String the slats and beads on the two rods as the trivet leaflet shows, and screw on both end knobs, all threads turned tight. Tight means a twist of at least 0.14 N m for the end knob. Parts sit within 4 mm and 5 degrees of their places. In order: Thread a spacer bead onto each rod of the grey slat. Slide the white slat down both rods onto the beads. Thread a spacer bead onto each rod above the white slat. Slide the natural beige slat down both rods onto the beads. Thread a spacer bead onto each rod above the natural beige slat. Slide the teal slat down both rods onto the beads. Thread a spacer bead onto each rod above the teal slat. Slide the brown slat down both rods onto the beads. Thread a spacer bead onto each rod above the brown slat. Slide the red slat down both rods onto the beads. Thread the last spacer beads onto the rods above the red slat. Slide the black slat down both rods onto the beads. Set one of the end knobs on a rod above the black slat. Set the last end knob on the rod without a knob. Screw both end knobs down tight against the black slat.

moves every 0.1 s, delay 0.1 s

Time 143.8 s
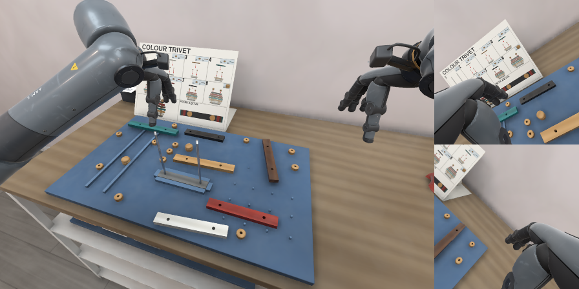C539 R574560340500600499516501599096t517487622i529606624m506607625r482607621e623540246 L463567364499600500484499401096t517513622i529394623m506393625r482393621e395567297 E509540

hold
R500497500 L500497500
R500491500e500491500 L500491500e500491500
R500482500e500482500 L500482500e500482500
R500476499e500478500 L500476499e500477500
R500473499e500478501 L500473499e501476501
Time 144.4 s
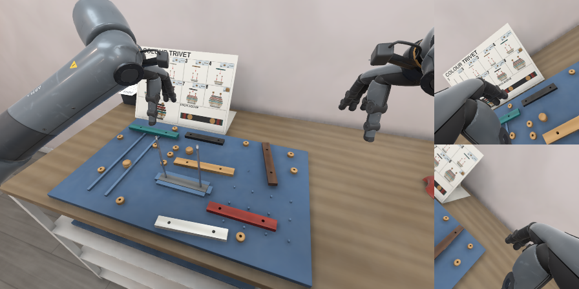C539 R574559340500600499516501599096t517487622i529606624m506607625r482607621e623541246 L463567364499600500484499401096t517513622i529394623m506393625r482393621e395568297 E509540

R500476500e500478501 L500476500e501478501
R500479501e500478500 L500479500e500479500
R500483500e500479499 L500483500e499480498
R500490499e501485498 L500490500e498487498
hold
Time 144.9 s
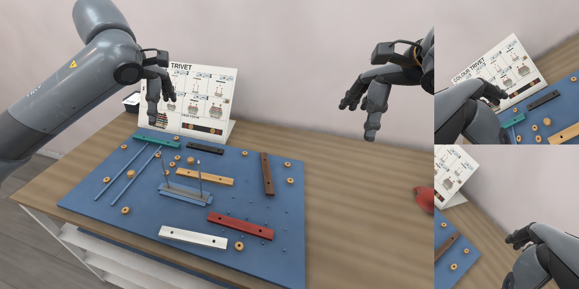C539 R574560340500600499516501599096t517487622i529606623m506607625r482607621e623541247 L463567364499600500484499401096t517513622i529394623m506393625r482393621e395568297 E509540

hold
R500500501
L500499500
hold
E508500
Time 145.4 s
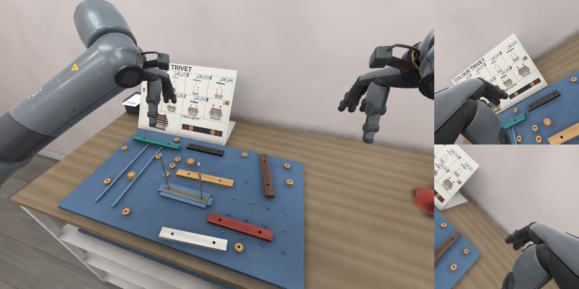C539 R574560340500600499516501599096t517487622i529606623m506607625r482607621e623540246 L463568364499600499484499401096t517513622i529394623m506393625r482393621e395567297 E509540

E530499
E562498
E595496
E622496
E640495
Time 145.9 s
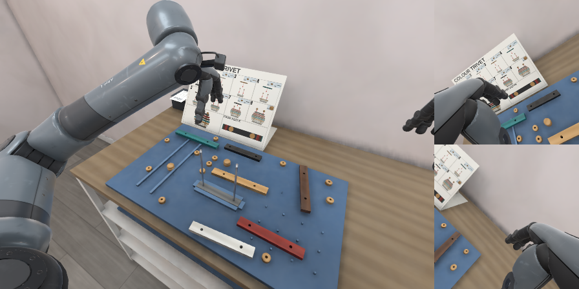C539 R602561315500600499543501590096t517487622i529606623m506607625r482607621e623540211 L502568369499600500457499410096t517513622i529394623m506393625r482393621e418567323 E525539

E647495
E641495
E625495
E598496
E563498
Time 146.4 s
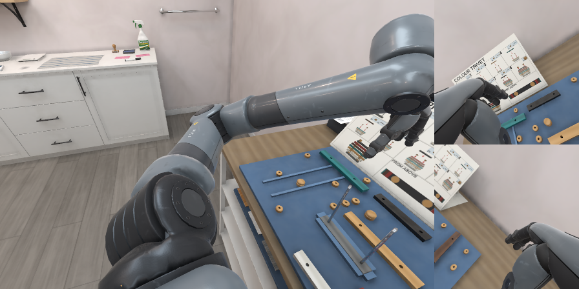C537 R633561222499600500593501537096t517487622i529606623m506607625r482607621e578541131 L597568329499600500407499463096t517513622i529394623m506393625r482393621e504568353 E568537

hold
hold
hold
hold
hold
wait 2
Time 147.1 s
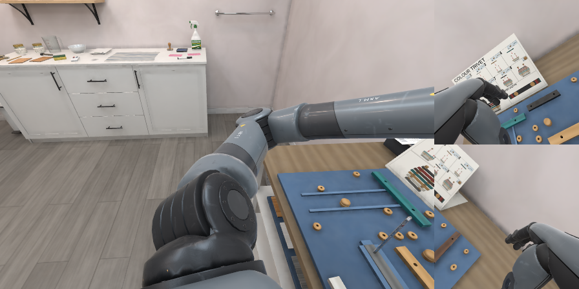C537 R630561200499600500598501521096t517487622i529606623m506607625r482607621e562541119 L612568312499600501402499478096t517513622i529394623m506393625r482393621e524568350 E577537

E490501
E468502
E438505
E407507
E379510
E359512
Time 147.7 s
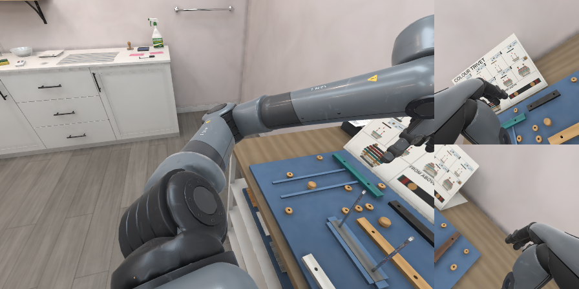C538 R633561229500600500591501542096t517487622i529606623m506607625r482607621e584540136 L591568334499600500409499458096t517513622i529394623m506393625r482393621e497568353 E565538

E348513
E347512
E359511
E378510
E406508
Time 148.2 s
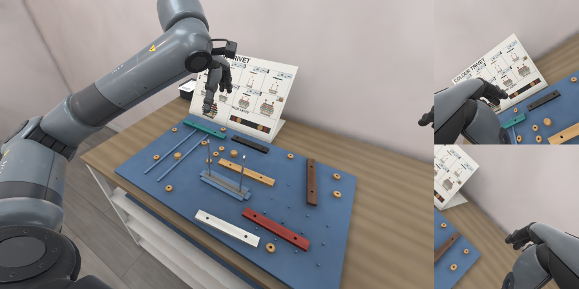C542 R592560325500600499534501594096t517487622i529606623m506607625r482607621e625539224 L488567369499600500466499406096t517513622i529394623m506393625r482393621e409566315 E520542

E441505
hold
hold
hold
hold
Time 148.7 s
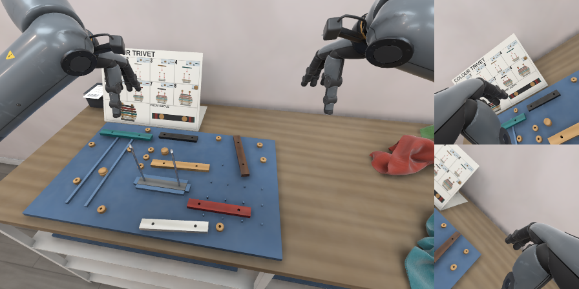C543 R555559351500600499501501600096t517487622i529606623m506607625r482607621e619538266 L443566358499600499500499400096t517513622i529394623m506393625r482393621e385566281 E500544

hold
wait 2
B494500500
B481500500
B470500500
B468500500
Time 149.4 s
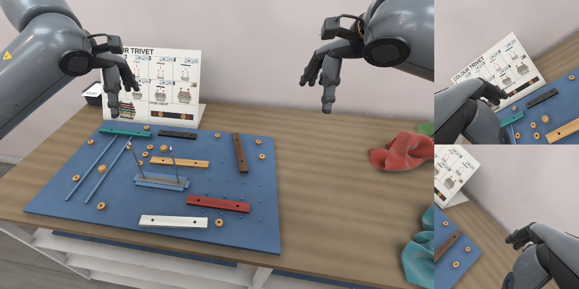C544 R555560351500600499500501600096t517487622i529606623m506607625r482607621e619538267 L442567357499600499500499400096t517513622i529394623m506393625r482393621e385565280 E500544

B478500500
B491500502
B500500506
B502500513
B501500521
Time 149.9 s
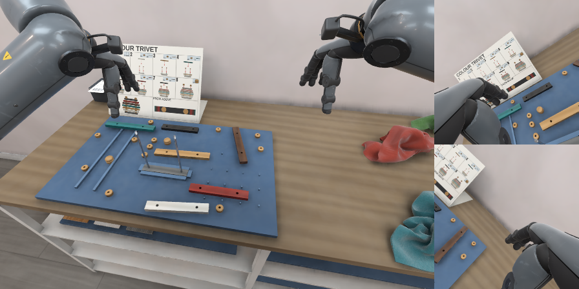C543 R555559351500600499500501600096t517487622i529606623m506607625r482607621e619538265 L442566357499600499500499400096t517513622i529394623m506393625r482393621e385565280 E500544

R498497495 L498497495 B500500529
B499500535
R499500501 B500500541
B500500547
B500500553
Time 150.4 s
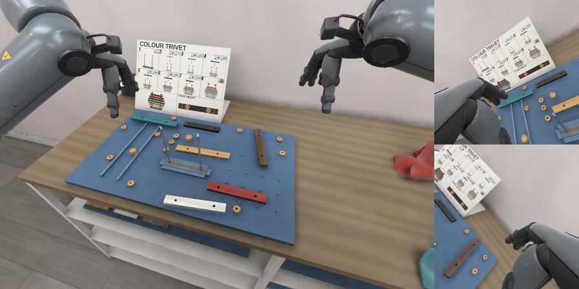C543 R555559351500600500500500600096t517487622i529606623m506607625r482607621e620538265 L442566357499600499500499400096t517513622i529394623m506393625r482393621e386566282 E500544

R499499499 B500500558
L499499498 B500500562
L499500499 B500500567
B500500571
R499500500 B500500575
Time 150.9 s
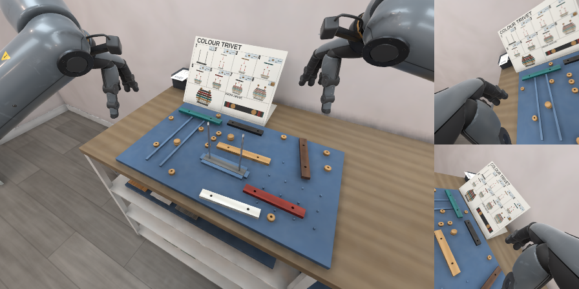C543 R555559351500600499500501600096t517487622i529606623m506607625r482607621e620538264 L442566357499600499500499400096t517513622i529394623m506393625r482393621e387566283 E500544

B500500578
L499499499 B500500582
B500500583
R500500500 B500500584
B500500584
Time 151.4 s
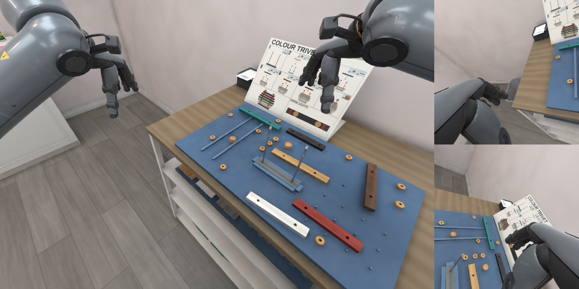C543 R554559351500600499500501600096t517487622i529606623m506607625r482607621e620539263 L442566357499600499500499400096t517513622i529394623m506393625r482393621e387566283 E500544

B500500585
B500500585
B500500582
B500500579
B500500578
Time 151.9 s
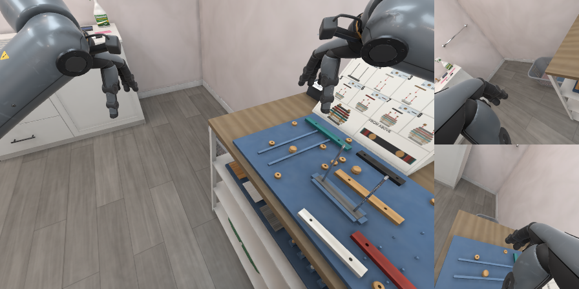C543 R554559351500600499500501600096t517487622i529606623m506607625r482607621e620539264 L442566357499600499500499400096t517513622i529394623m506393625r482393621e387566283 E500544

B500500575
B500500570
B500500566
B500500561
L501500500 B500500555
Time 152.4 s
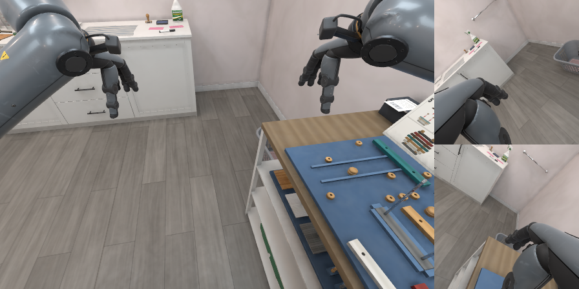C543 R554559351500600499500501600096t517487622i529606623m506607625r482607621e620539265 L442566357500600499500499400096t517513622i529394623m506393625r482393621e387566282 E500544

B500500550
R501500499 B500500544
B500500538
B500500531
R501500500 L501500500 B500500524
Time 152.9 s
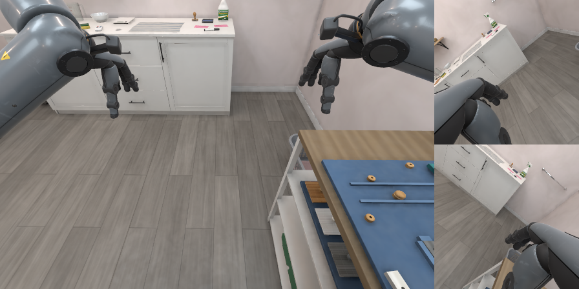C543 R554559351500600499500501600096t517487622i529606623m506607625r482607621e620539266 L442566357499600499500499400096t517513622i529394623m506393625r482393621e386566281 E500544

B500500517
R502500500 L502499500 B500500510
B501500503
L501500500 B509500500
B521500499
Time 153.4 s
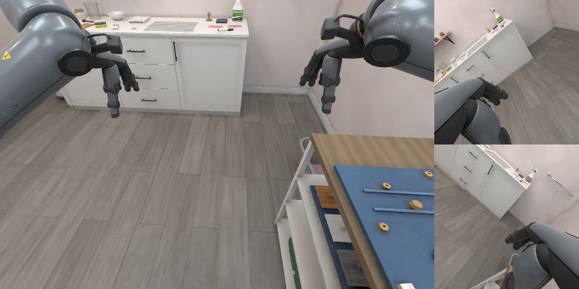C543 R555559351500600500500500600096t517487622i529606623m506607625r482607621e619539267 L442566357499600500500500400096t517513622i529394623m506393625r482393621e385566280 E500544

B533500499
B544500499
R500502504 B553500499
B559500499
B563500499
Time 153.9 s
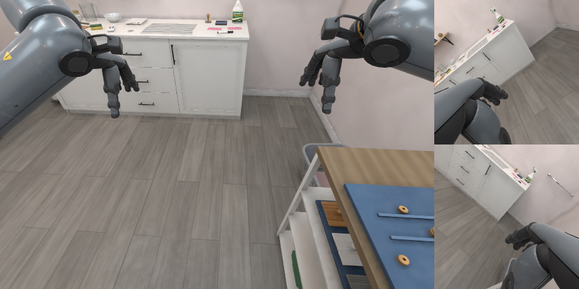C543 R555559351500600500500500600096t517487622i529606623m506607625r482607621e619538264 L442566357499600499500499400096t517513622i529394623m506393625r482393621e385566277 E500544

B563500499
B560500499
B554500499
B547500499
B537500500
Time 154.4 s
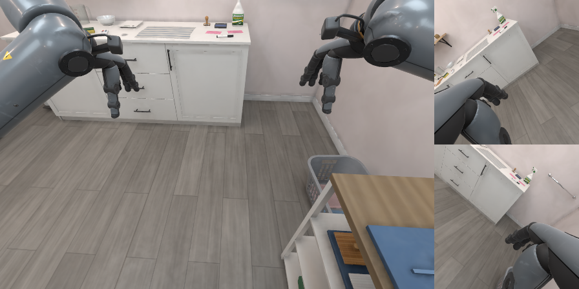C543 R555559351500600499500501600096t517487622i529606623m506607625r482607621e619538263 L442566357499600499500499400096t517513622i529394623m506393625r482393621e385566277 E500544

B525500500
B512500500
B503500498
B499500493
B499500486
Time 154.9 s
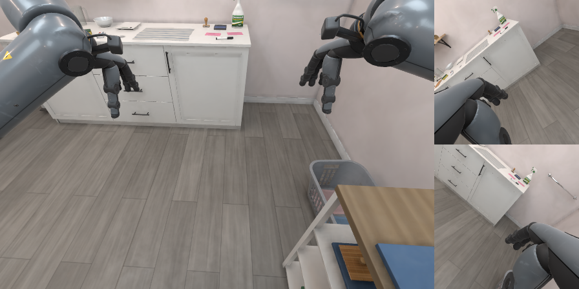C543 R555559351500600499500501600096t517487622i529606623m506607625r482607621e619538267 L442566357499600499500499400096t517513622i529394623m506393625r482393621e385566280 E500544

B500500478
B500500471
L501500501 B500500465
R501499498 L501499499 B500500460
R501499498 L501499499 B500500454
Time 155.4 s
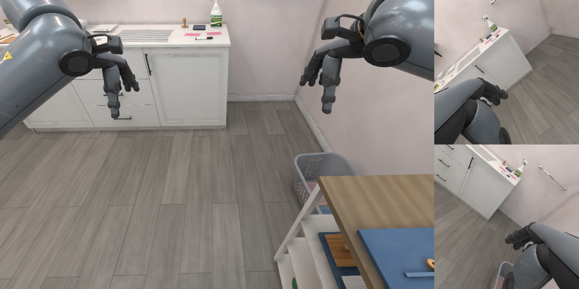C543 R555559351500600499500501600096t517487622i529606623m506607625r482607621e618538268 L442566357499600499500499400096t517513622i529394623m506393625r482393621e384566278 E500544

L501500500 B500500449
B500500443
R501500500 B500500439
R501500499 B500500434
L501499499 B500500430
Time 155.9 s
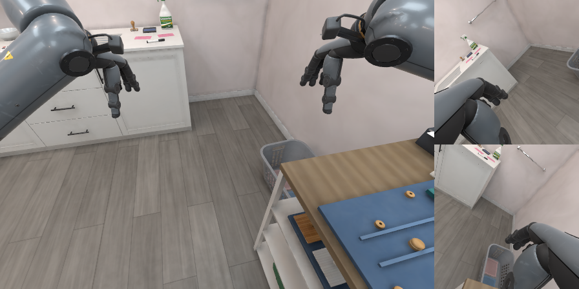C543 R555559351500600499500501600096t517487622i529606623m506607625r482607621e618538269 L442566357499600499500499400096t517513622i529394623m506393625r482393621e384566277 E500544

B500500426
L501500500 B500500423
B500500421
R501499499 B500500418
B500500416
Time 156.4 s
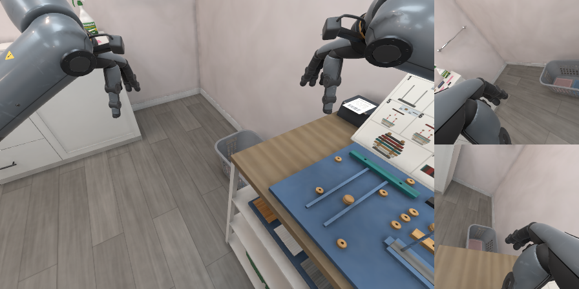C543 R555559351500600499500501600096t517487622i529606623m506607625r482607621e618538270 L443566358499600499500499400096t517513622i529394623m506393625r482393621e384566277 E500544

B500500415
B500500414
B500500414
B500500415
B500500417
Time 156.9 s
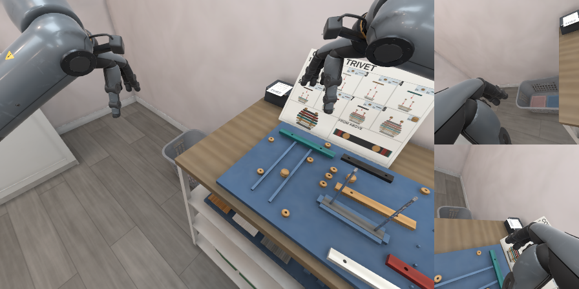C543 R555559351500600499500501600096t517487622i529606623m506607625r482607621e618538270 L443566358499600499500499400096t517513622i529394623m506393625r482393621e384566277 E500544

B500500418
B500500420
B500500423
B500500426
R499500500 B500500430
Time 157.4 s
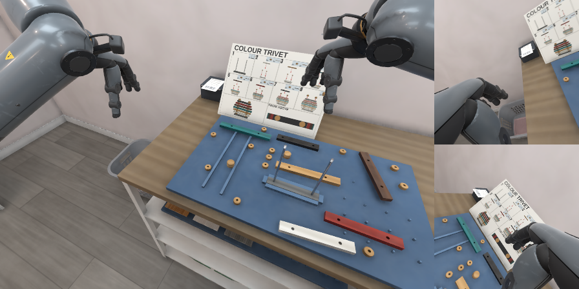C543 R555559351500600499500501600096t517487622i529606623m506607625r482607621e618538269 L443566358499600499500499400096t517513622i529394623m506393625r482393621e384566277 E500544

B500500435
B500500439
B500500444
B500500450
L499500500 B500500456
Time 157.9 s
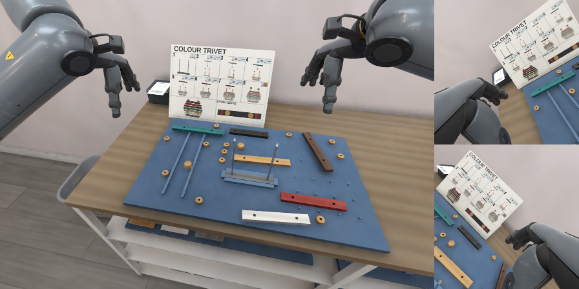C543 R555559351500600499500501600096t517487622i529606623m506607625r482607621e618538268 L443566358499600499500499400096t517513622i529394623m506393625r482393621e384566278 E500544

R499500500 B500500461
B500500467
R499500500 L499500499 B500500474
B500500480
B500500487
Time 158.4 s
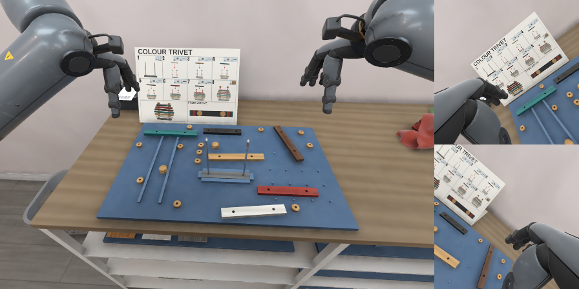C543 R555559351500600499500501600096t517487622i529606623m506607625r482607621e619538266 L442566358499600499500499400096t517513622i529394623m506393625r482393621e385566280 E500544

R498499500 L498500500 B500500493
hold
hold
R500500500
L501499499
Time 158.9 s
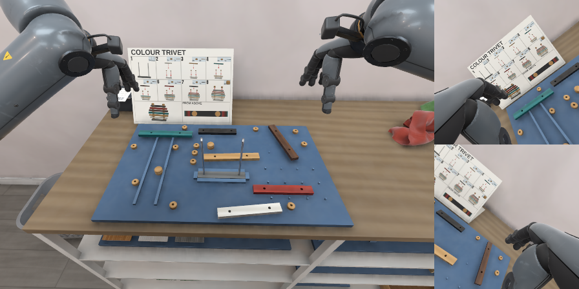C543 R555559351500600499500501600096t517487622i529606623m506607625r482607621e619538267 L442566357499600499500499400096t517513622i529394623m506393625r482393621e385566280 E500544

hold
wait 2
Lm500502500
Lm500519499r501511502
Lm500544486r504542495
Li500501500m500556464r505563468
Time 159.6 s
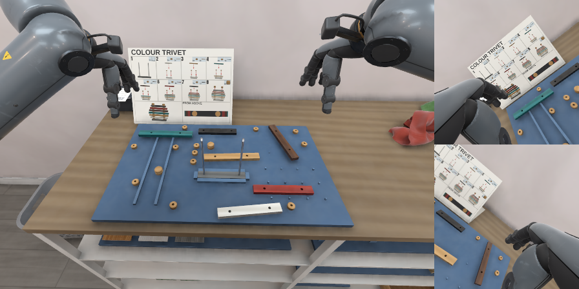C543 R555559351500600499500501600096t517487622i529606623m506607625r482607621e619538267 L442566357499600499500499400096t517513622i529394623m506404624r483399622e385566280 E500544

Lm500543457r504553450
Lm500520468r501526455
hold
Lm500502493
Lm500500495r500499495
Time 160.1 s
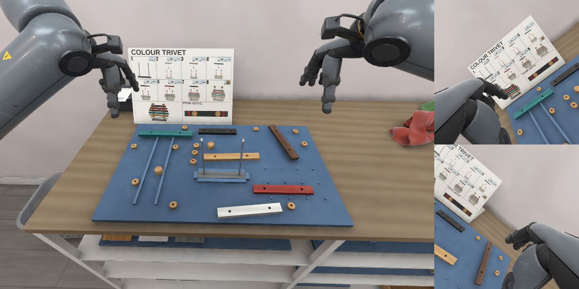C543 R555559351500600499500501600096t517487622i529606623m506607625r482607621e619538267 L442566357499600499500499400070t517513622i529395624m506456579r487461571e385566280 E500544

Rm500498500
Rm500481499r501490501
Rm500456486r504458495
Ri500499500m500444464r505437468
Rm500457457r504447448
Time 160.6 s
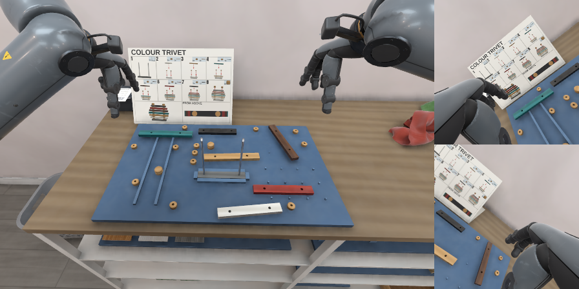C543 R555559351500600499500501600087t517487622i529606624m506575618r484580621e619538267 L442566357499600499500499400071t517513622i529395624m506456575r487460567e385566280 E500544

Rm500480468r501475453
hold
Rm500498493r500500492
Ri500499501m500500495r500500497 Li500501501
R503499500500498500500t500506502i499489502 L497499500500503499500t500494502i499511502
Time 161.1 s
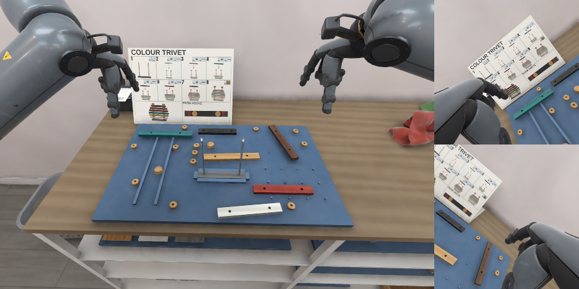C543 R555559351500600499500501600071t517487622i529605624m506543577r487540568e619538267 L442566357499600499500499400071t517513622i529395624m506456575r487460567e385566280 E500544

R509498501499495501500t500511502i498483502 L493499499499507499500t500489502i498517502
R515497502498492502500t500512501i499486500 L489498498498511498500t500488501
R520495502498489503500t500512500i499491499 L485497498498514497500t500488500i499510499
R523495502498487504500t500510500i499491500 L484496499498516496500t500490499i499509499
R524495503498487504500t500512500i499488500 L483497499498517496500t500488500i499510500
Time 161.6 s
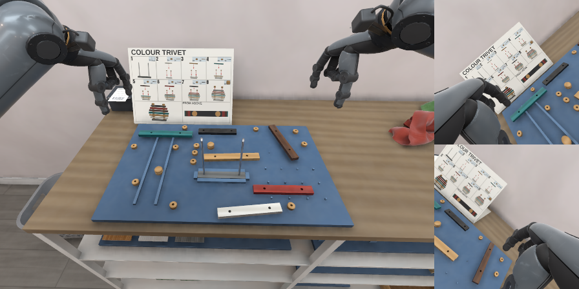C543 R562557352497600497486503599047t517502624i527587625m506544575r487540567e621537262 L437565357503600496481497402047t517498624i527414625m506456575r487460567e383566277 E500544

R524494504498487504500t500513500i499489500 L483497499498517497500t500487500i500506500
R524494504498486504500t500511500i500495500 L483497499497517497500t500489500i500505500
R524495503498486504500t500502500i500496500 L483497499497517496500t499500500i500502500
R524495503498486504500t501513498i499483496m500500498r500500498 L483497499498517496500t500492499i499512498m500500498r500500498
R523495503498487503500t499500500i500499500m500499500r500500501 L483497499498516497500t500501500i500502500m500501500r500501500
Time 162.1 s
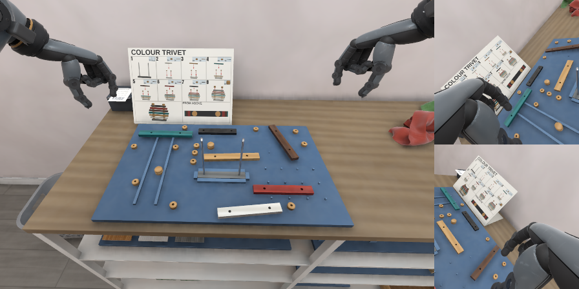C543 R575554353490599491461504592028t517515624i526575625m506544575r487540567e622536257 L428564356508599490450495413030t517486624i526423625m506456575r487460567e382568274 E500544

R522495503498487503500t500501500i500501500m500500501r500500501 L484497499497516497500t500497500m500500501r500500501
R519496502498489503500i501509502m500500501r500500501 L486498499497514497500t500490499i499508499m500500499r500500499
R514497502498492502500 L489498499498511498500t500499500i500499500m500499500r500499500
R509498501499496501500 L493498499499507499500
Lm500500501r500500501
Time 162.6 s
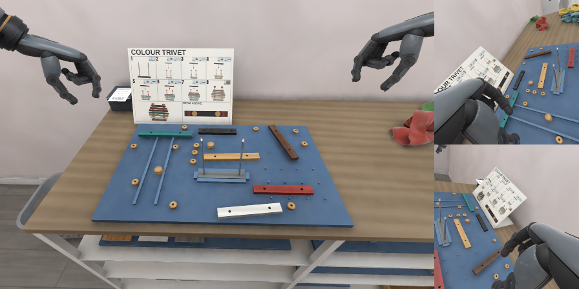C543 R585552354487598486443504582025t517517624i526574625m506544575r487540567e621539261 L420562355510598484430495429019t517479623i526430624m506456574r487460566e383567277 E500544

hold
R500500500500500499500
hold
hold
R500508503500503501500 L500507503
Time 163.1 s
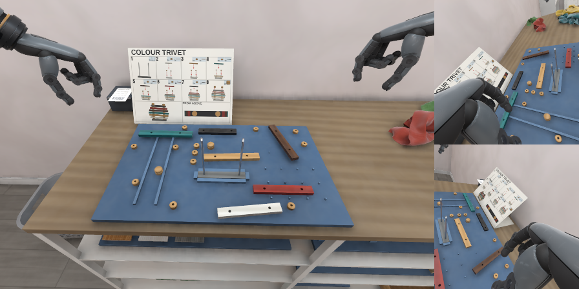C543 R585552355488598486443505582025t517517624i526575625m506544575r487540567e621539262 L420562355510598483429495430025t517482623i526426625m506456575r487460567e384567278 E500544

R499521508499507502500 L500518508499500499500
R499535514499512503500 L500530515497500498500
R499545519499516504500e503505493 L500539520497499498500
R499550521499519504500 L500543522497499497500
R498551521500519504500 L500544521497499497500
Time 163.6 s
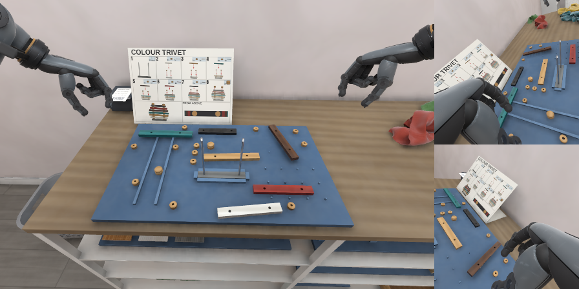C543 R585569361480597487460504592025t517517624i526575625m506544575r487540567e622541260 L420576362513597480429494430025t517482623i526426625m506456575r487460567e386571279 E500544

R498551520500519504500 L500543521498499497500
R498552520500519505500 L500544521498499498500
R498552521500519505500 L500544521497499498500
R498553521500519504500 L500544521497499497500
R498552521500519504500 L500543522498499497500
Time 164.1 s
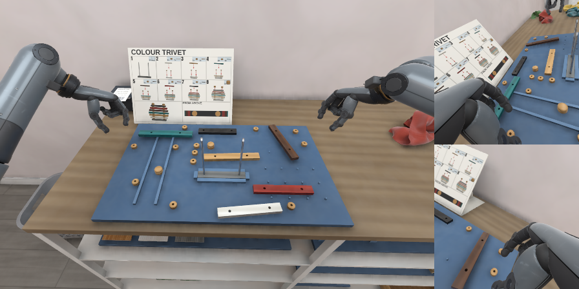C543 R583597373469595495494504600025t517517624i526575625m506544575r487540567e622549263 L420600373518595474430494429025t517482623i526426625m506456575r487460567e393578284 E500544

R498551521500519504500 L500543521498499498500
R499545518500517503500e494521512 L500537518498500498500
R499535514500513503500 L500529514498500498500
R499520508500508502500 L500516509
R499508503 L500506503
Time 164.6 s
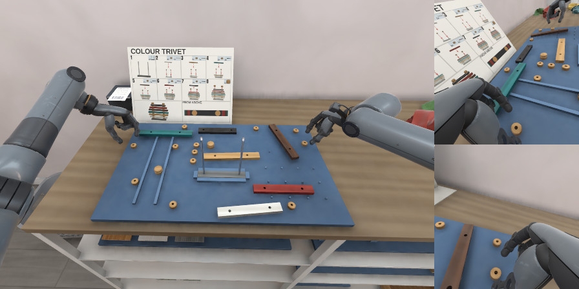C543 R582619382462593503523506597025t517517624i526575625m506544575r487540567e619561269 L421619382523592469430494429025t517482623i526426625m506456575r487460567e403579294 E500544

R500501500 L500500500
hold
hold
hold
R498506501t500504500i500496500 L503506498t500496500i500502500
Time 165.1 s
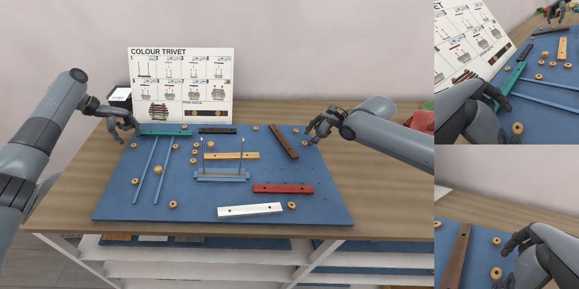C543 R582620383462593504524506597025t517517624i526575625m506544575r487540567e619562270 L421620383523593470430494429025t517482623i526426625m506456575r487460567e405578295 E500544

R496512502t500508499i499492499m500500499r500500499 L505512497t500495500i500503500
R496514502t500503500i500498500m500500501r500500499 L504513498t501484497i499515497m500500498r500500498
R499512502t500507499i499493499m500500499 L502511499t500499500i500502500m500500501r500501500
R500511501t500499500i500502500m500500501r500500501 L501511499t500490498i499509498m500500499r500500499e501501498
R500509500r500500501 L500510500t499506502i500494502m500500501r500500501e502499499
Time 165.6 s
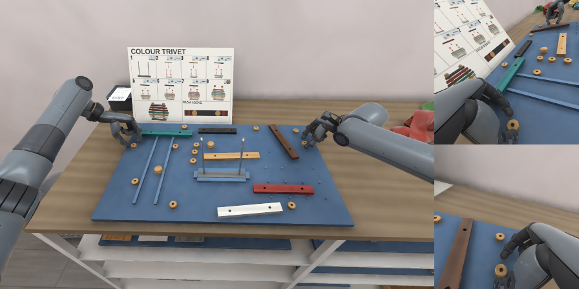C543 R581626383463593504524506597015t517524623i525568625m506544575r487540566e618565271 L422626382523593470430494429012t517473622i525434624m506456574r487460566e405581294 E500544

R500506499 L500505500t500505501
hold
Rt499497501 L500503500t499507501
Rt498496501 Lt499506501
Rt499499501i500499500 Lt499500501i500504500
Rt499502501i500496501 L499503500t499497501i499506500
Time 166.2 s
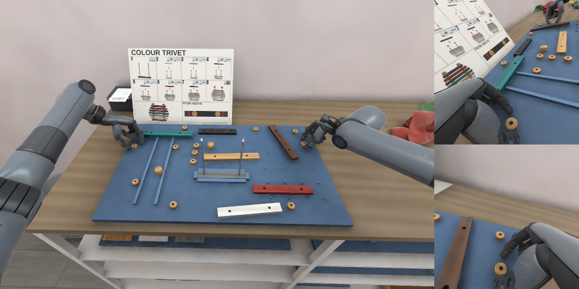C543 R581628384462593504524505597016t518524623i526571625m506544575r487540567e617566272 L423628382523593470430494429016t518476623i526430625m506456575r487460567e405582294 E500544

Ri500496500 Lt499496500
R499505500t499503500i500495500 Lt499495500i499506500
Rt499504500i500494500 Lt499495500i499506500
Rt499504500 Lt499495500i499506500
Ri499495500 Lt499494500i499507500
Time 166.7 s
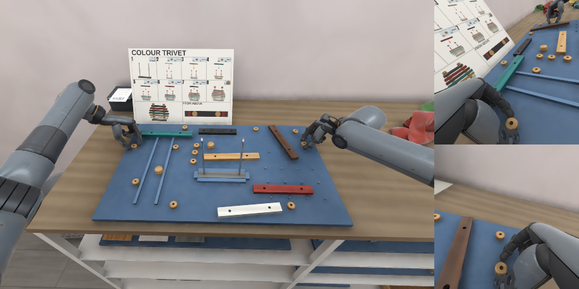C543 R581628384462593504524506597012t518526624i525565625m506544575r487540567e617566272 L422628382522593470430494429009t518473624i525438625m506456575r487460567e405582295 E500544

Rt499505500i499494500 Lt500496499i500504499
Rt499506500i499494500 Lt500492498i500507497m500500498r500500499
Rt500505499i500496499m500500499 Lt500488496i499510495m500500497r500500497
Rt500509497i499494497m500500497r500500498 Lt500487496
Rt501513496i499490495r500500497 Lt500486496i499510496m500500497r500500497
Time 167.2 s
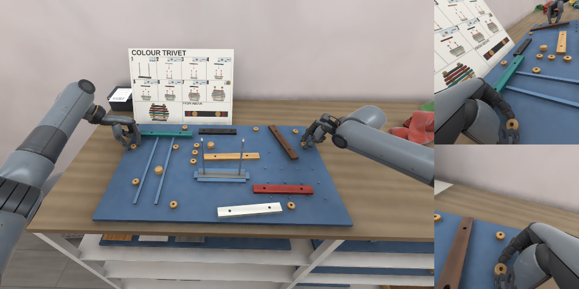C543 R581628384462593504524506597009t517527625i525560626m506544575r487540567e618566272 L422628382522593470430494429007t517472624i525441625m506456573r487460566e405582295 E500544

R499504500m500500497 L501502501500499500500i499510497m500500497r500500497
R493495497i499491497m500500497r500500497 L507493498500497500500m500500497r500500497
R486484493500498500500m500500497r500500497 L514482494500495500500t502487497m500500497r500500497
R475473486501496500500t502511498i499492498m500500497 L524473487501492500500
R466469479501495500500t502507499i500494499m500500497r500500497 L533469480501489500500t504488498m500500497r500499497
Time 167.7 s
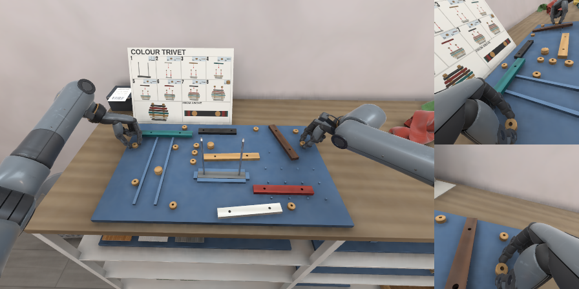C543 R578625381462593503523506597007t516529623i525560625m506544570r487540563e618565270 L426624380523593470433493426005t515470623i525441625m506456569r487460561e402584289 E500544

R462470477500495500500t502505499i500495498m500500497 L539470477500488499500
R461472478500495500500t502506499i499493498m500500497r500501498 L541472478499487499500t504489497i499512496m500500497r500499498
R461474478500494500500t502507498i499492497 L541474478499487499500
R461474477499494500500t502509498i499491497m500501498r500501498 L541474478500487499500t504489497m500499498r500499499
R460473476499495500500t501508498i499492497r500501498 L541473477500487499500
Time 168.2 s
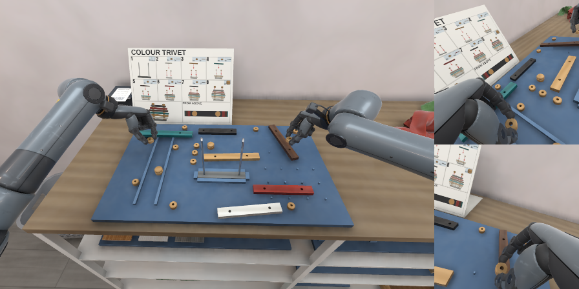C543 R558609370463593501514505599007t517529624i525561625m506544566r487541559e620559267 L446609370529593477452494413005t516470624i525440625m506456565r487459558e394590278 E500544

R460474477500495500500t501509498i499491497 L540473478500487499500
R460473478500494500500t502510498m500500499r500501499 L541474478499487500500
R460474478499494500500t502511497i499490496r500501499e495493511 L541475479499487500500
R460474477499494501500t503512497i499489496m500500499e494492513 L541475479499487499500
R462475478500495500500 L539475479500487499500
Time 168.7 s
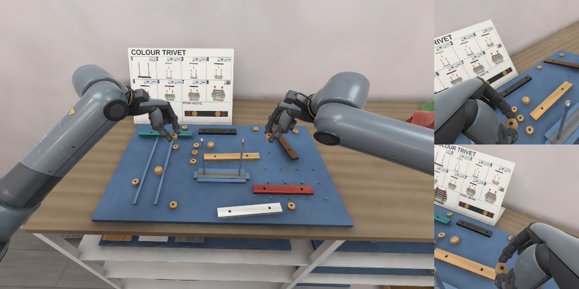C543 R536594357463593497504505600007t516529624i525560625m506545564r486543557e619556271 L469594358534593486476494403006t516470624i525440625m506455564r487458557e395591279 E500544

R469480482500496500500m500500499 L531479483500490500500
R478485487500497500500 L523485488500493500500
R488492494 L512493494
R496497498500499501500t501508498i499493498 L504498498
Rt501506499i499495499m500500501r500500501 Lt504490498i499511496r500499499
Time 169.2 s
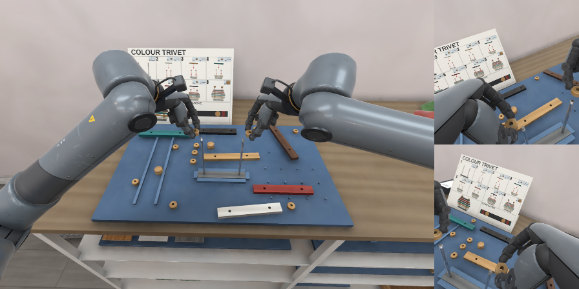C543 R521585349463593495498505600007t517529624i525560625m506545563r486543557e615554277 L483584350536593492492495400006t516470624i525440625m506455564r487458557e401589286 E500544

Rm500500502r500499502 Lt504493498i499508497r500499500
R500500500m500499503 L501500499t503494499i499506498m500501501r500500501
R495501499r500499502 L505502498m500501502r500501502
R491503497 L509503496500499500500m500501503r500501502
R491504497 L509505496r500501502
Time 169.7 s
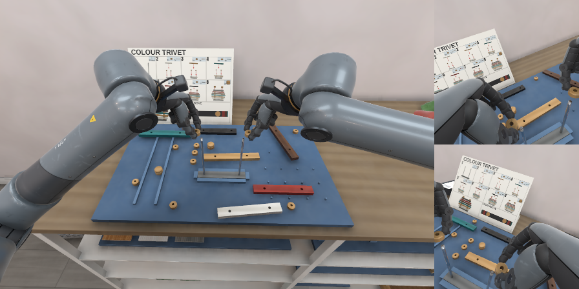C543 R520585349463593494497505600007t517529624i525561625m506544566r487542559e615555277 L484585350536593492492495400006t518471624i525440625m506456565r486458558e401589286 E500544

R495505498 L506506497
R497507499 L503507499
R499507500 L501507500
R500504500
hold
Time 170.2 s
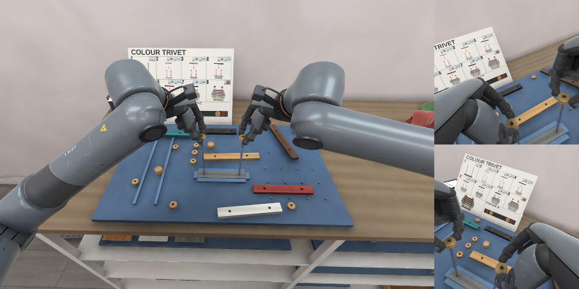C543 R518588348463593494497505600007t517529624i525561625m506544566r487542559e614557279 L487588349536593492493495400006t518471624i525440625m506456567r487458559e402591286 E500544

hold
hold
hold
R500513500 L500513500
R500527500 L500528500
R500540500t502506499m500500501 L500540500
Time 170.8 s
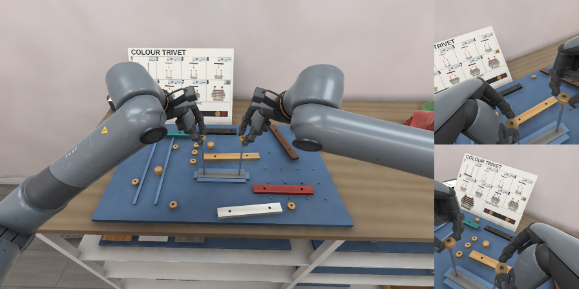C543 R518590348463593494497505600007t517529624i525560625m506544566r487542559e614558278 L487590349536593492493495400006t518471624i525440625m506456567r487458559e402592285 E500544

R500548501t502505499 L500547500
R500551500 L500551500
R500548499e498521496 L500548500
R500538499 L500537500m500500501
R500527500 L500527499t501493498
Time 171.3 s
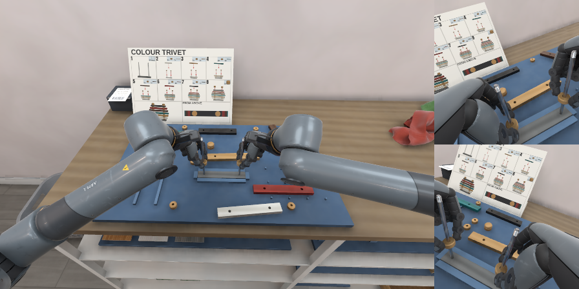C543 R518614348463593494497505600007t518529624i525560625m506544567r487542559e614569276 L487614349536593492492495400006t518471624i525440625m506456567r487458559e400601275 E500544

R500518500 L500518500
R500513500 L500514500e498501496
R500508500 L500507500
hold
hold
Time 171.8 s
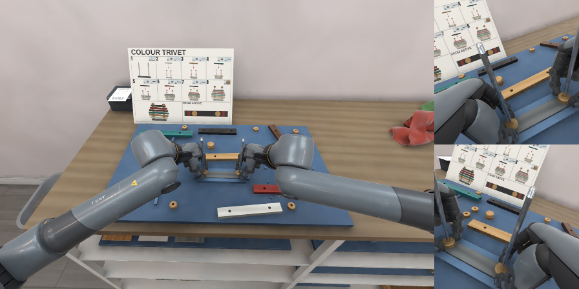C543 R518624348462593494497505600007t518529624i525560625m506544567r487542559e613574275 L487624349536593492492495400006t517471624i525440625m506456568r487458559e400603271 E500544

R500500500i500496499 Lt501495499i499505498
R500499500t500502500i500499500 L500499500t501498500i500502500
Rt500499500i500501500 Lt500501500i500499500
R500498500t500498500i500501500 L499497500t500501500i500499500
R504494501t500498500i500502500 L496493501t500502500i500498500
R507489502t500497500i500502500 L493490502t500502500i500498500
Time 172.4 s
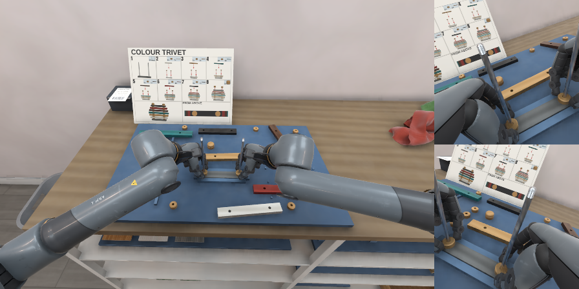C543 R518624348462593494497505600009t518527624i525561625m506544567r487542559e613574275 L487624349536593492493495400008t517472624i525439626m506456568r487458559e400603271 E500544

R509487502t500495500i501507500m500500501r500500501 L492487503t500505500i501493500m500500501r500500501
R509487502t500490500i501511500m500500504r500499504 L492487503t500510500i501488500m500500504r500501504
R505491501i501511500m500500506r500499505 L494492502i501488500m500500505r500501505
Rt500495499r500499505 L498497500t500505499i501493499m500500505r500501505
Rt499499499m500500504
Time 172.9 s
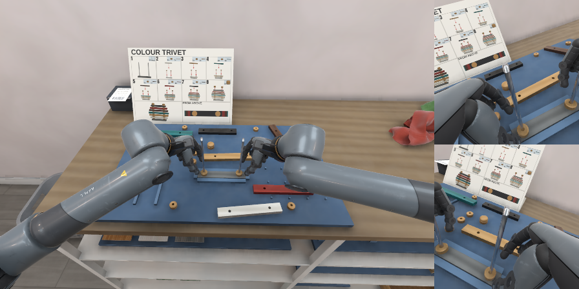C543 R522618349462593494497505600022t517519624i526572625m506544571r487541563e615570274 L483618350536593493493495400022t517481624i526428626m506456571r487459563e398600272 E500544

Rr500500502 Lm500500502r500500502
hold
Rr500500501 Lt500504501i500495501m500500505
Lt499513502i501487502m500495522
Lt500523501i502477501m500473543
Lt500525498i502477499m500448544
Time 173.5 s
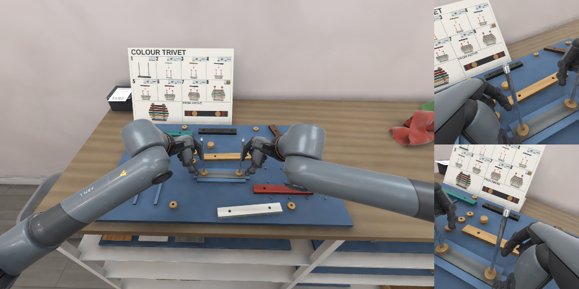C543 R522618349463593494497505600025t517518623i526575625m506544575r487540566e615570274 L484618350536593492493495400032t517487624i527420626m506456581r487460566e398600272 E500544

R500500500 Lt501519497i502484498m500447528
Li501491497m500461508
Lt500504499m500481500
hold
R501499500 L499500498t500498500i499506501m500503499
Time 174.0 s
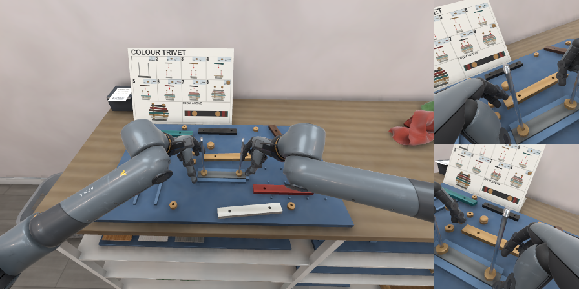C543 R522618349463593494497505600025t517518623i526575625m506544575r487540566e615570274 L484618350536593492493495400096t517513622i529395624m506396625r487460566e398600272 E500544

R503496502499498500500 L495501488500499502500t500492502i499513502m500510500
R505492503499495501500 L491501476500498505500t500489502i498516501m500512500
R507486504499492503500 L491501464501497508500t500485501i499512500m500512500
R510484505498491504500 L495501458501497509500t500487500i499510500m500512500
R510483506498491503500 L508501462501497509500t500490500i499512500m500512500
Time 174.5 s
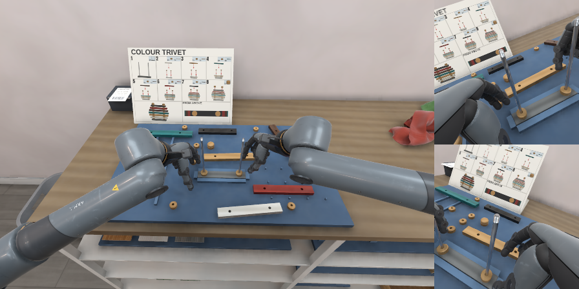C543 R523615350461592490490506599025t517518623i526575625m506544575r487540567e617566273 L480618340530595494496495400077t517502624i527410625m506406625r487460566e395600267 E500544

R509484506498492503500 L522502470500497508500t499490500i499512500m500512500
R510485506498492503500 L536502477500497508500t500488500i500504500m500510500
R511484506498491504500 L547502481500497509500i500503500m500505500
R510484506498491504500e501487500 L551501484501497509500t500501500i500502500m500501500
R509484506498491503500 L552501486501497508500t500498499i500505499m500503499r500500499
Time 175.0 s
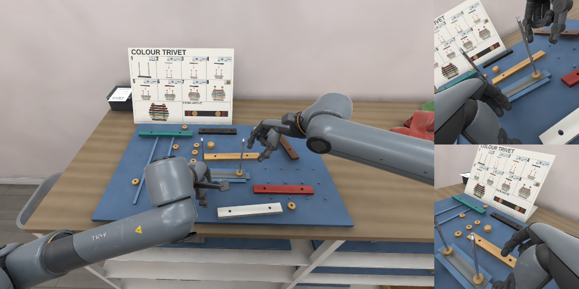C543 R529606353458588480473509596025t517518623i526575625m506544575r487540567e618558272 L493619325515599497503497400045t517484624i526422625m506423625r487460566e406605275 E500544

R508484505498491503500 L551501487500497507500t500501500i500501500m500501500r500500501e559500530
R507485505498492503500 L549501488500497507500t500495500i500501500m500502500r500501500e557496524
R507488504499494502500 L540501490501498506500t500498500i500499500r500500501e544489522
R505492502499495502500 L529501492500499504500t500497500i500501500m500501500e525473528
R502496501 L514500496t499500500i500499500m500499500e509475522
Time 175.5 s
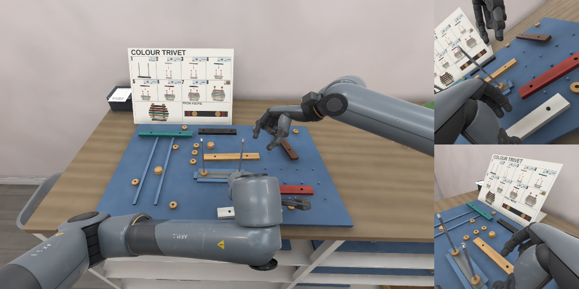C543 R533599355456585472459510591025t517518623i526575625m506544575r487540567e617555273 L517620318502600499509499400042t517483624i526425625m506424624r487460566e436604291 E500544

R500499501 L503499499500500500500m500499500
L499500500t500501500
hold
L501501500t500497500i500503500m500503500
L502505502t500497500i500501500m500501500
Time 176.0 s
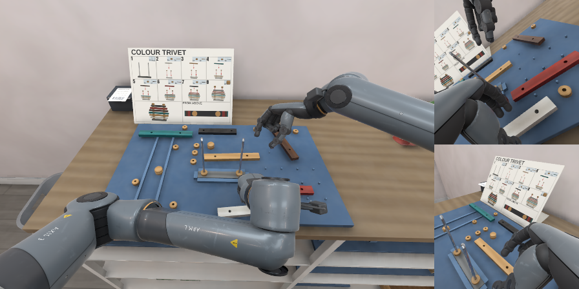C543 R534597356456585470456510589025t517518623i526575625m506544575r487540567e617555274 L523620317499600500509500400042t517483624i526424625m506424625r487460567e438598297 E500544

L503510503t500493499i500503499m500503499r500500498
L502511502t501500500i500500501m500501500r500500499
L502510501t500497500i500502500m500502500
L500510501t500500501i500501500r500500501
L500509500t500498500
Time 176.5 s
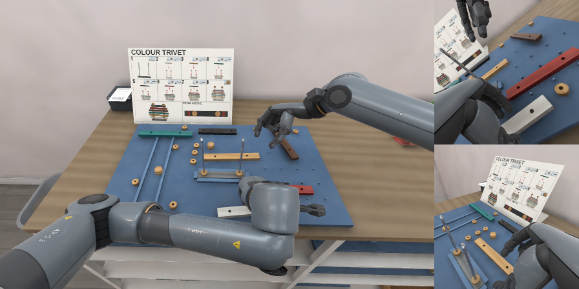C543 R534597355456585470456510589025t517518623i526575625m506544575r487540567e617555274 L524625318499600500509500400035t517479623i526426625m506427624r487460566e438599296 E500544

L500505500t500501500i500501500m500501500
L500502500
Lt500501500
hold
Lt500498500i500502500m500502500
Lt500496500i500505500m500504500
Lm500504500
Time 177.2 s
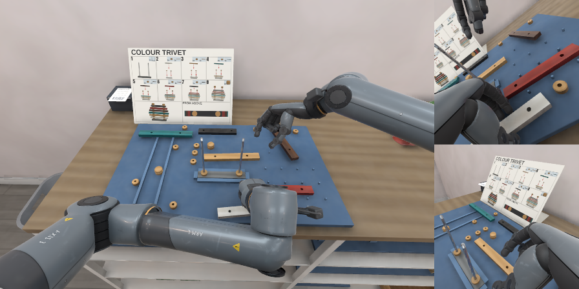C543 R534597355456585470456510589025t517518623i526575625m506544575r487540567e617555274 L524627318500600500509500400032t517478624i526429625m506429624r487460567e438599295 E500544

Lt500495500i500505500m500504500
Lt500495500i500505500m500504500
Lt500494500i500505500m500504500
Lt500494500i500505500m500504500
Lt501498499i500500499m500502500
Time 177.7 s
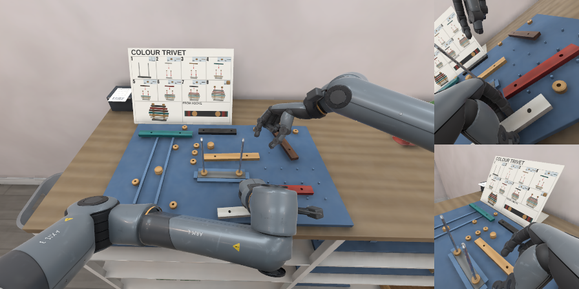C543 R534597356456585470456510589025t517518623i526575625m506544575r487540567e617555274 L524627318500600500509500400023t516476624i525436625m506435625r487460567e438599296 E500544

Lt502483496i499507498m500506498r500500499
Lt504469489i499514495m500512494r500500497
L499499501t505459482i498520493m500517491
L497488503r500500497
L494474506500501500500i498521492m500518492r500500497e497490507
L488463511500502500500
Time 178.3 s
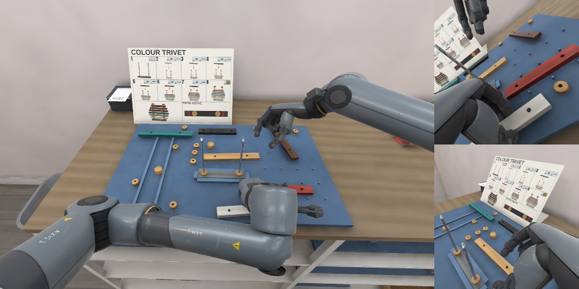C543 R534597355456585470456510589025t517518623i526575625m506544575r487540567e617555274 L524625318499600500509500400019t516472623i525436625m506436624r487460564e438599296 E500544

L483455517500503500500t506462483r500500497
L480453520500503500500e486477513
L480455521500503500500m500519491r500500497e483469515
L480456523500503500500e479459516
L481456526500503500500e475450515
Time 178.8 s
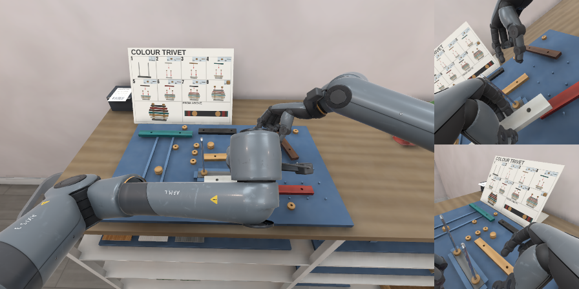C543 R534597355456585470456510589025t517518623i526575625m506544575r487540567e617555274 L515602327500600500504500400019t516472623i525436625m506436624r487460560e431588302 E500544

L483460531500503500500r500499498e474447511
L485467535500503500500e477450506
L489478533e485467502
L493488527501502500500r500498499e493485500
L496496515
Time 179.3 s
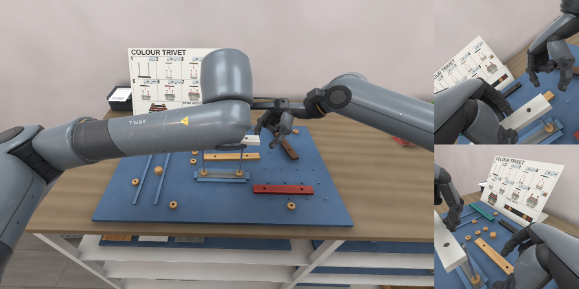C543 R534597355456585470456510589025t517518623i526575625m506544575r487540567e617555274 L506583345499600499499499400019t516472623i525436625m506436624r487459557e420563307 E500544

hold
hold
hold
hold
hold
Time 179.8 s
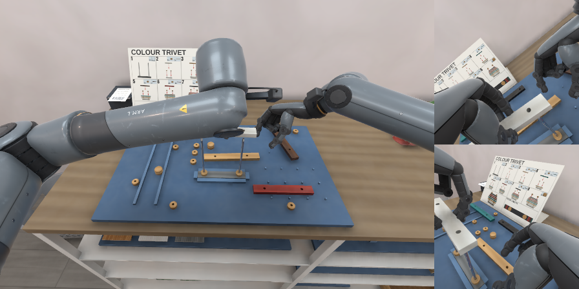C543 R534597355456585470456510589025t517518623i526575625m506544575r487540567e617555274 L505582348499600500498500400019t516472623i525436625m506436624r486457556e419562307 E500544

L501501500
hold
hold
hold
L500504499500499499500
L500509498500498498500
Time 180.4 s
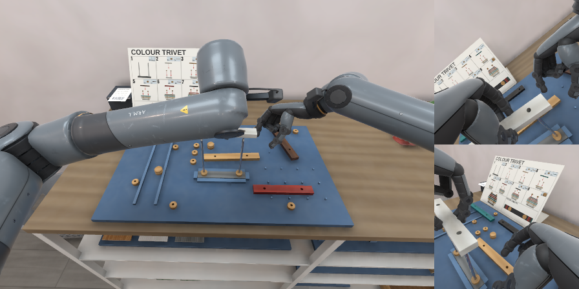C543 R534597355456585470456510589025t517518623i526575625m506544575r487540567e617555274 L505583348499600500498500400019t516472623i525436625m506436624r486457556e419562307 E500544

L500510498500498499500
L500508499
L501504499
hold
hold
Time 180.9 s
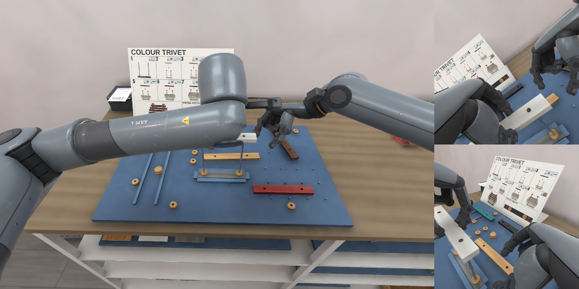C543 R534597355456585470456510589025t517518623i526575625m506544575r487540567e617555274 L506587348501600500500500400019t516472623i525436625m506436624r486457556e419564306 E500544

hold
hold
hold
L499499500
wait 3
L500501500
L501503500
L501505500t507463483m500519490
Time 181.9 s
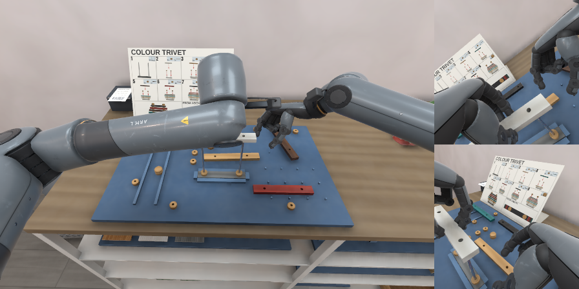C543 R534597355456585470456510589025t517518623i526575625m506544575r487540567e617555274 L505587348501600500500500400019t516472623i525436625m506436624r486457556e418564306 E500544

L500506500
hold
hold
L500496500
L500490500
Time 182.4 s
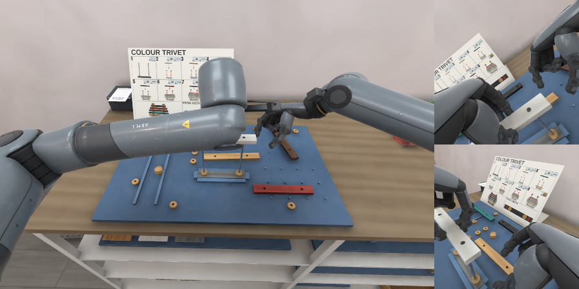C543 R534597355456585470456510589025t517518623i526575625m506544575r487540567e617555274 L506588348501600500500500400019t517472623i525436625m506436624r486457556e418565306 E500544

L500485501
L500484502
L500490502
hold
hold
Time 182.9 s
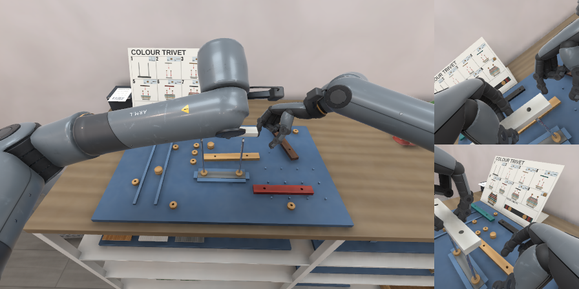C543 R534597355456585470456510589025t517518623i526575625m506544575r487540567e617555274 L506582349501600500500500400019t517472623i525436625m506436624r486457556e420563307 E500544

hold
hold
L500502499
L499504498500501499500
L499505498500502499500
L499505498500502499500
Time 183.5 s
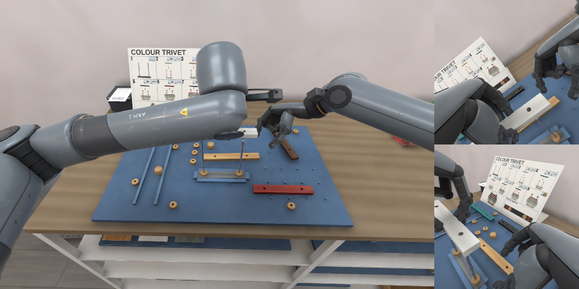C543 R534597355456585470456510589025t517518623i526575625m506544575r487540567e617555274 L506583348501600500499500400019t517472623i525436625m506436624r486457556e419563307 E500544

L500505498500502499500
L500505499
L500506500
L500504500
L500502500
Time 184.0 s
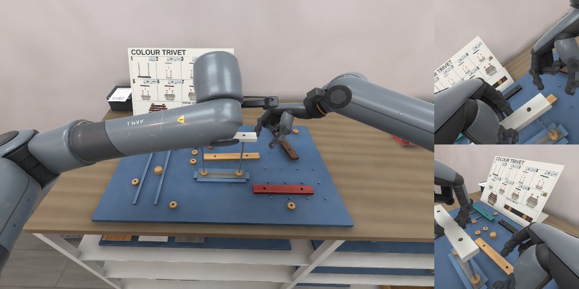C543 R534597355456585470456510589025t517518623i526575625m506544575r487540567e617555274 L506586348502600500497500400019t517472623i525436625m506436624r486457556e417565306 E500544

hold
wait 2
L500501500t505463484i498522491
L500503500
L500505500
L500505499
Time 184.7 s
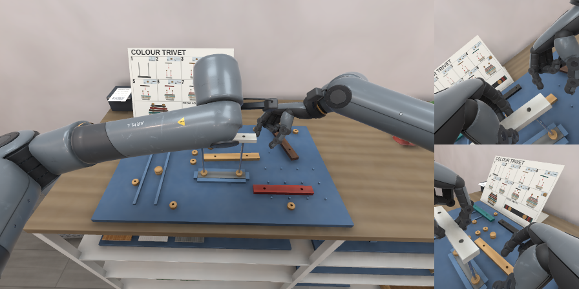C543 R534597355456585470456510589025t517518623i526575625m506544575r487540567e617555274 L506587348502600500497500400019t517472623i525436625m506436624r486457556e417566306 E500544

L500503499
hold
hold
L499511500e496502498
L500524500e494508496
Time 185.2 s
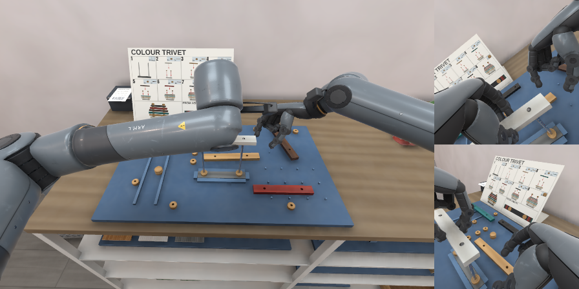C543 R534597355456585470456510589025t517518623i526575625m506544575r487540567e617555274 L506589348502600500497500400019t517472623i525436625m506436624r486457556e417567305 E500544

L500535500e496514495
L500541500e495519493
L500544500e496519493
L500542500500500499500e497517493
L500532500
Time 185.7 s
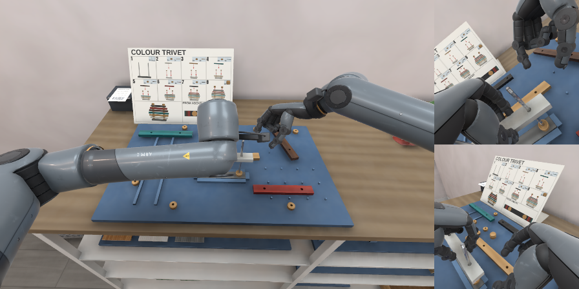C543 R534597355456585470456510589025t517518623i526575625m506544575r487540567e617555274 L506608348502600500497500400019t517472623i525436625m506436624r486457556e415574303 E500544

L500523500
L500515499
L500511499
L500506500
L500502500
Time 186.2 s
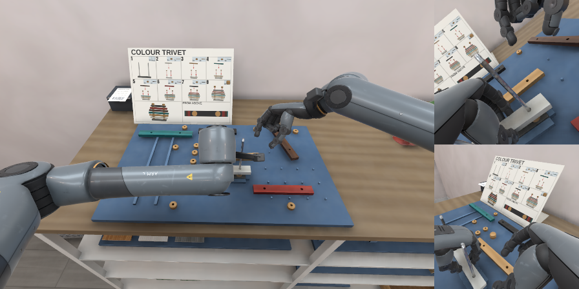C543 R534597355456585470456510589025t517518623i526575625m506544575r487540567e617555274 L506620348503600500497500400019t517472623i525436625m506436624r486457556e414579300 E500544

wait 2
L500499500t503471489i499517494m500514494
Lt501490497i500506498m500505498
L500498500t500501500i500499500m500499500
L500497500t500501500
L500494500t500501500i500498500m500498500
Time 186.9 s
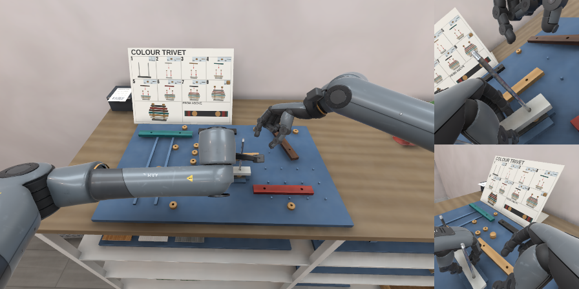C543 R534597355456585470456510589025t517518623i526575625m506544575r487540567e617555274 L506621348503600500497500400022t516474623i525436625m506436624r486457556e414579300 E500544

L500490500t500501500i500498500m500498500
L500487500t501505500i501494500m500494500r500501502
L500487499t501509500i501490500m500490500r500501505
L500491499t500507500m500492500r500501505
Lr500501505
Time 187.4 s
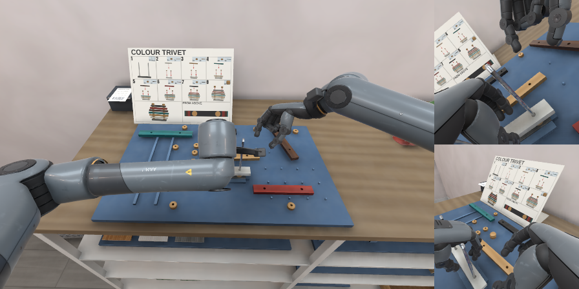C543 R534597355456585470456510589025t517518623i526575625m506544575r487540567e617555274 L506615348503600500497500400033t517479624i526429625m506429624r487458558e415578301 E500544

Lr500501505
Lt500499500r500501505
Lt500499500
L500500500t500503501i500496501m500504498
Lt500512501i501486502m500519488
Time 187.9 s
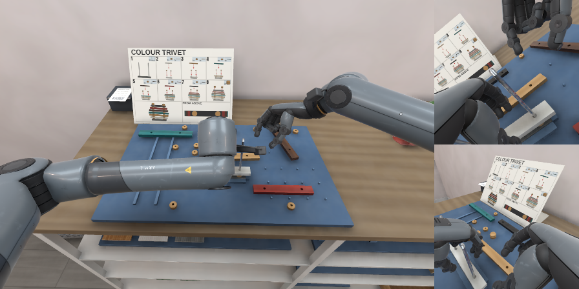C543 R534597355456585470456510589025t517518623i526575625m506544575r487540567e617555274 L506615348503600500497500400041t517482624i526424625m506424624r487459566e415577301 E500544

Lt500523500i502480501m500527472
Lt500526498i502476498m500526457
Lt500520497m500514468
Lm500505483
Lm500502494
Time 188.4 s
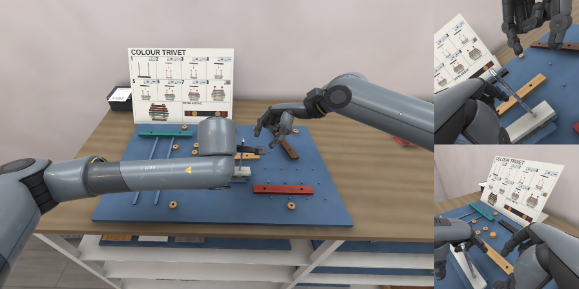C543 R534597355456585470456510589025t517518623i526575625m506544575r487540567e617555274 L506615348503600500497500400067t516510623i529397625m506456583r487459566e415577301 E500544

Lm500500495
R501500501500501500500 L500499502t501498501i500503501
R508504508500504499500 L499492511500500499500t500492502i499508501
R518509516500509498500 L497486522499499497500t500489502i499512501e498490503
R527514525501514497500 L492484533499498495500t500490501i499511500
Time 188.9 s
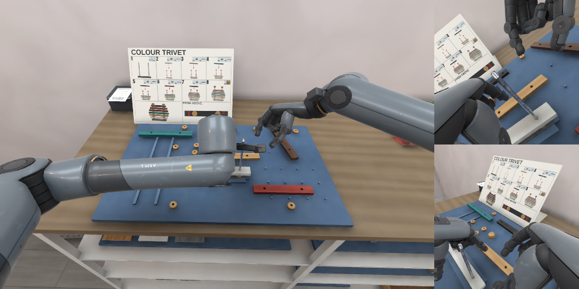C543 R535598357456585471459510591025t517518623i526575625m506544575r487540567e617555274 L506613350503600500497500400066t517511623i529399625m506456575r487459566e415577302 E500544

R532516531501517496500 L486485540499498493500t500489500
R534517533501518496500 L477491538499498492500t500490500i500505499
R534517533502518496500 L469498533499498491500t500489500i499509500
R534518532502518496500 L461504525500497491500t500488500i499510500
R534518533502519496500 L455509518500497492500t500490500i499510500e469501479
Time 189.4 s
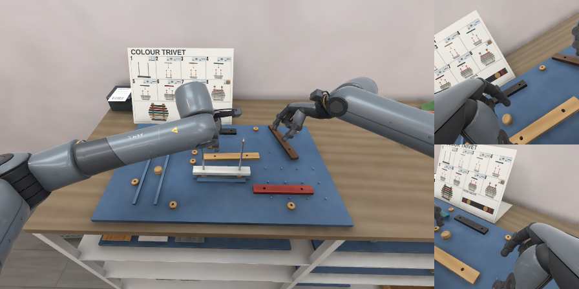C543 R552606373455588485488511599025t517518623i526575625m506544575r487540567e617557274 L496608369516599497500497400042t517494624i527414625m506456575r487459566e409574300 E500544

R533518533502519496500 L452513513499498492500t500498500i500502500
R534517533502518496500 L450516511499498492500t501486498i499515497m500500497r500500499
R533517532501518496500 L450519510500497492500t500501500i500503500m500500499r500501501
R531516530501517496500 L452519509500497493500t500498500
R525513524502514496500 L461516507499498495500m500500501
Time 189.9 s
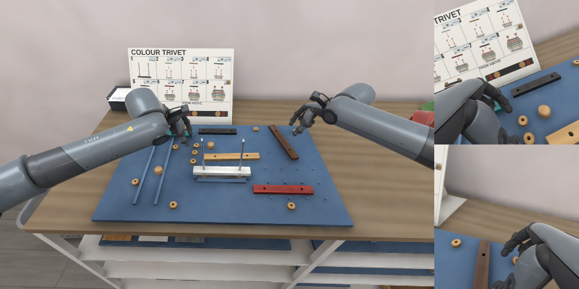C543 R571616392459591502523508597025t517518623i526575625m506544575r487540567e613563280 L471615376531595497505496400020t518480623i526430624m506456573r487459566e394576287 E500544

R518509518502510497500 L472512505499499496500i500498500m500500501
R509505510501506499500 L486506502
L495502501
hold
hold
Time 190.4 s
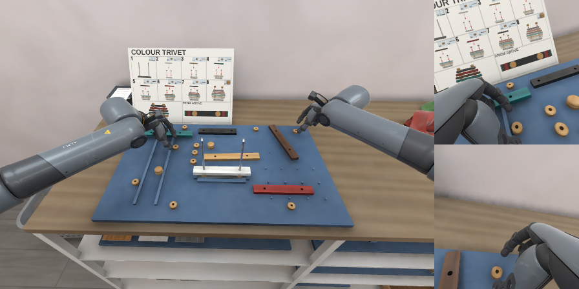C543 R579621400463593509538506592025t517518623i526575625m506544575r487540567e609566284 L458621379537593497506494400025t517483624i526425625m506456575r487460567e389576281 E500544

hold
hold
hold
L501500499
hold
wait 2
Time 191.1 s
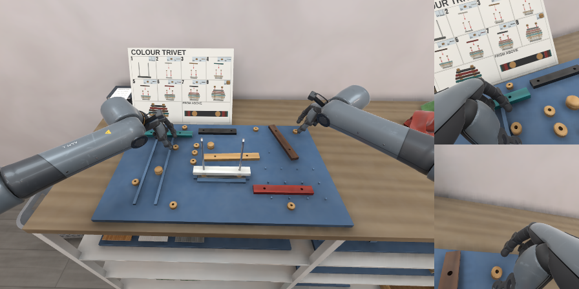C543 R579621400464593509538506592025t517518623i526575625m506544575r487540567e609566284 L458621379537593497506494400025t517483624i526425625m506456575r487460567e389576281 E500544

R499506502i500498499 L502507502t500499500i500501500e502500502
R498511505t500504500i499494499r500500499 L505513503t500490498i499509498m500500499r500499499
R498513504t500502501i500497500r500500501 L504513503t500497500i500502500m500500501
R498511502t500501500i500499500r500500501 L501511502t500493499i499507499m500500499r500500499
R500510500t501505499i500495499m500500499r500500499 L501510500t501483496i499516496m500500497r500500498
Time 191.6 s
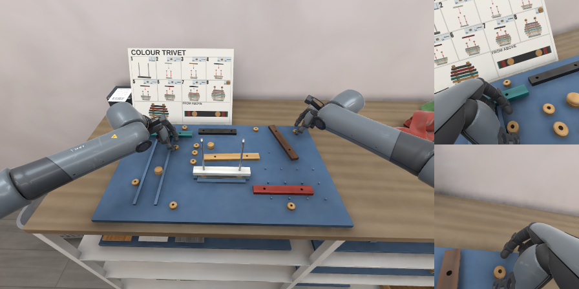C543 R578626401463593509538506592021t517520624i526571625m506544575r487540567e607568285 L460626380537593497506494400018t517477623i526430624m506456575r487459566e390578282 E500544

R500508500t500501500i500499500m500500501r500500499 L500509499t500497500i500503500m500500499r500500501
R500506500t500504499i499496499m500500499 Lt499505501i500494501m500500501r500500501
Rt500499501i500503501m500500501r500500501 L499503500t499510502i501490502
Lt499509501
Lt499508501i500499500
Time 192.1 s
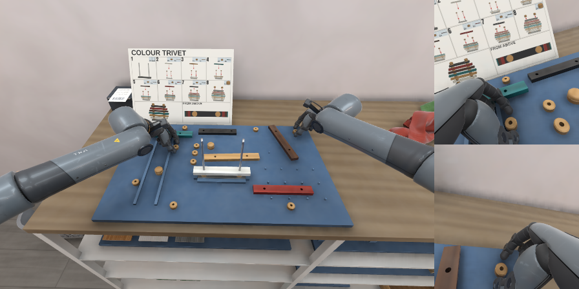C543 R578628402463593509538506592017t517523623i526569625m506544575r487540566e606570286 L460628380537593497506494400015t517475623i526429625m506456574r487460567e391579282 E500544

Rt500502500i500497500 Lt499500501i500502500
Rt499505500i499494500 Lt500496500i500504500
Li500504500
Rt499505500i499494500 Lt500494500i500504500
R500503500500500499500t500506500i500494500 Li500504500
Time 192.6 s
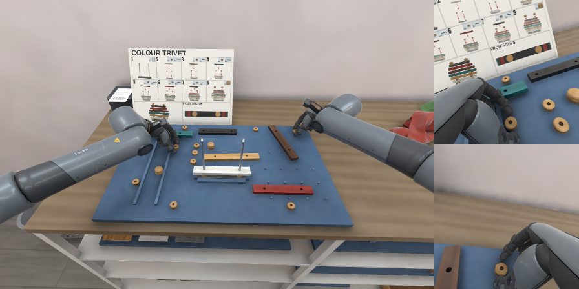C543 R578628402463593509538506592013t517525624i525565625m506544575r487540567e606570287 L460628380537593497506494400015t517476624i525432625m506456575r487460567e391579282 E500544

Ri499494500 Li500504500
R501503501t500506500i499494500 Lt499494499i499504500
Rt500507499i500493499 Lt499493499i499504500
Rt500505499i500496499 Li499504500
Rt500509497i499493497m500500498r500500498 Li499505500
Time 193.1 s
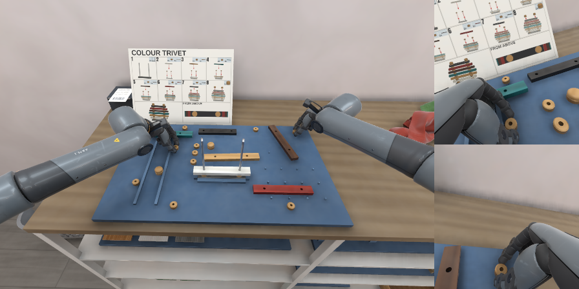C543 R578628402464593509538505592008t517527625i525559626m506544575r487540567e606570287 L460628380537593497506494400009t517472624i525438625m506456575r487460567e391579282 E500544

Rt501513496i499490495m500500497r500500497 L500503501t500497499i500502499
Lt500493498i499505498m500500499r500500499
Rt501513497i499489496m500500497r500500497 Lt500489497i499508497m500500497r500500497
Rm500500497r500500497 Li499509497
R500502500m500500497 L500501501t501489497m500500497r500500497
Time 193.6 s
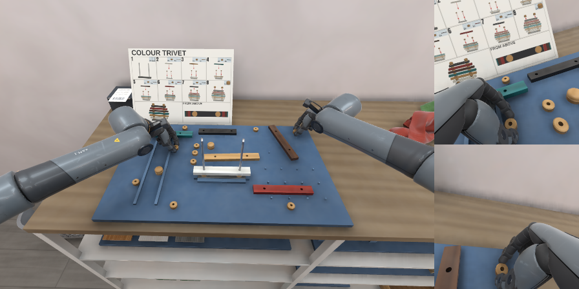C543 R578628402464593509538505592006t516529624i525558625m506544571r487541563e606570287 L460628380537593497506494400006t517471623i525440624m506456573r487460565e391579282 E500544

R495494495500499500500m500500497r500500497e505493498 L502493498m500500497r500500497
R489484489500497500500 L504483495500501500500m500500497r500500497
R480475481500495500500t503508498i499492497m500500497r500500497 L509475489501502500500t502493499i500506498m500500497r500500497
R472472474500494500500t503507499i499493498m500500497r500501498 L512473484501502500500t502496499i500503499m500500497r500500497
R468474470500493500500t503506499m500501498 L513474482500502500500r500499498
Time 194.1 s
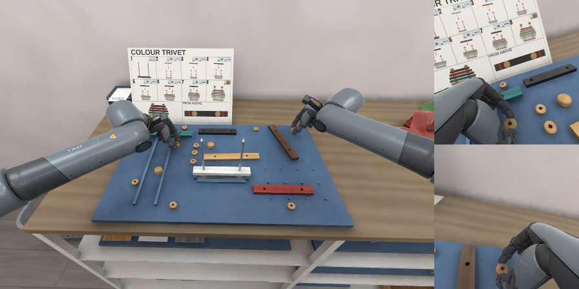C543 R571620395464593508533505594006t515529623i525559625m506544567r487541559e610566283 L463621376537593497504495400005t516470623i525440625m506456568r487460560e389577281 E500544

R467475469500493500500t503507499r500501500 L514475483499503500500
R467477470499493500500t503509498i499491497r500501500 L514477483499503500500r500499500
R467477470499492501500t502510498i499490497m500500499r500501499 L514477483500502500500
R466476469499492501500t502511497i499489496m500500498e506485492 L514477482500503500500m500500501r500500501e497488501
R466477469499493500500t502512497i499488496 L514476482500503500500
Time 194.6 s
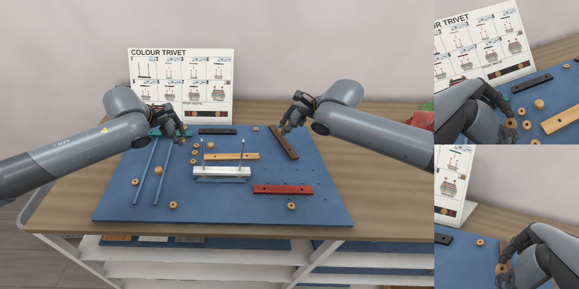C543 R553607379463593503520505598006t516529624i525559625m506545565r487542558e616560276 L470607367537593495500495400006t517470623i525439625m506456567r487459559e387573280 E500544

R466477469499493500500t503512497r500500499 L513477483500502500500
R467477470500492500500 L514477483499502500500
R467477470500492500500 L514477483499503500500
R467477469499493500500 L514478482500503500500
R466477469499493501500 L514477483500502500500
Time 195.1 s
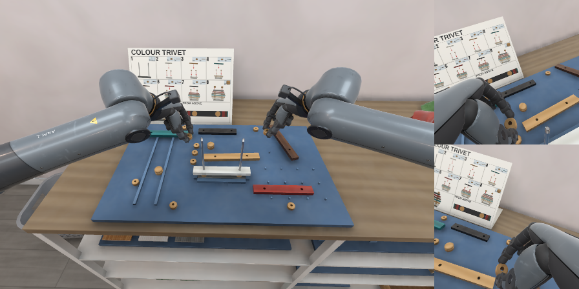C543 R535594362463593498507505600006t516529624i525559625m506545564r486542557e617554274 L478594357536593493495495400006t517470623i525439625m506456568r487459560e387567282 E500544

R468479471500493500500 L513478483500502500500
R474483477500494500500 L511482486500502500500
R482487484499496500500 L508488491499502500500
R491493492t504510497i499490496 L505493496
R497498498t503507498i499493497 L501498499
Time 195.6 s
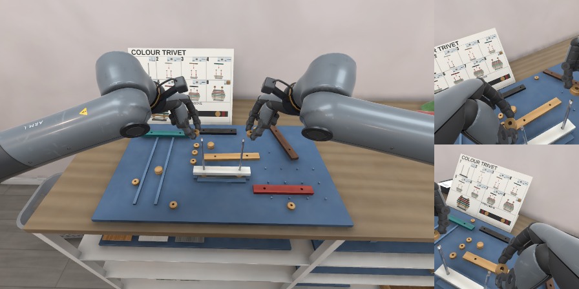C543 R522585349463593494498505600006t516529624i525559625m506545564r486542557e616551276 L484585350536593492492494400006t517470623i525439625m506456568r487459560e388564284 E500544

Rt503506499i499494498m500500501r500500501
Rm500500502r500500502
Rm500500503r500499503
hold
hold
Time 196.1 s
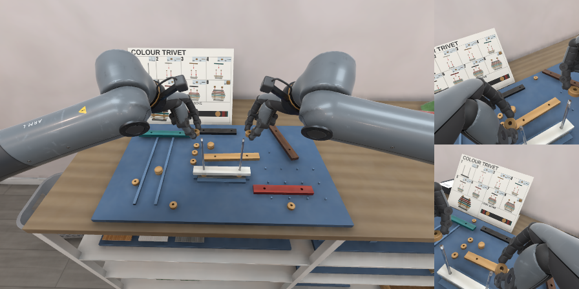C543 R521585349463593494497506600007t517529624i525559625m506545566r487542559e616551276 L484585350536593492492494400006t517470623i525439625m506456568r487459560e388564284 E500544

hold
L499500500
R500500499
hold
hold
R495501498e499497502 L506501498
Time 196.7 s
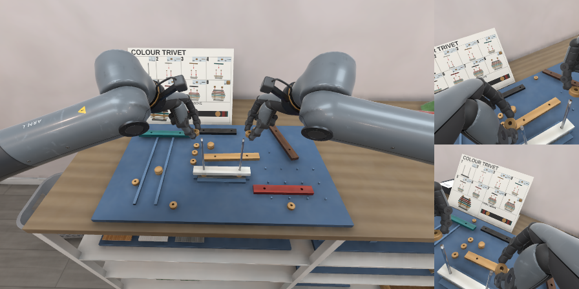C543 R521585349463593494497506600007t517529624i525559625m506545567r487541560e616551276 L483585350536593492492494400006t517470623i525439625m506456568r487459560e388564284 E500544

R490502497e498499505 L510503496t502496500i499505499
R491503497 L510505496
R494505498 L507506498
R497507499 L504506499
R499507499 L501507499
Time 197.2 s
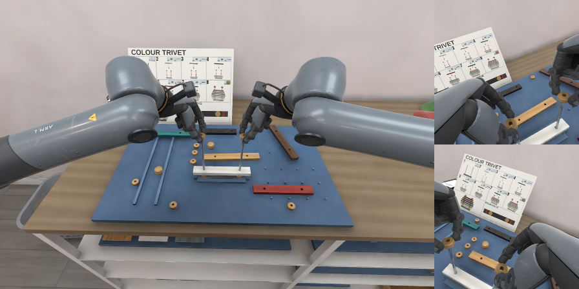C543 R518587348463593494497506600007t517529624i525559625m506545567r487541560e615551278 L487587349536593492492494400006t518471624i525439625m506456568r487459560e389565286 E500544

R500504500
hold
L500500500
hold
R500501500 L501502500
R500510499 L500510500
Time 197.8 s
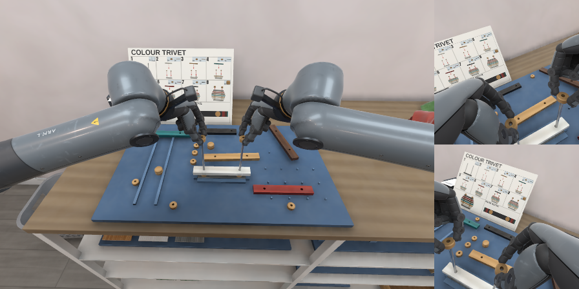C543 R518588348463593494497506600007t517529624i525559625m506545567r487541560e614552278 L488589348536593492492494400006t518471624i525439625m506456568r487459560e389566285 E500544

R500522499 L500521500
R500533500 L500533500
R501540501 L500541500e499516493
R500542501t500506499m500499501 L500542500e500517493
R500540500 L500539500e500517493
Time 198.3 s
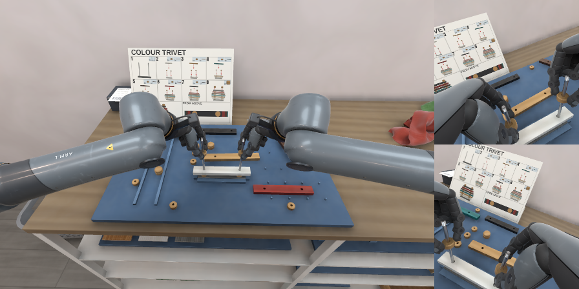C543 R518604348463593493497506600007t517529624i525559625m506545567r487541560e615559278 L488604348536593491492494401006t518471624i525439625m506456568r487459560e389572283 E500544

R500531499 L500531499e501513495
R500521499 L500520500
R500515500 L500515500
R500511500 L500511499
R500506500 L500506500
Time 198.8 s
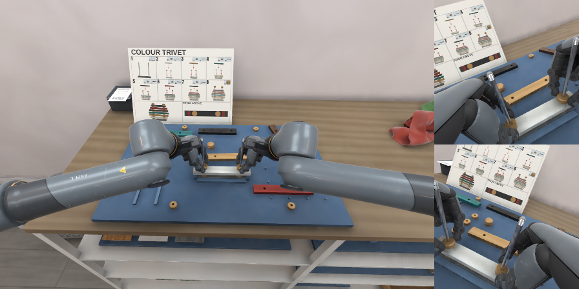C543 R518617348463593493497506600006t516528624i525559625m506544568r487541560e614567277 L488618348536593492492494401006t518471624i525440625m506456568r487459560e390578281 E500544

L500502500
hold
Rt502506499
Rt502505499i500495498 Lt501496499i500503499
Rt501502500i500498500 Lt500499500i500501500
R500499500t500499500i500501500 L500499500t500501500i500499500
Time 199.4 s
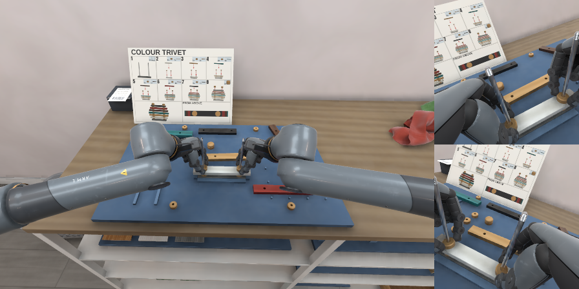C543 R518618348463593494497506600006t516528624i525559625m506544568r487541560e614567277 L488619348536593492492494401006t518471624i525440625m506456568r487459560e390579280 E500544

Ri500501500 Lt500502500i500499500
R501498500t500498500i500502500 L499498500t500502500i500498500
R505497502499500499500t500497500i500502500 L493493502500502499500t500503500i500497500
R510497504499500498500t500495500i501507500m500500501r500500501 L485488505499504498500t500505500i501494500m500500501r500500501
R515497506498500496500t500491499i501511499m500500504r500499504 L478483508498508497500t500510500i501489500m500500504r500501504
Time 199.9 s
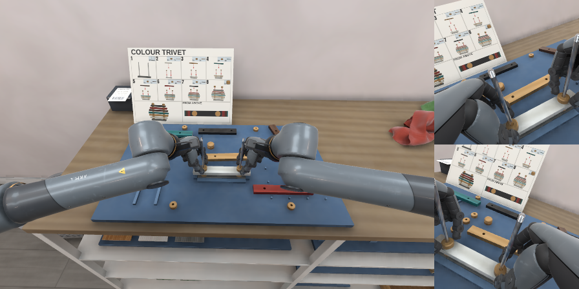C543 R518618348463593493497506600010t516526624i525561626m506544568r487541560e614567277 L487618348536593491491494401009t517473624i525438625m506456568r487459560e389578280 E500544

R518497507496500495500t500491499i501512499m500500505r500499505 L474477511497512496500t500508500i501490500m500500505r500501505
R519499508496500495500t501495500m500500505r500499505 L472474512497514495500m500500505r500501505
R519501509496500495500t500499500 L473474512497515494500
R519504508496500494500m500500502r500500502 L474475511497514495500m500500502r500500502
R518506508497500495500e500494501 L476476510497513495500
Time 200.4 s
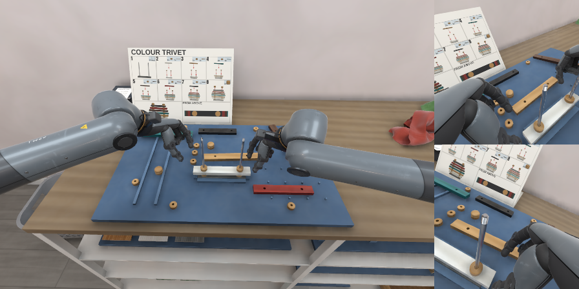C543 R528617352472595487498513599026t517517624i526575625m506543573r487540565e615562277 L473606354540589478469491405025t517482624i526426625m506456573r487460566e382565276 E500544

R514506506498501496500e500494501 L482482507498511496500m500500501
R510504504498501497500 L488487505499508497500
R505502502 L494493502499504498500
hold
hold
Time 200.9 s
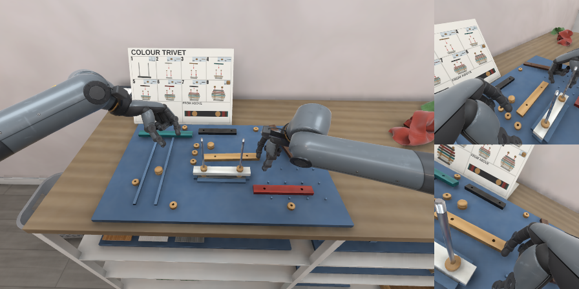C543 R535620354478596483500517599025t516518624i526575625m506543574r487540566e615560277 L464597357542585468452491413025t517483624i526425625m506456575r487460566e382563276 E500544

L500500500
R500501499
R500507499
R500513501
R500514505
R500512510
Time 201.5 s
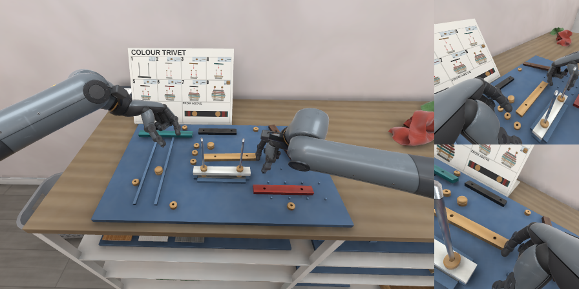C543 R535623355478596483500517599025t516518624i526575625m506543574r487540566e615561278 L464597357542585468453490413025t517483624i526425625m506456575r487460566e382563276 E500544

R499507517
R499502524
R499499528
R499499528
R499498526
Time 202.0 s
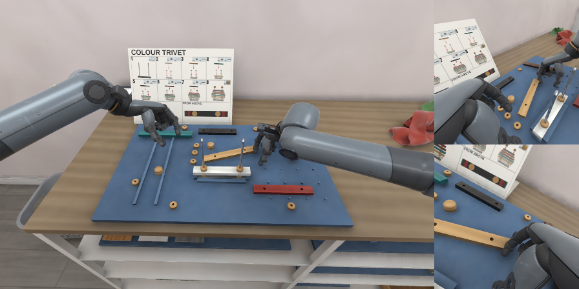C543 R535626366478596483500517598025t516518624i526575624m506543574r487540566e610565284 L464597357542585468453490412025t517483624i526425625m506456575r487460566e382563276 E500544

R499495524
R500487512501500500500
R500480501
R500485497
hold
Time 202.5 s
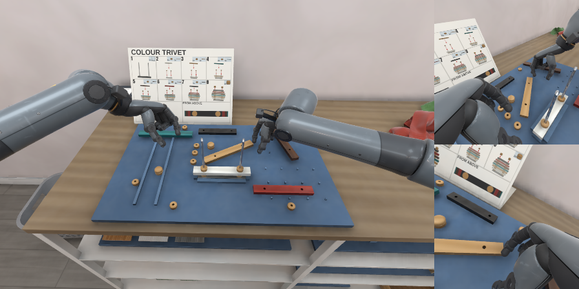C543 R534620374478596484500517599025t516518624i526575625m506543574r487540566e606564288 L464597357542585468453490413025t517483624i526425625m506456575r487460566e382563276 E500544

hold
hold
hold
hold
Lt499503500i500495501m500500504
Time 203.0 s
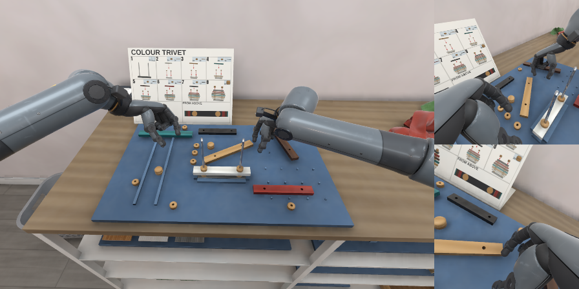C543 R535620373478596484500517599025t516518624i526575625m506543574r487540566e606564288 L464597357542585468453490413025t517483624i526425625m506456575r487460566e382563276 E500544

Lt499512501i501485501m500495522
Lt500522500i502475500m500471543
Lt500526498i502475498m500448544
Lt501519497i501485497m500447527
Li501493498m500462508
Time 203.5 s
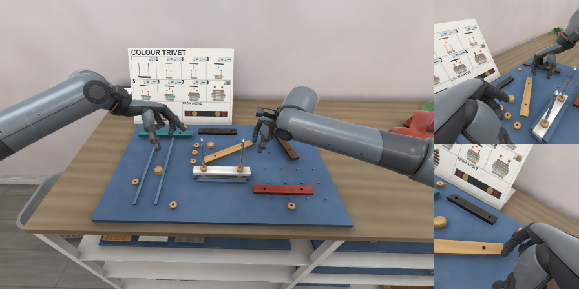C543 R534620373478596484500517599025t516518624i526575625m506543574r487540566e606564288 L464597357542585468453490413080t517507624i529398625m506421622r487460566e382563276 E500544

Lm500481500
hold
R501499500 L501500501t500498501i500503501m500503500
R505495498500498501500 L507501503500496503500t500492502i499509501m500511500
R509491495500496503500e509490492 L514502506500492505500t500489502i499512501m500511500
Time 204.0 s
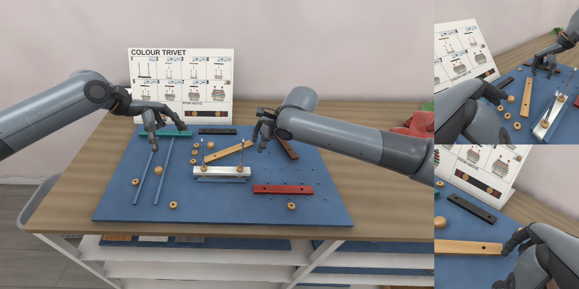C543 R535619373478596484499517599025t516518624i526575625m506543574r487540566e606564288 L465597357542585468453490412096t517512622i529397624m506396625r487460566e382563276 E500544

R514487492500495505500 L522503509501489507500t500487501i499511500m500511500
R518484490500494505500 L527503512502487509500i499509499m500511500
R519483489500494505500 L529504513502485509500i499510500m500511500
R519483489499493506500 L529506513502485509500i499511500m500512500
R519482490499493506500 L529507513503485509500t499498498i499511500m500511500
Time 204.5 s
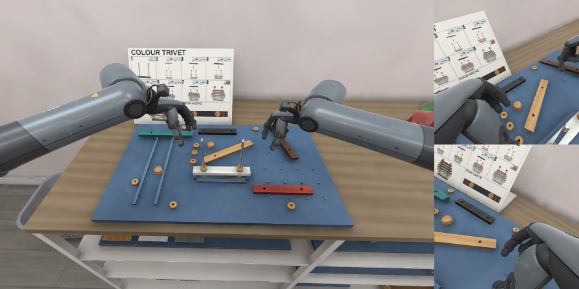C543 R543611369471594481488516598025t516518624i526575625m506543574r487540566e613558281 L477599364535591479477486404065t518496625i527415625m506414625r487460566e388563285 E500544

R518483490500493505500 L528509513503484510500t499492500i500504500m500505500
R518483489500493505500 L529511512502484510500t500490500i500504500m500504500
R519483490499493506500 L529513510502485509500t500489500
R519483490499494506500 L529515509502485510500t500501500i500501500
R518484490499494505500 L530517508502484510500t500498499i500503499m500503499r500500499e542501523
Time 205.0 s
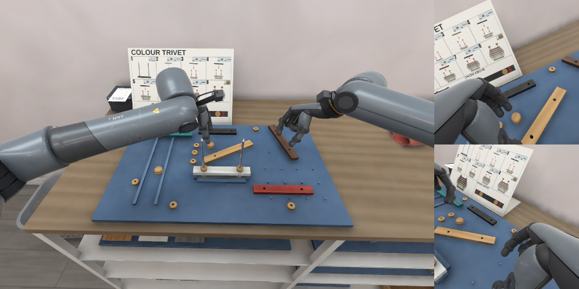C543 R553602363464590477473514595025t516518624i526575625m506543574r487540566e619552271 L492605371522597491507489401046t517486624i526423625m506423625r487460566e405566299 E500544

R518483490500493505500 L531519506502484509500t500499500i500501500m500501500r500500501
R519483490500493505500 L531520506502485509500t500495500
R518484490499493505500 L530521506502485510500t500498500r500500501
R516484490499494505500 L529521506502486509500t500494499i500503499m500502499r500500498
R514487492499495505500 L524518504501489508500t500498500i500499500m500499500r500500499
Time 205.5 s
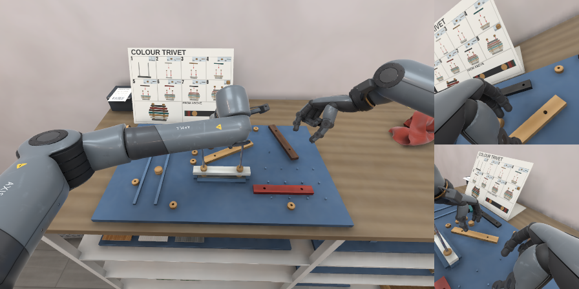C543 R562593357459587472461511591025t516518624i526575625m506543574r487540566e621548264 L508615375506600498537496407043t517484624i526425625m506425625r487460567e430567309 E500544

R510491494500496504500 L517513502501492506500i500499500m500499500
R505495497 L509506501501495503500r500500501
hold
hold
L499500500
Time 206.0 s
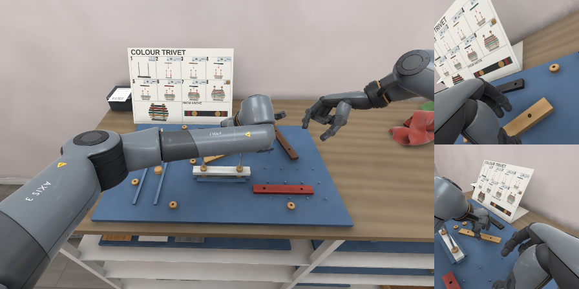C543 R566589355456585470456509589025t516518624i526575625m506543574r487540566e622547262 L514620376499600500547501412042t517482624i526424625m506424625r487460567e446569310 E500544

L500501500t500496500i500503500m500503500
L501506503i500502500m500502500
L501511505t500492499i500504500m500504499r500500498
L500512504t500499500i500501500m500501500r500499500
L500510502t500496499i500503499m500503499r500500499
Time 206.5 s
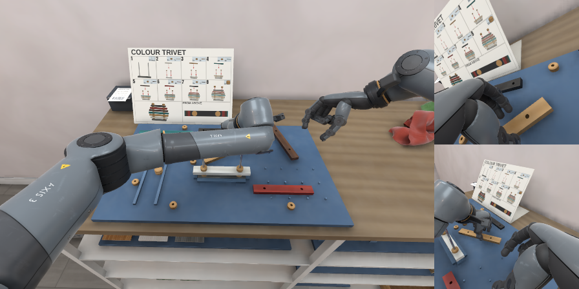C543 R566589355456585470456509589025t516518624i526575625m506543574r487540566e622547262 L515623377499600500547500412033t517477623i526427625m506427624r487460566e447570310 E500544

L500509501t500502500i500501500m500501500r500500501
L500509500e500501499
L500506500
hold
Li500499500
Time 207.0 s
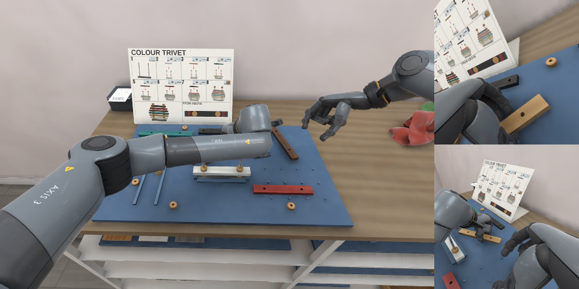C543 R566590355456585470456509589025t516518624i526575625m506543574r487540566e622547262 L515627378499600500547501412032t517478623i526429625m506428624r487460567e447571310 E500544

hold
Lt500498500i500502500m500502500
Lt500496500i500504500m500504500
hold
Lt500496500i500505500m500504500
Lt500496500i500504500m500504500
Lt500496500i500504500m500504500
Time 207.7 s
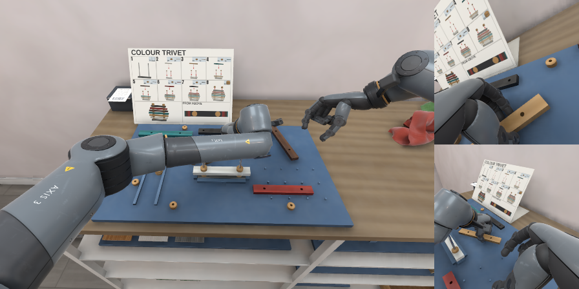C543 R566590355456585470456509589025t516518624i526575625m506543574r487540566e622547262 L515627378499600500547501412025t517475623i525433625m506433624r487460567e447571310 E500544

Lt500501500i500505500m500504500
Lt501492498i500503499m500502499
Lt502477493i499510497m500509496r500500497
Lt504463485i499516494m500514493
L500499499t505462484i499518493m500517492r500500497
L499489497500502500500t505463484i498520493m500518492r500500497
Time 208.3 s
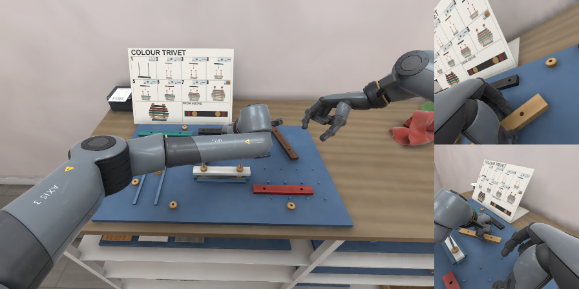C543 R566590355456585470456509589025t516518624i526575625m506543574r487540566e622547262 L515627378499600500547501412020t516472623i525435625m506435624r487460564e447571310 E500544

L498475494500504500500r500500497
L495463488500507500500r500500497
L494456481500510500500r500500497e474481503
L492453478500512500500
L492453477500513500500r500499497
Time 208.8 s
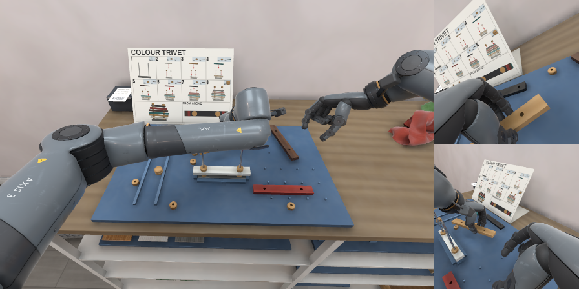C543 R566589355456585470456509589025t516518624i526575625m506543574r487540566e622547262 L513610371499600501535501406019t516472623i525436625m506435624r487460560e439566311 E500544

L492455476499514500500
L493456474499515500500
L495460471499515500500r500499499e478483496
L496464469500515501500e481482496
L498476471500513501500
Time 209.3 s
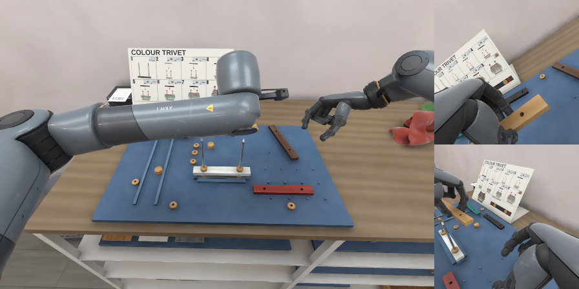C543 R566590355456585470456509589025t516518624i526575625m506543574r487540566e622547262 L509588357500600501509501400019t516472623i525436625m506435624r487458557e425558309 E500544

L499488475499509500500
L500495486499505500500
L500499496
hold
hold
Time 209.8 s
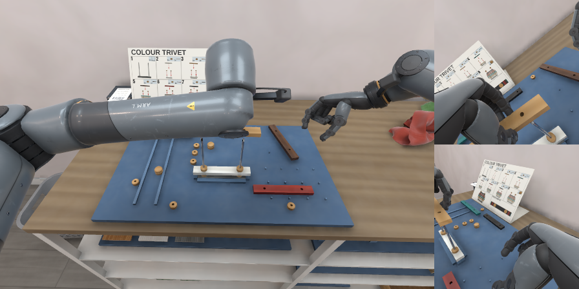C543 R566589355456585470456509589025t516518624i526575625m506543574r487540566e622547262 L509582349499600501497501400019t516472623i525436625m506435624r487458557e420555308 E500544

L501505498500499500500
L501510497500498500500
L501511498
L501509499500499500500
L500505499t507463483i498520492r500499500
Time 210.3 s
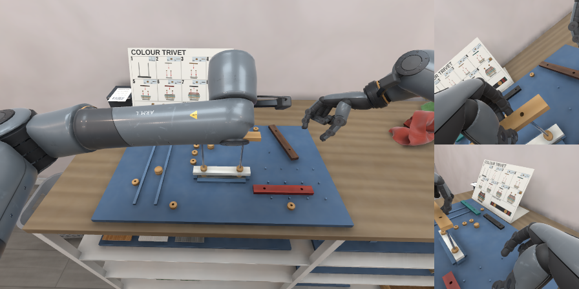C543 R566589355456585470456509589025t516518624i526575625m506543574r487540566e622547262 L509586348499600500499500400019t516472623i525436625m506435624r487458557e420556308 E500544

hold
hold
L500501500
L500503500500501500500
L500505500
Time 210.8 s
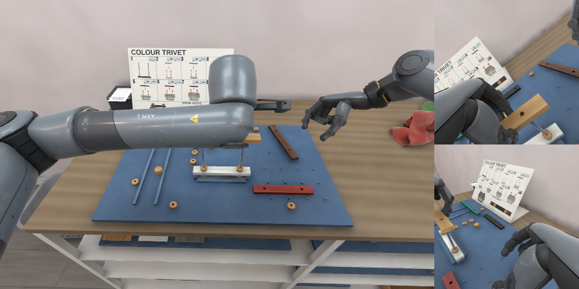C543 R566589355456585470456509589025t516518624i526575625m506543574r487540566e622547262 L509587348499600501499501400019t516471623i525436625m506435624r486457557e420557308 E500544

L500505500
L500503500
hold
hold
L500497500
L500490500
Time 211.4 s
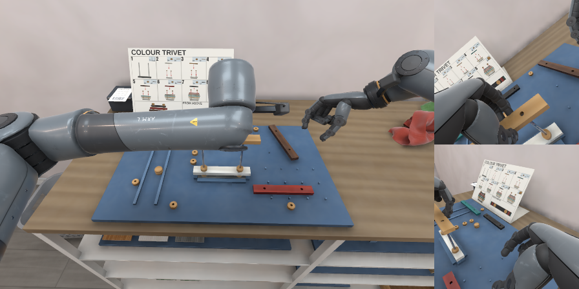C543 R566589355456585470456509589025t516518624i526575625m506543574r487540566e622547262 L509588348500600501498501400019t517471623i525436625m506435624r486457557e420558308 E500544

L500485501
L500484502
L500490501
hold
L499499500
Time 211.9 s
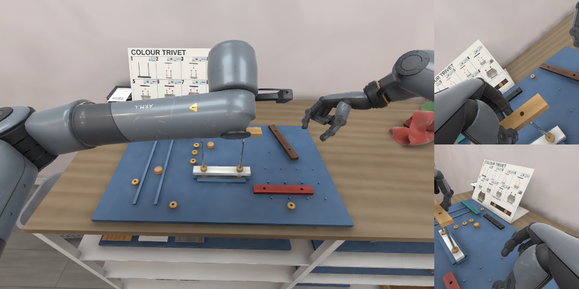C543 R566589355456585470456509589025t516518624i526575625m506543574r487540566e622547262 L509582348499600500498500400019t517471623i525436625m506435624r486457557e420555308 E500544

hold
hold
L500500500
L500501500
L500503499
L500505499500501500500
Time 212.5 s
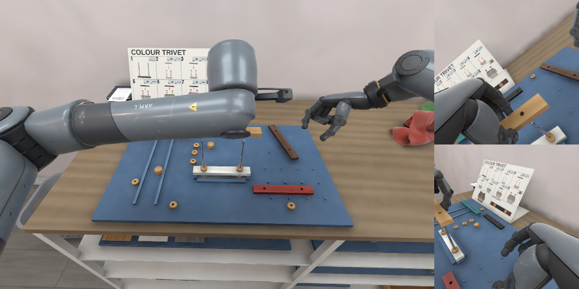C543 R566589355456585470456509589025t516518624i526575625m506543574r487540566e622547262 L509583348499600500499500400019t517471623i525436625m506435624r486457557e420555308 E500544

L500505499
L500505498500501500500
L500506498
L500506499
L500505500
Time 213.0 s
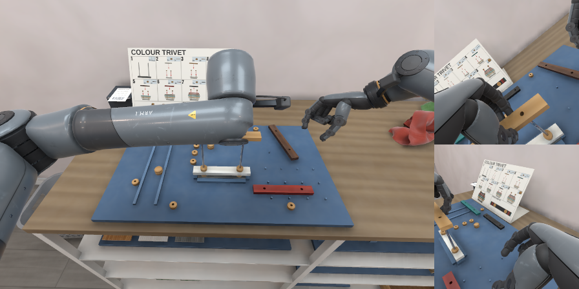C543 R566589355456585470456509589025t516518624i526575625m506543574r487540566e622547262 L509586348499600500497500400019t517471623i525436625m506435624r486457557e420557308 E500544

L500503500
hold
hold
L500501500t506464484
L500503500
L500505500
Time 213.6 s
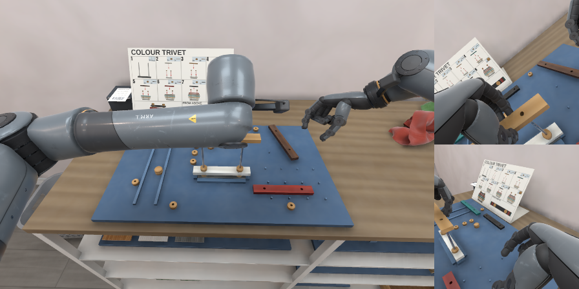C543 R566589355456585470456509589025t516518624i526575625m506543574r487540566e622547262 L509587348499600500497500400019t517472623i525436625m506436624r486457557e420558308 E500544

L500505500
hold
L500503499
hold
hold
L499499500
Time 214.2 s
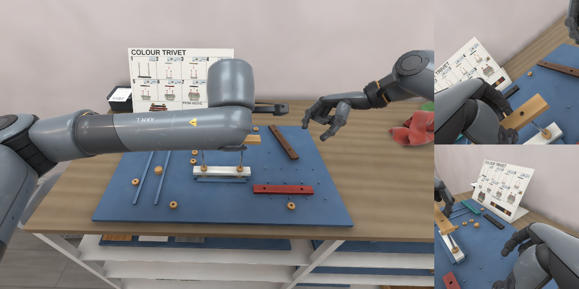C543 R566589355456585470456509589025t516518624i526575625m506543574r487540566e622547262 L509588348500600501497501400019t517472623i525436625m506436624r486457557e420558308 E500544

L499497500e499496500
L500496500e499495500
hold
L500500499
L500503500
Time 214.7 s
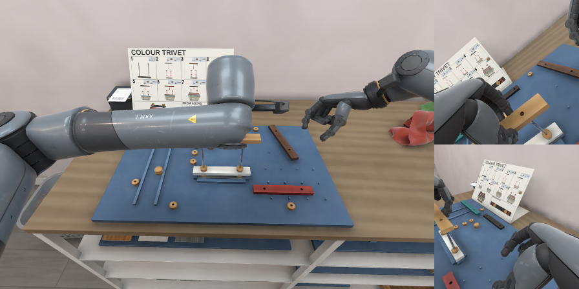C543 R566590355456585470456509589025t516518624i526575625m506543574r487540566e622547262 L509587348499600500497500400019t517472623i525436625m506436624r486457557e419557307 E500544

L500504500
L500504500
hold
hold
L500503500
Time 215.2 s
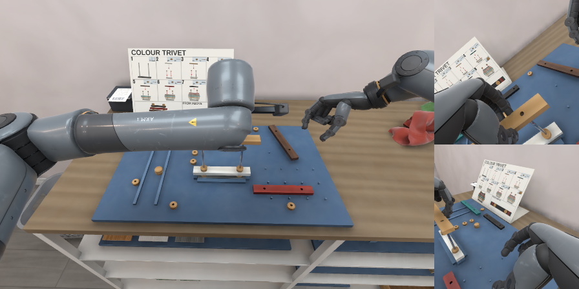C543 R566590355456585470456509589025t516518624i526575625m506543574r487540566e622547262 L509588348500600501497501400019t517472623i525436625m506436624r486457557e419558308 E500544

hold
L499502500
L499497500
L500491500
L500484502
L500483502
L500490501
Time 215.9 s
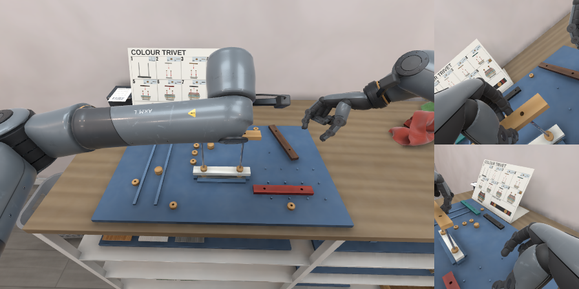C543 R566590355456585470456509589025t516518624i526575625m506543574r487540566e622547262 L509584348499600500497500400019t517472623i525436625m506436624r486457557e420556308 E500544

hold
hold
hold
L500501499
L500503499
L500505499500501500500
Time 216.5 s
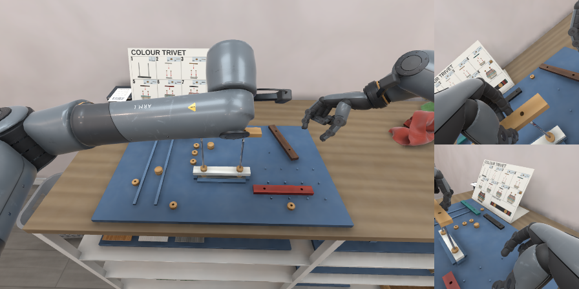C543 R566590355456585470456509589025t516518624i526575625m506543574r487540566e622547262 L509583348499600500497500400019t517472623i525436625m506436624r486457557e420555308 E500544

L500505499
L500506499
L500506499
L499506499
L499505499
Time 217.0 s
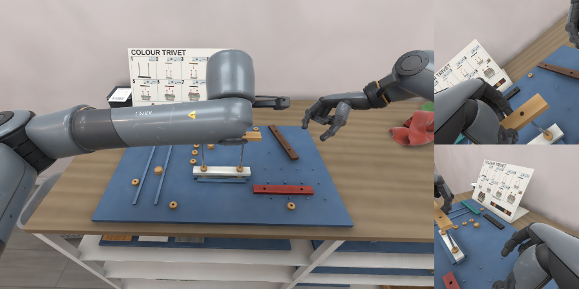C543 R566590355456585470456509589025t516518624i526575625m506543574r487540566e622547262 L509586348499600500496500400019t517472623i525436625m506436624r486457557e420557308 E500544

L500503500
hold
hold
hold
L499501500
L500502499
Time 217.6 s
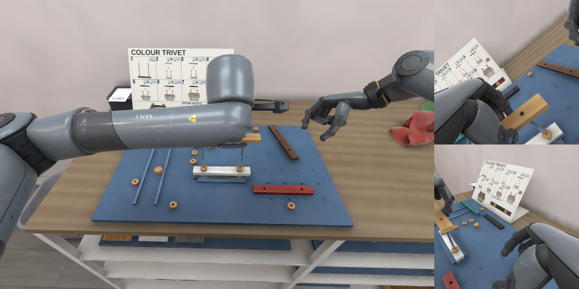C543 R566590355456585470456509589025t516518624i526575625m506543574r487540566e622547262 L509587348499600500496500400019t517472623i525436625m506436624r486457557e419558307 E500544

L500504499t505464485
L500505500
L500504500
hold
hold
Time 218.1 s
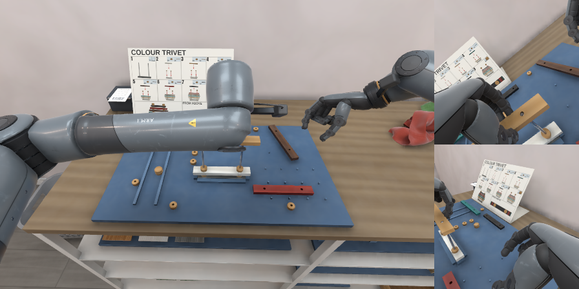C543 R566590355456585470456509589025t516518624i526575625m506543574r487540566e622547262 L509589348499600500496500400019t517472623i525436625m506436624r486457557e419559307 E500544

hold
L500512500
L500526500e497509498
L500539500e497514497
L500544500e497518496
L500539499
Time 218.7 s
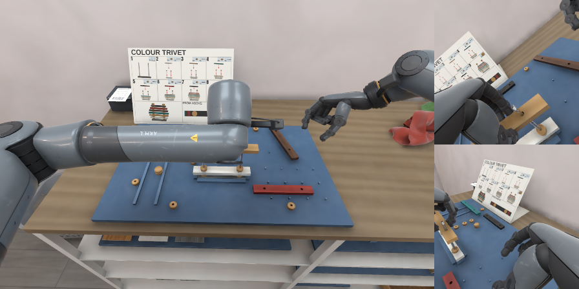C543 R566590355456585470456509589025t516518624i526575625m506543574r487540566e622547262 L509599348499600500496500400019t517472623i525436625m506436624r486457557e418562307 E500544

L500529499
L500520499
L500514500
L500507500
hold
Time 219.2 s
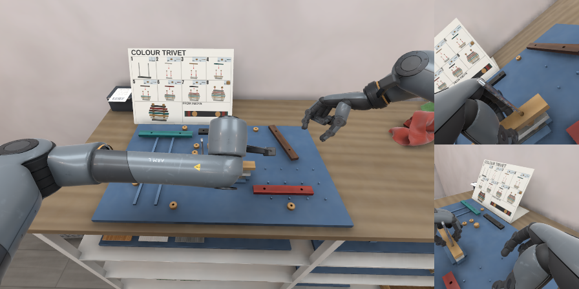C543 R566590355456585470456509589025t516518624i526575625m506543574r487540566e622547262 L509615348499600500496500400019t517472623i525436625m506436624r486457557e418570305 E500544

hold
hold
Lt502481494i499511496m500509496
L500499500t501500500i500501500m500501500
L500498500t500501500i500499500m500499500
L500497500t500501500i500498500m500498500
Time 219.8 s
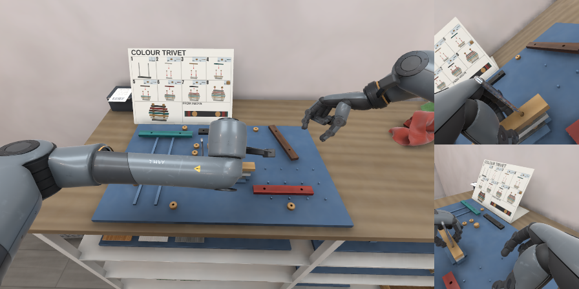C543 R566590355456585470456509589025t516518624i526575625m506543574r487540566e622547262 L509615347499600500496500400022t517474624i525435625m506435624r486457557e418570305 E500544

L500494500t500501500i500498500m500498500
L500490500t500502500i500497500m500497500
L500487500t500508500i501492500m500492500r500502504
L500487500t500508500i501491500m500491500r500502506
L500491499t500506500r500502507
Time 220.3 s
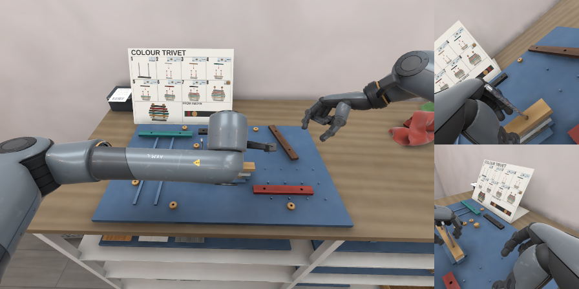C543 R566590355456585470456509589025t516518624i526575625m506543574r487540566e622547262 L509610348499600500496500400033t517479624i526429625m506429624r487458559e418568305 E500544

Lm500497500r500501505
Lr500501504
hold
hold
Lt500503501i500496501m500504498
Lt500512501i501486502m500519488
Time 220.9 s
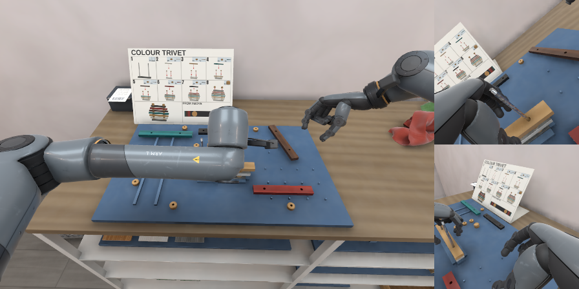C543 R566590355456585470456509589025t516518624i526575625m506543574r487540566e622547262 L509609347499600500496500400042t516483624i526424625m506424624r487460566e418567305 E500544

Lt500522500i502480501m500527472
Lt500525498i502476498m500526457r500500501
Lt501519497m500514467
Lm500505483
Lm500502493
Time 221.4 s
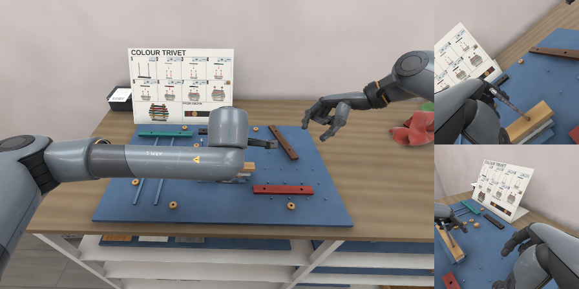C543 R566590355456585470456509589025t516518624i526575625m506543574r487540566e622547262 L509609347499600500496500400066t516509623i529397625m506455583r487460567e418568305 E500544

Lm500500495
hold
hold
hold
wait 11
R495504508500501499500 L494499489499502499500t500491502i500506501e491497497
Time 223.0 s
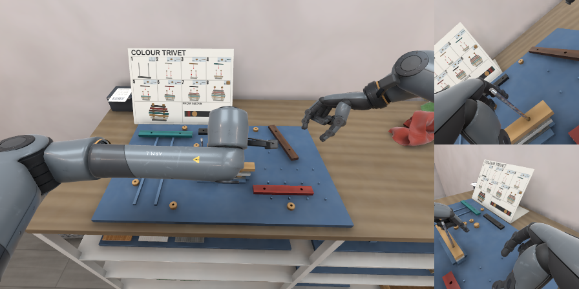C543 R566590355456585470456509589025t516518624i526575625m506543574r487540566e622547262 L509609347499600500496500400070t517513622i529395624m506456575r487460567e418568305 E500544

R491510517 L488498477498505497500t500485502i499512501
R486516526501502498500e491512523 L480498467498508496500t500483502i499515501
R482520533502503497500 L473500462497509495500t500488500i499512500
R480522537503503496500 L466503464496511493500t500490500i499511500
R481522536503503497500 L464505470496512493500t500489500i499511500e449508454
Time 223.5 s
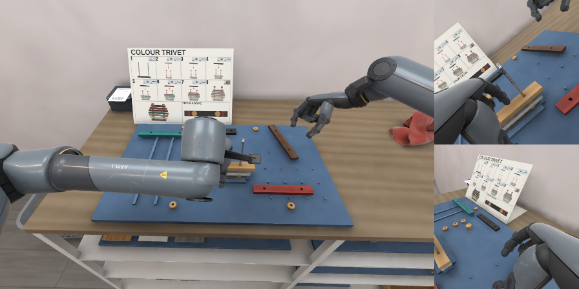C543 R562595364457586471458510590025t516518624i526575625m506543574r487540566e618552272 L503608336504600498487498401048t517497624i528409625m506456575r487460567e404567298 E500544

R486517527502502498500 L475505479497510495500t500489500i499511500e473542457
R491511517502502498500 L484504489498506497500t500495500i500503500r500500499e499572461
R496507511 L487504496498503498500t501484498i499515498m500500497r500500498e516579463
R497507510501502499500 L488504497498503499500t500501500i500503500m500501500r500499500e524570463
R495507511501501499500 L487504497499503499500t499500500m500500501r500500501e530559464
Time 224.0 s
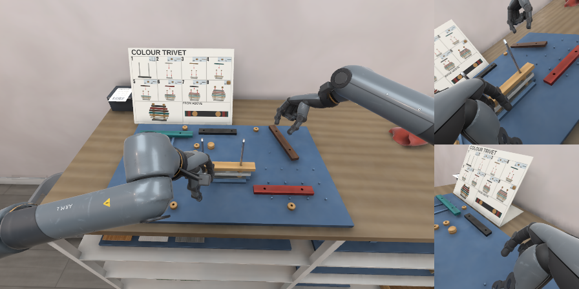C543 R554604379461589476462508592025t516518624i526575625m506543574r487540566e611558283 L489610324514599491470495405026t517482624i526424625m506456574r487460566e394592276 E500544

R492507512501501499500 L486504497499503498500r500500501e531548466
R492509513501501499500 L485506496498504498500e531540466
R488514523502502498500 L478509498497507496500e522529463
R483520534503503497500 L470514500496511493500e507516463
R479524539503503497500 L467517503495514492500e496506471
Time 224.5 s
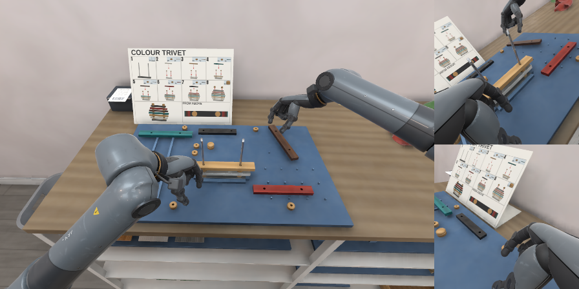C543 R550610387462590478465508593025t516518624i526575625m506543574r487540566e604562290 L480613322518597486461494408025t517482624i526426625m506456575r487460567e408617256 E500544

R479524538502503497500 L469516505496514492500
R483519531502503497500 L475513504497511494500
R489513522502502497500 L483509502498508496500
R496507511 L492504501499504497500
R500502503501501500500
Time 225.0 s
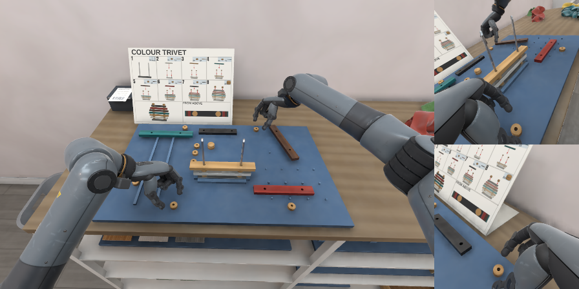C543 R541621405466592482469507595025t516518624i526575625m506543574r487540566e585566303 L466621323526593474441494419025t517482624i526426625m506456575r487460567e406618245 E500544

R501500500501501500500
hold
hold
hold
R500500500
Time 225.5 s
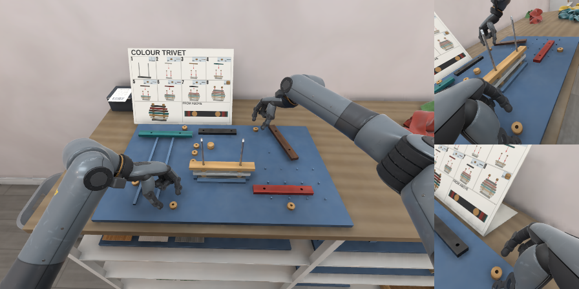C543 R541621406466593484470506595025t516518624i526575625m506543574r487540566e584567304 L466621323527593474440494420025t517482624i526426625m506456575r487460567e405618245 E500544

R498503500t500504500i499496501 L502503500t500497500i500502500
R496509501 L505509499500500501500t501491499i500508499m500500499r500500499
R495512501t500502500i500499500 L505512499t500496500i500503500r500499500
R496511501t501507499i500495499m500500499r500500499 L503511500t500493499i499506499r500500499
R499510501t500501500i500499500m500500501r500500501 L501510500t500502500i500499500r500500501
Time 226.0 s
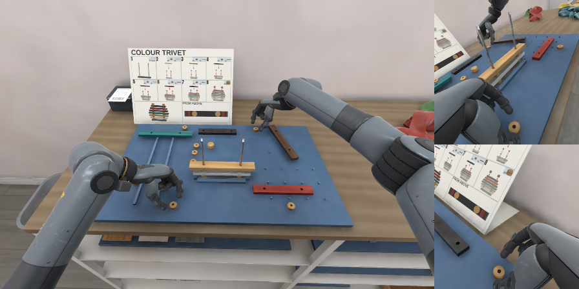C543 R539624406466593483470506595020t516521624i526572625m506543574r487540566e582568304 L467623323526593474440494420018t517478623i526430625m506456575r487460566e406618244 E500544

R500510500 L501510499t500502500i500499500m500500501
R499507500r500500501 L501508499
R500503500
hold
hold
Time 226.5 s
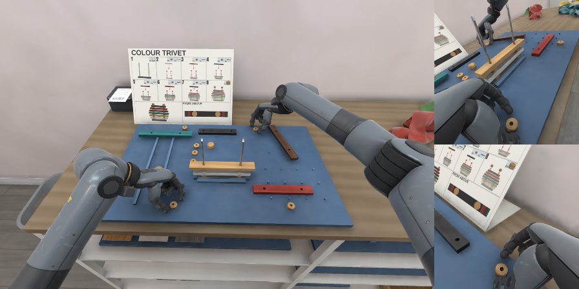C543 R539628407466593484470506595018t517523624i526571625m506543575r487540567e580570305 L468628323526593474440494420018t517477623i526430625m506456575r487460567e406619243 E500544

Rt500505500i500493500 Lt500496500i500504500
hold
Ri500493499 Li500504500
Rt500506500i500493500 Lt500496500i500504500
Ri500494500 Lt500496500i500504500
Rt500506500i500495500 Lt500495500i500504500
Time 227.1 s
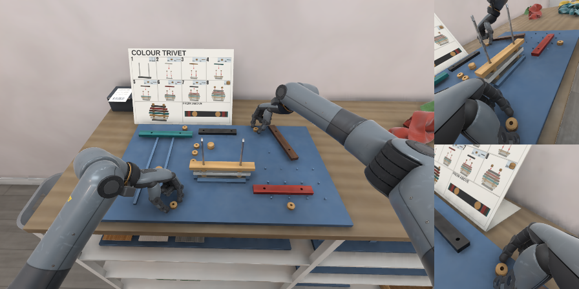C543 R539628407466593484470506595012t517525624i525563625m506543575r487540567e580570305 L468628323526593474440494420014t517476623i525434625m506456575r487460567e406618243 E500544

Rt499507499i499493499 Lt500495500i500504500
Rt500505499i500496499 Lt500494500i500504500
Rt500509498i499493498m500500498r500500498 Lt500493500i500505500
Rt501513496i499491496m500500497r500500497 Lt500493499i500505500
Rt501514496i499490496 Lt500491499i500505500
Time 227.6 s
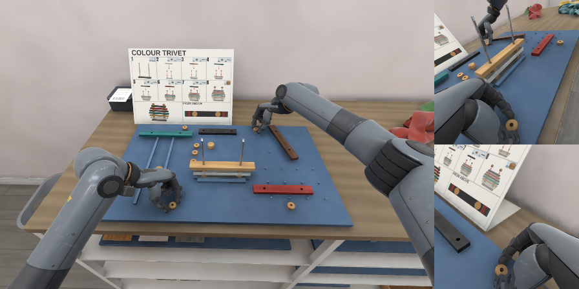C543 R539628407466593484470506595008t517526624i524558625m506543575r487540567e580570305 L468628323525593474440494420010t517475624i525440625m506456575r487460567e406618243 E500544

Rt501514497i499489496m500500497r500500497 Lt500493498i500502499r500500499
Rt501514497m500500497r500500497 Lt500490498i499506498m500500498r500500498
Rm500500497r500500497 Lt500486496i499509496m500500497r500500497
R500498498m500500497r500500497 L501498503500499499500t501485496i499510496r500500497
R498489493500501500500 L502487506500498499500i499510496m500500497r500500497
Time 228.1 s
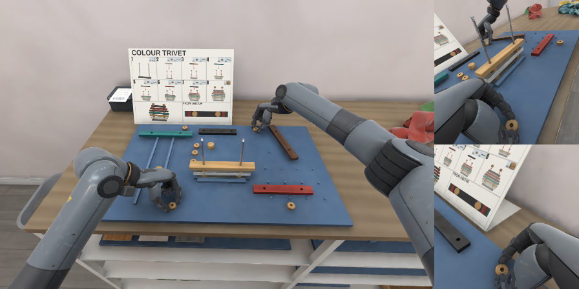C543 R539628407466593484470506595007t517527624i524557625m506544570r487540562e580570305 L468628323525593473440494420008t517474624i524442625m506456574r487460566e406618243 E500544

R495479484500503500500t502511497i499490496m500500497r500500497 L504475509500495500500t502488498i499509497m500500497r500500497
R492471471500504500500t503510498i499491497m500500497e540485480 L507468512500492500500t503493499i500506498m500500497r500500497
R490469463500504500500t503511497i499490496m500500497r500501498e540480478 L509467516500491500500t503494499i500505498m500500497r500500497
R489471460500505501500t504512497i499488496m500500497 L509468518500490500500i500506498m500500497r500499498
R488474461500505501500m500501498r500501499 L509471519500489500500
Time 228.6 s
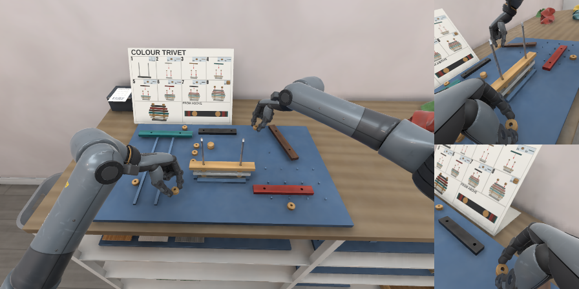C543 R536618397466593485475506597006t516528624i524558625m506544566r487540558e597563296 L470617328528593476448494415006t516472624i525441625m506456570r487460561e408617253 E500544

R488474461499505500500r500501499 L509473519501489500500
R488472461499505500500r500501499 L509473518501489500500
R488472460499505501500r500501499 L509474518500489500500
R488473460499505500500 L510474518500489500500
R488473461499505500500 L510475518501489500500e513490526
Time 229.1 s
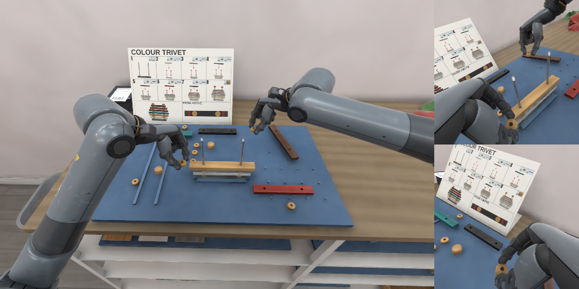C543 R529601373464593490486505599006t516528624i524558625m506545564r486542557e610556285 L476599339533593483468494405006t517472624i525441625m506456567r487459560e412613269 E500544

R488473462500505500500 L511476517501489500500
R488473461500505500500 L513477516500489500500
R490476466499504500500e507484488 L513480513500491500500
R492482475499503500500 L510486509500493500500
R495489485 L506492505
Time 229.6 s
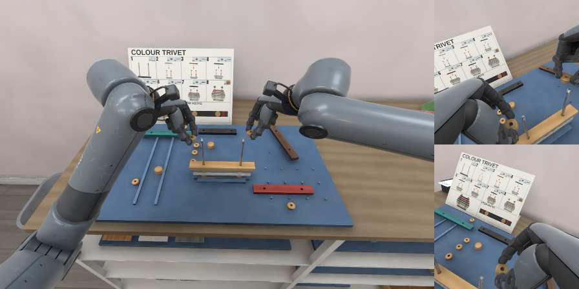C543 R523588353463593494495505600006t517528624i524558625m506545564r486543556e616548276 L482587349535593490488494401006t517472624i525441625m506456567r487459560e419606283 E500544

R498495494t503511498i499489496 L503497502501498500500
Rt503510498i499490496
Rt502506499i499493498r500500501 L500500500500500500500
Rm500500502r500500502
Rm500500503r500499503
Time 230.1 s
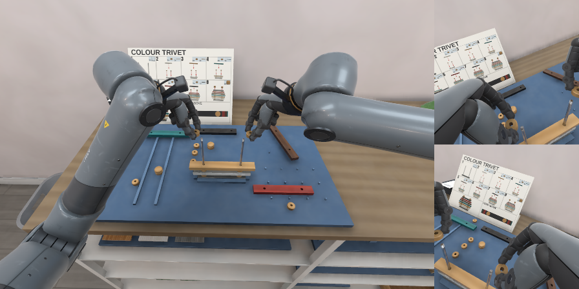C543 R522585349463593493497506600007t517528624i524558625m506545564r486543557e616546275 L484585350536593492492494400006t517472624i525441625m506456567r487459560e420605286 E500544

R497500499 L503501499
R492501498 L508502497
R490503498 L509503496
R491504499 L507504497
R494505499 L505506499
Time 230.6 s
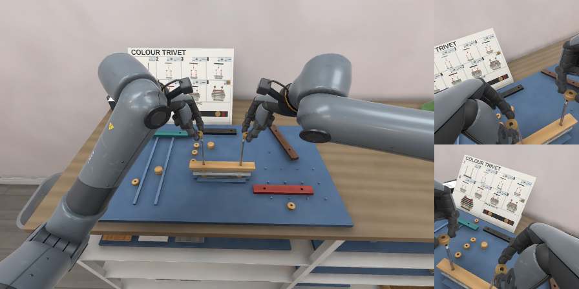C543 R519585348463593493496506600007t517528624i524558626m506545567r487542559e615547277 L486585349536593492492494400006t517472624i525441625m506456567r487459560e421605286 E500544

R498507500 L502507500
R500506500 L500505500
hold
L500501499
hold
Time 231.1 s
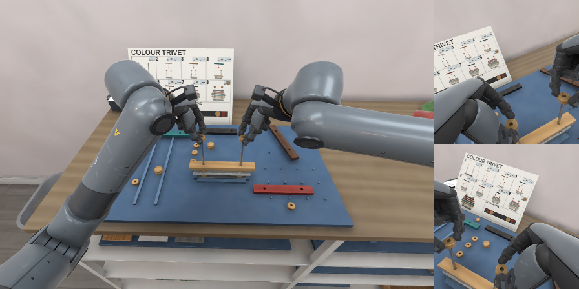C543 R517588348463593493496506600007t517528624i524558626m506545567r487542559e614549278 L488588349536593492492494401006t517472624i525441625m506456567r487459560e421606284 E500544

hold
R500512500 L500512500
R500525500 L500525500
R500537500 L500536501
R500542500 L500541501
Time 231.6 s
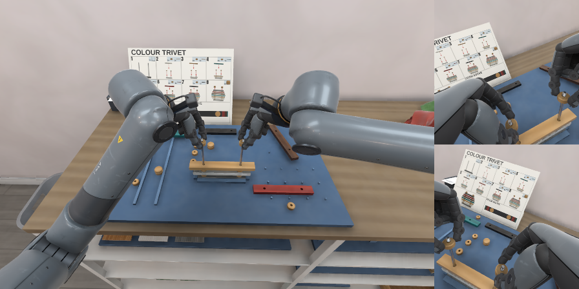C543 R517593348463593493496506600007t517528624i524558626m506545567r487542559e615551278 L488593349536593491492494401006t517472624i525441625m506456567r487459560e420609281 E500544

R500537499t502508498i499492497m500500501e499515501 L500537500
R500528499t502507498i499493497 L500528499
R500518500 L500519499
R500513500r500500501 L500513500
R500507500 L500507500
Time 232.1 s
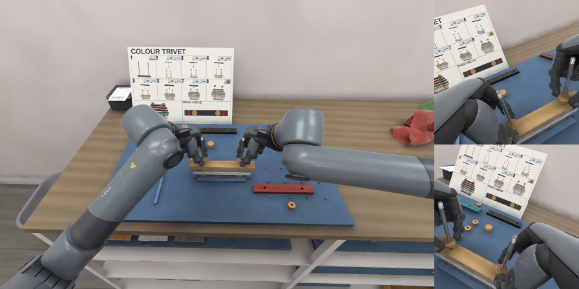C543 R517610348463593493496506600007t517527624i524558625m506545567r487542559e614558278 L488610349536593492492494401006t517472624i525441625m506456567r487459560e418614272 E500544

hold
hold
hold
Rt501504500i500497499 Lt501497500i500504499
R500499500t499500500i500499500 L500499500t500499500i500501500
R500498500t500499500i500501500 L500498500t500501500i500499500
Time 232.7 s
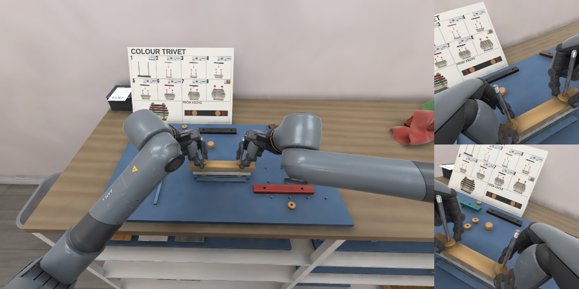C543 R517612348463593493496506600008t517527624i525558625m506545567r487542560e614559278 L488612349536593492492494401007t517472624i525441625m506456567r487459560e417615271 E500544

R501497500t500498500i500502500 L499497500t500501500i500498500
R504494501i500502500 L496494501t500502500i500498500
R507490502t500497500i500503500 L493490502t500503500i500497500
R508487502t500493500i501511500m500500503r500499502 L491488503t500507500i501490500m500500503r500501503
R508487502t500490500i501514500m500499505r500499504 L492487503t500510499i501487499m500500505r500501505
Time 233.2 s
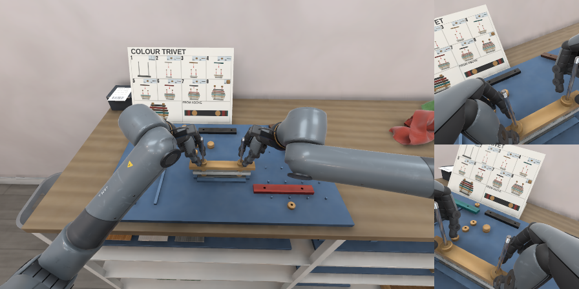C543 R519608348463593493496506600013t517524624i525562625m506545567r487542560e615557277 L486608349536593492492494401012t516475624i525438625m506456567r487459560e417614272 E500544

R505492501t500493500m500500505r500499505 L495492501t500507499m500500506r500501505
R502497500t500498500m500500504 L498497500t500503500r500500504
Rm500500503r500500503 Li500498500m500500503
hold
Lr500500501
Lt500503500i500495501m500500504
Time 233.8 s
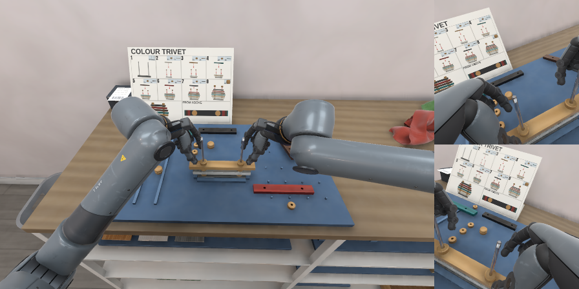C543 R521605349463593493496506600026t517517624i526575625m506544575r487540567e616555276 L484605350536593492492494401025t516483624i526425625m506456574r487460566e416613273 E500544

Lt500512501i501487502m500495523
Lt500523500i502477501m500472544
Lt501526498i502477499m500448544
Lt501519497m500447527
Li501491497m500461507
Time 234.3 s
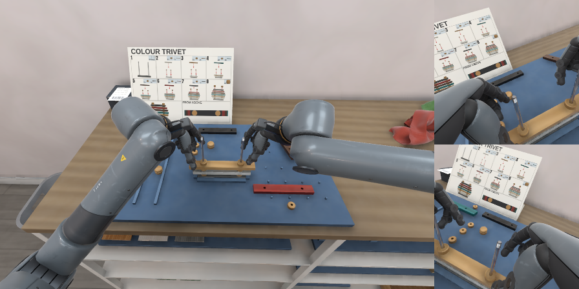C543 R521605349463593493496506600025t517517624i526575625m506544575r487541567e616555276 L484605350536593492492494401079t517506624i528400625m506421623r487460567e416613273 E500544

Lm500481500
hold
R501499501 L499500502t500498501i500501500m500503500
R503496505500496500500 L493502510500500502500t500492502i499506500m500511500
R505492510500492500500 L485505520501499505500t500489502i499510500m500511500
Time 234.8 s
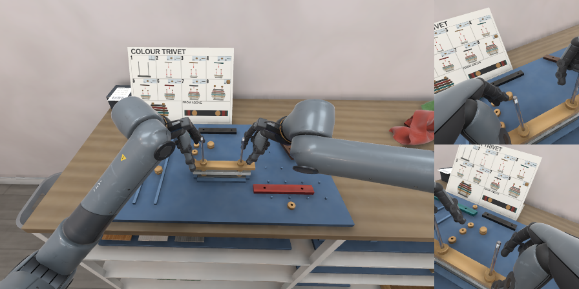C543 R522605349463593493496506600025t517517624i526575625m506544575r487541567e616555276 L483606351535593492492494401096t517512622i528400625m506396625r487460567e416613274 E500544

R508489516500487500500 L478508530502499507500t500487501m500511500
R510487519500484500500 L473510537502499509500i499508499m500511500
R511484520500483500500 L471511540502499510500i499509500m500511500
R511483521500483500500 L470511540502499510500t499495499i499510500m500512500
R511484520500483500500e491493513 L470510540503498510500t499491500i499511500m500511500
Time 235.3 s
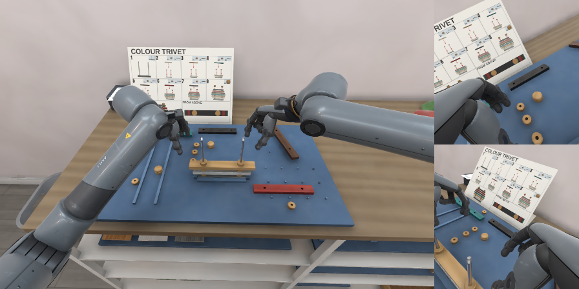C543 R527598358466593483469506595025t517517624i526575625m506544575r487541567e615550277 L469611369521598494494496400066t517497624i527415625m506414625r487460567e414606280 E500544

R510485520500483500500 L471510540503498510500t500490500i500503500m500505500
R510485519500483500500 L471511540503499510500t500491500i500505500m500504500
R510485518500484500500 L472511538503499509500t500497500i500501500
R508487515501487500500 L478508531502499507500i500505499m500504499r500500499
R505491511501490500500 L484506522502499506500t500500499i500501500m500501500r500500501
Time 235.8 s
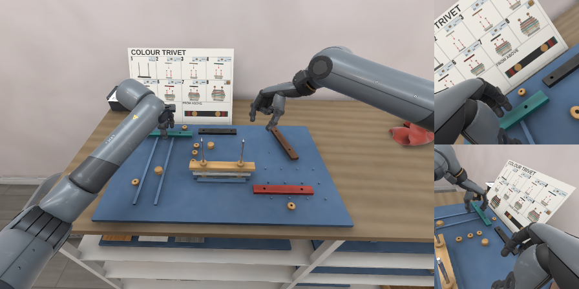C543 R532591368472592474444506582025t517517624i526575625m506544575r487541567e609550285 L454617389504600498496498400047t517486624i526423625m506423625r487460567e414598288 E500544

R503495505 L492503511i500501500m500501500r500500501
Lt500495500i500502500m500502500r500500499
Lt500498500i500500499m500499500r500500499
Lt500497500i500501500m500500499
Li500499500m500499500r500500501
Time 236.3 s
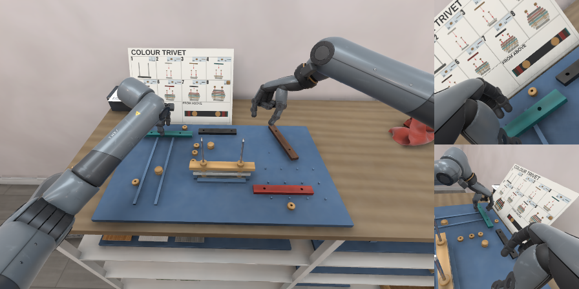C543 R533589371474593472436505577025t517517624i526575625m506544575r487541567e607551288 L450619395499600500497500400042t517484624i526425624m506425625r487460566e415595291 E500544

hold
L502503501t500495500i500503500m500504500
L504508503t500497500i500502500m500501500
L504511504t500498500m500502500
L502512502t500499500i500501500m500501500
L501511501t500495499i500503499m500503499r500500498
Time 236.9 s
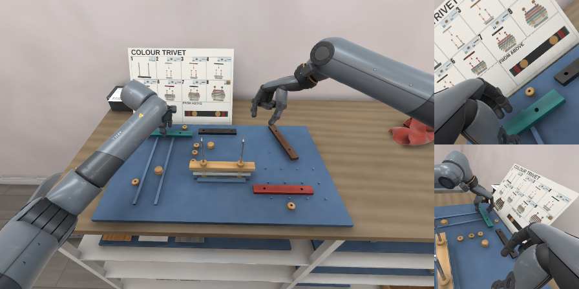C543 R533589371474593473437505577025t517517624i526575625m506544575r487541567e607551288 L451622396499600500497500400036t517480623i526427625m506426624r487460567e416596291 E500544

L500510500t500499500i500501500m500501500r500500499
L500507500t500496500i500502500m500502500
Lt500501501i500500501m500500501r500500501
Lt500497500i500501500m500501500
Lt500502500i500499500m500499500
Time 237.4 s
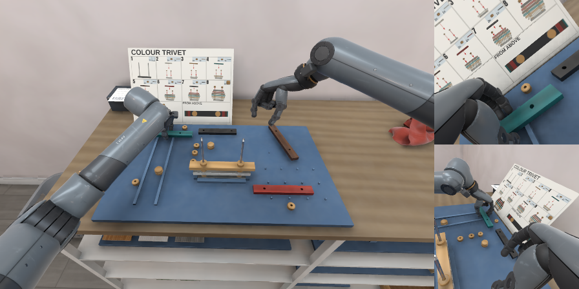C543 R534589371474593473437505577025t517517624i526575625m506544575r487541567e607551288 L451626396499600500497500400031t517477623i526429624m506429624r487460566e417597291 E500544

Lt500501500
R500500500 Lt500496500i500505500m500505500
Li500505500m500505500
Lm500505500
Lt500496500i500505500m500505500
Lt500501500i500502500m500502500
Lt501487496i499506498m500506497r500500499
L500500499t503472490i499512496m500512495r500500497
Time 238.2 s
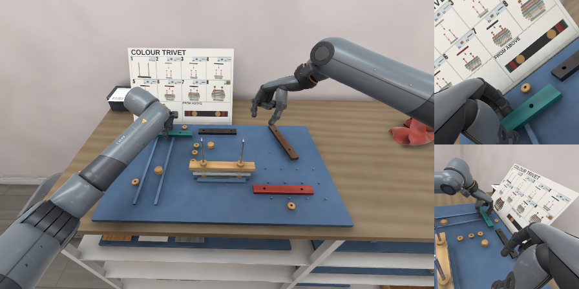C543 R534589371474593472437505577025t517517624i526575625m506544575r487541567e607551288 L451626396499600500497500400023t517474624i525434625m506434625r487460567e417597291 E500544

Lt505461483i499518494m500517492
L503494497t504464484i499518494r500500497
L509483493t505464484i498520493m500518492r500500497
L517474485
L526469477r500500497e499498501
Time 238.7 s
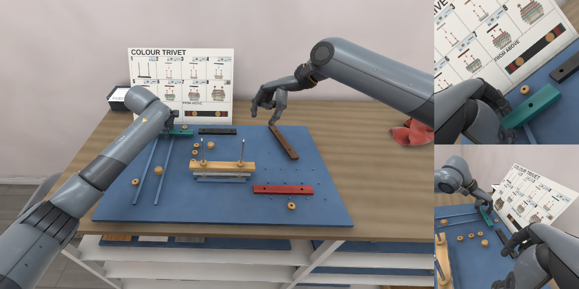C543 R534589371474593472437505577025t517517624i526575625m506544575r487541567e607551288 L453623395499600500497500400019t517471623i525434625m506435624r487460563e417597291 E500544

L532469472
L534470471r500500497
L535471470
L536471469
L536471469r500499498
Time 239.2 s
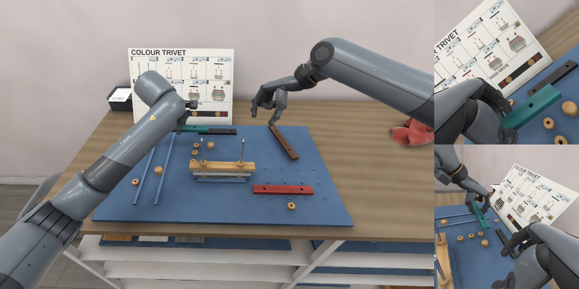C543 R534589371474593472437505577025t517517624i526575625m506544575r487541567e607551288 L470607380499600501497500400019t517471623i525435624m506435624r487459559e419597291 E500544

L536471469
L536472469
L536473468r500498499
L536475468
L537477466
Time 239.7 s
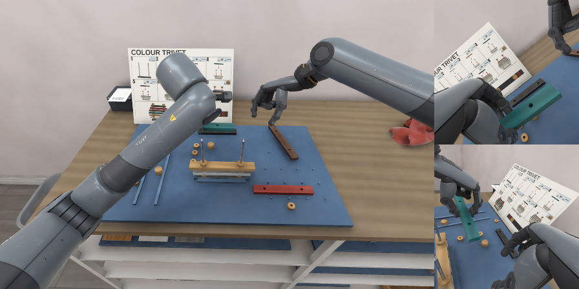C543 R534589371474593472437505577025t517517624i526575625m506544575r487541567e607551288 L489591364499600501498501400019t517471623i525435624m506435624r487458557e428596296 E500544

L532482469e518490510
L525488475e503482512
L515494483e494482510
Le495490505
L501500499
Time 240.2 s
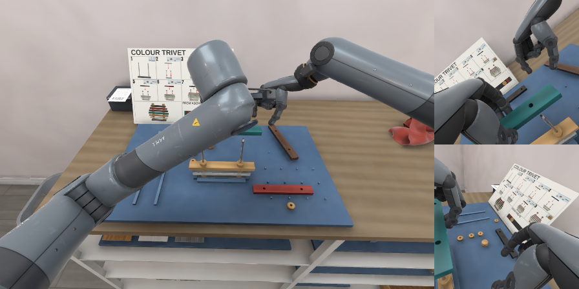C543 R533589371474593472437505577025t517517624i526575625m506544575r487541567e607551288 L504583349499600501498501400019t517471623i525435624m506435624r486457556e434589302 E500544

L500500500
L500500500499500500500
hold
hold
L500505498500501499500e494501498
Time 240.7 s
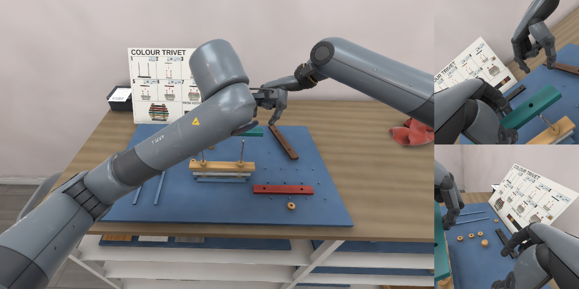C543 R533589371474593473437505577025t517517624i526575625m506544575r487541567e607551288 L504583349499600500498500400019t517471623i525435624m506435624r486457556e434588302 E500544

L500510495e489502497
L499511496500501499500e489502497
L500508498e491499499
L500504500
hold
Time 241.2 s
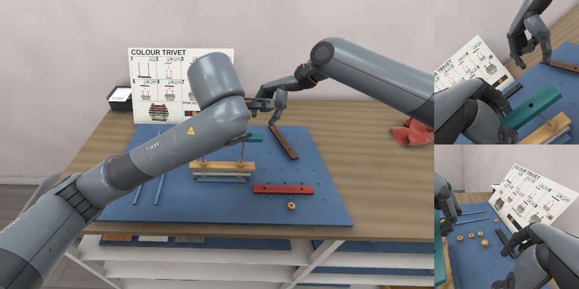C543 R534589371474593472437505577025t517517624i526575625m506544575r487541567e607551288 L504587347501600500496500400019t517471623i525435624m506435624r486457556e430589301 E500544

L500500500
hold
hold
L500501500e497497501
L500503500e494495501
L500504500e493495501
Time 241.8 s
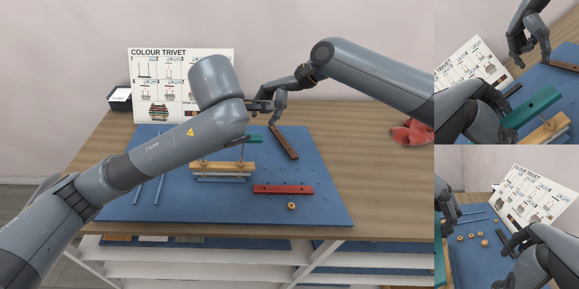C543 R534589371474593473437505577025t517517624i526575625m506544575r487541567e607551288 L504588347501600500496500400019t517471623i525435624m506435624r486457556e429588301 E500544

L500505499e494495501
hold
hold
hold
L500510500
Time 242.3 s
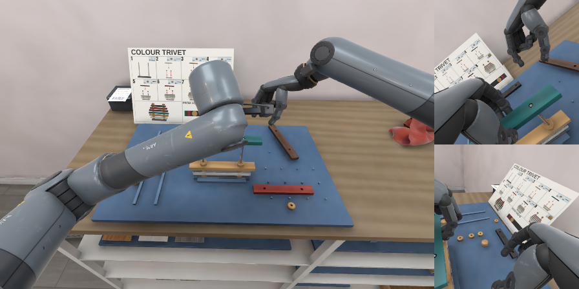C543 R534589371474593472437505577025t517517624i526575625m506544575r487541567e607551288 L504590347501600500496500400019t517471623i525435624m506435624r486457556e426586301 E500544

L500521500
L499530500
L499534500
L500529500
L500521500
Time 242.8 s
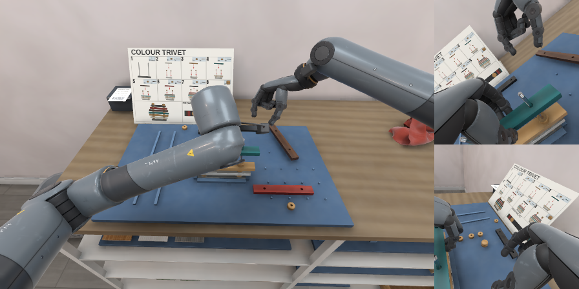C543 R534589371474593472437505577025t517517624i526575625m506544575r487541567e607551288 L504602347501600499496499400019t517471623i525435624m506435624r486457556e424592298 E500544

L500515500
L500511499
L500506499
hold
L500500500
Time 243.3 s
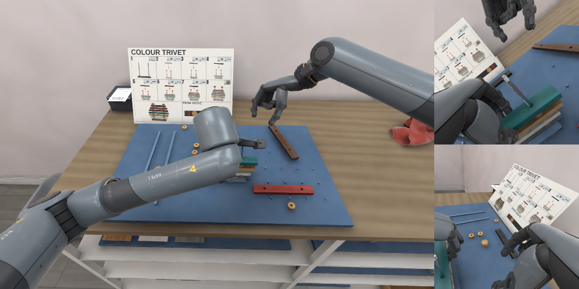C543 R534589371474593472437505577025t517517624i526575625m506544575r487541567e607551288 L504609347501600499496500400019t517471623i525435624m506435624r486457556e422595295 E500544

hold
Lt505472489i499515495m500514494
L500499500t501490498i500505499m500505499
L500498500t500501500i500499500m500499500
Li500499500
L500498500t500501500i500498500m500498500
L500494500t500501500i500498500m500498500e500495503
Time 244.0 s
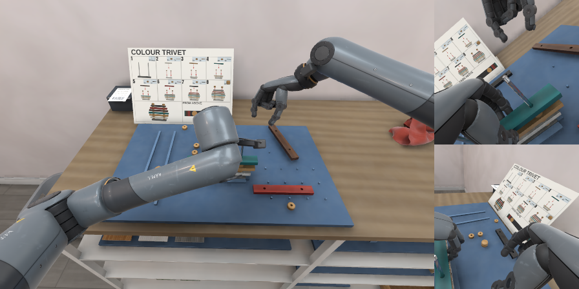C543 R534589371474593472437505577025t517517624i526575625m506544575r487541567e607551288 L504609347501600500496500400023t517473623i525433625m506433625r486457556e422595295 E500544

L500489500t500506500i501494500m500494500r500501502
L500487499t500510500i501491500m500491500r500501505
L500487499t500508500i501494500m500494500r500501505
L500491500m500497500r500501505
Lr500501505
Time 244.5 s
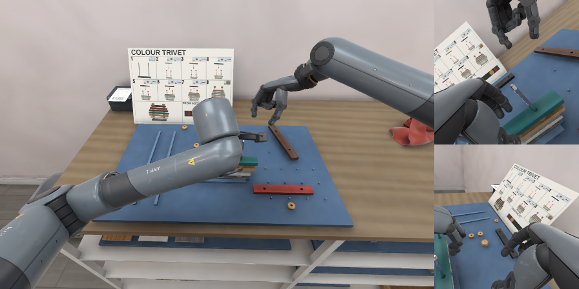C543 R534589371474593473437505577025t517517624i526575625m506544575r487541567e607551288 L504604347501600500496500400040t517481624i526425625m506425625r487458560e423592297 E500544

Lr500501505
Lr500501504
hold
Lt500503501i500495501m500504498
Lt500512502i501486502m500517488
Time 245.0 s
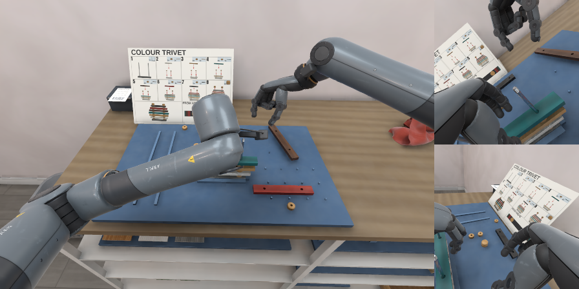C543 R534589371474593472437505577025t517517624i526575625m506544575r487541567e607551288 L504603347501600500496500400041t517483623i526424625m506425625r487460567e423592297 E500544

Lt500522500i502479501m500530469
Lt500525498i502476498m500526459
Lt501519497m500514467
hold
Lm500502494
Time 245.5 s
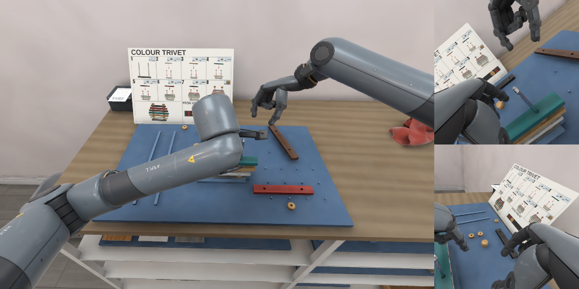C543 R534589371474593472437505577025t517517624i526575625m506544575r487541567e607551288 L504603347501600500496500400066t516509623i529397625m506456584r487460567e423592297 E500544

Lm500500495
R499501500500499500500 L500500502500499500500t500498501i500502501
R492505500 L498499512500499499500t499492501i499507501
R484510501500498500500 L496497524500498497500t500488501i499511501
R475516502500497500500 L491497536500497495500t500487501i499510500
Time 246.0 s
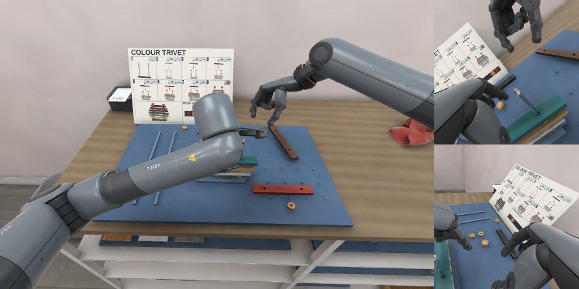C543 R532590371474593472436505577025t517517624i526575625m506544575r487541567e606551289 L504603350501600500497500400066t517510623i529398625m506456575r487460567e423592298 E500544

R469520503500497500500e485508514 L485498543500496493500i499507499
R467521503500497500500e483506515 L478502544500495492500i500507499
R466521502500497500500 L473506542500495492500i499510500
R467521502500497500500 L469510539500495493500t499498498i499511500e487499496
R467520502500497500500 L467513537500495493500t499492499i499511500
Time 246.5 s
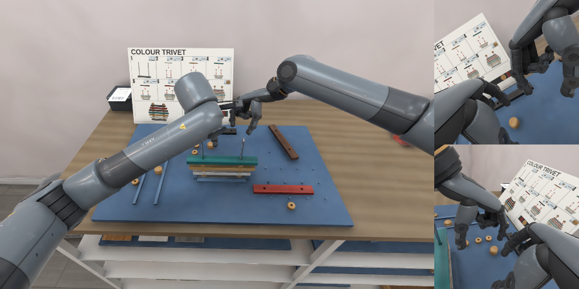C543 R516600372476592470431506573025t517517624i526575625m506544575r487541567e598555296 L495603371513599499504498400045t517496624i527414625m506456575r487460567e421590298 E500544

R468520502500497500500 L466515535501495493500t500490500i500504500
R468520503501497500500 L466517535501495493500t500490500i499504500
R467520503501497500500 L467517535500495493500t500499500i499505499
R467520502500497500500 L467518534500495493500t501488499i499517497m500500498r500500498
R465520502500497500500 L467519534501496493500t500499500i500501500m500500501r500501500
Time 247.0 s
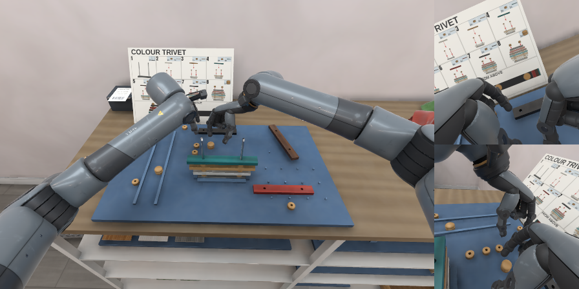C543 R498611373478592469427506568025t517517624i526575625m506544575r487541567e585562304 L478612391526597499513496401029t517486624i526425625m506456575r487460567e417590296 E500544

R466518503501497500500 L469519532501496493500t500497500m500500501r500500501
R471515502 L475515526500496494500m500500501r500500501
R480510501501499500500e482501505 L483510518500497497500
R489505500 L492504510501498499500
hold
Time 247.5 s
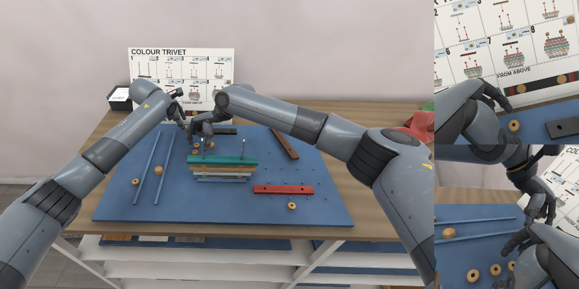C543 R482621374480593468424506565025t517517624i526575625m506544575r487541567e571566308 L464621406536593501519494402025t517483624i526426625m506456575r487460567e419589297 E500544

R501500500500500500500
hold
L499501500
hold
hold
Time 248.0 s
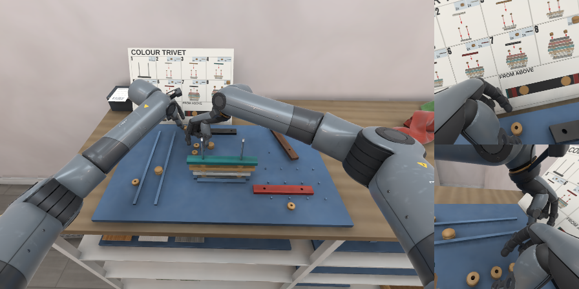C543 R481621374480593468424506564025t517517624i526575625m506544575r487541567e570566308 L463621407536593502520494402025t517483624i526426625m506456575r487460567e419589297 E500544

R497505499t500503499i500497499 L502505501t500497500i500502500
R495511498t500507499i499493499m500500499r500500499 L504511503t500490499i499508499m500500499r500500499
R496513498t500502500i500498500m500500501r500499500 L504513503t500497500i500502500m500500499r500500499
R498511499t500504499i500496499m500500499r500500499 L503511502t500493499i499506499
R499510500t499500500i500501500m500500501r500500501 L501510500t500502500i500498500m500500501r500500501
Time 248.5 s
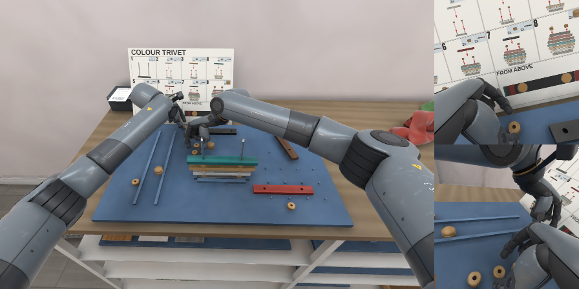C543 R480624374480593468424506564019t517521623i526571625m506544574r487541566e568568308 L464624408536593502520494402018t517477623i526430625m506456575r487460566e421589298 E500544

R500509500 L500509500i500499500m500500501r500500501
hold
R500503499
hold
Lt499502501
Rt500501500i500498500 Lt499499501i500502501
Rt500504500i500496500 Lt500497500i500504500
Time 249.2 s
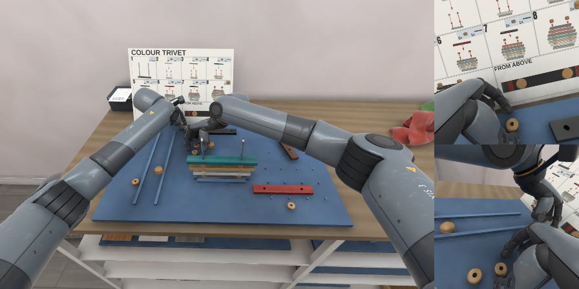C543 R480628374480593468424506564018t517523623i526571625m506544575r487540567e567569309 L465628408536593502520495402017t517477623i526429625m506456575r487460567e422590298 E500544

L500503500t500496500i500505500
Ri500496500 L500503500t500495500i500506500
R499503500t500504500i500496500 Li500505500
Rt500504500i500496500 Lt500495500i500505500
Rt500505500i500496500 Lt500494500i500506500
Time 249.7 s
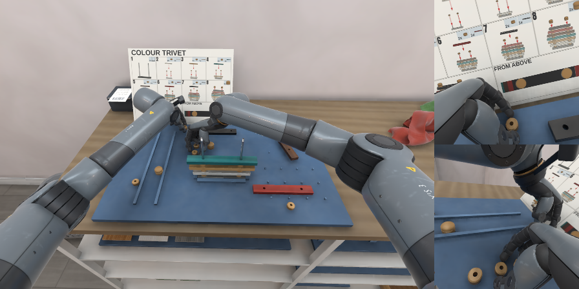C543 R480628374480593468424506564014t517524624i525565625m506544575r487540567e567569309 L465628408536593502520494402011t517474624i525437625m506456575r487460567e421590298 E500544

Rt500505500i500496500 Lt500494500i500505500
Rt500506500i500496500 Lt500497499i500502499
Rt500506499i500496500 Lt500493498i500505498m500500499r500500499
Rt500507499i500496500 Lt500489497i499508497m500500497r500500497
Rt500508499 Lt501486496i499510496
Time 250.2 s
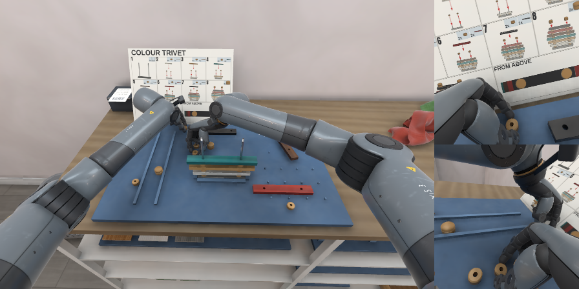C543 R480628374480593468424506564009t517527624i525560625m506544575r487540567e567569309 L465628408536593502520494402008t517473624i525440625m506456575r487460566e421590298 E500544

Rt500506499i500497499m500500499r500500499 Lt501487497m500500497r500500497
Rt500510497i499493497m500500497r500500497 Li499510497m500500497r500500497
R499502500t500513497i499490496 L499502500m500500497r500500497
R502492498500502501500m500500497r500500497 L501495496500501500500m500500497r500500497
R508480496500505501500t501512497m500500497r500500497 L503485490500502500500
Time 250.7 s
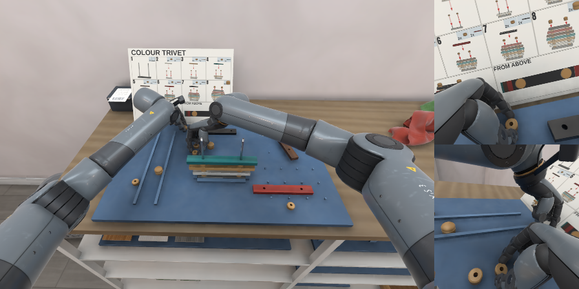C543 R480627374480593468424506565006t516529624i525559625m506544573r487540565e567569309 L465628408536593502519494402006t516471623i525440625m506456570r487460562e421590298 E500544

R517468491500509500500t503508498i500493498m500500497r500500497 L507474479500503500500t503492498i499509497m500500497r500500497e482500492
R523461486500513500500t503507498i499494498m500500497r500500497 L511469468500504500500t503495499i499506498m500500497e478501488
R528460483500516500500t503506499i500495498m500500497r500500497 L513470461500505500500r500499499
R529462483500516500500i499493498m500500497r500501498e540474483 L514471460500506500500t503494499i500507498r500498500
R528465483499516500500t502508498i499492497m500500497r500501498 L513472461499506500500t502493498i499508497r500498500
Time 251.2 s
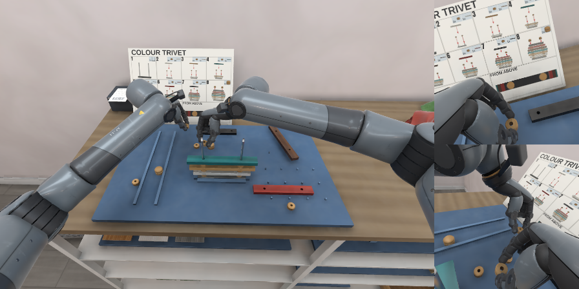C543 R491609368473593474441505580007t516529624i525559625m506544568r487540560e586560304 L470614393537593500513495401006t516471624i525440625m506456566r487459558e412592293 E500544

R528465483499516500500t502509498i499491497m500500497r500501498 L513473461499506500500t502491498i499509497m500499499r500499499
R529466483499516500500t502511498i499490497r500501498 L513473459499506500500i499510496m500499498r500499498
R528466483500516500500t502512497i499490496m500501498r500501498 L513472459499506500500t503489497i499511496
R528469483500516500500 L513472460499506500500
R528473483499516500500t502511497 L513473460499506500500
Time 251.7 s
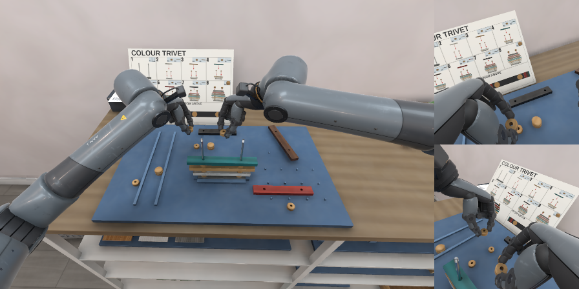C543 R506591359466593484468505595006t516529624i525559625m506545564r487542557e604549291 L477599371537593496503495400006t516471623i525441625m506455564r486457557e405593287 E500544

R529483482499516500500 L513473461499506500500
R528492481499515500500 L513475462499506500500
R523500484499512500500 L510479469499505500500
R516503489499508499500 L507485478499504500500
R507503495499504499500t503509498i499491497e504495492 L504492489
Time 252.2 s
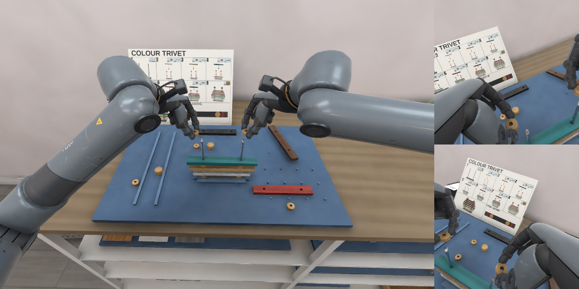C543 R520585350463592493494505600006t516529624i525559624m506545564r486542557e615543277 L483587352536593493493495400006t516471623i525441625m506455564r486457557e403592286 E500544

Rt503506499i500495499 Lt503492499i499507498e498497502
R500500501t503505499m500500501r500500501 Lt503495499i499504498m500500501r500500501
R500500500500500500500t502505499m500499502r500499502 Lm500501502r500501502
Rt501505499m500499503 L500499500m500501503
Rr500499502 Lt502495499r500501502
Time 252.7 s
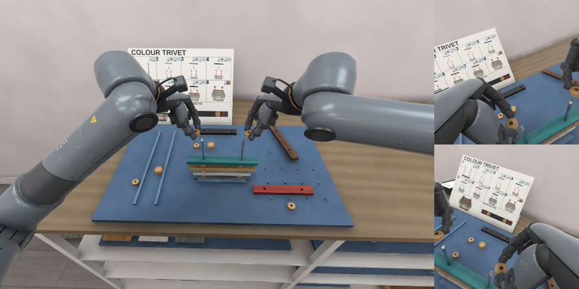C543 R521585349463593493497506600007t518529624i525560625m506544565r487542558e616541275 L484585350536593491492494401007t517471624i525439625m506456565r487458558e402591286 E500544

hold
hold
R495501499 L505502498
R491503497 L510503496
R492504497 L509504496
R495506498 L506506497
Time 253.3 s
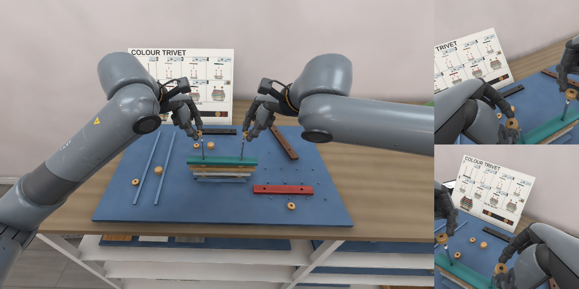C543 R519585348463593493497506600007t518529624i525560625m506544567r487541559e615542276 L486585349536593492492494401007t518471624i525439624m506456567r487458559e403591287 E500544

R497506499 L503507499
R499506500 L501507500
R500504500
hold
hold
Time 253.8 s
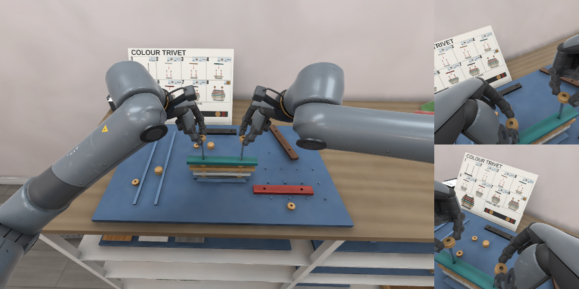C543 R518588348463593493497506600007t518529624i525560625m506544567r487541559e615544277 L487588349536593491492494401007t518471624i525439624m506456567r487458559e404592286 E500544

R500514500 L500514500
R500529500 L500529500
R500536500t500506499i499494498m500500501 L499536500
R500534500t500505499 L500535500
R500527499 L500527500
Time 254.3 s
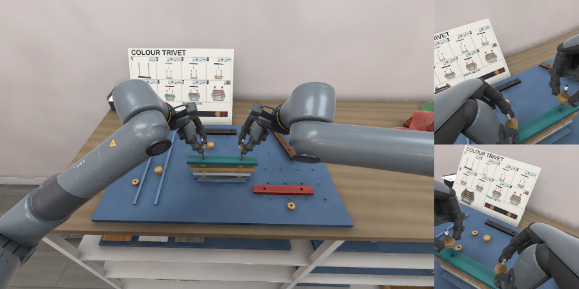C543 R518598348463593493497506600007t517528624i525560625m506544567r487541559e615549278 L487599348536593491492494401007t518471624i525440624m506456567r487458559e402596281 E500544

R500517499 L500517500
R500508500 L500508500
R500502500
hold
hold
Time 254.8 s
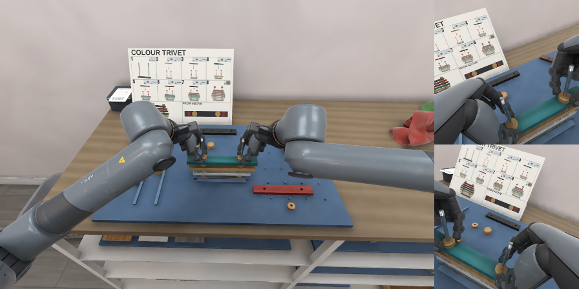C543 R518607348463593493497506600007t517528624i525559625m506544568r487541559e615553278 L487607349536593491492494401007t518471624i525440624m506456567r487458559e402599278 E500544

Rt501504499i499496498 L500499500t500496499i499504499m500500501
R500499500t501501500i500499500 Lt500499500i500501500m500500501
R500498500t500499500i500501500 L500498500t500501500i500499500m500500499
R501497500t500499500i500501500 L499497500t500501500i500499500m500500499
R504494501t500498500i500502500e502493497 L496494501t500502500i500498500
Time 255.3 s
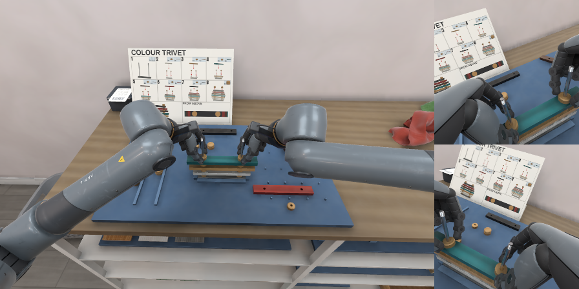C543 R518606348463593493497506600009t517527624i525561625m506544568r487541559e615553278 L487606349536593491492494401008t517473624i525439625m506456567r487458559e402599278 E500544

R507490502t500497500i500502500e503489495 L493490502t500503500i500497500
R508487502t500495500i501507500m500500501r500500501 L491487502t501506500i501493500m500500502r500500501
R508487502t500491500i501512500m500500504r500499504 L492486502t500509500i501489500m500500505r500501504
R506491501i501512500m500500505r500499505 L495491501i501490500m500500506r500501505
Rm500500505r500499505 Lt499504500m500500505r500501505
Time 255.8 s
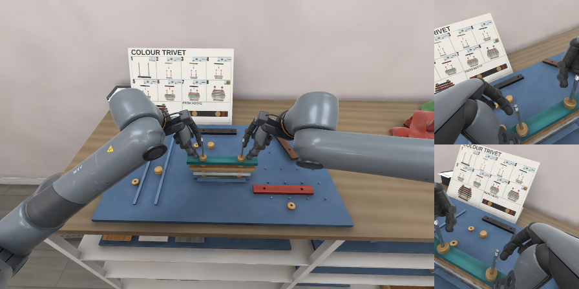C543 R522600349463593494497506600020t517520624i526570625m506544570r487541562e616548276 L484600350536593492492494400020t518480624i526430625m506456570r487459562e400597279 E500544

Lm500500504
Rm500500502r500500502 Lr500500502
Rt500500499
Rt500497500i500504501m500500505 Lr500500501
Rt500488501i501514502m500505523
Rt500478500i502525500m500528543
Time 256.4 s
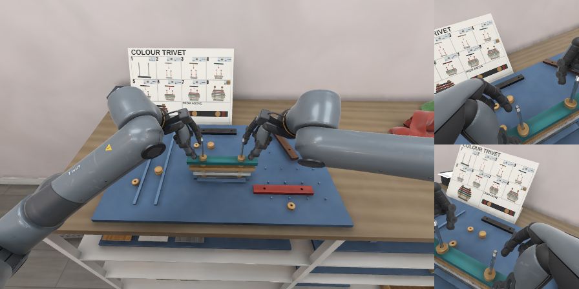C543 R522600349463593493497506600026t517517624i526576625m506544575r487540566e616548275 L483600350536593491492494401025t517482624i526425625m506456575r487459566e400597279 E500544

Rt500474498i502525498m500552544
Rt500481497i502517496m500556527
Rm500535507 L500500500
Rm500518500
hold
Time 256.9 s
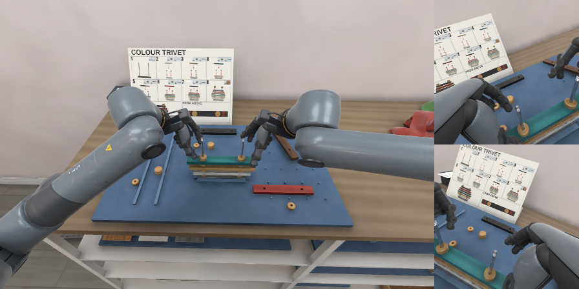C543 R522600349463593493497506600096t516489622i529603625m506600625r487540566e616548275 L483600350536593491492494401025t517482624i526425625m506456575r487460566e400597279 E500544

hold
hold
hold
hold
R504501505500505499500t500509501i500499500m500498499 L499499502500501499500
R508502510499510497500t500514502i499494500m500492500 L497497504500503499500
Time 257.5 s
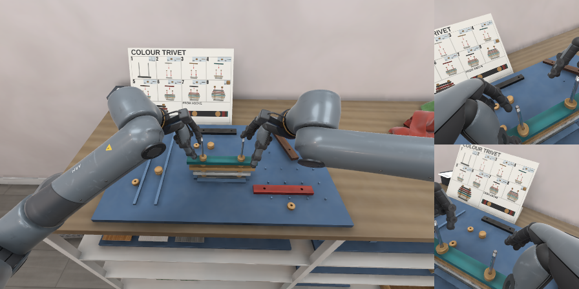C543 R522600349463593494498506600096t516488622i529602625m506606625r487540566e616548275 L483600350536593491492494401025t517482624i526425625m506456575r487460566e400597279 E500544

R512502513498513495500t500517502i499490500m500489500 L495496506499504499500
R514503516498516495500t500514500i499491499m500488500 L495495507499505498500
R515503517498518495500t500511500i499492499m500489500 L495495507499505498500
R515503517498518494500t500510500i499490500m500488500 L494494507499505498500
R515504517498517494500i499488500m500488500 L494495507499505498500
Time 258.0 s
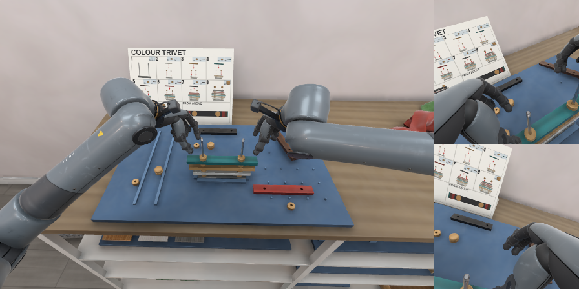C543 R530602357470595500527508596064t517509624i527589625m506591625r487540566e613549280 L481598353538592487483493402025t517482624i526425625m506456575r487460566e400595279 E500544

R515506517498517494500t500505500i499489500m500488500 L495495507499505498500
R515507517498518494500i500496500m500495500e487502516 L495495507499505498500
R515508517498518494500t500502500i500497500m500495500e486501516 L494495507499505498500
R515509517498518494500t500503500i500498500m500497500 L494495507499506498500
R515510517498518493500t500502500i500497500 L494495507499506498500
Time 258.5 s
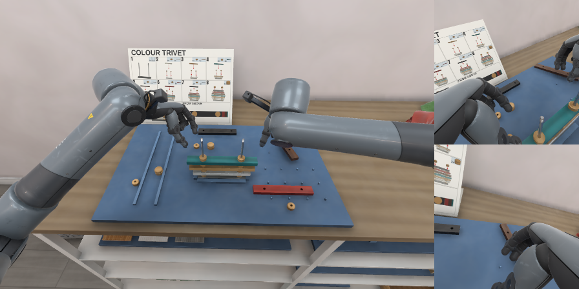C543 R539606367482598504558508581046t517515624i526578625m506578625r487540566e607550288 L478595357540590481473491404025t517482624i526425625m506456575r487460566e399593281 E500544

R515510517498518494500i500499500 L495494508499505498500
R514511516498517494500t500501500 L495495507499505498500
R514511516498517494500 L495494507499505498500
R515511517498517494500 L495495507499505498500
R515511517498518494500 L495496507499505498500
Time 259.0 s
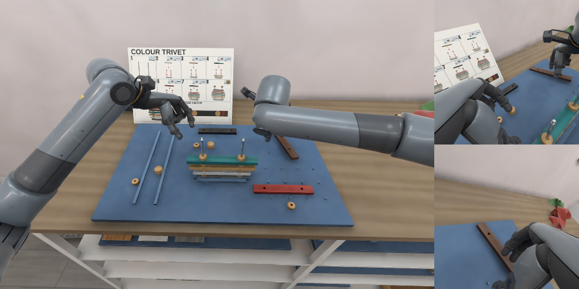C543 R547611376494600503582503557042t517517624i526576625m506576625r487540566e597554297 L475592361541588475463490408025t517482624i526425625m506456575r487460566e400591284 E500544

R514511517499518494500 L495495507499505498500
R515512517499517494500e475506514 L494495507499505498500
R515512516498516494500e473504514 L494495506499505498500
R511509513499514495500 L496496505499504498500e501493505
R508506510499510496500 L497497504499503499500
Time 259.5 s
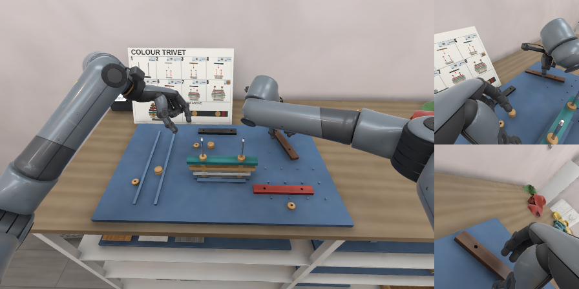C543 R556618385506600499596494528042t517518624i526576625m506576625r487540566e584557305 L472590364541585469454490412025t517482624i526425625m506456575r487460566e402588287 E500544

R505503505500505498500
hold
hold
hold
R503505502499500503500t500503500i500497500m500497500
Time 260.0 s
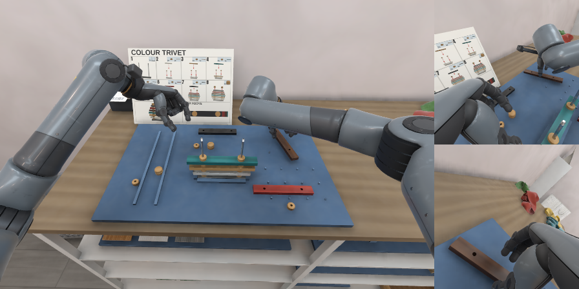C543 R558619387508600499597492521042t517518624i526576625m506576625r487540566e579559307 L472590365541585467452490413025t517482624i526425625m506456575r487460566e402587288 E500544

R505510505498500506500i500498500m500498500
R505512504498500505500t500507499i500496499m500496499r500500499
R503510502t500501500i500499500m500499500r500500501
R501510500t500504499i500497499m500497499r500501500
R501510499t500499500i500499500m500499500r500500501
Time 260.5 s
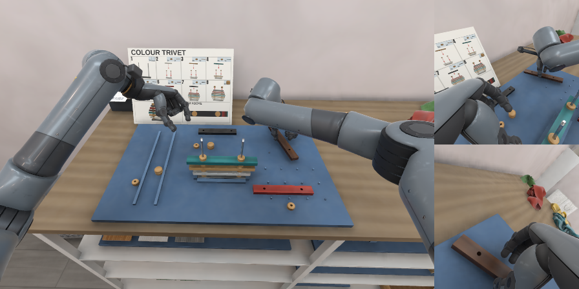C543 R559625389502600496598499521034t517522623i526573624m506573624r487540566e579561306 L472590365541585467452490413025t517482624i526425625m506456575r487460566e402587288 E500544

Rt500502500
R500502500t500499501
Rt500499500
hold
Rt500503500i500498501m500498501
Rt500505500i500496500m500496500
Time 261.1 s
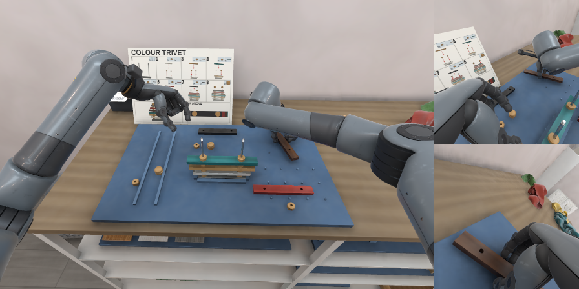C543 R560627388502600497598498521033t517522623i526572624m506572624r487540567e579563306 L472590365541585467452490413025t517482624i526425625m506456575r487460566e402587288 E500544

Ri500495500m500495500
Rt500505500i499494500m500495500
Rt500504500m500495500
Rt500500499i500499500m500499500
Rt501514496i500494498m500494497r500500498
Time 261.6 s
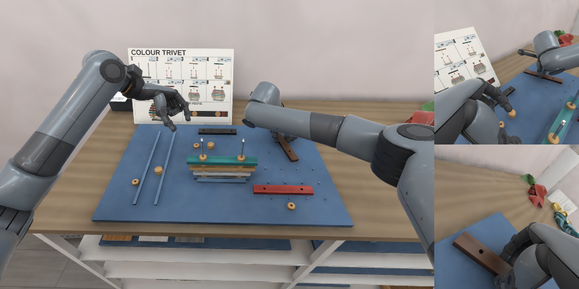C543 R560627388502600497598498521023t517527624i525566625m506566625r487540567e579563306 L472590365541585467452490413025t517482624i526425625m506456575r487460566e402587288 E500544

Rt503529489i499487495m500487494r500500497
R499498499t505538483i499481493m500482491
R495489497500497501500t505536484m500483492r500500497
R490479493500493501500t505536484i498481493m500482492r500500497
R483474488501488500500m500481492
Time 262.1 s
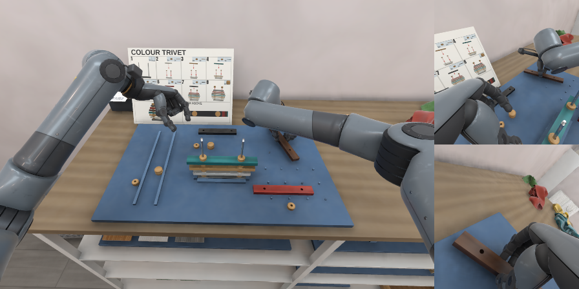C543 R558624387502600497597499525020t516529623i525565624m506566624r487540563e580562306 L472590365541585467452490413025t517482624i526425625m506456575r487460566e402587288 E500544

R477474484501484500500r500500497
R474475482500483501500
R473476483500483501500
R473478483500482500500t506536484r500501497e509486496
R474479482500482500500e509487496
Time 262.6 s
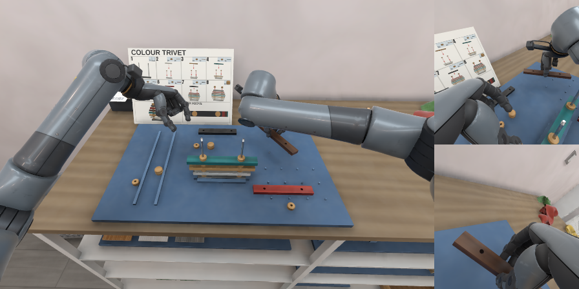C543 R545610379502600499585499553020t516529623i525565624m506566624r487540560e588555303 L472590365541585467452490413025t517482624i526425625m506456575r487460566e402587288 E500544

R474479482500483501500e507489496 Le500500500
R474479482500483501500e506489496
R473479482499483501500t507536484r500501499
R473479483500483501500
R473479483500482500500
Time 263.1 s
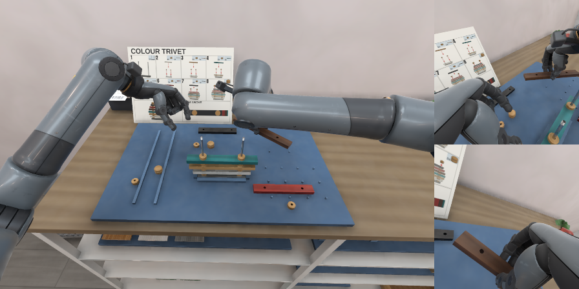C543 R530598369501600500563500578020t516529623i525565624m506566624r487542557e592548301 L472588365541585467452490413025t517482624i526425625m506456575r487460566e402587288 E500544

R474479482500482500500 L500500500
R474480482500482501500
R474481482500483501500
R473482482500483501500
R473484481500482501500e499492500
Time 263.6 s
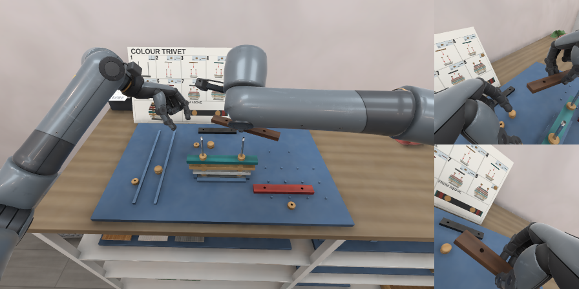C543 R516587359500600501534499594020t517529623i525565624m506565624r487542556e592544300 L472589365541585467452490413025t517482624i526425625m506456575r487460566e402587288 E500544

R473488479500483501500e497493501
R474491479500484501500e498495501
R479495483500486500500
R485498488500490500500
R492500493500495501500
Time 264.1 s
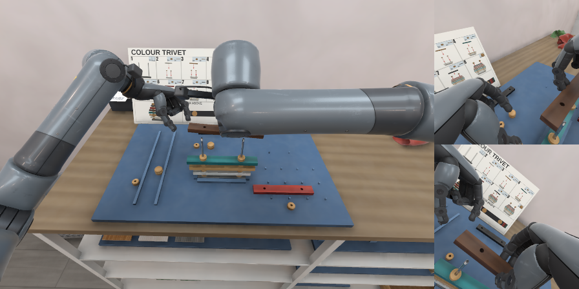C543 R502583349500600501505499600020t517529623i525565624m506565624r487542556e591542301 L472590365541585467452490413025t517482624i526425625m506456575r487460566e402587288 E500544

hold
hold
hold
R500503498500499497500
R499507497500499494500
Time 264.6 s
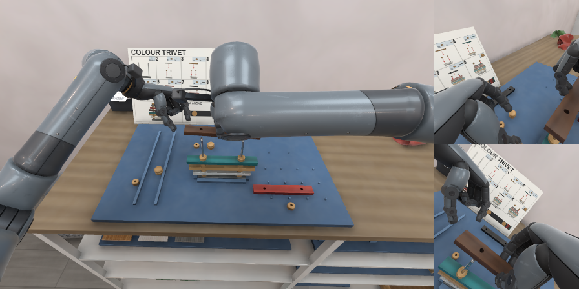C543 R501583348499600501502499600020t517529623i525565624m506565624r487542556e591542301 L472589365541585467452490413025t517482624i526425625m506456575r487460566e402587288 E500544

R499508498
R500508499
hold
hold
hold
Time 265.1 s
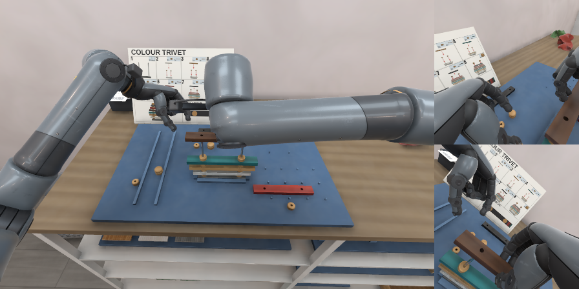C543 R501587347504600501501499600020t517529623i525565624m506565624r487542556e589543302 L472589365541585467452490413025t517482624i526425625m506456575r487460566e402587288 E500544

R500500500500500499500
R500500500
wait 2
R500501499
R499503499
R499505500
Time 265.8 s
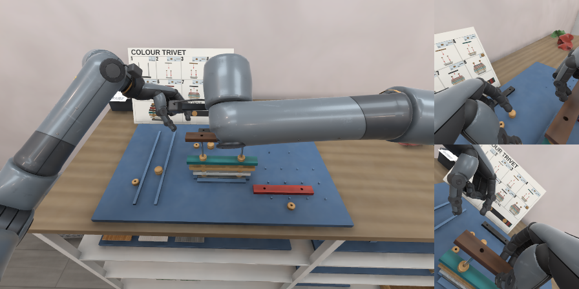C543 R501587347505600501501499600020t517529623i525565624m506565624r487542556e589543302 L472589365541585467452490413025t517482624i526425625m506456575r487460566e402587288 E500544

R500505500
Rt504536484r500501500
R500501499
hold
R500500500
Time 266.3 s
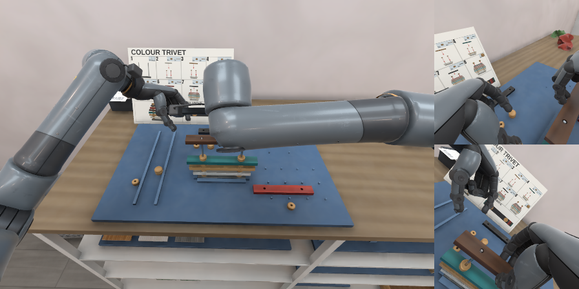C543 R501589347504600501502499600020t516529623i525565624m506565624r486543556e589544302 L472589365541585467452490413025t517482624i526425625m506456575r487460566e402587288 E500544

R500502500
R500511500
R500521500
R500526500
R500524500e502508500
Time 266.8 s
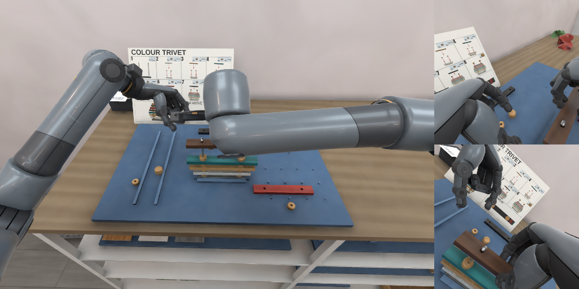C543 R501594347505600501501499600020t516529623i525565624m506565624r486543556e589546302 L472589365541585467452490413025t517482624i526425625m506456575r487460566e402587288 E500544

R500519500
R500513500
hold
R501502499
hold
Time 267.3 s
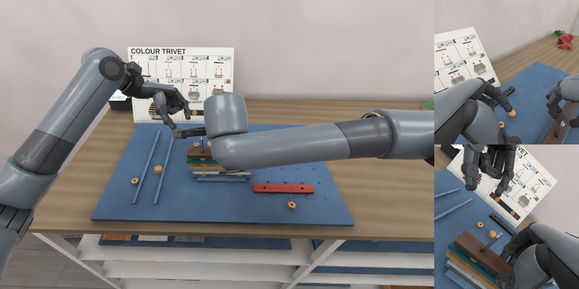C543 R501602347505600501501499600020t516529623i525565624m506565624r486543556e589549303 L472588365541585467452490413025t517482624i526425625m506456575r487460566e402587288 E500544

hold
R500499500t504528489i499485495m500486494
Rt501510498i500495499m500495499
R500498500t500499500i500501500m500501500
R500497500t500499500i500501500m500501500
R500494500t500499500i500502500m500502500
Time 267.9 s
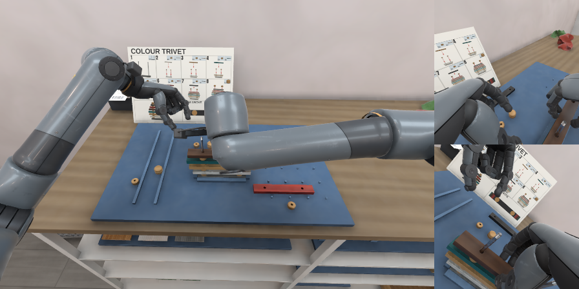C543 R501601347505600501501499600023t516527623i525566625m506567625r486543556e589549302 L472589365541585467452490413025t517482624i526425625m506456575r487460566e402587288 E500544

R500490500t500499500i500502500m500502500
R500487500t500494500i501506500m500505500r500499502
R500487499t500491500i501509500m500508500r500499505
R500492499i501507500r500499505
Rr500499505
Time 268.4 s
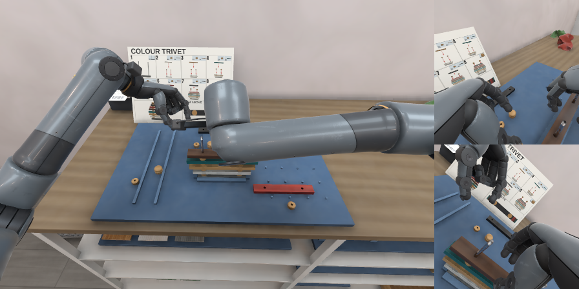C543 R501596347504600501502499600037t516520623i526574625m506573625r487542560e589547302 L472588365541585467452490413025t517482624i526425625m506456575r487460566e402587289 E500544

Rr500499505
Rt501500500r500499504
Rr500499503
Rt500497501i500504501m500496498
Rt500488502i501514502m500483488
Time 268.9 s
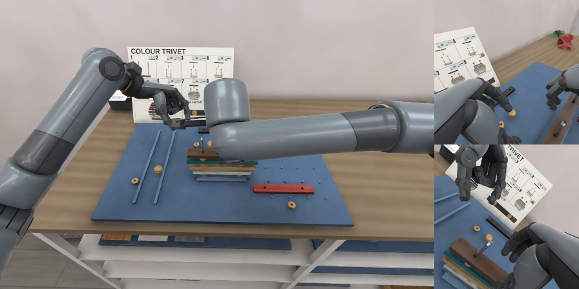C543 R501595347505600501501499600042t517518623i526576625m506576625r487540566e589547302 L472588365541585467452490413025t517482624i526425625m506456575r487460566e402587288 E500544

Rt500477500i502520501m500470469
Rt500474498i502524498m500474459
Rt501480497m500485467r500500501
Rm500496483
Rm500498493
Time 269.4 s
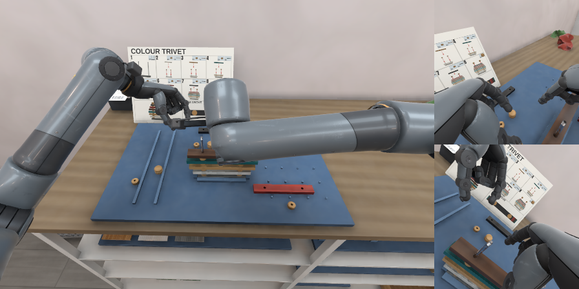C543 R501595347505600501501499600068t517489623i529604624m506544581r487540567e589547302 L472588365541585467452490413025t517482624i526425625m506456575r487460566e402587288 E500544

Rt500499500m500500495
hold
hold
R496499510499496503500t500503501i500498501 L491507494500497501500
R492498521498492506500t499508502i499492501 L482514488501493502500
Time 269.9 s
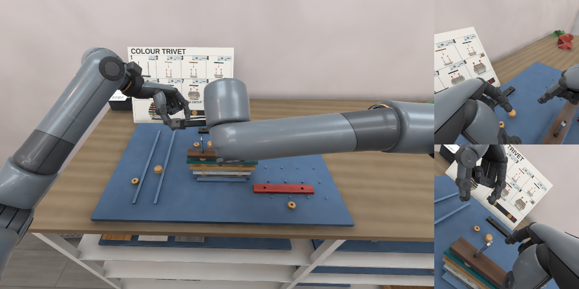C543 R501595348504600501500499600071t517487622i529605624m506543575r487540567e589547302 L471589365541585468453490413025t517482624i526425625m506456575r487460566e402587288 E500544

R489499531496489508500t500513502i499489501 L474521483502489503500
R486501536495486509500t500511501i499488500e498506502 L468525479502487503500
R485506537496485511500t500511500i499489500e495507503 L466528477502486504500
R485514535496485511500t500509500i499489500e492513505 L466528478502487504500
R486526533496485511500t500510500i499488500 L466528477501487504500
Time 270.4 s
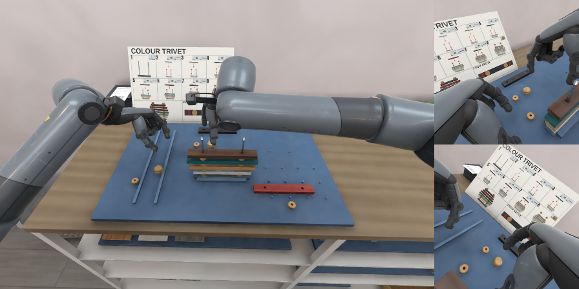C543 R493597365489599492476505597047t517503624i527588625m506543575r487540567e588549303 L456602355542589481474491404025t517482624i526425625m506456575r487460566e391593270 E500544

R486534530496485511500t500511500i499489500 L466528478501486504500
R485538528496485511500t500509500i500495500 L467529478502486505500
R485537526496486510500t500503500 L468527479502487505500
R488532521497489508500t500505499i499490498m500500499r500500499 L474522482501489503500
R491525516498492506500t500497500i500497500m500501500r500500499 L481516487501492502500
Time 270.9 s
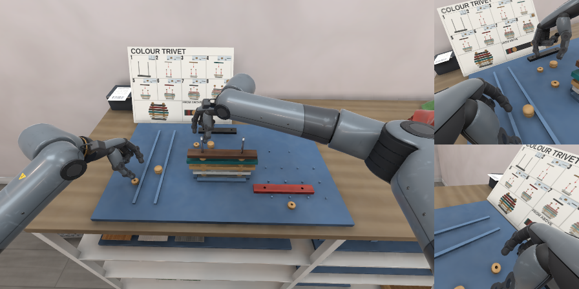C543 R485615380475594477450507586029t517514624i526577625m506543575r487540567e577562307 L437617343538592495501494400025t517482624i526425625m506456575r487460566e384597244 E500544

R495513509499496504500t500503500i500499500r500500499 L490509493
Rt500511499i499492499m500500499r500500499 L497503498500499501500
Rt499503500i500502500m500499500r500500501 L500500500
Rr500500501
R500501500t499500500i500502501m500500501 L501501500t500497500i500502500
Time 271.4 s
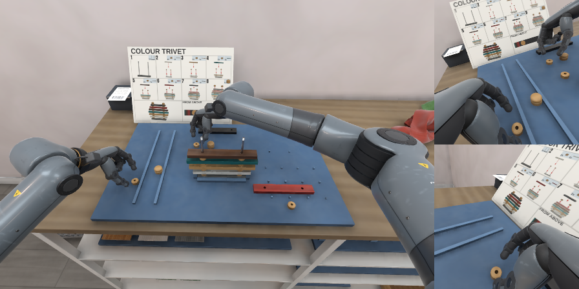C543 R483620383472593475445506583018t517522623i525569624m506544574r487540566e571566308 L433620341537593497506495400025t517482624i526425625m506456575r487460566e383598236 E500544

R497506500t500505499i499494499m500500499r500500499 L503506501i500501500
R495511499t501503500i500498500m500501500r500500499 L504511503t500493499i499505500m500500499r500500499
R496512500t501506499i500496499 L504512503t500498500i500503501m500500501r500500501
R498511500t500499501i500502501r500500501 L502511501t500497500i500503500m500500499r500500499
R499510499t500499500 L501510500t500501500i500500501m500500501r500500501
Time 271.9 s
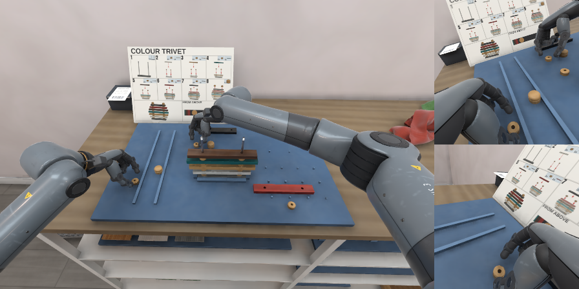C543 R481624383472593475445506583016t517524623i526569624m506544575r487540566e569568308 L435624342537593497506495400018t517477623i526429625m506456575r487460567e384599237 E500544

R500509499 L500510499i500500499
R500506500 Li500499500
L500503500499500500500
Rt500499500
hold
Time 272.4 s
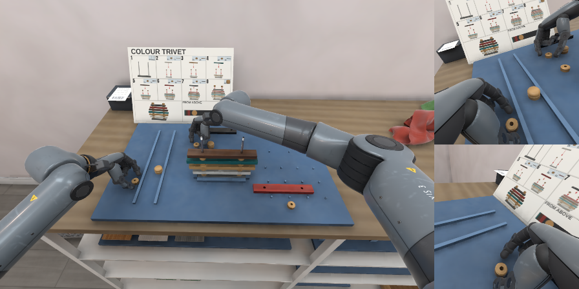C543 R481627383472593475445506583019t517522623i526571625m506544575r487540567e568570308 L435627342537593497506494400018t517477623i526429625m506456575r487460567e385600237 E500544

Rt500502501i500496500 Lt499499501i500503500
Rt500504501i500494500 Lt499497500i499505500
Rt500504500 Lt499496500
Rt500506500i500494500 Lt500495500i500505500
R500504501t500507500i500494500 Li500505500
Ri500494500 Lt500495500i500505500
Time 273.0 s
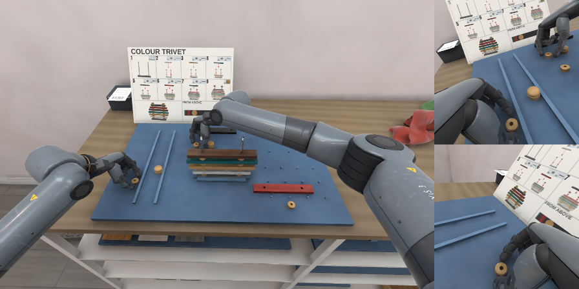C543 R481627383472593475445506583014t517524624i525564625m506544575r487540567e568570309 L435627342537593497506494400014t517476624i525434625m506456575r487460567e385600237 E500544

Rt499508499i499493499 Lt500494500i500505500
Rt499509499i499493500 Lt500493500i500505500
Rt500508498i500496498r500500499 Lt500493499i500505500
Rt501512497i500493497m500499497r500500497 Lt500495499i500502500
Rt501516496i499490495 Lt500491498i500505498m500500499r500500499
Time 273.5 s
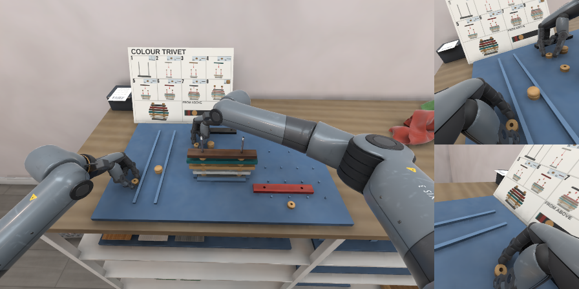C543 R481626383472593475445506583009t517526625i524558626m506544575r487540567e568570309 L435627342537593496506494400009t517474625i525441626m506456575r487460567e385600237 E500544

Rt501515496m500500497r500500497 Lt500488497i499508496m500500497r500500497
R501502501m500500497r500500497 L501502501t500485496i499510496
R505491498500502500500m500500497r500500497e512491499 L505494502m500500497r500500497
R510478494500504500500i499489496m500500497r500500497 L511483503500501500500m500500497r500500497
R519465487501507501500t503509498i499492497m500500497r500500497 L522472504501502500500t503490498i499509497m500500497r500500497
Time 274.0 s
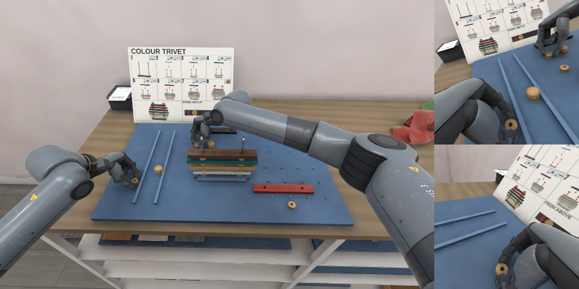C543 R482625382472593475446506584006t515529624i525559625m506544570r487540562e570568308 L436626342537593496506493400006t515472624i525441625m506456572r487460564e385600237 E500544

R528459480501509500500t504510498i499491497m500500497 L531468504501503500500t503494499i499506498m500500497r500500497
R533458476500511500500t505511498i499489497m500500497r500501497 L537467505500503500500t504495499m500500497r500500497
R533461476499512500500t504512498i499488496m500500497 L537469506500503500500t503494499m500500497r500499498
R532463477499512500500 L536469507500503500500t502492499i499507498
R532462476499512500500m500501498r500501499e534478477 L537469506500503500500t501491498i499508497m500499498r500499499
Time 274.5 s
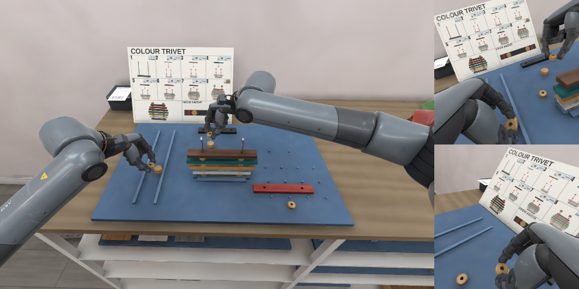C543 R496605372468593482462505592006t516529624i525559625m506544566r487541558e592558300 L452609345537593495501494400007t517473624i525441625m506456567r487459560e386598253 E500544

R533463474499512500500t504512497e533476473 L538469506500503500500t501489498i499509497m500499498r500499498
R534464473499512500500e530478471 L538468506500504499500i499511496m500499498
R533471471499512500500e528480468 L539468507500504499500t502488497i499511496m500500498r500499498
R531480469499512500500 L539469507500503500500
R524490472499511500500 L533473506500502500500t503489497i499510496
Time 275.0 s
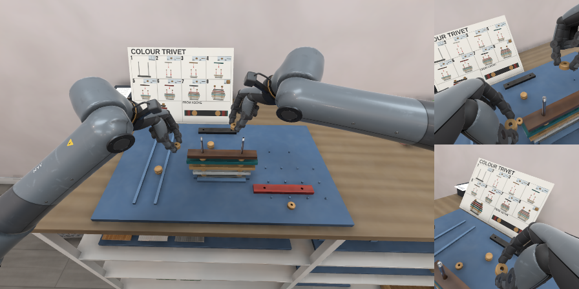C543 R514586358464593490485505599007t516529624i525559625m506545564r487542557e609547285 L473593348537593493495494400007t516472624i525441625m506455564r487458557e394594275 E500544

R516499477499508499500 L524480504500502500500t503491498i499509497
R507502487499504499500 L513489502i499508497
Rt504510497i499490496r500501499 Lt502494499i500506499m500500501r500500501
Rt504509498 Lm500500502r500501502
R500500500t503506499i499494498r500500501 Li499506498m500500503
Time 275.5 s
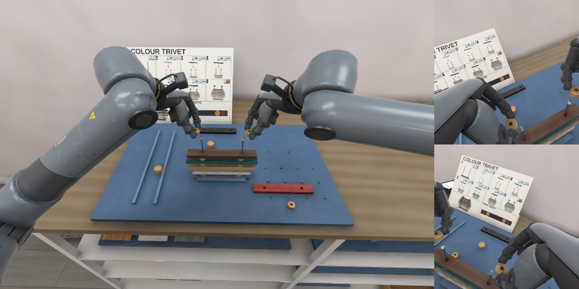C543 R521584349463593494497505600007t516529624i525559625m506545564r486542557e616543275 L484583350536593491492494401007t517472624i525441625m506455564r486457557e402589287 E500544

R500500499i499493498m500500502r500499502 Lr500501502
R496501498r500499503 L505501498
R491502498m500499503 L509503496
R491504498 L509504496
R494505499 L506505498
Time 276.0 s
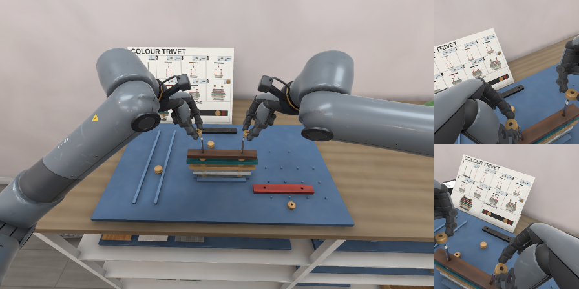C543 R519584348463593494497506600008t517528624i525559625m506545566r487542559e615544276 L486584349536593492492494401008t517472624i525441625m506455567r487458559e402589287 E500544

R497506499 L504506499
R499506500 L501507499
R500504500 L500505500
R500502500
hold
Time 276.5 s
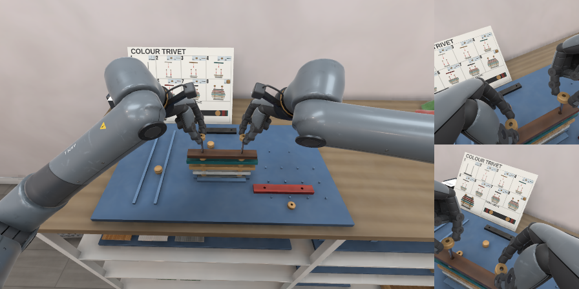C543 R518587348463593493497506600007t517528624i525559625m506544567r487542559e615546278 L487587349536593492492494401008t517472624i525441625m506455567r487458559e403591286 E500544

hold
R500509500 L500510500
R500519500 L500520500
R500523500 L500523500
R500522499 L500521500
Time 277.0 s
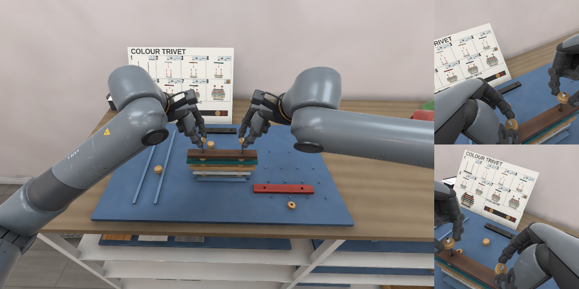C543 R518591348463593494497506600007t517528624i525559625m506544567r487542559e615548278 L487592349536593491492494401008t517472624i525441625m506455567r487458559e402593285 E500544

R500517499 L500517499
R500512499 L500512499
R500506500
R500502500
L500500500
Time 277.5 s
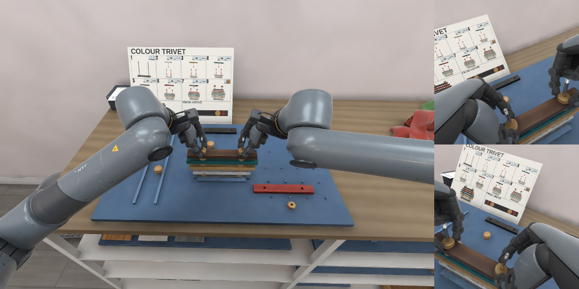C543 R518599348463593493497506600007t517528624i525559625m506544567r487542559e615552278 L487599348536593492492494401008t517472624i525441625m506455567r487458559e402596281 E500544

hold
Rt502505499i500495498r500500501 L500500500t501495499i500505499
R500499500t501502500i500498500r500500501 L500499500t500498500i500502500
R500498500t500499500i500501500r500500499 Lt500501500i500499500
Rt500499500i500501500r500500499 L500498500t500501500
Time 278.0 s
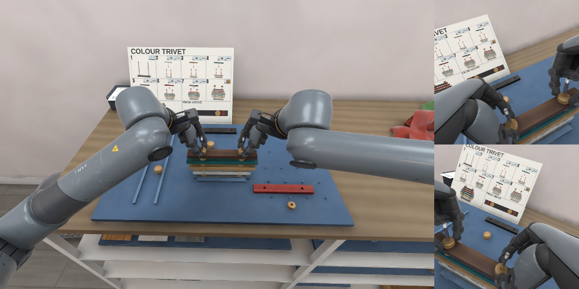C543 R518599348463593493497506600008t517528624i525560625m506544567r487542560e615552278 L487599349536593492492494401008t517473624i525440625m506455567r487458559e402596281 E500544

R501498500t500498500i500502500 L499497500t500502500i500498500
R504494501t500497500i500502500e502493497 L496494501t500502500i500498500
R507490502t500495500i501507500m500500501r500500501e504489494 L493490502t500505500i501493500m500500501r500500501
R508487502t500491499i501511499m500500504r500499504 L492487502t500509499i501488499m500501504r500501504
R508487502t500492499i501512499m500500506r500499505 L492487502i501488499m500500505r500501505
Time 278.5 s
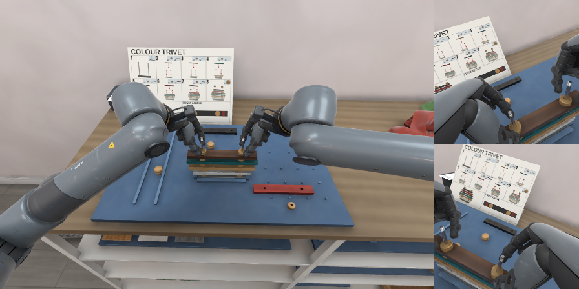C543 R519598348463593494497506600012t517525624i525562626m506544567r487542559e615549277 L486598349536593492492494401012t517475624i525438625m506455567r487458559e401595281 E500544

R505491501t500496499m500500506r500499505 L495492502t500504500i501492500m500500505r500501505
Rt500499500r500499504 Lt500501500m500500504
R500500500i500501500m500500502 Lr500500502
Rr500500502 Lm500500502
Lm500500501r500500501
Rt500497500i500504501m500500504
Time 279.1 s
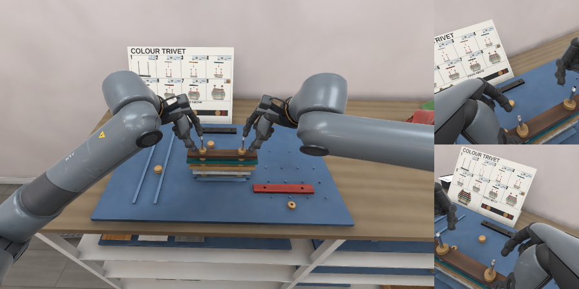C543 R522593349463593494497506600025t517517624i526575625m506544574r487540566e616547275 L484593350536593492492494401025t517482624i526425625m506456574r487460566e400593282 E500544

Rt500488501i501513502m500505522
Rt500477500i502523501m500527543
Rt500474498i502523498m500552544
Rt500480497i502516497m500553527
Ri501509497m500539508
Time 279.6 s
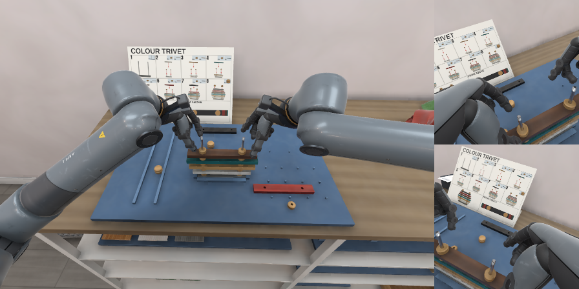C543 R522593349463593494497506600078t517494624i528600626m506578622r487540567e616547275 L484593350536593492492494401025t517483624i526425625m506456575r487460566e400593282 E500544

Rm500519500
Rm500509500
R501501499t500503501i500498500m500496500 L498499501
R508505496501500497500t500508502i499492501m500488500 L493498505499503499500
R516510491501501493500t500511502i499490500 L488497509498507497500
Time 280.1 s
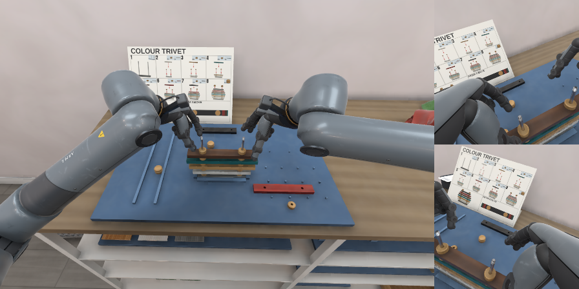C543 R522593348463593494497506600096t517488622i529601625m506603625r487540567e616547275 L483593350536593491491494401025t517483624i526425625m506456575r487460566e400593282 E500544

R523517486501501490500t500511501i499493499m500489500 L482496514498511495500
R527522484502501488500t500512500m500488500 L477495517498513495500
R527527482502502486500t500510500i500495499m500488500 L475494519497514495500
R524530481502501487500t500511500i499490500m500488500 L477493519497514495500
R518525485501500490500t500511500i499489500m500495500e505521490 L483495514498510496500
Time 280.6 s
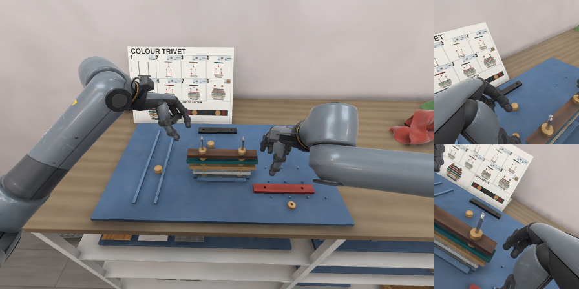C543 R536605340484599498500502600064t517506624i527589625m506584625r487540567e620546267 L472590358540589478468490406025t517483624i526425625m506456575r487460566e398591282 E500544

R513520489500500493500t500510500i499489500m500495500e505543490 L489497509499507497500e500497502
R511517491500501495500t500500499i500501500e503553488 L491498507499505498500
R512516492501501495500t500498500i500499500m500499500e499549487 L491498507499505498500
R512516492501501494500t500503500i500497500m500498500e499536487 L491498507499505498500
R510517492501501495500t500503500i500496499e499524488 L491498507499505498500
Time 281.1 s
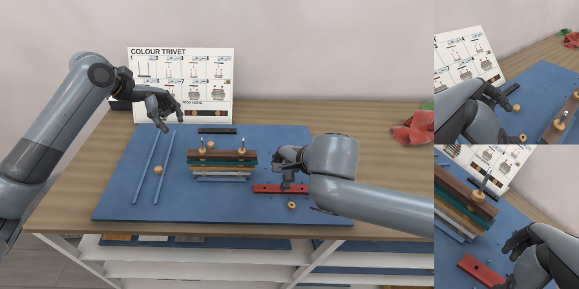C543 R544615335496600499501501600050t517512624i527580625m506578625r487540567e622566260 L466589363542586470456490411025t517483624i526425625m506456575r487460566e398588284 E500544

R506511495501501497500t500501500i500498500e499513493 L494498505
R502505498500500498500t500501500i500499500 L498499502500501500500
Rt500505500i500497500m500498500r500500499
Rt500501500i500499500m500499500r500499500
Rt500501500i500498500m500498500r500499500
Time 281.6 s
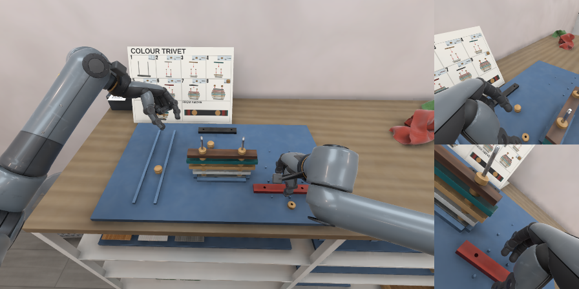C543 R546619333500600500502500600041t517517624i526575625m506575625r487540566e622573257 L464588365542585468452490413025t517483624i526425625m506456575r487460566e399587286 E500544

R498505502t500501500m500499500r500500501
R497510504t500505499i500497499m500498499r500501499
R497512504t500501500i500498500m500499500r500501500
R498511502t500501500i500499500
R499510500t500503500i500498500m500498500r500500499
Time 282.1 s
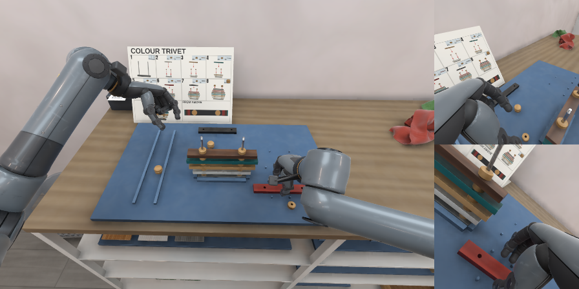C543 R545623334500600500502500600037t517520623i526573624m506573624r487541566e621576258 L464588365541585468452490413025t517483624i526425625m506456575r487460566e399587286 E500544

R500509500t500502500i500499500m500498500r500499500
R500506499t500503500i500498500
Rt500500501i500500501r500500501
R500502500t500500501i500501500
Ri500501500
Rt501502500i500497500m500499500
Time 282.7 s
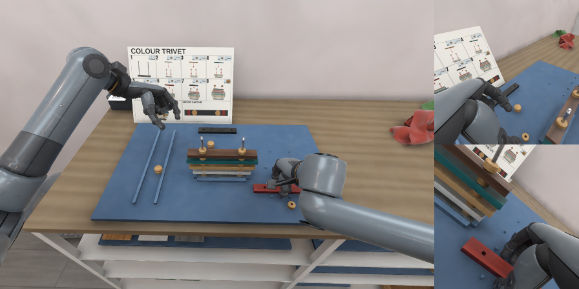C543 R545626335500600500502500600033t516522624i526572625m506572624r487540567e620578258 L464588365541585468452490413025t517483624i526425625m506456575r487460566e399587286 E500544

Rt501507500i499495500m500495500
Ri499494500
Ri499494499m500495500
Rt501508499i499494500m500495500
Rt501508499i499495500m500495500
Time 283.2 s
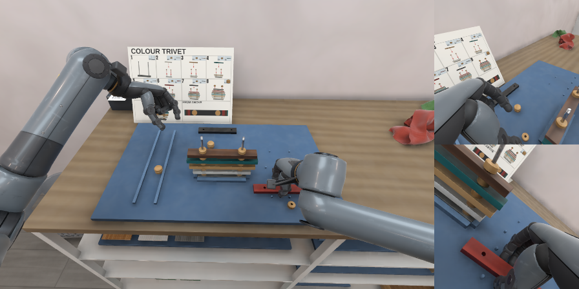C543 R545626334500600500502500600025t516524625i525565625m506566624r487540567e620578259 L464588365542585468452490413025t517483624i526425625m506456575r487460566e399587286 E500544

Rt501504499i500501500m500495500
Rt502515496i500495498m500496498r500500499
Rt503530490i499487496m500489495r500500497
Rt505542481i498480492m500483491
R501502501r500500497
R504494503t506540482i498480492m500482491r500500497
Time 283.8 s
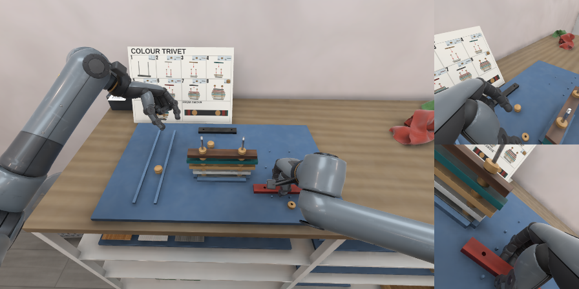C543 R545626334500600500502500600020t516527624i525563625m506564624r487540564e620578259 L464588365542585468452490413025t517483624i526425625m506456575r487460566e399587286 E500544

R508482507r500500497
R512469512r500500497
R514460515
R509455515r500500497
R501452513e499481513
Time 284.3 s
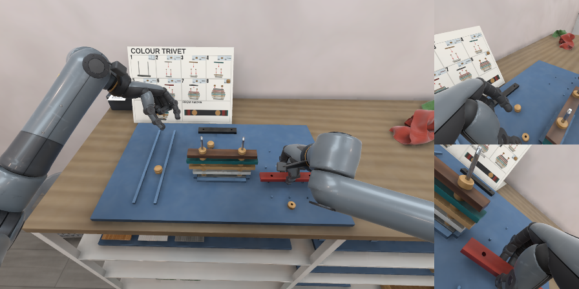C543 R549614339500600500502500600019t516528624i525563625m506564624r487540560e622570259 L464588365541585468452490413025t517483624i526425625m506456575r487460566e399587286 E500544

R490453508e495486520
R481455504500500500500r500501498
R472460499
R466464496
R460473497m500481491r500502499
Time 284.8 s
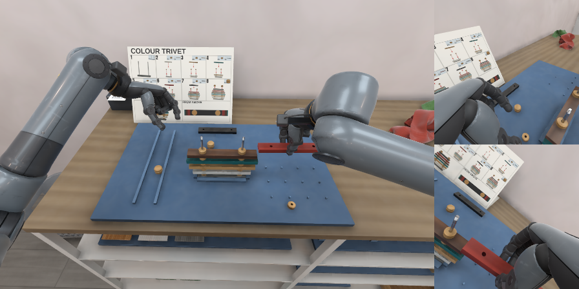C543 R543590343500600500502500600019t516528624i525563625m506564624r487541557e618564271 L464588365541585468452490413025t517483624i526425625m506456575r487460566e399587286 E500544

R455481501
R452490505
R451496508
R451500510
R453501511
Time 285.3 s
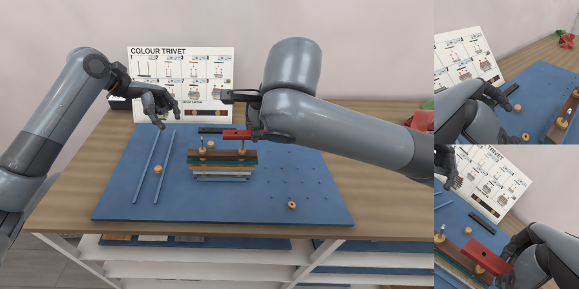C543 R518581344501600500502500600019t516528624i525563625m506564624r486543556e600565294 L464588365541585468452490413025t517483624i526425625m506456575r487460566e399587286 E500544

R461502509e469495520
R471502507
R485501504
R495500501
hold
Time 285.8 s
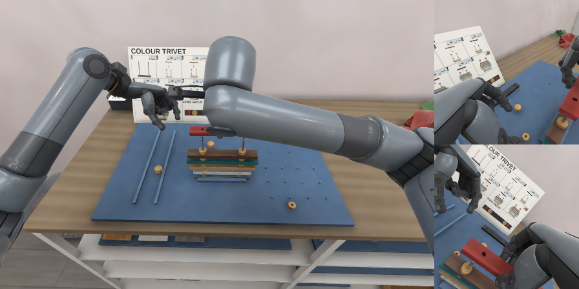C543 R500582348501600500502500600019t516528624i525563625m506564624r486543556e584563304 L464589365541585468452490413025t517483624i526425625m506456575r487460566e400587286 E500544

hold
hold
hold
R500504499500501501500
R499509497
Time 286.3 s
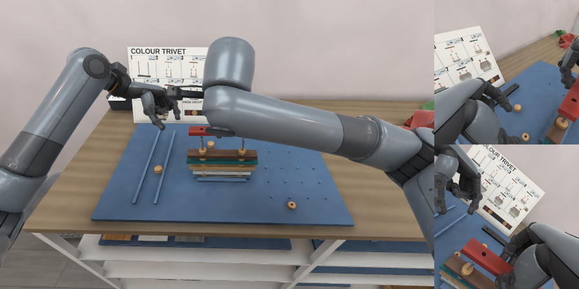C543 R500582348500600500502500600019t516528624i525563625m506564624r486543556e584564304 L464588365542585468452490413025t517483624i526425625m506456575r487460566e399587286 E500544

R499509498
R500507499
hold
hold
R500500500
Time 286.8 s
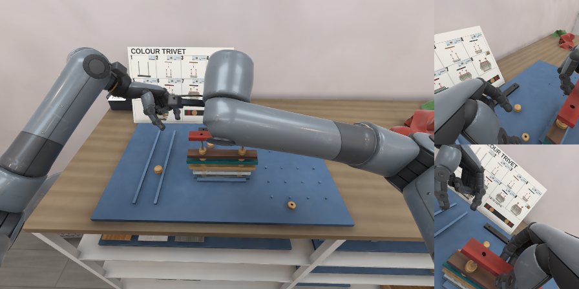C543 R499586348499600500503500600019t516528624i525563625m506564624r486543556e584566303 L464588365541585468452490413025t517483624i526425625m506456575r487460566e399587286 E500544

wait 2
R500502500500501500500
R500504500
R500505500t508539483i498479492
R500505500500500499500
hold
R500501500
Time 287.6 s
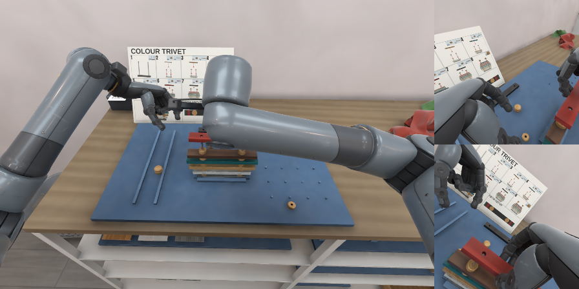C543 R499588348500600500504500600019t516528624i525563625m506564624r486543556e584567303 L464588365541585468452490413025t517483624i526425625m506456575r487460566e399587286 E500544

hold
hold
R500495500
R500489500
R500484501
R500484502
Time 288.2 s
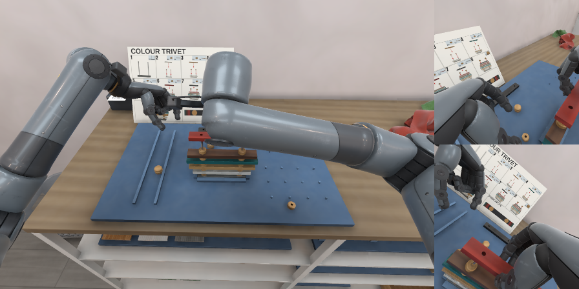C543 R499586348500600500504500600019t517528624i525563625m506564624r486543556e584566304 L464588365541585468452490413025t517483624i526425625m506456575r487460566e399587286 E500544

R500490501
hold
hold
hold
R500502500500498501500
R501504499500497501500
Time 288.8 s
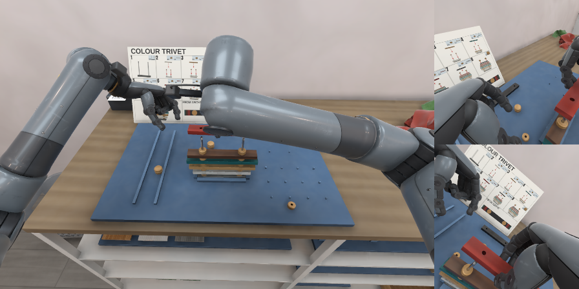C543 R500581348500600500504500600019t518527624i525564625m506563624r486543556e583564304 L464588365541585468452490413025t517483624i526425625m506456575r487460566e399587286 E500544

R501505498500497501500t505539482
R500505498500497501500
R500506499500498500500
R500506500
R500505500
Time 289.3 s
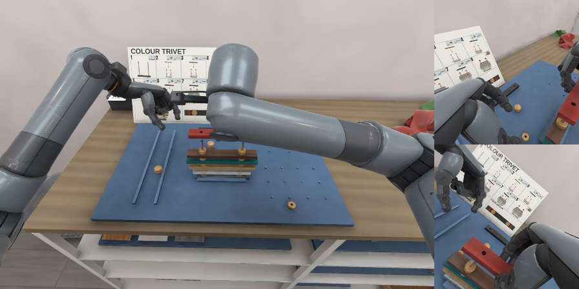C543 R500584348499600500499500600019t517528624i525564625m506563624r486543556e585566303 L464588365541585468452490413025t517483624i526425625m506456575r487460566e399587286 E500544

R500503500
hold
hold
R500501500
R500503500
R501505499t504539483
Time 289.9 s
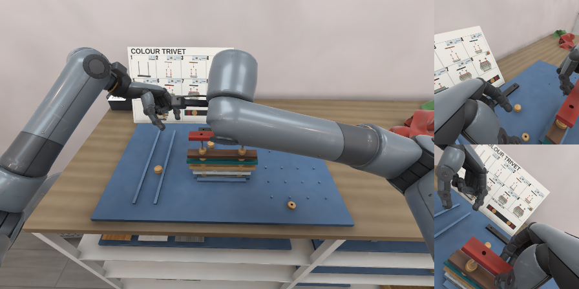C543 R500586348499600500498500600019t517528624i525564625m506563624r486543556e585567303 L464588365542585468452490413025t517483624i526425625m506456575r487460566e399587286 E500544

R501505499
R500503500
R500502500
hold
hold
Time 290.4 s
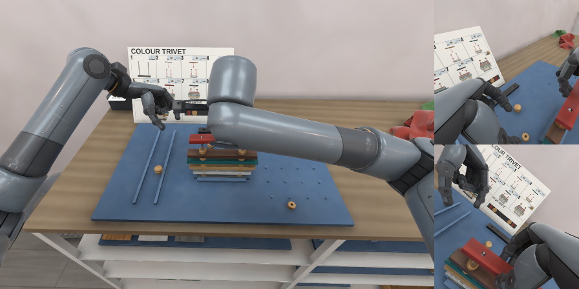C543 R500588348499600500499500600019t516528624i525564625m506563624r486543556e586567302 L464588365542585468452490413025t517483624i526425625m506456575r487460566e399587286 E500544

R501497500
R501494500
R501495501500500501500
hold
R500500500
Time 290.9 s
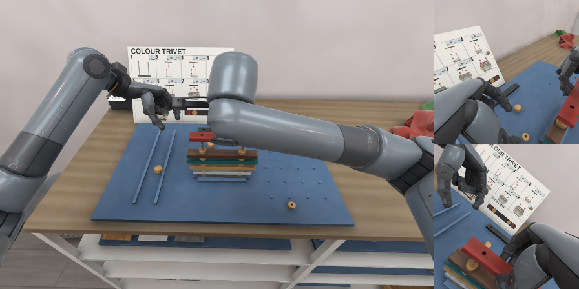C543 R500586348499600500499500600019t516528624i525564625m506563624r486543556e586567302 L464588365542585468452490413025t517483624i526425625m506456575r487460566e399587286 E500544

R500502500
R500504500
R500505500
hold
R500503499
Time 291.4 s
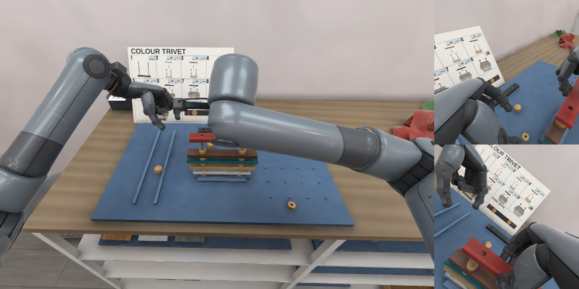C543 R500587348498600500499500600019t516528624i525564625m506563624r486543556e586568302 L464588365542585468452490413025t517483624i526425625m506456575r487460566e399587286 E500544

hold
hold
R500497500
R500491500
R500485502e498490503
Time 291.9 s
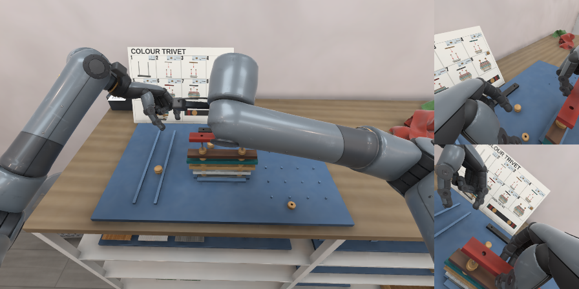C543 R500586348498600500499500600019t516528624i525564625m506563624r486543556e586567302 L464588365542585468452490413025t517483624i526425625m506456575r487460566e399587286 E500544

R500484502
R500489501
hold
hold
hold
R500501499500501500500
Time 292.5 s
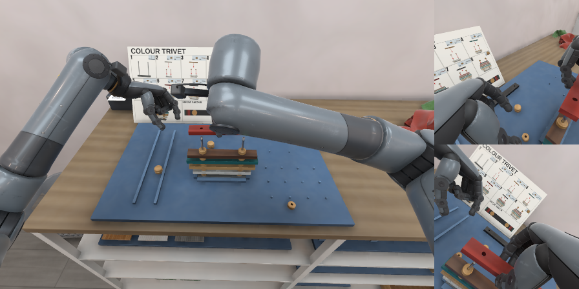C543 R500581349498600500499500600019t516528624i525563625m506564624r486543556e585564303 L464588365541585468452490413025t517483624i526425625m506456575r487460566e399587286 E500544

R499503499500502499500
R499505499500502499500
R499505499500502500500
R500505498500502500500
R500505498
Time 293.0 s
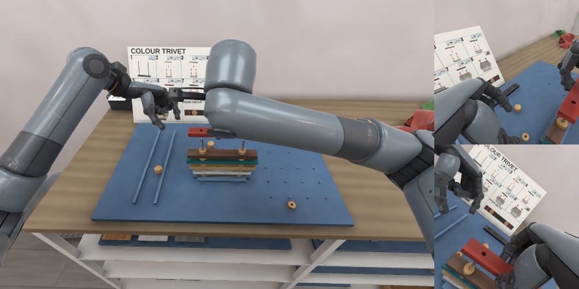C543 R499583348499600500502500600019t516528624i525563625m506564624r486543556e584565304 L464588365542585468452490413025t517483624i526425625m506456575r487460566e399587286 E500544

R500506499
R500505500
R501503500
hold
R500500500
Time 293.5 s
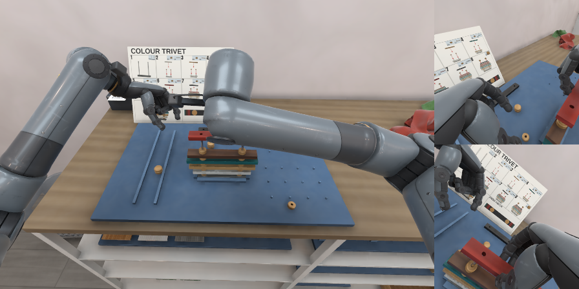C543 R499586348499600500502500600019t516528624i525563625m506564624r486543556e585566303 L464588365542585468452490413025t517483624i526425625m506456575r487460566e399587286 E500544

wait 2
R500501500
R500503500
R500505500
R500505500
Rt506538484i498478491m500481490
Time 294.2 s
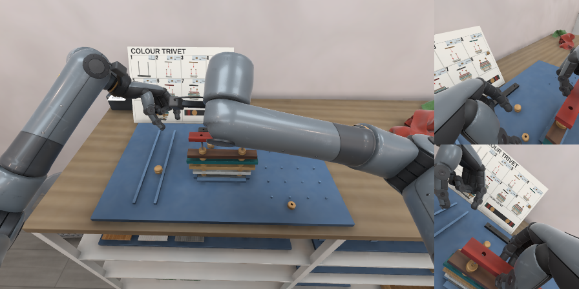C543 R499587348499600500502500600019t516528624i525563625m506564624r486543556e585567303 L464588365541585468452490413025t517483624i526425625m506456575r487460566e399587286 E500544

hold
hold
R500510499
R500519499
R500519500
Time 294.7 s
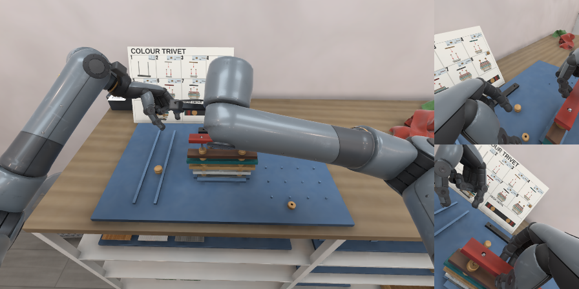C543 R499589348499600500502500600019t516527624i525563625m506563624r486543556e585568303 L464588365542585468452490413025t517483624i526425625m506456575r487460566e399587286 E500544

R500514500
R500507500
hold
hold
hold
hold
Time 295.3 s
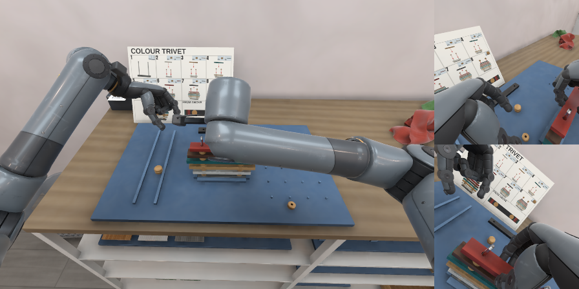C543 R499596348499600500502500600019t516527624i525563625m506563624r486543556e586571302 L464588365541585468452490413025t517483624i526425625m506456575r487460566e399587286 E500544

Rt503521494i499489496m500490496
Rt500499500i500499500m500499500
R500498500i500501500m500501500
R500497500t500499500i500502500m500502500
R500494500t500500499i500503500m500502500
R500490499t500499500i500503500m500503500
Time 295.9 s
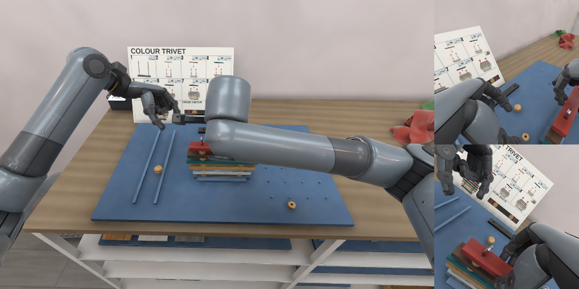C543 R499595348499600500502500600025t516524624i525565625m506565625r486543556e586570302 L464588365541585468452490413025t517483624i526425625m506456575r487460566e399587286 E500544

R500487499t501493499i501508500m500508500r500498504
R500487500t501492500i501510500m500510500r500497506e498490503
R500491500t501494500i501508500r500498507
Rt500498500r500499506
Ri500501500r500500505
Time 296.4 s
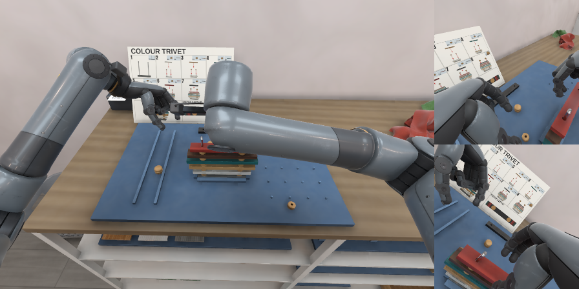C543 R499589348499600500502500600042t517517624i526576625m506575625r487540562e585567303 L464588365542585468452490413025t517483624i526425625m506456575r487460566e399587286 E500544

hold
hold
Rt500497501i500504501m500496498
Rt500488502i501514502m500481487
Rt500478500i502521501m500473472
Rt500475498i502524498m500474457
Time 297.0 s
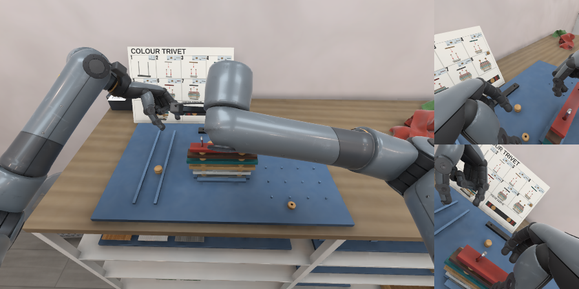C543 R499589348499600500502500600046t517513625i527581626m506570621r487540566e585567303 L464588365542585468452490413025t517483624i526425625m506456575r487460566e399587286 E500544

Rt501481497m500485468
hold
Rt500496499i500503499m500498493
Rm500500495
R503500499500499500500t500502501i500494501m500501496 L501501500
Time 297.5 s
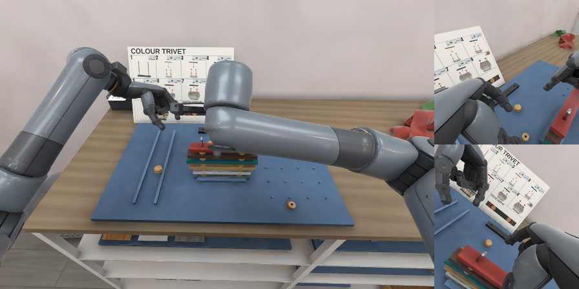C543 R499589348499600500502500600070t517488622i529605624m506543579r487540566e585567303 L464588365542585468452490413025t517483624i526425625m506456575r487460566e399587286 E500544

R514499497499497501500t500508502i499489501 L502506499
R528498494498494503500t500513502i499488501 L505512499501500501500
R543497490498491505500i499488500 L508517499502500502500
R553497487497489507500t500512500i499488500 L510520498503500503500
R555499484496488508500t500510500i499489500 L511522498503501503500
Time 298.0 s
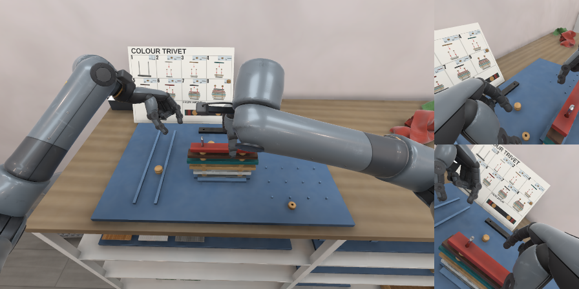C543 R511589345495600497494502600053t517499624i528592625m506544575r487540566e598568294 L466593365540586469452490413025t517483624i526425625m506456575r487460566e400589285 E500544

R553504482496487508500t500510500i499489500 L510524498503501503500
R547515480496486508500t500511500i500495500 L509524498503500503500
R540525479496486507500t500509500i500495500e532485435 L509524498502500503500
R534535478496487507500t500497500i500498500 L509524499502500503500
R529541479496487508500t500505499i499488498m500500498r500500499 L509524499503500503500
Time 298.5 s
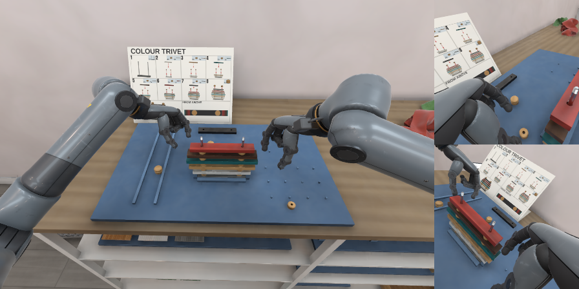C543 R535593336483598489471506596032t517512624i526578625m506544575r487540566e622565260 L471605364535589473452492413025t517483624i526425625m506456575r487460566e401594282 E500544

R528545480496487508500t500498500i500498500m500500499r500500501 L509524499503500503500
R527544482496488507500t500503499m500500501 L508522499502500502500
R522537485497490505500t500506500i500498500m500500501r500500501 L507518499502500502500
R515526489498493504500t500504500i500502500 L505512499
R508514493499496502500 L502506499501500501500
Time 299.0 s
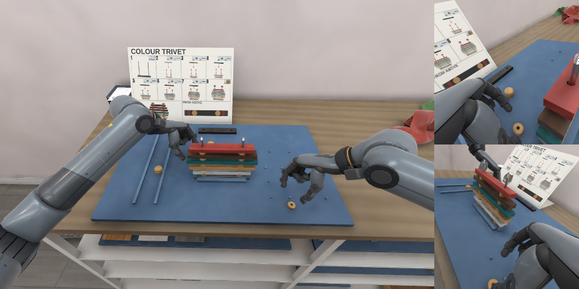C543 R550615325473594477449506586028t517514624i526574625m506544575r487540567e627563240 L475618363531592476452493412025t517483624i526425625m506456575r487460566e403598280 E500544

hold
L500500500
hold
R499501500t500503500i500498500 L501501500t500497500i500503500
R497506500499500500500t500504500i500496500r500500499 L502506500
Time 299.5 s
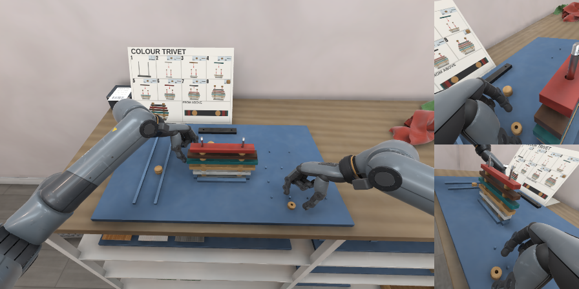C543 R553620322472593475444505583025t517518624i526575625m506544575r487540567e627564238 L476620363530593477452494412025t517483624i526425625m506456575r487460566e403599280 E500544

R495511500t501516497i499485497m500500498r500500497 L504511500t500493499i499507499m500500498r500500498
R495512500t500501500i500499500m500499500r500500499 L504512501t500499500i500501500m500500501r500500501
R497511500t500512498i499489498m500500498r500500499 L502511500t500496499i500504499m500501500r500500499
R499509500t499494501i500506501m500500501r500500502 L501510500t500501500i500499500m500500501r500500501
R500509500i500504501 L500509500
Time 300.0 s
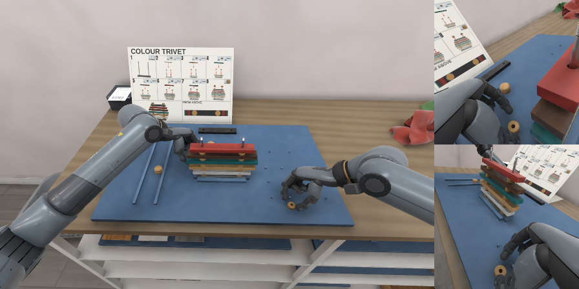C543 R551625322472592474444506583012t517526623i525567624m506543574r487540565e626567240 L478625363529593477452494412018t517478623i526430625m506456575r487460566e404600279 E500544

Rr500500501 L500505500
Rt499495501
Rt499495501
Rt499494501 Lt499501501
Rt499500501i500498500 Lt499499501i500501501
Rt499503500i500495500 Lt500497500i500503500
Rt499504500 Lt500495500i500504500
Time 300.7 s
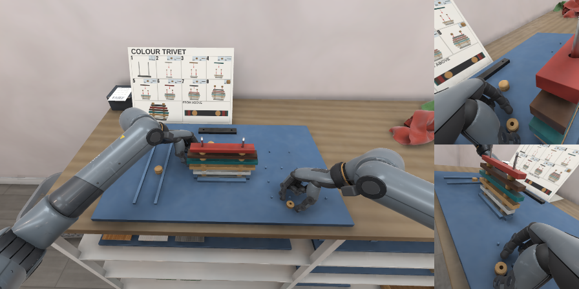C543 R551627323472592475444506583015t518525624i526569625m506544575r487540567e626569240 L478627364529593477452494412017t517477624i526430625m506456575r487460566e405601279 E500544

R500504499t499504500i500495500 Lt500495500i500506500
Rt499504500i499495500
Rt499504500i499495500 Lt500495500i500505500
Rt499505500i499495500 Lt499494500i499506500
Rt499506500i499495500 Lt499493500i499506500
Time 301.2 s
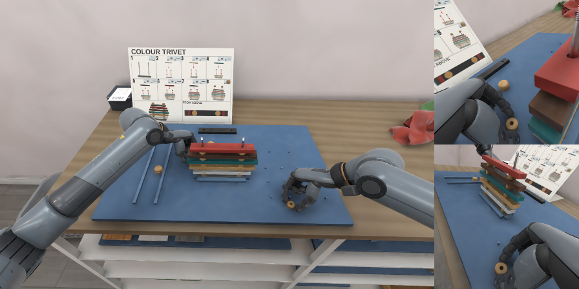C543 R551626323472593474444506583009t518527624i525562625m506544575r487540567e626568241 L478627364529593477452494412011t517475624i525437625m506456575r487460566e405601279 E500544

Rt499504500i500498500 Lt499492499i499506500
Rt500506498i500496498 Lt500491499
Rt500510497i499492497m500500497r500500497 Lt500492498i499505498
Rt500513496i499490496 Lt500488497i499508497m500500498r500500498
R499502501m500500497r500500497 L500501501t501485495i499511495m500500497r500500497
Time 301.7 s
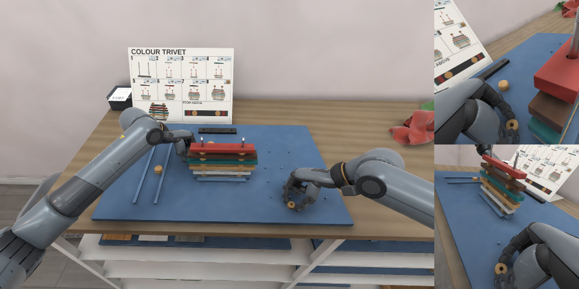C543 R551626323472593474444506583007t517528624i525559625m506544573r487540565e626568241 L478627364529593477452494412007t517473625i525441625m506456575r487460566e405601280 E500544

R497492503500502500500m500500497r500500497 L500490501500498500500t501485496
R494479507500504500500t501512497m500500497r500500497 L499474501500496500500i499512496m500500497r500500497
R487466513501508500500t503508498i499494498m500500497r500500497 L498459498501494499500t502491498i499509497m500500497r500500497
R480458519501512501500t504505499i500496499m500500497r500500497 L497453496500492500500t503493499i500506498m500500497
R477457523500515501500t504506499i500495499m500500497r500501498 L497452495500490500500i499508498m500500497r500500497
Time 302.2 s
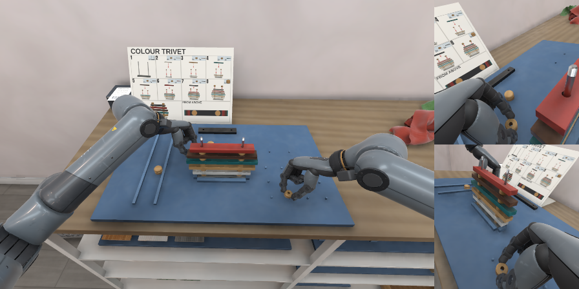C543 R547616327470593477452506588006t515530623i525559625m506544569r487540561e626566242 L477614363532593480459495409005t515471624i525441625m506456570r487460562e403599280 E500544

R476457525500515500500i500493498 L498454494500489500500t503491498i499509497m500500497r500499498
R475459525500515500500t501508498i499492497m500501498r500501499 L501461491499489500500t502490498i499510497m500500497r500499498
R473461525501516500500t501509498i499491497m500501498r500501498 L505463487500489500500t502489497i499511496m500500497r500499498
R470464525501516500500t501510498i499490497m500501498 L510469481500488500500t502488497i499512496r500499498
R468468524500515501500t502511497i499489496r500501498 L514475477500488500500t503487496i499513495m500499498
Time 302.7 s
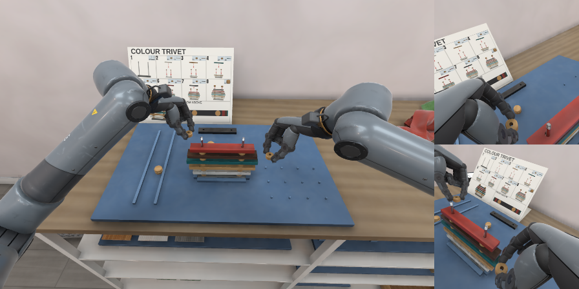C543 R533593341465593487479506598006t516529623i525560625m506545565r487542558e622568260 L478591358535593488479495402006t516471624i525441625m506456565r487459558e401593284 E500544

R471475520500513501500m500500499 L514482479499491500500t503487497r500499499
R478483514501509500500t503511497 L511487484499494500500r500499499
R488492507501505500500m500500499 L506493491500497500500
R496498502t503509498i499491497 L502498497500499500500
Rt503506499i500495498 Lt503488497i499510496
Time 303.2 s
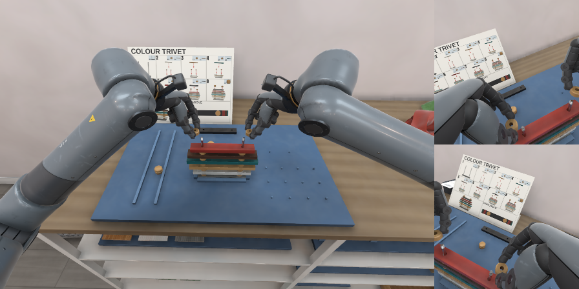C543 R521584349463593493497506600006t516529623i525559625m506545564r486543556e612570279 L484584350536593492492495400006t516471624i524442625m506455564r486457557e403591286 E500544

Rt502505499m500499502r500499502 Lt503491498i500507497
Rm500499503 Lt503492498i500506498m500501501r500501501
Rr500499503 Li499507498m500501502r500501502
R498500499m500500502 L503500499m500501503r500501503
R493501497 L508502498t501493499
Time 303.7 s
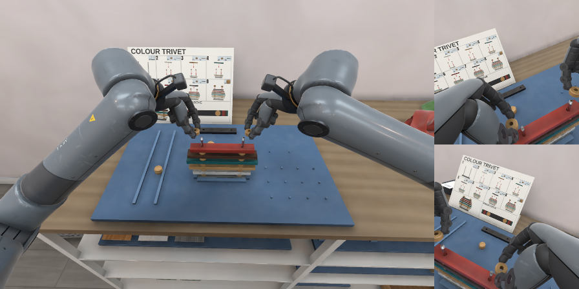C543 R521584349463592493497506600006t517529624i525560625m506544566r487542559e612570279 L484584350537593492492494400006t517471624i525440625m506456565r487458558e403591286 E500544

R491503497 L510504497
R494505498 L508505498
R497506499 L505505499
R498507499 L502507499
R499506499 L500506499
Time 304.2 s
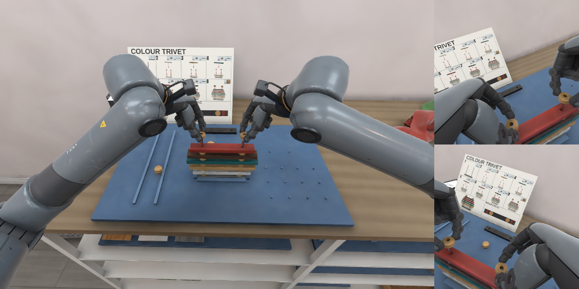C543 R518586348463592493496506600007t517529624i525560625m506544567r487542560e611571280 L488586349536593492492494400006t517472624i525441625m506456567r487458560e405592287 E500544

R500503500
hold
hold
hold
R500507500 L500507500
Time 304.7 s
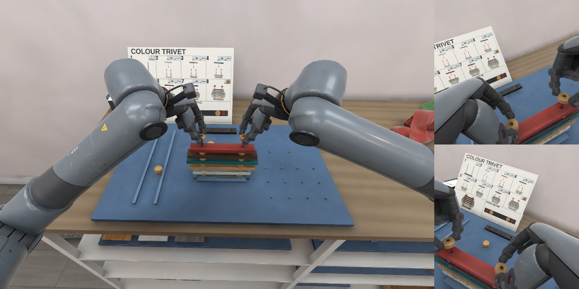C543 R518587348463592493496506600007t517529624i525560625m506544567r487542560e611572280 L487587349536593492492494400006t517472624i525441625m506456567r487458560e405593286 E500544

R500514500 L500514500
R500515499 L500515500
R500512499 L500512500
R500506500 L500506500
hold
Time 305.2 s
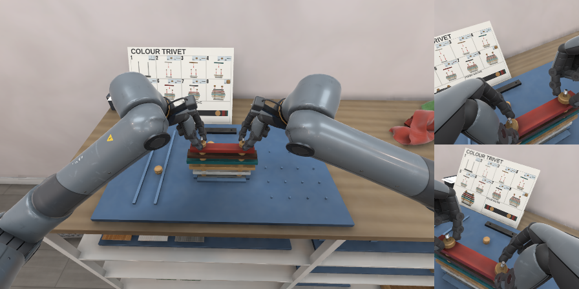C543 R518593348463592493496506600007t517529624i525560625m506544567r487542560e611574279 L487593349536593492492494400006t517472624i525441625m506456567r487458560e404595283 E500544

hold
Rt501504499i499496499 Lt501494499i499506498
R500499500t500501500i500499500 Lt501498500i500502500
Rt500499500i500501500 L500499500t500501500i500499500
R501498500t500499500i500501500 L500497500t500501500i500499500
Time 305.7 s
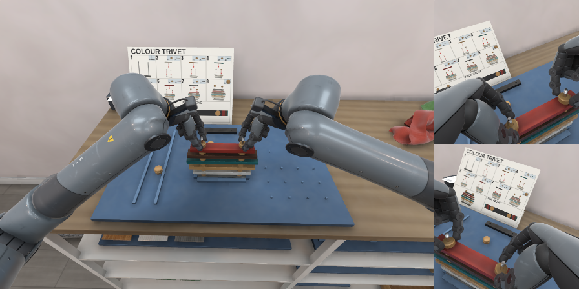C543 R518593348462592493496506600008t517528624i525561625m506544567r487542560e611575279 L487593349536593492492494400007t517472625i525440626m506456567r487458560e404596283 E500544

R504494501t500498500i500502500 L496494501t500502500i500498500
R507489502t500498500i500502500 L493490502t500502500i500497500
R508487502t500495500i500507500m500500501r500500501 L491487503t500505499i500493499m500500501r500500501
R508487502t500490500i501512500m500500504r500499504 L492487503t500508499i501489499m500500504r500501504
R506492501t500492500i501511500m500500506r500499505 L495492501t500509499i501488500m500500506r500501505
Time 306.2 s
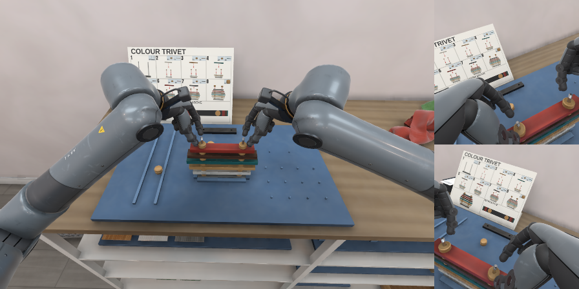C543 R521589349462592493496506600014t517524624i525566625m506544567r487541560e612572278 L484589350537593492492495400014t517476624i525435625m506456567r487458560e403594284 E500544

R502497500r500499505 L498497500t500505499m500500506r500501505
Rm500500504 Lt500502500
Rr500500502 Li500499500m500500502r500500502
R500500500 Lr500500501
Rm500500501 Lt500503501i500495501m500500505
Lt500512501i501485501m500495522
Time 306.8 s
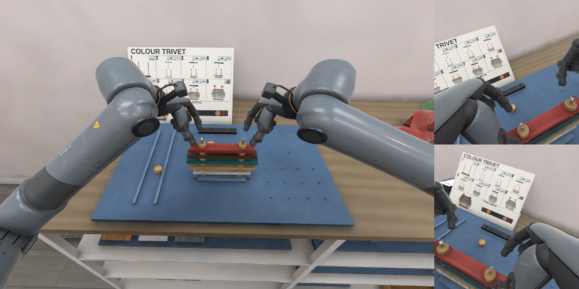C543 R522587349463592493496506600025t517517624i526575625m506544574r487540566e613571278 L484587350537593492492494400025t517483624i526425625m506456574r487459566e403593285 E500544

Lt500522500i502477500m500473543
Lt500526498i502477498m500448544
Lt500519497m500447527
Li501491498m500461508
Lm500481500
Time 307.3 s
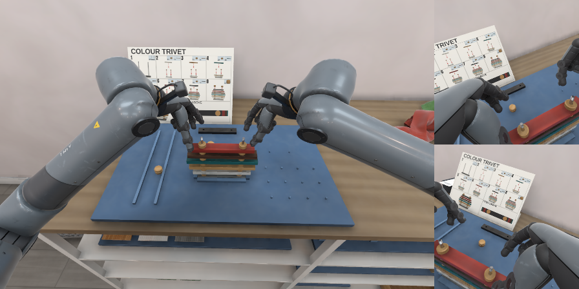C543 R522587349463592493496506600026t517517624i526575625m506544575r487540566e612571278 L484587350536593492492494400092t516511623i529397625m506406625r487459566e403593285 E500544

hold
R500500501 L500500502t500498501i500503501m500503500
R502499505499498501500 L498501511500500502500t500493502i499508501m500511500
R505497509499495502500 L497502522501499504500t500489502i499511501m500511500
R508496513499493502500 L497506534502499506500t500487501i499510500m500511500
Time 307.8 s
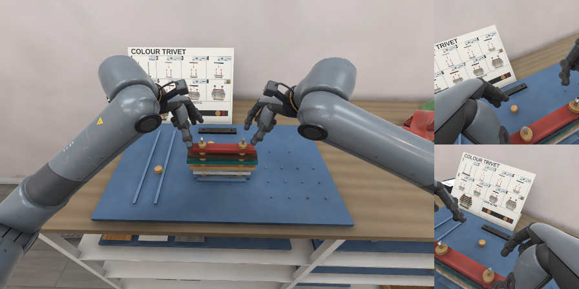C543 R522587350462592492494507600026t517517624i526575625m506544575r487540566e612571278 L483588354535594492493494400090t516509623i528402626m506402625r487459566e403592286 E500544

R510496517498492503500 L499510541502499508500i500505498m500511500
R510495518498491504500 L501516543502499509500i500505499m500512500
R510495518499491504500 L503522541502499509500t500495498i499508499m500512499
R510495517499491503500 L504527538502499508500t500491500i499511500m500511500
R509495517498491503500 L505530536502499508500t500489500i499511500m500505500
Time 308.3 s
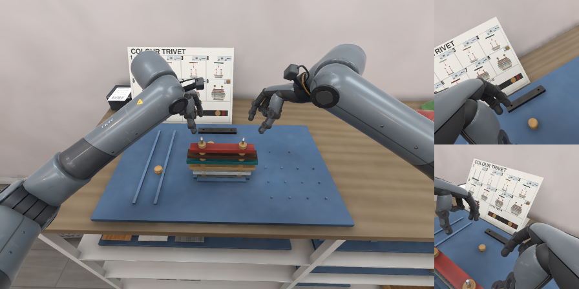C543 R527585359458589483478509597026t517517624i526575625m506544575r487540566e611571279 L483596375520598495495496400061t517495624i527415625m506419624r487459566e410586295 E500544

R509495517498491504500 L505531535503499508500t500489500i500505500m500504500
R509496517498492504500 L506532535503499508500t500501500i500501500m500501500
R509496516499492503500 L506532534502499508500t500498500i500503500m500504500r500500499
R509496515499492502500 L506530532502499507500i500502500m500501500r500500501
R507496512499494502500 L505525526503499506500t500498500i500501500
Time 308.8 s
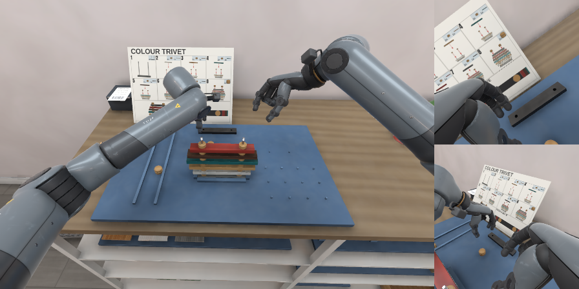C543 R532582368457586473461510592026t517517624i526575625m506544575r487540566e607571285 L485613394505600497497498400046t517487624i526423625m506425625r487459566e423584302 E500544

R504497509499496502500 L503518518502500505500t500494499i500503499m500502499r500500499
L502509509t500499500i500501500m500499500r500501500
R501499500 Lt500495500i500502500m500501500r500500499
Lt500499500i500499500m500498500r500500501
R500500500 Li500499500m500499500
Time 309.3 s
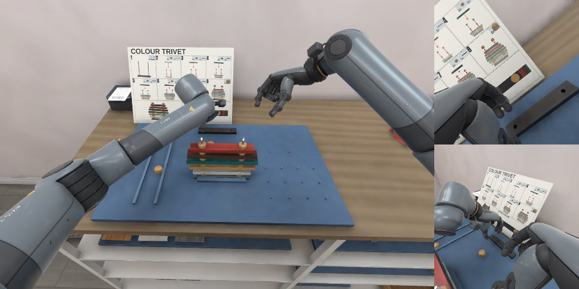C543 R534581371456584469456510589026t517517624i526575625m506544575r487540566e604570288 L486620401499600499497499400040t517482624i526425625m506425624r487460566e431582304 E500544

L500501500t500498500i500503500m500502500
L502506502501499500500t500497500i500502500m500501500
L503511504t500493499i500503499m500503499r500500498
L503512503t500501500i500501500m500499500r500500499
L502510501t500497500i500502500m500502500
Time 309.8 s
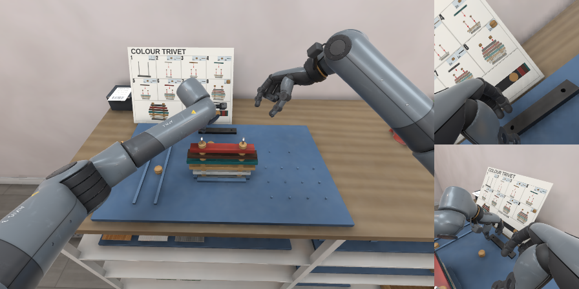C543 R534581371456585469456510589026t517517624i526575625m506544575r487540566e604570288 L487623402499600500498500400033t517477623i526428624m506427624r487460566e433583304 E500544

L501510500t500501501i500500501m500501501r500500501
L500509500t500498500m500501500e499500500
L499506500t500501500m500501500
hold
hold
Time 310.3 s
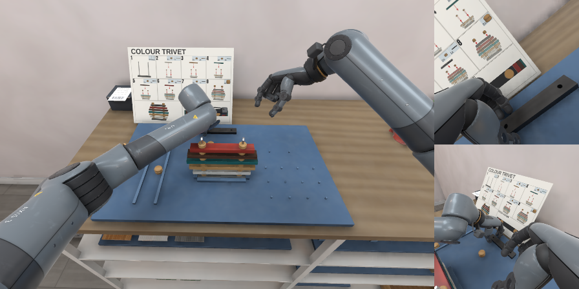C543 R534581371456585469456510589026t517517624i526575625m506544575r487540566e604570289 L487626403499600500497500400033t517478624i526428625m506428624r487460567e433584304 E500544

Lt500498500i500504499m500502500
Lt500496500i499506499m500504500
Lm500504500
Lt500495500i500504500m500504500
Lt500495500i500503500m500504500
Li500503501m500504501
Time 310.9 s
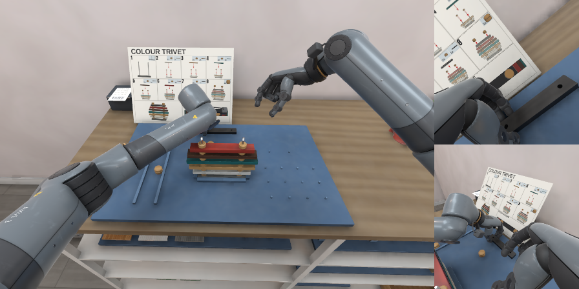C543 R534581371456585469456510589026t517517624i526575625m506544575r487540566e604570289 L487626403499600500497500400026t517476624i525434624m506433624r487460567e433584305 E500544

Lt500494499i500499500m500504500
Lt500498499i500499500m500501500
Lt501484496i499507498m500506497r500500499
Lt503470490i499515496m500513494r500500497
L500500499t504460483i498520493m500518491
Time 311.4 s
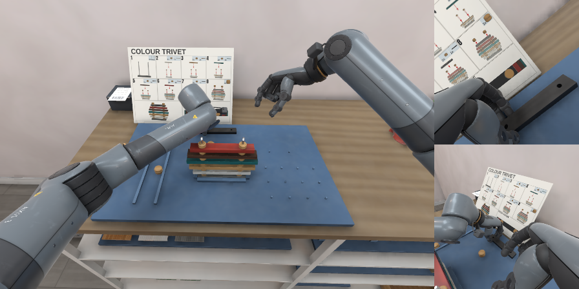C543 R534581371456585469456510589026t517517624i526575625m506544575r487540566e604570289 L487626403499600500497500400023t517474624i525435624m506435625r487460566e433584304 E500544

L500489495r500500497
L501476489t505462483i498520492m500519491r500500497
L502465477
L503461466r500500497
L503460462
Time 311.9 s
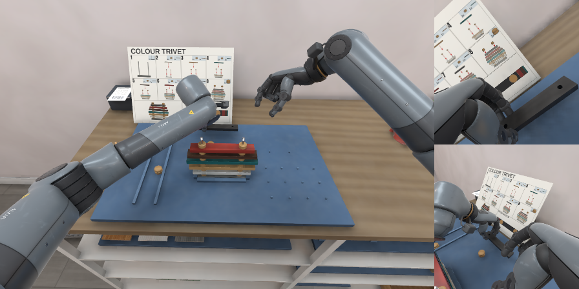C543 R534581371456584469456510589026t517517624i526575625m506544575r487540566e604570288 L488615395499600501498501400019t516472623i525436624m506436624r487460561e429583303 E500544

L503461461r500500497
L504463460e486495498
L504463459
L504463459r500499498
L503464458
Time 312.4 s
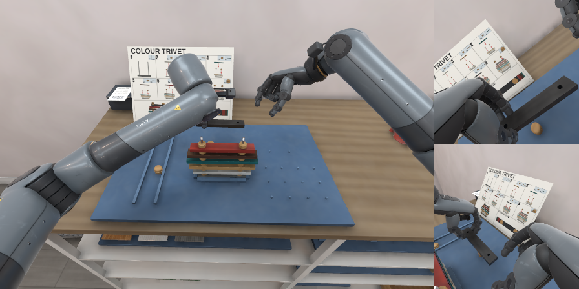C543 R534581371456584469456510589026t517517624i526575625m506544575r487540566e604570288 L490594374499600501498501400019t516472623i525436624m506436624r487460558e420582301 E500544

L502468455
L502473455r500498499e492492500
L501482461e487486500
L499493470e487487499
L499498483e492493499
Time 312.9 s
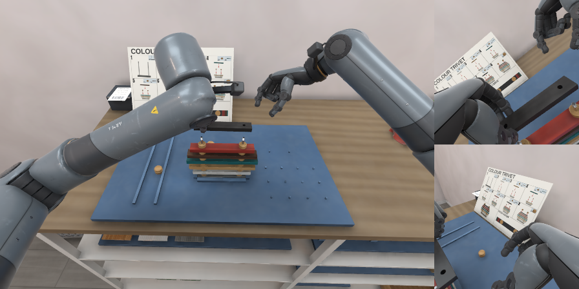C543 R534581371456584469456510589026t517517624i526575625m506544575r487540566e604570289 L490581352500600501498501400019t516472623i525436624m506436624r486457556e415579301 E500544

hold
hold
hold
hold
hold
L500500499
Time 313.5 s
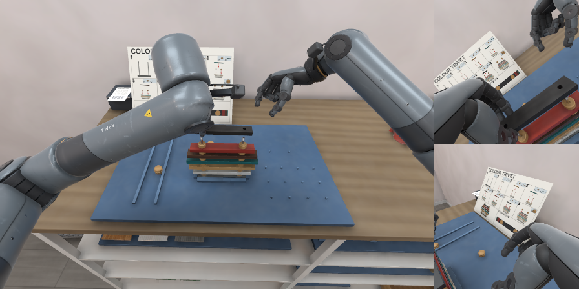C543 R534581371456585469456510589026t517517624i526575625m506544575r487540566e604570288 L490581349499600500498500400019t516472623i525436624m506436624r486457556e413577301 E500544

hold
hold
Lt507462483
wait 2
L500505498500500499500e493496498
L500511497500500498500e488494496
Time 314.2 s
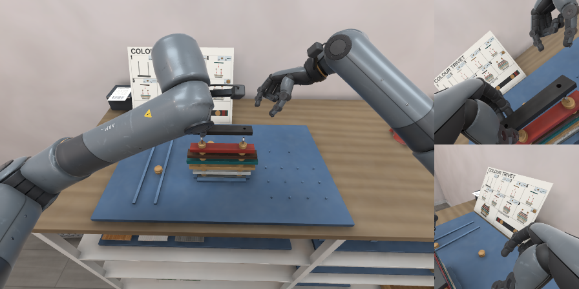C543 R534581371456585469456510589026t517517624i526575625m506544575r487540566e604570288 L490581349499600500498500400019t517472623i525436624m506436624r486457556e413577301 E500544

L499512498e491496496
L500509499500500499500
hold
hold
hold
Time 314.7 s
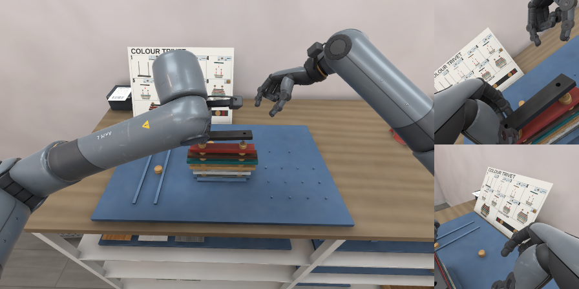C543 R534581371456585469456510589026t517517624i526575625m506544575r487540566e604570288 L490586348501600501498501400019t517472623i525436624m506436624r486457556e409576299 E500544

L500496500e499496501
L500491500e499489503
L500488501e499485504
L500488502e498486503
Le499491502
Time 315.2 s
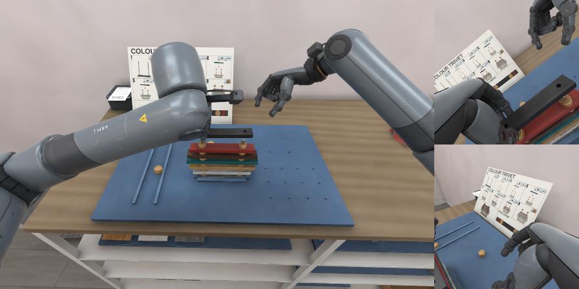C543 R534581371456585469456510589026t517517624i526575625m506544575r487540566e604570288 L490583348501600500498500400019t518472623i525436624m506436624r486457556e409572300 E500544

hold
L500499500
L500499500
hold
L500502499
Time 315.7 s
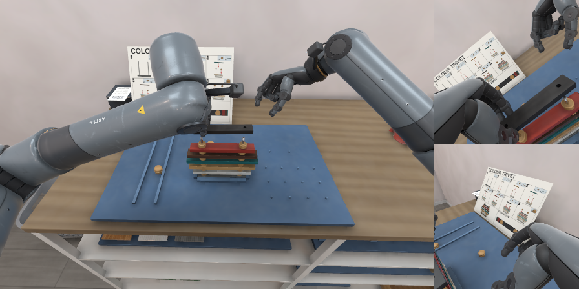C543 R534581371456585469456510589026t517517624i526575625m506544575r487540566e604570288 L490581349501600500498500400019t518472623i525436624m506436624r486457556e408570300 E500544

L500504499500501500500
L499506499500502500500
L499506499500502499500
L499505499
L499505500500501500500
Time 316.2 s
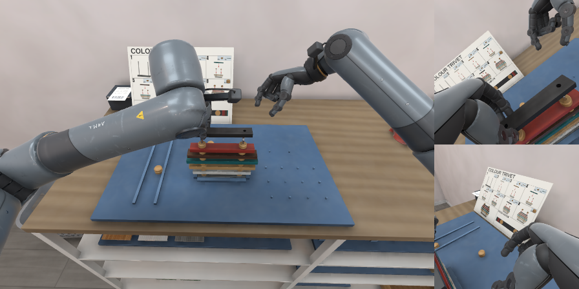C543 R534581371456585469456510589026t517517624i526575625m506544575r487540566e604570288 L490583348502600500496500400019t518472623i525436624m506436624r486457556e407571299 E500544

L500506500
L500506500
hold
hold
hold
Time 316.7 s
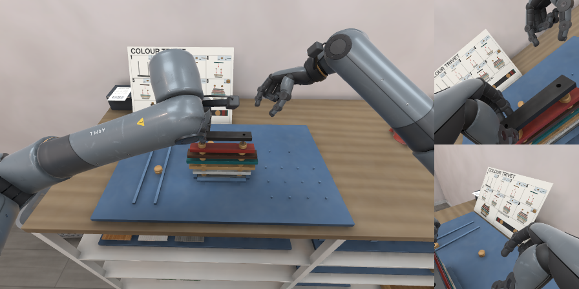C543 R534581371456585469456510589026t517517624i526575625m506544575r487540566e604570288 L490586348502600500495500400019t518472623i525436624m506436624r486457556e407572298 E500544

L500502499
L500503500
L500505500
L500505500
L500503500
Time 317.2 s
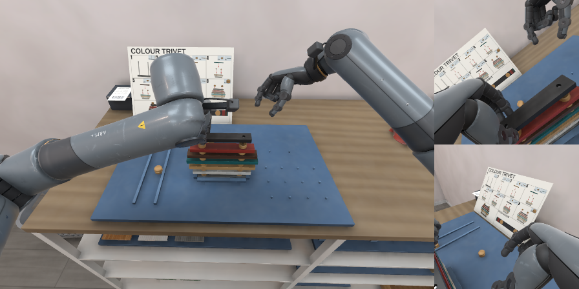C543 R534581371456585469456510589026t517517624i526575625m506544575r487540566e604570288 L490587348502600500495500400019t518472623i525436624m506436624r486457556e406573298 E500544

hold
hold
L500504499
L500507499t505463483
hold
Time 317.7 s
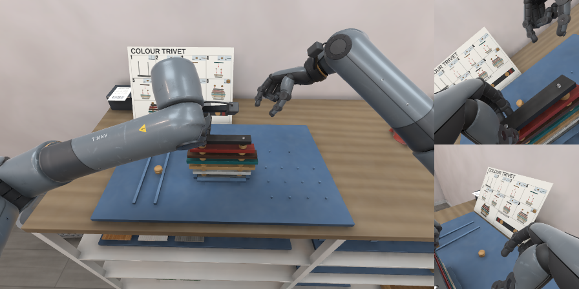C543 R534581371456585469456510589026t517517624i526575625m506544575r487540566e604570288 L490589348502600500495500400019t518472623i525436624m506436624r486457556e406574298 E500544

L500501500
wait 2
Lt502480494i499511497m500510496
L500499500t500501500i500501500m500501500
L500498500i500499500m500499500
R500500499 L499498500500501500500t500501500i500498500m500498500
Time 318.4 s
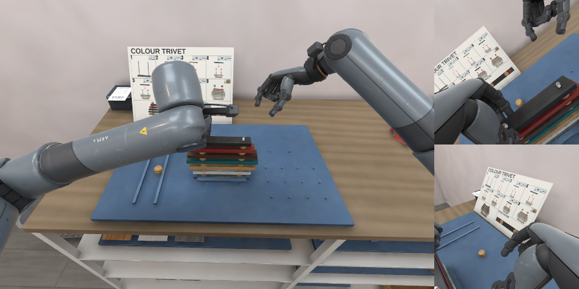C543 R534581371456585469456510589026t517517624i526575625m506544575r487540566e604570288 L490590348502600500495500400022t517474624i525435625m506436624r486457556e406574297 E500544

R500503498501500499500 L494495500500504500500t500500499i500498500m500498500
R500506496502500498500 L488493502500508500500t500501500i500497500m500497500
R499507495502500498500e505499495 L485492509500513500500t500508500i501492500m500492500r500502504
R499507495501500498500 L487494517500517500500t500509500i501491500m500491500r500503506
R499507496501500498500 L493498523500519500500t500506500r500502507
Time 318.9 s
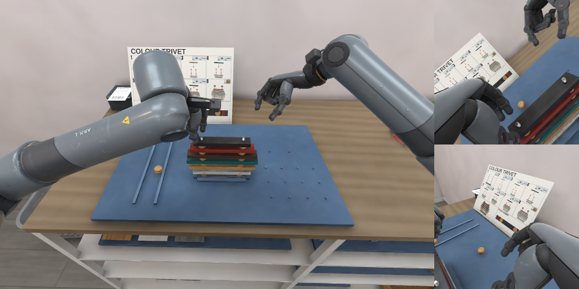C543 R534584369458586471457509590026t517517624i526575625m506544575r487540566e606570287 L485587351502600500480500402033t517479624i526429625m506429624r487458558e402573295 E500544

R500508497501500498500 L499504525501519500500r500501506
R500507497502500498500 L505509522501518500500r500500505
R500507496502500498500 L508514518500518500500
R500506495 L509517516500518500500
R499506496501500498500 L510520514501518500500
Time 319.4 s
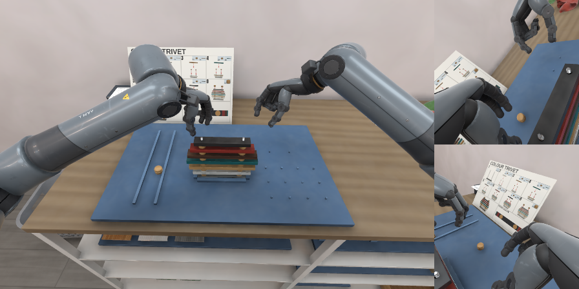C543 R534588367462589474457508590026t517517624i526575625m506544575r487540566e607571285 L486591363501600499446499416042t517483624i526424625m506424625r487460566e401573294 E500544

R500507496502500498500 L509522514501518500500
R500507496502500498500 L507522515501518500500
R500506496 L505521515501518500500
R499506496501500498500 L504522515500519500500
R499506496501500498500 L503522516500519500500
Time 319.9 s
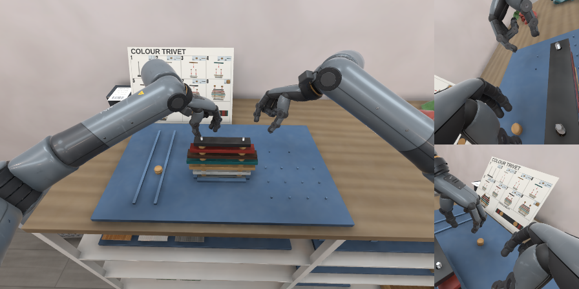C543 R534591366464590476457507590026t517517624i526575625m506544575r487540566e609572282 L490602370500600499423500436042t517483624i526424625m506424625r487460566e406576297 E500544

R500506497502500498500 L503521517501518500500
R500507496 L502522517501518500500
R499506496501500499500 L502521516501517500500
R500505497501500498500 L501517513501514500500
R500504498 L500513509500511500500
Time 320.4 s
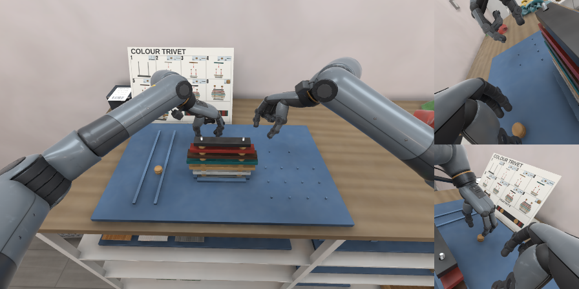C543 R534594364467592478458506590026t517517624i526575625m506544575r487540566e610573280 L492614379500600499406499467042t517483624i526424625m506424625r487460566e416577302 E500544

L500506505
hold
hold
hold
hold
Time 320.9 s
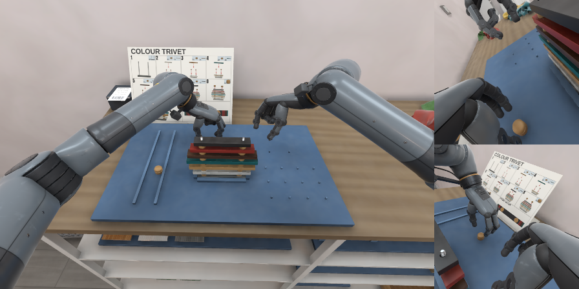C543 R534596363468592479458506590026t517517624i526575625m506544575r487540566e610574280 L492618381500600499403499476042t517483624i526424625m506424625r487460566e421577304 E500544

hold
L499500500
hold
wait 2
L503507499t499499500i500502500m500501500
L505513498t500490499i500505499m500504499r500500499
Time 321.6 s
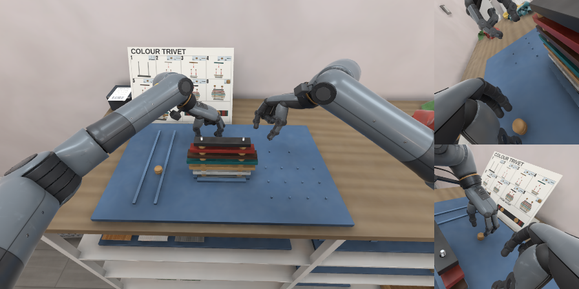C543 R534596363468592479458506590026t517517624i526575625m506544575r487540566e610574280 L492618381500600499403500476042t517483624i526424625m506424625r487460566e421577304 E500544

L504514498t500498500i500503500m500502500r500500501
L501512499501501500500t500494499i500503499m500503499r500501500
L500512499t501484496i499509498m500508498r500500498
L500510500500500500500t500498500i500501500m500501500r500500499
L501506500t501492499i500504500m500504500r500499498
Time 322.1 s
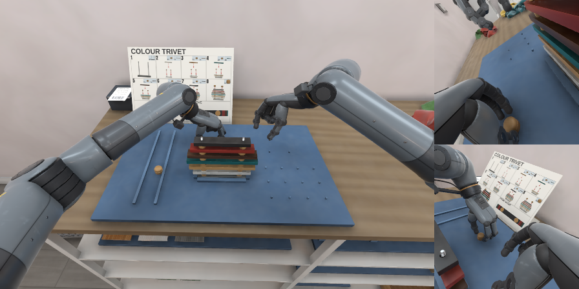C543 R534596363468592479458506590026t517517624i526575625m506544575r487540566e610574280 L493625381499600500403499477021t517470622i525432623m506431623r487460565e422580303 E500544

Lt499510502i500496501m500496501r500500502
L500500500m500498501
hold
Lt500498501i500502501m500502501
Lt500495500i499508500m500505500
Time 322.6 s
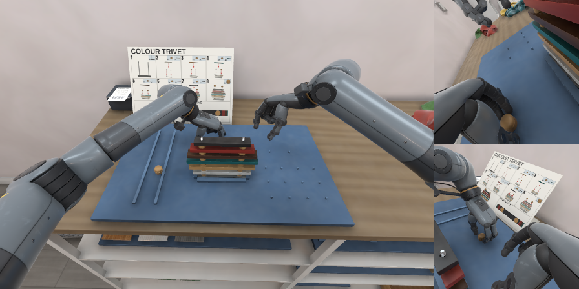C543 R534596363468592479458506590026t517517624i526575625m506544575r487540566e610573280 L493626381500600500403499477032t516478623i526429624m506429624r487460567e422580303 E500544

Lt500494500i499507500m500505500
Lt500495500i499506500m500505500
Lt500496500i500503500m500505500
Lt501500500i500501500m500501500
Lt502487496i499507498m500506497r500500498
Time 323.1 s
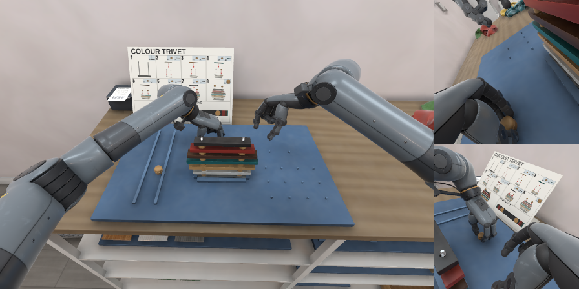C543 R534596363468592479458506590026t517517624i526575625m506544575r487540566e610574280 L493626381500600500403499477020t516472624i525436625m506435625r487460567e422580303 E500544

Lt503474490i499513495m500511494r500500497
L500498499t503472489i499514495m500512494
L501489497500498500500t502474490i499514495m500512495r500500497
L504478494500496500500r500500497e491491501
L508468488500492500500r500500497
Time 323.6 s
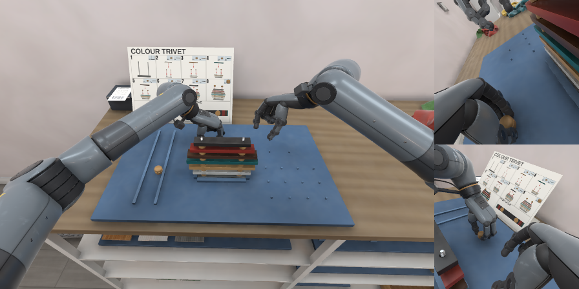C543 R534596363468592479458506590026t517517624i526575625m506544575r487540566e610573280 L493623380499600500403499474015t517469623i525438624m506436624r487460563e421580303 E500544

L512462482500488500500t503476492r500500497
L515460479500485500500t503478492i499512496m500511496r500500497
L516460478500484500500t503479493
L516460477500484500500t502481494i499511497m500510497r500499497
L516462476499484500500t502482494i499510497
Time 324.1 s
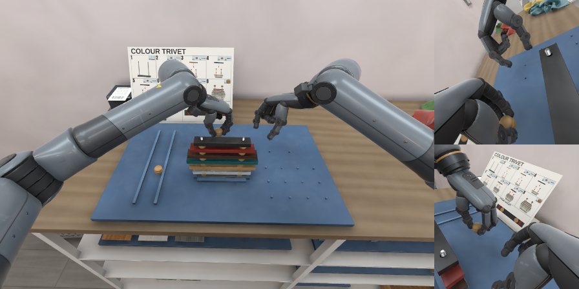C543 R534595363468592479458506590026t517517624i526575625m506544575r487540566e610573280 L501602370499600501413500451016t516469623i525438624m506436624r487460559e414575302 E500544

L517463476499483500500t502482494m500509497
L516466476500483500500t502483495i499509497m500508497r500499499
L516474474500484500500t502484495r500498499
L515482473499485500500t502485495
L512491477499488500500i499508497
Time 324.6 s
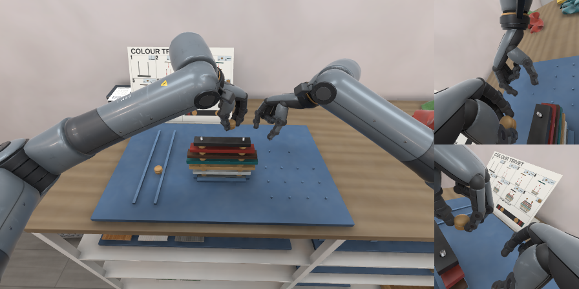C543 R534595363468592479458506590026t517517624i526575625m506544575r487540566e610573280 L510585356499600501432500426016t516470623i525438624m506436624r486457556e415569304 E500544

L509496482500492500500
L504499490500496500500t502482495i499509497
L501500497t502480494i499510497m500510496
Lt503479493i499511497
hold
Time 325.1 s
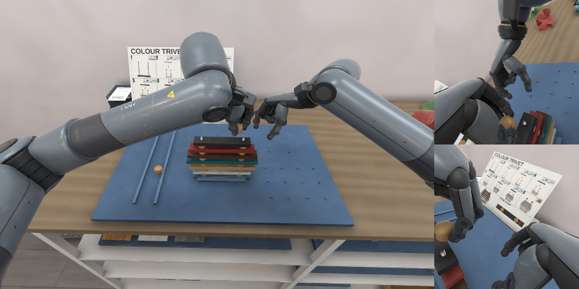C543 R534595363468592479458506590026t517517624i526575625m506544575r487540566e610573280 L513583350500600501441500419016t516469623i525438624m506436624r486457556e417568305 E500544

L501500500t502481494
R500500499 L504501497t502482494i499510496m500509496
L508503493i499510497
L509505492t502483495i499509497m500508497
L507505493
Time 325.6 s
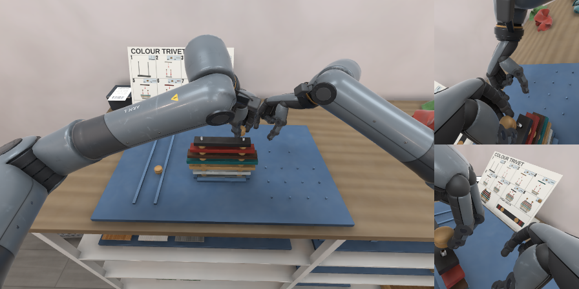C543 R534595363468592479458506590026t517517624i526575625m506544575r487540566e610573280 L515584348500600500441500420016t516470623i525438624m506436624r486457556e418569305 E500544

L504506496
L501506499
L500504500
Lt502484495
hold
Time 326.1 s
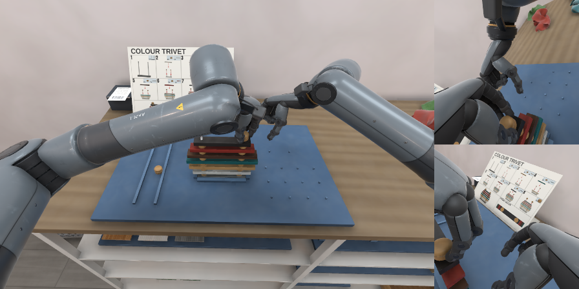C543 R534595363468592479458506590026t517517624i526575625m506544575r487540566e610573280 L516586347500600500441500420017t517470623i525438625m506436624r486457556e419570305 E500544

hold
Lt501492498i500504499m500504499
L500499500t499500500i500501500m500501500
Lt500501500i500499500m500499500
L498498501t500501500i500498500m500498500
L491493506500498500500t500501500i500498500m500497500
L480488511500496500500t500502500i500497500m500497500
L466487510500494500500t500508500i501491500m500492500r500502504
L453491506500493500500t500510500i501488499m500492500r500503506
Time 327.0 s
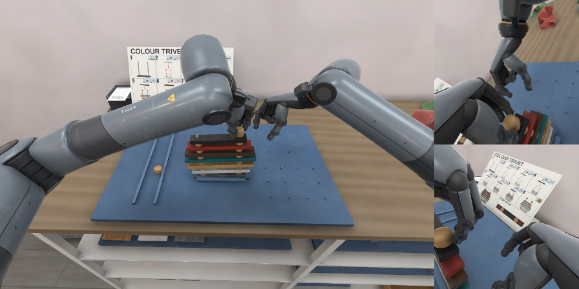C543 R534596363468592479458506590026t517517624i526575625m506544575r487540566e610573280 L510583350499600500444500417024t516473623i525433625m506432625r486457556e417569305 E500544

L448497503500493500500t500508500i501491500m500493500r500502507e462499479
L447504501500493501500i500497500r500501506
L450514500499493501500r500500505
L453523501499493500500
L457531501500493500500
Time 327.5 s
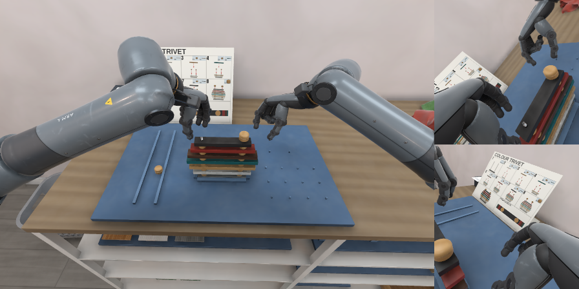C543 R534595363468592479458506590026t517517624i526575625m506544575r487540566e610573280 L483585351500600500456500410041t516482623i526424625m506424625r487460566e398570293 E500544

L460536500500493501500
L462538499500494501500
L463539499500494500500
L464540498500494500500
L466538498500494500500e485501471
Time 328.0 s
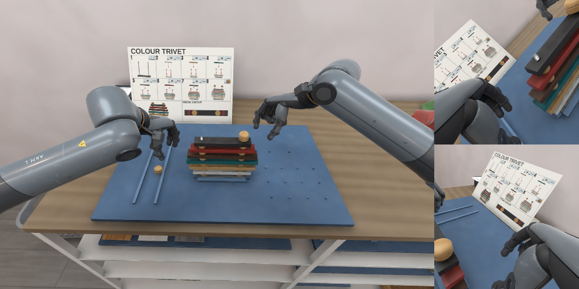C543 R534595363468592479458506590026t517517624i526575625m506544575r487540566e610573280 L461606351500600500467500406042t516483623i526424625m506424625r487460567e384575274 E500544

L471532499500495501500
L479523499500496501500
L490512499
hold
hold
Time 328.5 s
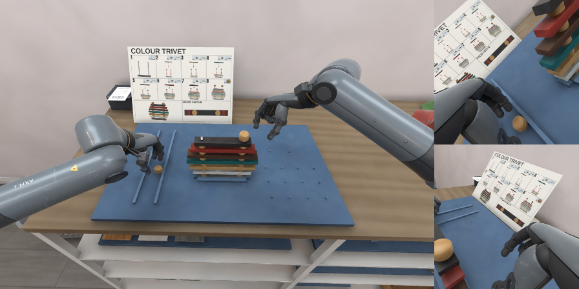C543 R534595363468592479458506590026t517517624i526575625m506544575r487540566e610573280 L450618350499600500473500404042t516483623i526424625m506424625r487460567e379575263 E500544

hold
hold
hold
L501500500
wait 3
L500507500
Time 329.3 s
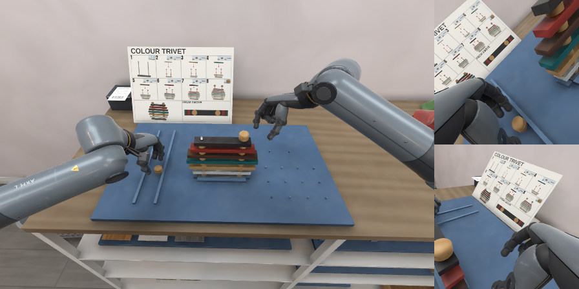C543 R534595363468592479458506590026t517517624i526575625m506544575r487540566e610573280 L450618350499600500473500404042t516483623i526424625m506424625r487460567e379576263 E500544

L500514499
L498515496
L495511491
L493505484
L492498480
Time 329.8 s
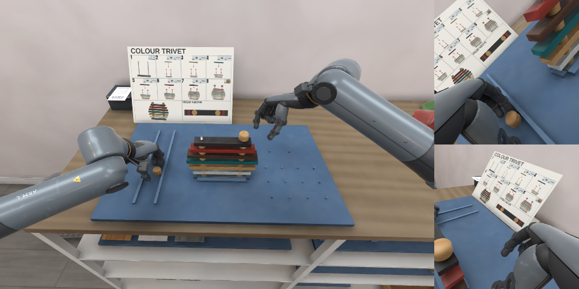C543 R534595363468592479458506590026t517517624i526575625m506544575r487540566e610573280 L449624347499600500473500404042t516483623i526424625m506424625r487460567e378577261 E500544

L495487488
L500480498
L502486502
hold
hold
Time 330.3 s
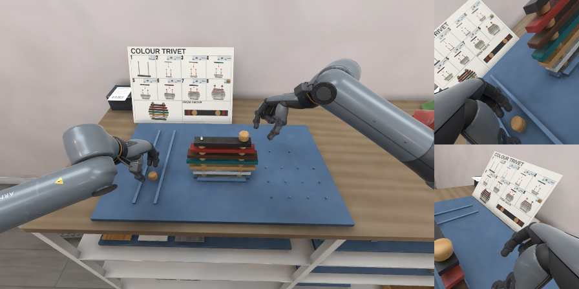C543 R534595363468592479458506590026t517517624i526575625m506544575r487540566e610573280 L447618344499600500473500404042t516483623i526424625m506424625r487460567e375572257 E500544

hold
hold
R500492500 L500499501500498500500
R500483500 L500499501500496500500
R500474500501500500500 L501499501500495500500
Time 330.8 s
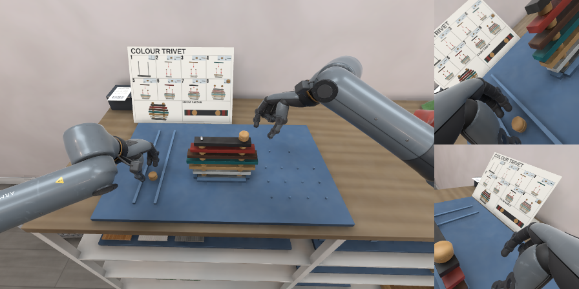C543 R534593363468592479458506590026t517517624i526575625m506544575r487540566e610573280 L447618344499600500475500403042t516483623i526424625m506424625r487460567e375572257 E500544

R500470500 L501499502500494500500
R500474500 L501499502500495500500
R500482500 L501499501500496500500
R500491500
hold
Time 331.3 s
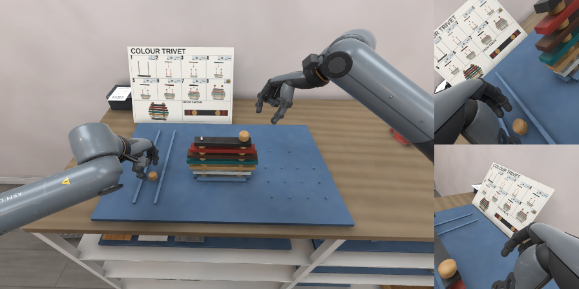C543 R534581363468593480458505591026t517517624i526575625m506544575r487540566e610568283 L448617345499600500484500401042t516483623i526424625m506424625r487460567e377574259 E500544

L500500500
hold
L500501501t501497500i500503500m500503500
L502507502t501495500
L504513503t501484498i499508499m500507498r500500498
L503514502t500499500i500501500m500501500r500501500
L502512501t501490498i500506499m500506499r500500499
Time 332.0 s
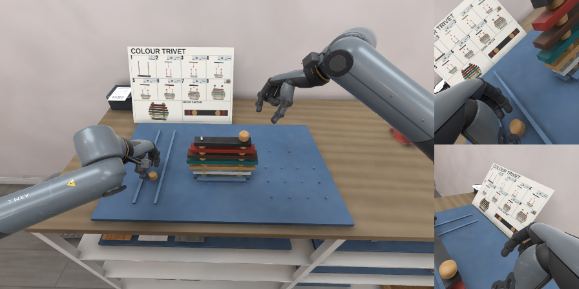C543 R534580363468593480458505590026t517517624i526575625m506544575r487540566e610568283 L449620346499600500484500401032t517477623i526428625m506428624r487460566e378577260 E500544

L501511500t500506501i500498500m500499501r500500501
L500510500
hold
L500502500
hold
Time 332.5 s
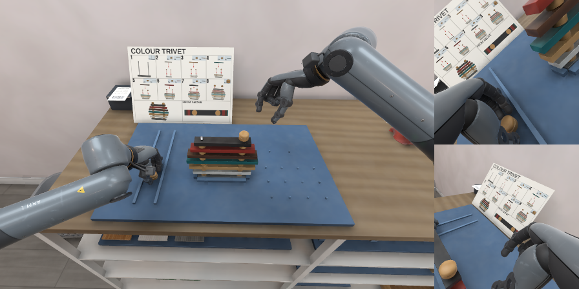C543 R534580363468593480458505590026t517517624i526575625m506544575r487540566e610568283 L449626346499600500484500401032t517477624i526429624m506429625r487460566e379580260 E500544

hold
Lt500496500i500502500m500503500
Lt500494500i499507500m500505500
Li499510500m500505500
Lt500495500i500504500m500505500
Lt500496500i500504500m500505500
Lt500494498i500502499m500503499
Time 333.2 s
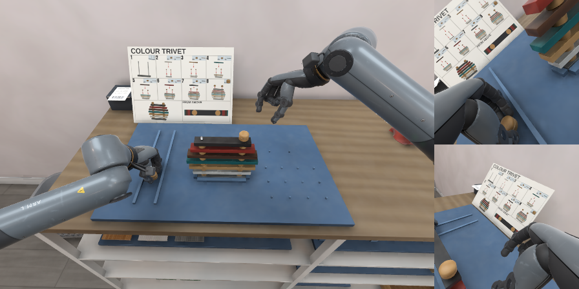C543 R534580363468593480458505590026t517517624i526575625m506544575r487540566e610568283 L449626346499600500484500401022t517473624i525436625m506434625r487460566e379580260 E500544

Lt501486496i499508498m500506497r500500497
Lt502479492i499511496m500508495
L501498500t502479493i499512496m500509496r500500497
L504487500500499500500t503479493i499513496m500509497r500500497
L508475501t503478493i499514496m500510497r500500497e501491510
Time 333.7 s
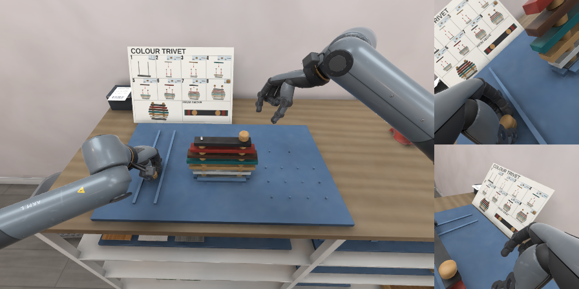C543 R534580363468593480458505590026t517517624i526575625m506544575r487540566e610568283 L449626346499600500484500401016t517469623i525436624m506437623r487460564e379580260 E500544

L516465502500498500500t503478492m500510496
L524459503500497500500r500500497
R500500500 L529457503500496500500t502480493i499513496m500509496
L530457503500496500500
L531457503500497500500t503478492i499514495m500510496r500499498
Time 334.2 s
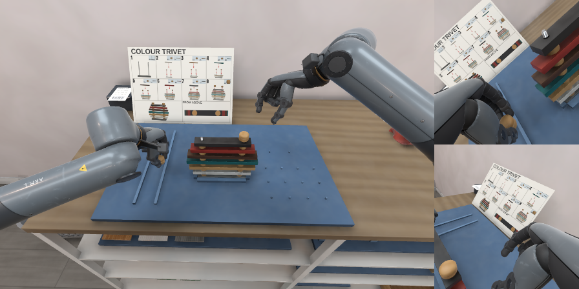C543 R534581363468593480458506590026t517517624i526575625m506544575r487540566e610568283 L459607347499600500489500401015t517469623i525436625m506437624r487460559e383578271 E500544

L532458503500497500500t503480493i499513496m500509496
L534462502500496500500t502481494i499512496
L536467501500496500500m500508497r500499499
L532478500500497500500t502482494
L526488499500498500500r500499499
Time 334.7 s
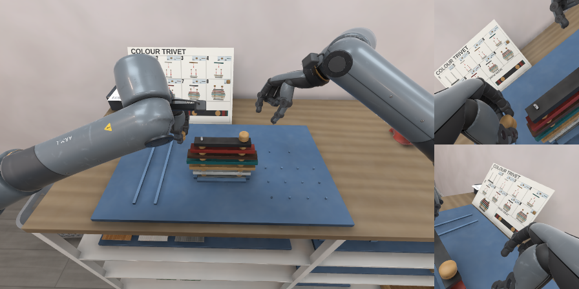C543 R534581363468593480458506590026t517517624i526575625m506544575r487540566e610568283 L477586348499600500496500400016t517469623i525436625m506437624r487458557e398574292 E500544

L514496499t502483494i499511496m500507497
L504499500
hold
Lt502480494i499512496m500508497
Lt503478493i499513496m500509497
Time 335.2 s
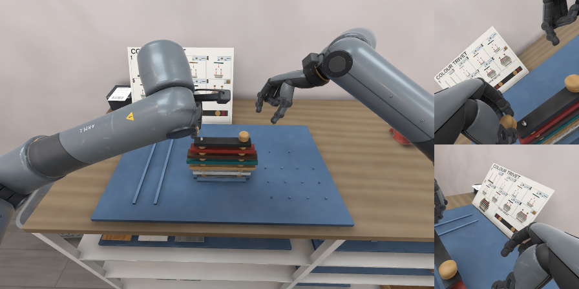C543 R534581363468593480458505590026t517517624i526575625m506544575r487540566e610568283 L484583348499600500498500400016t517469623i525437624m506437624r486458556e405572297 E500544

Lt503478492m500509496
L503501499
L508502498t502480493m500509496
L511504498e507498505
L511505499t502482494i499513496
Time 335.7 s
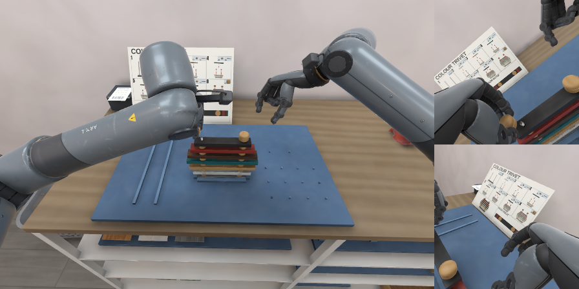C543 R534581363468593480458506590026t517517624i526575625m506544575r487540566e610568283 L486583348499600500498500400015t517469623i525436625m506437624r486458556e406572298 E500544

L507505499
L503506500t502483494i499512496m500508497
L501505500
L500503500m500507497
hold
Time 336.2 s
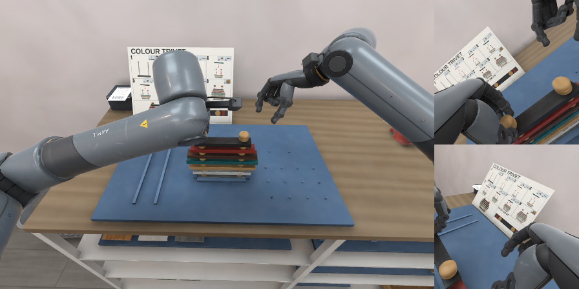C543 R534581363468593480458505590026t517517624i526575625m506544575r487540566e610568283 L489586348499600500498500400016t517469623i525437624m506437624r486458556e408573299 E500544

Lt502481494i499512496m500508497
hold
L500499499t501490497i500506498m500504498
Lt500500499i500500501m500501500
L500498500t500501500i500499500m500499500
Lt500501500i500498500m500498500
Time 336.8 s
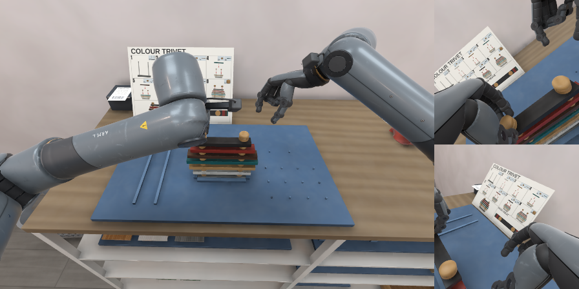C543 R534581363468593480458506590026t517517624i526575625m506544575r487540566e610568283 L489586348499600500498500400018t517471623i525436625m506437624r486458556e407573299 E500544

L500495500t500501500i500498499m500497500
L500491499t500501500i500497500m500497500
L500488499t500508500i501492500m500491500r500501504e500490503
L500486500t500509500i501491500m500491500r500502506e497483503
L500489500r500503507e496483502
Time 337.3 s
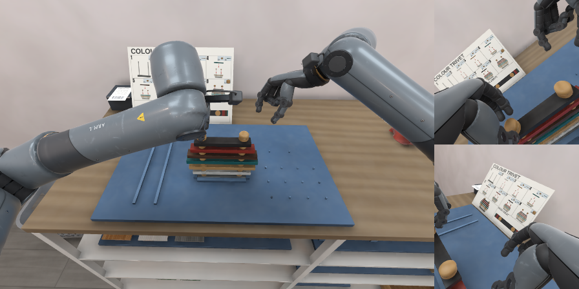C543 R534581363468593480458505590026t517517624i526575625m506544575r487540566e610568283 L489582348499600500498500400030t517476623i526430624m506429624r487458558e408570300 E500544

Li500496500r500501506e498491501
Lr500500504
Lr500499503
Lm500499500
Rt500499500i500502500m500500501 Lr500500501
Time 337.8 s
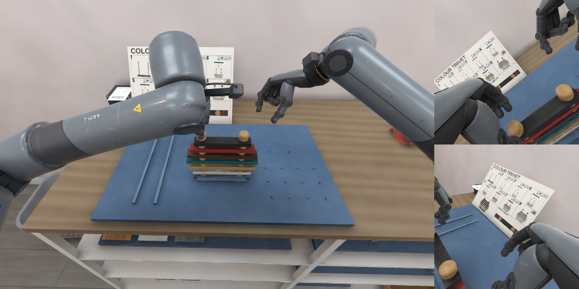C543 R534580363468593480458505590026t517517624i526575625m506544575r487540566e610568283 L489580348499600500498500400040t517482623i526424624m506425624r487459566e407566300 E500544

Rt500493501i501509502m500501512
Rt500482501i502519501m500515534
Rt500475499i503526499m500537546
Rt500477497m500558536
Ri501513497m500545517
Rt500493498m500527502
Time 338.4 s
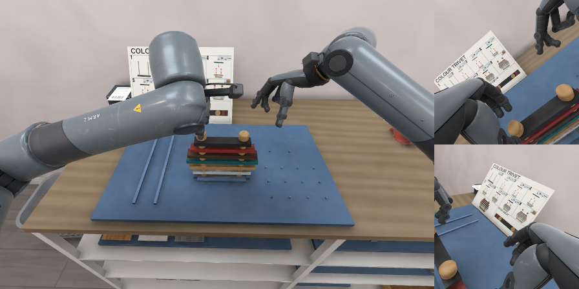C543 R534580363468593480458505590078t517494624i529601625m506577622r487540566e610568283 L489580348499600500498500400041t517482623i526424624m506424624r487460567e407566300 E500544

Rm500512499
hold
hold
R499499499501496500500t500507502i500498501m500498500 L500499500500498500500
R497498497502491500500t500513502i499493501m500492500 L500499500500497500500
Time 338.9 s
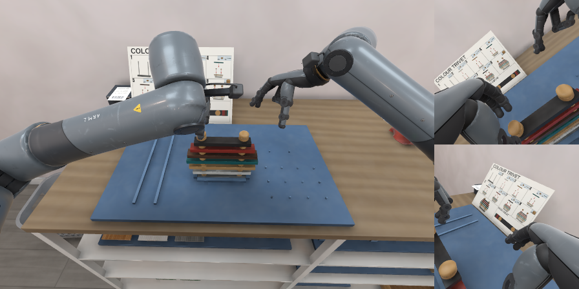C543 R534580363468593480458505590096t517487622i529606623m506607625r487540566e610568283 L489580348499600500498500400041t517482623i526424624m506424624r487460567e407566300 E500544

R495497496503486500500t500517501i499489501m500488500 L500500500500496500500e500496501
R494497495504484499500t500513500i499488500m500488500 L500500500500495500500e501491502
R493497494504483499500t500510500i499489500m500488500 L500500500500494500500e500489502
R493496494504482500500t500511500i499488500m500488500 L500499500500494500500
R493496495505482500500t500510500i499488500m500488500 L500499500500495500500e501491502
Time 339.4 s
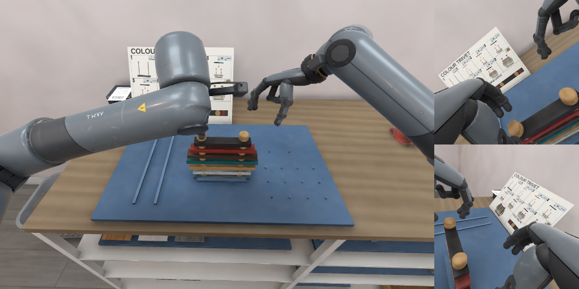C543 R531579361475594478436501577069t517506624i528591625m506592625r487540566e607569285 L489580348499600500506500400041t517482623i526424624m506424624r487460567e407563301 E500544

R493497495505482499500i499488500m500488500 L500500500500495500500e499489501
R494498494504483499500i500495500m500495500 L499500500500494500500e502490502
R493498494504483500500t500502500i500496500m500495500 L500499500500494500500e502491502
R494498494504482500500t500498500i500499500m500499500 L500500499500495500500
R494498494504482499500t500502500i500497500m500497500 L500500500500495500500e501492501
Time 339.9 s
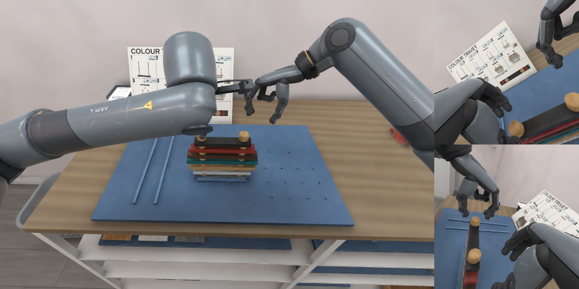C543 R528578358482596479416496554046t517515624i526578625m506578625r487540566e603569289 L489580348499600500516500401041t517482623i526424624m506424624r487460567e408558302 E500544

R493499495504483499500t500501500i500499500m500499500 L500500500500495500500e502488502
R493499494504483500500t500503500i500499500m500498500 L500499500500494500500e501489501
R494500494504483500500t500507499i500497499m500497499r500500499e492497508 L500499500500494500500e502491502
R493498494505482500500t500501500i500500499m500501500r500500501e491495508 L500499500500495500500
R493500494505482499500i500501500m500501500 L500500499500495500500e502491501
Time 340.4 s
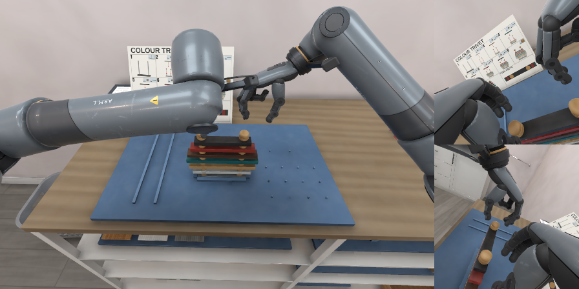C543 R524577355490598482402493520040t517518624i526575625m506575624r487540566e598568294 L489579348499600500527501404041t517482623i526424624m506424624r487460567e409553303 E500544

R493501494504483499500r500500501 L499500500500494500500e501490501
R494501494504483499500 L499499500500494500500e503489501
R494501494504483499500 L500500500500495500500
R494500494504482500500 L501499500500495500500e503489501
R493502493504482500500 L500500499500494500500e503490501
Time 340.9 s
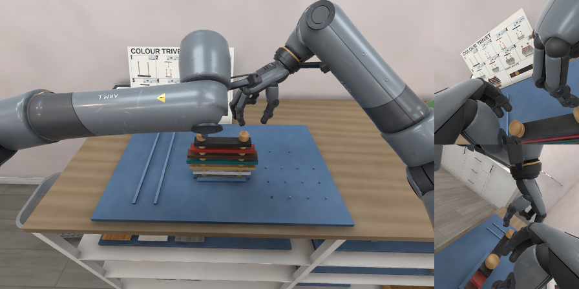C543 R521578352496599488401494486042t517518624i526576625m506576624r487540567e593568298 L489579348499600501537501407041t517482623i526424624m506424624r487460567e410549304 E500544

R493502493505483499500 L500499500500494500500e503491501
R494502494505483499500 L500500500500495500500e504492501
R494502494504482499500e493493506 L500499500500495500500e502489501
R494502494504483499500e496488505 L500500500500495500500e503491501
R495501495503487500500e498489503 L500499500500496500500e503492500
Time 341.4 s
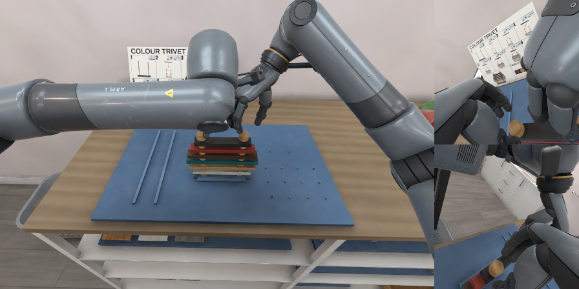C543 R518579349499600496412498453042t517518624i526576625m506576624r487540567e588566302 L489579348499600500547501412041t517482623i526424624m506424624r487460567e412543304 E500544

R497501496502491500500e499492502 L500500499500497500500e503492500
R499501498501495500500e499496501 L500499500500498500500e502495500
Le500498500
hold
hold
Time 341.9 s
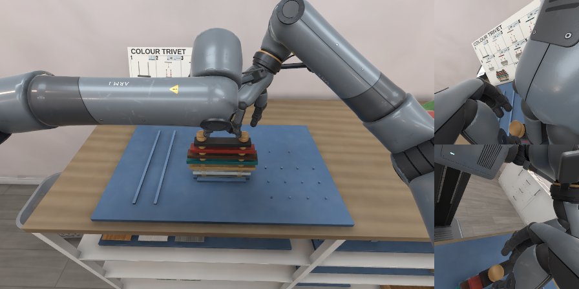C543 R516580347500600500420500440042t517518624i526576625m506576624r487540567e587563303 L489579348499600500551501414041t517482623i526424624m506424624r487460567e413540304 E500544

R499507500t500503500i500498500m500497500 L499507500t500498500i500502500m500502500e498496498
R499514500i500499500m500499500 L499514500t500497500i500501500m500501500e497492497
R499516500t500507499i500497500m500498500r500500498 L499516500t501485498i499507499m500507499r500500498e498490497
R499514500t500502500i500497500m500498500r500500499 L499514500t500498500i500503500m500503500r500501500e500491498
R500509500t500503500i500498500 L500508499t501489498i500506499m500506499r500500499e501494499
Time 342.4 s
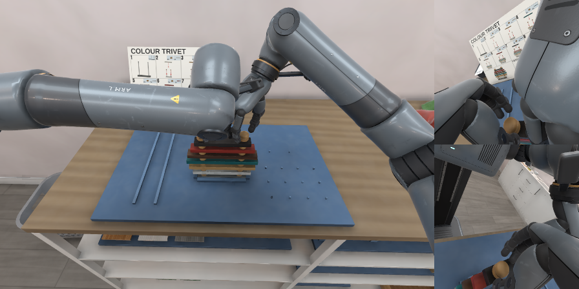C543 R516585347500600499420500440035t517522623i526574625m506574624r487540566e587565302 L488585348499600500551501414029t517474622i526428624m506428624r487460566e413537303 E500544

Rt500499500i500499500r500500501 L500503499t502481495i499510498m500510497r500500497
Rt500502500i500499500m500499500 Lt500504501i500499501m500499501r500500501
Rt500499500 Lt499510502
Lt499514502i500496501m500493502
Lt499507501i500498500m500498500
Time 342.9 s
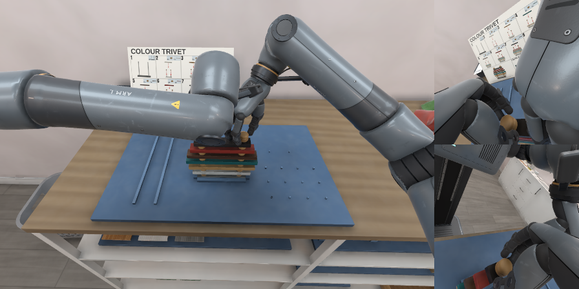C543 R516587347500600499420500440032t517523623i526572624m506572624r487540567e587566302 L488587348499600501551501414029t517476623i526429625m506429624r487460566e413536303 E500544

Rt500503500i500497500m500497500 Lt500496500i500505500m500504500
R500500499t500504500i499491500m500495500 Lt500493500
R500500499500501500500t500504500i500496500 L500499500500501500500i499506500m500505500
Rt500504500i500495500m500495500 Lt500495500i499506500m500505500
R500500500500503500500t500504500i500497500m500495500 L500500499500503500500t500496500m500505500
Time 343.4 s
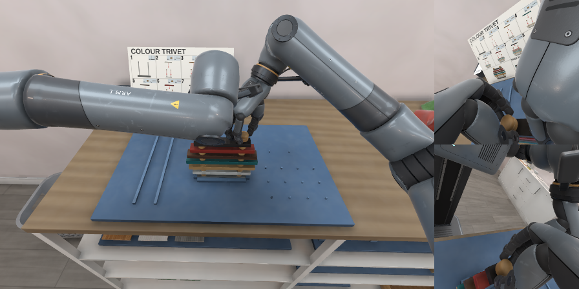C543 R516587347500600499420500441024t517526623i525566625m506568624r487540567e588566302 L488586348499600500551501414024t517474624i525433625m506432625r487460567e412536303 E500544

R500500500500508500500 L500500499500508500500
R500500500500517500500t500507498i500496499m500497499r500500499 L500500500500517500500t501493498i500505498m500502499r500500499
R500500499500534500500t502518495i499491497m500493497r500500497 L500500500500534500500t501484495i499510497m500506497r500500497
R500500499500548500500t503521493i499490496m500492496 L499499499499548500500t501483494i499510496m500507496e461502474
R500499498501554500500i499490496r500500497 L499499498500554500500t501481494i499512496m500509496r500500497
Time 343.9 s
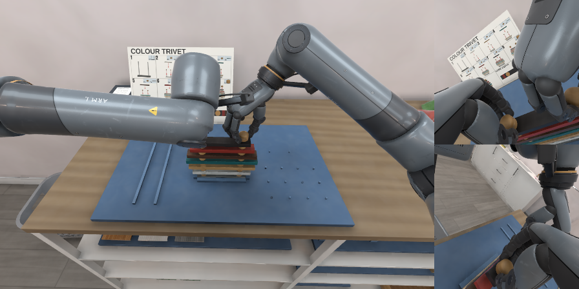C543 R516587347500600499403500476017t516530623i525564624m506562624r487540565e594567297 L488587348499600500514500401017t517470623i525437625m506437624r487460565e406537299 E500544

R500499498501554500500t504523492i499487496m500490496r500500497 L499498499500554499500t502481494r500500497
R499499499500551501500t504524492i499486496r500500497 L499498500500552499500t502480493i499513496r500500497e477501478
R499499500500548501500t504523492r500500497 L499498501500549499500i499512497m500509497r500500497
R500500499500547500500t503521492i499487496m500491496r500500497 L499498501500547499500t502481494r500500497
R499500499500547500500t503519494i499489497m500493497 L499498501500546499500
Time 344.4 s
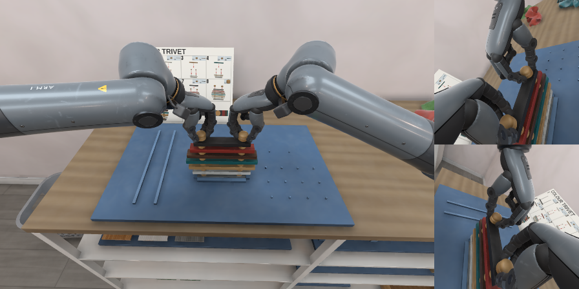C543 R516587347500600499425501566015t516531623i525563624m506561624r487541560e608565286 L488587348498600500426499433016t517470623i525437625m506437624r487460561e392538287 E500544

R499500499500548500500t503516495i499490497m500494498r500501497 L499498501500547500500t502484495i499511496m500508497r500499497e509515513
R499500500500550499500t503514496i499491497 L500498501500549500500t501486496i499509497m500506498
R499500500500552499500t503512497i499492498m500495499 L500498502499552500500t501489497i499508497m500504498
R498500499500554499500t502511497r500501499e467482530 L500498501499555500500t500490497i499507498r500499499
R498500499500549499500m500496498e469466527 L500498500499549500500r500498499
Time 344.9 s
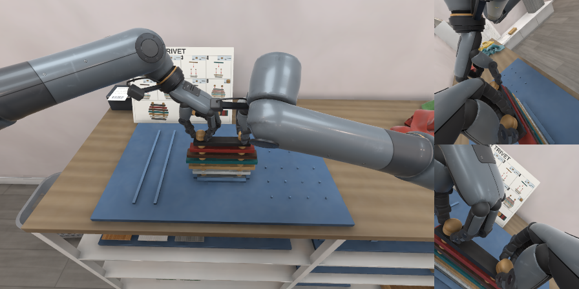C543 R516586347499600500510500600016t517531623i525564625m506562624r487542557e600565294 L488587348499600501402499519017t517470623i525437625m506437624r487459557e398545295 E500544

R499500499500536499500t502510498r500501499e476466519 L500497500499537500500t500489497
R499499499499522499500t503509498e485476511 L500497500499523500500t500487496i499509497m500505498
R499500499499510499500 L501498499500510500500t500486496m500506498
Ri499492498m500496499
Li499509497
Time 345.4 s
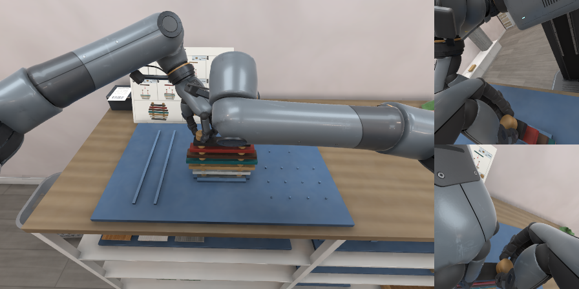C543 R516587347500600501555500584017t517530623i525564625m506562624r486543556e590552302 L488587348500600500422500563017t517470623i525437625m506437624r486457556e411549304 E500544

Lt501485496
R499500499499499500500t501505499i500496499m500498499 L500498500500499501500t501492498i500505499m500503499
R499500499499496500500t500501500i500499500m500499500e504494498 L500498500500497501500t500499500i500501500m500501500
R500500499499485500500t500499500i500501500m500501500e513484491 L500498499500486500500t500501500i500499500m500499500
R500500498499465499500t500498500i500501500m500502500 L499498499500465500500t500501500i500498500m500498500
R499500498499450499500t500498500i500502500m500502500 L499498498500450500500t500501500i500498500m500498500
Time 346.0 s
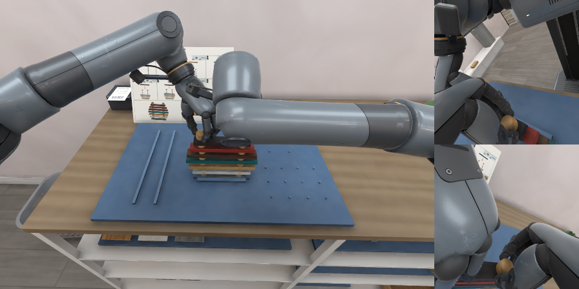C543 R516586347500600500546500589019t517529624i525566625m506563624r486543556e592549300 L488586348499600500417499555019t517472624i525436625m506436625r486457556e409548302 E500544

R500500498500445500500t500497500i500502500m500503500 L499499498500446500500t500502500i500498500m500497500
R501499500500447501500t500495500i500505500m500505500r500499503 L499501499501447499500t500504500i501495500m500495500r500501503
R502499501500451501500i500504499m500506499r500498506 L500501499501450499500i501494499m500495500r500502506
R501499501500453501500m500505500r500497507 L500501499500453499500r500502507
R501500501500454501500m500501500r500499506 L500501499500455499500i500499500r500501506
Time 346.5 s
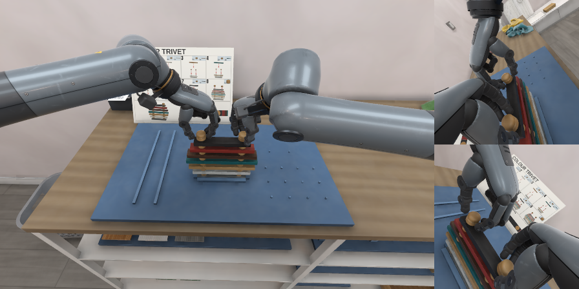C543 R516587346501600499454501589029t516524624i526570625m506570624r487541559e609549286 L488586348498600500407498463029t516476624i526430625m506431624r487458559e392542289 E500544

R501500502500454500500r500500505 L501501499500455500500r500501504e501503502
R501499502500453500500 L501502499500453500500r500500503
R500499502499450501500 L500502500501449500500i500501500r500500502
R500500501499448500500 L500501500501447500500
R500500500499446500500 L501501501500446501500e537493529
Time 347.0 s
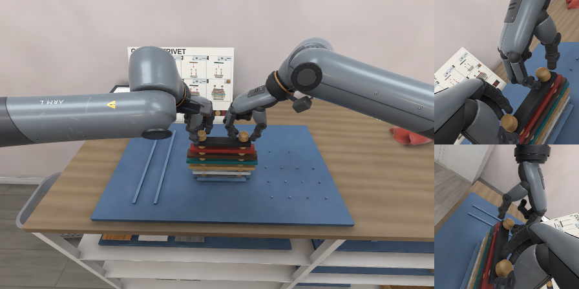C543 R516586347500600500402500520031t516523623i526571624m506571624r487540566e608551288 L488586348500600500470499405031t516477624i526429625m506429625r487460566e395542291 E500544

R499500500499450500500 L501500501500450501500
R499500500499458500500 L501500500500459501500e536492521
R499499499499471499500e477496516 L500501499500472502500e527489513
R499498499499487499500 L499500499500487502500
hold
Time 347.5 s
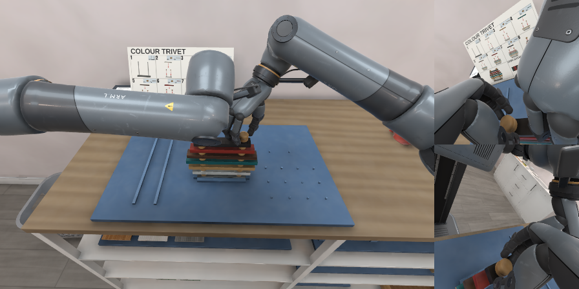C543 R516587347499600500419500442031t516523623i526571624m506571624r487540566e592555300 L488586348500600500549500413031t516477624i526429625m506429625r487460567e412538303 E500544

L500500499
hold
Rt500505500i500496500m500495500 Lt500495500i499506500m500505500
hold
R500500499500501500500i500496500 L500500500500501500500t500495500i499506500m500505500
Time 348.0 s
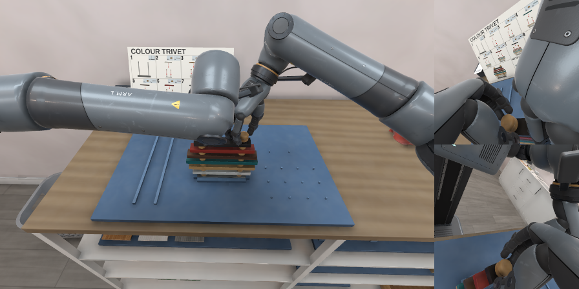C543 R516587347500600500420500440030t516524624i526571624m506570624r487540566e591554301 L488586348499600500551501414029t516476624i526430625m506430625r487460567e413537303 E500544

Rt500504500i500496500m500495500 Lt500496500i500504500m500505500
R501500500500504500500t500499500i500496500 L500500500500504500500t501495499i500504499m500503499
R501500500500509500500i500496500 L500500500500509500500t502482495i499510497m500508497r500500498
R500500500500522500500t501508498i500498499m500498499 L500500499500522500500t504472489i499515494m500512494r500500497
R500500499500540500500t502519495i499493498m500493497r500500497e531493477 L500499499500540500500t503475491i499514495m500510496e466500479
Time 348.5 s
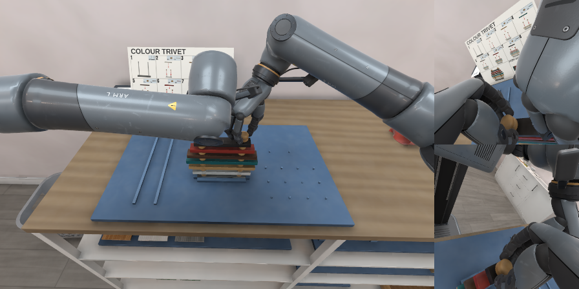C543 R516587347500600500416500446021t516527624i525565625m506563625r487540566e593554300 L488587348499600500545501411018t517471623i525435625m506437624r487460566e411537302 E500544

R501499499500551500500t503528490i499489496m500489494 L499498499500551500500t502477492i499515495r500500497
R500499498500555500500t503523493i499490497m500491496r500500497 L499498498500555499500t502479493r500500497
R499499499501554500500t503522492i499488496m500490495r500500497 L499498499500554499500t502481493i499514496m500508497
R499499499501550501500t503521492i499489496m500491496r500500497 L499498500500551499500t502483495i499512497m500507498r500500497e480499480
R499499499501548501500t503518494i499490497m500492497 L499498501500549499500t501486496i499510497m500506498
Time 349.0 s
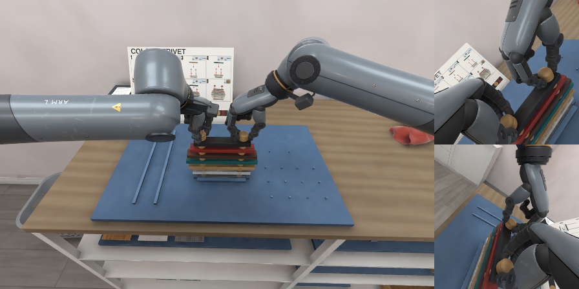C543 R516587347501600499405502533015t516531623i525564624m506562624r487541563e609548286 L488587348498600500459499409015t517469623i525435625m506438624r487460561e394539290 E500544

R500499499500547501500t503517494i499491497m500493497r500500497 L500498501501547499500t501488496m500505498r500499497
R499499500500546500500t503516495 L500498501500545499500t501489497i499509498m500504499
R499500500500548500500i499491497r500501497 L499498501500548500500t501490497i499508498m500503499r500499498e512517516
R499500500501551500500t503515495m500493497 L499498501500551500500r500499498
R499500500500553500500e469497530 L500498500499553500500t500490498
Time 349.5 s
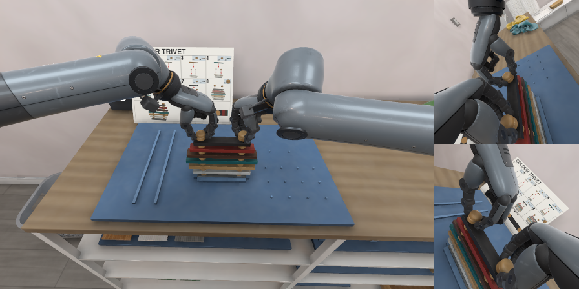C543 R516587347500600499466501594016t516531623i525564624m506562624r487541558e608546286 L488587348499600501403499476017t517470623i525435625m506438624r487459558e393542290 E500544

R499499500500554500500r500501499 L500498500499554500500t500491498r500499499
R499499500500545499500t502517494m500492497e464492527 L501498500500546500500
R499500499499533499500t502519494i499490497r500501499e472482517 L501498500500533500500t501492498i499507498m500502499
R500499499499519499500 L501498499499519501500
Rt503519494m500491496 Lt501493498
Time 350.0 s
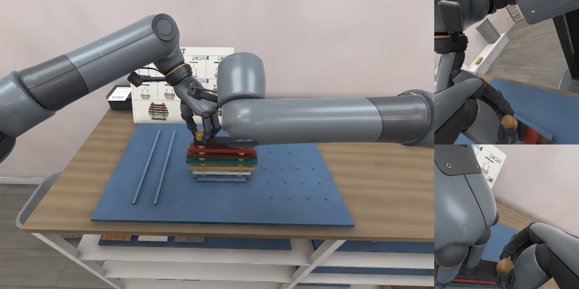C543 R516587347499600500550500587016t516531623i525564624m506562624r486542557e592542299 L488587348500600501419500558017t516470624i525436625m506438624r486457556e409549302 E500544

Rt503514496i499492498m500493497 L500498499t500493498
Rt503511497i499493498m500495498
Lt500492498
Rt502511497i499493498 Lt501491497
L500498499
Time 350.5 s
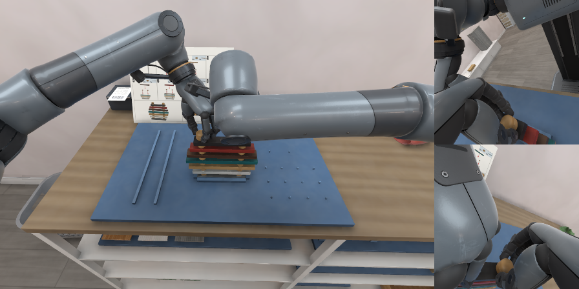C543 R516587347500600499554500584016t517531623i525565624m506562624r486543556e590541300 L488587348499600500422499563017t516471624i525436625m506438624r486457556e411549304 E500544

R500499499 L499497499t501490497m500503499
Lt501489497i499508498
Lt501486496i499510497m500505498
hold
hold
R500500499500498500500t501507498i500496499m500497499e502496498 L500498499501498500500t501491498i500506498m500503499
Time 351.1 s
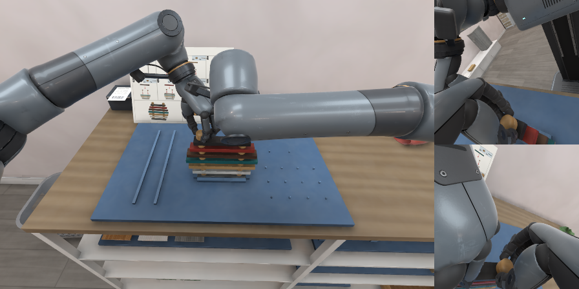C543 R516586347500600499554500584016t516531623i525565624m506562624r486543556e590541300 L488586348499600500422499563017t516470623i525436625m506438624r486457556e411549304 E500544

R500500499500492500500t500502500i500499500m500499500 L500498499501492500500t500498500i500501500m500501500
R499500499500474500500t500499500i500501500m500501500 L499498499500474500500t500501500i500499500m500499500
R500500499500455500500t500499500i500501500m500501500 L499498499500455500500t500501500i500498500m500498500
R501499498501447500500t500498500i500502500m500502500e539500467 L499498498500447500500t501502500i500498500m500498500
R501499498501445501500t500498500i500502500m500503500 L500500498500445499500t501502500i500498500m500498500
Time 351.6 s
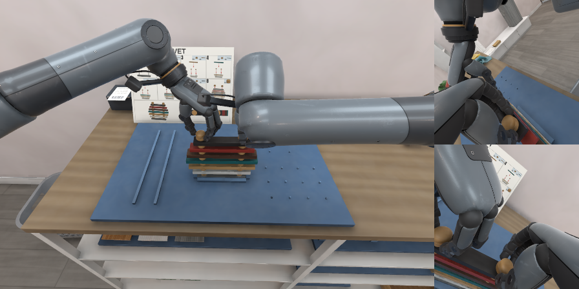C543 R516586347501600499509501600020t517529623i525567624m506564624r486543556e599541294 L488586348498600500402498519021t515472623i525433625m506435625r486457556e402548298 E500544

R500499500500448501500t500495500i500505500m500506500r500499502 L500501499501448499500t501505500i501495500m500494500r500501502
R500500501500450501500t500495500i500504500m500506500r500498506 L500501499501451499500m500494499r500502506
R501500502500452501500i500502500r500498508 L500501499500453499500m500496500r500502508
R501500501500454501500m500502500 L501501499500454499500i500500499m500499500r500502506
R500499501500454500500r500500505 L501501499500453500500r500500505
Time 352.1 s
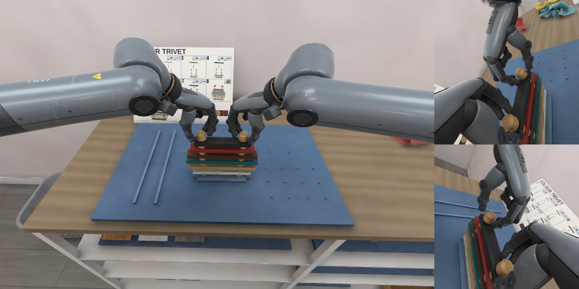C543 R516587347501600500424501566031t517523623i526571624m506571624r487540563e611541282 L488586348499600499427499432031t517477623i526428625m506429624r487460563e391541288 E500544

R500499501499452500500m500499500e488517518 L501501500501452500500i500501500
R500500501499450500500r500500502 L501501500501450500500
R500501501499447501500 L501501501500447500500r500500501
R499500500499448500500 L501501501500448501500
R499500500499455500500 L501501500500455501500e536496524
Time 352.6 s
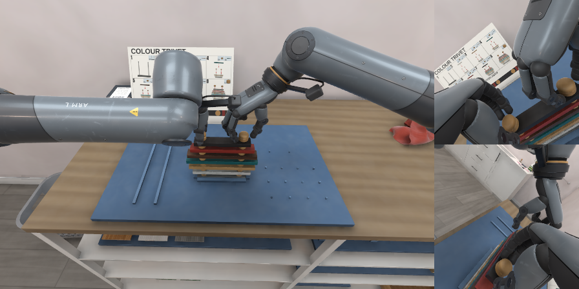C543 R516587347500600501403500477031t517523623i526571624m506570624r487540567e603549292 L488586348500600500513500401031t517477623i526429625m506429625r487460567e400541296 E500544

R499499499499466500500 L501500499500466501500e530490516
R499499499499481499500 L500499499500482502500
hold
L500500499500499501500
hold
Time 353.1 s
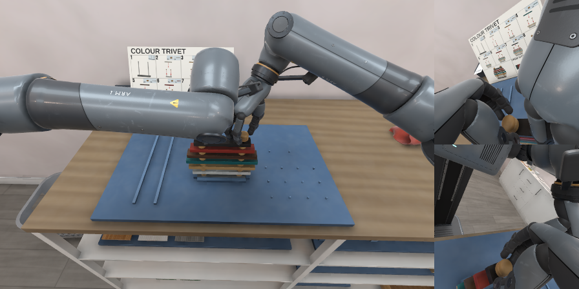C543 R516586347500600500420500440031t517523623i526571624m506570624r487540567e592552301 L488586348499600500551501414031t517477623i526429625m506429625r487460567e412538303 E500544

hold
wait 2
L500501500
L500502500
hold
hold
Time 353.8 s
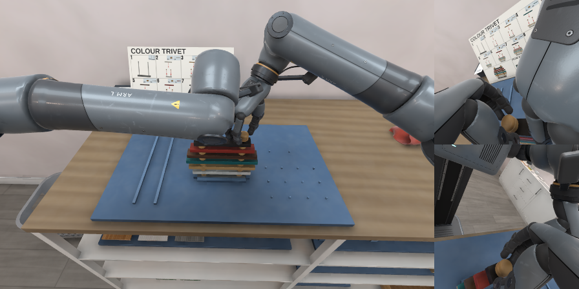C543 R516586347500600500420500440031t517523623i526571624m506570624r487540567e592551301 L488586348499600500551501414031t517477623i526429625m506429625r487460567e413538303 E500544

Li500502500
Rt500504500i500496500m500496500 Lt500495500i499506500m500505500
R500500500500501500500 L500499500500501500500
Rt500504500i500496500m500496500 Li499506500m500505500
R500500500500502500500t500504500i500496500m500496500 L500500500500502500500t500496500m500505500
R500500500500507500500i500496500m500496500 L500500499500507500500i500502499
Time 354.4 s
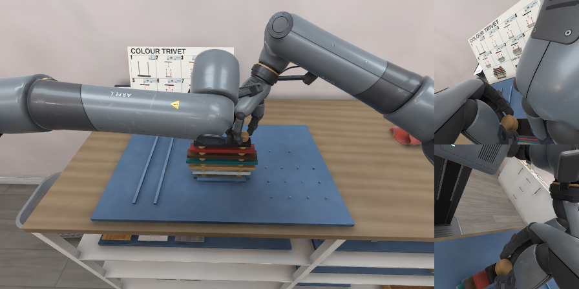C543 R516586347500600499419500441023t517527623i525567624m506566624r487540567e592551301 L488586348499600500550501414021t517473624i525435625m506434625r487460567e412538303 E500544

R501500499500514500500t500503500i500499500 L500500499500514500500t501491498i499506498m500504498r500500499
R501500499500531500500t501505499i500498499m500498499e525494482 L500500499500530499500t501486496i499509497m500505497r500500497
R500500499500547500500t502516495i499492497m500494497r500500497 L500499499500546499500i499510497e462501475
R500499499501554500500t502518494i499490497m500493497 L499499499500554500500t501486496i499510497m500505498r500500497
R500498498501554501500t503518494i499490497m500493497r500500497 L499498499500555500500t502485495i499511497m500506498r500500497
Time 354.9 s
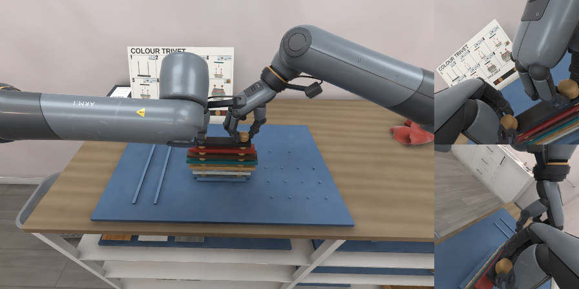C543 R516587347501600499400501493016t516531623i525565624m506562623r487540565e602549293 L488586348499600500498500400017t517470623i525436625m506437624r487460564e402539297 E500544

R500498499501552501500t503520493i499489497m500492497r500500497 L499498500500553499500t502483494m500507497r500500497e476501477
R499499499500549501500t504522492i499487496m500491496r500500497 L500498501500549499500t502481493i499513496m500508497r500500497
R499499499501547501500t504523491r500500497 L500498501501547499500t502482494m500507497r500500497
R499499499501546500500t504522492r500500497e499506503 L500498501500546499500i499512496
R499499500500547500500t504521493i499488497m500492497 L500498501500547500500t502483494r500499497e508512511
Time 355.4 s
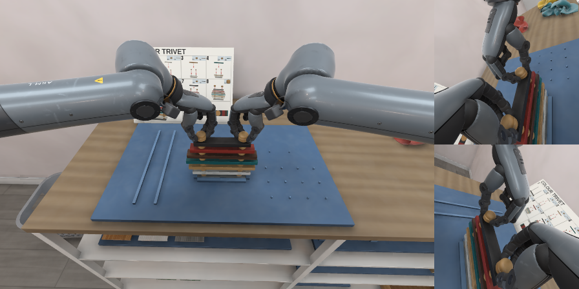C543 R516587347500600499435501576015t516532623i525565624m506561623r487540561e611542282 L488587348498600500417499444016t517470623i525436625m506438624r487460559e391540287 E500544

R499499500500551500500t504519493i499489497m500493497r500501497 L500498501500550500500t502483495i499511497m500506498
R498499500501554500500t504518494i499490497 L500498501500553500500m500505498
R498500500500555499500t503516495m500495498e465495533 L500498500499555500500t501484495r500499499
R499500500500550499500t503515495i499491497r500501499 L501498500499551500500i499510497r500498499
R499499500500538499500t503514495m500496498e467489522 L501498500500539500500t501486496m500504498
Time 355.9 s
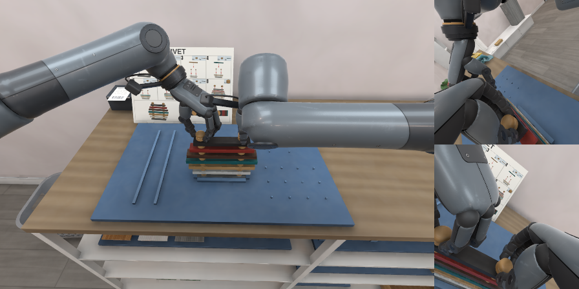C543 R516587346499600499527501596015t516531623i525564624m506562623r487541557e600544294 L488587348499600500407499537017t517470623i525436625m506438624r487458557e401548298 E500544

R499499499500524499500t503513496i499492498r500501499e478485512 L501498499500524501500
R499498498500511499500t504515495i499491497m500494498 L500497498500511501500t501487496i499509497
Rt504518494i499489497m500493498 L500498498
Lt501489497i499508498m500503499
Rt503512497i499492498m500496499 Lt501491497i500506498m500501499
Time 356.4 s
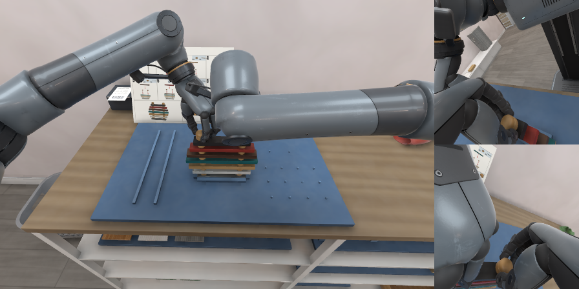C543 R516586347500600500555500584016t516531623i525565624m506562624r486543556e591540300 L488586348500600500422499563017t516471623i525437625m506438624r486457556e411550304 E500544

Rt503513496m500496498 Lt501490497i500507498
Rt503515496i499491497m500495498 Lm500502499
Rt503516495i499490497 L500498499t501488497i499508498m500503499
Rt504517495 Lt502486496i499509497m500504499
L500498499t502484496i499510497m500505499
Rt504516495
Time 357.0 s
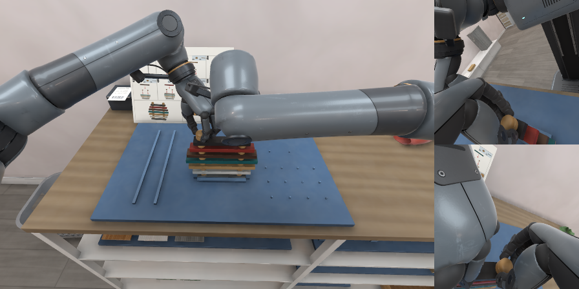C543 R516586346500600500554500584016t516531623i525565624m506562624r486543556e591540300 L488586348499600500422499563017t517471623i525437625m506437624r486457556e411550304 E500544

Lt502483495i499511497m500506498
Rt503513496i499492498m500496498 L500498499t501488497i499508498m500504499
R499500500500499500500t501506498i500496499m500498499 L500498499500498500500t500495499i500503499m500501499
R500500500500495500500t500499500i500501500m500501500 L500498499500495500500t500501500i500499500m500499500
R500500500500478500500t500499500i500501500m500501500 L500498499500478500500
R500500499500458500500t500498500i500502500m500502500e533500476 L500499499500458500500t500501500i500498500m500498500
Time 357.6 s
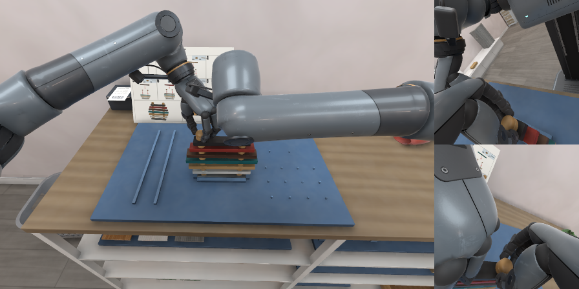C543 R516586347500600500548500588018t516530623i525566625m506563624r486543556e591540300 L488586348499600500418499557020t516473624i525436625m506437624r486457556e410550303 E500544

R500499498500447500500t500498500i500502500m500502500 L499499498500447500500t500501500i500498500m500497500
R501499498500445500500t500496500i500504500m500505500r500500501 L499500498500445500500t500504500i500495500m500495500
R501499500500447500500t500495500m500506500r500499505 L499500499500447499500t501504500i501494499m500494500r500501504
R501499501500450501500i500502500m500506500r500497506e519497477 L500501499501450499500r500503506
R501500501500452501500m500503501r500498507 L500501499501453499500i500498500r500501506
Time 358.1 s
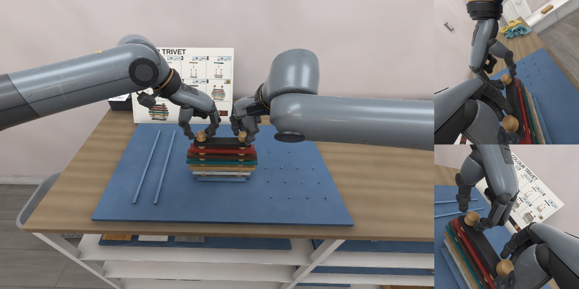C543 R516587346501600499455501589029t516525623i526570625m506569624r487542559e608541286 L488586348498600500407498465029t517477624i526430625m506431624r487457558e393545291 E500544

R501499501500454501500r500499505 L501501499500454499500r500501505
R501499501500455501500t500499501r500500504 L501501499500454500500r500501505
R500500502499454501500e491517515 L501501500501453500500i500501500
R500500501499452500500 L501501501501452500500
R500501500499449500500r500500501 L501501501500449500500
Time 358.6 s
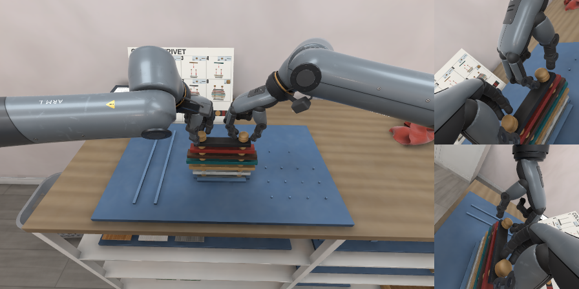C543 R516587347501600500402501522032t516522624i526571625m506571625r487540566e609544285 L488586347500600500468500405031t517477623i526429625m506429624r487460566e393542290 E500544

R500500500499448500500 L500501500500448501500
R499499500499452500500 L500501500500452501500
R499499500499461500500 L501501500500462501500e533489518
R499499499499477499500 L500500500500477502500
R499499498499491499500 Le508492503
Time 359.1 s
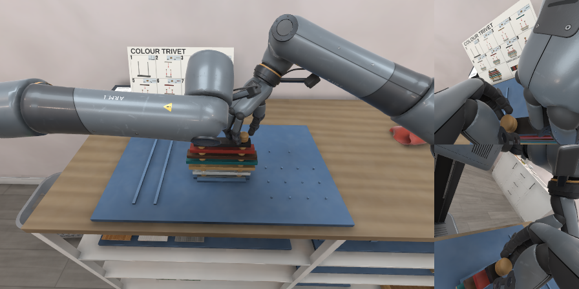C543 R516587347499600500418500443032t516523624i526571625m506571625r487540567e594551299 L489586347500600500548500412031t517477623i526429625m506429624r487460566e410540302 E500544

hold
L499500499500500500500
R500500500 L500500500
hold
hold
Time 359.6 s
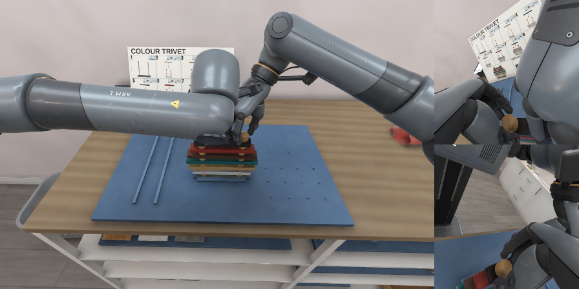C543 R516587347500600500420500440032t516523624i526571625m506571625r487540567e592551301 L489586347499600500551500414031t517477623i526429625m506429624r487460566e413538303 E500544

hold
L500500500
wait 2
Rt501503500i500498500m500498500 Lt500498500i500502500m500501500
R500500500500501500500t501506500i500495500m500495500 L500500500500501500500t500495500i499505500m500504500
Rm500495500 Li499505500
R500500500500502500500t500505500i500495500m500495500 L500501500500502500500t500496500i499506500m500504500
R500500500500507500500t500503499i500498499m500498499 L500500500500506500500t500496500m500504500
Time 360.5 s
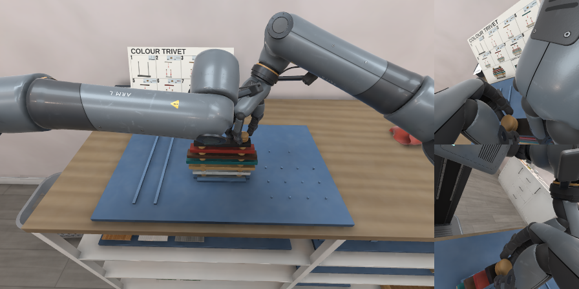C543 R516587347500600500419500441023t517527624i525567625m506567625r487540567e592551301 L489586348499600500550500414024t517474623i525433625m506432624r487460566e412538303 E500544

R500500500500514500500t501515495i499493498m500493497r500500498 L500500500500514500500i500501499m500504500
R500500499500531500500t502518494i499491497m500493496r500500497e524494483 L499500499500531500500t500496499i500504499m500501500
R500499499500546500500t502516495m500494498 L499500499500546500500t501487496i499509498m500505498r500499498
R500499498500552500500t502518494i499490497m500494498r500500497 L499499499500552500500t502479493i499512497m500509496r500500497
R500499498501553501500t503522492i499487496m500492497r500500497e528482470 L498498499500553499500t502477491i499513495m500511495e467501471
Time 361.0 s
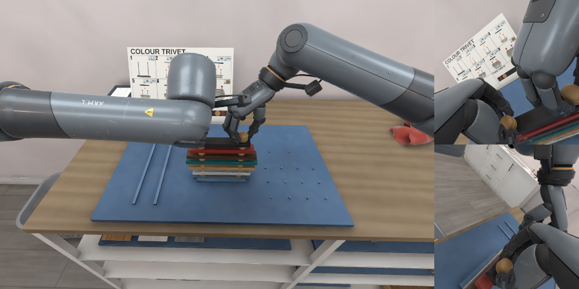C543 R516587347501600499402501482016t517531623i525565624m506563623r487540564e601550293 L488587348499600500508500400018t518470623i525437625m506435624r487460566e402539297 E500544

R500499499501551501500t504524491i499486496m500490496 L498498500500551499500t502476491i499514495m500512495r500500497
R500500499500548500500t504526490i499485495r500500497 L499498500501549499500t501478493i499513496m500511496r500500497
R500500499500547500500t504525490 L499497501501548499500t501480493
R499500499501546500500t504523491i499486496r500500497e498505503 L499497502500545499500t501480493i499512496m500510496r500500497
R499500500501547500500t504521492i499487496m500491496r500501498 L499497502500546500500t501484495i499510497m500508497
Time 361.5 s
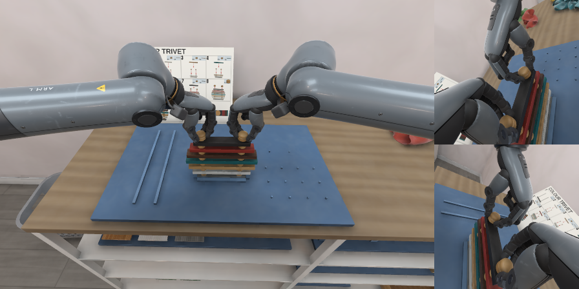C543 R516587347500600499428501569015t516532623i525565624m506563623r487540560e611542282 L488587348498600500424499436015t517469623i525438625m506436624r487460561e391540287 E500544

R499500500500549500500t504519493i499488496m500492496r500501498 L499497502500549500500t500487496i499508498m500506498r500499497e515521519
R499500499500552499500t504518494m500492497 L500497501499552500500t500489497i499507498m500505498
R498500499500554499500t504517494i499488496m500493497r500501499e464496533 L500498501499554500500t500490497r500499498
R498500500500552499500t503516495i499489497 L500498501499552500500t500491497i500506498m500504498r500499499
R499500499500540499500r500501499e468491523 L501498500499540500500t500491498r500499499
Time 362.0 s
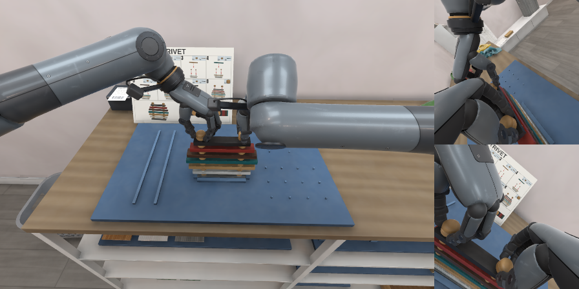C543 R516587347499600500514500599016t517532623i525565624m506563623r487541557e601544293 L488587348499600501403499524016t517470623i525437625m506436624r487459558e401549297 E500544

R499499499500527499500t503517494r500501499e477484513 L501498500500527500500r500499499
R499499498500513499500 L501497499500514500500t500487496i500507498m500505498
R499499498499504499500i499487496m500492497 Lt500486496m500506498
Rt504518494
Lt500487496
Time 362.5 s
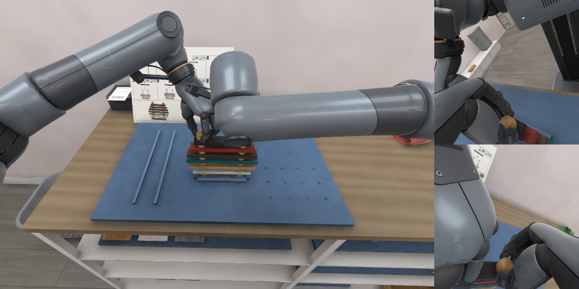C543 R516587347500600500555500584016t517532623i525566624m506563623r486543556e591539300 L488587348500600500422500563016t517470623i525438625m506436624r486457556e411551304 E500544

R499499499500499500500t502513496i499490498m500494498 Lt500491498i500505499m500504499
R499499499500497500500t500504499i500497499m500498499 L500498499500498500500t500497500i500501500m500501500
R499499499500490500500t500499500i500501500m500501500 L500498499500491500500t500501500i500499500m500499500
R499499499500472500500t500499500i500501500m500502500 L500498499500471501500t500501500i500498500m500498500
R500499499499454499500t500498500i500501500m500502500e535500474 L500498499500453500500t500501499m500498499e463490476
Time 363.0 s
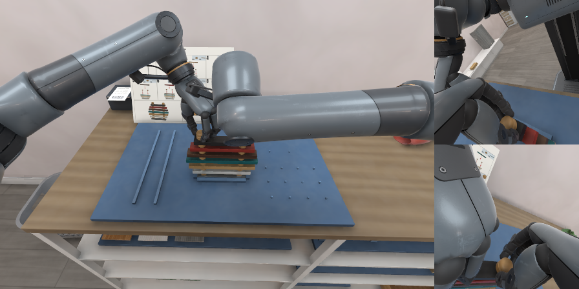C543 R516587347500600500549500587018t517531623i525567625m506564624r486543556e592540299 L488586348499600500419500558019t517472624i525437625m506436625r486457556e410551303 E500544

R501499499500446499500t500498500i500502500m500502500 L499499498501446500500t500501500i500498500m500497500
R500499499500445500500t500496500i500504500m500503500 L499500498501446500500t500504500i501494500m500495500r500501502
R501500500500448501500i500503500m500503500e525499472 L500501499500449499500t500504500i501493499r500501505
R501500501500450501500i500501500 L500501499500451499500i501494499r500500506
R501500502500453501500t500498500m500501500r500499503 L500502499500453499500i500498500r500501505
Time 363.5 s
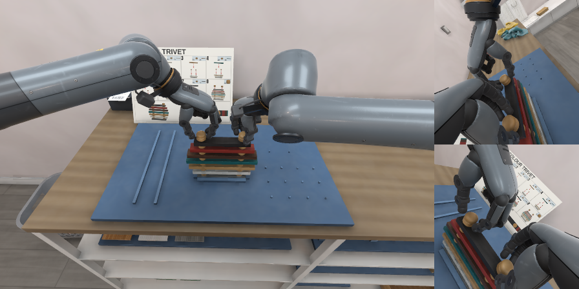C543 R516587347501600499458501591026t517527623i526571625m506568624r486543556e609540285 L488586348498600500405498468029t517476624i526430625m506430624r487458558e393544290 E500544

R501499502500454501500t500497501r500499505 L500501499501453499500i500501500r500501505
R501500501500454500500m500501501r500500506 L500501499501453500500r500501504
R500500501499454500500r500499506e489518517 L501501500500453500500r500501503
R500500501499452500500t500499500r500499505 L501502501500452500500
R500501501499449500500r500499504 L501502501500449501500
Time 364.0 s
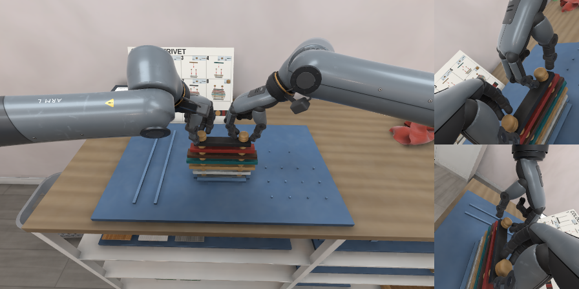C543 R516586347501600501403500526030t517524624i526571625m506570625r487542562e608543286 L488586348500600500465499406031t517477623i526429624m506430624r487459566e394541291 E500544

R499500500499448500500r500499502 L500500501500448501500
R499500499498455500500 L500500500501455501500
R499499499499466499500r500500501 L500500499500466502500e530493517
R499499499499481499500 L500500499500481502500
hold
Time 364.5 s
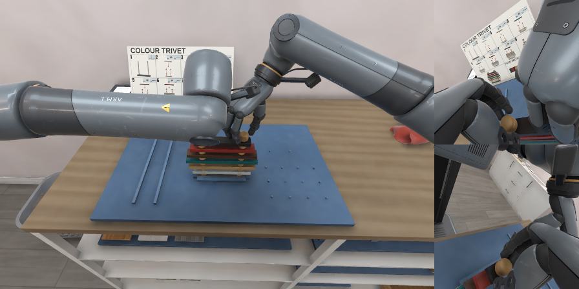C543 R516586347499600500417500445031t517523624i526571625m506570625r487540566e594551299 L489586348500600500547500412031t517477623i526429624m506430624r487460566e411540303 E500544

R500500499
hold
Rt500503500i500496500m500496500 Lt500497500i500502500m500503500
Rt500505500i500495500m500495500 Lt500495500i500504500m500505500e500494499
Ri499495500m500495500 L499500500500501500500e498489497
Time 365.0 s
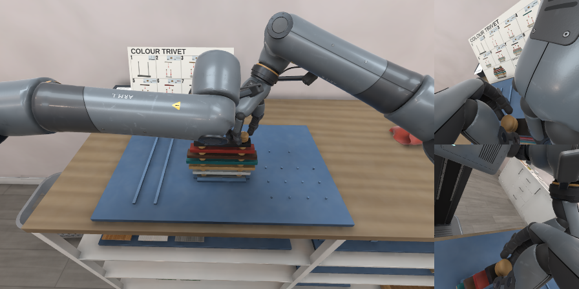C543 R516587347500600500420500440028t517524624i526569625m506569625r487541567e592551301 L489586348499600500551501414028t517476623i526430624m506431624r487460566e413540304 E500544

R500500499500501500500t500504500i500495500m500495500 Lt500496500i500504500m500505500e498491497
R500500500500503500500t500504500 L500500500500502500500t500497500i500504500m500504500
R500500500500507500500t501507499i500496499m500497499r500500499 L500500500500507500500t500496500i500504500e494496496
R500500500500515500500t502518494i499491497m500493496r500500497 L499500500500516500500t501493498i500503499m500503498
R500500500500533500500t503524491i499488496m500490495 L499500499499533500500t502479493i499509497m500509496r500500498
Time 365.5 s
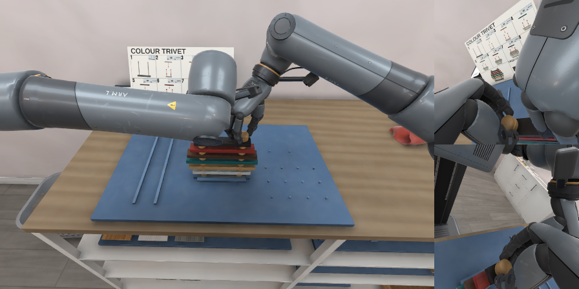C543 R516587347500600499415500447019t517529624i525564625m506563625r487541566e593551300 L488586348499600501543501410019t517472624i525435625m506437625r487460566e412536302 E500544

R500500499500548500500t502519493i499490496m500492496r500500497e535489471 L499499499499547500500t503470488i499514495m500513494r500500497
R500499498501552500500t503519493i499488496m500491497r500500497 L499498499500552499500t502474490i499513496m500512495
R500499498501552500500t503519494r500500497 L499498499501553499500i499513496m500513495r500500497
R500499498500550501500t503520494r500500497 L499498500501551499500t502477491m500512495r500500497
R500499499500548501500 L499498501500549499500t501479492i499512496
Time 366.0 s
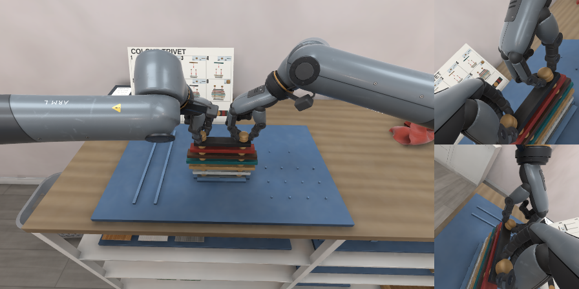C543 R516587347501600500403501524016t516530623i525564624m506561624r487541562e608545287 L488587348498600500467499406015t518468623i525435624m506437624r487460563e395539291 E500544

R499499499500547500500t503518494i499489497m500493497r500500497 L499498501500547499500t501480493i499511497m500510496r500500497
R499500499501547500500t503517495i499490498m500494498e498503503 L499498501500546500500t501482494i499510497
R499499499501547500500t503515496i499491498r500501497 L499497501500546500500t501483495i499509498m500509497r500499497
R499500500500550500500t503514496m500495498 L500497501499549500500t500484495e516519520
R499500500500552499500t503511497i499493498m500495498r500501499 L500498501499552500500t500485495i499508498m500508497r500499498
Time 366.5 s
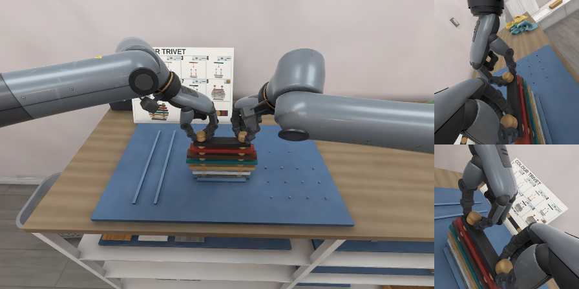C543 R516587347499600499466500594016t516530623i525564625m506562624r487541558e609544285 L488587348498600501403498476016t518469623i525435624m506437624r487459558e392541289 E500544

R498500500500554499500t503510498m500496499r500501499e464496533 L500498501499554500500t500486496m500507497r500499499
R499500500500551499500t503509498i499494498m500497499 L500498501499551500500t500488496i500507498r500499499e538508528
R499500499500539499500t503509498e469491522 L501497500499540500500m500506497r500499499
R499500499500525499500t502508498m500498499e476485513 L501497499500526500500t500489497i500506498m500506498r500499499
R499499499499512499500 L500497499500513500500t500488496
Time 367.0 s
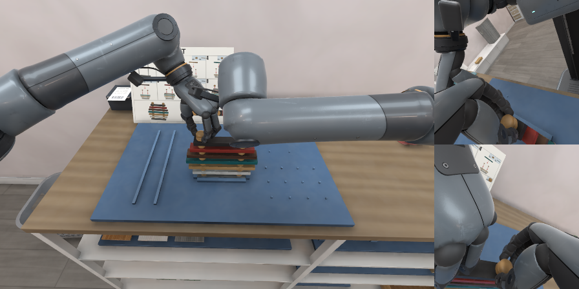C543 R516587347499600500549500587017t517530623i525564625m506562624r486542556e593542298 L488587348499600500418499558017t517470623i525435624m506437624r487458557e408548302 E500544

R499499499499504499500t502509498m500497499 Lt500486496i500507498m500507498
L500498499t500485495m500507497
Rt502507498m500498499
R499500499500499500500t501505499i500496499m500498500 L500498499500499500500t500490497i500505499m500505498
R499500499500497500500t500501500i500499500m500499500 L500498499500497500500t500498500i500501500m500501500
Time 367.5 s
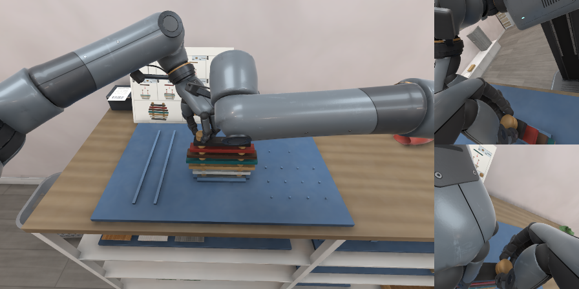C543 R516587347500600500555500584017t516529623i525564625m506562624r486542556e590539300 L488587348499600500422499563016t517470623i525435624m506437624r486457556e411549304 E500544

R499500499500489500500t500499500i500501500m500501500 L500498499500489500500t500501500i500499500m500499500
R500500499500469500500t500499500i500501500m500502500 L500498499500470500500t500501500i500498500m500498500
R500500499500452500500t500498500i500502500m500502500e536500472 L499498499500453500500t500501500i500498500m500498500
R500499499500446500500t500497500i500503500m500503500 L499499498500446500500t501502500i500497500m500497500
R501499499500446500500t500494500i500505500m500506500r500499503 L499500498501446500500t500505500i500495500m500494500r500501503
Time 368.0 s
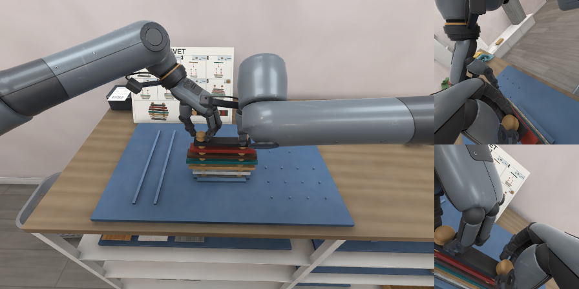C543 R516587347500600499505501600022t516527624i525566625m506565625r486542556e600539293 L488586348498600500401498516022t517472624i525432625m506434625r486457556e402547298 E500544

R502500500501449500500t500496500m500507500r500499505 L500501499501449499500m500494500r500502506e477481475
R502500501500453501500r500499505 L501501499500453499500m500496500r500503507
R501500502500455501500m500501500r500499506 L501501499500454499500i500501500m500499500r500501506
R501499502500455501500r500499505 L501502499500455499500r500500505e498503499
R501499501500454501500t501500500r500499504 L501502499501454500500
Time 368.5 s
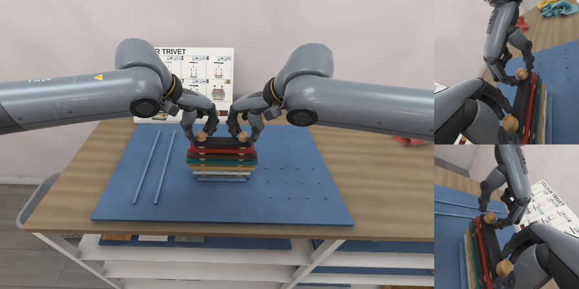C543 R516587347501600500423501564032t516523624i526571625m506571625r487541563e610540282 L488586348499600500428499430031t517477623i526429625m506429625r487460564e391539287 E500544

R500500501499453500500e489517517 L501501500501453500500
R500500501499452500500r500500501 L500501501500451500500
R500500501499449500500r500500501 L500501501500449501500
R499500500499448500500 L501501500500448501500e538493528
R499500500499455500500 L501501500500455501500
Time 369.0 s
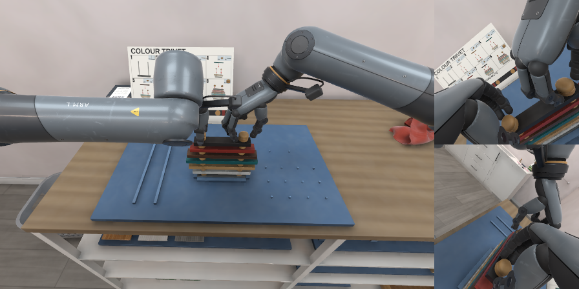C543 R516586347500600501402500478031t517523624i526571625m506571625r487540566e603547292 L488586348500600500512500401031t517477623i526430625m506429625r487459566e400541296 E500544

R499499499499466499500 L500500500500466501500e530491516
R499500499499481499500 L499500499500481501500
R500500499 L499500499
hold
L500500500500500501500
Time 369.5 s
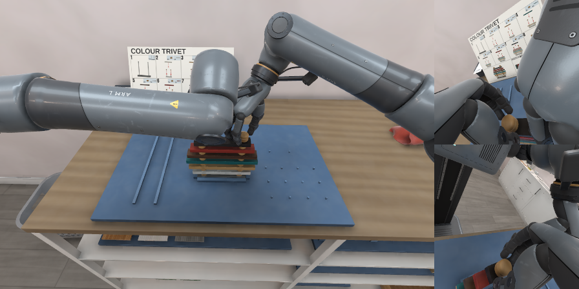C543 R516587347499600500420500440031t517523624i526571625m506571625r487540567e592551301 L488586348500600500551500414031t517477623i526430625m506429625r487459566e412538303 E500544

hold
hold
Rt500501500i500498500m500499500 Lm500501500
Rt500505500i499494500m500495500 L500500500500501500500t500495500i500505500m500506500
R500499500500501500500
Rt500505500i499494500m500495500 L500500500500501500500i500505500m500506500
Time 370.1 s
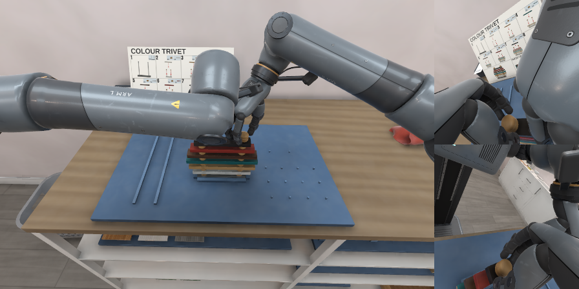C543 R516587347500600500420500440029t517524624i525569625m506569625r487540567e592550301 L488586348499600500551501414029t517476624i526430625m506430625r487459566e413538303 E500544

R500500500500502500500t500504500m500495500 L500500500500502500500t500496500i500505500m500504500
R500500500500506500500t500499500m500499500 L500500500500506500500t500499500
R500500500500514500500t501512496i499492497m500495497r500500499 L500499500500514500500t501488496i500506498m500506497r500500499
R500500500500531500500t502524491i499486495m500490495r500500497 L500499499500531500500t503475491i499512496m500511494r500500497e473499484
R501500499500546500500t503526490m500489495 L499499499500546500500t503474490i499513495m500512494
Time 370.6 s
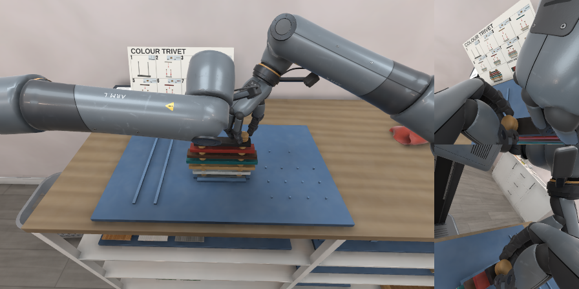C543 R516587347500600500413500450019t517528624i525564625m506564624r487540566e595550299 L488586348499600500541501409018t517472623i525436625m506437625r487459566e410538302 E500544

R500499498500552500500i499487496r500500497e533484469 L499498498500552500500t502477492i499514495r500500497
R500498498501552500500t504524492r500500497 L499498498500553499500t502479493m500511496r500500497
R500499499501550500500t504523493m500491497r500500497 L499498500500551499500i499513496m500510496
R500499500500549501500t504521493i499488496m500492497r500500497 L499498501500548499500t502481493i499512496r500500497e485498484
R500499500500547501500t504518494i499489496m500493497r500500497 L499498501500547499500t502482495i499511497m500509497r500500497
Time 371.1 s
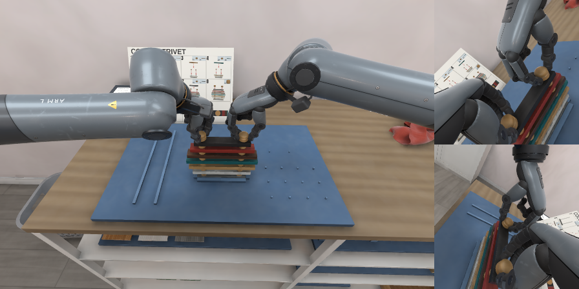C543 R516587347501600500408501539016t516530623i525563625m506562623r487540562e609543285 L488587348498600500451499413016t517469623i525436624m506438624r487459561e393540289 E500544

R499500499500546500500t504515495i499490497m500494498e499506503 L499498500500546499500t501484495i499510497m500508497
R499500499500547500500t503513496i499492497m500495498r500501498 L500498501500547500500t501485495m500507497r500499498e507511510
R499500500501549500500t502513497r500501498 L500498501500549500500t500487496i499509497m500506497r500499498e515524520
R499500501500552500500t502513496 L500498501500552500500t500488497m500506498
R499500500500554500500t503516495i499490497m500494498r500501499e466498532 L499498501499553500500i499508498r500499499
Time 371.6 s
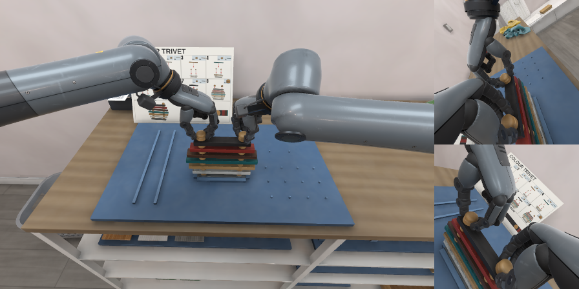C543 R516587347500600500474500596017t517530623i525563624m506562624r487541558e607543287 L488587348498600501401498484016t517470623i525435625m506438624r487459558e394544292 E500544

R499500500500552499500t503517495e463494531 L500498500499552500500t501487496i499509497
R500499500500540499500t503518495i499489497m500493498r500502499 L501498499499541500500m500507497r500499499
R500499499499526499500t503519494e477492514 L501498499499527500500
R500499498499514499500m500493497 L501497498499513500500t501488497i499508498
Rt503512497i499492498m500496499 L500497498t501487496i499509498
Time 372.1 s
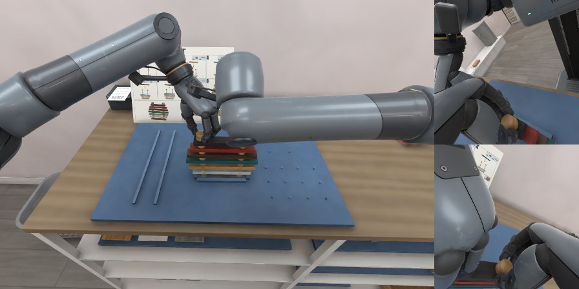C543 R516587347499600500551500586016t517530623i525563625m506562624r486543556e592541299 L488587348500600500420499561016t517470623i525436624m506438624r486457556e410550303 E500544

Rt503511497i499493498m500497499 Lt501485495
Rt503510497
R500500500500499500500t501507498i500495498m500498499 Lt501490497i500506498m500505498
R500500500500497500500t500502500i500498500m500499500 L500499500500498500500t500497499i500502499m500501499
R499500500500491500500t499500500i500501500m500501500 L500499499500491500500t500501500i500499500m500499500
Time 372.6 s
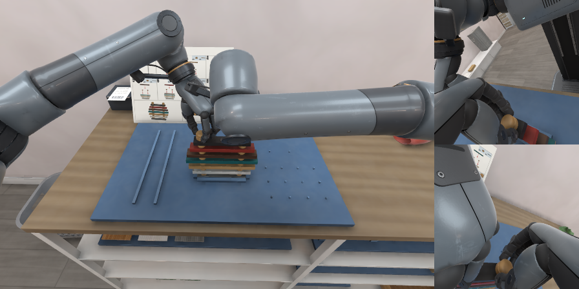C543 R516586347500600500554500584017t517529623i525563625m506563624r486543556e590540300 L488586348499600500422500563017t517470623i525435625m506438624r486457556e411550304 E500544

R499500499500472500500t500499500i500501500m500501500 L499498499500472501500t500501500i500499500m500499500e477494487
R500500499500454500500t500499500i500502500m500502500 L499498499500454500500t500502500i500498500m500498500
R501499498500447500500t500498500i500503500m500502500 L499499498501446500500t500502500i500498500m500498500e461486470
R501499499500445500500t500495500i501506500m500506500r500499502e534503467 L500501498501445500500t500505500i500495500m500494500r500501502
R501499500500448501500m500506500r500498506 L500500499500448499500m500494500r500501505
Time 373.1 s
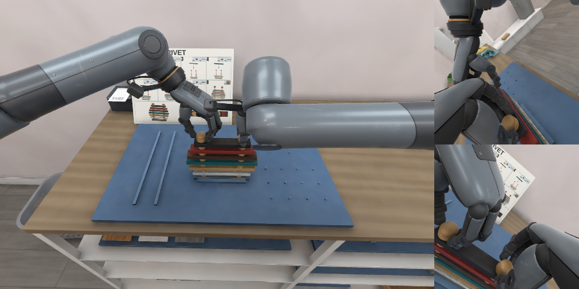C543 R516587347501600499497501600022t517527623i525566625m506565624r486543556e603541291 L488587348498600500400498507023t516473623i525432625m506434625r486457556e398547295 E500544

R501499501500451501500t500497500i500503500m500504500r500497506 L500500499500451498500m500496500r500500506
R501500501500453501500r500498507 L500501499500453499500r500501505
R501500501500453501500r500499505 L501501499501454500500i500501500r500501505e499499499
R501499502500454501500 L501501499501454500500r500501504
R500499502500452501500r500500502e488518518 L501502500500452499500r500501503
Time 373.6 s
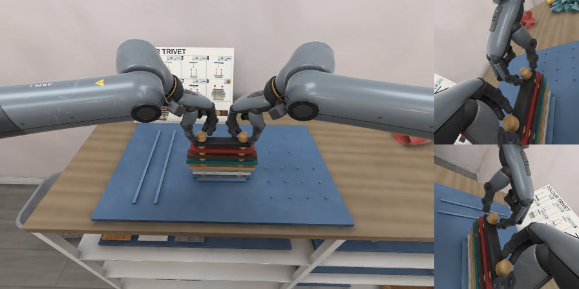C543 R516587347501600500418501558031t517523623i526571625m506571624r487540565e610541283 L488586348498600500434499425031t516477623i526429625m506429625r487459563e391541288 E500544

R500500501499451500500 L501501501500451500500
R500501500499449500500 L501501501500449501500
R499500500499448500500 L501501500501448501500r500500501
R499499500499455500500 L500501500501455501500
R499499499499465500500 L500500500500466501500e530492516
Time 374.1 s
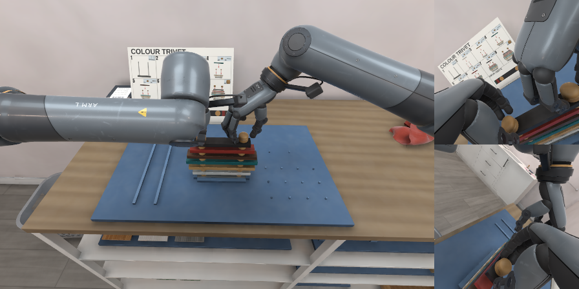C543 R516587347500600501405500469031t517523623i526571625m506571624r487540566e599551295 L488587348500600500521500402031t516477623i526430625m506429625r487460566e404541299 E500544

R499499499499481500500 L500500499500481501500
R499499499
hold
hold
hold
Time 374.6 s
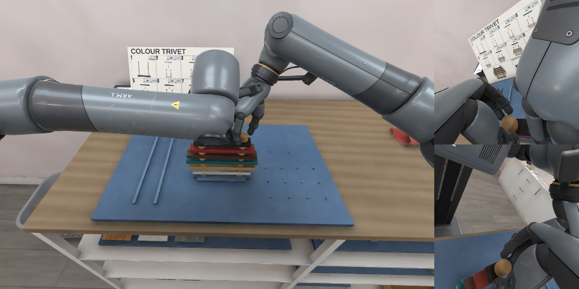C543 R516587347500600500420500440031t517523623i526571625m506571624r487540566e592552301 L489586348499600500551501414031t516477623i526430625m506429625r487460567e413539304 E500544

hold
R500500500
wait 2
Rt500503500i500496500m500497500 Lt501498501i500504500m500504500
R500500500500501500500t500505500i499494500m500495500 L500500500500501500500t501496501i499506500m500506500
Ri499494500 Li499506500
R500500499500502500500t500504500i499495499m500495500 L499500499500502500500t500495500i500505500m500505500
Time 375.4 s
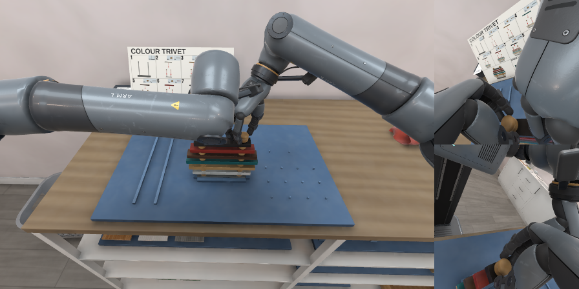C543 R516587347500600499419500441025t517526623i525567625m506567624r487540566e592552301 L489586348499600500550501414024t517475624i525434625m506433625r487460567e413539303 E500544

R500500499500506500500t500504500i500499499m500496500e506495496 L499500499500507500500t500499500i500502500m500501500
R501500499500514500500t500501500 L500499499500514500500t500493498i500505498m500503498r500500499
R501500500501531500500t501511497i499492498m500496498r500500499 L500500499500531500500t501488496i499507497m500505497r500500497
R501500499500547500500t503523492i499485496m500491495r500500497 L499499499500546500500t501489497i500506498e463501475
R501499498500553500500t504528489i499483495m500488494 L499498499500553500500t501488496i499507498m500505498r500500497
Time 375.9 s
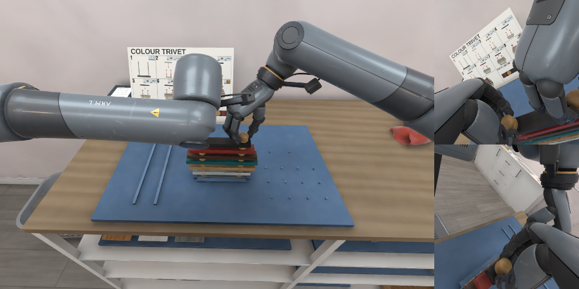C543 R516587347501600500404500473017t516530623i525565624m506562624r487540566e598551296 L488587348499600500517500402017t517471623i525436624m506437624r487460565e406540300 E500544

R500498499501554500500t504525491m500490496r500500497e528480469 L499498499500554499500t501482494i499510497m500508497r500500497
R500498499501552501500t504524491r500500497 L498498500500553499500t501479493i499512497m500509497r500500497
R499499499501550501500t504521492i499485496m500492497r500500497 L498497501501550499500t502476491i499514495m500511495r500500497e484497483
R499499499500547500500t504519493i499487496m500493497r500500497 L499497501501547499500m500511496r500500497
R500499499500546500500t504516495i499489497m500495498r500500497e498508504 L500497501500546499500t501479492i499513495m500510496
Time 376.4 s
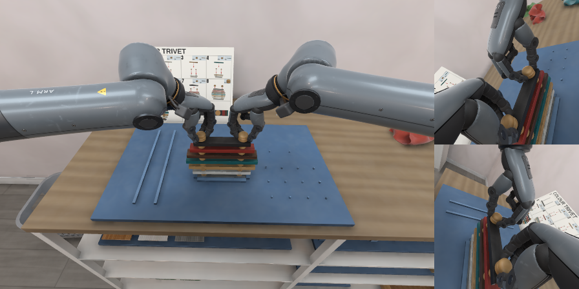C543 R516587347500600499423501564015t515531623i525564625m506561623r487540561e611542283 L488587348498600500428499430016t518470623i525436624m506437624r487460561e391540288 E500544

R499500500500547500500t504514496i499490497m500496499 L500497501500547500500t501479493i499512496r500499497e509513512
R499500500501551500500t503512497i499491498m500497499r500501498 L500497502500551500500t501481494m500509497e517523521
R499500500501554499500t503512497m500498499 L500497501499554499500t501482494i499511497m500508497
R498500500500556499500t503511497i499492498r500501499e464496534 L500497500499555499500t501483495r500499499
R498500500500550499500t503510497r500501499 L501497500499550500500t501484495i499510497m500507497
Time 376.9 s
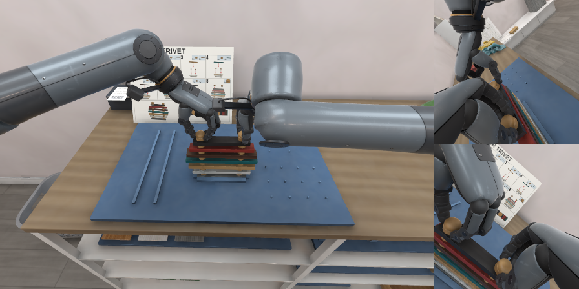C543 R516586347499600499507501600016t516530623i525564625m506561623r487541558e604545291 L487587348499600501402499518016t517470623i525436625m506437624r487459557e398548295 E500544

R499500499500538499500m500499500r500501499e468491522 L501497500499539500500t501486495r500499499
R499500499500524499500r500501499e478485512 L501497499499525500500t501486496i499508498m500506498
R499499499500512499500t504513496i499492497m500497499r500501499 L501497498500511500500t501488497m500505498
L500497498t502486496m500506498
Ri499491498 Lt502484495i499509497
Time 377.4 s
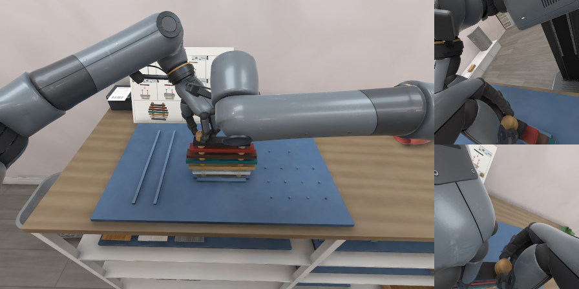C543 R516587347500600500555500584016t516530623i525564625m506561624r486542557e591540300 L488587348500600500422499563017t517471623i525437625m506437624r486458556e411551304 E500544

Rt503515496i499490497m500496499 Lt502485495i499508497
R499500500500499500500t502512497i499492498m500497499 Lt501489497i500506498m500504498
R499500499500497500500t501503499i500498499m500499499 L500498499500498500500t500497500i500502500m500501500
R499500499500491500500t500499500i500501500m500501500 L500498499500491500500t500501500i500499500m500499500
R499500499500472500500t500498500i500501500m500502500 L500498499500472500500t500501500i500498500m500498500
R500500499500454500500t500498500i500502500m500502500e536500473 L499499499500453500500t500501500i500498500m500498500
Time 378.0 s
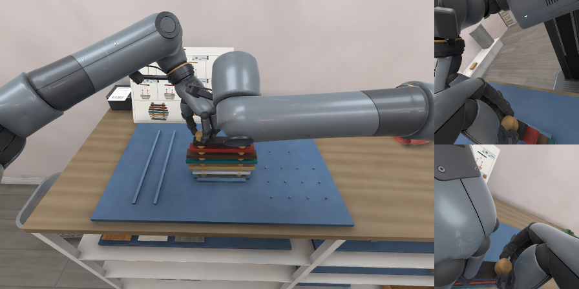C543 R516587347500600500549500587018t516529623i525565625m506562623r486543556e592540299 L488587348499600500419499558020t516473624i525436625m506437624r486458556e409551303 E500544

R501499499500446500500t500498500i500502500m500502500 L499500498500446500500t500502500i500498500m500497500
R501498499500445500500t500496500i500505499m500506500r500499502 L499500498500446500500t500505500i501494500m500495500r500501502
R501499500500448501500m500508500r500499505 L500501499500449499500t500503500m500495500r500501505e476481475
R501500501500451501500i500503500m500506501r500500506 L500501500500451499500t501502500r500502508
R501499501500453501500t501498501r500499505e508497489 L500501499500452499500i500499500
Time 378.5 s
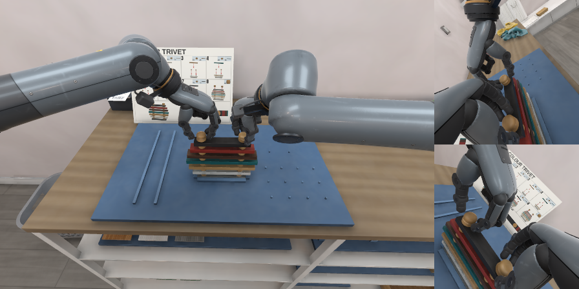C543 R516587347501600499458501591028t516525623i526570624m506568624r487542558e609541285 L488586348498600500405498469029t516476623i526430625m506431624r487458558e393544290 E500544

R501499501500454501500m500500501r500499505 L500501499501453499500i500501500r500501505e500500499
R500499502500454501500r500499504 L500501499501454500500r500500503
R500500501500453500500r500499503e489521518 L501501500501453500500
R500500501500451500500 L501501501500452500500
R500501501499449500500 L501501501500449500500
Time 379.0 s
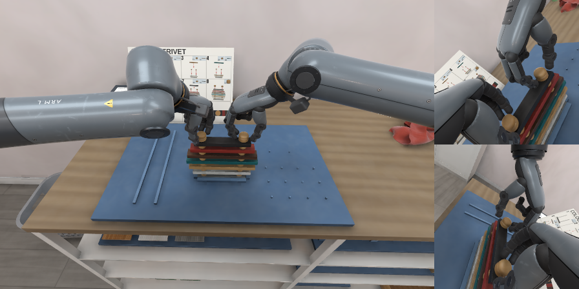C543 R516587347501600501403501526032t517523624i526571625m506571625r487541566e609544286 L488586347499600500465500406031t517477623i526429625m506429624r487460566e394542291 E500544

R499500500499448500500 L500502501500447501500
R499499500499454500500 L500501501500455501500e538496524
R499499500499465500500e472503521 L500500500500466502500e532487516
R499499499499481499500 L500499499501481502500
L500499499501493501500
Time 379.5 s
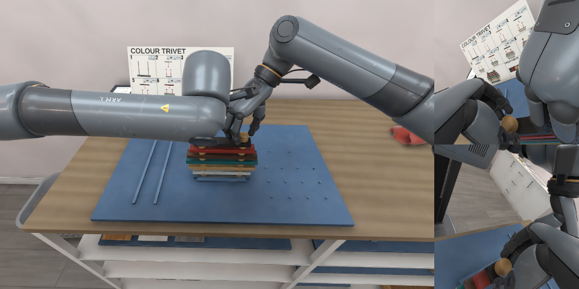C543 R516587347499600500417500445032t517523624i526571625m506571625r487540566e593551299 L488586348500600500546500411031t517477623i526429625m506429624r487460566e411540302 E500544

hold
R500500499500500500500
R500500500
hold
hold
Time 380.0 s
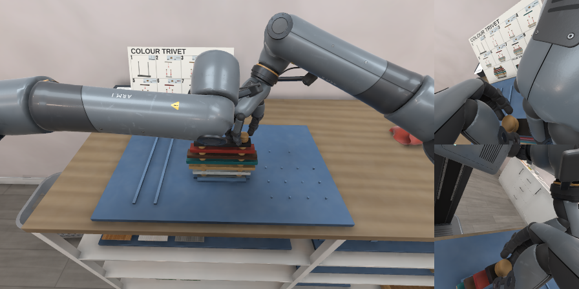C543 R516587347500600500420500440032t517523624i526571625m506571625r487540566e592551301 L488586348499600501551501414031t517477623i526429625m506429624r487460566e413539303 E500544

R500499499
hold
hold
Rt500502500i500499500m500499500 Li500502500
Rt500506500i500495500m500494500 L500500500500501500500t500495500i499506500m500505500
R500500500500501500500 Li499506500
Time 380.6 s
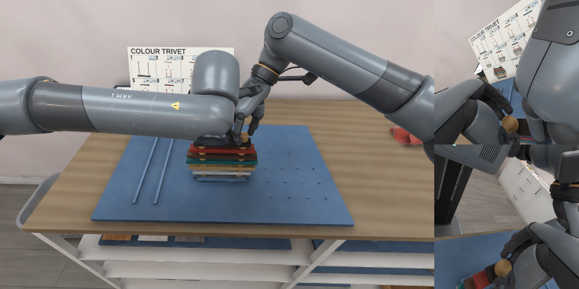C543 R516587347500600500420500440030t517524624i526570625m506570625r487540566e592551301 L488586348499600501551501414030t517477623i526430625m506430624r487460566e412539304 E500544

Rt500506500i499495500m500494500 L500500499500501500500i499506500m500505500
R501500500500502500500t500502500i500499500m500499500 L500500499500502500500t500496500m500505500
R500499500500507500500t501513496i500494498m500495497r500500499 L500499500500506500500t500501500m500501500e496496497
R500499500500514500500t502521493i499489497m500491496r500500497 L500500500500514500500t501487496i499509497m500505497r500500499
R500500500500530500500t502521492i499488496m500491496 L500500499500531500500t502475491i499515495m500510495r500500497
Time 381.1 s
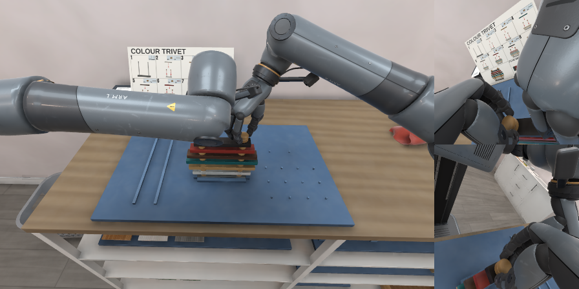C543 R516587347500600500415500447018t517530624i525566625m506563624r487540566e593551300 L488586348499600501544501410021t517473624i525435625m506436625r487460566e411539303 E500544

R500499499500547500500t502517495i499489497m500492498r500500497e534489472 L499499499499547500500t502477492i499513495m500509496
R500499498500554500500t502516495m500493498r500500497 L499498499500553500500t502477492i499513496m500510497r500500497
R500499498500554500500t503518494i499489497 L499498499500555499500t502477492i499513495m500510496r500500497e466500471
R500499499501551501500t504520494i499488497m500492497r500500497 L499498499500552499500t502478492
R500499499501549501500t504518494i499489497m500493497r500500497 L499498501501549499500t502481493i499512496m500508496r500500497
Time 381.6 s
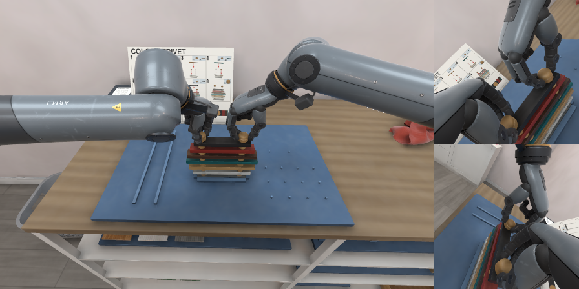C543 R516587347501600499405501532016t516531623i525565624m506562624r487540561e608545287 L488587348498600499458499409016t517470623i525437625m506437624r487460562e395540291 E500544

R500499499500548500500t504517494i499490497m500494497 L499498501501548499500t501482494i499511497m500508497r500500497
R499499499500546500500t503515495i499490497m500495497r500501498e498506504 L499497501500546499500t501483494m500507497
R499500500501547500500t503514496i499491498m500496498 L499497502500547500500r500499498e508512511
R499500500500551500500r500501499 L500498502500551500500t501483495i499511496r500499498e517523521
R499500500500554500500t504515495i499490497m500495498r500501499 L500498501499554500500t501484495i499510496
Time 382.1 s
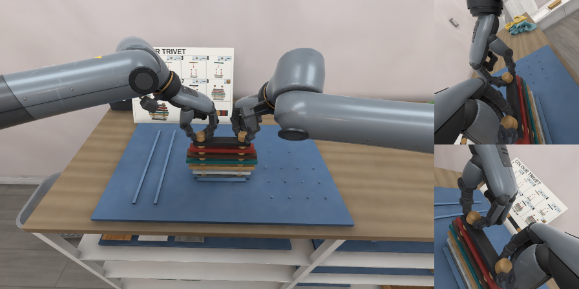C543 R516587347500600499466500594016t516531623i525566625m506562624r487541558e609544285 L488587348498600501403498477017t517470623i525437625m506437624r487459558e392542289 E500544

R499500500500556499500t504515496r500501499e465495533 L500498501499556499500m500506497r500499499
R499500500500550499500 L501498500499550499500i499510497
R499500500500538499500e468490522 L501497499499538500500t501482494i499511497m500507497r500499499
R500499499499524499500e478485512 L502497498500524500500t502480493i499512496m500508497
R500499498499511499500 L501497498500512500500i499512496
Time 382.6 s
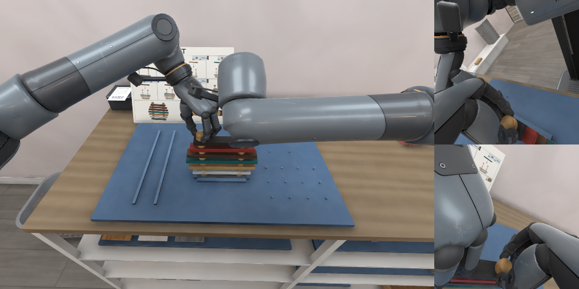C543 R516587347499600500550500587016t516531623i525565624m506562624r487542557e593542298 L488587348499600500419499558017t517470623i525437625m506437623r486458556e408551302 E500544

hold
Rt504513496i499492498m500496499r500501499 L501498499t501482495i499510497m500507498
Rt503509497i499493498m500498499 Lt501488497i499508498m500505499
Rt503510497
Rt503509497i499494498 Lt501490497i500506498m500504498
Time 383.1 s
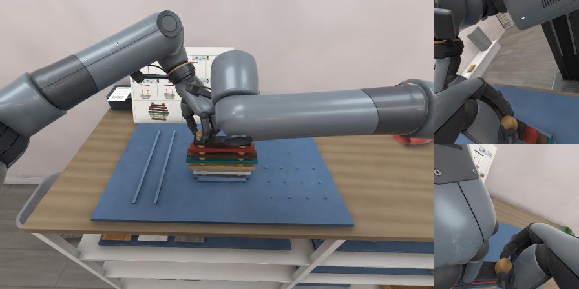C543 R516587347500600500554500584017t517531623i525566624m506562624r486543556e591539300 L488587348499600500423499563017t517471623i525437625m506437624r486457556e411551304 E500544

R499499499500499500500t501504500i500497500m500499500 L500499499500498500500t500495499i500503499m500501499
R500499500500495500500t500500501i500501500m500500501 L500499499500495500500t500499500i500499500m500499500
R500500500500478500500t500499500m500501500 L500499499500478500500t500501500
R500500499500458500500t500499500i500501500m500502500e533500476 L500499499500458500500i500498500m500498500e466492478
R501499498500448500500t500498499i500502500m500502499 L499499498500447500500t500501500i500498500m500498500
R501499498500445500500t500495500i500504500m500505500r500500501 L499499498500445500500t500504500i501495500m500495500r500500501
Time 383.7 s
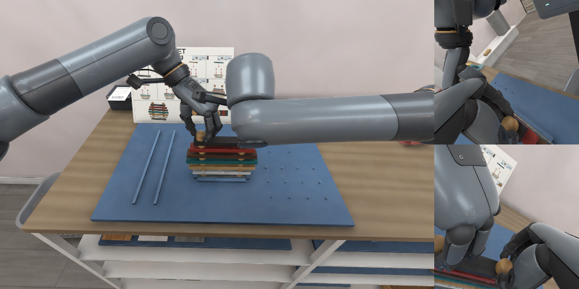C543 R516587347500600499524501597020t517529624i525567625m506564624r486543556e598539294 L488587348499600500406499534021t517473623i525435625m506435624r486457556e403550299 E500544

R501500500500447500500t500494500i500504500m500506500r500499505 L499500499500447499500i501494500m500495500r500501505
R501500501500450501500i500502500m500506500r500497506e519497477 L500501500501451499500r500503506
R501500501500452501500t500498500m500503500r500498507 L500501499501452499500i500498500r500502507
R501499501500454501500r500499506 L501501498500453500500r500501505
R500499501500454501500 L501500499500454500500r500500504
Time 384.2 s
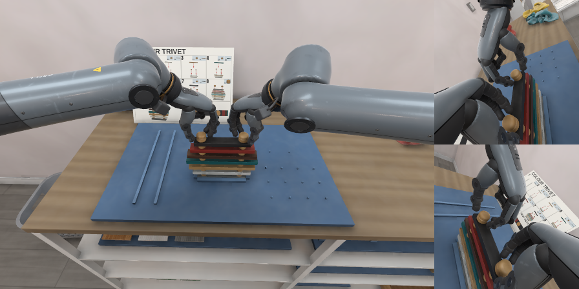C543 R516587347501600500433501574032t516523624i526571625m506571624r487541562e610539282 L488586348499600500419499441031t516477623i526429625m506430624r487460562e391542288 E500544

R500499502499453501500e491517515 L501501501501453500500
R500501501499453500500r500500501 L501501501501452500500r500500502
R500501501499449500500 L501501501500449500500
R500500500499447500500 L500500501500447501500
R499500499499452500500 L500500500501452501500
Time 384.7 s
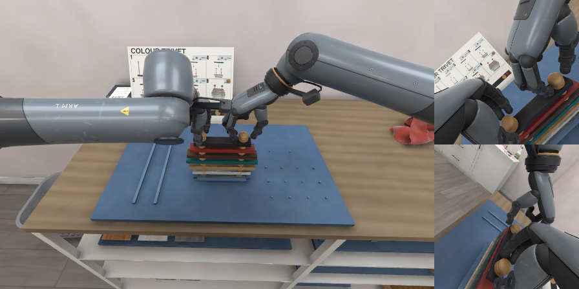C543 R517586347500600501400501494032t516523624i526571625m506571624r487541566e604547291 L488586347500600499495499400031t516477623i526429625m506429624r487460567e399542295 E500544

R499500500499462500500 L501500500501462501500e533488518
R499499499499477499500 L500500500500477501500
R499499498499491499500 L499499499500491501500e509491503
hold
hold
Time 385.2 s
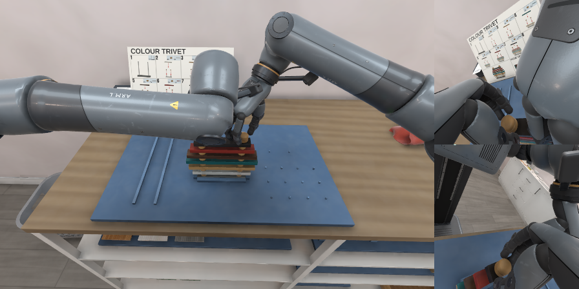C543 R516587347499600500420500440032t516523624i526571625m506571624r487541566e592551300 L489586348500600500551500414031t516477623i526429625m506429624r487460567e412538303 E500544

hold
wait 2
R500500500
hold
hold
R500500500500501500500t500502500i500498500m500499500 Lt500499500i500503500m500501500
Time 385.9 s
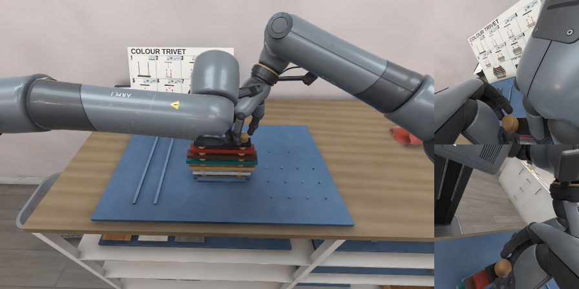C543 R516587347500600500420500440032t516523624i526571625m506571624r487541566e592551301 L488586348499600500551500414031t516477623i526429625m506429624r487460567e412538303 E500544

Rt500505500i499495500m500496500 L500500501500501500500t500495500i499506500m500504500
R500500499500501500500i499495500
R500500499500502500500t500504500i499494500m500496500 L500500500500502500500t500496500i499506499m500504500
R500500500500507500500t500504500i500495500m500496500 L500500500500506500500t500496500m500504500
R500500500500514500500i500499500m500496501 L500499500500514500500t500499500i500501500m500504500
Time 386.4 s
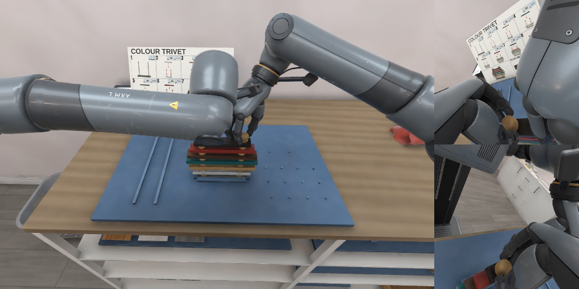C543 R516587347500600500418500443022t516528624i525566625m506567624r487541566e592551300 L488586348499600500548500412022t517473624i525435625m506434624r487460567e412538303 E500544

R501500500500530500500t501500499i500498499m500501500 L500499499500531500500t501490498i500505499m500503499r500500499
R501500499500546500500t502513496i499491497m500496498r500500499e534489472 L499500499500546500500t502482494i499510497m500506497r500500497
R500499499500553500500t503524491i499485495m500491495r500500497 L499500498500553500500t502478492i499513496m500508496e461502471
R500498499501553500500t504530488i499483494m500487494 L499499498500553500500t502478492i499514495m500510496r500500497
R500498500501551501500t504528489i499483494r500500497 L499499499500551499500t502477491i499517494m500512495r500500497
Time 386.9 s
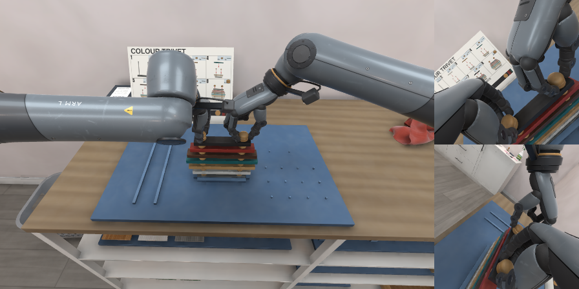C543 R516587347501600499401501512017t516531623i525564624m506564623r487541564e605546290 L488586348498600499478499402016t517468623i525435625m506436624r487460564e398539294 E500544

R500498500501548501500r500500497 L499499500500549499500t503477491m500513495r500500497
R500498500500547501500t503525490m500489495 L499499500500548499500t503477492i499517495m500512495r500500497
R500499500500546500500t503523491i499484495m500490496r500500497e499504502 L499498500500546499500t503478492i499516495r500500497e499501500
R500499500501547500500t503521493i499486496m500491497 L500499501500546499500t503480493i499515495m500510496
R500499500501551500500t503519494i499487496m500492497r500501497 L500499501500550500500t502482494i499513496m500509496r500499498e515521519
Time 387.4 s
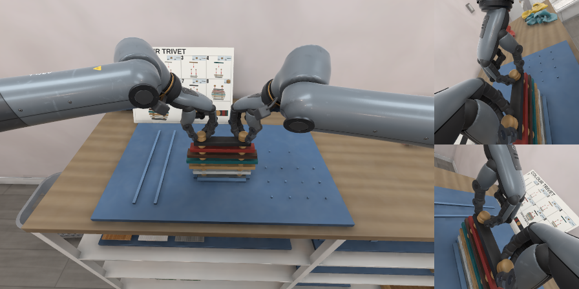C543 R516587347500600499448501585016t516532622i525564625m506564623r487541560e610543283 L488586348498600500409499458016t517468623i525435625m506436624r487460560e392540288 E500544

R500499500500554500500t502517494m500492497 L499499501500554500500t502484495m500508497r500499498
R499500501500555500500t502516495i499489497m500493497r500501498 L499499501499555500500t502486495
R500499501500551499500t502514496m500494498r500501498e461494531 L500499500499551500500t501486496i499512497r500499499
R501499500500539499500e468486521 L500499499499539500500m500507498
R501498499500526499500i499490497m500495498r500501499e480483511 L500498499500526500500m500507497r500499499
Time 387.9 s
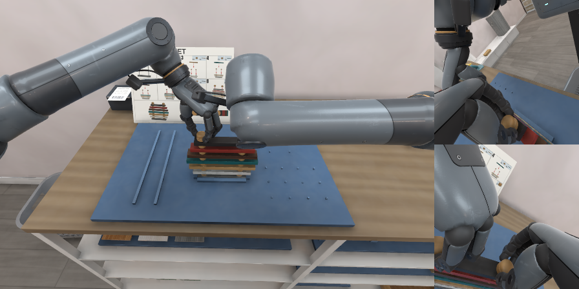C543 R516587347499600499534501594017t516531623i525564625m506564624r487542557e596543297 L488587348499600501410499543017t517469623i525435625m506436624r487459557e405550300 E500544

R501498498500512500500t502514496 L500498499500512501500r500499499
Ri499491497m500496498 Lt502489497i499510497m500506498
Lt502488497
Rt501513496 Lt502489497
R500500500500500500500
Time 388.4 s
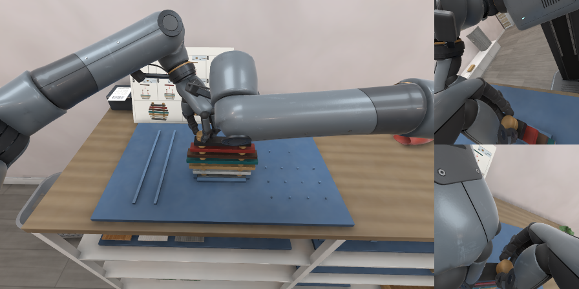C543 R516587347500600500555500583017t517530623i525564625m506564624r486543556e590539300 L488586348499600500423499563017t516470623i525435625m506436624r486457556e411551304 E500544

hold
hold
hold
R501499498500497500500t502511497i499493498m500497499 L500499499500498500500t502491498i499508498m500505498
R501499498500491500500t501504499i500497499m500499499 L500499499500492500500t501496499i500503499m500502499
R501499499499473500500t500499500i500501500m500501500 L500499499500473500500t500501500i500499500m500499500
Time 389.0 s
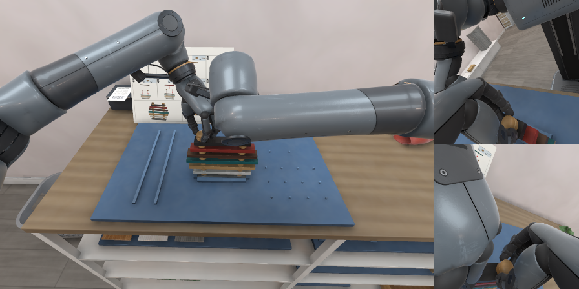C543 R516587347500600500555500584017t516530623i525564625m506564624r486543556e591539300 L488586348499600500422499563017t516470623i525436625m506436624r486457556e411550304 E500544

R501499499499454500500i500501500m500501500 L500499499500454500500t500501500i500499500m500499500
R501499498500446500500t499498500i500501500m500502500e539501467 L500499498500446500500t500502500i500498500m500498500e461487471
R501499498501445500500t499498500i500502500m500502500 L500499498500445499500t500502500i500498500m500498500
R500499499501447501500t499495500i500505500m500505500r500500501 L500500499501448499500t500505500i501494500m500495500r500500501
R500499500500449501500t500495500r500499505 L500501499501451499500i501495499r500501505
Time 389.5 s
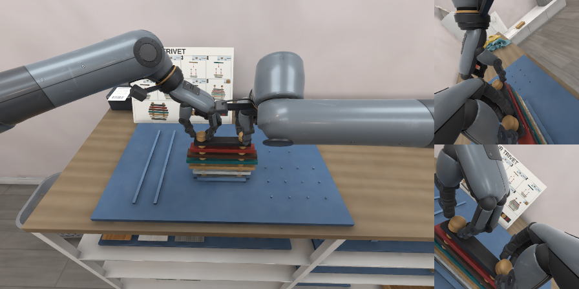C543 R516587347501600499490501600022t517528623i525566625m506566624r486543556e606540288 L488586348498600500400498499022t516472623i525433625m506433625r486457556e395546293 E500544

R500500501500451501500e509497488 L501501498500452498500t501504500m500497500
R500500501501453501500m500501501r500499505 L502500498500453498500i500500499r500501505e499497498
R500498501501453502500r500499505 L502500498501453499500i500501500r500501505
R500499501500452501500r500499505e491521516 L502501499501453500500r500501505
R500500501500451501500r500499504 L502501500500452500500r500501504
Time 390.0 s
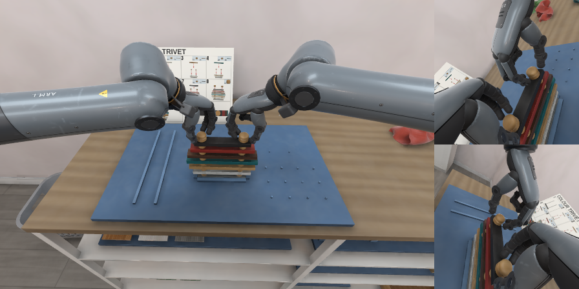C543 R516587347501600500411501545031t516523623i526571625m506570625r487541563e610540284 L488586348499600500447499415031t517477623i526428624m506429625r487459563e392542289 E500544

R500501502500449501500 L502501500500449499500
R499499501500447501500 L502501500501447500500
R499499500500453501500 L502500500501454501500e538497525
R499499500500464500500 L501500499500465501500e532486516
R499500500500480500500 L501499499500480500500
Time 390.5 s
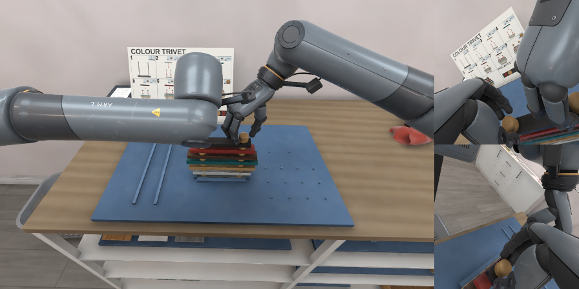C543 R516587347500600500410500456031t516523623i526571625m506570625r487540566e596551297 L488587348499600500535500406031t517477623i526429625m506429625r487460566e408542301 E500544

R499499500500493500500
hold
hold
hold
hold
Rt500505501i499493500m500494500 Lt500495500i500505500m500506500
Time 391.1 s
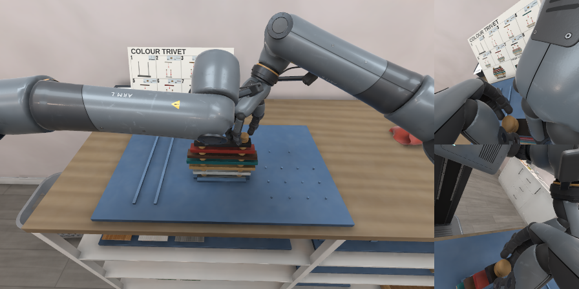C543 R516587347500600500420500440031t516523623i526571625m506570625r487540566e592551301 L489586348499600500551500414031t517477623i526429625m506429625r487460566e413539304 E500544

Rt500510501i499488500m500488500 Lt500489500i499511500m500511500
Rt500511500i499488499 Lt500489500i499512500m500512500
Rt500506499i500498499m500494499 Lt500498499i500501499m500501499
R501501500t501509497i499493498m500497498 Lt502484494i500506497m500506496r500500498
Rt503523492i499486496m500491495r500500498 Lt504470487i499513494m500512492r500500497
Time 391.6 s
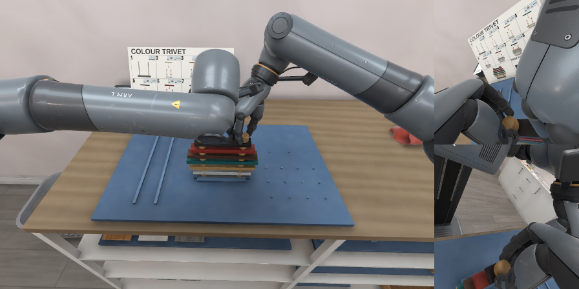C543 R516587347500600500420500441018t516528624i525565625m506561625r487540566e592551301 L489586348499600500551500414019t517472624i525435625m506436625r487460566e413539304 E500544

Rt504534486i498480493m500485492r500500497 L500500500t505464484i499518494m500516492
Rt504528489i499482494m500487494 Lt505467485i499518494r500500497
Rr500500497 Lt505466484i498520493m500517492r500500497
R500499500r500500497
R500499500500512500500 L499500500500511500500r500500497
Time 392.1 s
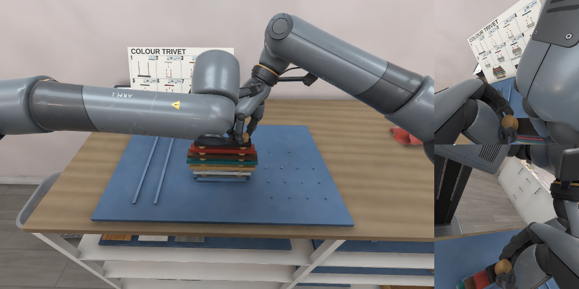C543 R516587347500600500420500441015t516530623i525563625m506561624r487540563e592551301 L489586348499600500551500414015t516468622i525435624m506437623r487460562e413539304 E500544

R501499500500533500500t504527490r500500497e526493481 L499500500500533500500e473498484
R501499499500541500500t505528489 L499500499500542500500
R500499498500534500500t505531487i498481493m500486493r500501497 L499500498501534500500m500517493r500499498
R500499499500527500500t506534485i498480492m500485492 L499500500501527500500
R501499500500525501500i498479492m500484492r500501498 L500500501500525500500
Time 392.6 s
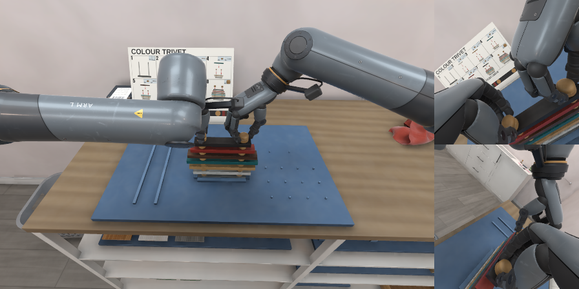C543 R516587347500600499400500491015t515530623i525563625m506561624r487541559e603549293 L488587348499600500499500400015t516468623i525435624m506437624r487459559e401540297 E500544

R501499499501525501500r500501498 L500500500500525500500r500499499
R500499499501524500500e511488486 L500500499500525500500e486499487
R500499499500524500500 L499499499500524500500
R500499500500524500500t506530488i498482493m500486493r500501500 L500499500500524499500
R500499500500524500500t506524491i499484494m500489495 L500499501500524499500
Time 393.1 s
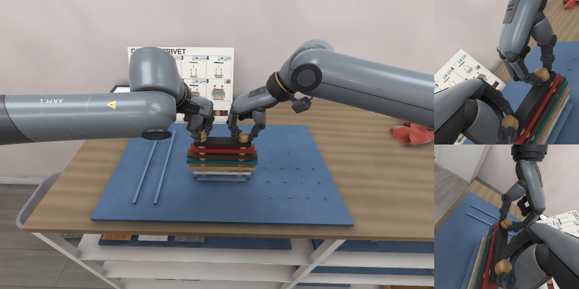C543 R516587347500600499407500536015t515530623i525563625m506561624r486542556e609544285 L488586348499600500455500411015t516468623i525436624m506437624r487458557e394540290 E500544

R500499499500524500500 L500499500500524500500
R500499499500524500500t506527490i499483494m500488495 L500499500500524500500
R500499499500525500500t505531487i498481493m500487493 L500499500500524500500
R499499499500524500500t506533486i498480493m500485493 L500499500500524500500
R499499499500524500500 L500499500500525500500e503499503
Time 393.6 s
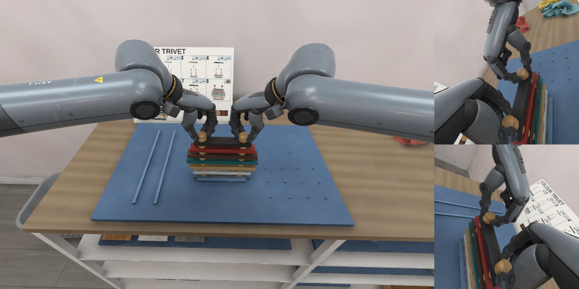C543 R517587347500600499433501574015t516530623i525563625m506560624r486543557e611541282 L488586348499600500420499440015t518469623i525435624m506438624r487458557e391540287 E500544

R499499500500524500500i498480492 L500499500500525500500
R500499500500524500500m500486493 L500499500500524500500
R500499499500521500500 L500499499500521500500
R500500500500495500500 L500500499500495500500
R500500500 L500500499
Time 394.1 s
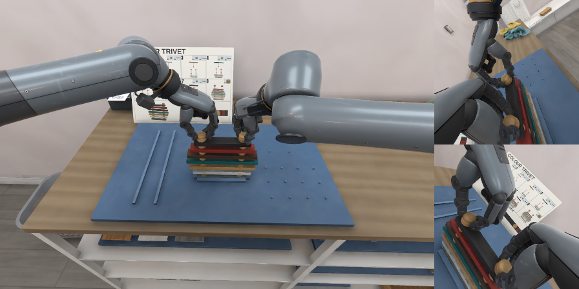C543 R516587347500600500465500594015t516530623i525563625m506560624r486543557e609542285 L488587348499600500403499474014t521469623i525435624m506440624r487458557e393542290 E500544

Lt500466484m500514493r500499499
hold
hold
R499498499500509500500t504528489i499483494m500489495r500500499 L500499500500507500500
R499498499500518500500t503525491i499485495m500491496 L500499500500514500500
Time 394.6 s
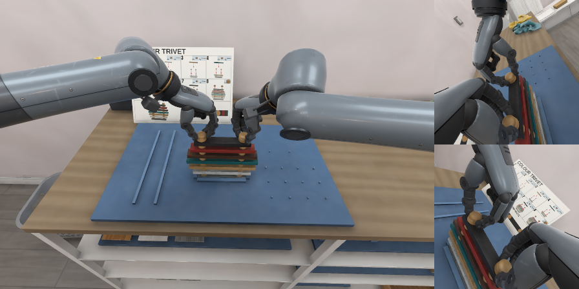C543 R517587347500600499457500590015t517530623i525563625m506560624r486543557e610542284 L488587348499600500406500465015t519468623i525435624m506439624r486457556e392541289 E500544

R499498499500521500500 L500499500500516500500
R499498499500520500500t504528490i499483494m500489495 L500499500500515500500
R500498499500513500500t505531488i498482493m500487494r500500501 L500499499500510500500t499466484
Rt505532487i498481493
Rt505529489i499483494m500488495
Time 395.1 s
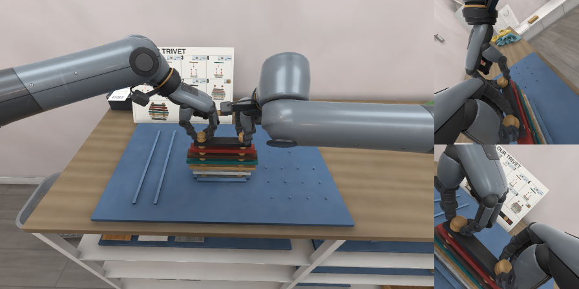C543 R516587347500600499486500599015t516530623i525563625m506560624r486543556e606543288 L488586348500600500401500487014t520468623i525435625m506439624r486457556e395544291 E500544

Rt504523492i499486495m500491496
R500499500
hold
Rt505523492
Lt498467484
R500498499
Rt504525492i499485495
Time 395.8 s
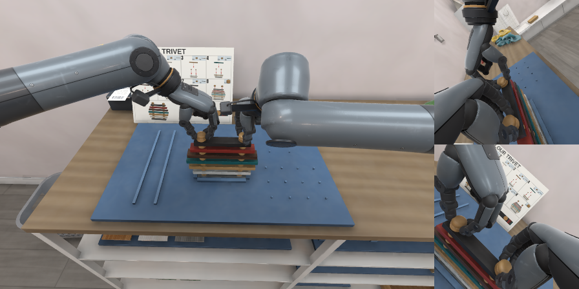C543 R516587347500600499486500599016t516530623i525563625m506560624r486543557e606543288 L488586348500600500401500487014t519468623i525435625m506439624r486457556e395544292 E500544

Rt504525491m500490495
Ri499484494
L501500500
Rt504529489i499482494m500489495
R500498500500504500500t504528490i499483494 L501500499500504500500t508474489m500511494
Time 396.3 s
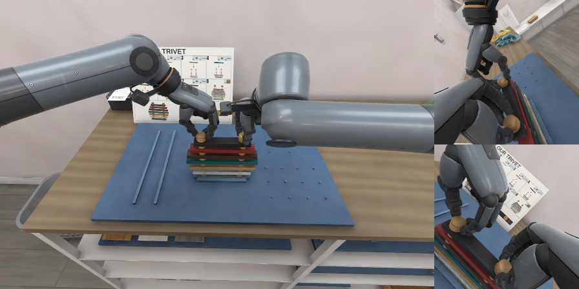C543 R516587347500600499486501599016t517530624i525563625m506560624r486543557e606543288 L488586348500600500401500487011t510465621i525435625m506440624r486457556e395544292 E500544

R500498500500512500500t505532487i499482493m500488494e492496507 L500501498500512501500t513474488i498521492m500509496
R500498501500518500500t505535485i498480493m500487494 L498502498500517501500t512477490
R500499502500520499500t505536484i498480492 L498503499499519501500m500512495
R501499502500520499500t505535485 L498504499499520501500t510481491i499517494e512503510
R502500502500520500500t505534485i498481492m500488494 L497505499499520501500t509485493i499515495m500513495
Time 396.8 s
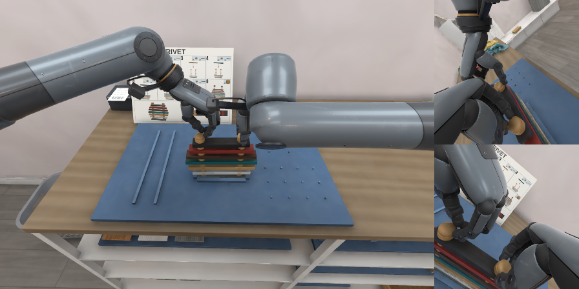C543 R516586346500600499508501600015t517529624i525562625m506559624r486543557e601542293 L489585349500600501400499509000t511452617i525441623m506443622r486457556e398546296 E500544

R502500502500516499500 L496504498499516501500t507490496i499512496m500512495
R502500502500509499500t504533486i499483493m500490495 Lt506493498i499511497m500511496
L495505499t505496499i499509497m500509496
L495505499499501501500t505499501i499508498m500508497
Lt504503502i500506498m500506498
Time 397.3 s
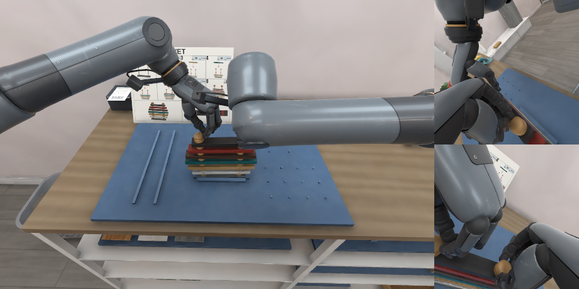C543 R515586346499600500529500596015t517528624i525562625m506558624r486543557e597542297 L489585349500600501405500530000t514450618i524443624m506443624r486457556e403546299 E500544

R503501502 Lt504506503i500504499m500504499
L495506499t504508504i500503499m500504499
R503501502499504499500 Lt503510504i500502499m500503499r500501501
R503501502499511500500 Lt503511505i500501500m500502499r500501503
R503501502500517500500t504535486 Lr500501504
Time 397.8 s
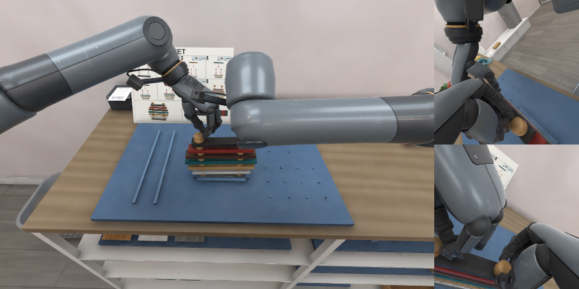C543 R515586346500600500533500594015t517528624i525561624m506558624r486543557e596542297 L489585349500600501405500531000t514451618i524442624m506442625r486458557e403546299 E500544

R502501502500519499500e487493508 Lt503512505r500501504
R502501502499516499500e487488506 Lm500502499r500501503
R502501502499509499500e494489502 Lr500501503
Lt503513504
Li500501499r500500502
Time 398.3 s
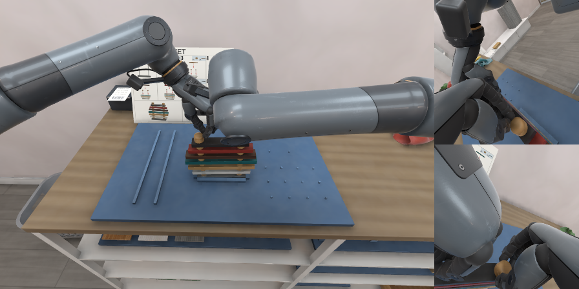C543 R515586346500600500554500584015t515528624i525561624m506558624r486543557e590538300 L489585349500600501405500531000t514451619i524442625m506442625r487459562e403547299 E500544

R503501502 Lr500500502
hold
Lt503511504m500503499
R499500500500500500500 L499500500500500500500t504509504i500502500m500504499r500500499
Lr500500497
Lt503507503m500502499
R501501501 Lr500500497
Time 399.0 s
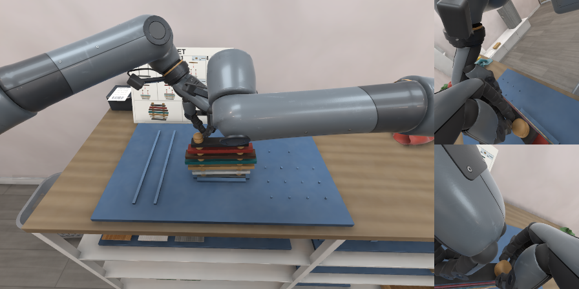C543 R515586346500600500554500584015t515528624i525562624m506559624r486543557e590538300 L490584349500600501405500532000t515455620i524443624m506444625r487459563e403546299 E500544

R499500500500500500500 L499500500500500500500t502505502r500499498
hold
Rt506534486i499483494m500490496
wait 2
R500500500500500500500 L500500500500500500500
hold
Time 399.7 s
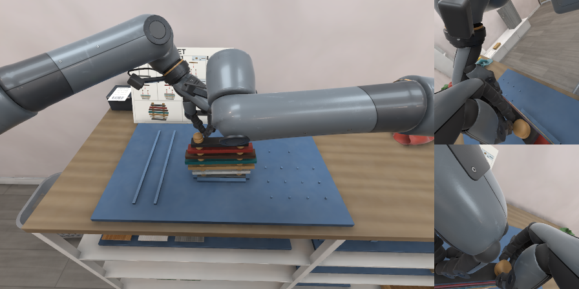C543 R514586346500600500554500584015t515529624i525562625m506560624r486543557e589538300 L490584349501600502405500532000t515456621i524444624m506444624r487458560e403546299 E500544

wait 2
Rt504523492i499488496m500493497
Rt501505499i500497499m500498499 Lt501508502i500496500m500495500r500501502
Rt500499500i500501500m500501500 Lt501516503i501489501m500489501r500501505
Rt500499500i500501500m500501500 Lt501520503i501486501m500486501r500501505
Rt500499500i500502500m500502500 Lt502519502i501489500r500501505
R499500500t500499500i500502500m500503500 Lt502515501
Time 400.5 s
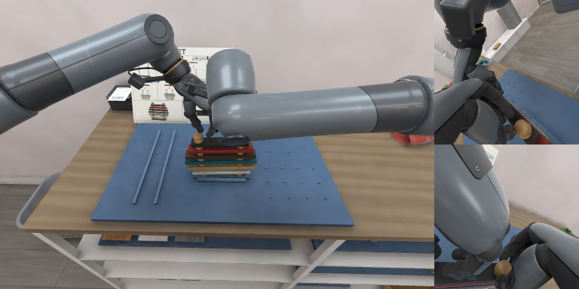C543 R515586346500600500554500584019t515527624i525564625m506561624r486543557e590538300 L490584349501600502405500532016t515467623i525435625m506435625r487459564e404546299 E500544

Rt501495500i501507500m500508500r500499502 Lt502510500r500500501
Ri501508500m500510500r500498506 Lt501503500
Ri501507499m500509499r500497507 Lt500497500
Rt501499500i500501500m500506500r500498506
Rt501501500m500501500r500499504 Lt499496500
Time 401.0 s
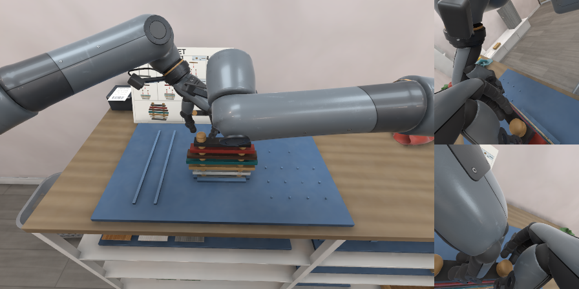C543 R514586346500600500554500584034t516522624i526572625m506572624r487541562e590538300 L490584349501600502405500532035t518481624i526429624m506430625r487460567e404546299 E500544

Ri500498500m500498501r500500503
hold
Rm500497500
hold
hold
hold
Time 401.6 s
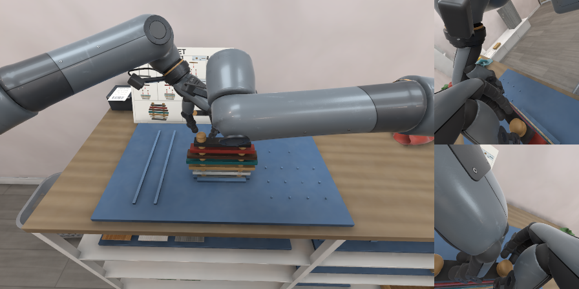C543 R514586346500600500554500584032t517523624i526571625m506571625r487540566e590538300 L490584349501600502405500532031t517477624i526429624m506430625r487460567e404546299 E500544

R500500500500501500500
R500501500
hold
hold
R503501501499498500500 L495505499499498501500
R506503502499492500500 L491509498498492501500
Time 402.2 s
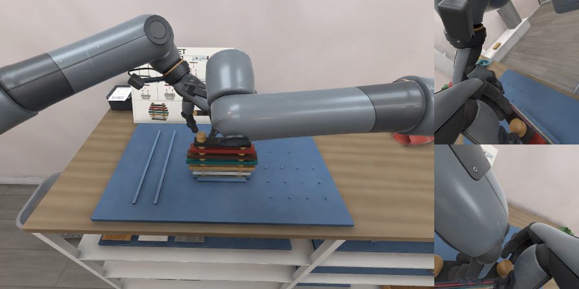C543 R515586346500600500554500584032t517523624i526571625m506571625r487540566e589538301 L490584349500600501405500532031t517477624i526429624m506430625r487460567e404546299 E500544

R506503502500474500500 L493508498499476501500
R504501501500456501500 L497503498500461501500
R503500499500447501500e540501466 L499500497500454500500
R503500500501445500500 L500500498500452499500
R502500501501446501500 L499501499501454499500
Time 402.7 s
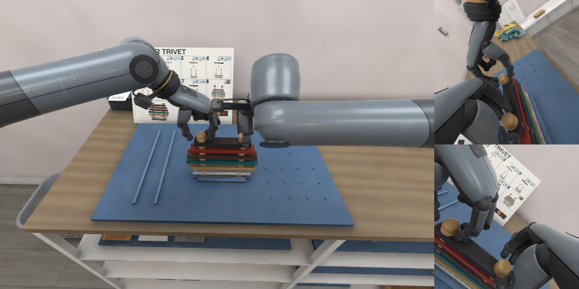C543 R517587347501600499489501599031t517523624i526571625m506571625r487540566e603540290 L487587348498600499404498471031t517477624i526429624m506430625r487460567e394543291 E500544

R501500502500449501500 L499502499501456500500
R502500502500451501500 L499502499500458500500
R502499501500453501500 L499502499500459500500i500501500
R501499501500453501500 L500502499501459500500e510499511
R500500502500453501500i500499500e489516517 L500503500501459500500
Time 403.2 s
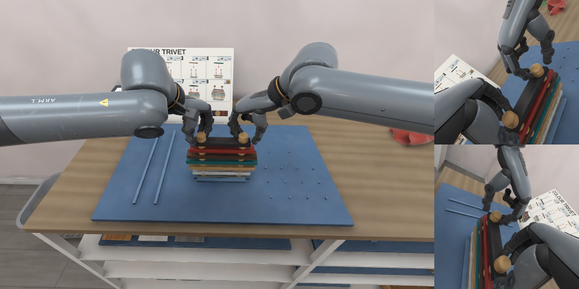C543 R518588347501600500414501550032t517523624i526572625m506571625r487540566e611540282 L487588348499600499455499411031t517477624i526429624m506430625r487460567e391540288 E500544

R499500502500452501500 L500502500500458500500
R500500501499449500500i500498500 L500501500500456500500
R500500500499447500500 L500501500500455501500e535496526
R499500500499454500500i500497500 L501501500500461501500
R500500500500466500500 L501500499500470501500
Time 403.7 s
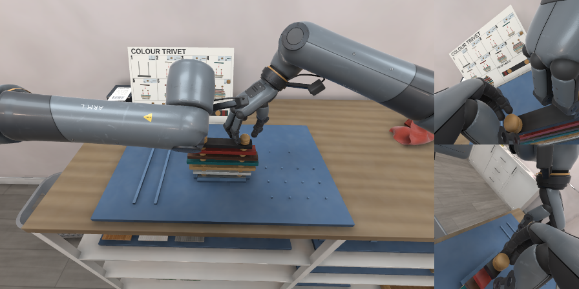C543 R518587348500600500408500460032t517523624i526572625m506570625r487540566e600549295 L486589347500600500533500406031t517477624i526429625m506430625r487460567e404539298 E500544

R500499499500482500500 L501500499499484501500
Ri500500499
L500499499
R500500500
hold
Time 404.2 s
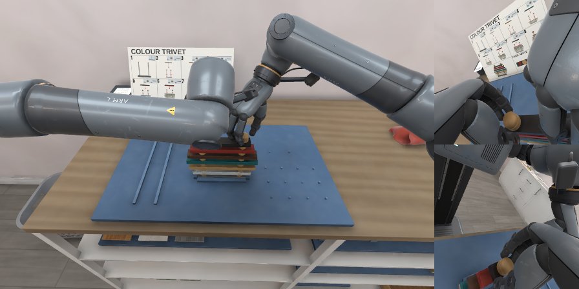C543 R518587348500600499420499440031t517523624i526570624m506570625r487540566e593551300 L487589347499600500552500415031t517477624i526429625m506430625r487460567e411539303 E500544

Ri500500501
L501498500
R499499499 L502495500
R497498499 L504494501
R496499499 L506495502
hold
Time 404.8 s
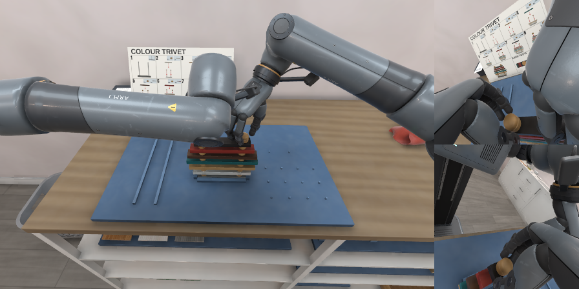C543 R517587348500600499420499440031t517523624i526570625m506570624r487540566e592550300 L487587348499600500552500414031t517477624i526429625m506430625r487460567e412539303 E500544

R499500500 L501499501
L500500500
hold
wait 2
Rt500504500i500495500m500497500 Lt500496500i500503500m500504500
Rt500510500i499490500m500491500 Lt500490500i499509500m500510500
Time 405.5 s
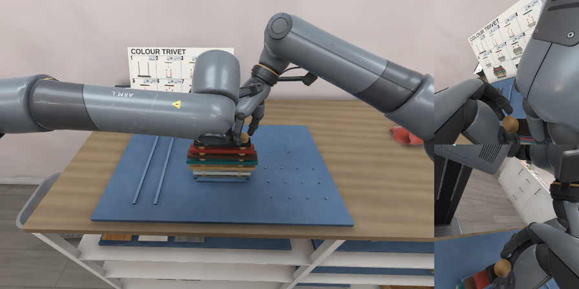C543 R516587348500600499420499440031t517523624i526570625m506570624r487540566e592550301 L489587348499600500552500414031t517477624i526429625m506430625r487460567e413539304 E500544

Rt500512500i499488500m500488500 Lt500487500i499512500m500512500
Rt501505499i500497499m500499499 Lt500495499i500502500m500503499
Rt502516494i499492496m500497497r500500498 Lt502483494i500507497m500506496r500500498
Rt503526489i499488494m500493495r500500497 Lt504469486i499513494m500512492r500500497
Rt503524490i499487495 Lt505464483i499518493m500516491
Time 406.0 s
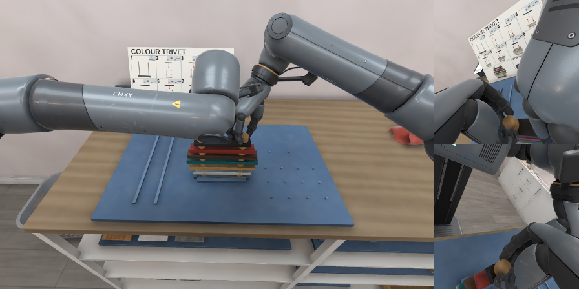C543 R516587348500600499420499440019t517529624i525565625m506564624r487540566e592550301 L489587348499600500552500414018t517471624i525435625m506437625r487460566e413539304 E500544

Ri499486495r500500497 L501499499m500516492r500500497e501493499
R500498498500502500500t504526490i499483495m500489496r500500497 L501499499500501500500t505465483i498520493m500518492r500500497e499487497
R500498498500509500500t504524491m500490496 L500499499501508500500e494488494
R500498499500515500500i499484495m500491497r500500497 L500499500501516500500r500500497
R500498499500518500500t505529488i499483494m500489495 L500499500500519500500
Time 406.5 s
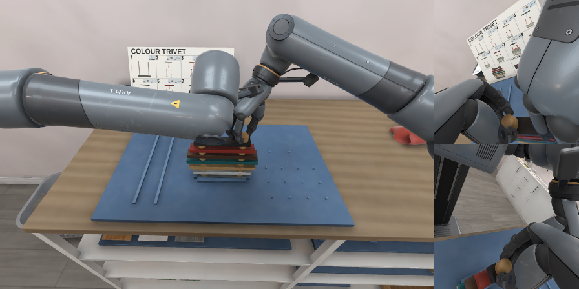C543 R516587347500600499416499445016t515531623i525564624m506562623r487540561e593550299 L489587348499600500547500412015t517468623i525434624m506437624r487460561e412535302 E500544

R500498499500520500500t507533486i498481493m500488495r500501497 L501499500500520500500
R500498499500520500500t508536483i498480492m500486493 L501499500500520500500i498522492r500499498
R500498499501517500500r500501498 L502499499500518499500
R499498499501510500500t510536483r500501499 L502499499501511499500t499467484i498523491r500499498
R499498499500504500500t511536483m500486494r500501499
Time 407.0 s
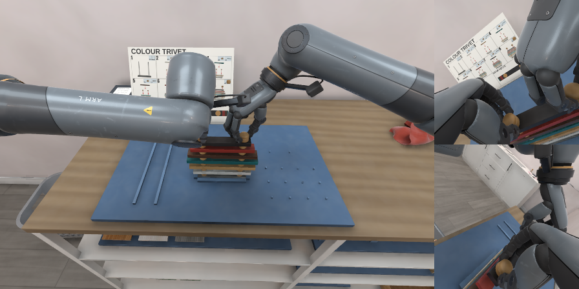C543 R517587347500600499403500476015t512531623i525563624m506562623r487541558e601549294 L488587348499600500515500401014t522467623i525433625m506439624r487459558e404536297 E500544

hold
Lt497467484m500514492r500499499
Rt512537483r500501499
hold
R499498499500502500500 Lt496467484r500499500
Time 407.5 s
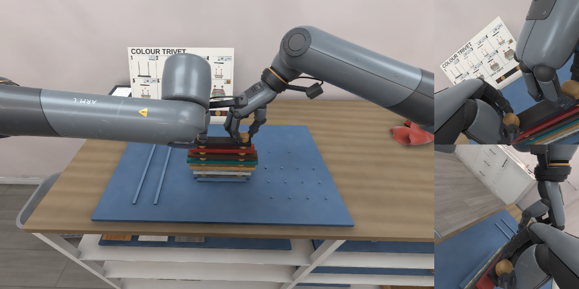C543 R517587347500600499402500479015t512531623i525563624m506562623r486543556e602549293 L488587348499600500513500401014t522467623i525433625m506440624r486458557e403536297 E500544

R499498499500506501500e504494496
R499498499500511501500t513537482
R499498499500513500500 Lt496467485i498524491
R499498499500512500500 Lt504469486m500511495
R499498499500508500500 Lt511472488i498527490m500507498
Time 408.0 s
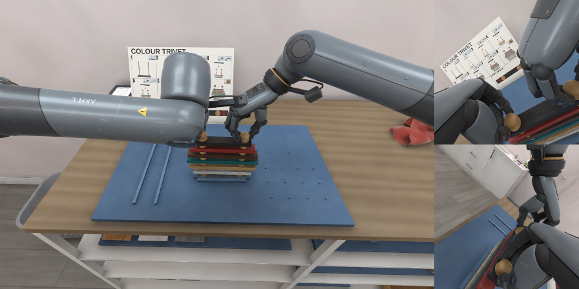C543 R517587347500600499400500492015t513530623i525562624m506561623r486543556e604547291 L488586348499600500512500401005t508461620i525434625m506446620r486457557e403536297 E500544

Lt514473487i498522492m500510496
hold
Lt513473488i498521493
Rt513538482 Lt513476490i498520494m500508497
Lt512478491i498519494m500507497
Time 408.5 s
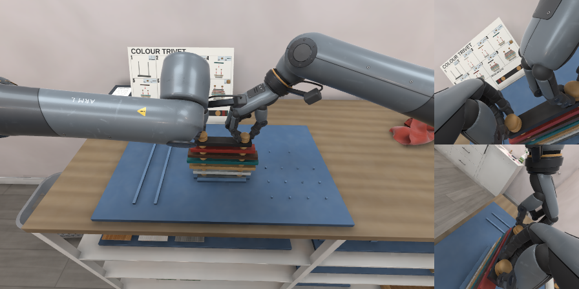C543 R517587347501600499400501499015t514530623i525563624m506561623r486543556e605546290 L488586348499600501512501401001t507460620i525436625m506448621r486457557e403536297 E500544

Rt510528489i499487495m500491496 Lt511479492i499518494m500506498
Rt502509498i500496499m500497499 L504501499499501500500t511489497i499511496m500499500r500501502
Rt499500500i500501500m500501500 Lt508504501i500501498m500489502r500501505
Rt499499500i500501500m500502500 Lt506515503i501494499m500483503r500503507
Rt500499499i500502500m500503500 Lt506517503i501494500m500482503r500501506
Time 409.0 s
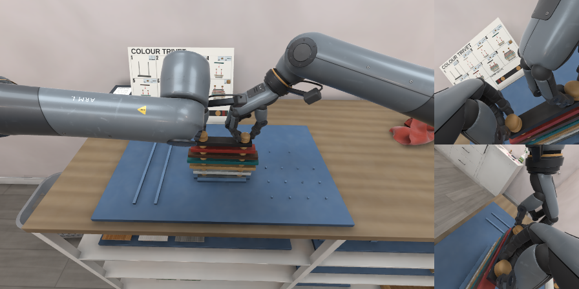C543 R517587347501600499400501499019t513527624i525564624m506561623r486543556e605546290 L488586348499600500511500401007t508463621i525435625m506442622r487458560e403536297 E500544

Rt500500499i500503500m500503500 Lt507515502i501494500m500490501r500501505
Rt501494500i501506500m500507501r500499502 Lt506507501r500500504
Rt502495500i501507500m500507501r500498506 Lt503501500i500499500
Rt503496501r500498507 Li500501500
Rt502499500i500501500m500502500r500498507 Li500501500
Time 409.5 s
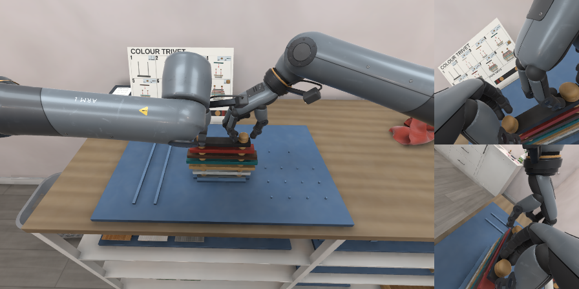C543 R516587347500600499400500499030t514523623i526570625m506569624r487542558e605546290 L489586348499600500511500401034t517479624i526428625m506429624r487459567e403536297 E500544

Ri500498500r500499505
Rt501501500m500500501
Rr500500502
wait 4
Lt500494500i499506500m500505500
Lt500489500i499511500m500511500
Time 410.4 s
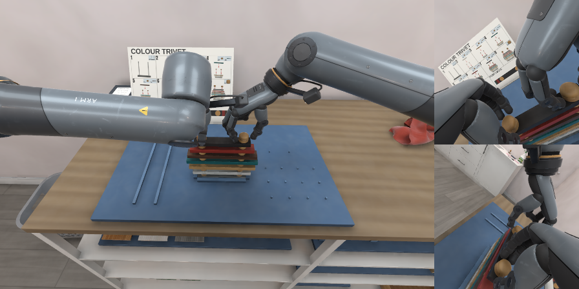C543 R517587347500600499400500499031t517523623i526570625m506571625r487540567e605546290 L489586348499600500511500401032t517478623i526429625m506429624r487459567e403536297 E500544

Lt500489500i499511500m500511500
Lt500497499i500501499m500501499r500500499
Lt502484494i500506497m500503497r500500497
Lt504472489i499512495m500508495
Lt504469487i499516494m500512494r500500497
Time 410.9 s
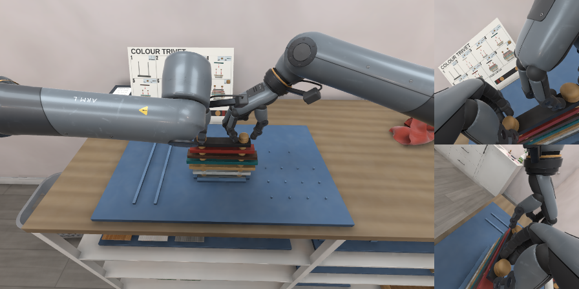C543 R516587347500600499400500499031t517523623i526570625m506571625r487540567e605546290 L488586348499600500511500401019t517471623i525435625m506436624r487459566e403536297 E500544

Lt504469487i498520493m500515494r500500497
Lr500500497
Lt503476491i499516495m500511496r500500497
L500500500500505500500m500510496r500500497
L500500500500512500500
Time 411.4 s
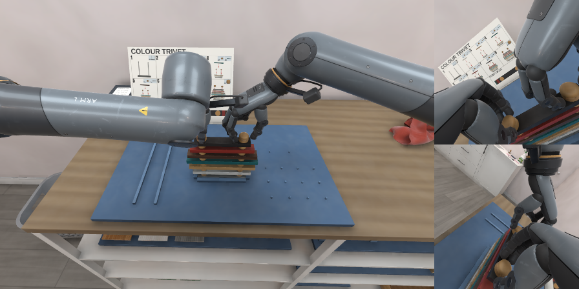C543 R516587347500600499400500499031t517523623i526570625m506571625r487540567e605546290 L489586348499600500511500401015t516469623i525436624m506438623r487459561e403536297 E500544

L500500499500517500500r500499497
L500500499500519500500t503472488i499517494m500511495
L500500500500514500500t503469486i498519493m500512495
Lt502466484i498521492m500514494r500499499
L501500500500502499500
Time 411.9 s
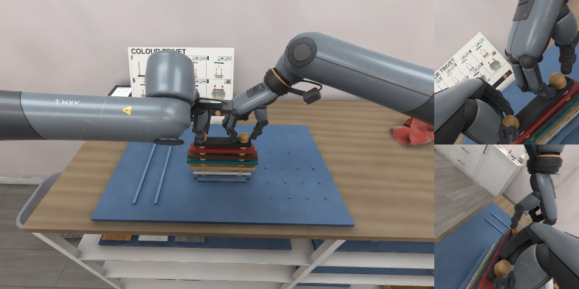C543 R517587347500600499400500499031t517523623i526570625m506571625r487540567e605546290 L488586348499600500485500401015t520468623i525435624m506439623r487458557e398537293 E500544

Lt500466484r500499499
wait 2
Lt499475490i499515495m500509496
Lt500493498i500505499m500503499
Lt500501500i500499500m500499500
Lt500501500i500499500m500498500
Lt500501500i500498500m500498500
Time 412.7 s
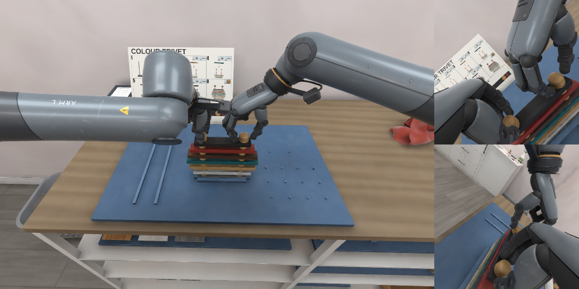C543 R517587347500600499400500499031t517523623i526570625m506571625r487540567e605546290 L488586348499600500484500401016t521469623i525434625m506439624r486457556e397537293 E500544

Lt500502500i500498500m500498500
Lt499506500i501494500m500494500r500501502
Lt497507500i500496500m500493501r500501505
Lt497505500i500498500m500493501r500501505
Lm500497501r500501505
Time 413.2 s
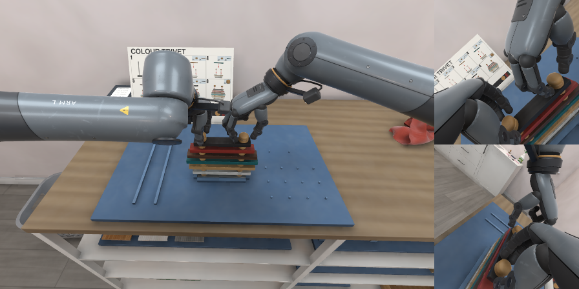C543 R516587347500600499400500499031t517523623i526570625m506571625r487540567e605546290 L489586348499600500483500401030t519476623i526429625m506431624r487458560e397537293 E500544

Lr500501505
Lm500501500r500501505
Lt499500500
hold
hold
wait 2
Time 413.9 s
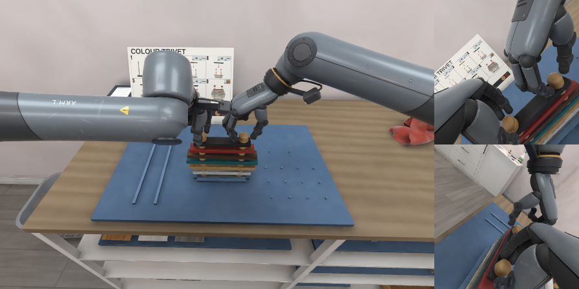C543 R516587347500600499400500499031t517523623i526570625m506571625r487540567e605546290 L488586348499600500483500401032t517478623i526429625m506429625r487460567e397537293 E500544

hold
L499500499
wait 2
R500497500t500499500i500501500 L500498500t500501500i500499500m500499500
R500487500t500495500i501505500m500505500 L500488500t500505500i500495500m500495500
R502476499 L498476499
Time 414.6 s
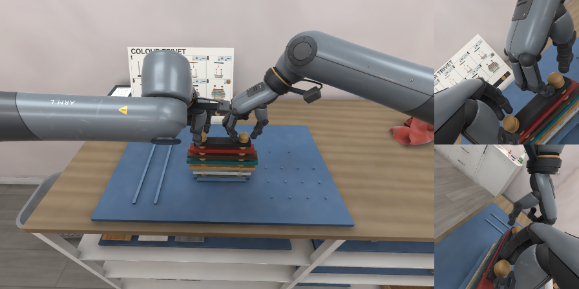C543 R517586347500600499400500499032t517523623i526571625m506571625r487540567e605546290 L488586348499600500483500401032t517478623i526429625m506429625r487460567e397537292 E500544

R513468496t500496500 L487469496
R525466493 L475466494
R533469490 L467468491
R536473489e516488477 L463473490
R532480491e513488479 L468480492500500501500
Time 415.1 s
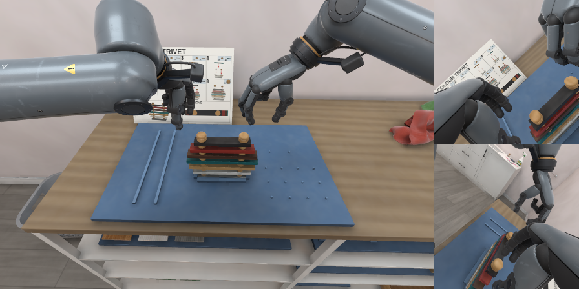C543 R528569344500600500400500500041t517518623i526575625m506576625r487540567e609541285 L477569345500600500483500401041t517482623i526424625m506424625r487460567e391531284 E500544

R523486494 L477486495
R512493497 L488493498
R504498500 L496498500
hold
R500500500500500500500
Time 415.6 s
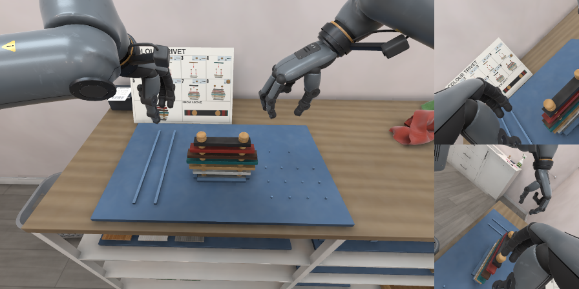C543 R536564342500600499400500499041t517518623i526575625m506576625r487540567e613537278 L468564343499600500483500401041t517482623i526424625m506424625r487460567e385529274 E500544

hold
hold
hold
hold
hold
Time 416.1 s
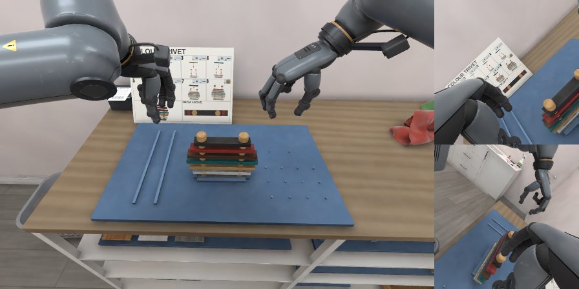C543 R536564342500600500400500499041t517518623i526575625m506576625r487540567e613537278 L468564343499600500483500401041t517482623i526424625m506424625r487460567e385529274 E500544

R500500500
hold
hold
hold
hold
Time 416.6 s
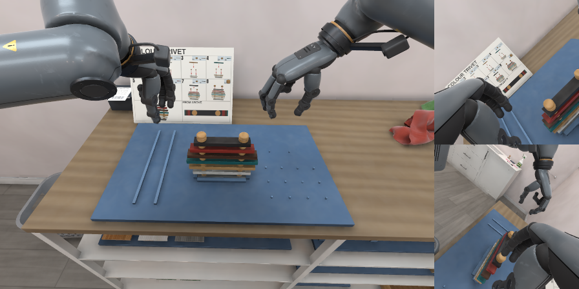C543 R536564342500600500400500500041t517518623i526575625m506576625r487540567e613537278 L468564343499600500483500401041t517482623i526424625m506424625r487460567e385529274 E500544

done
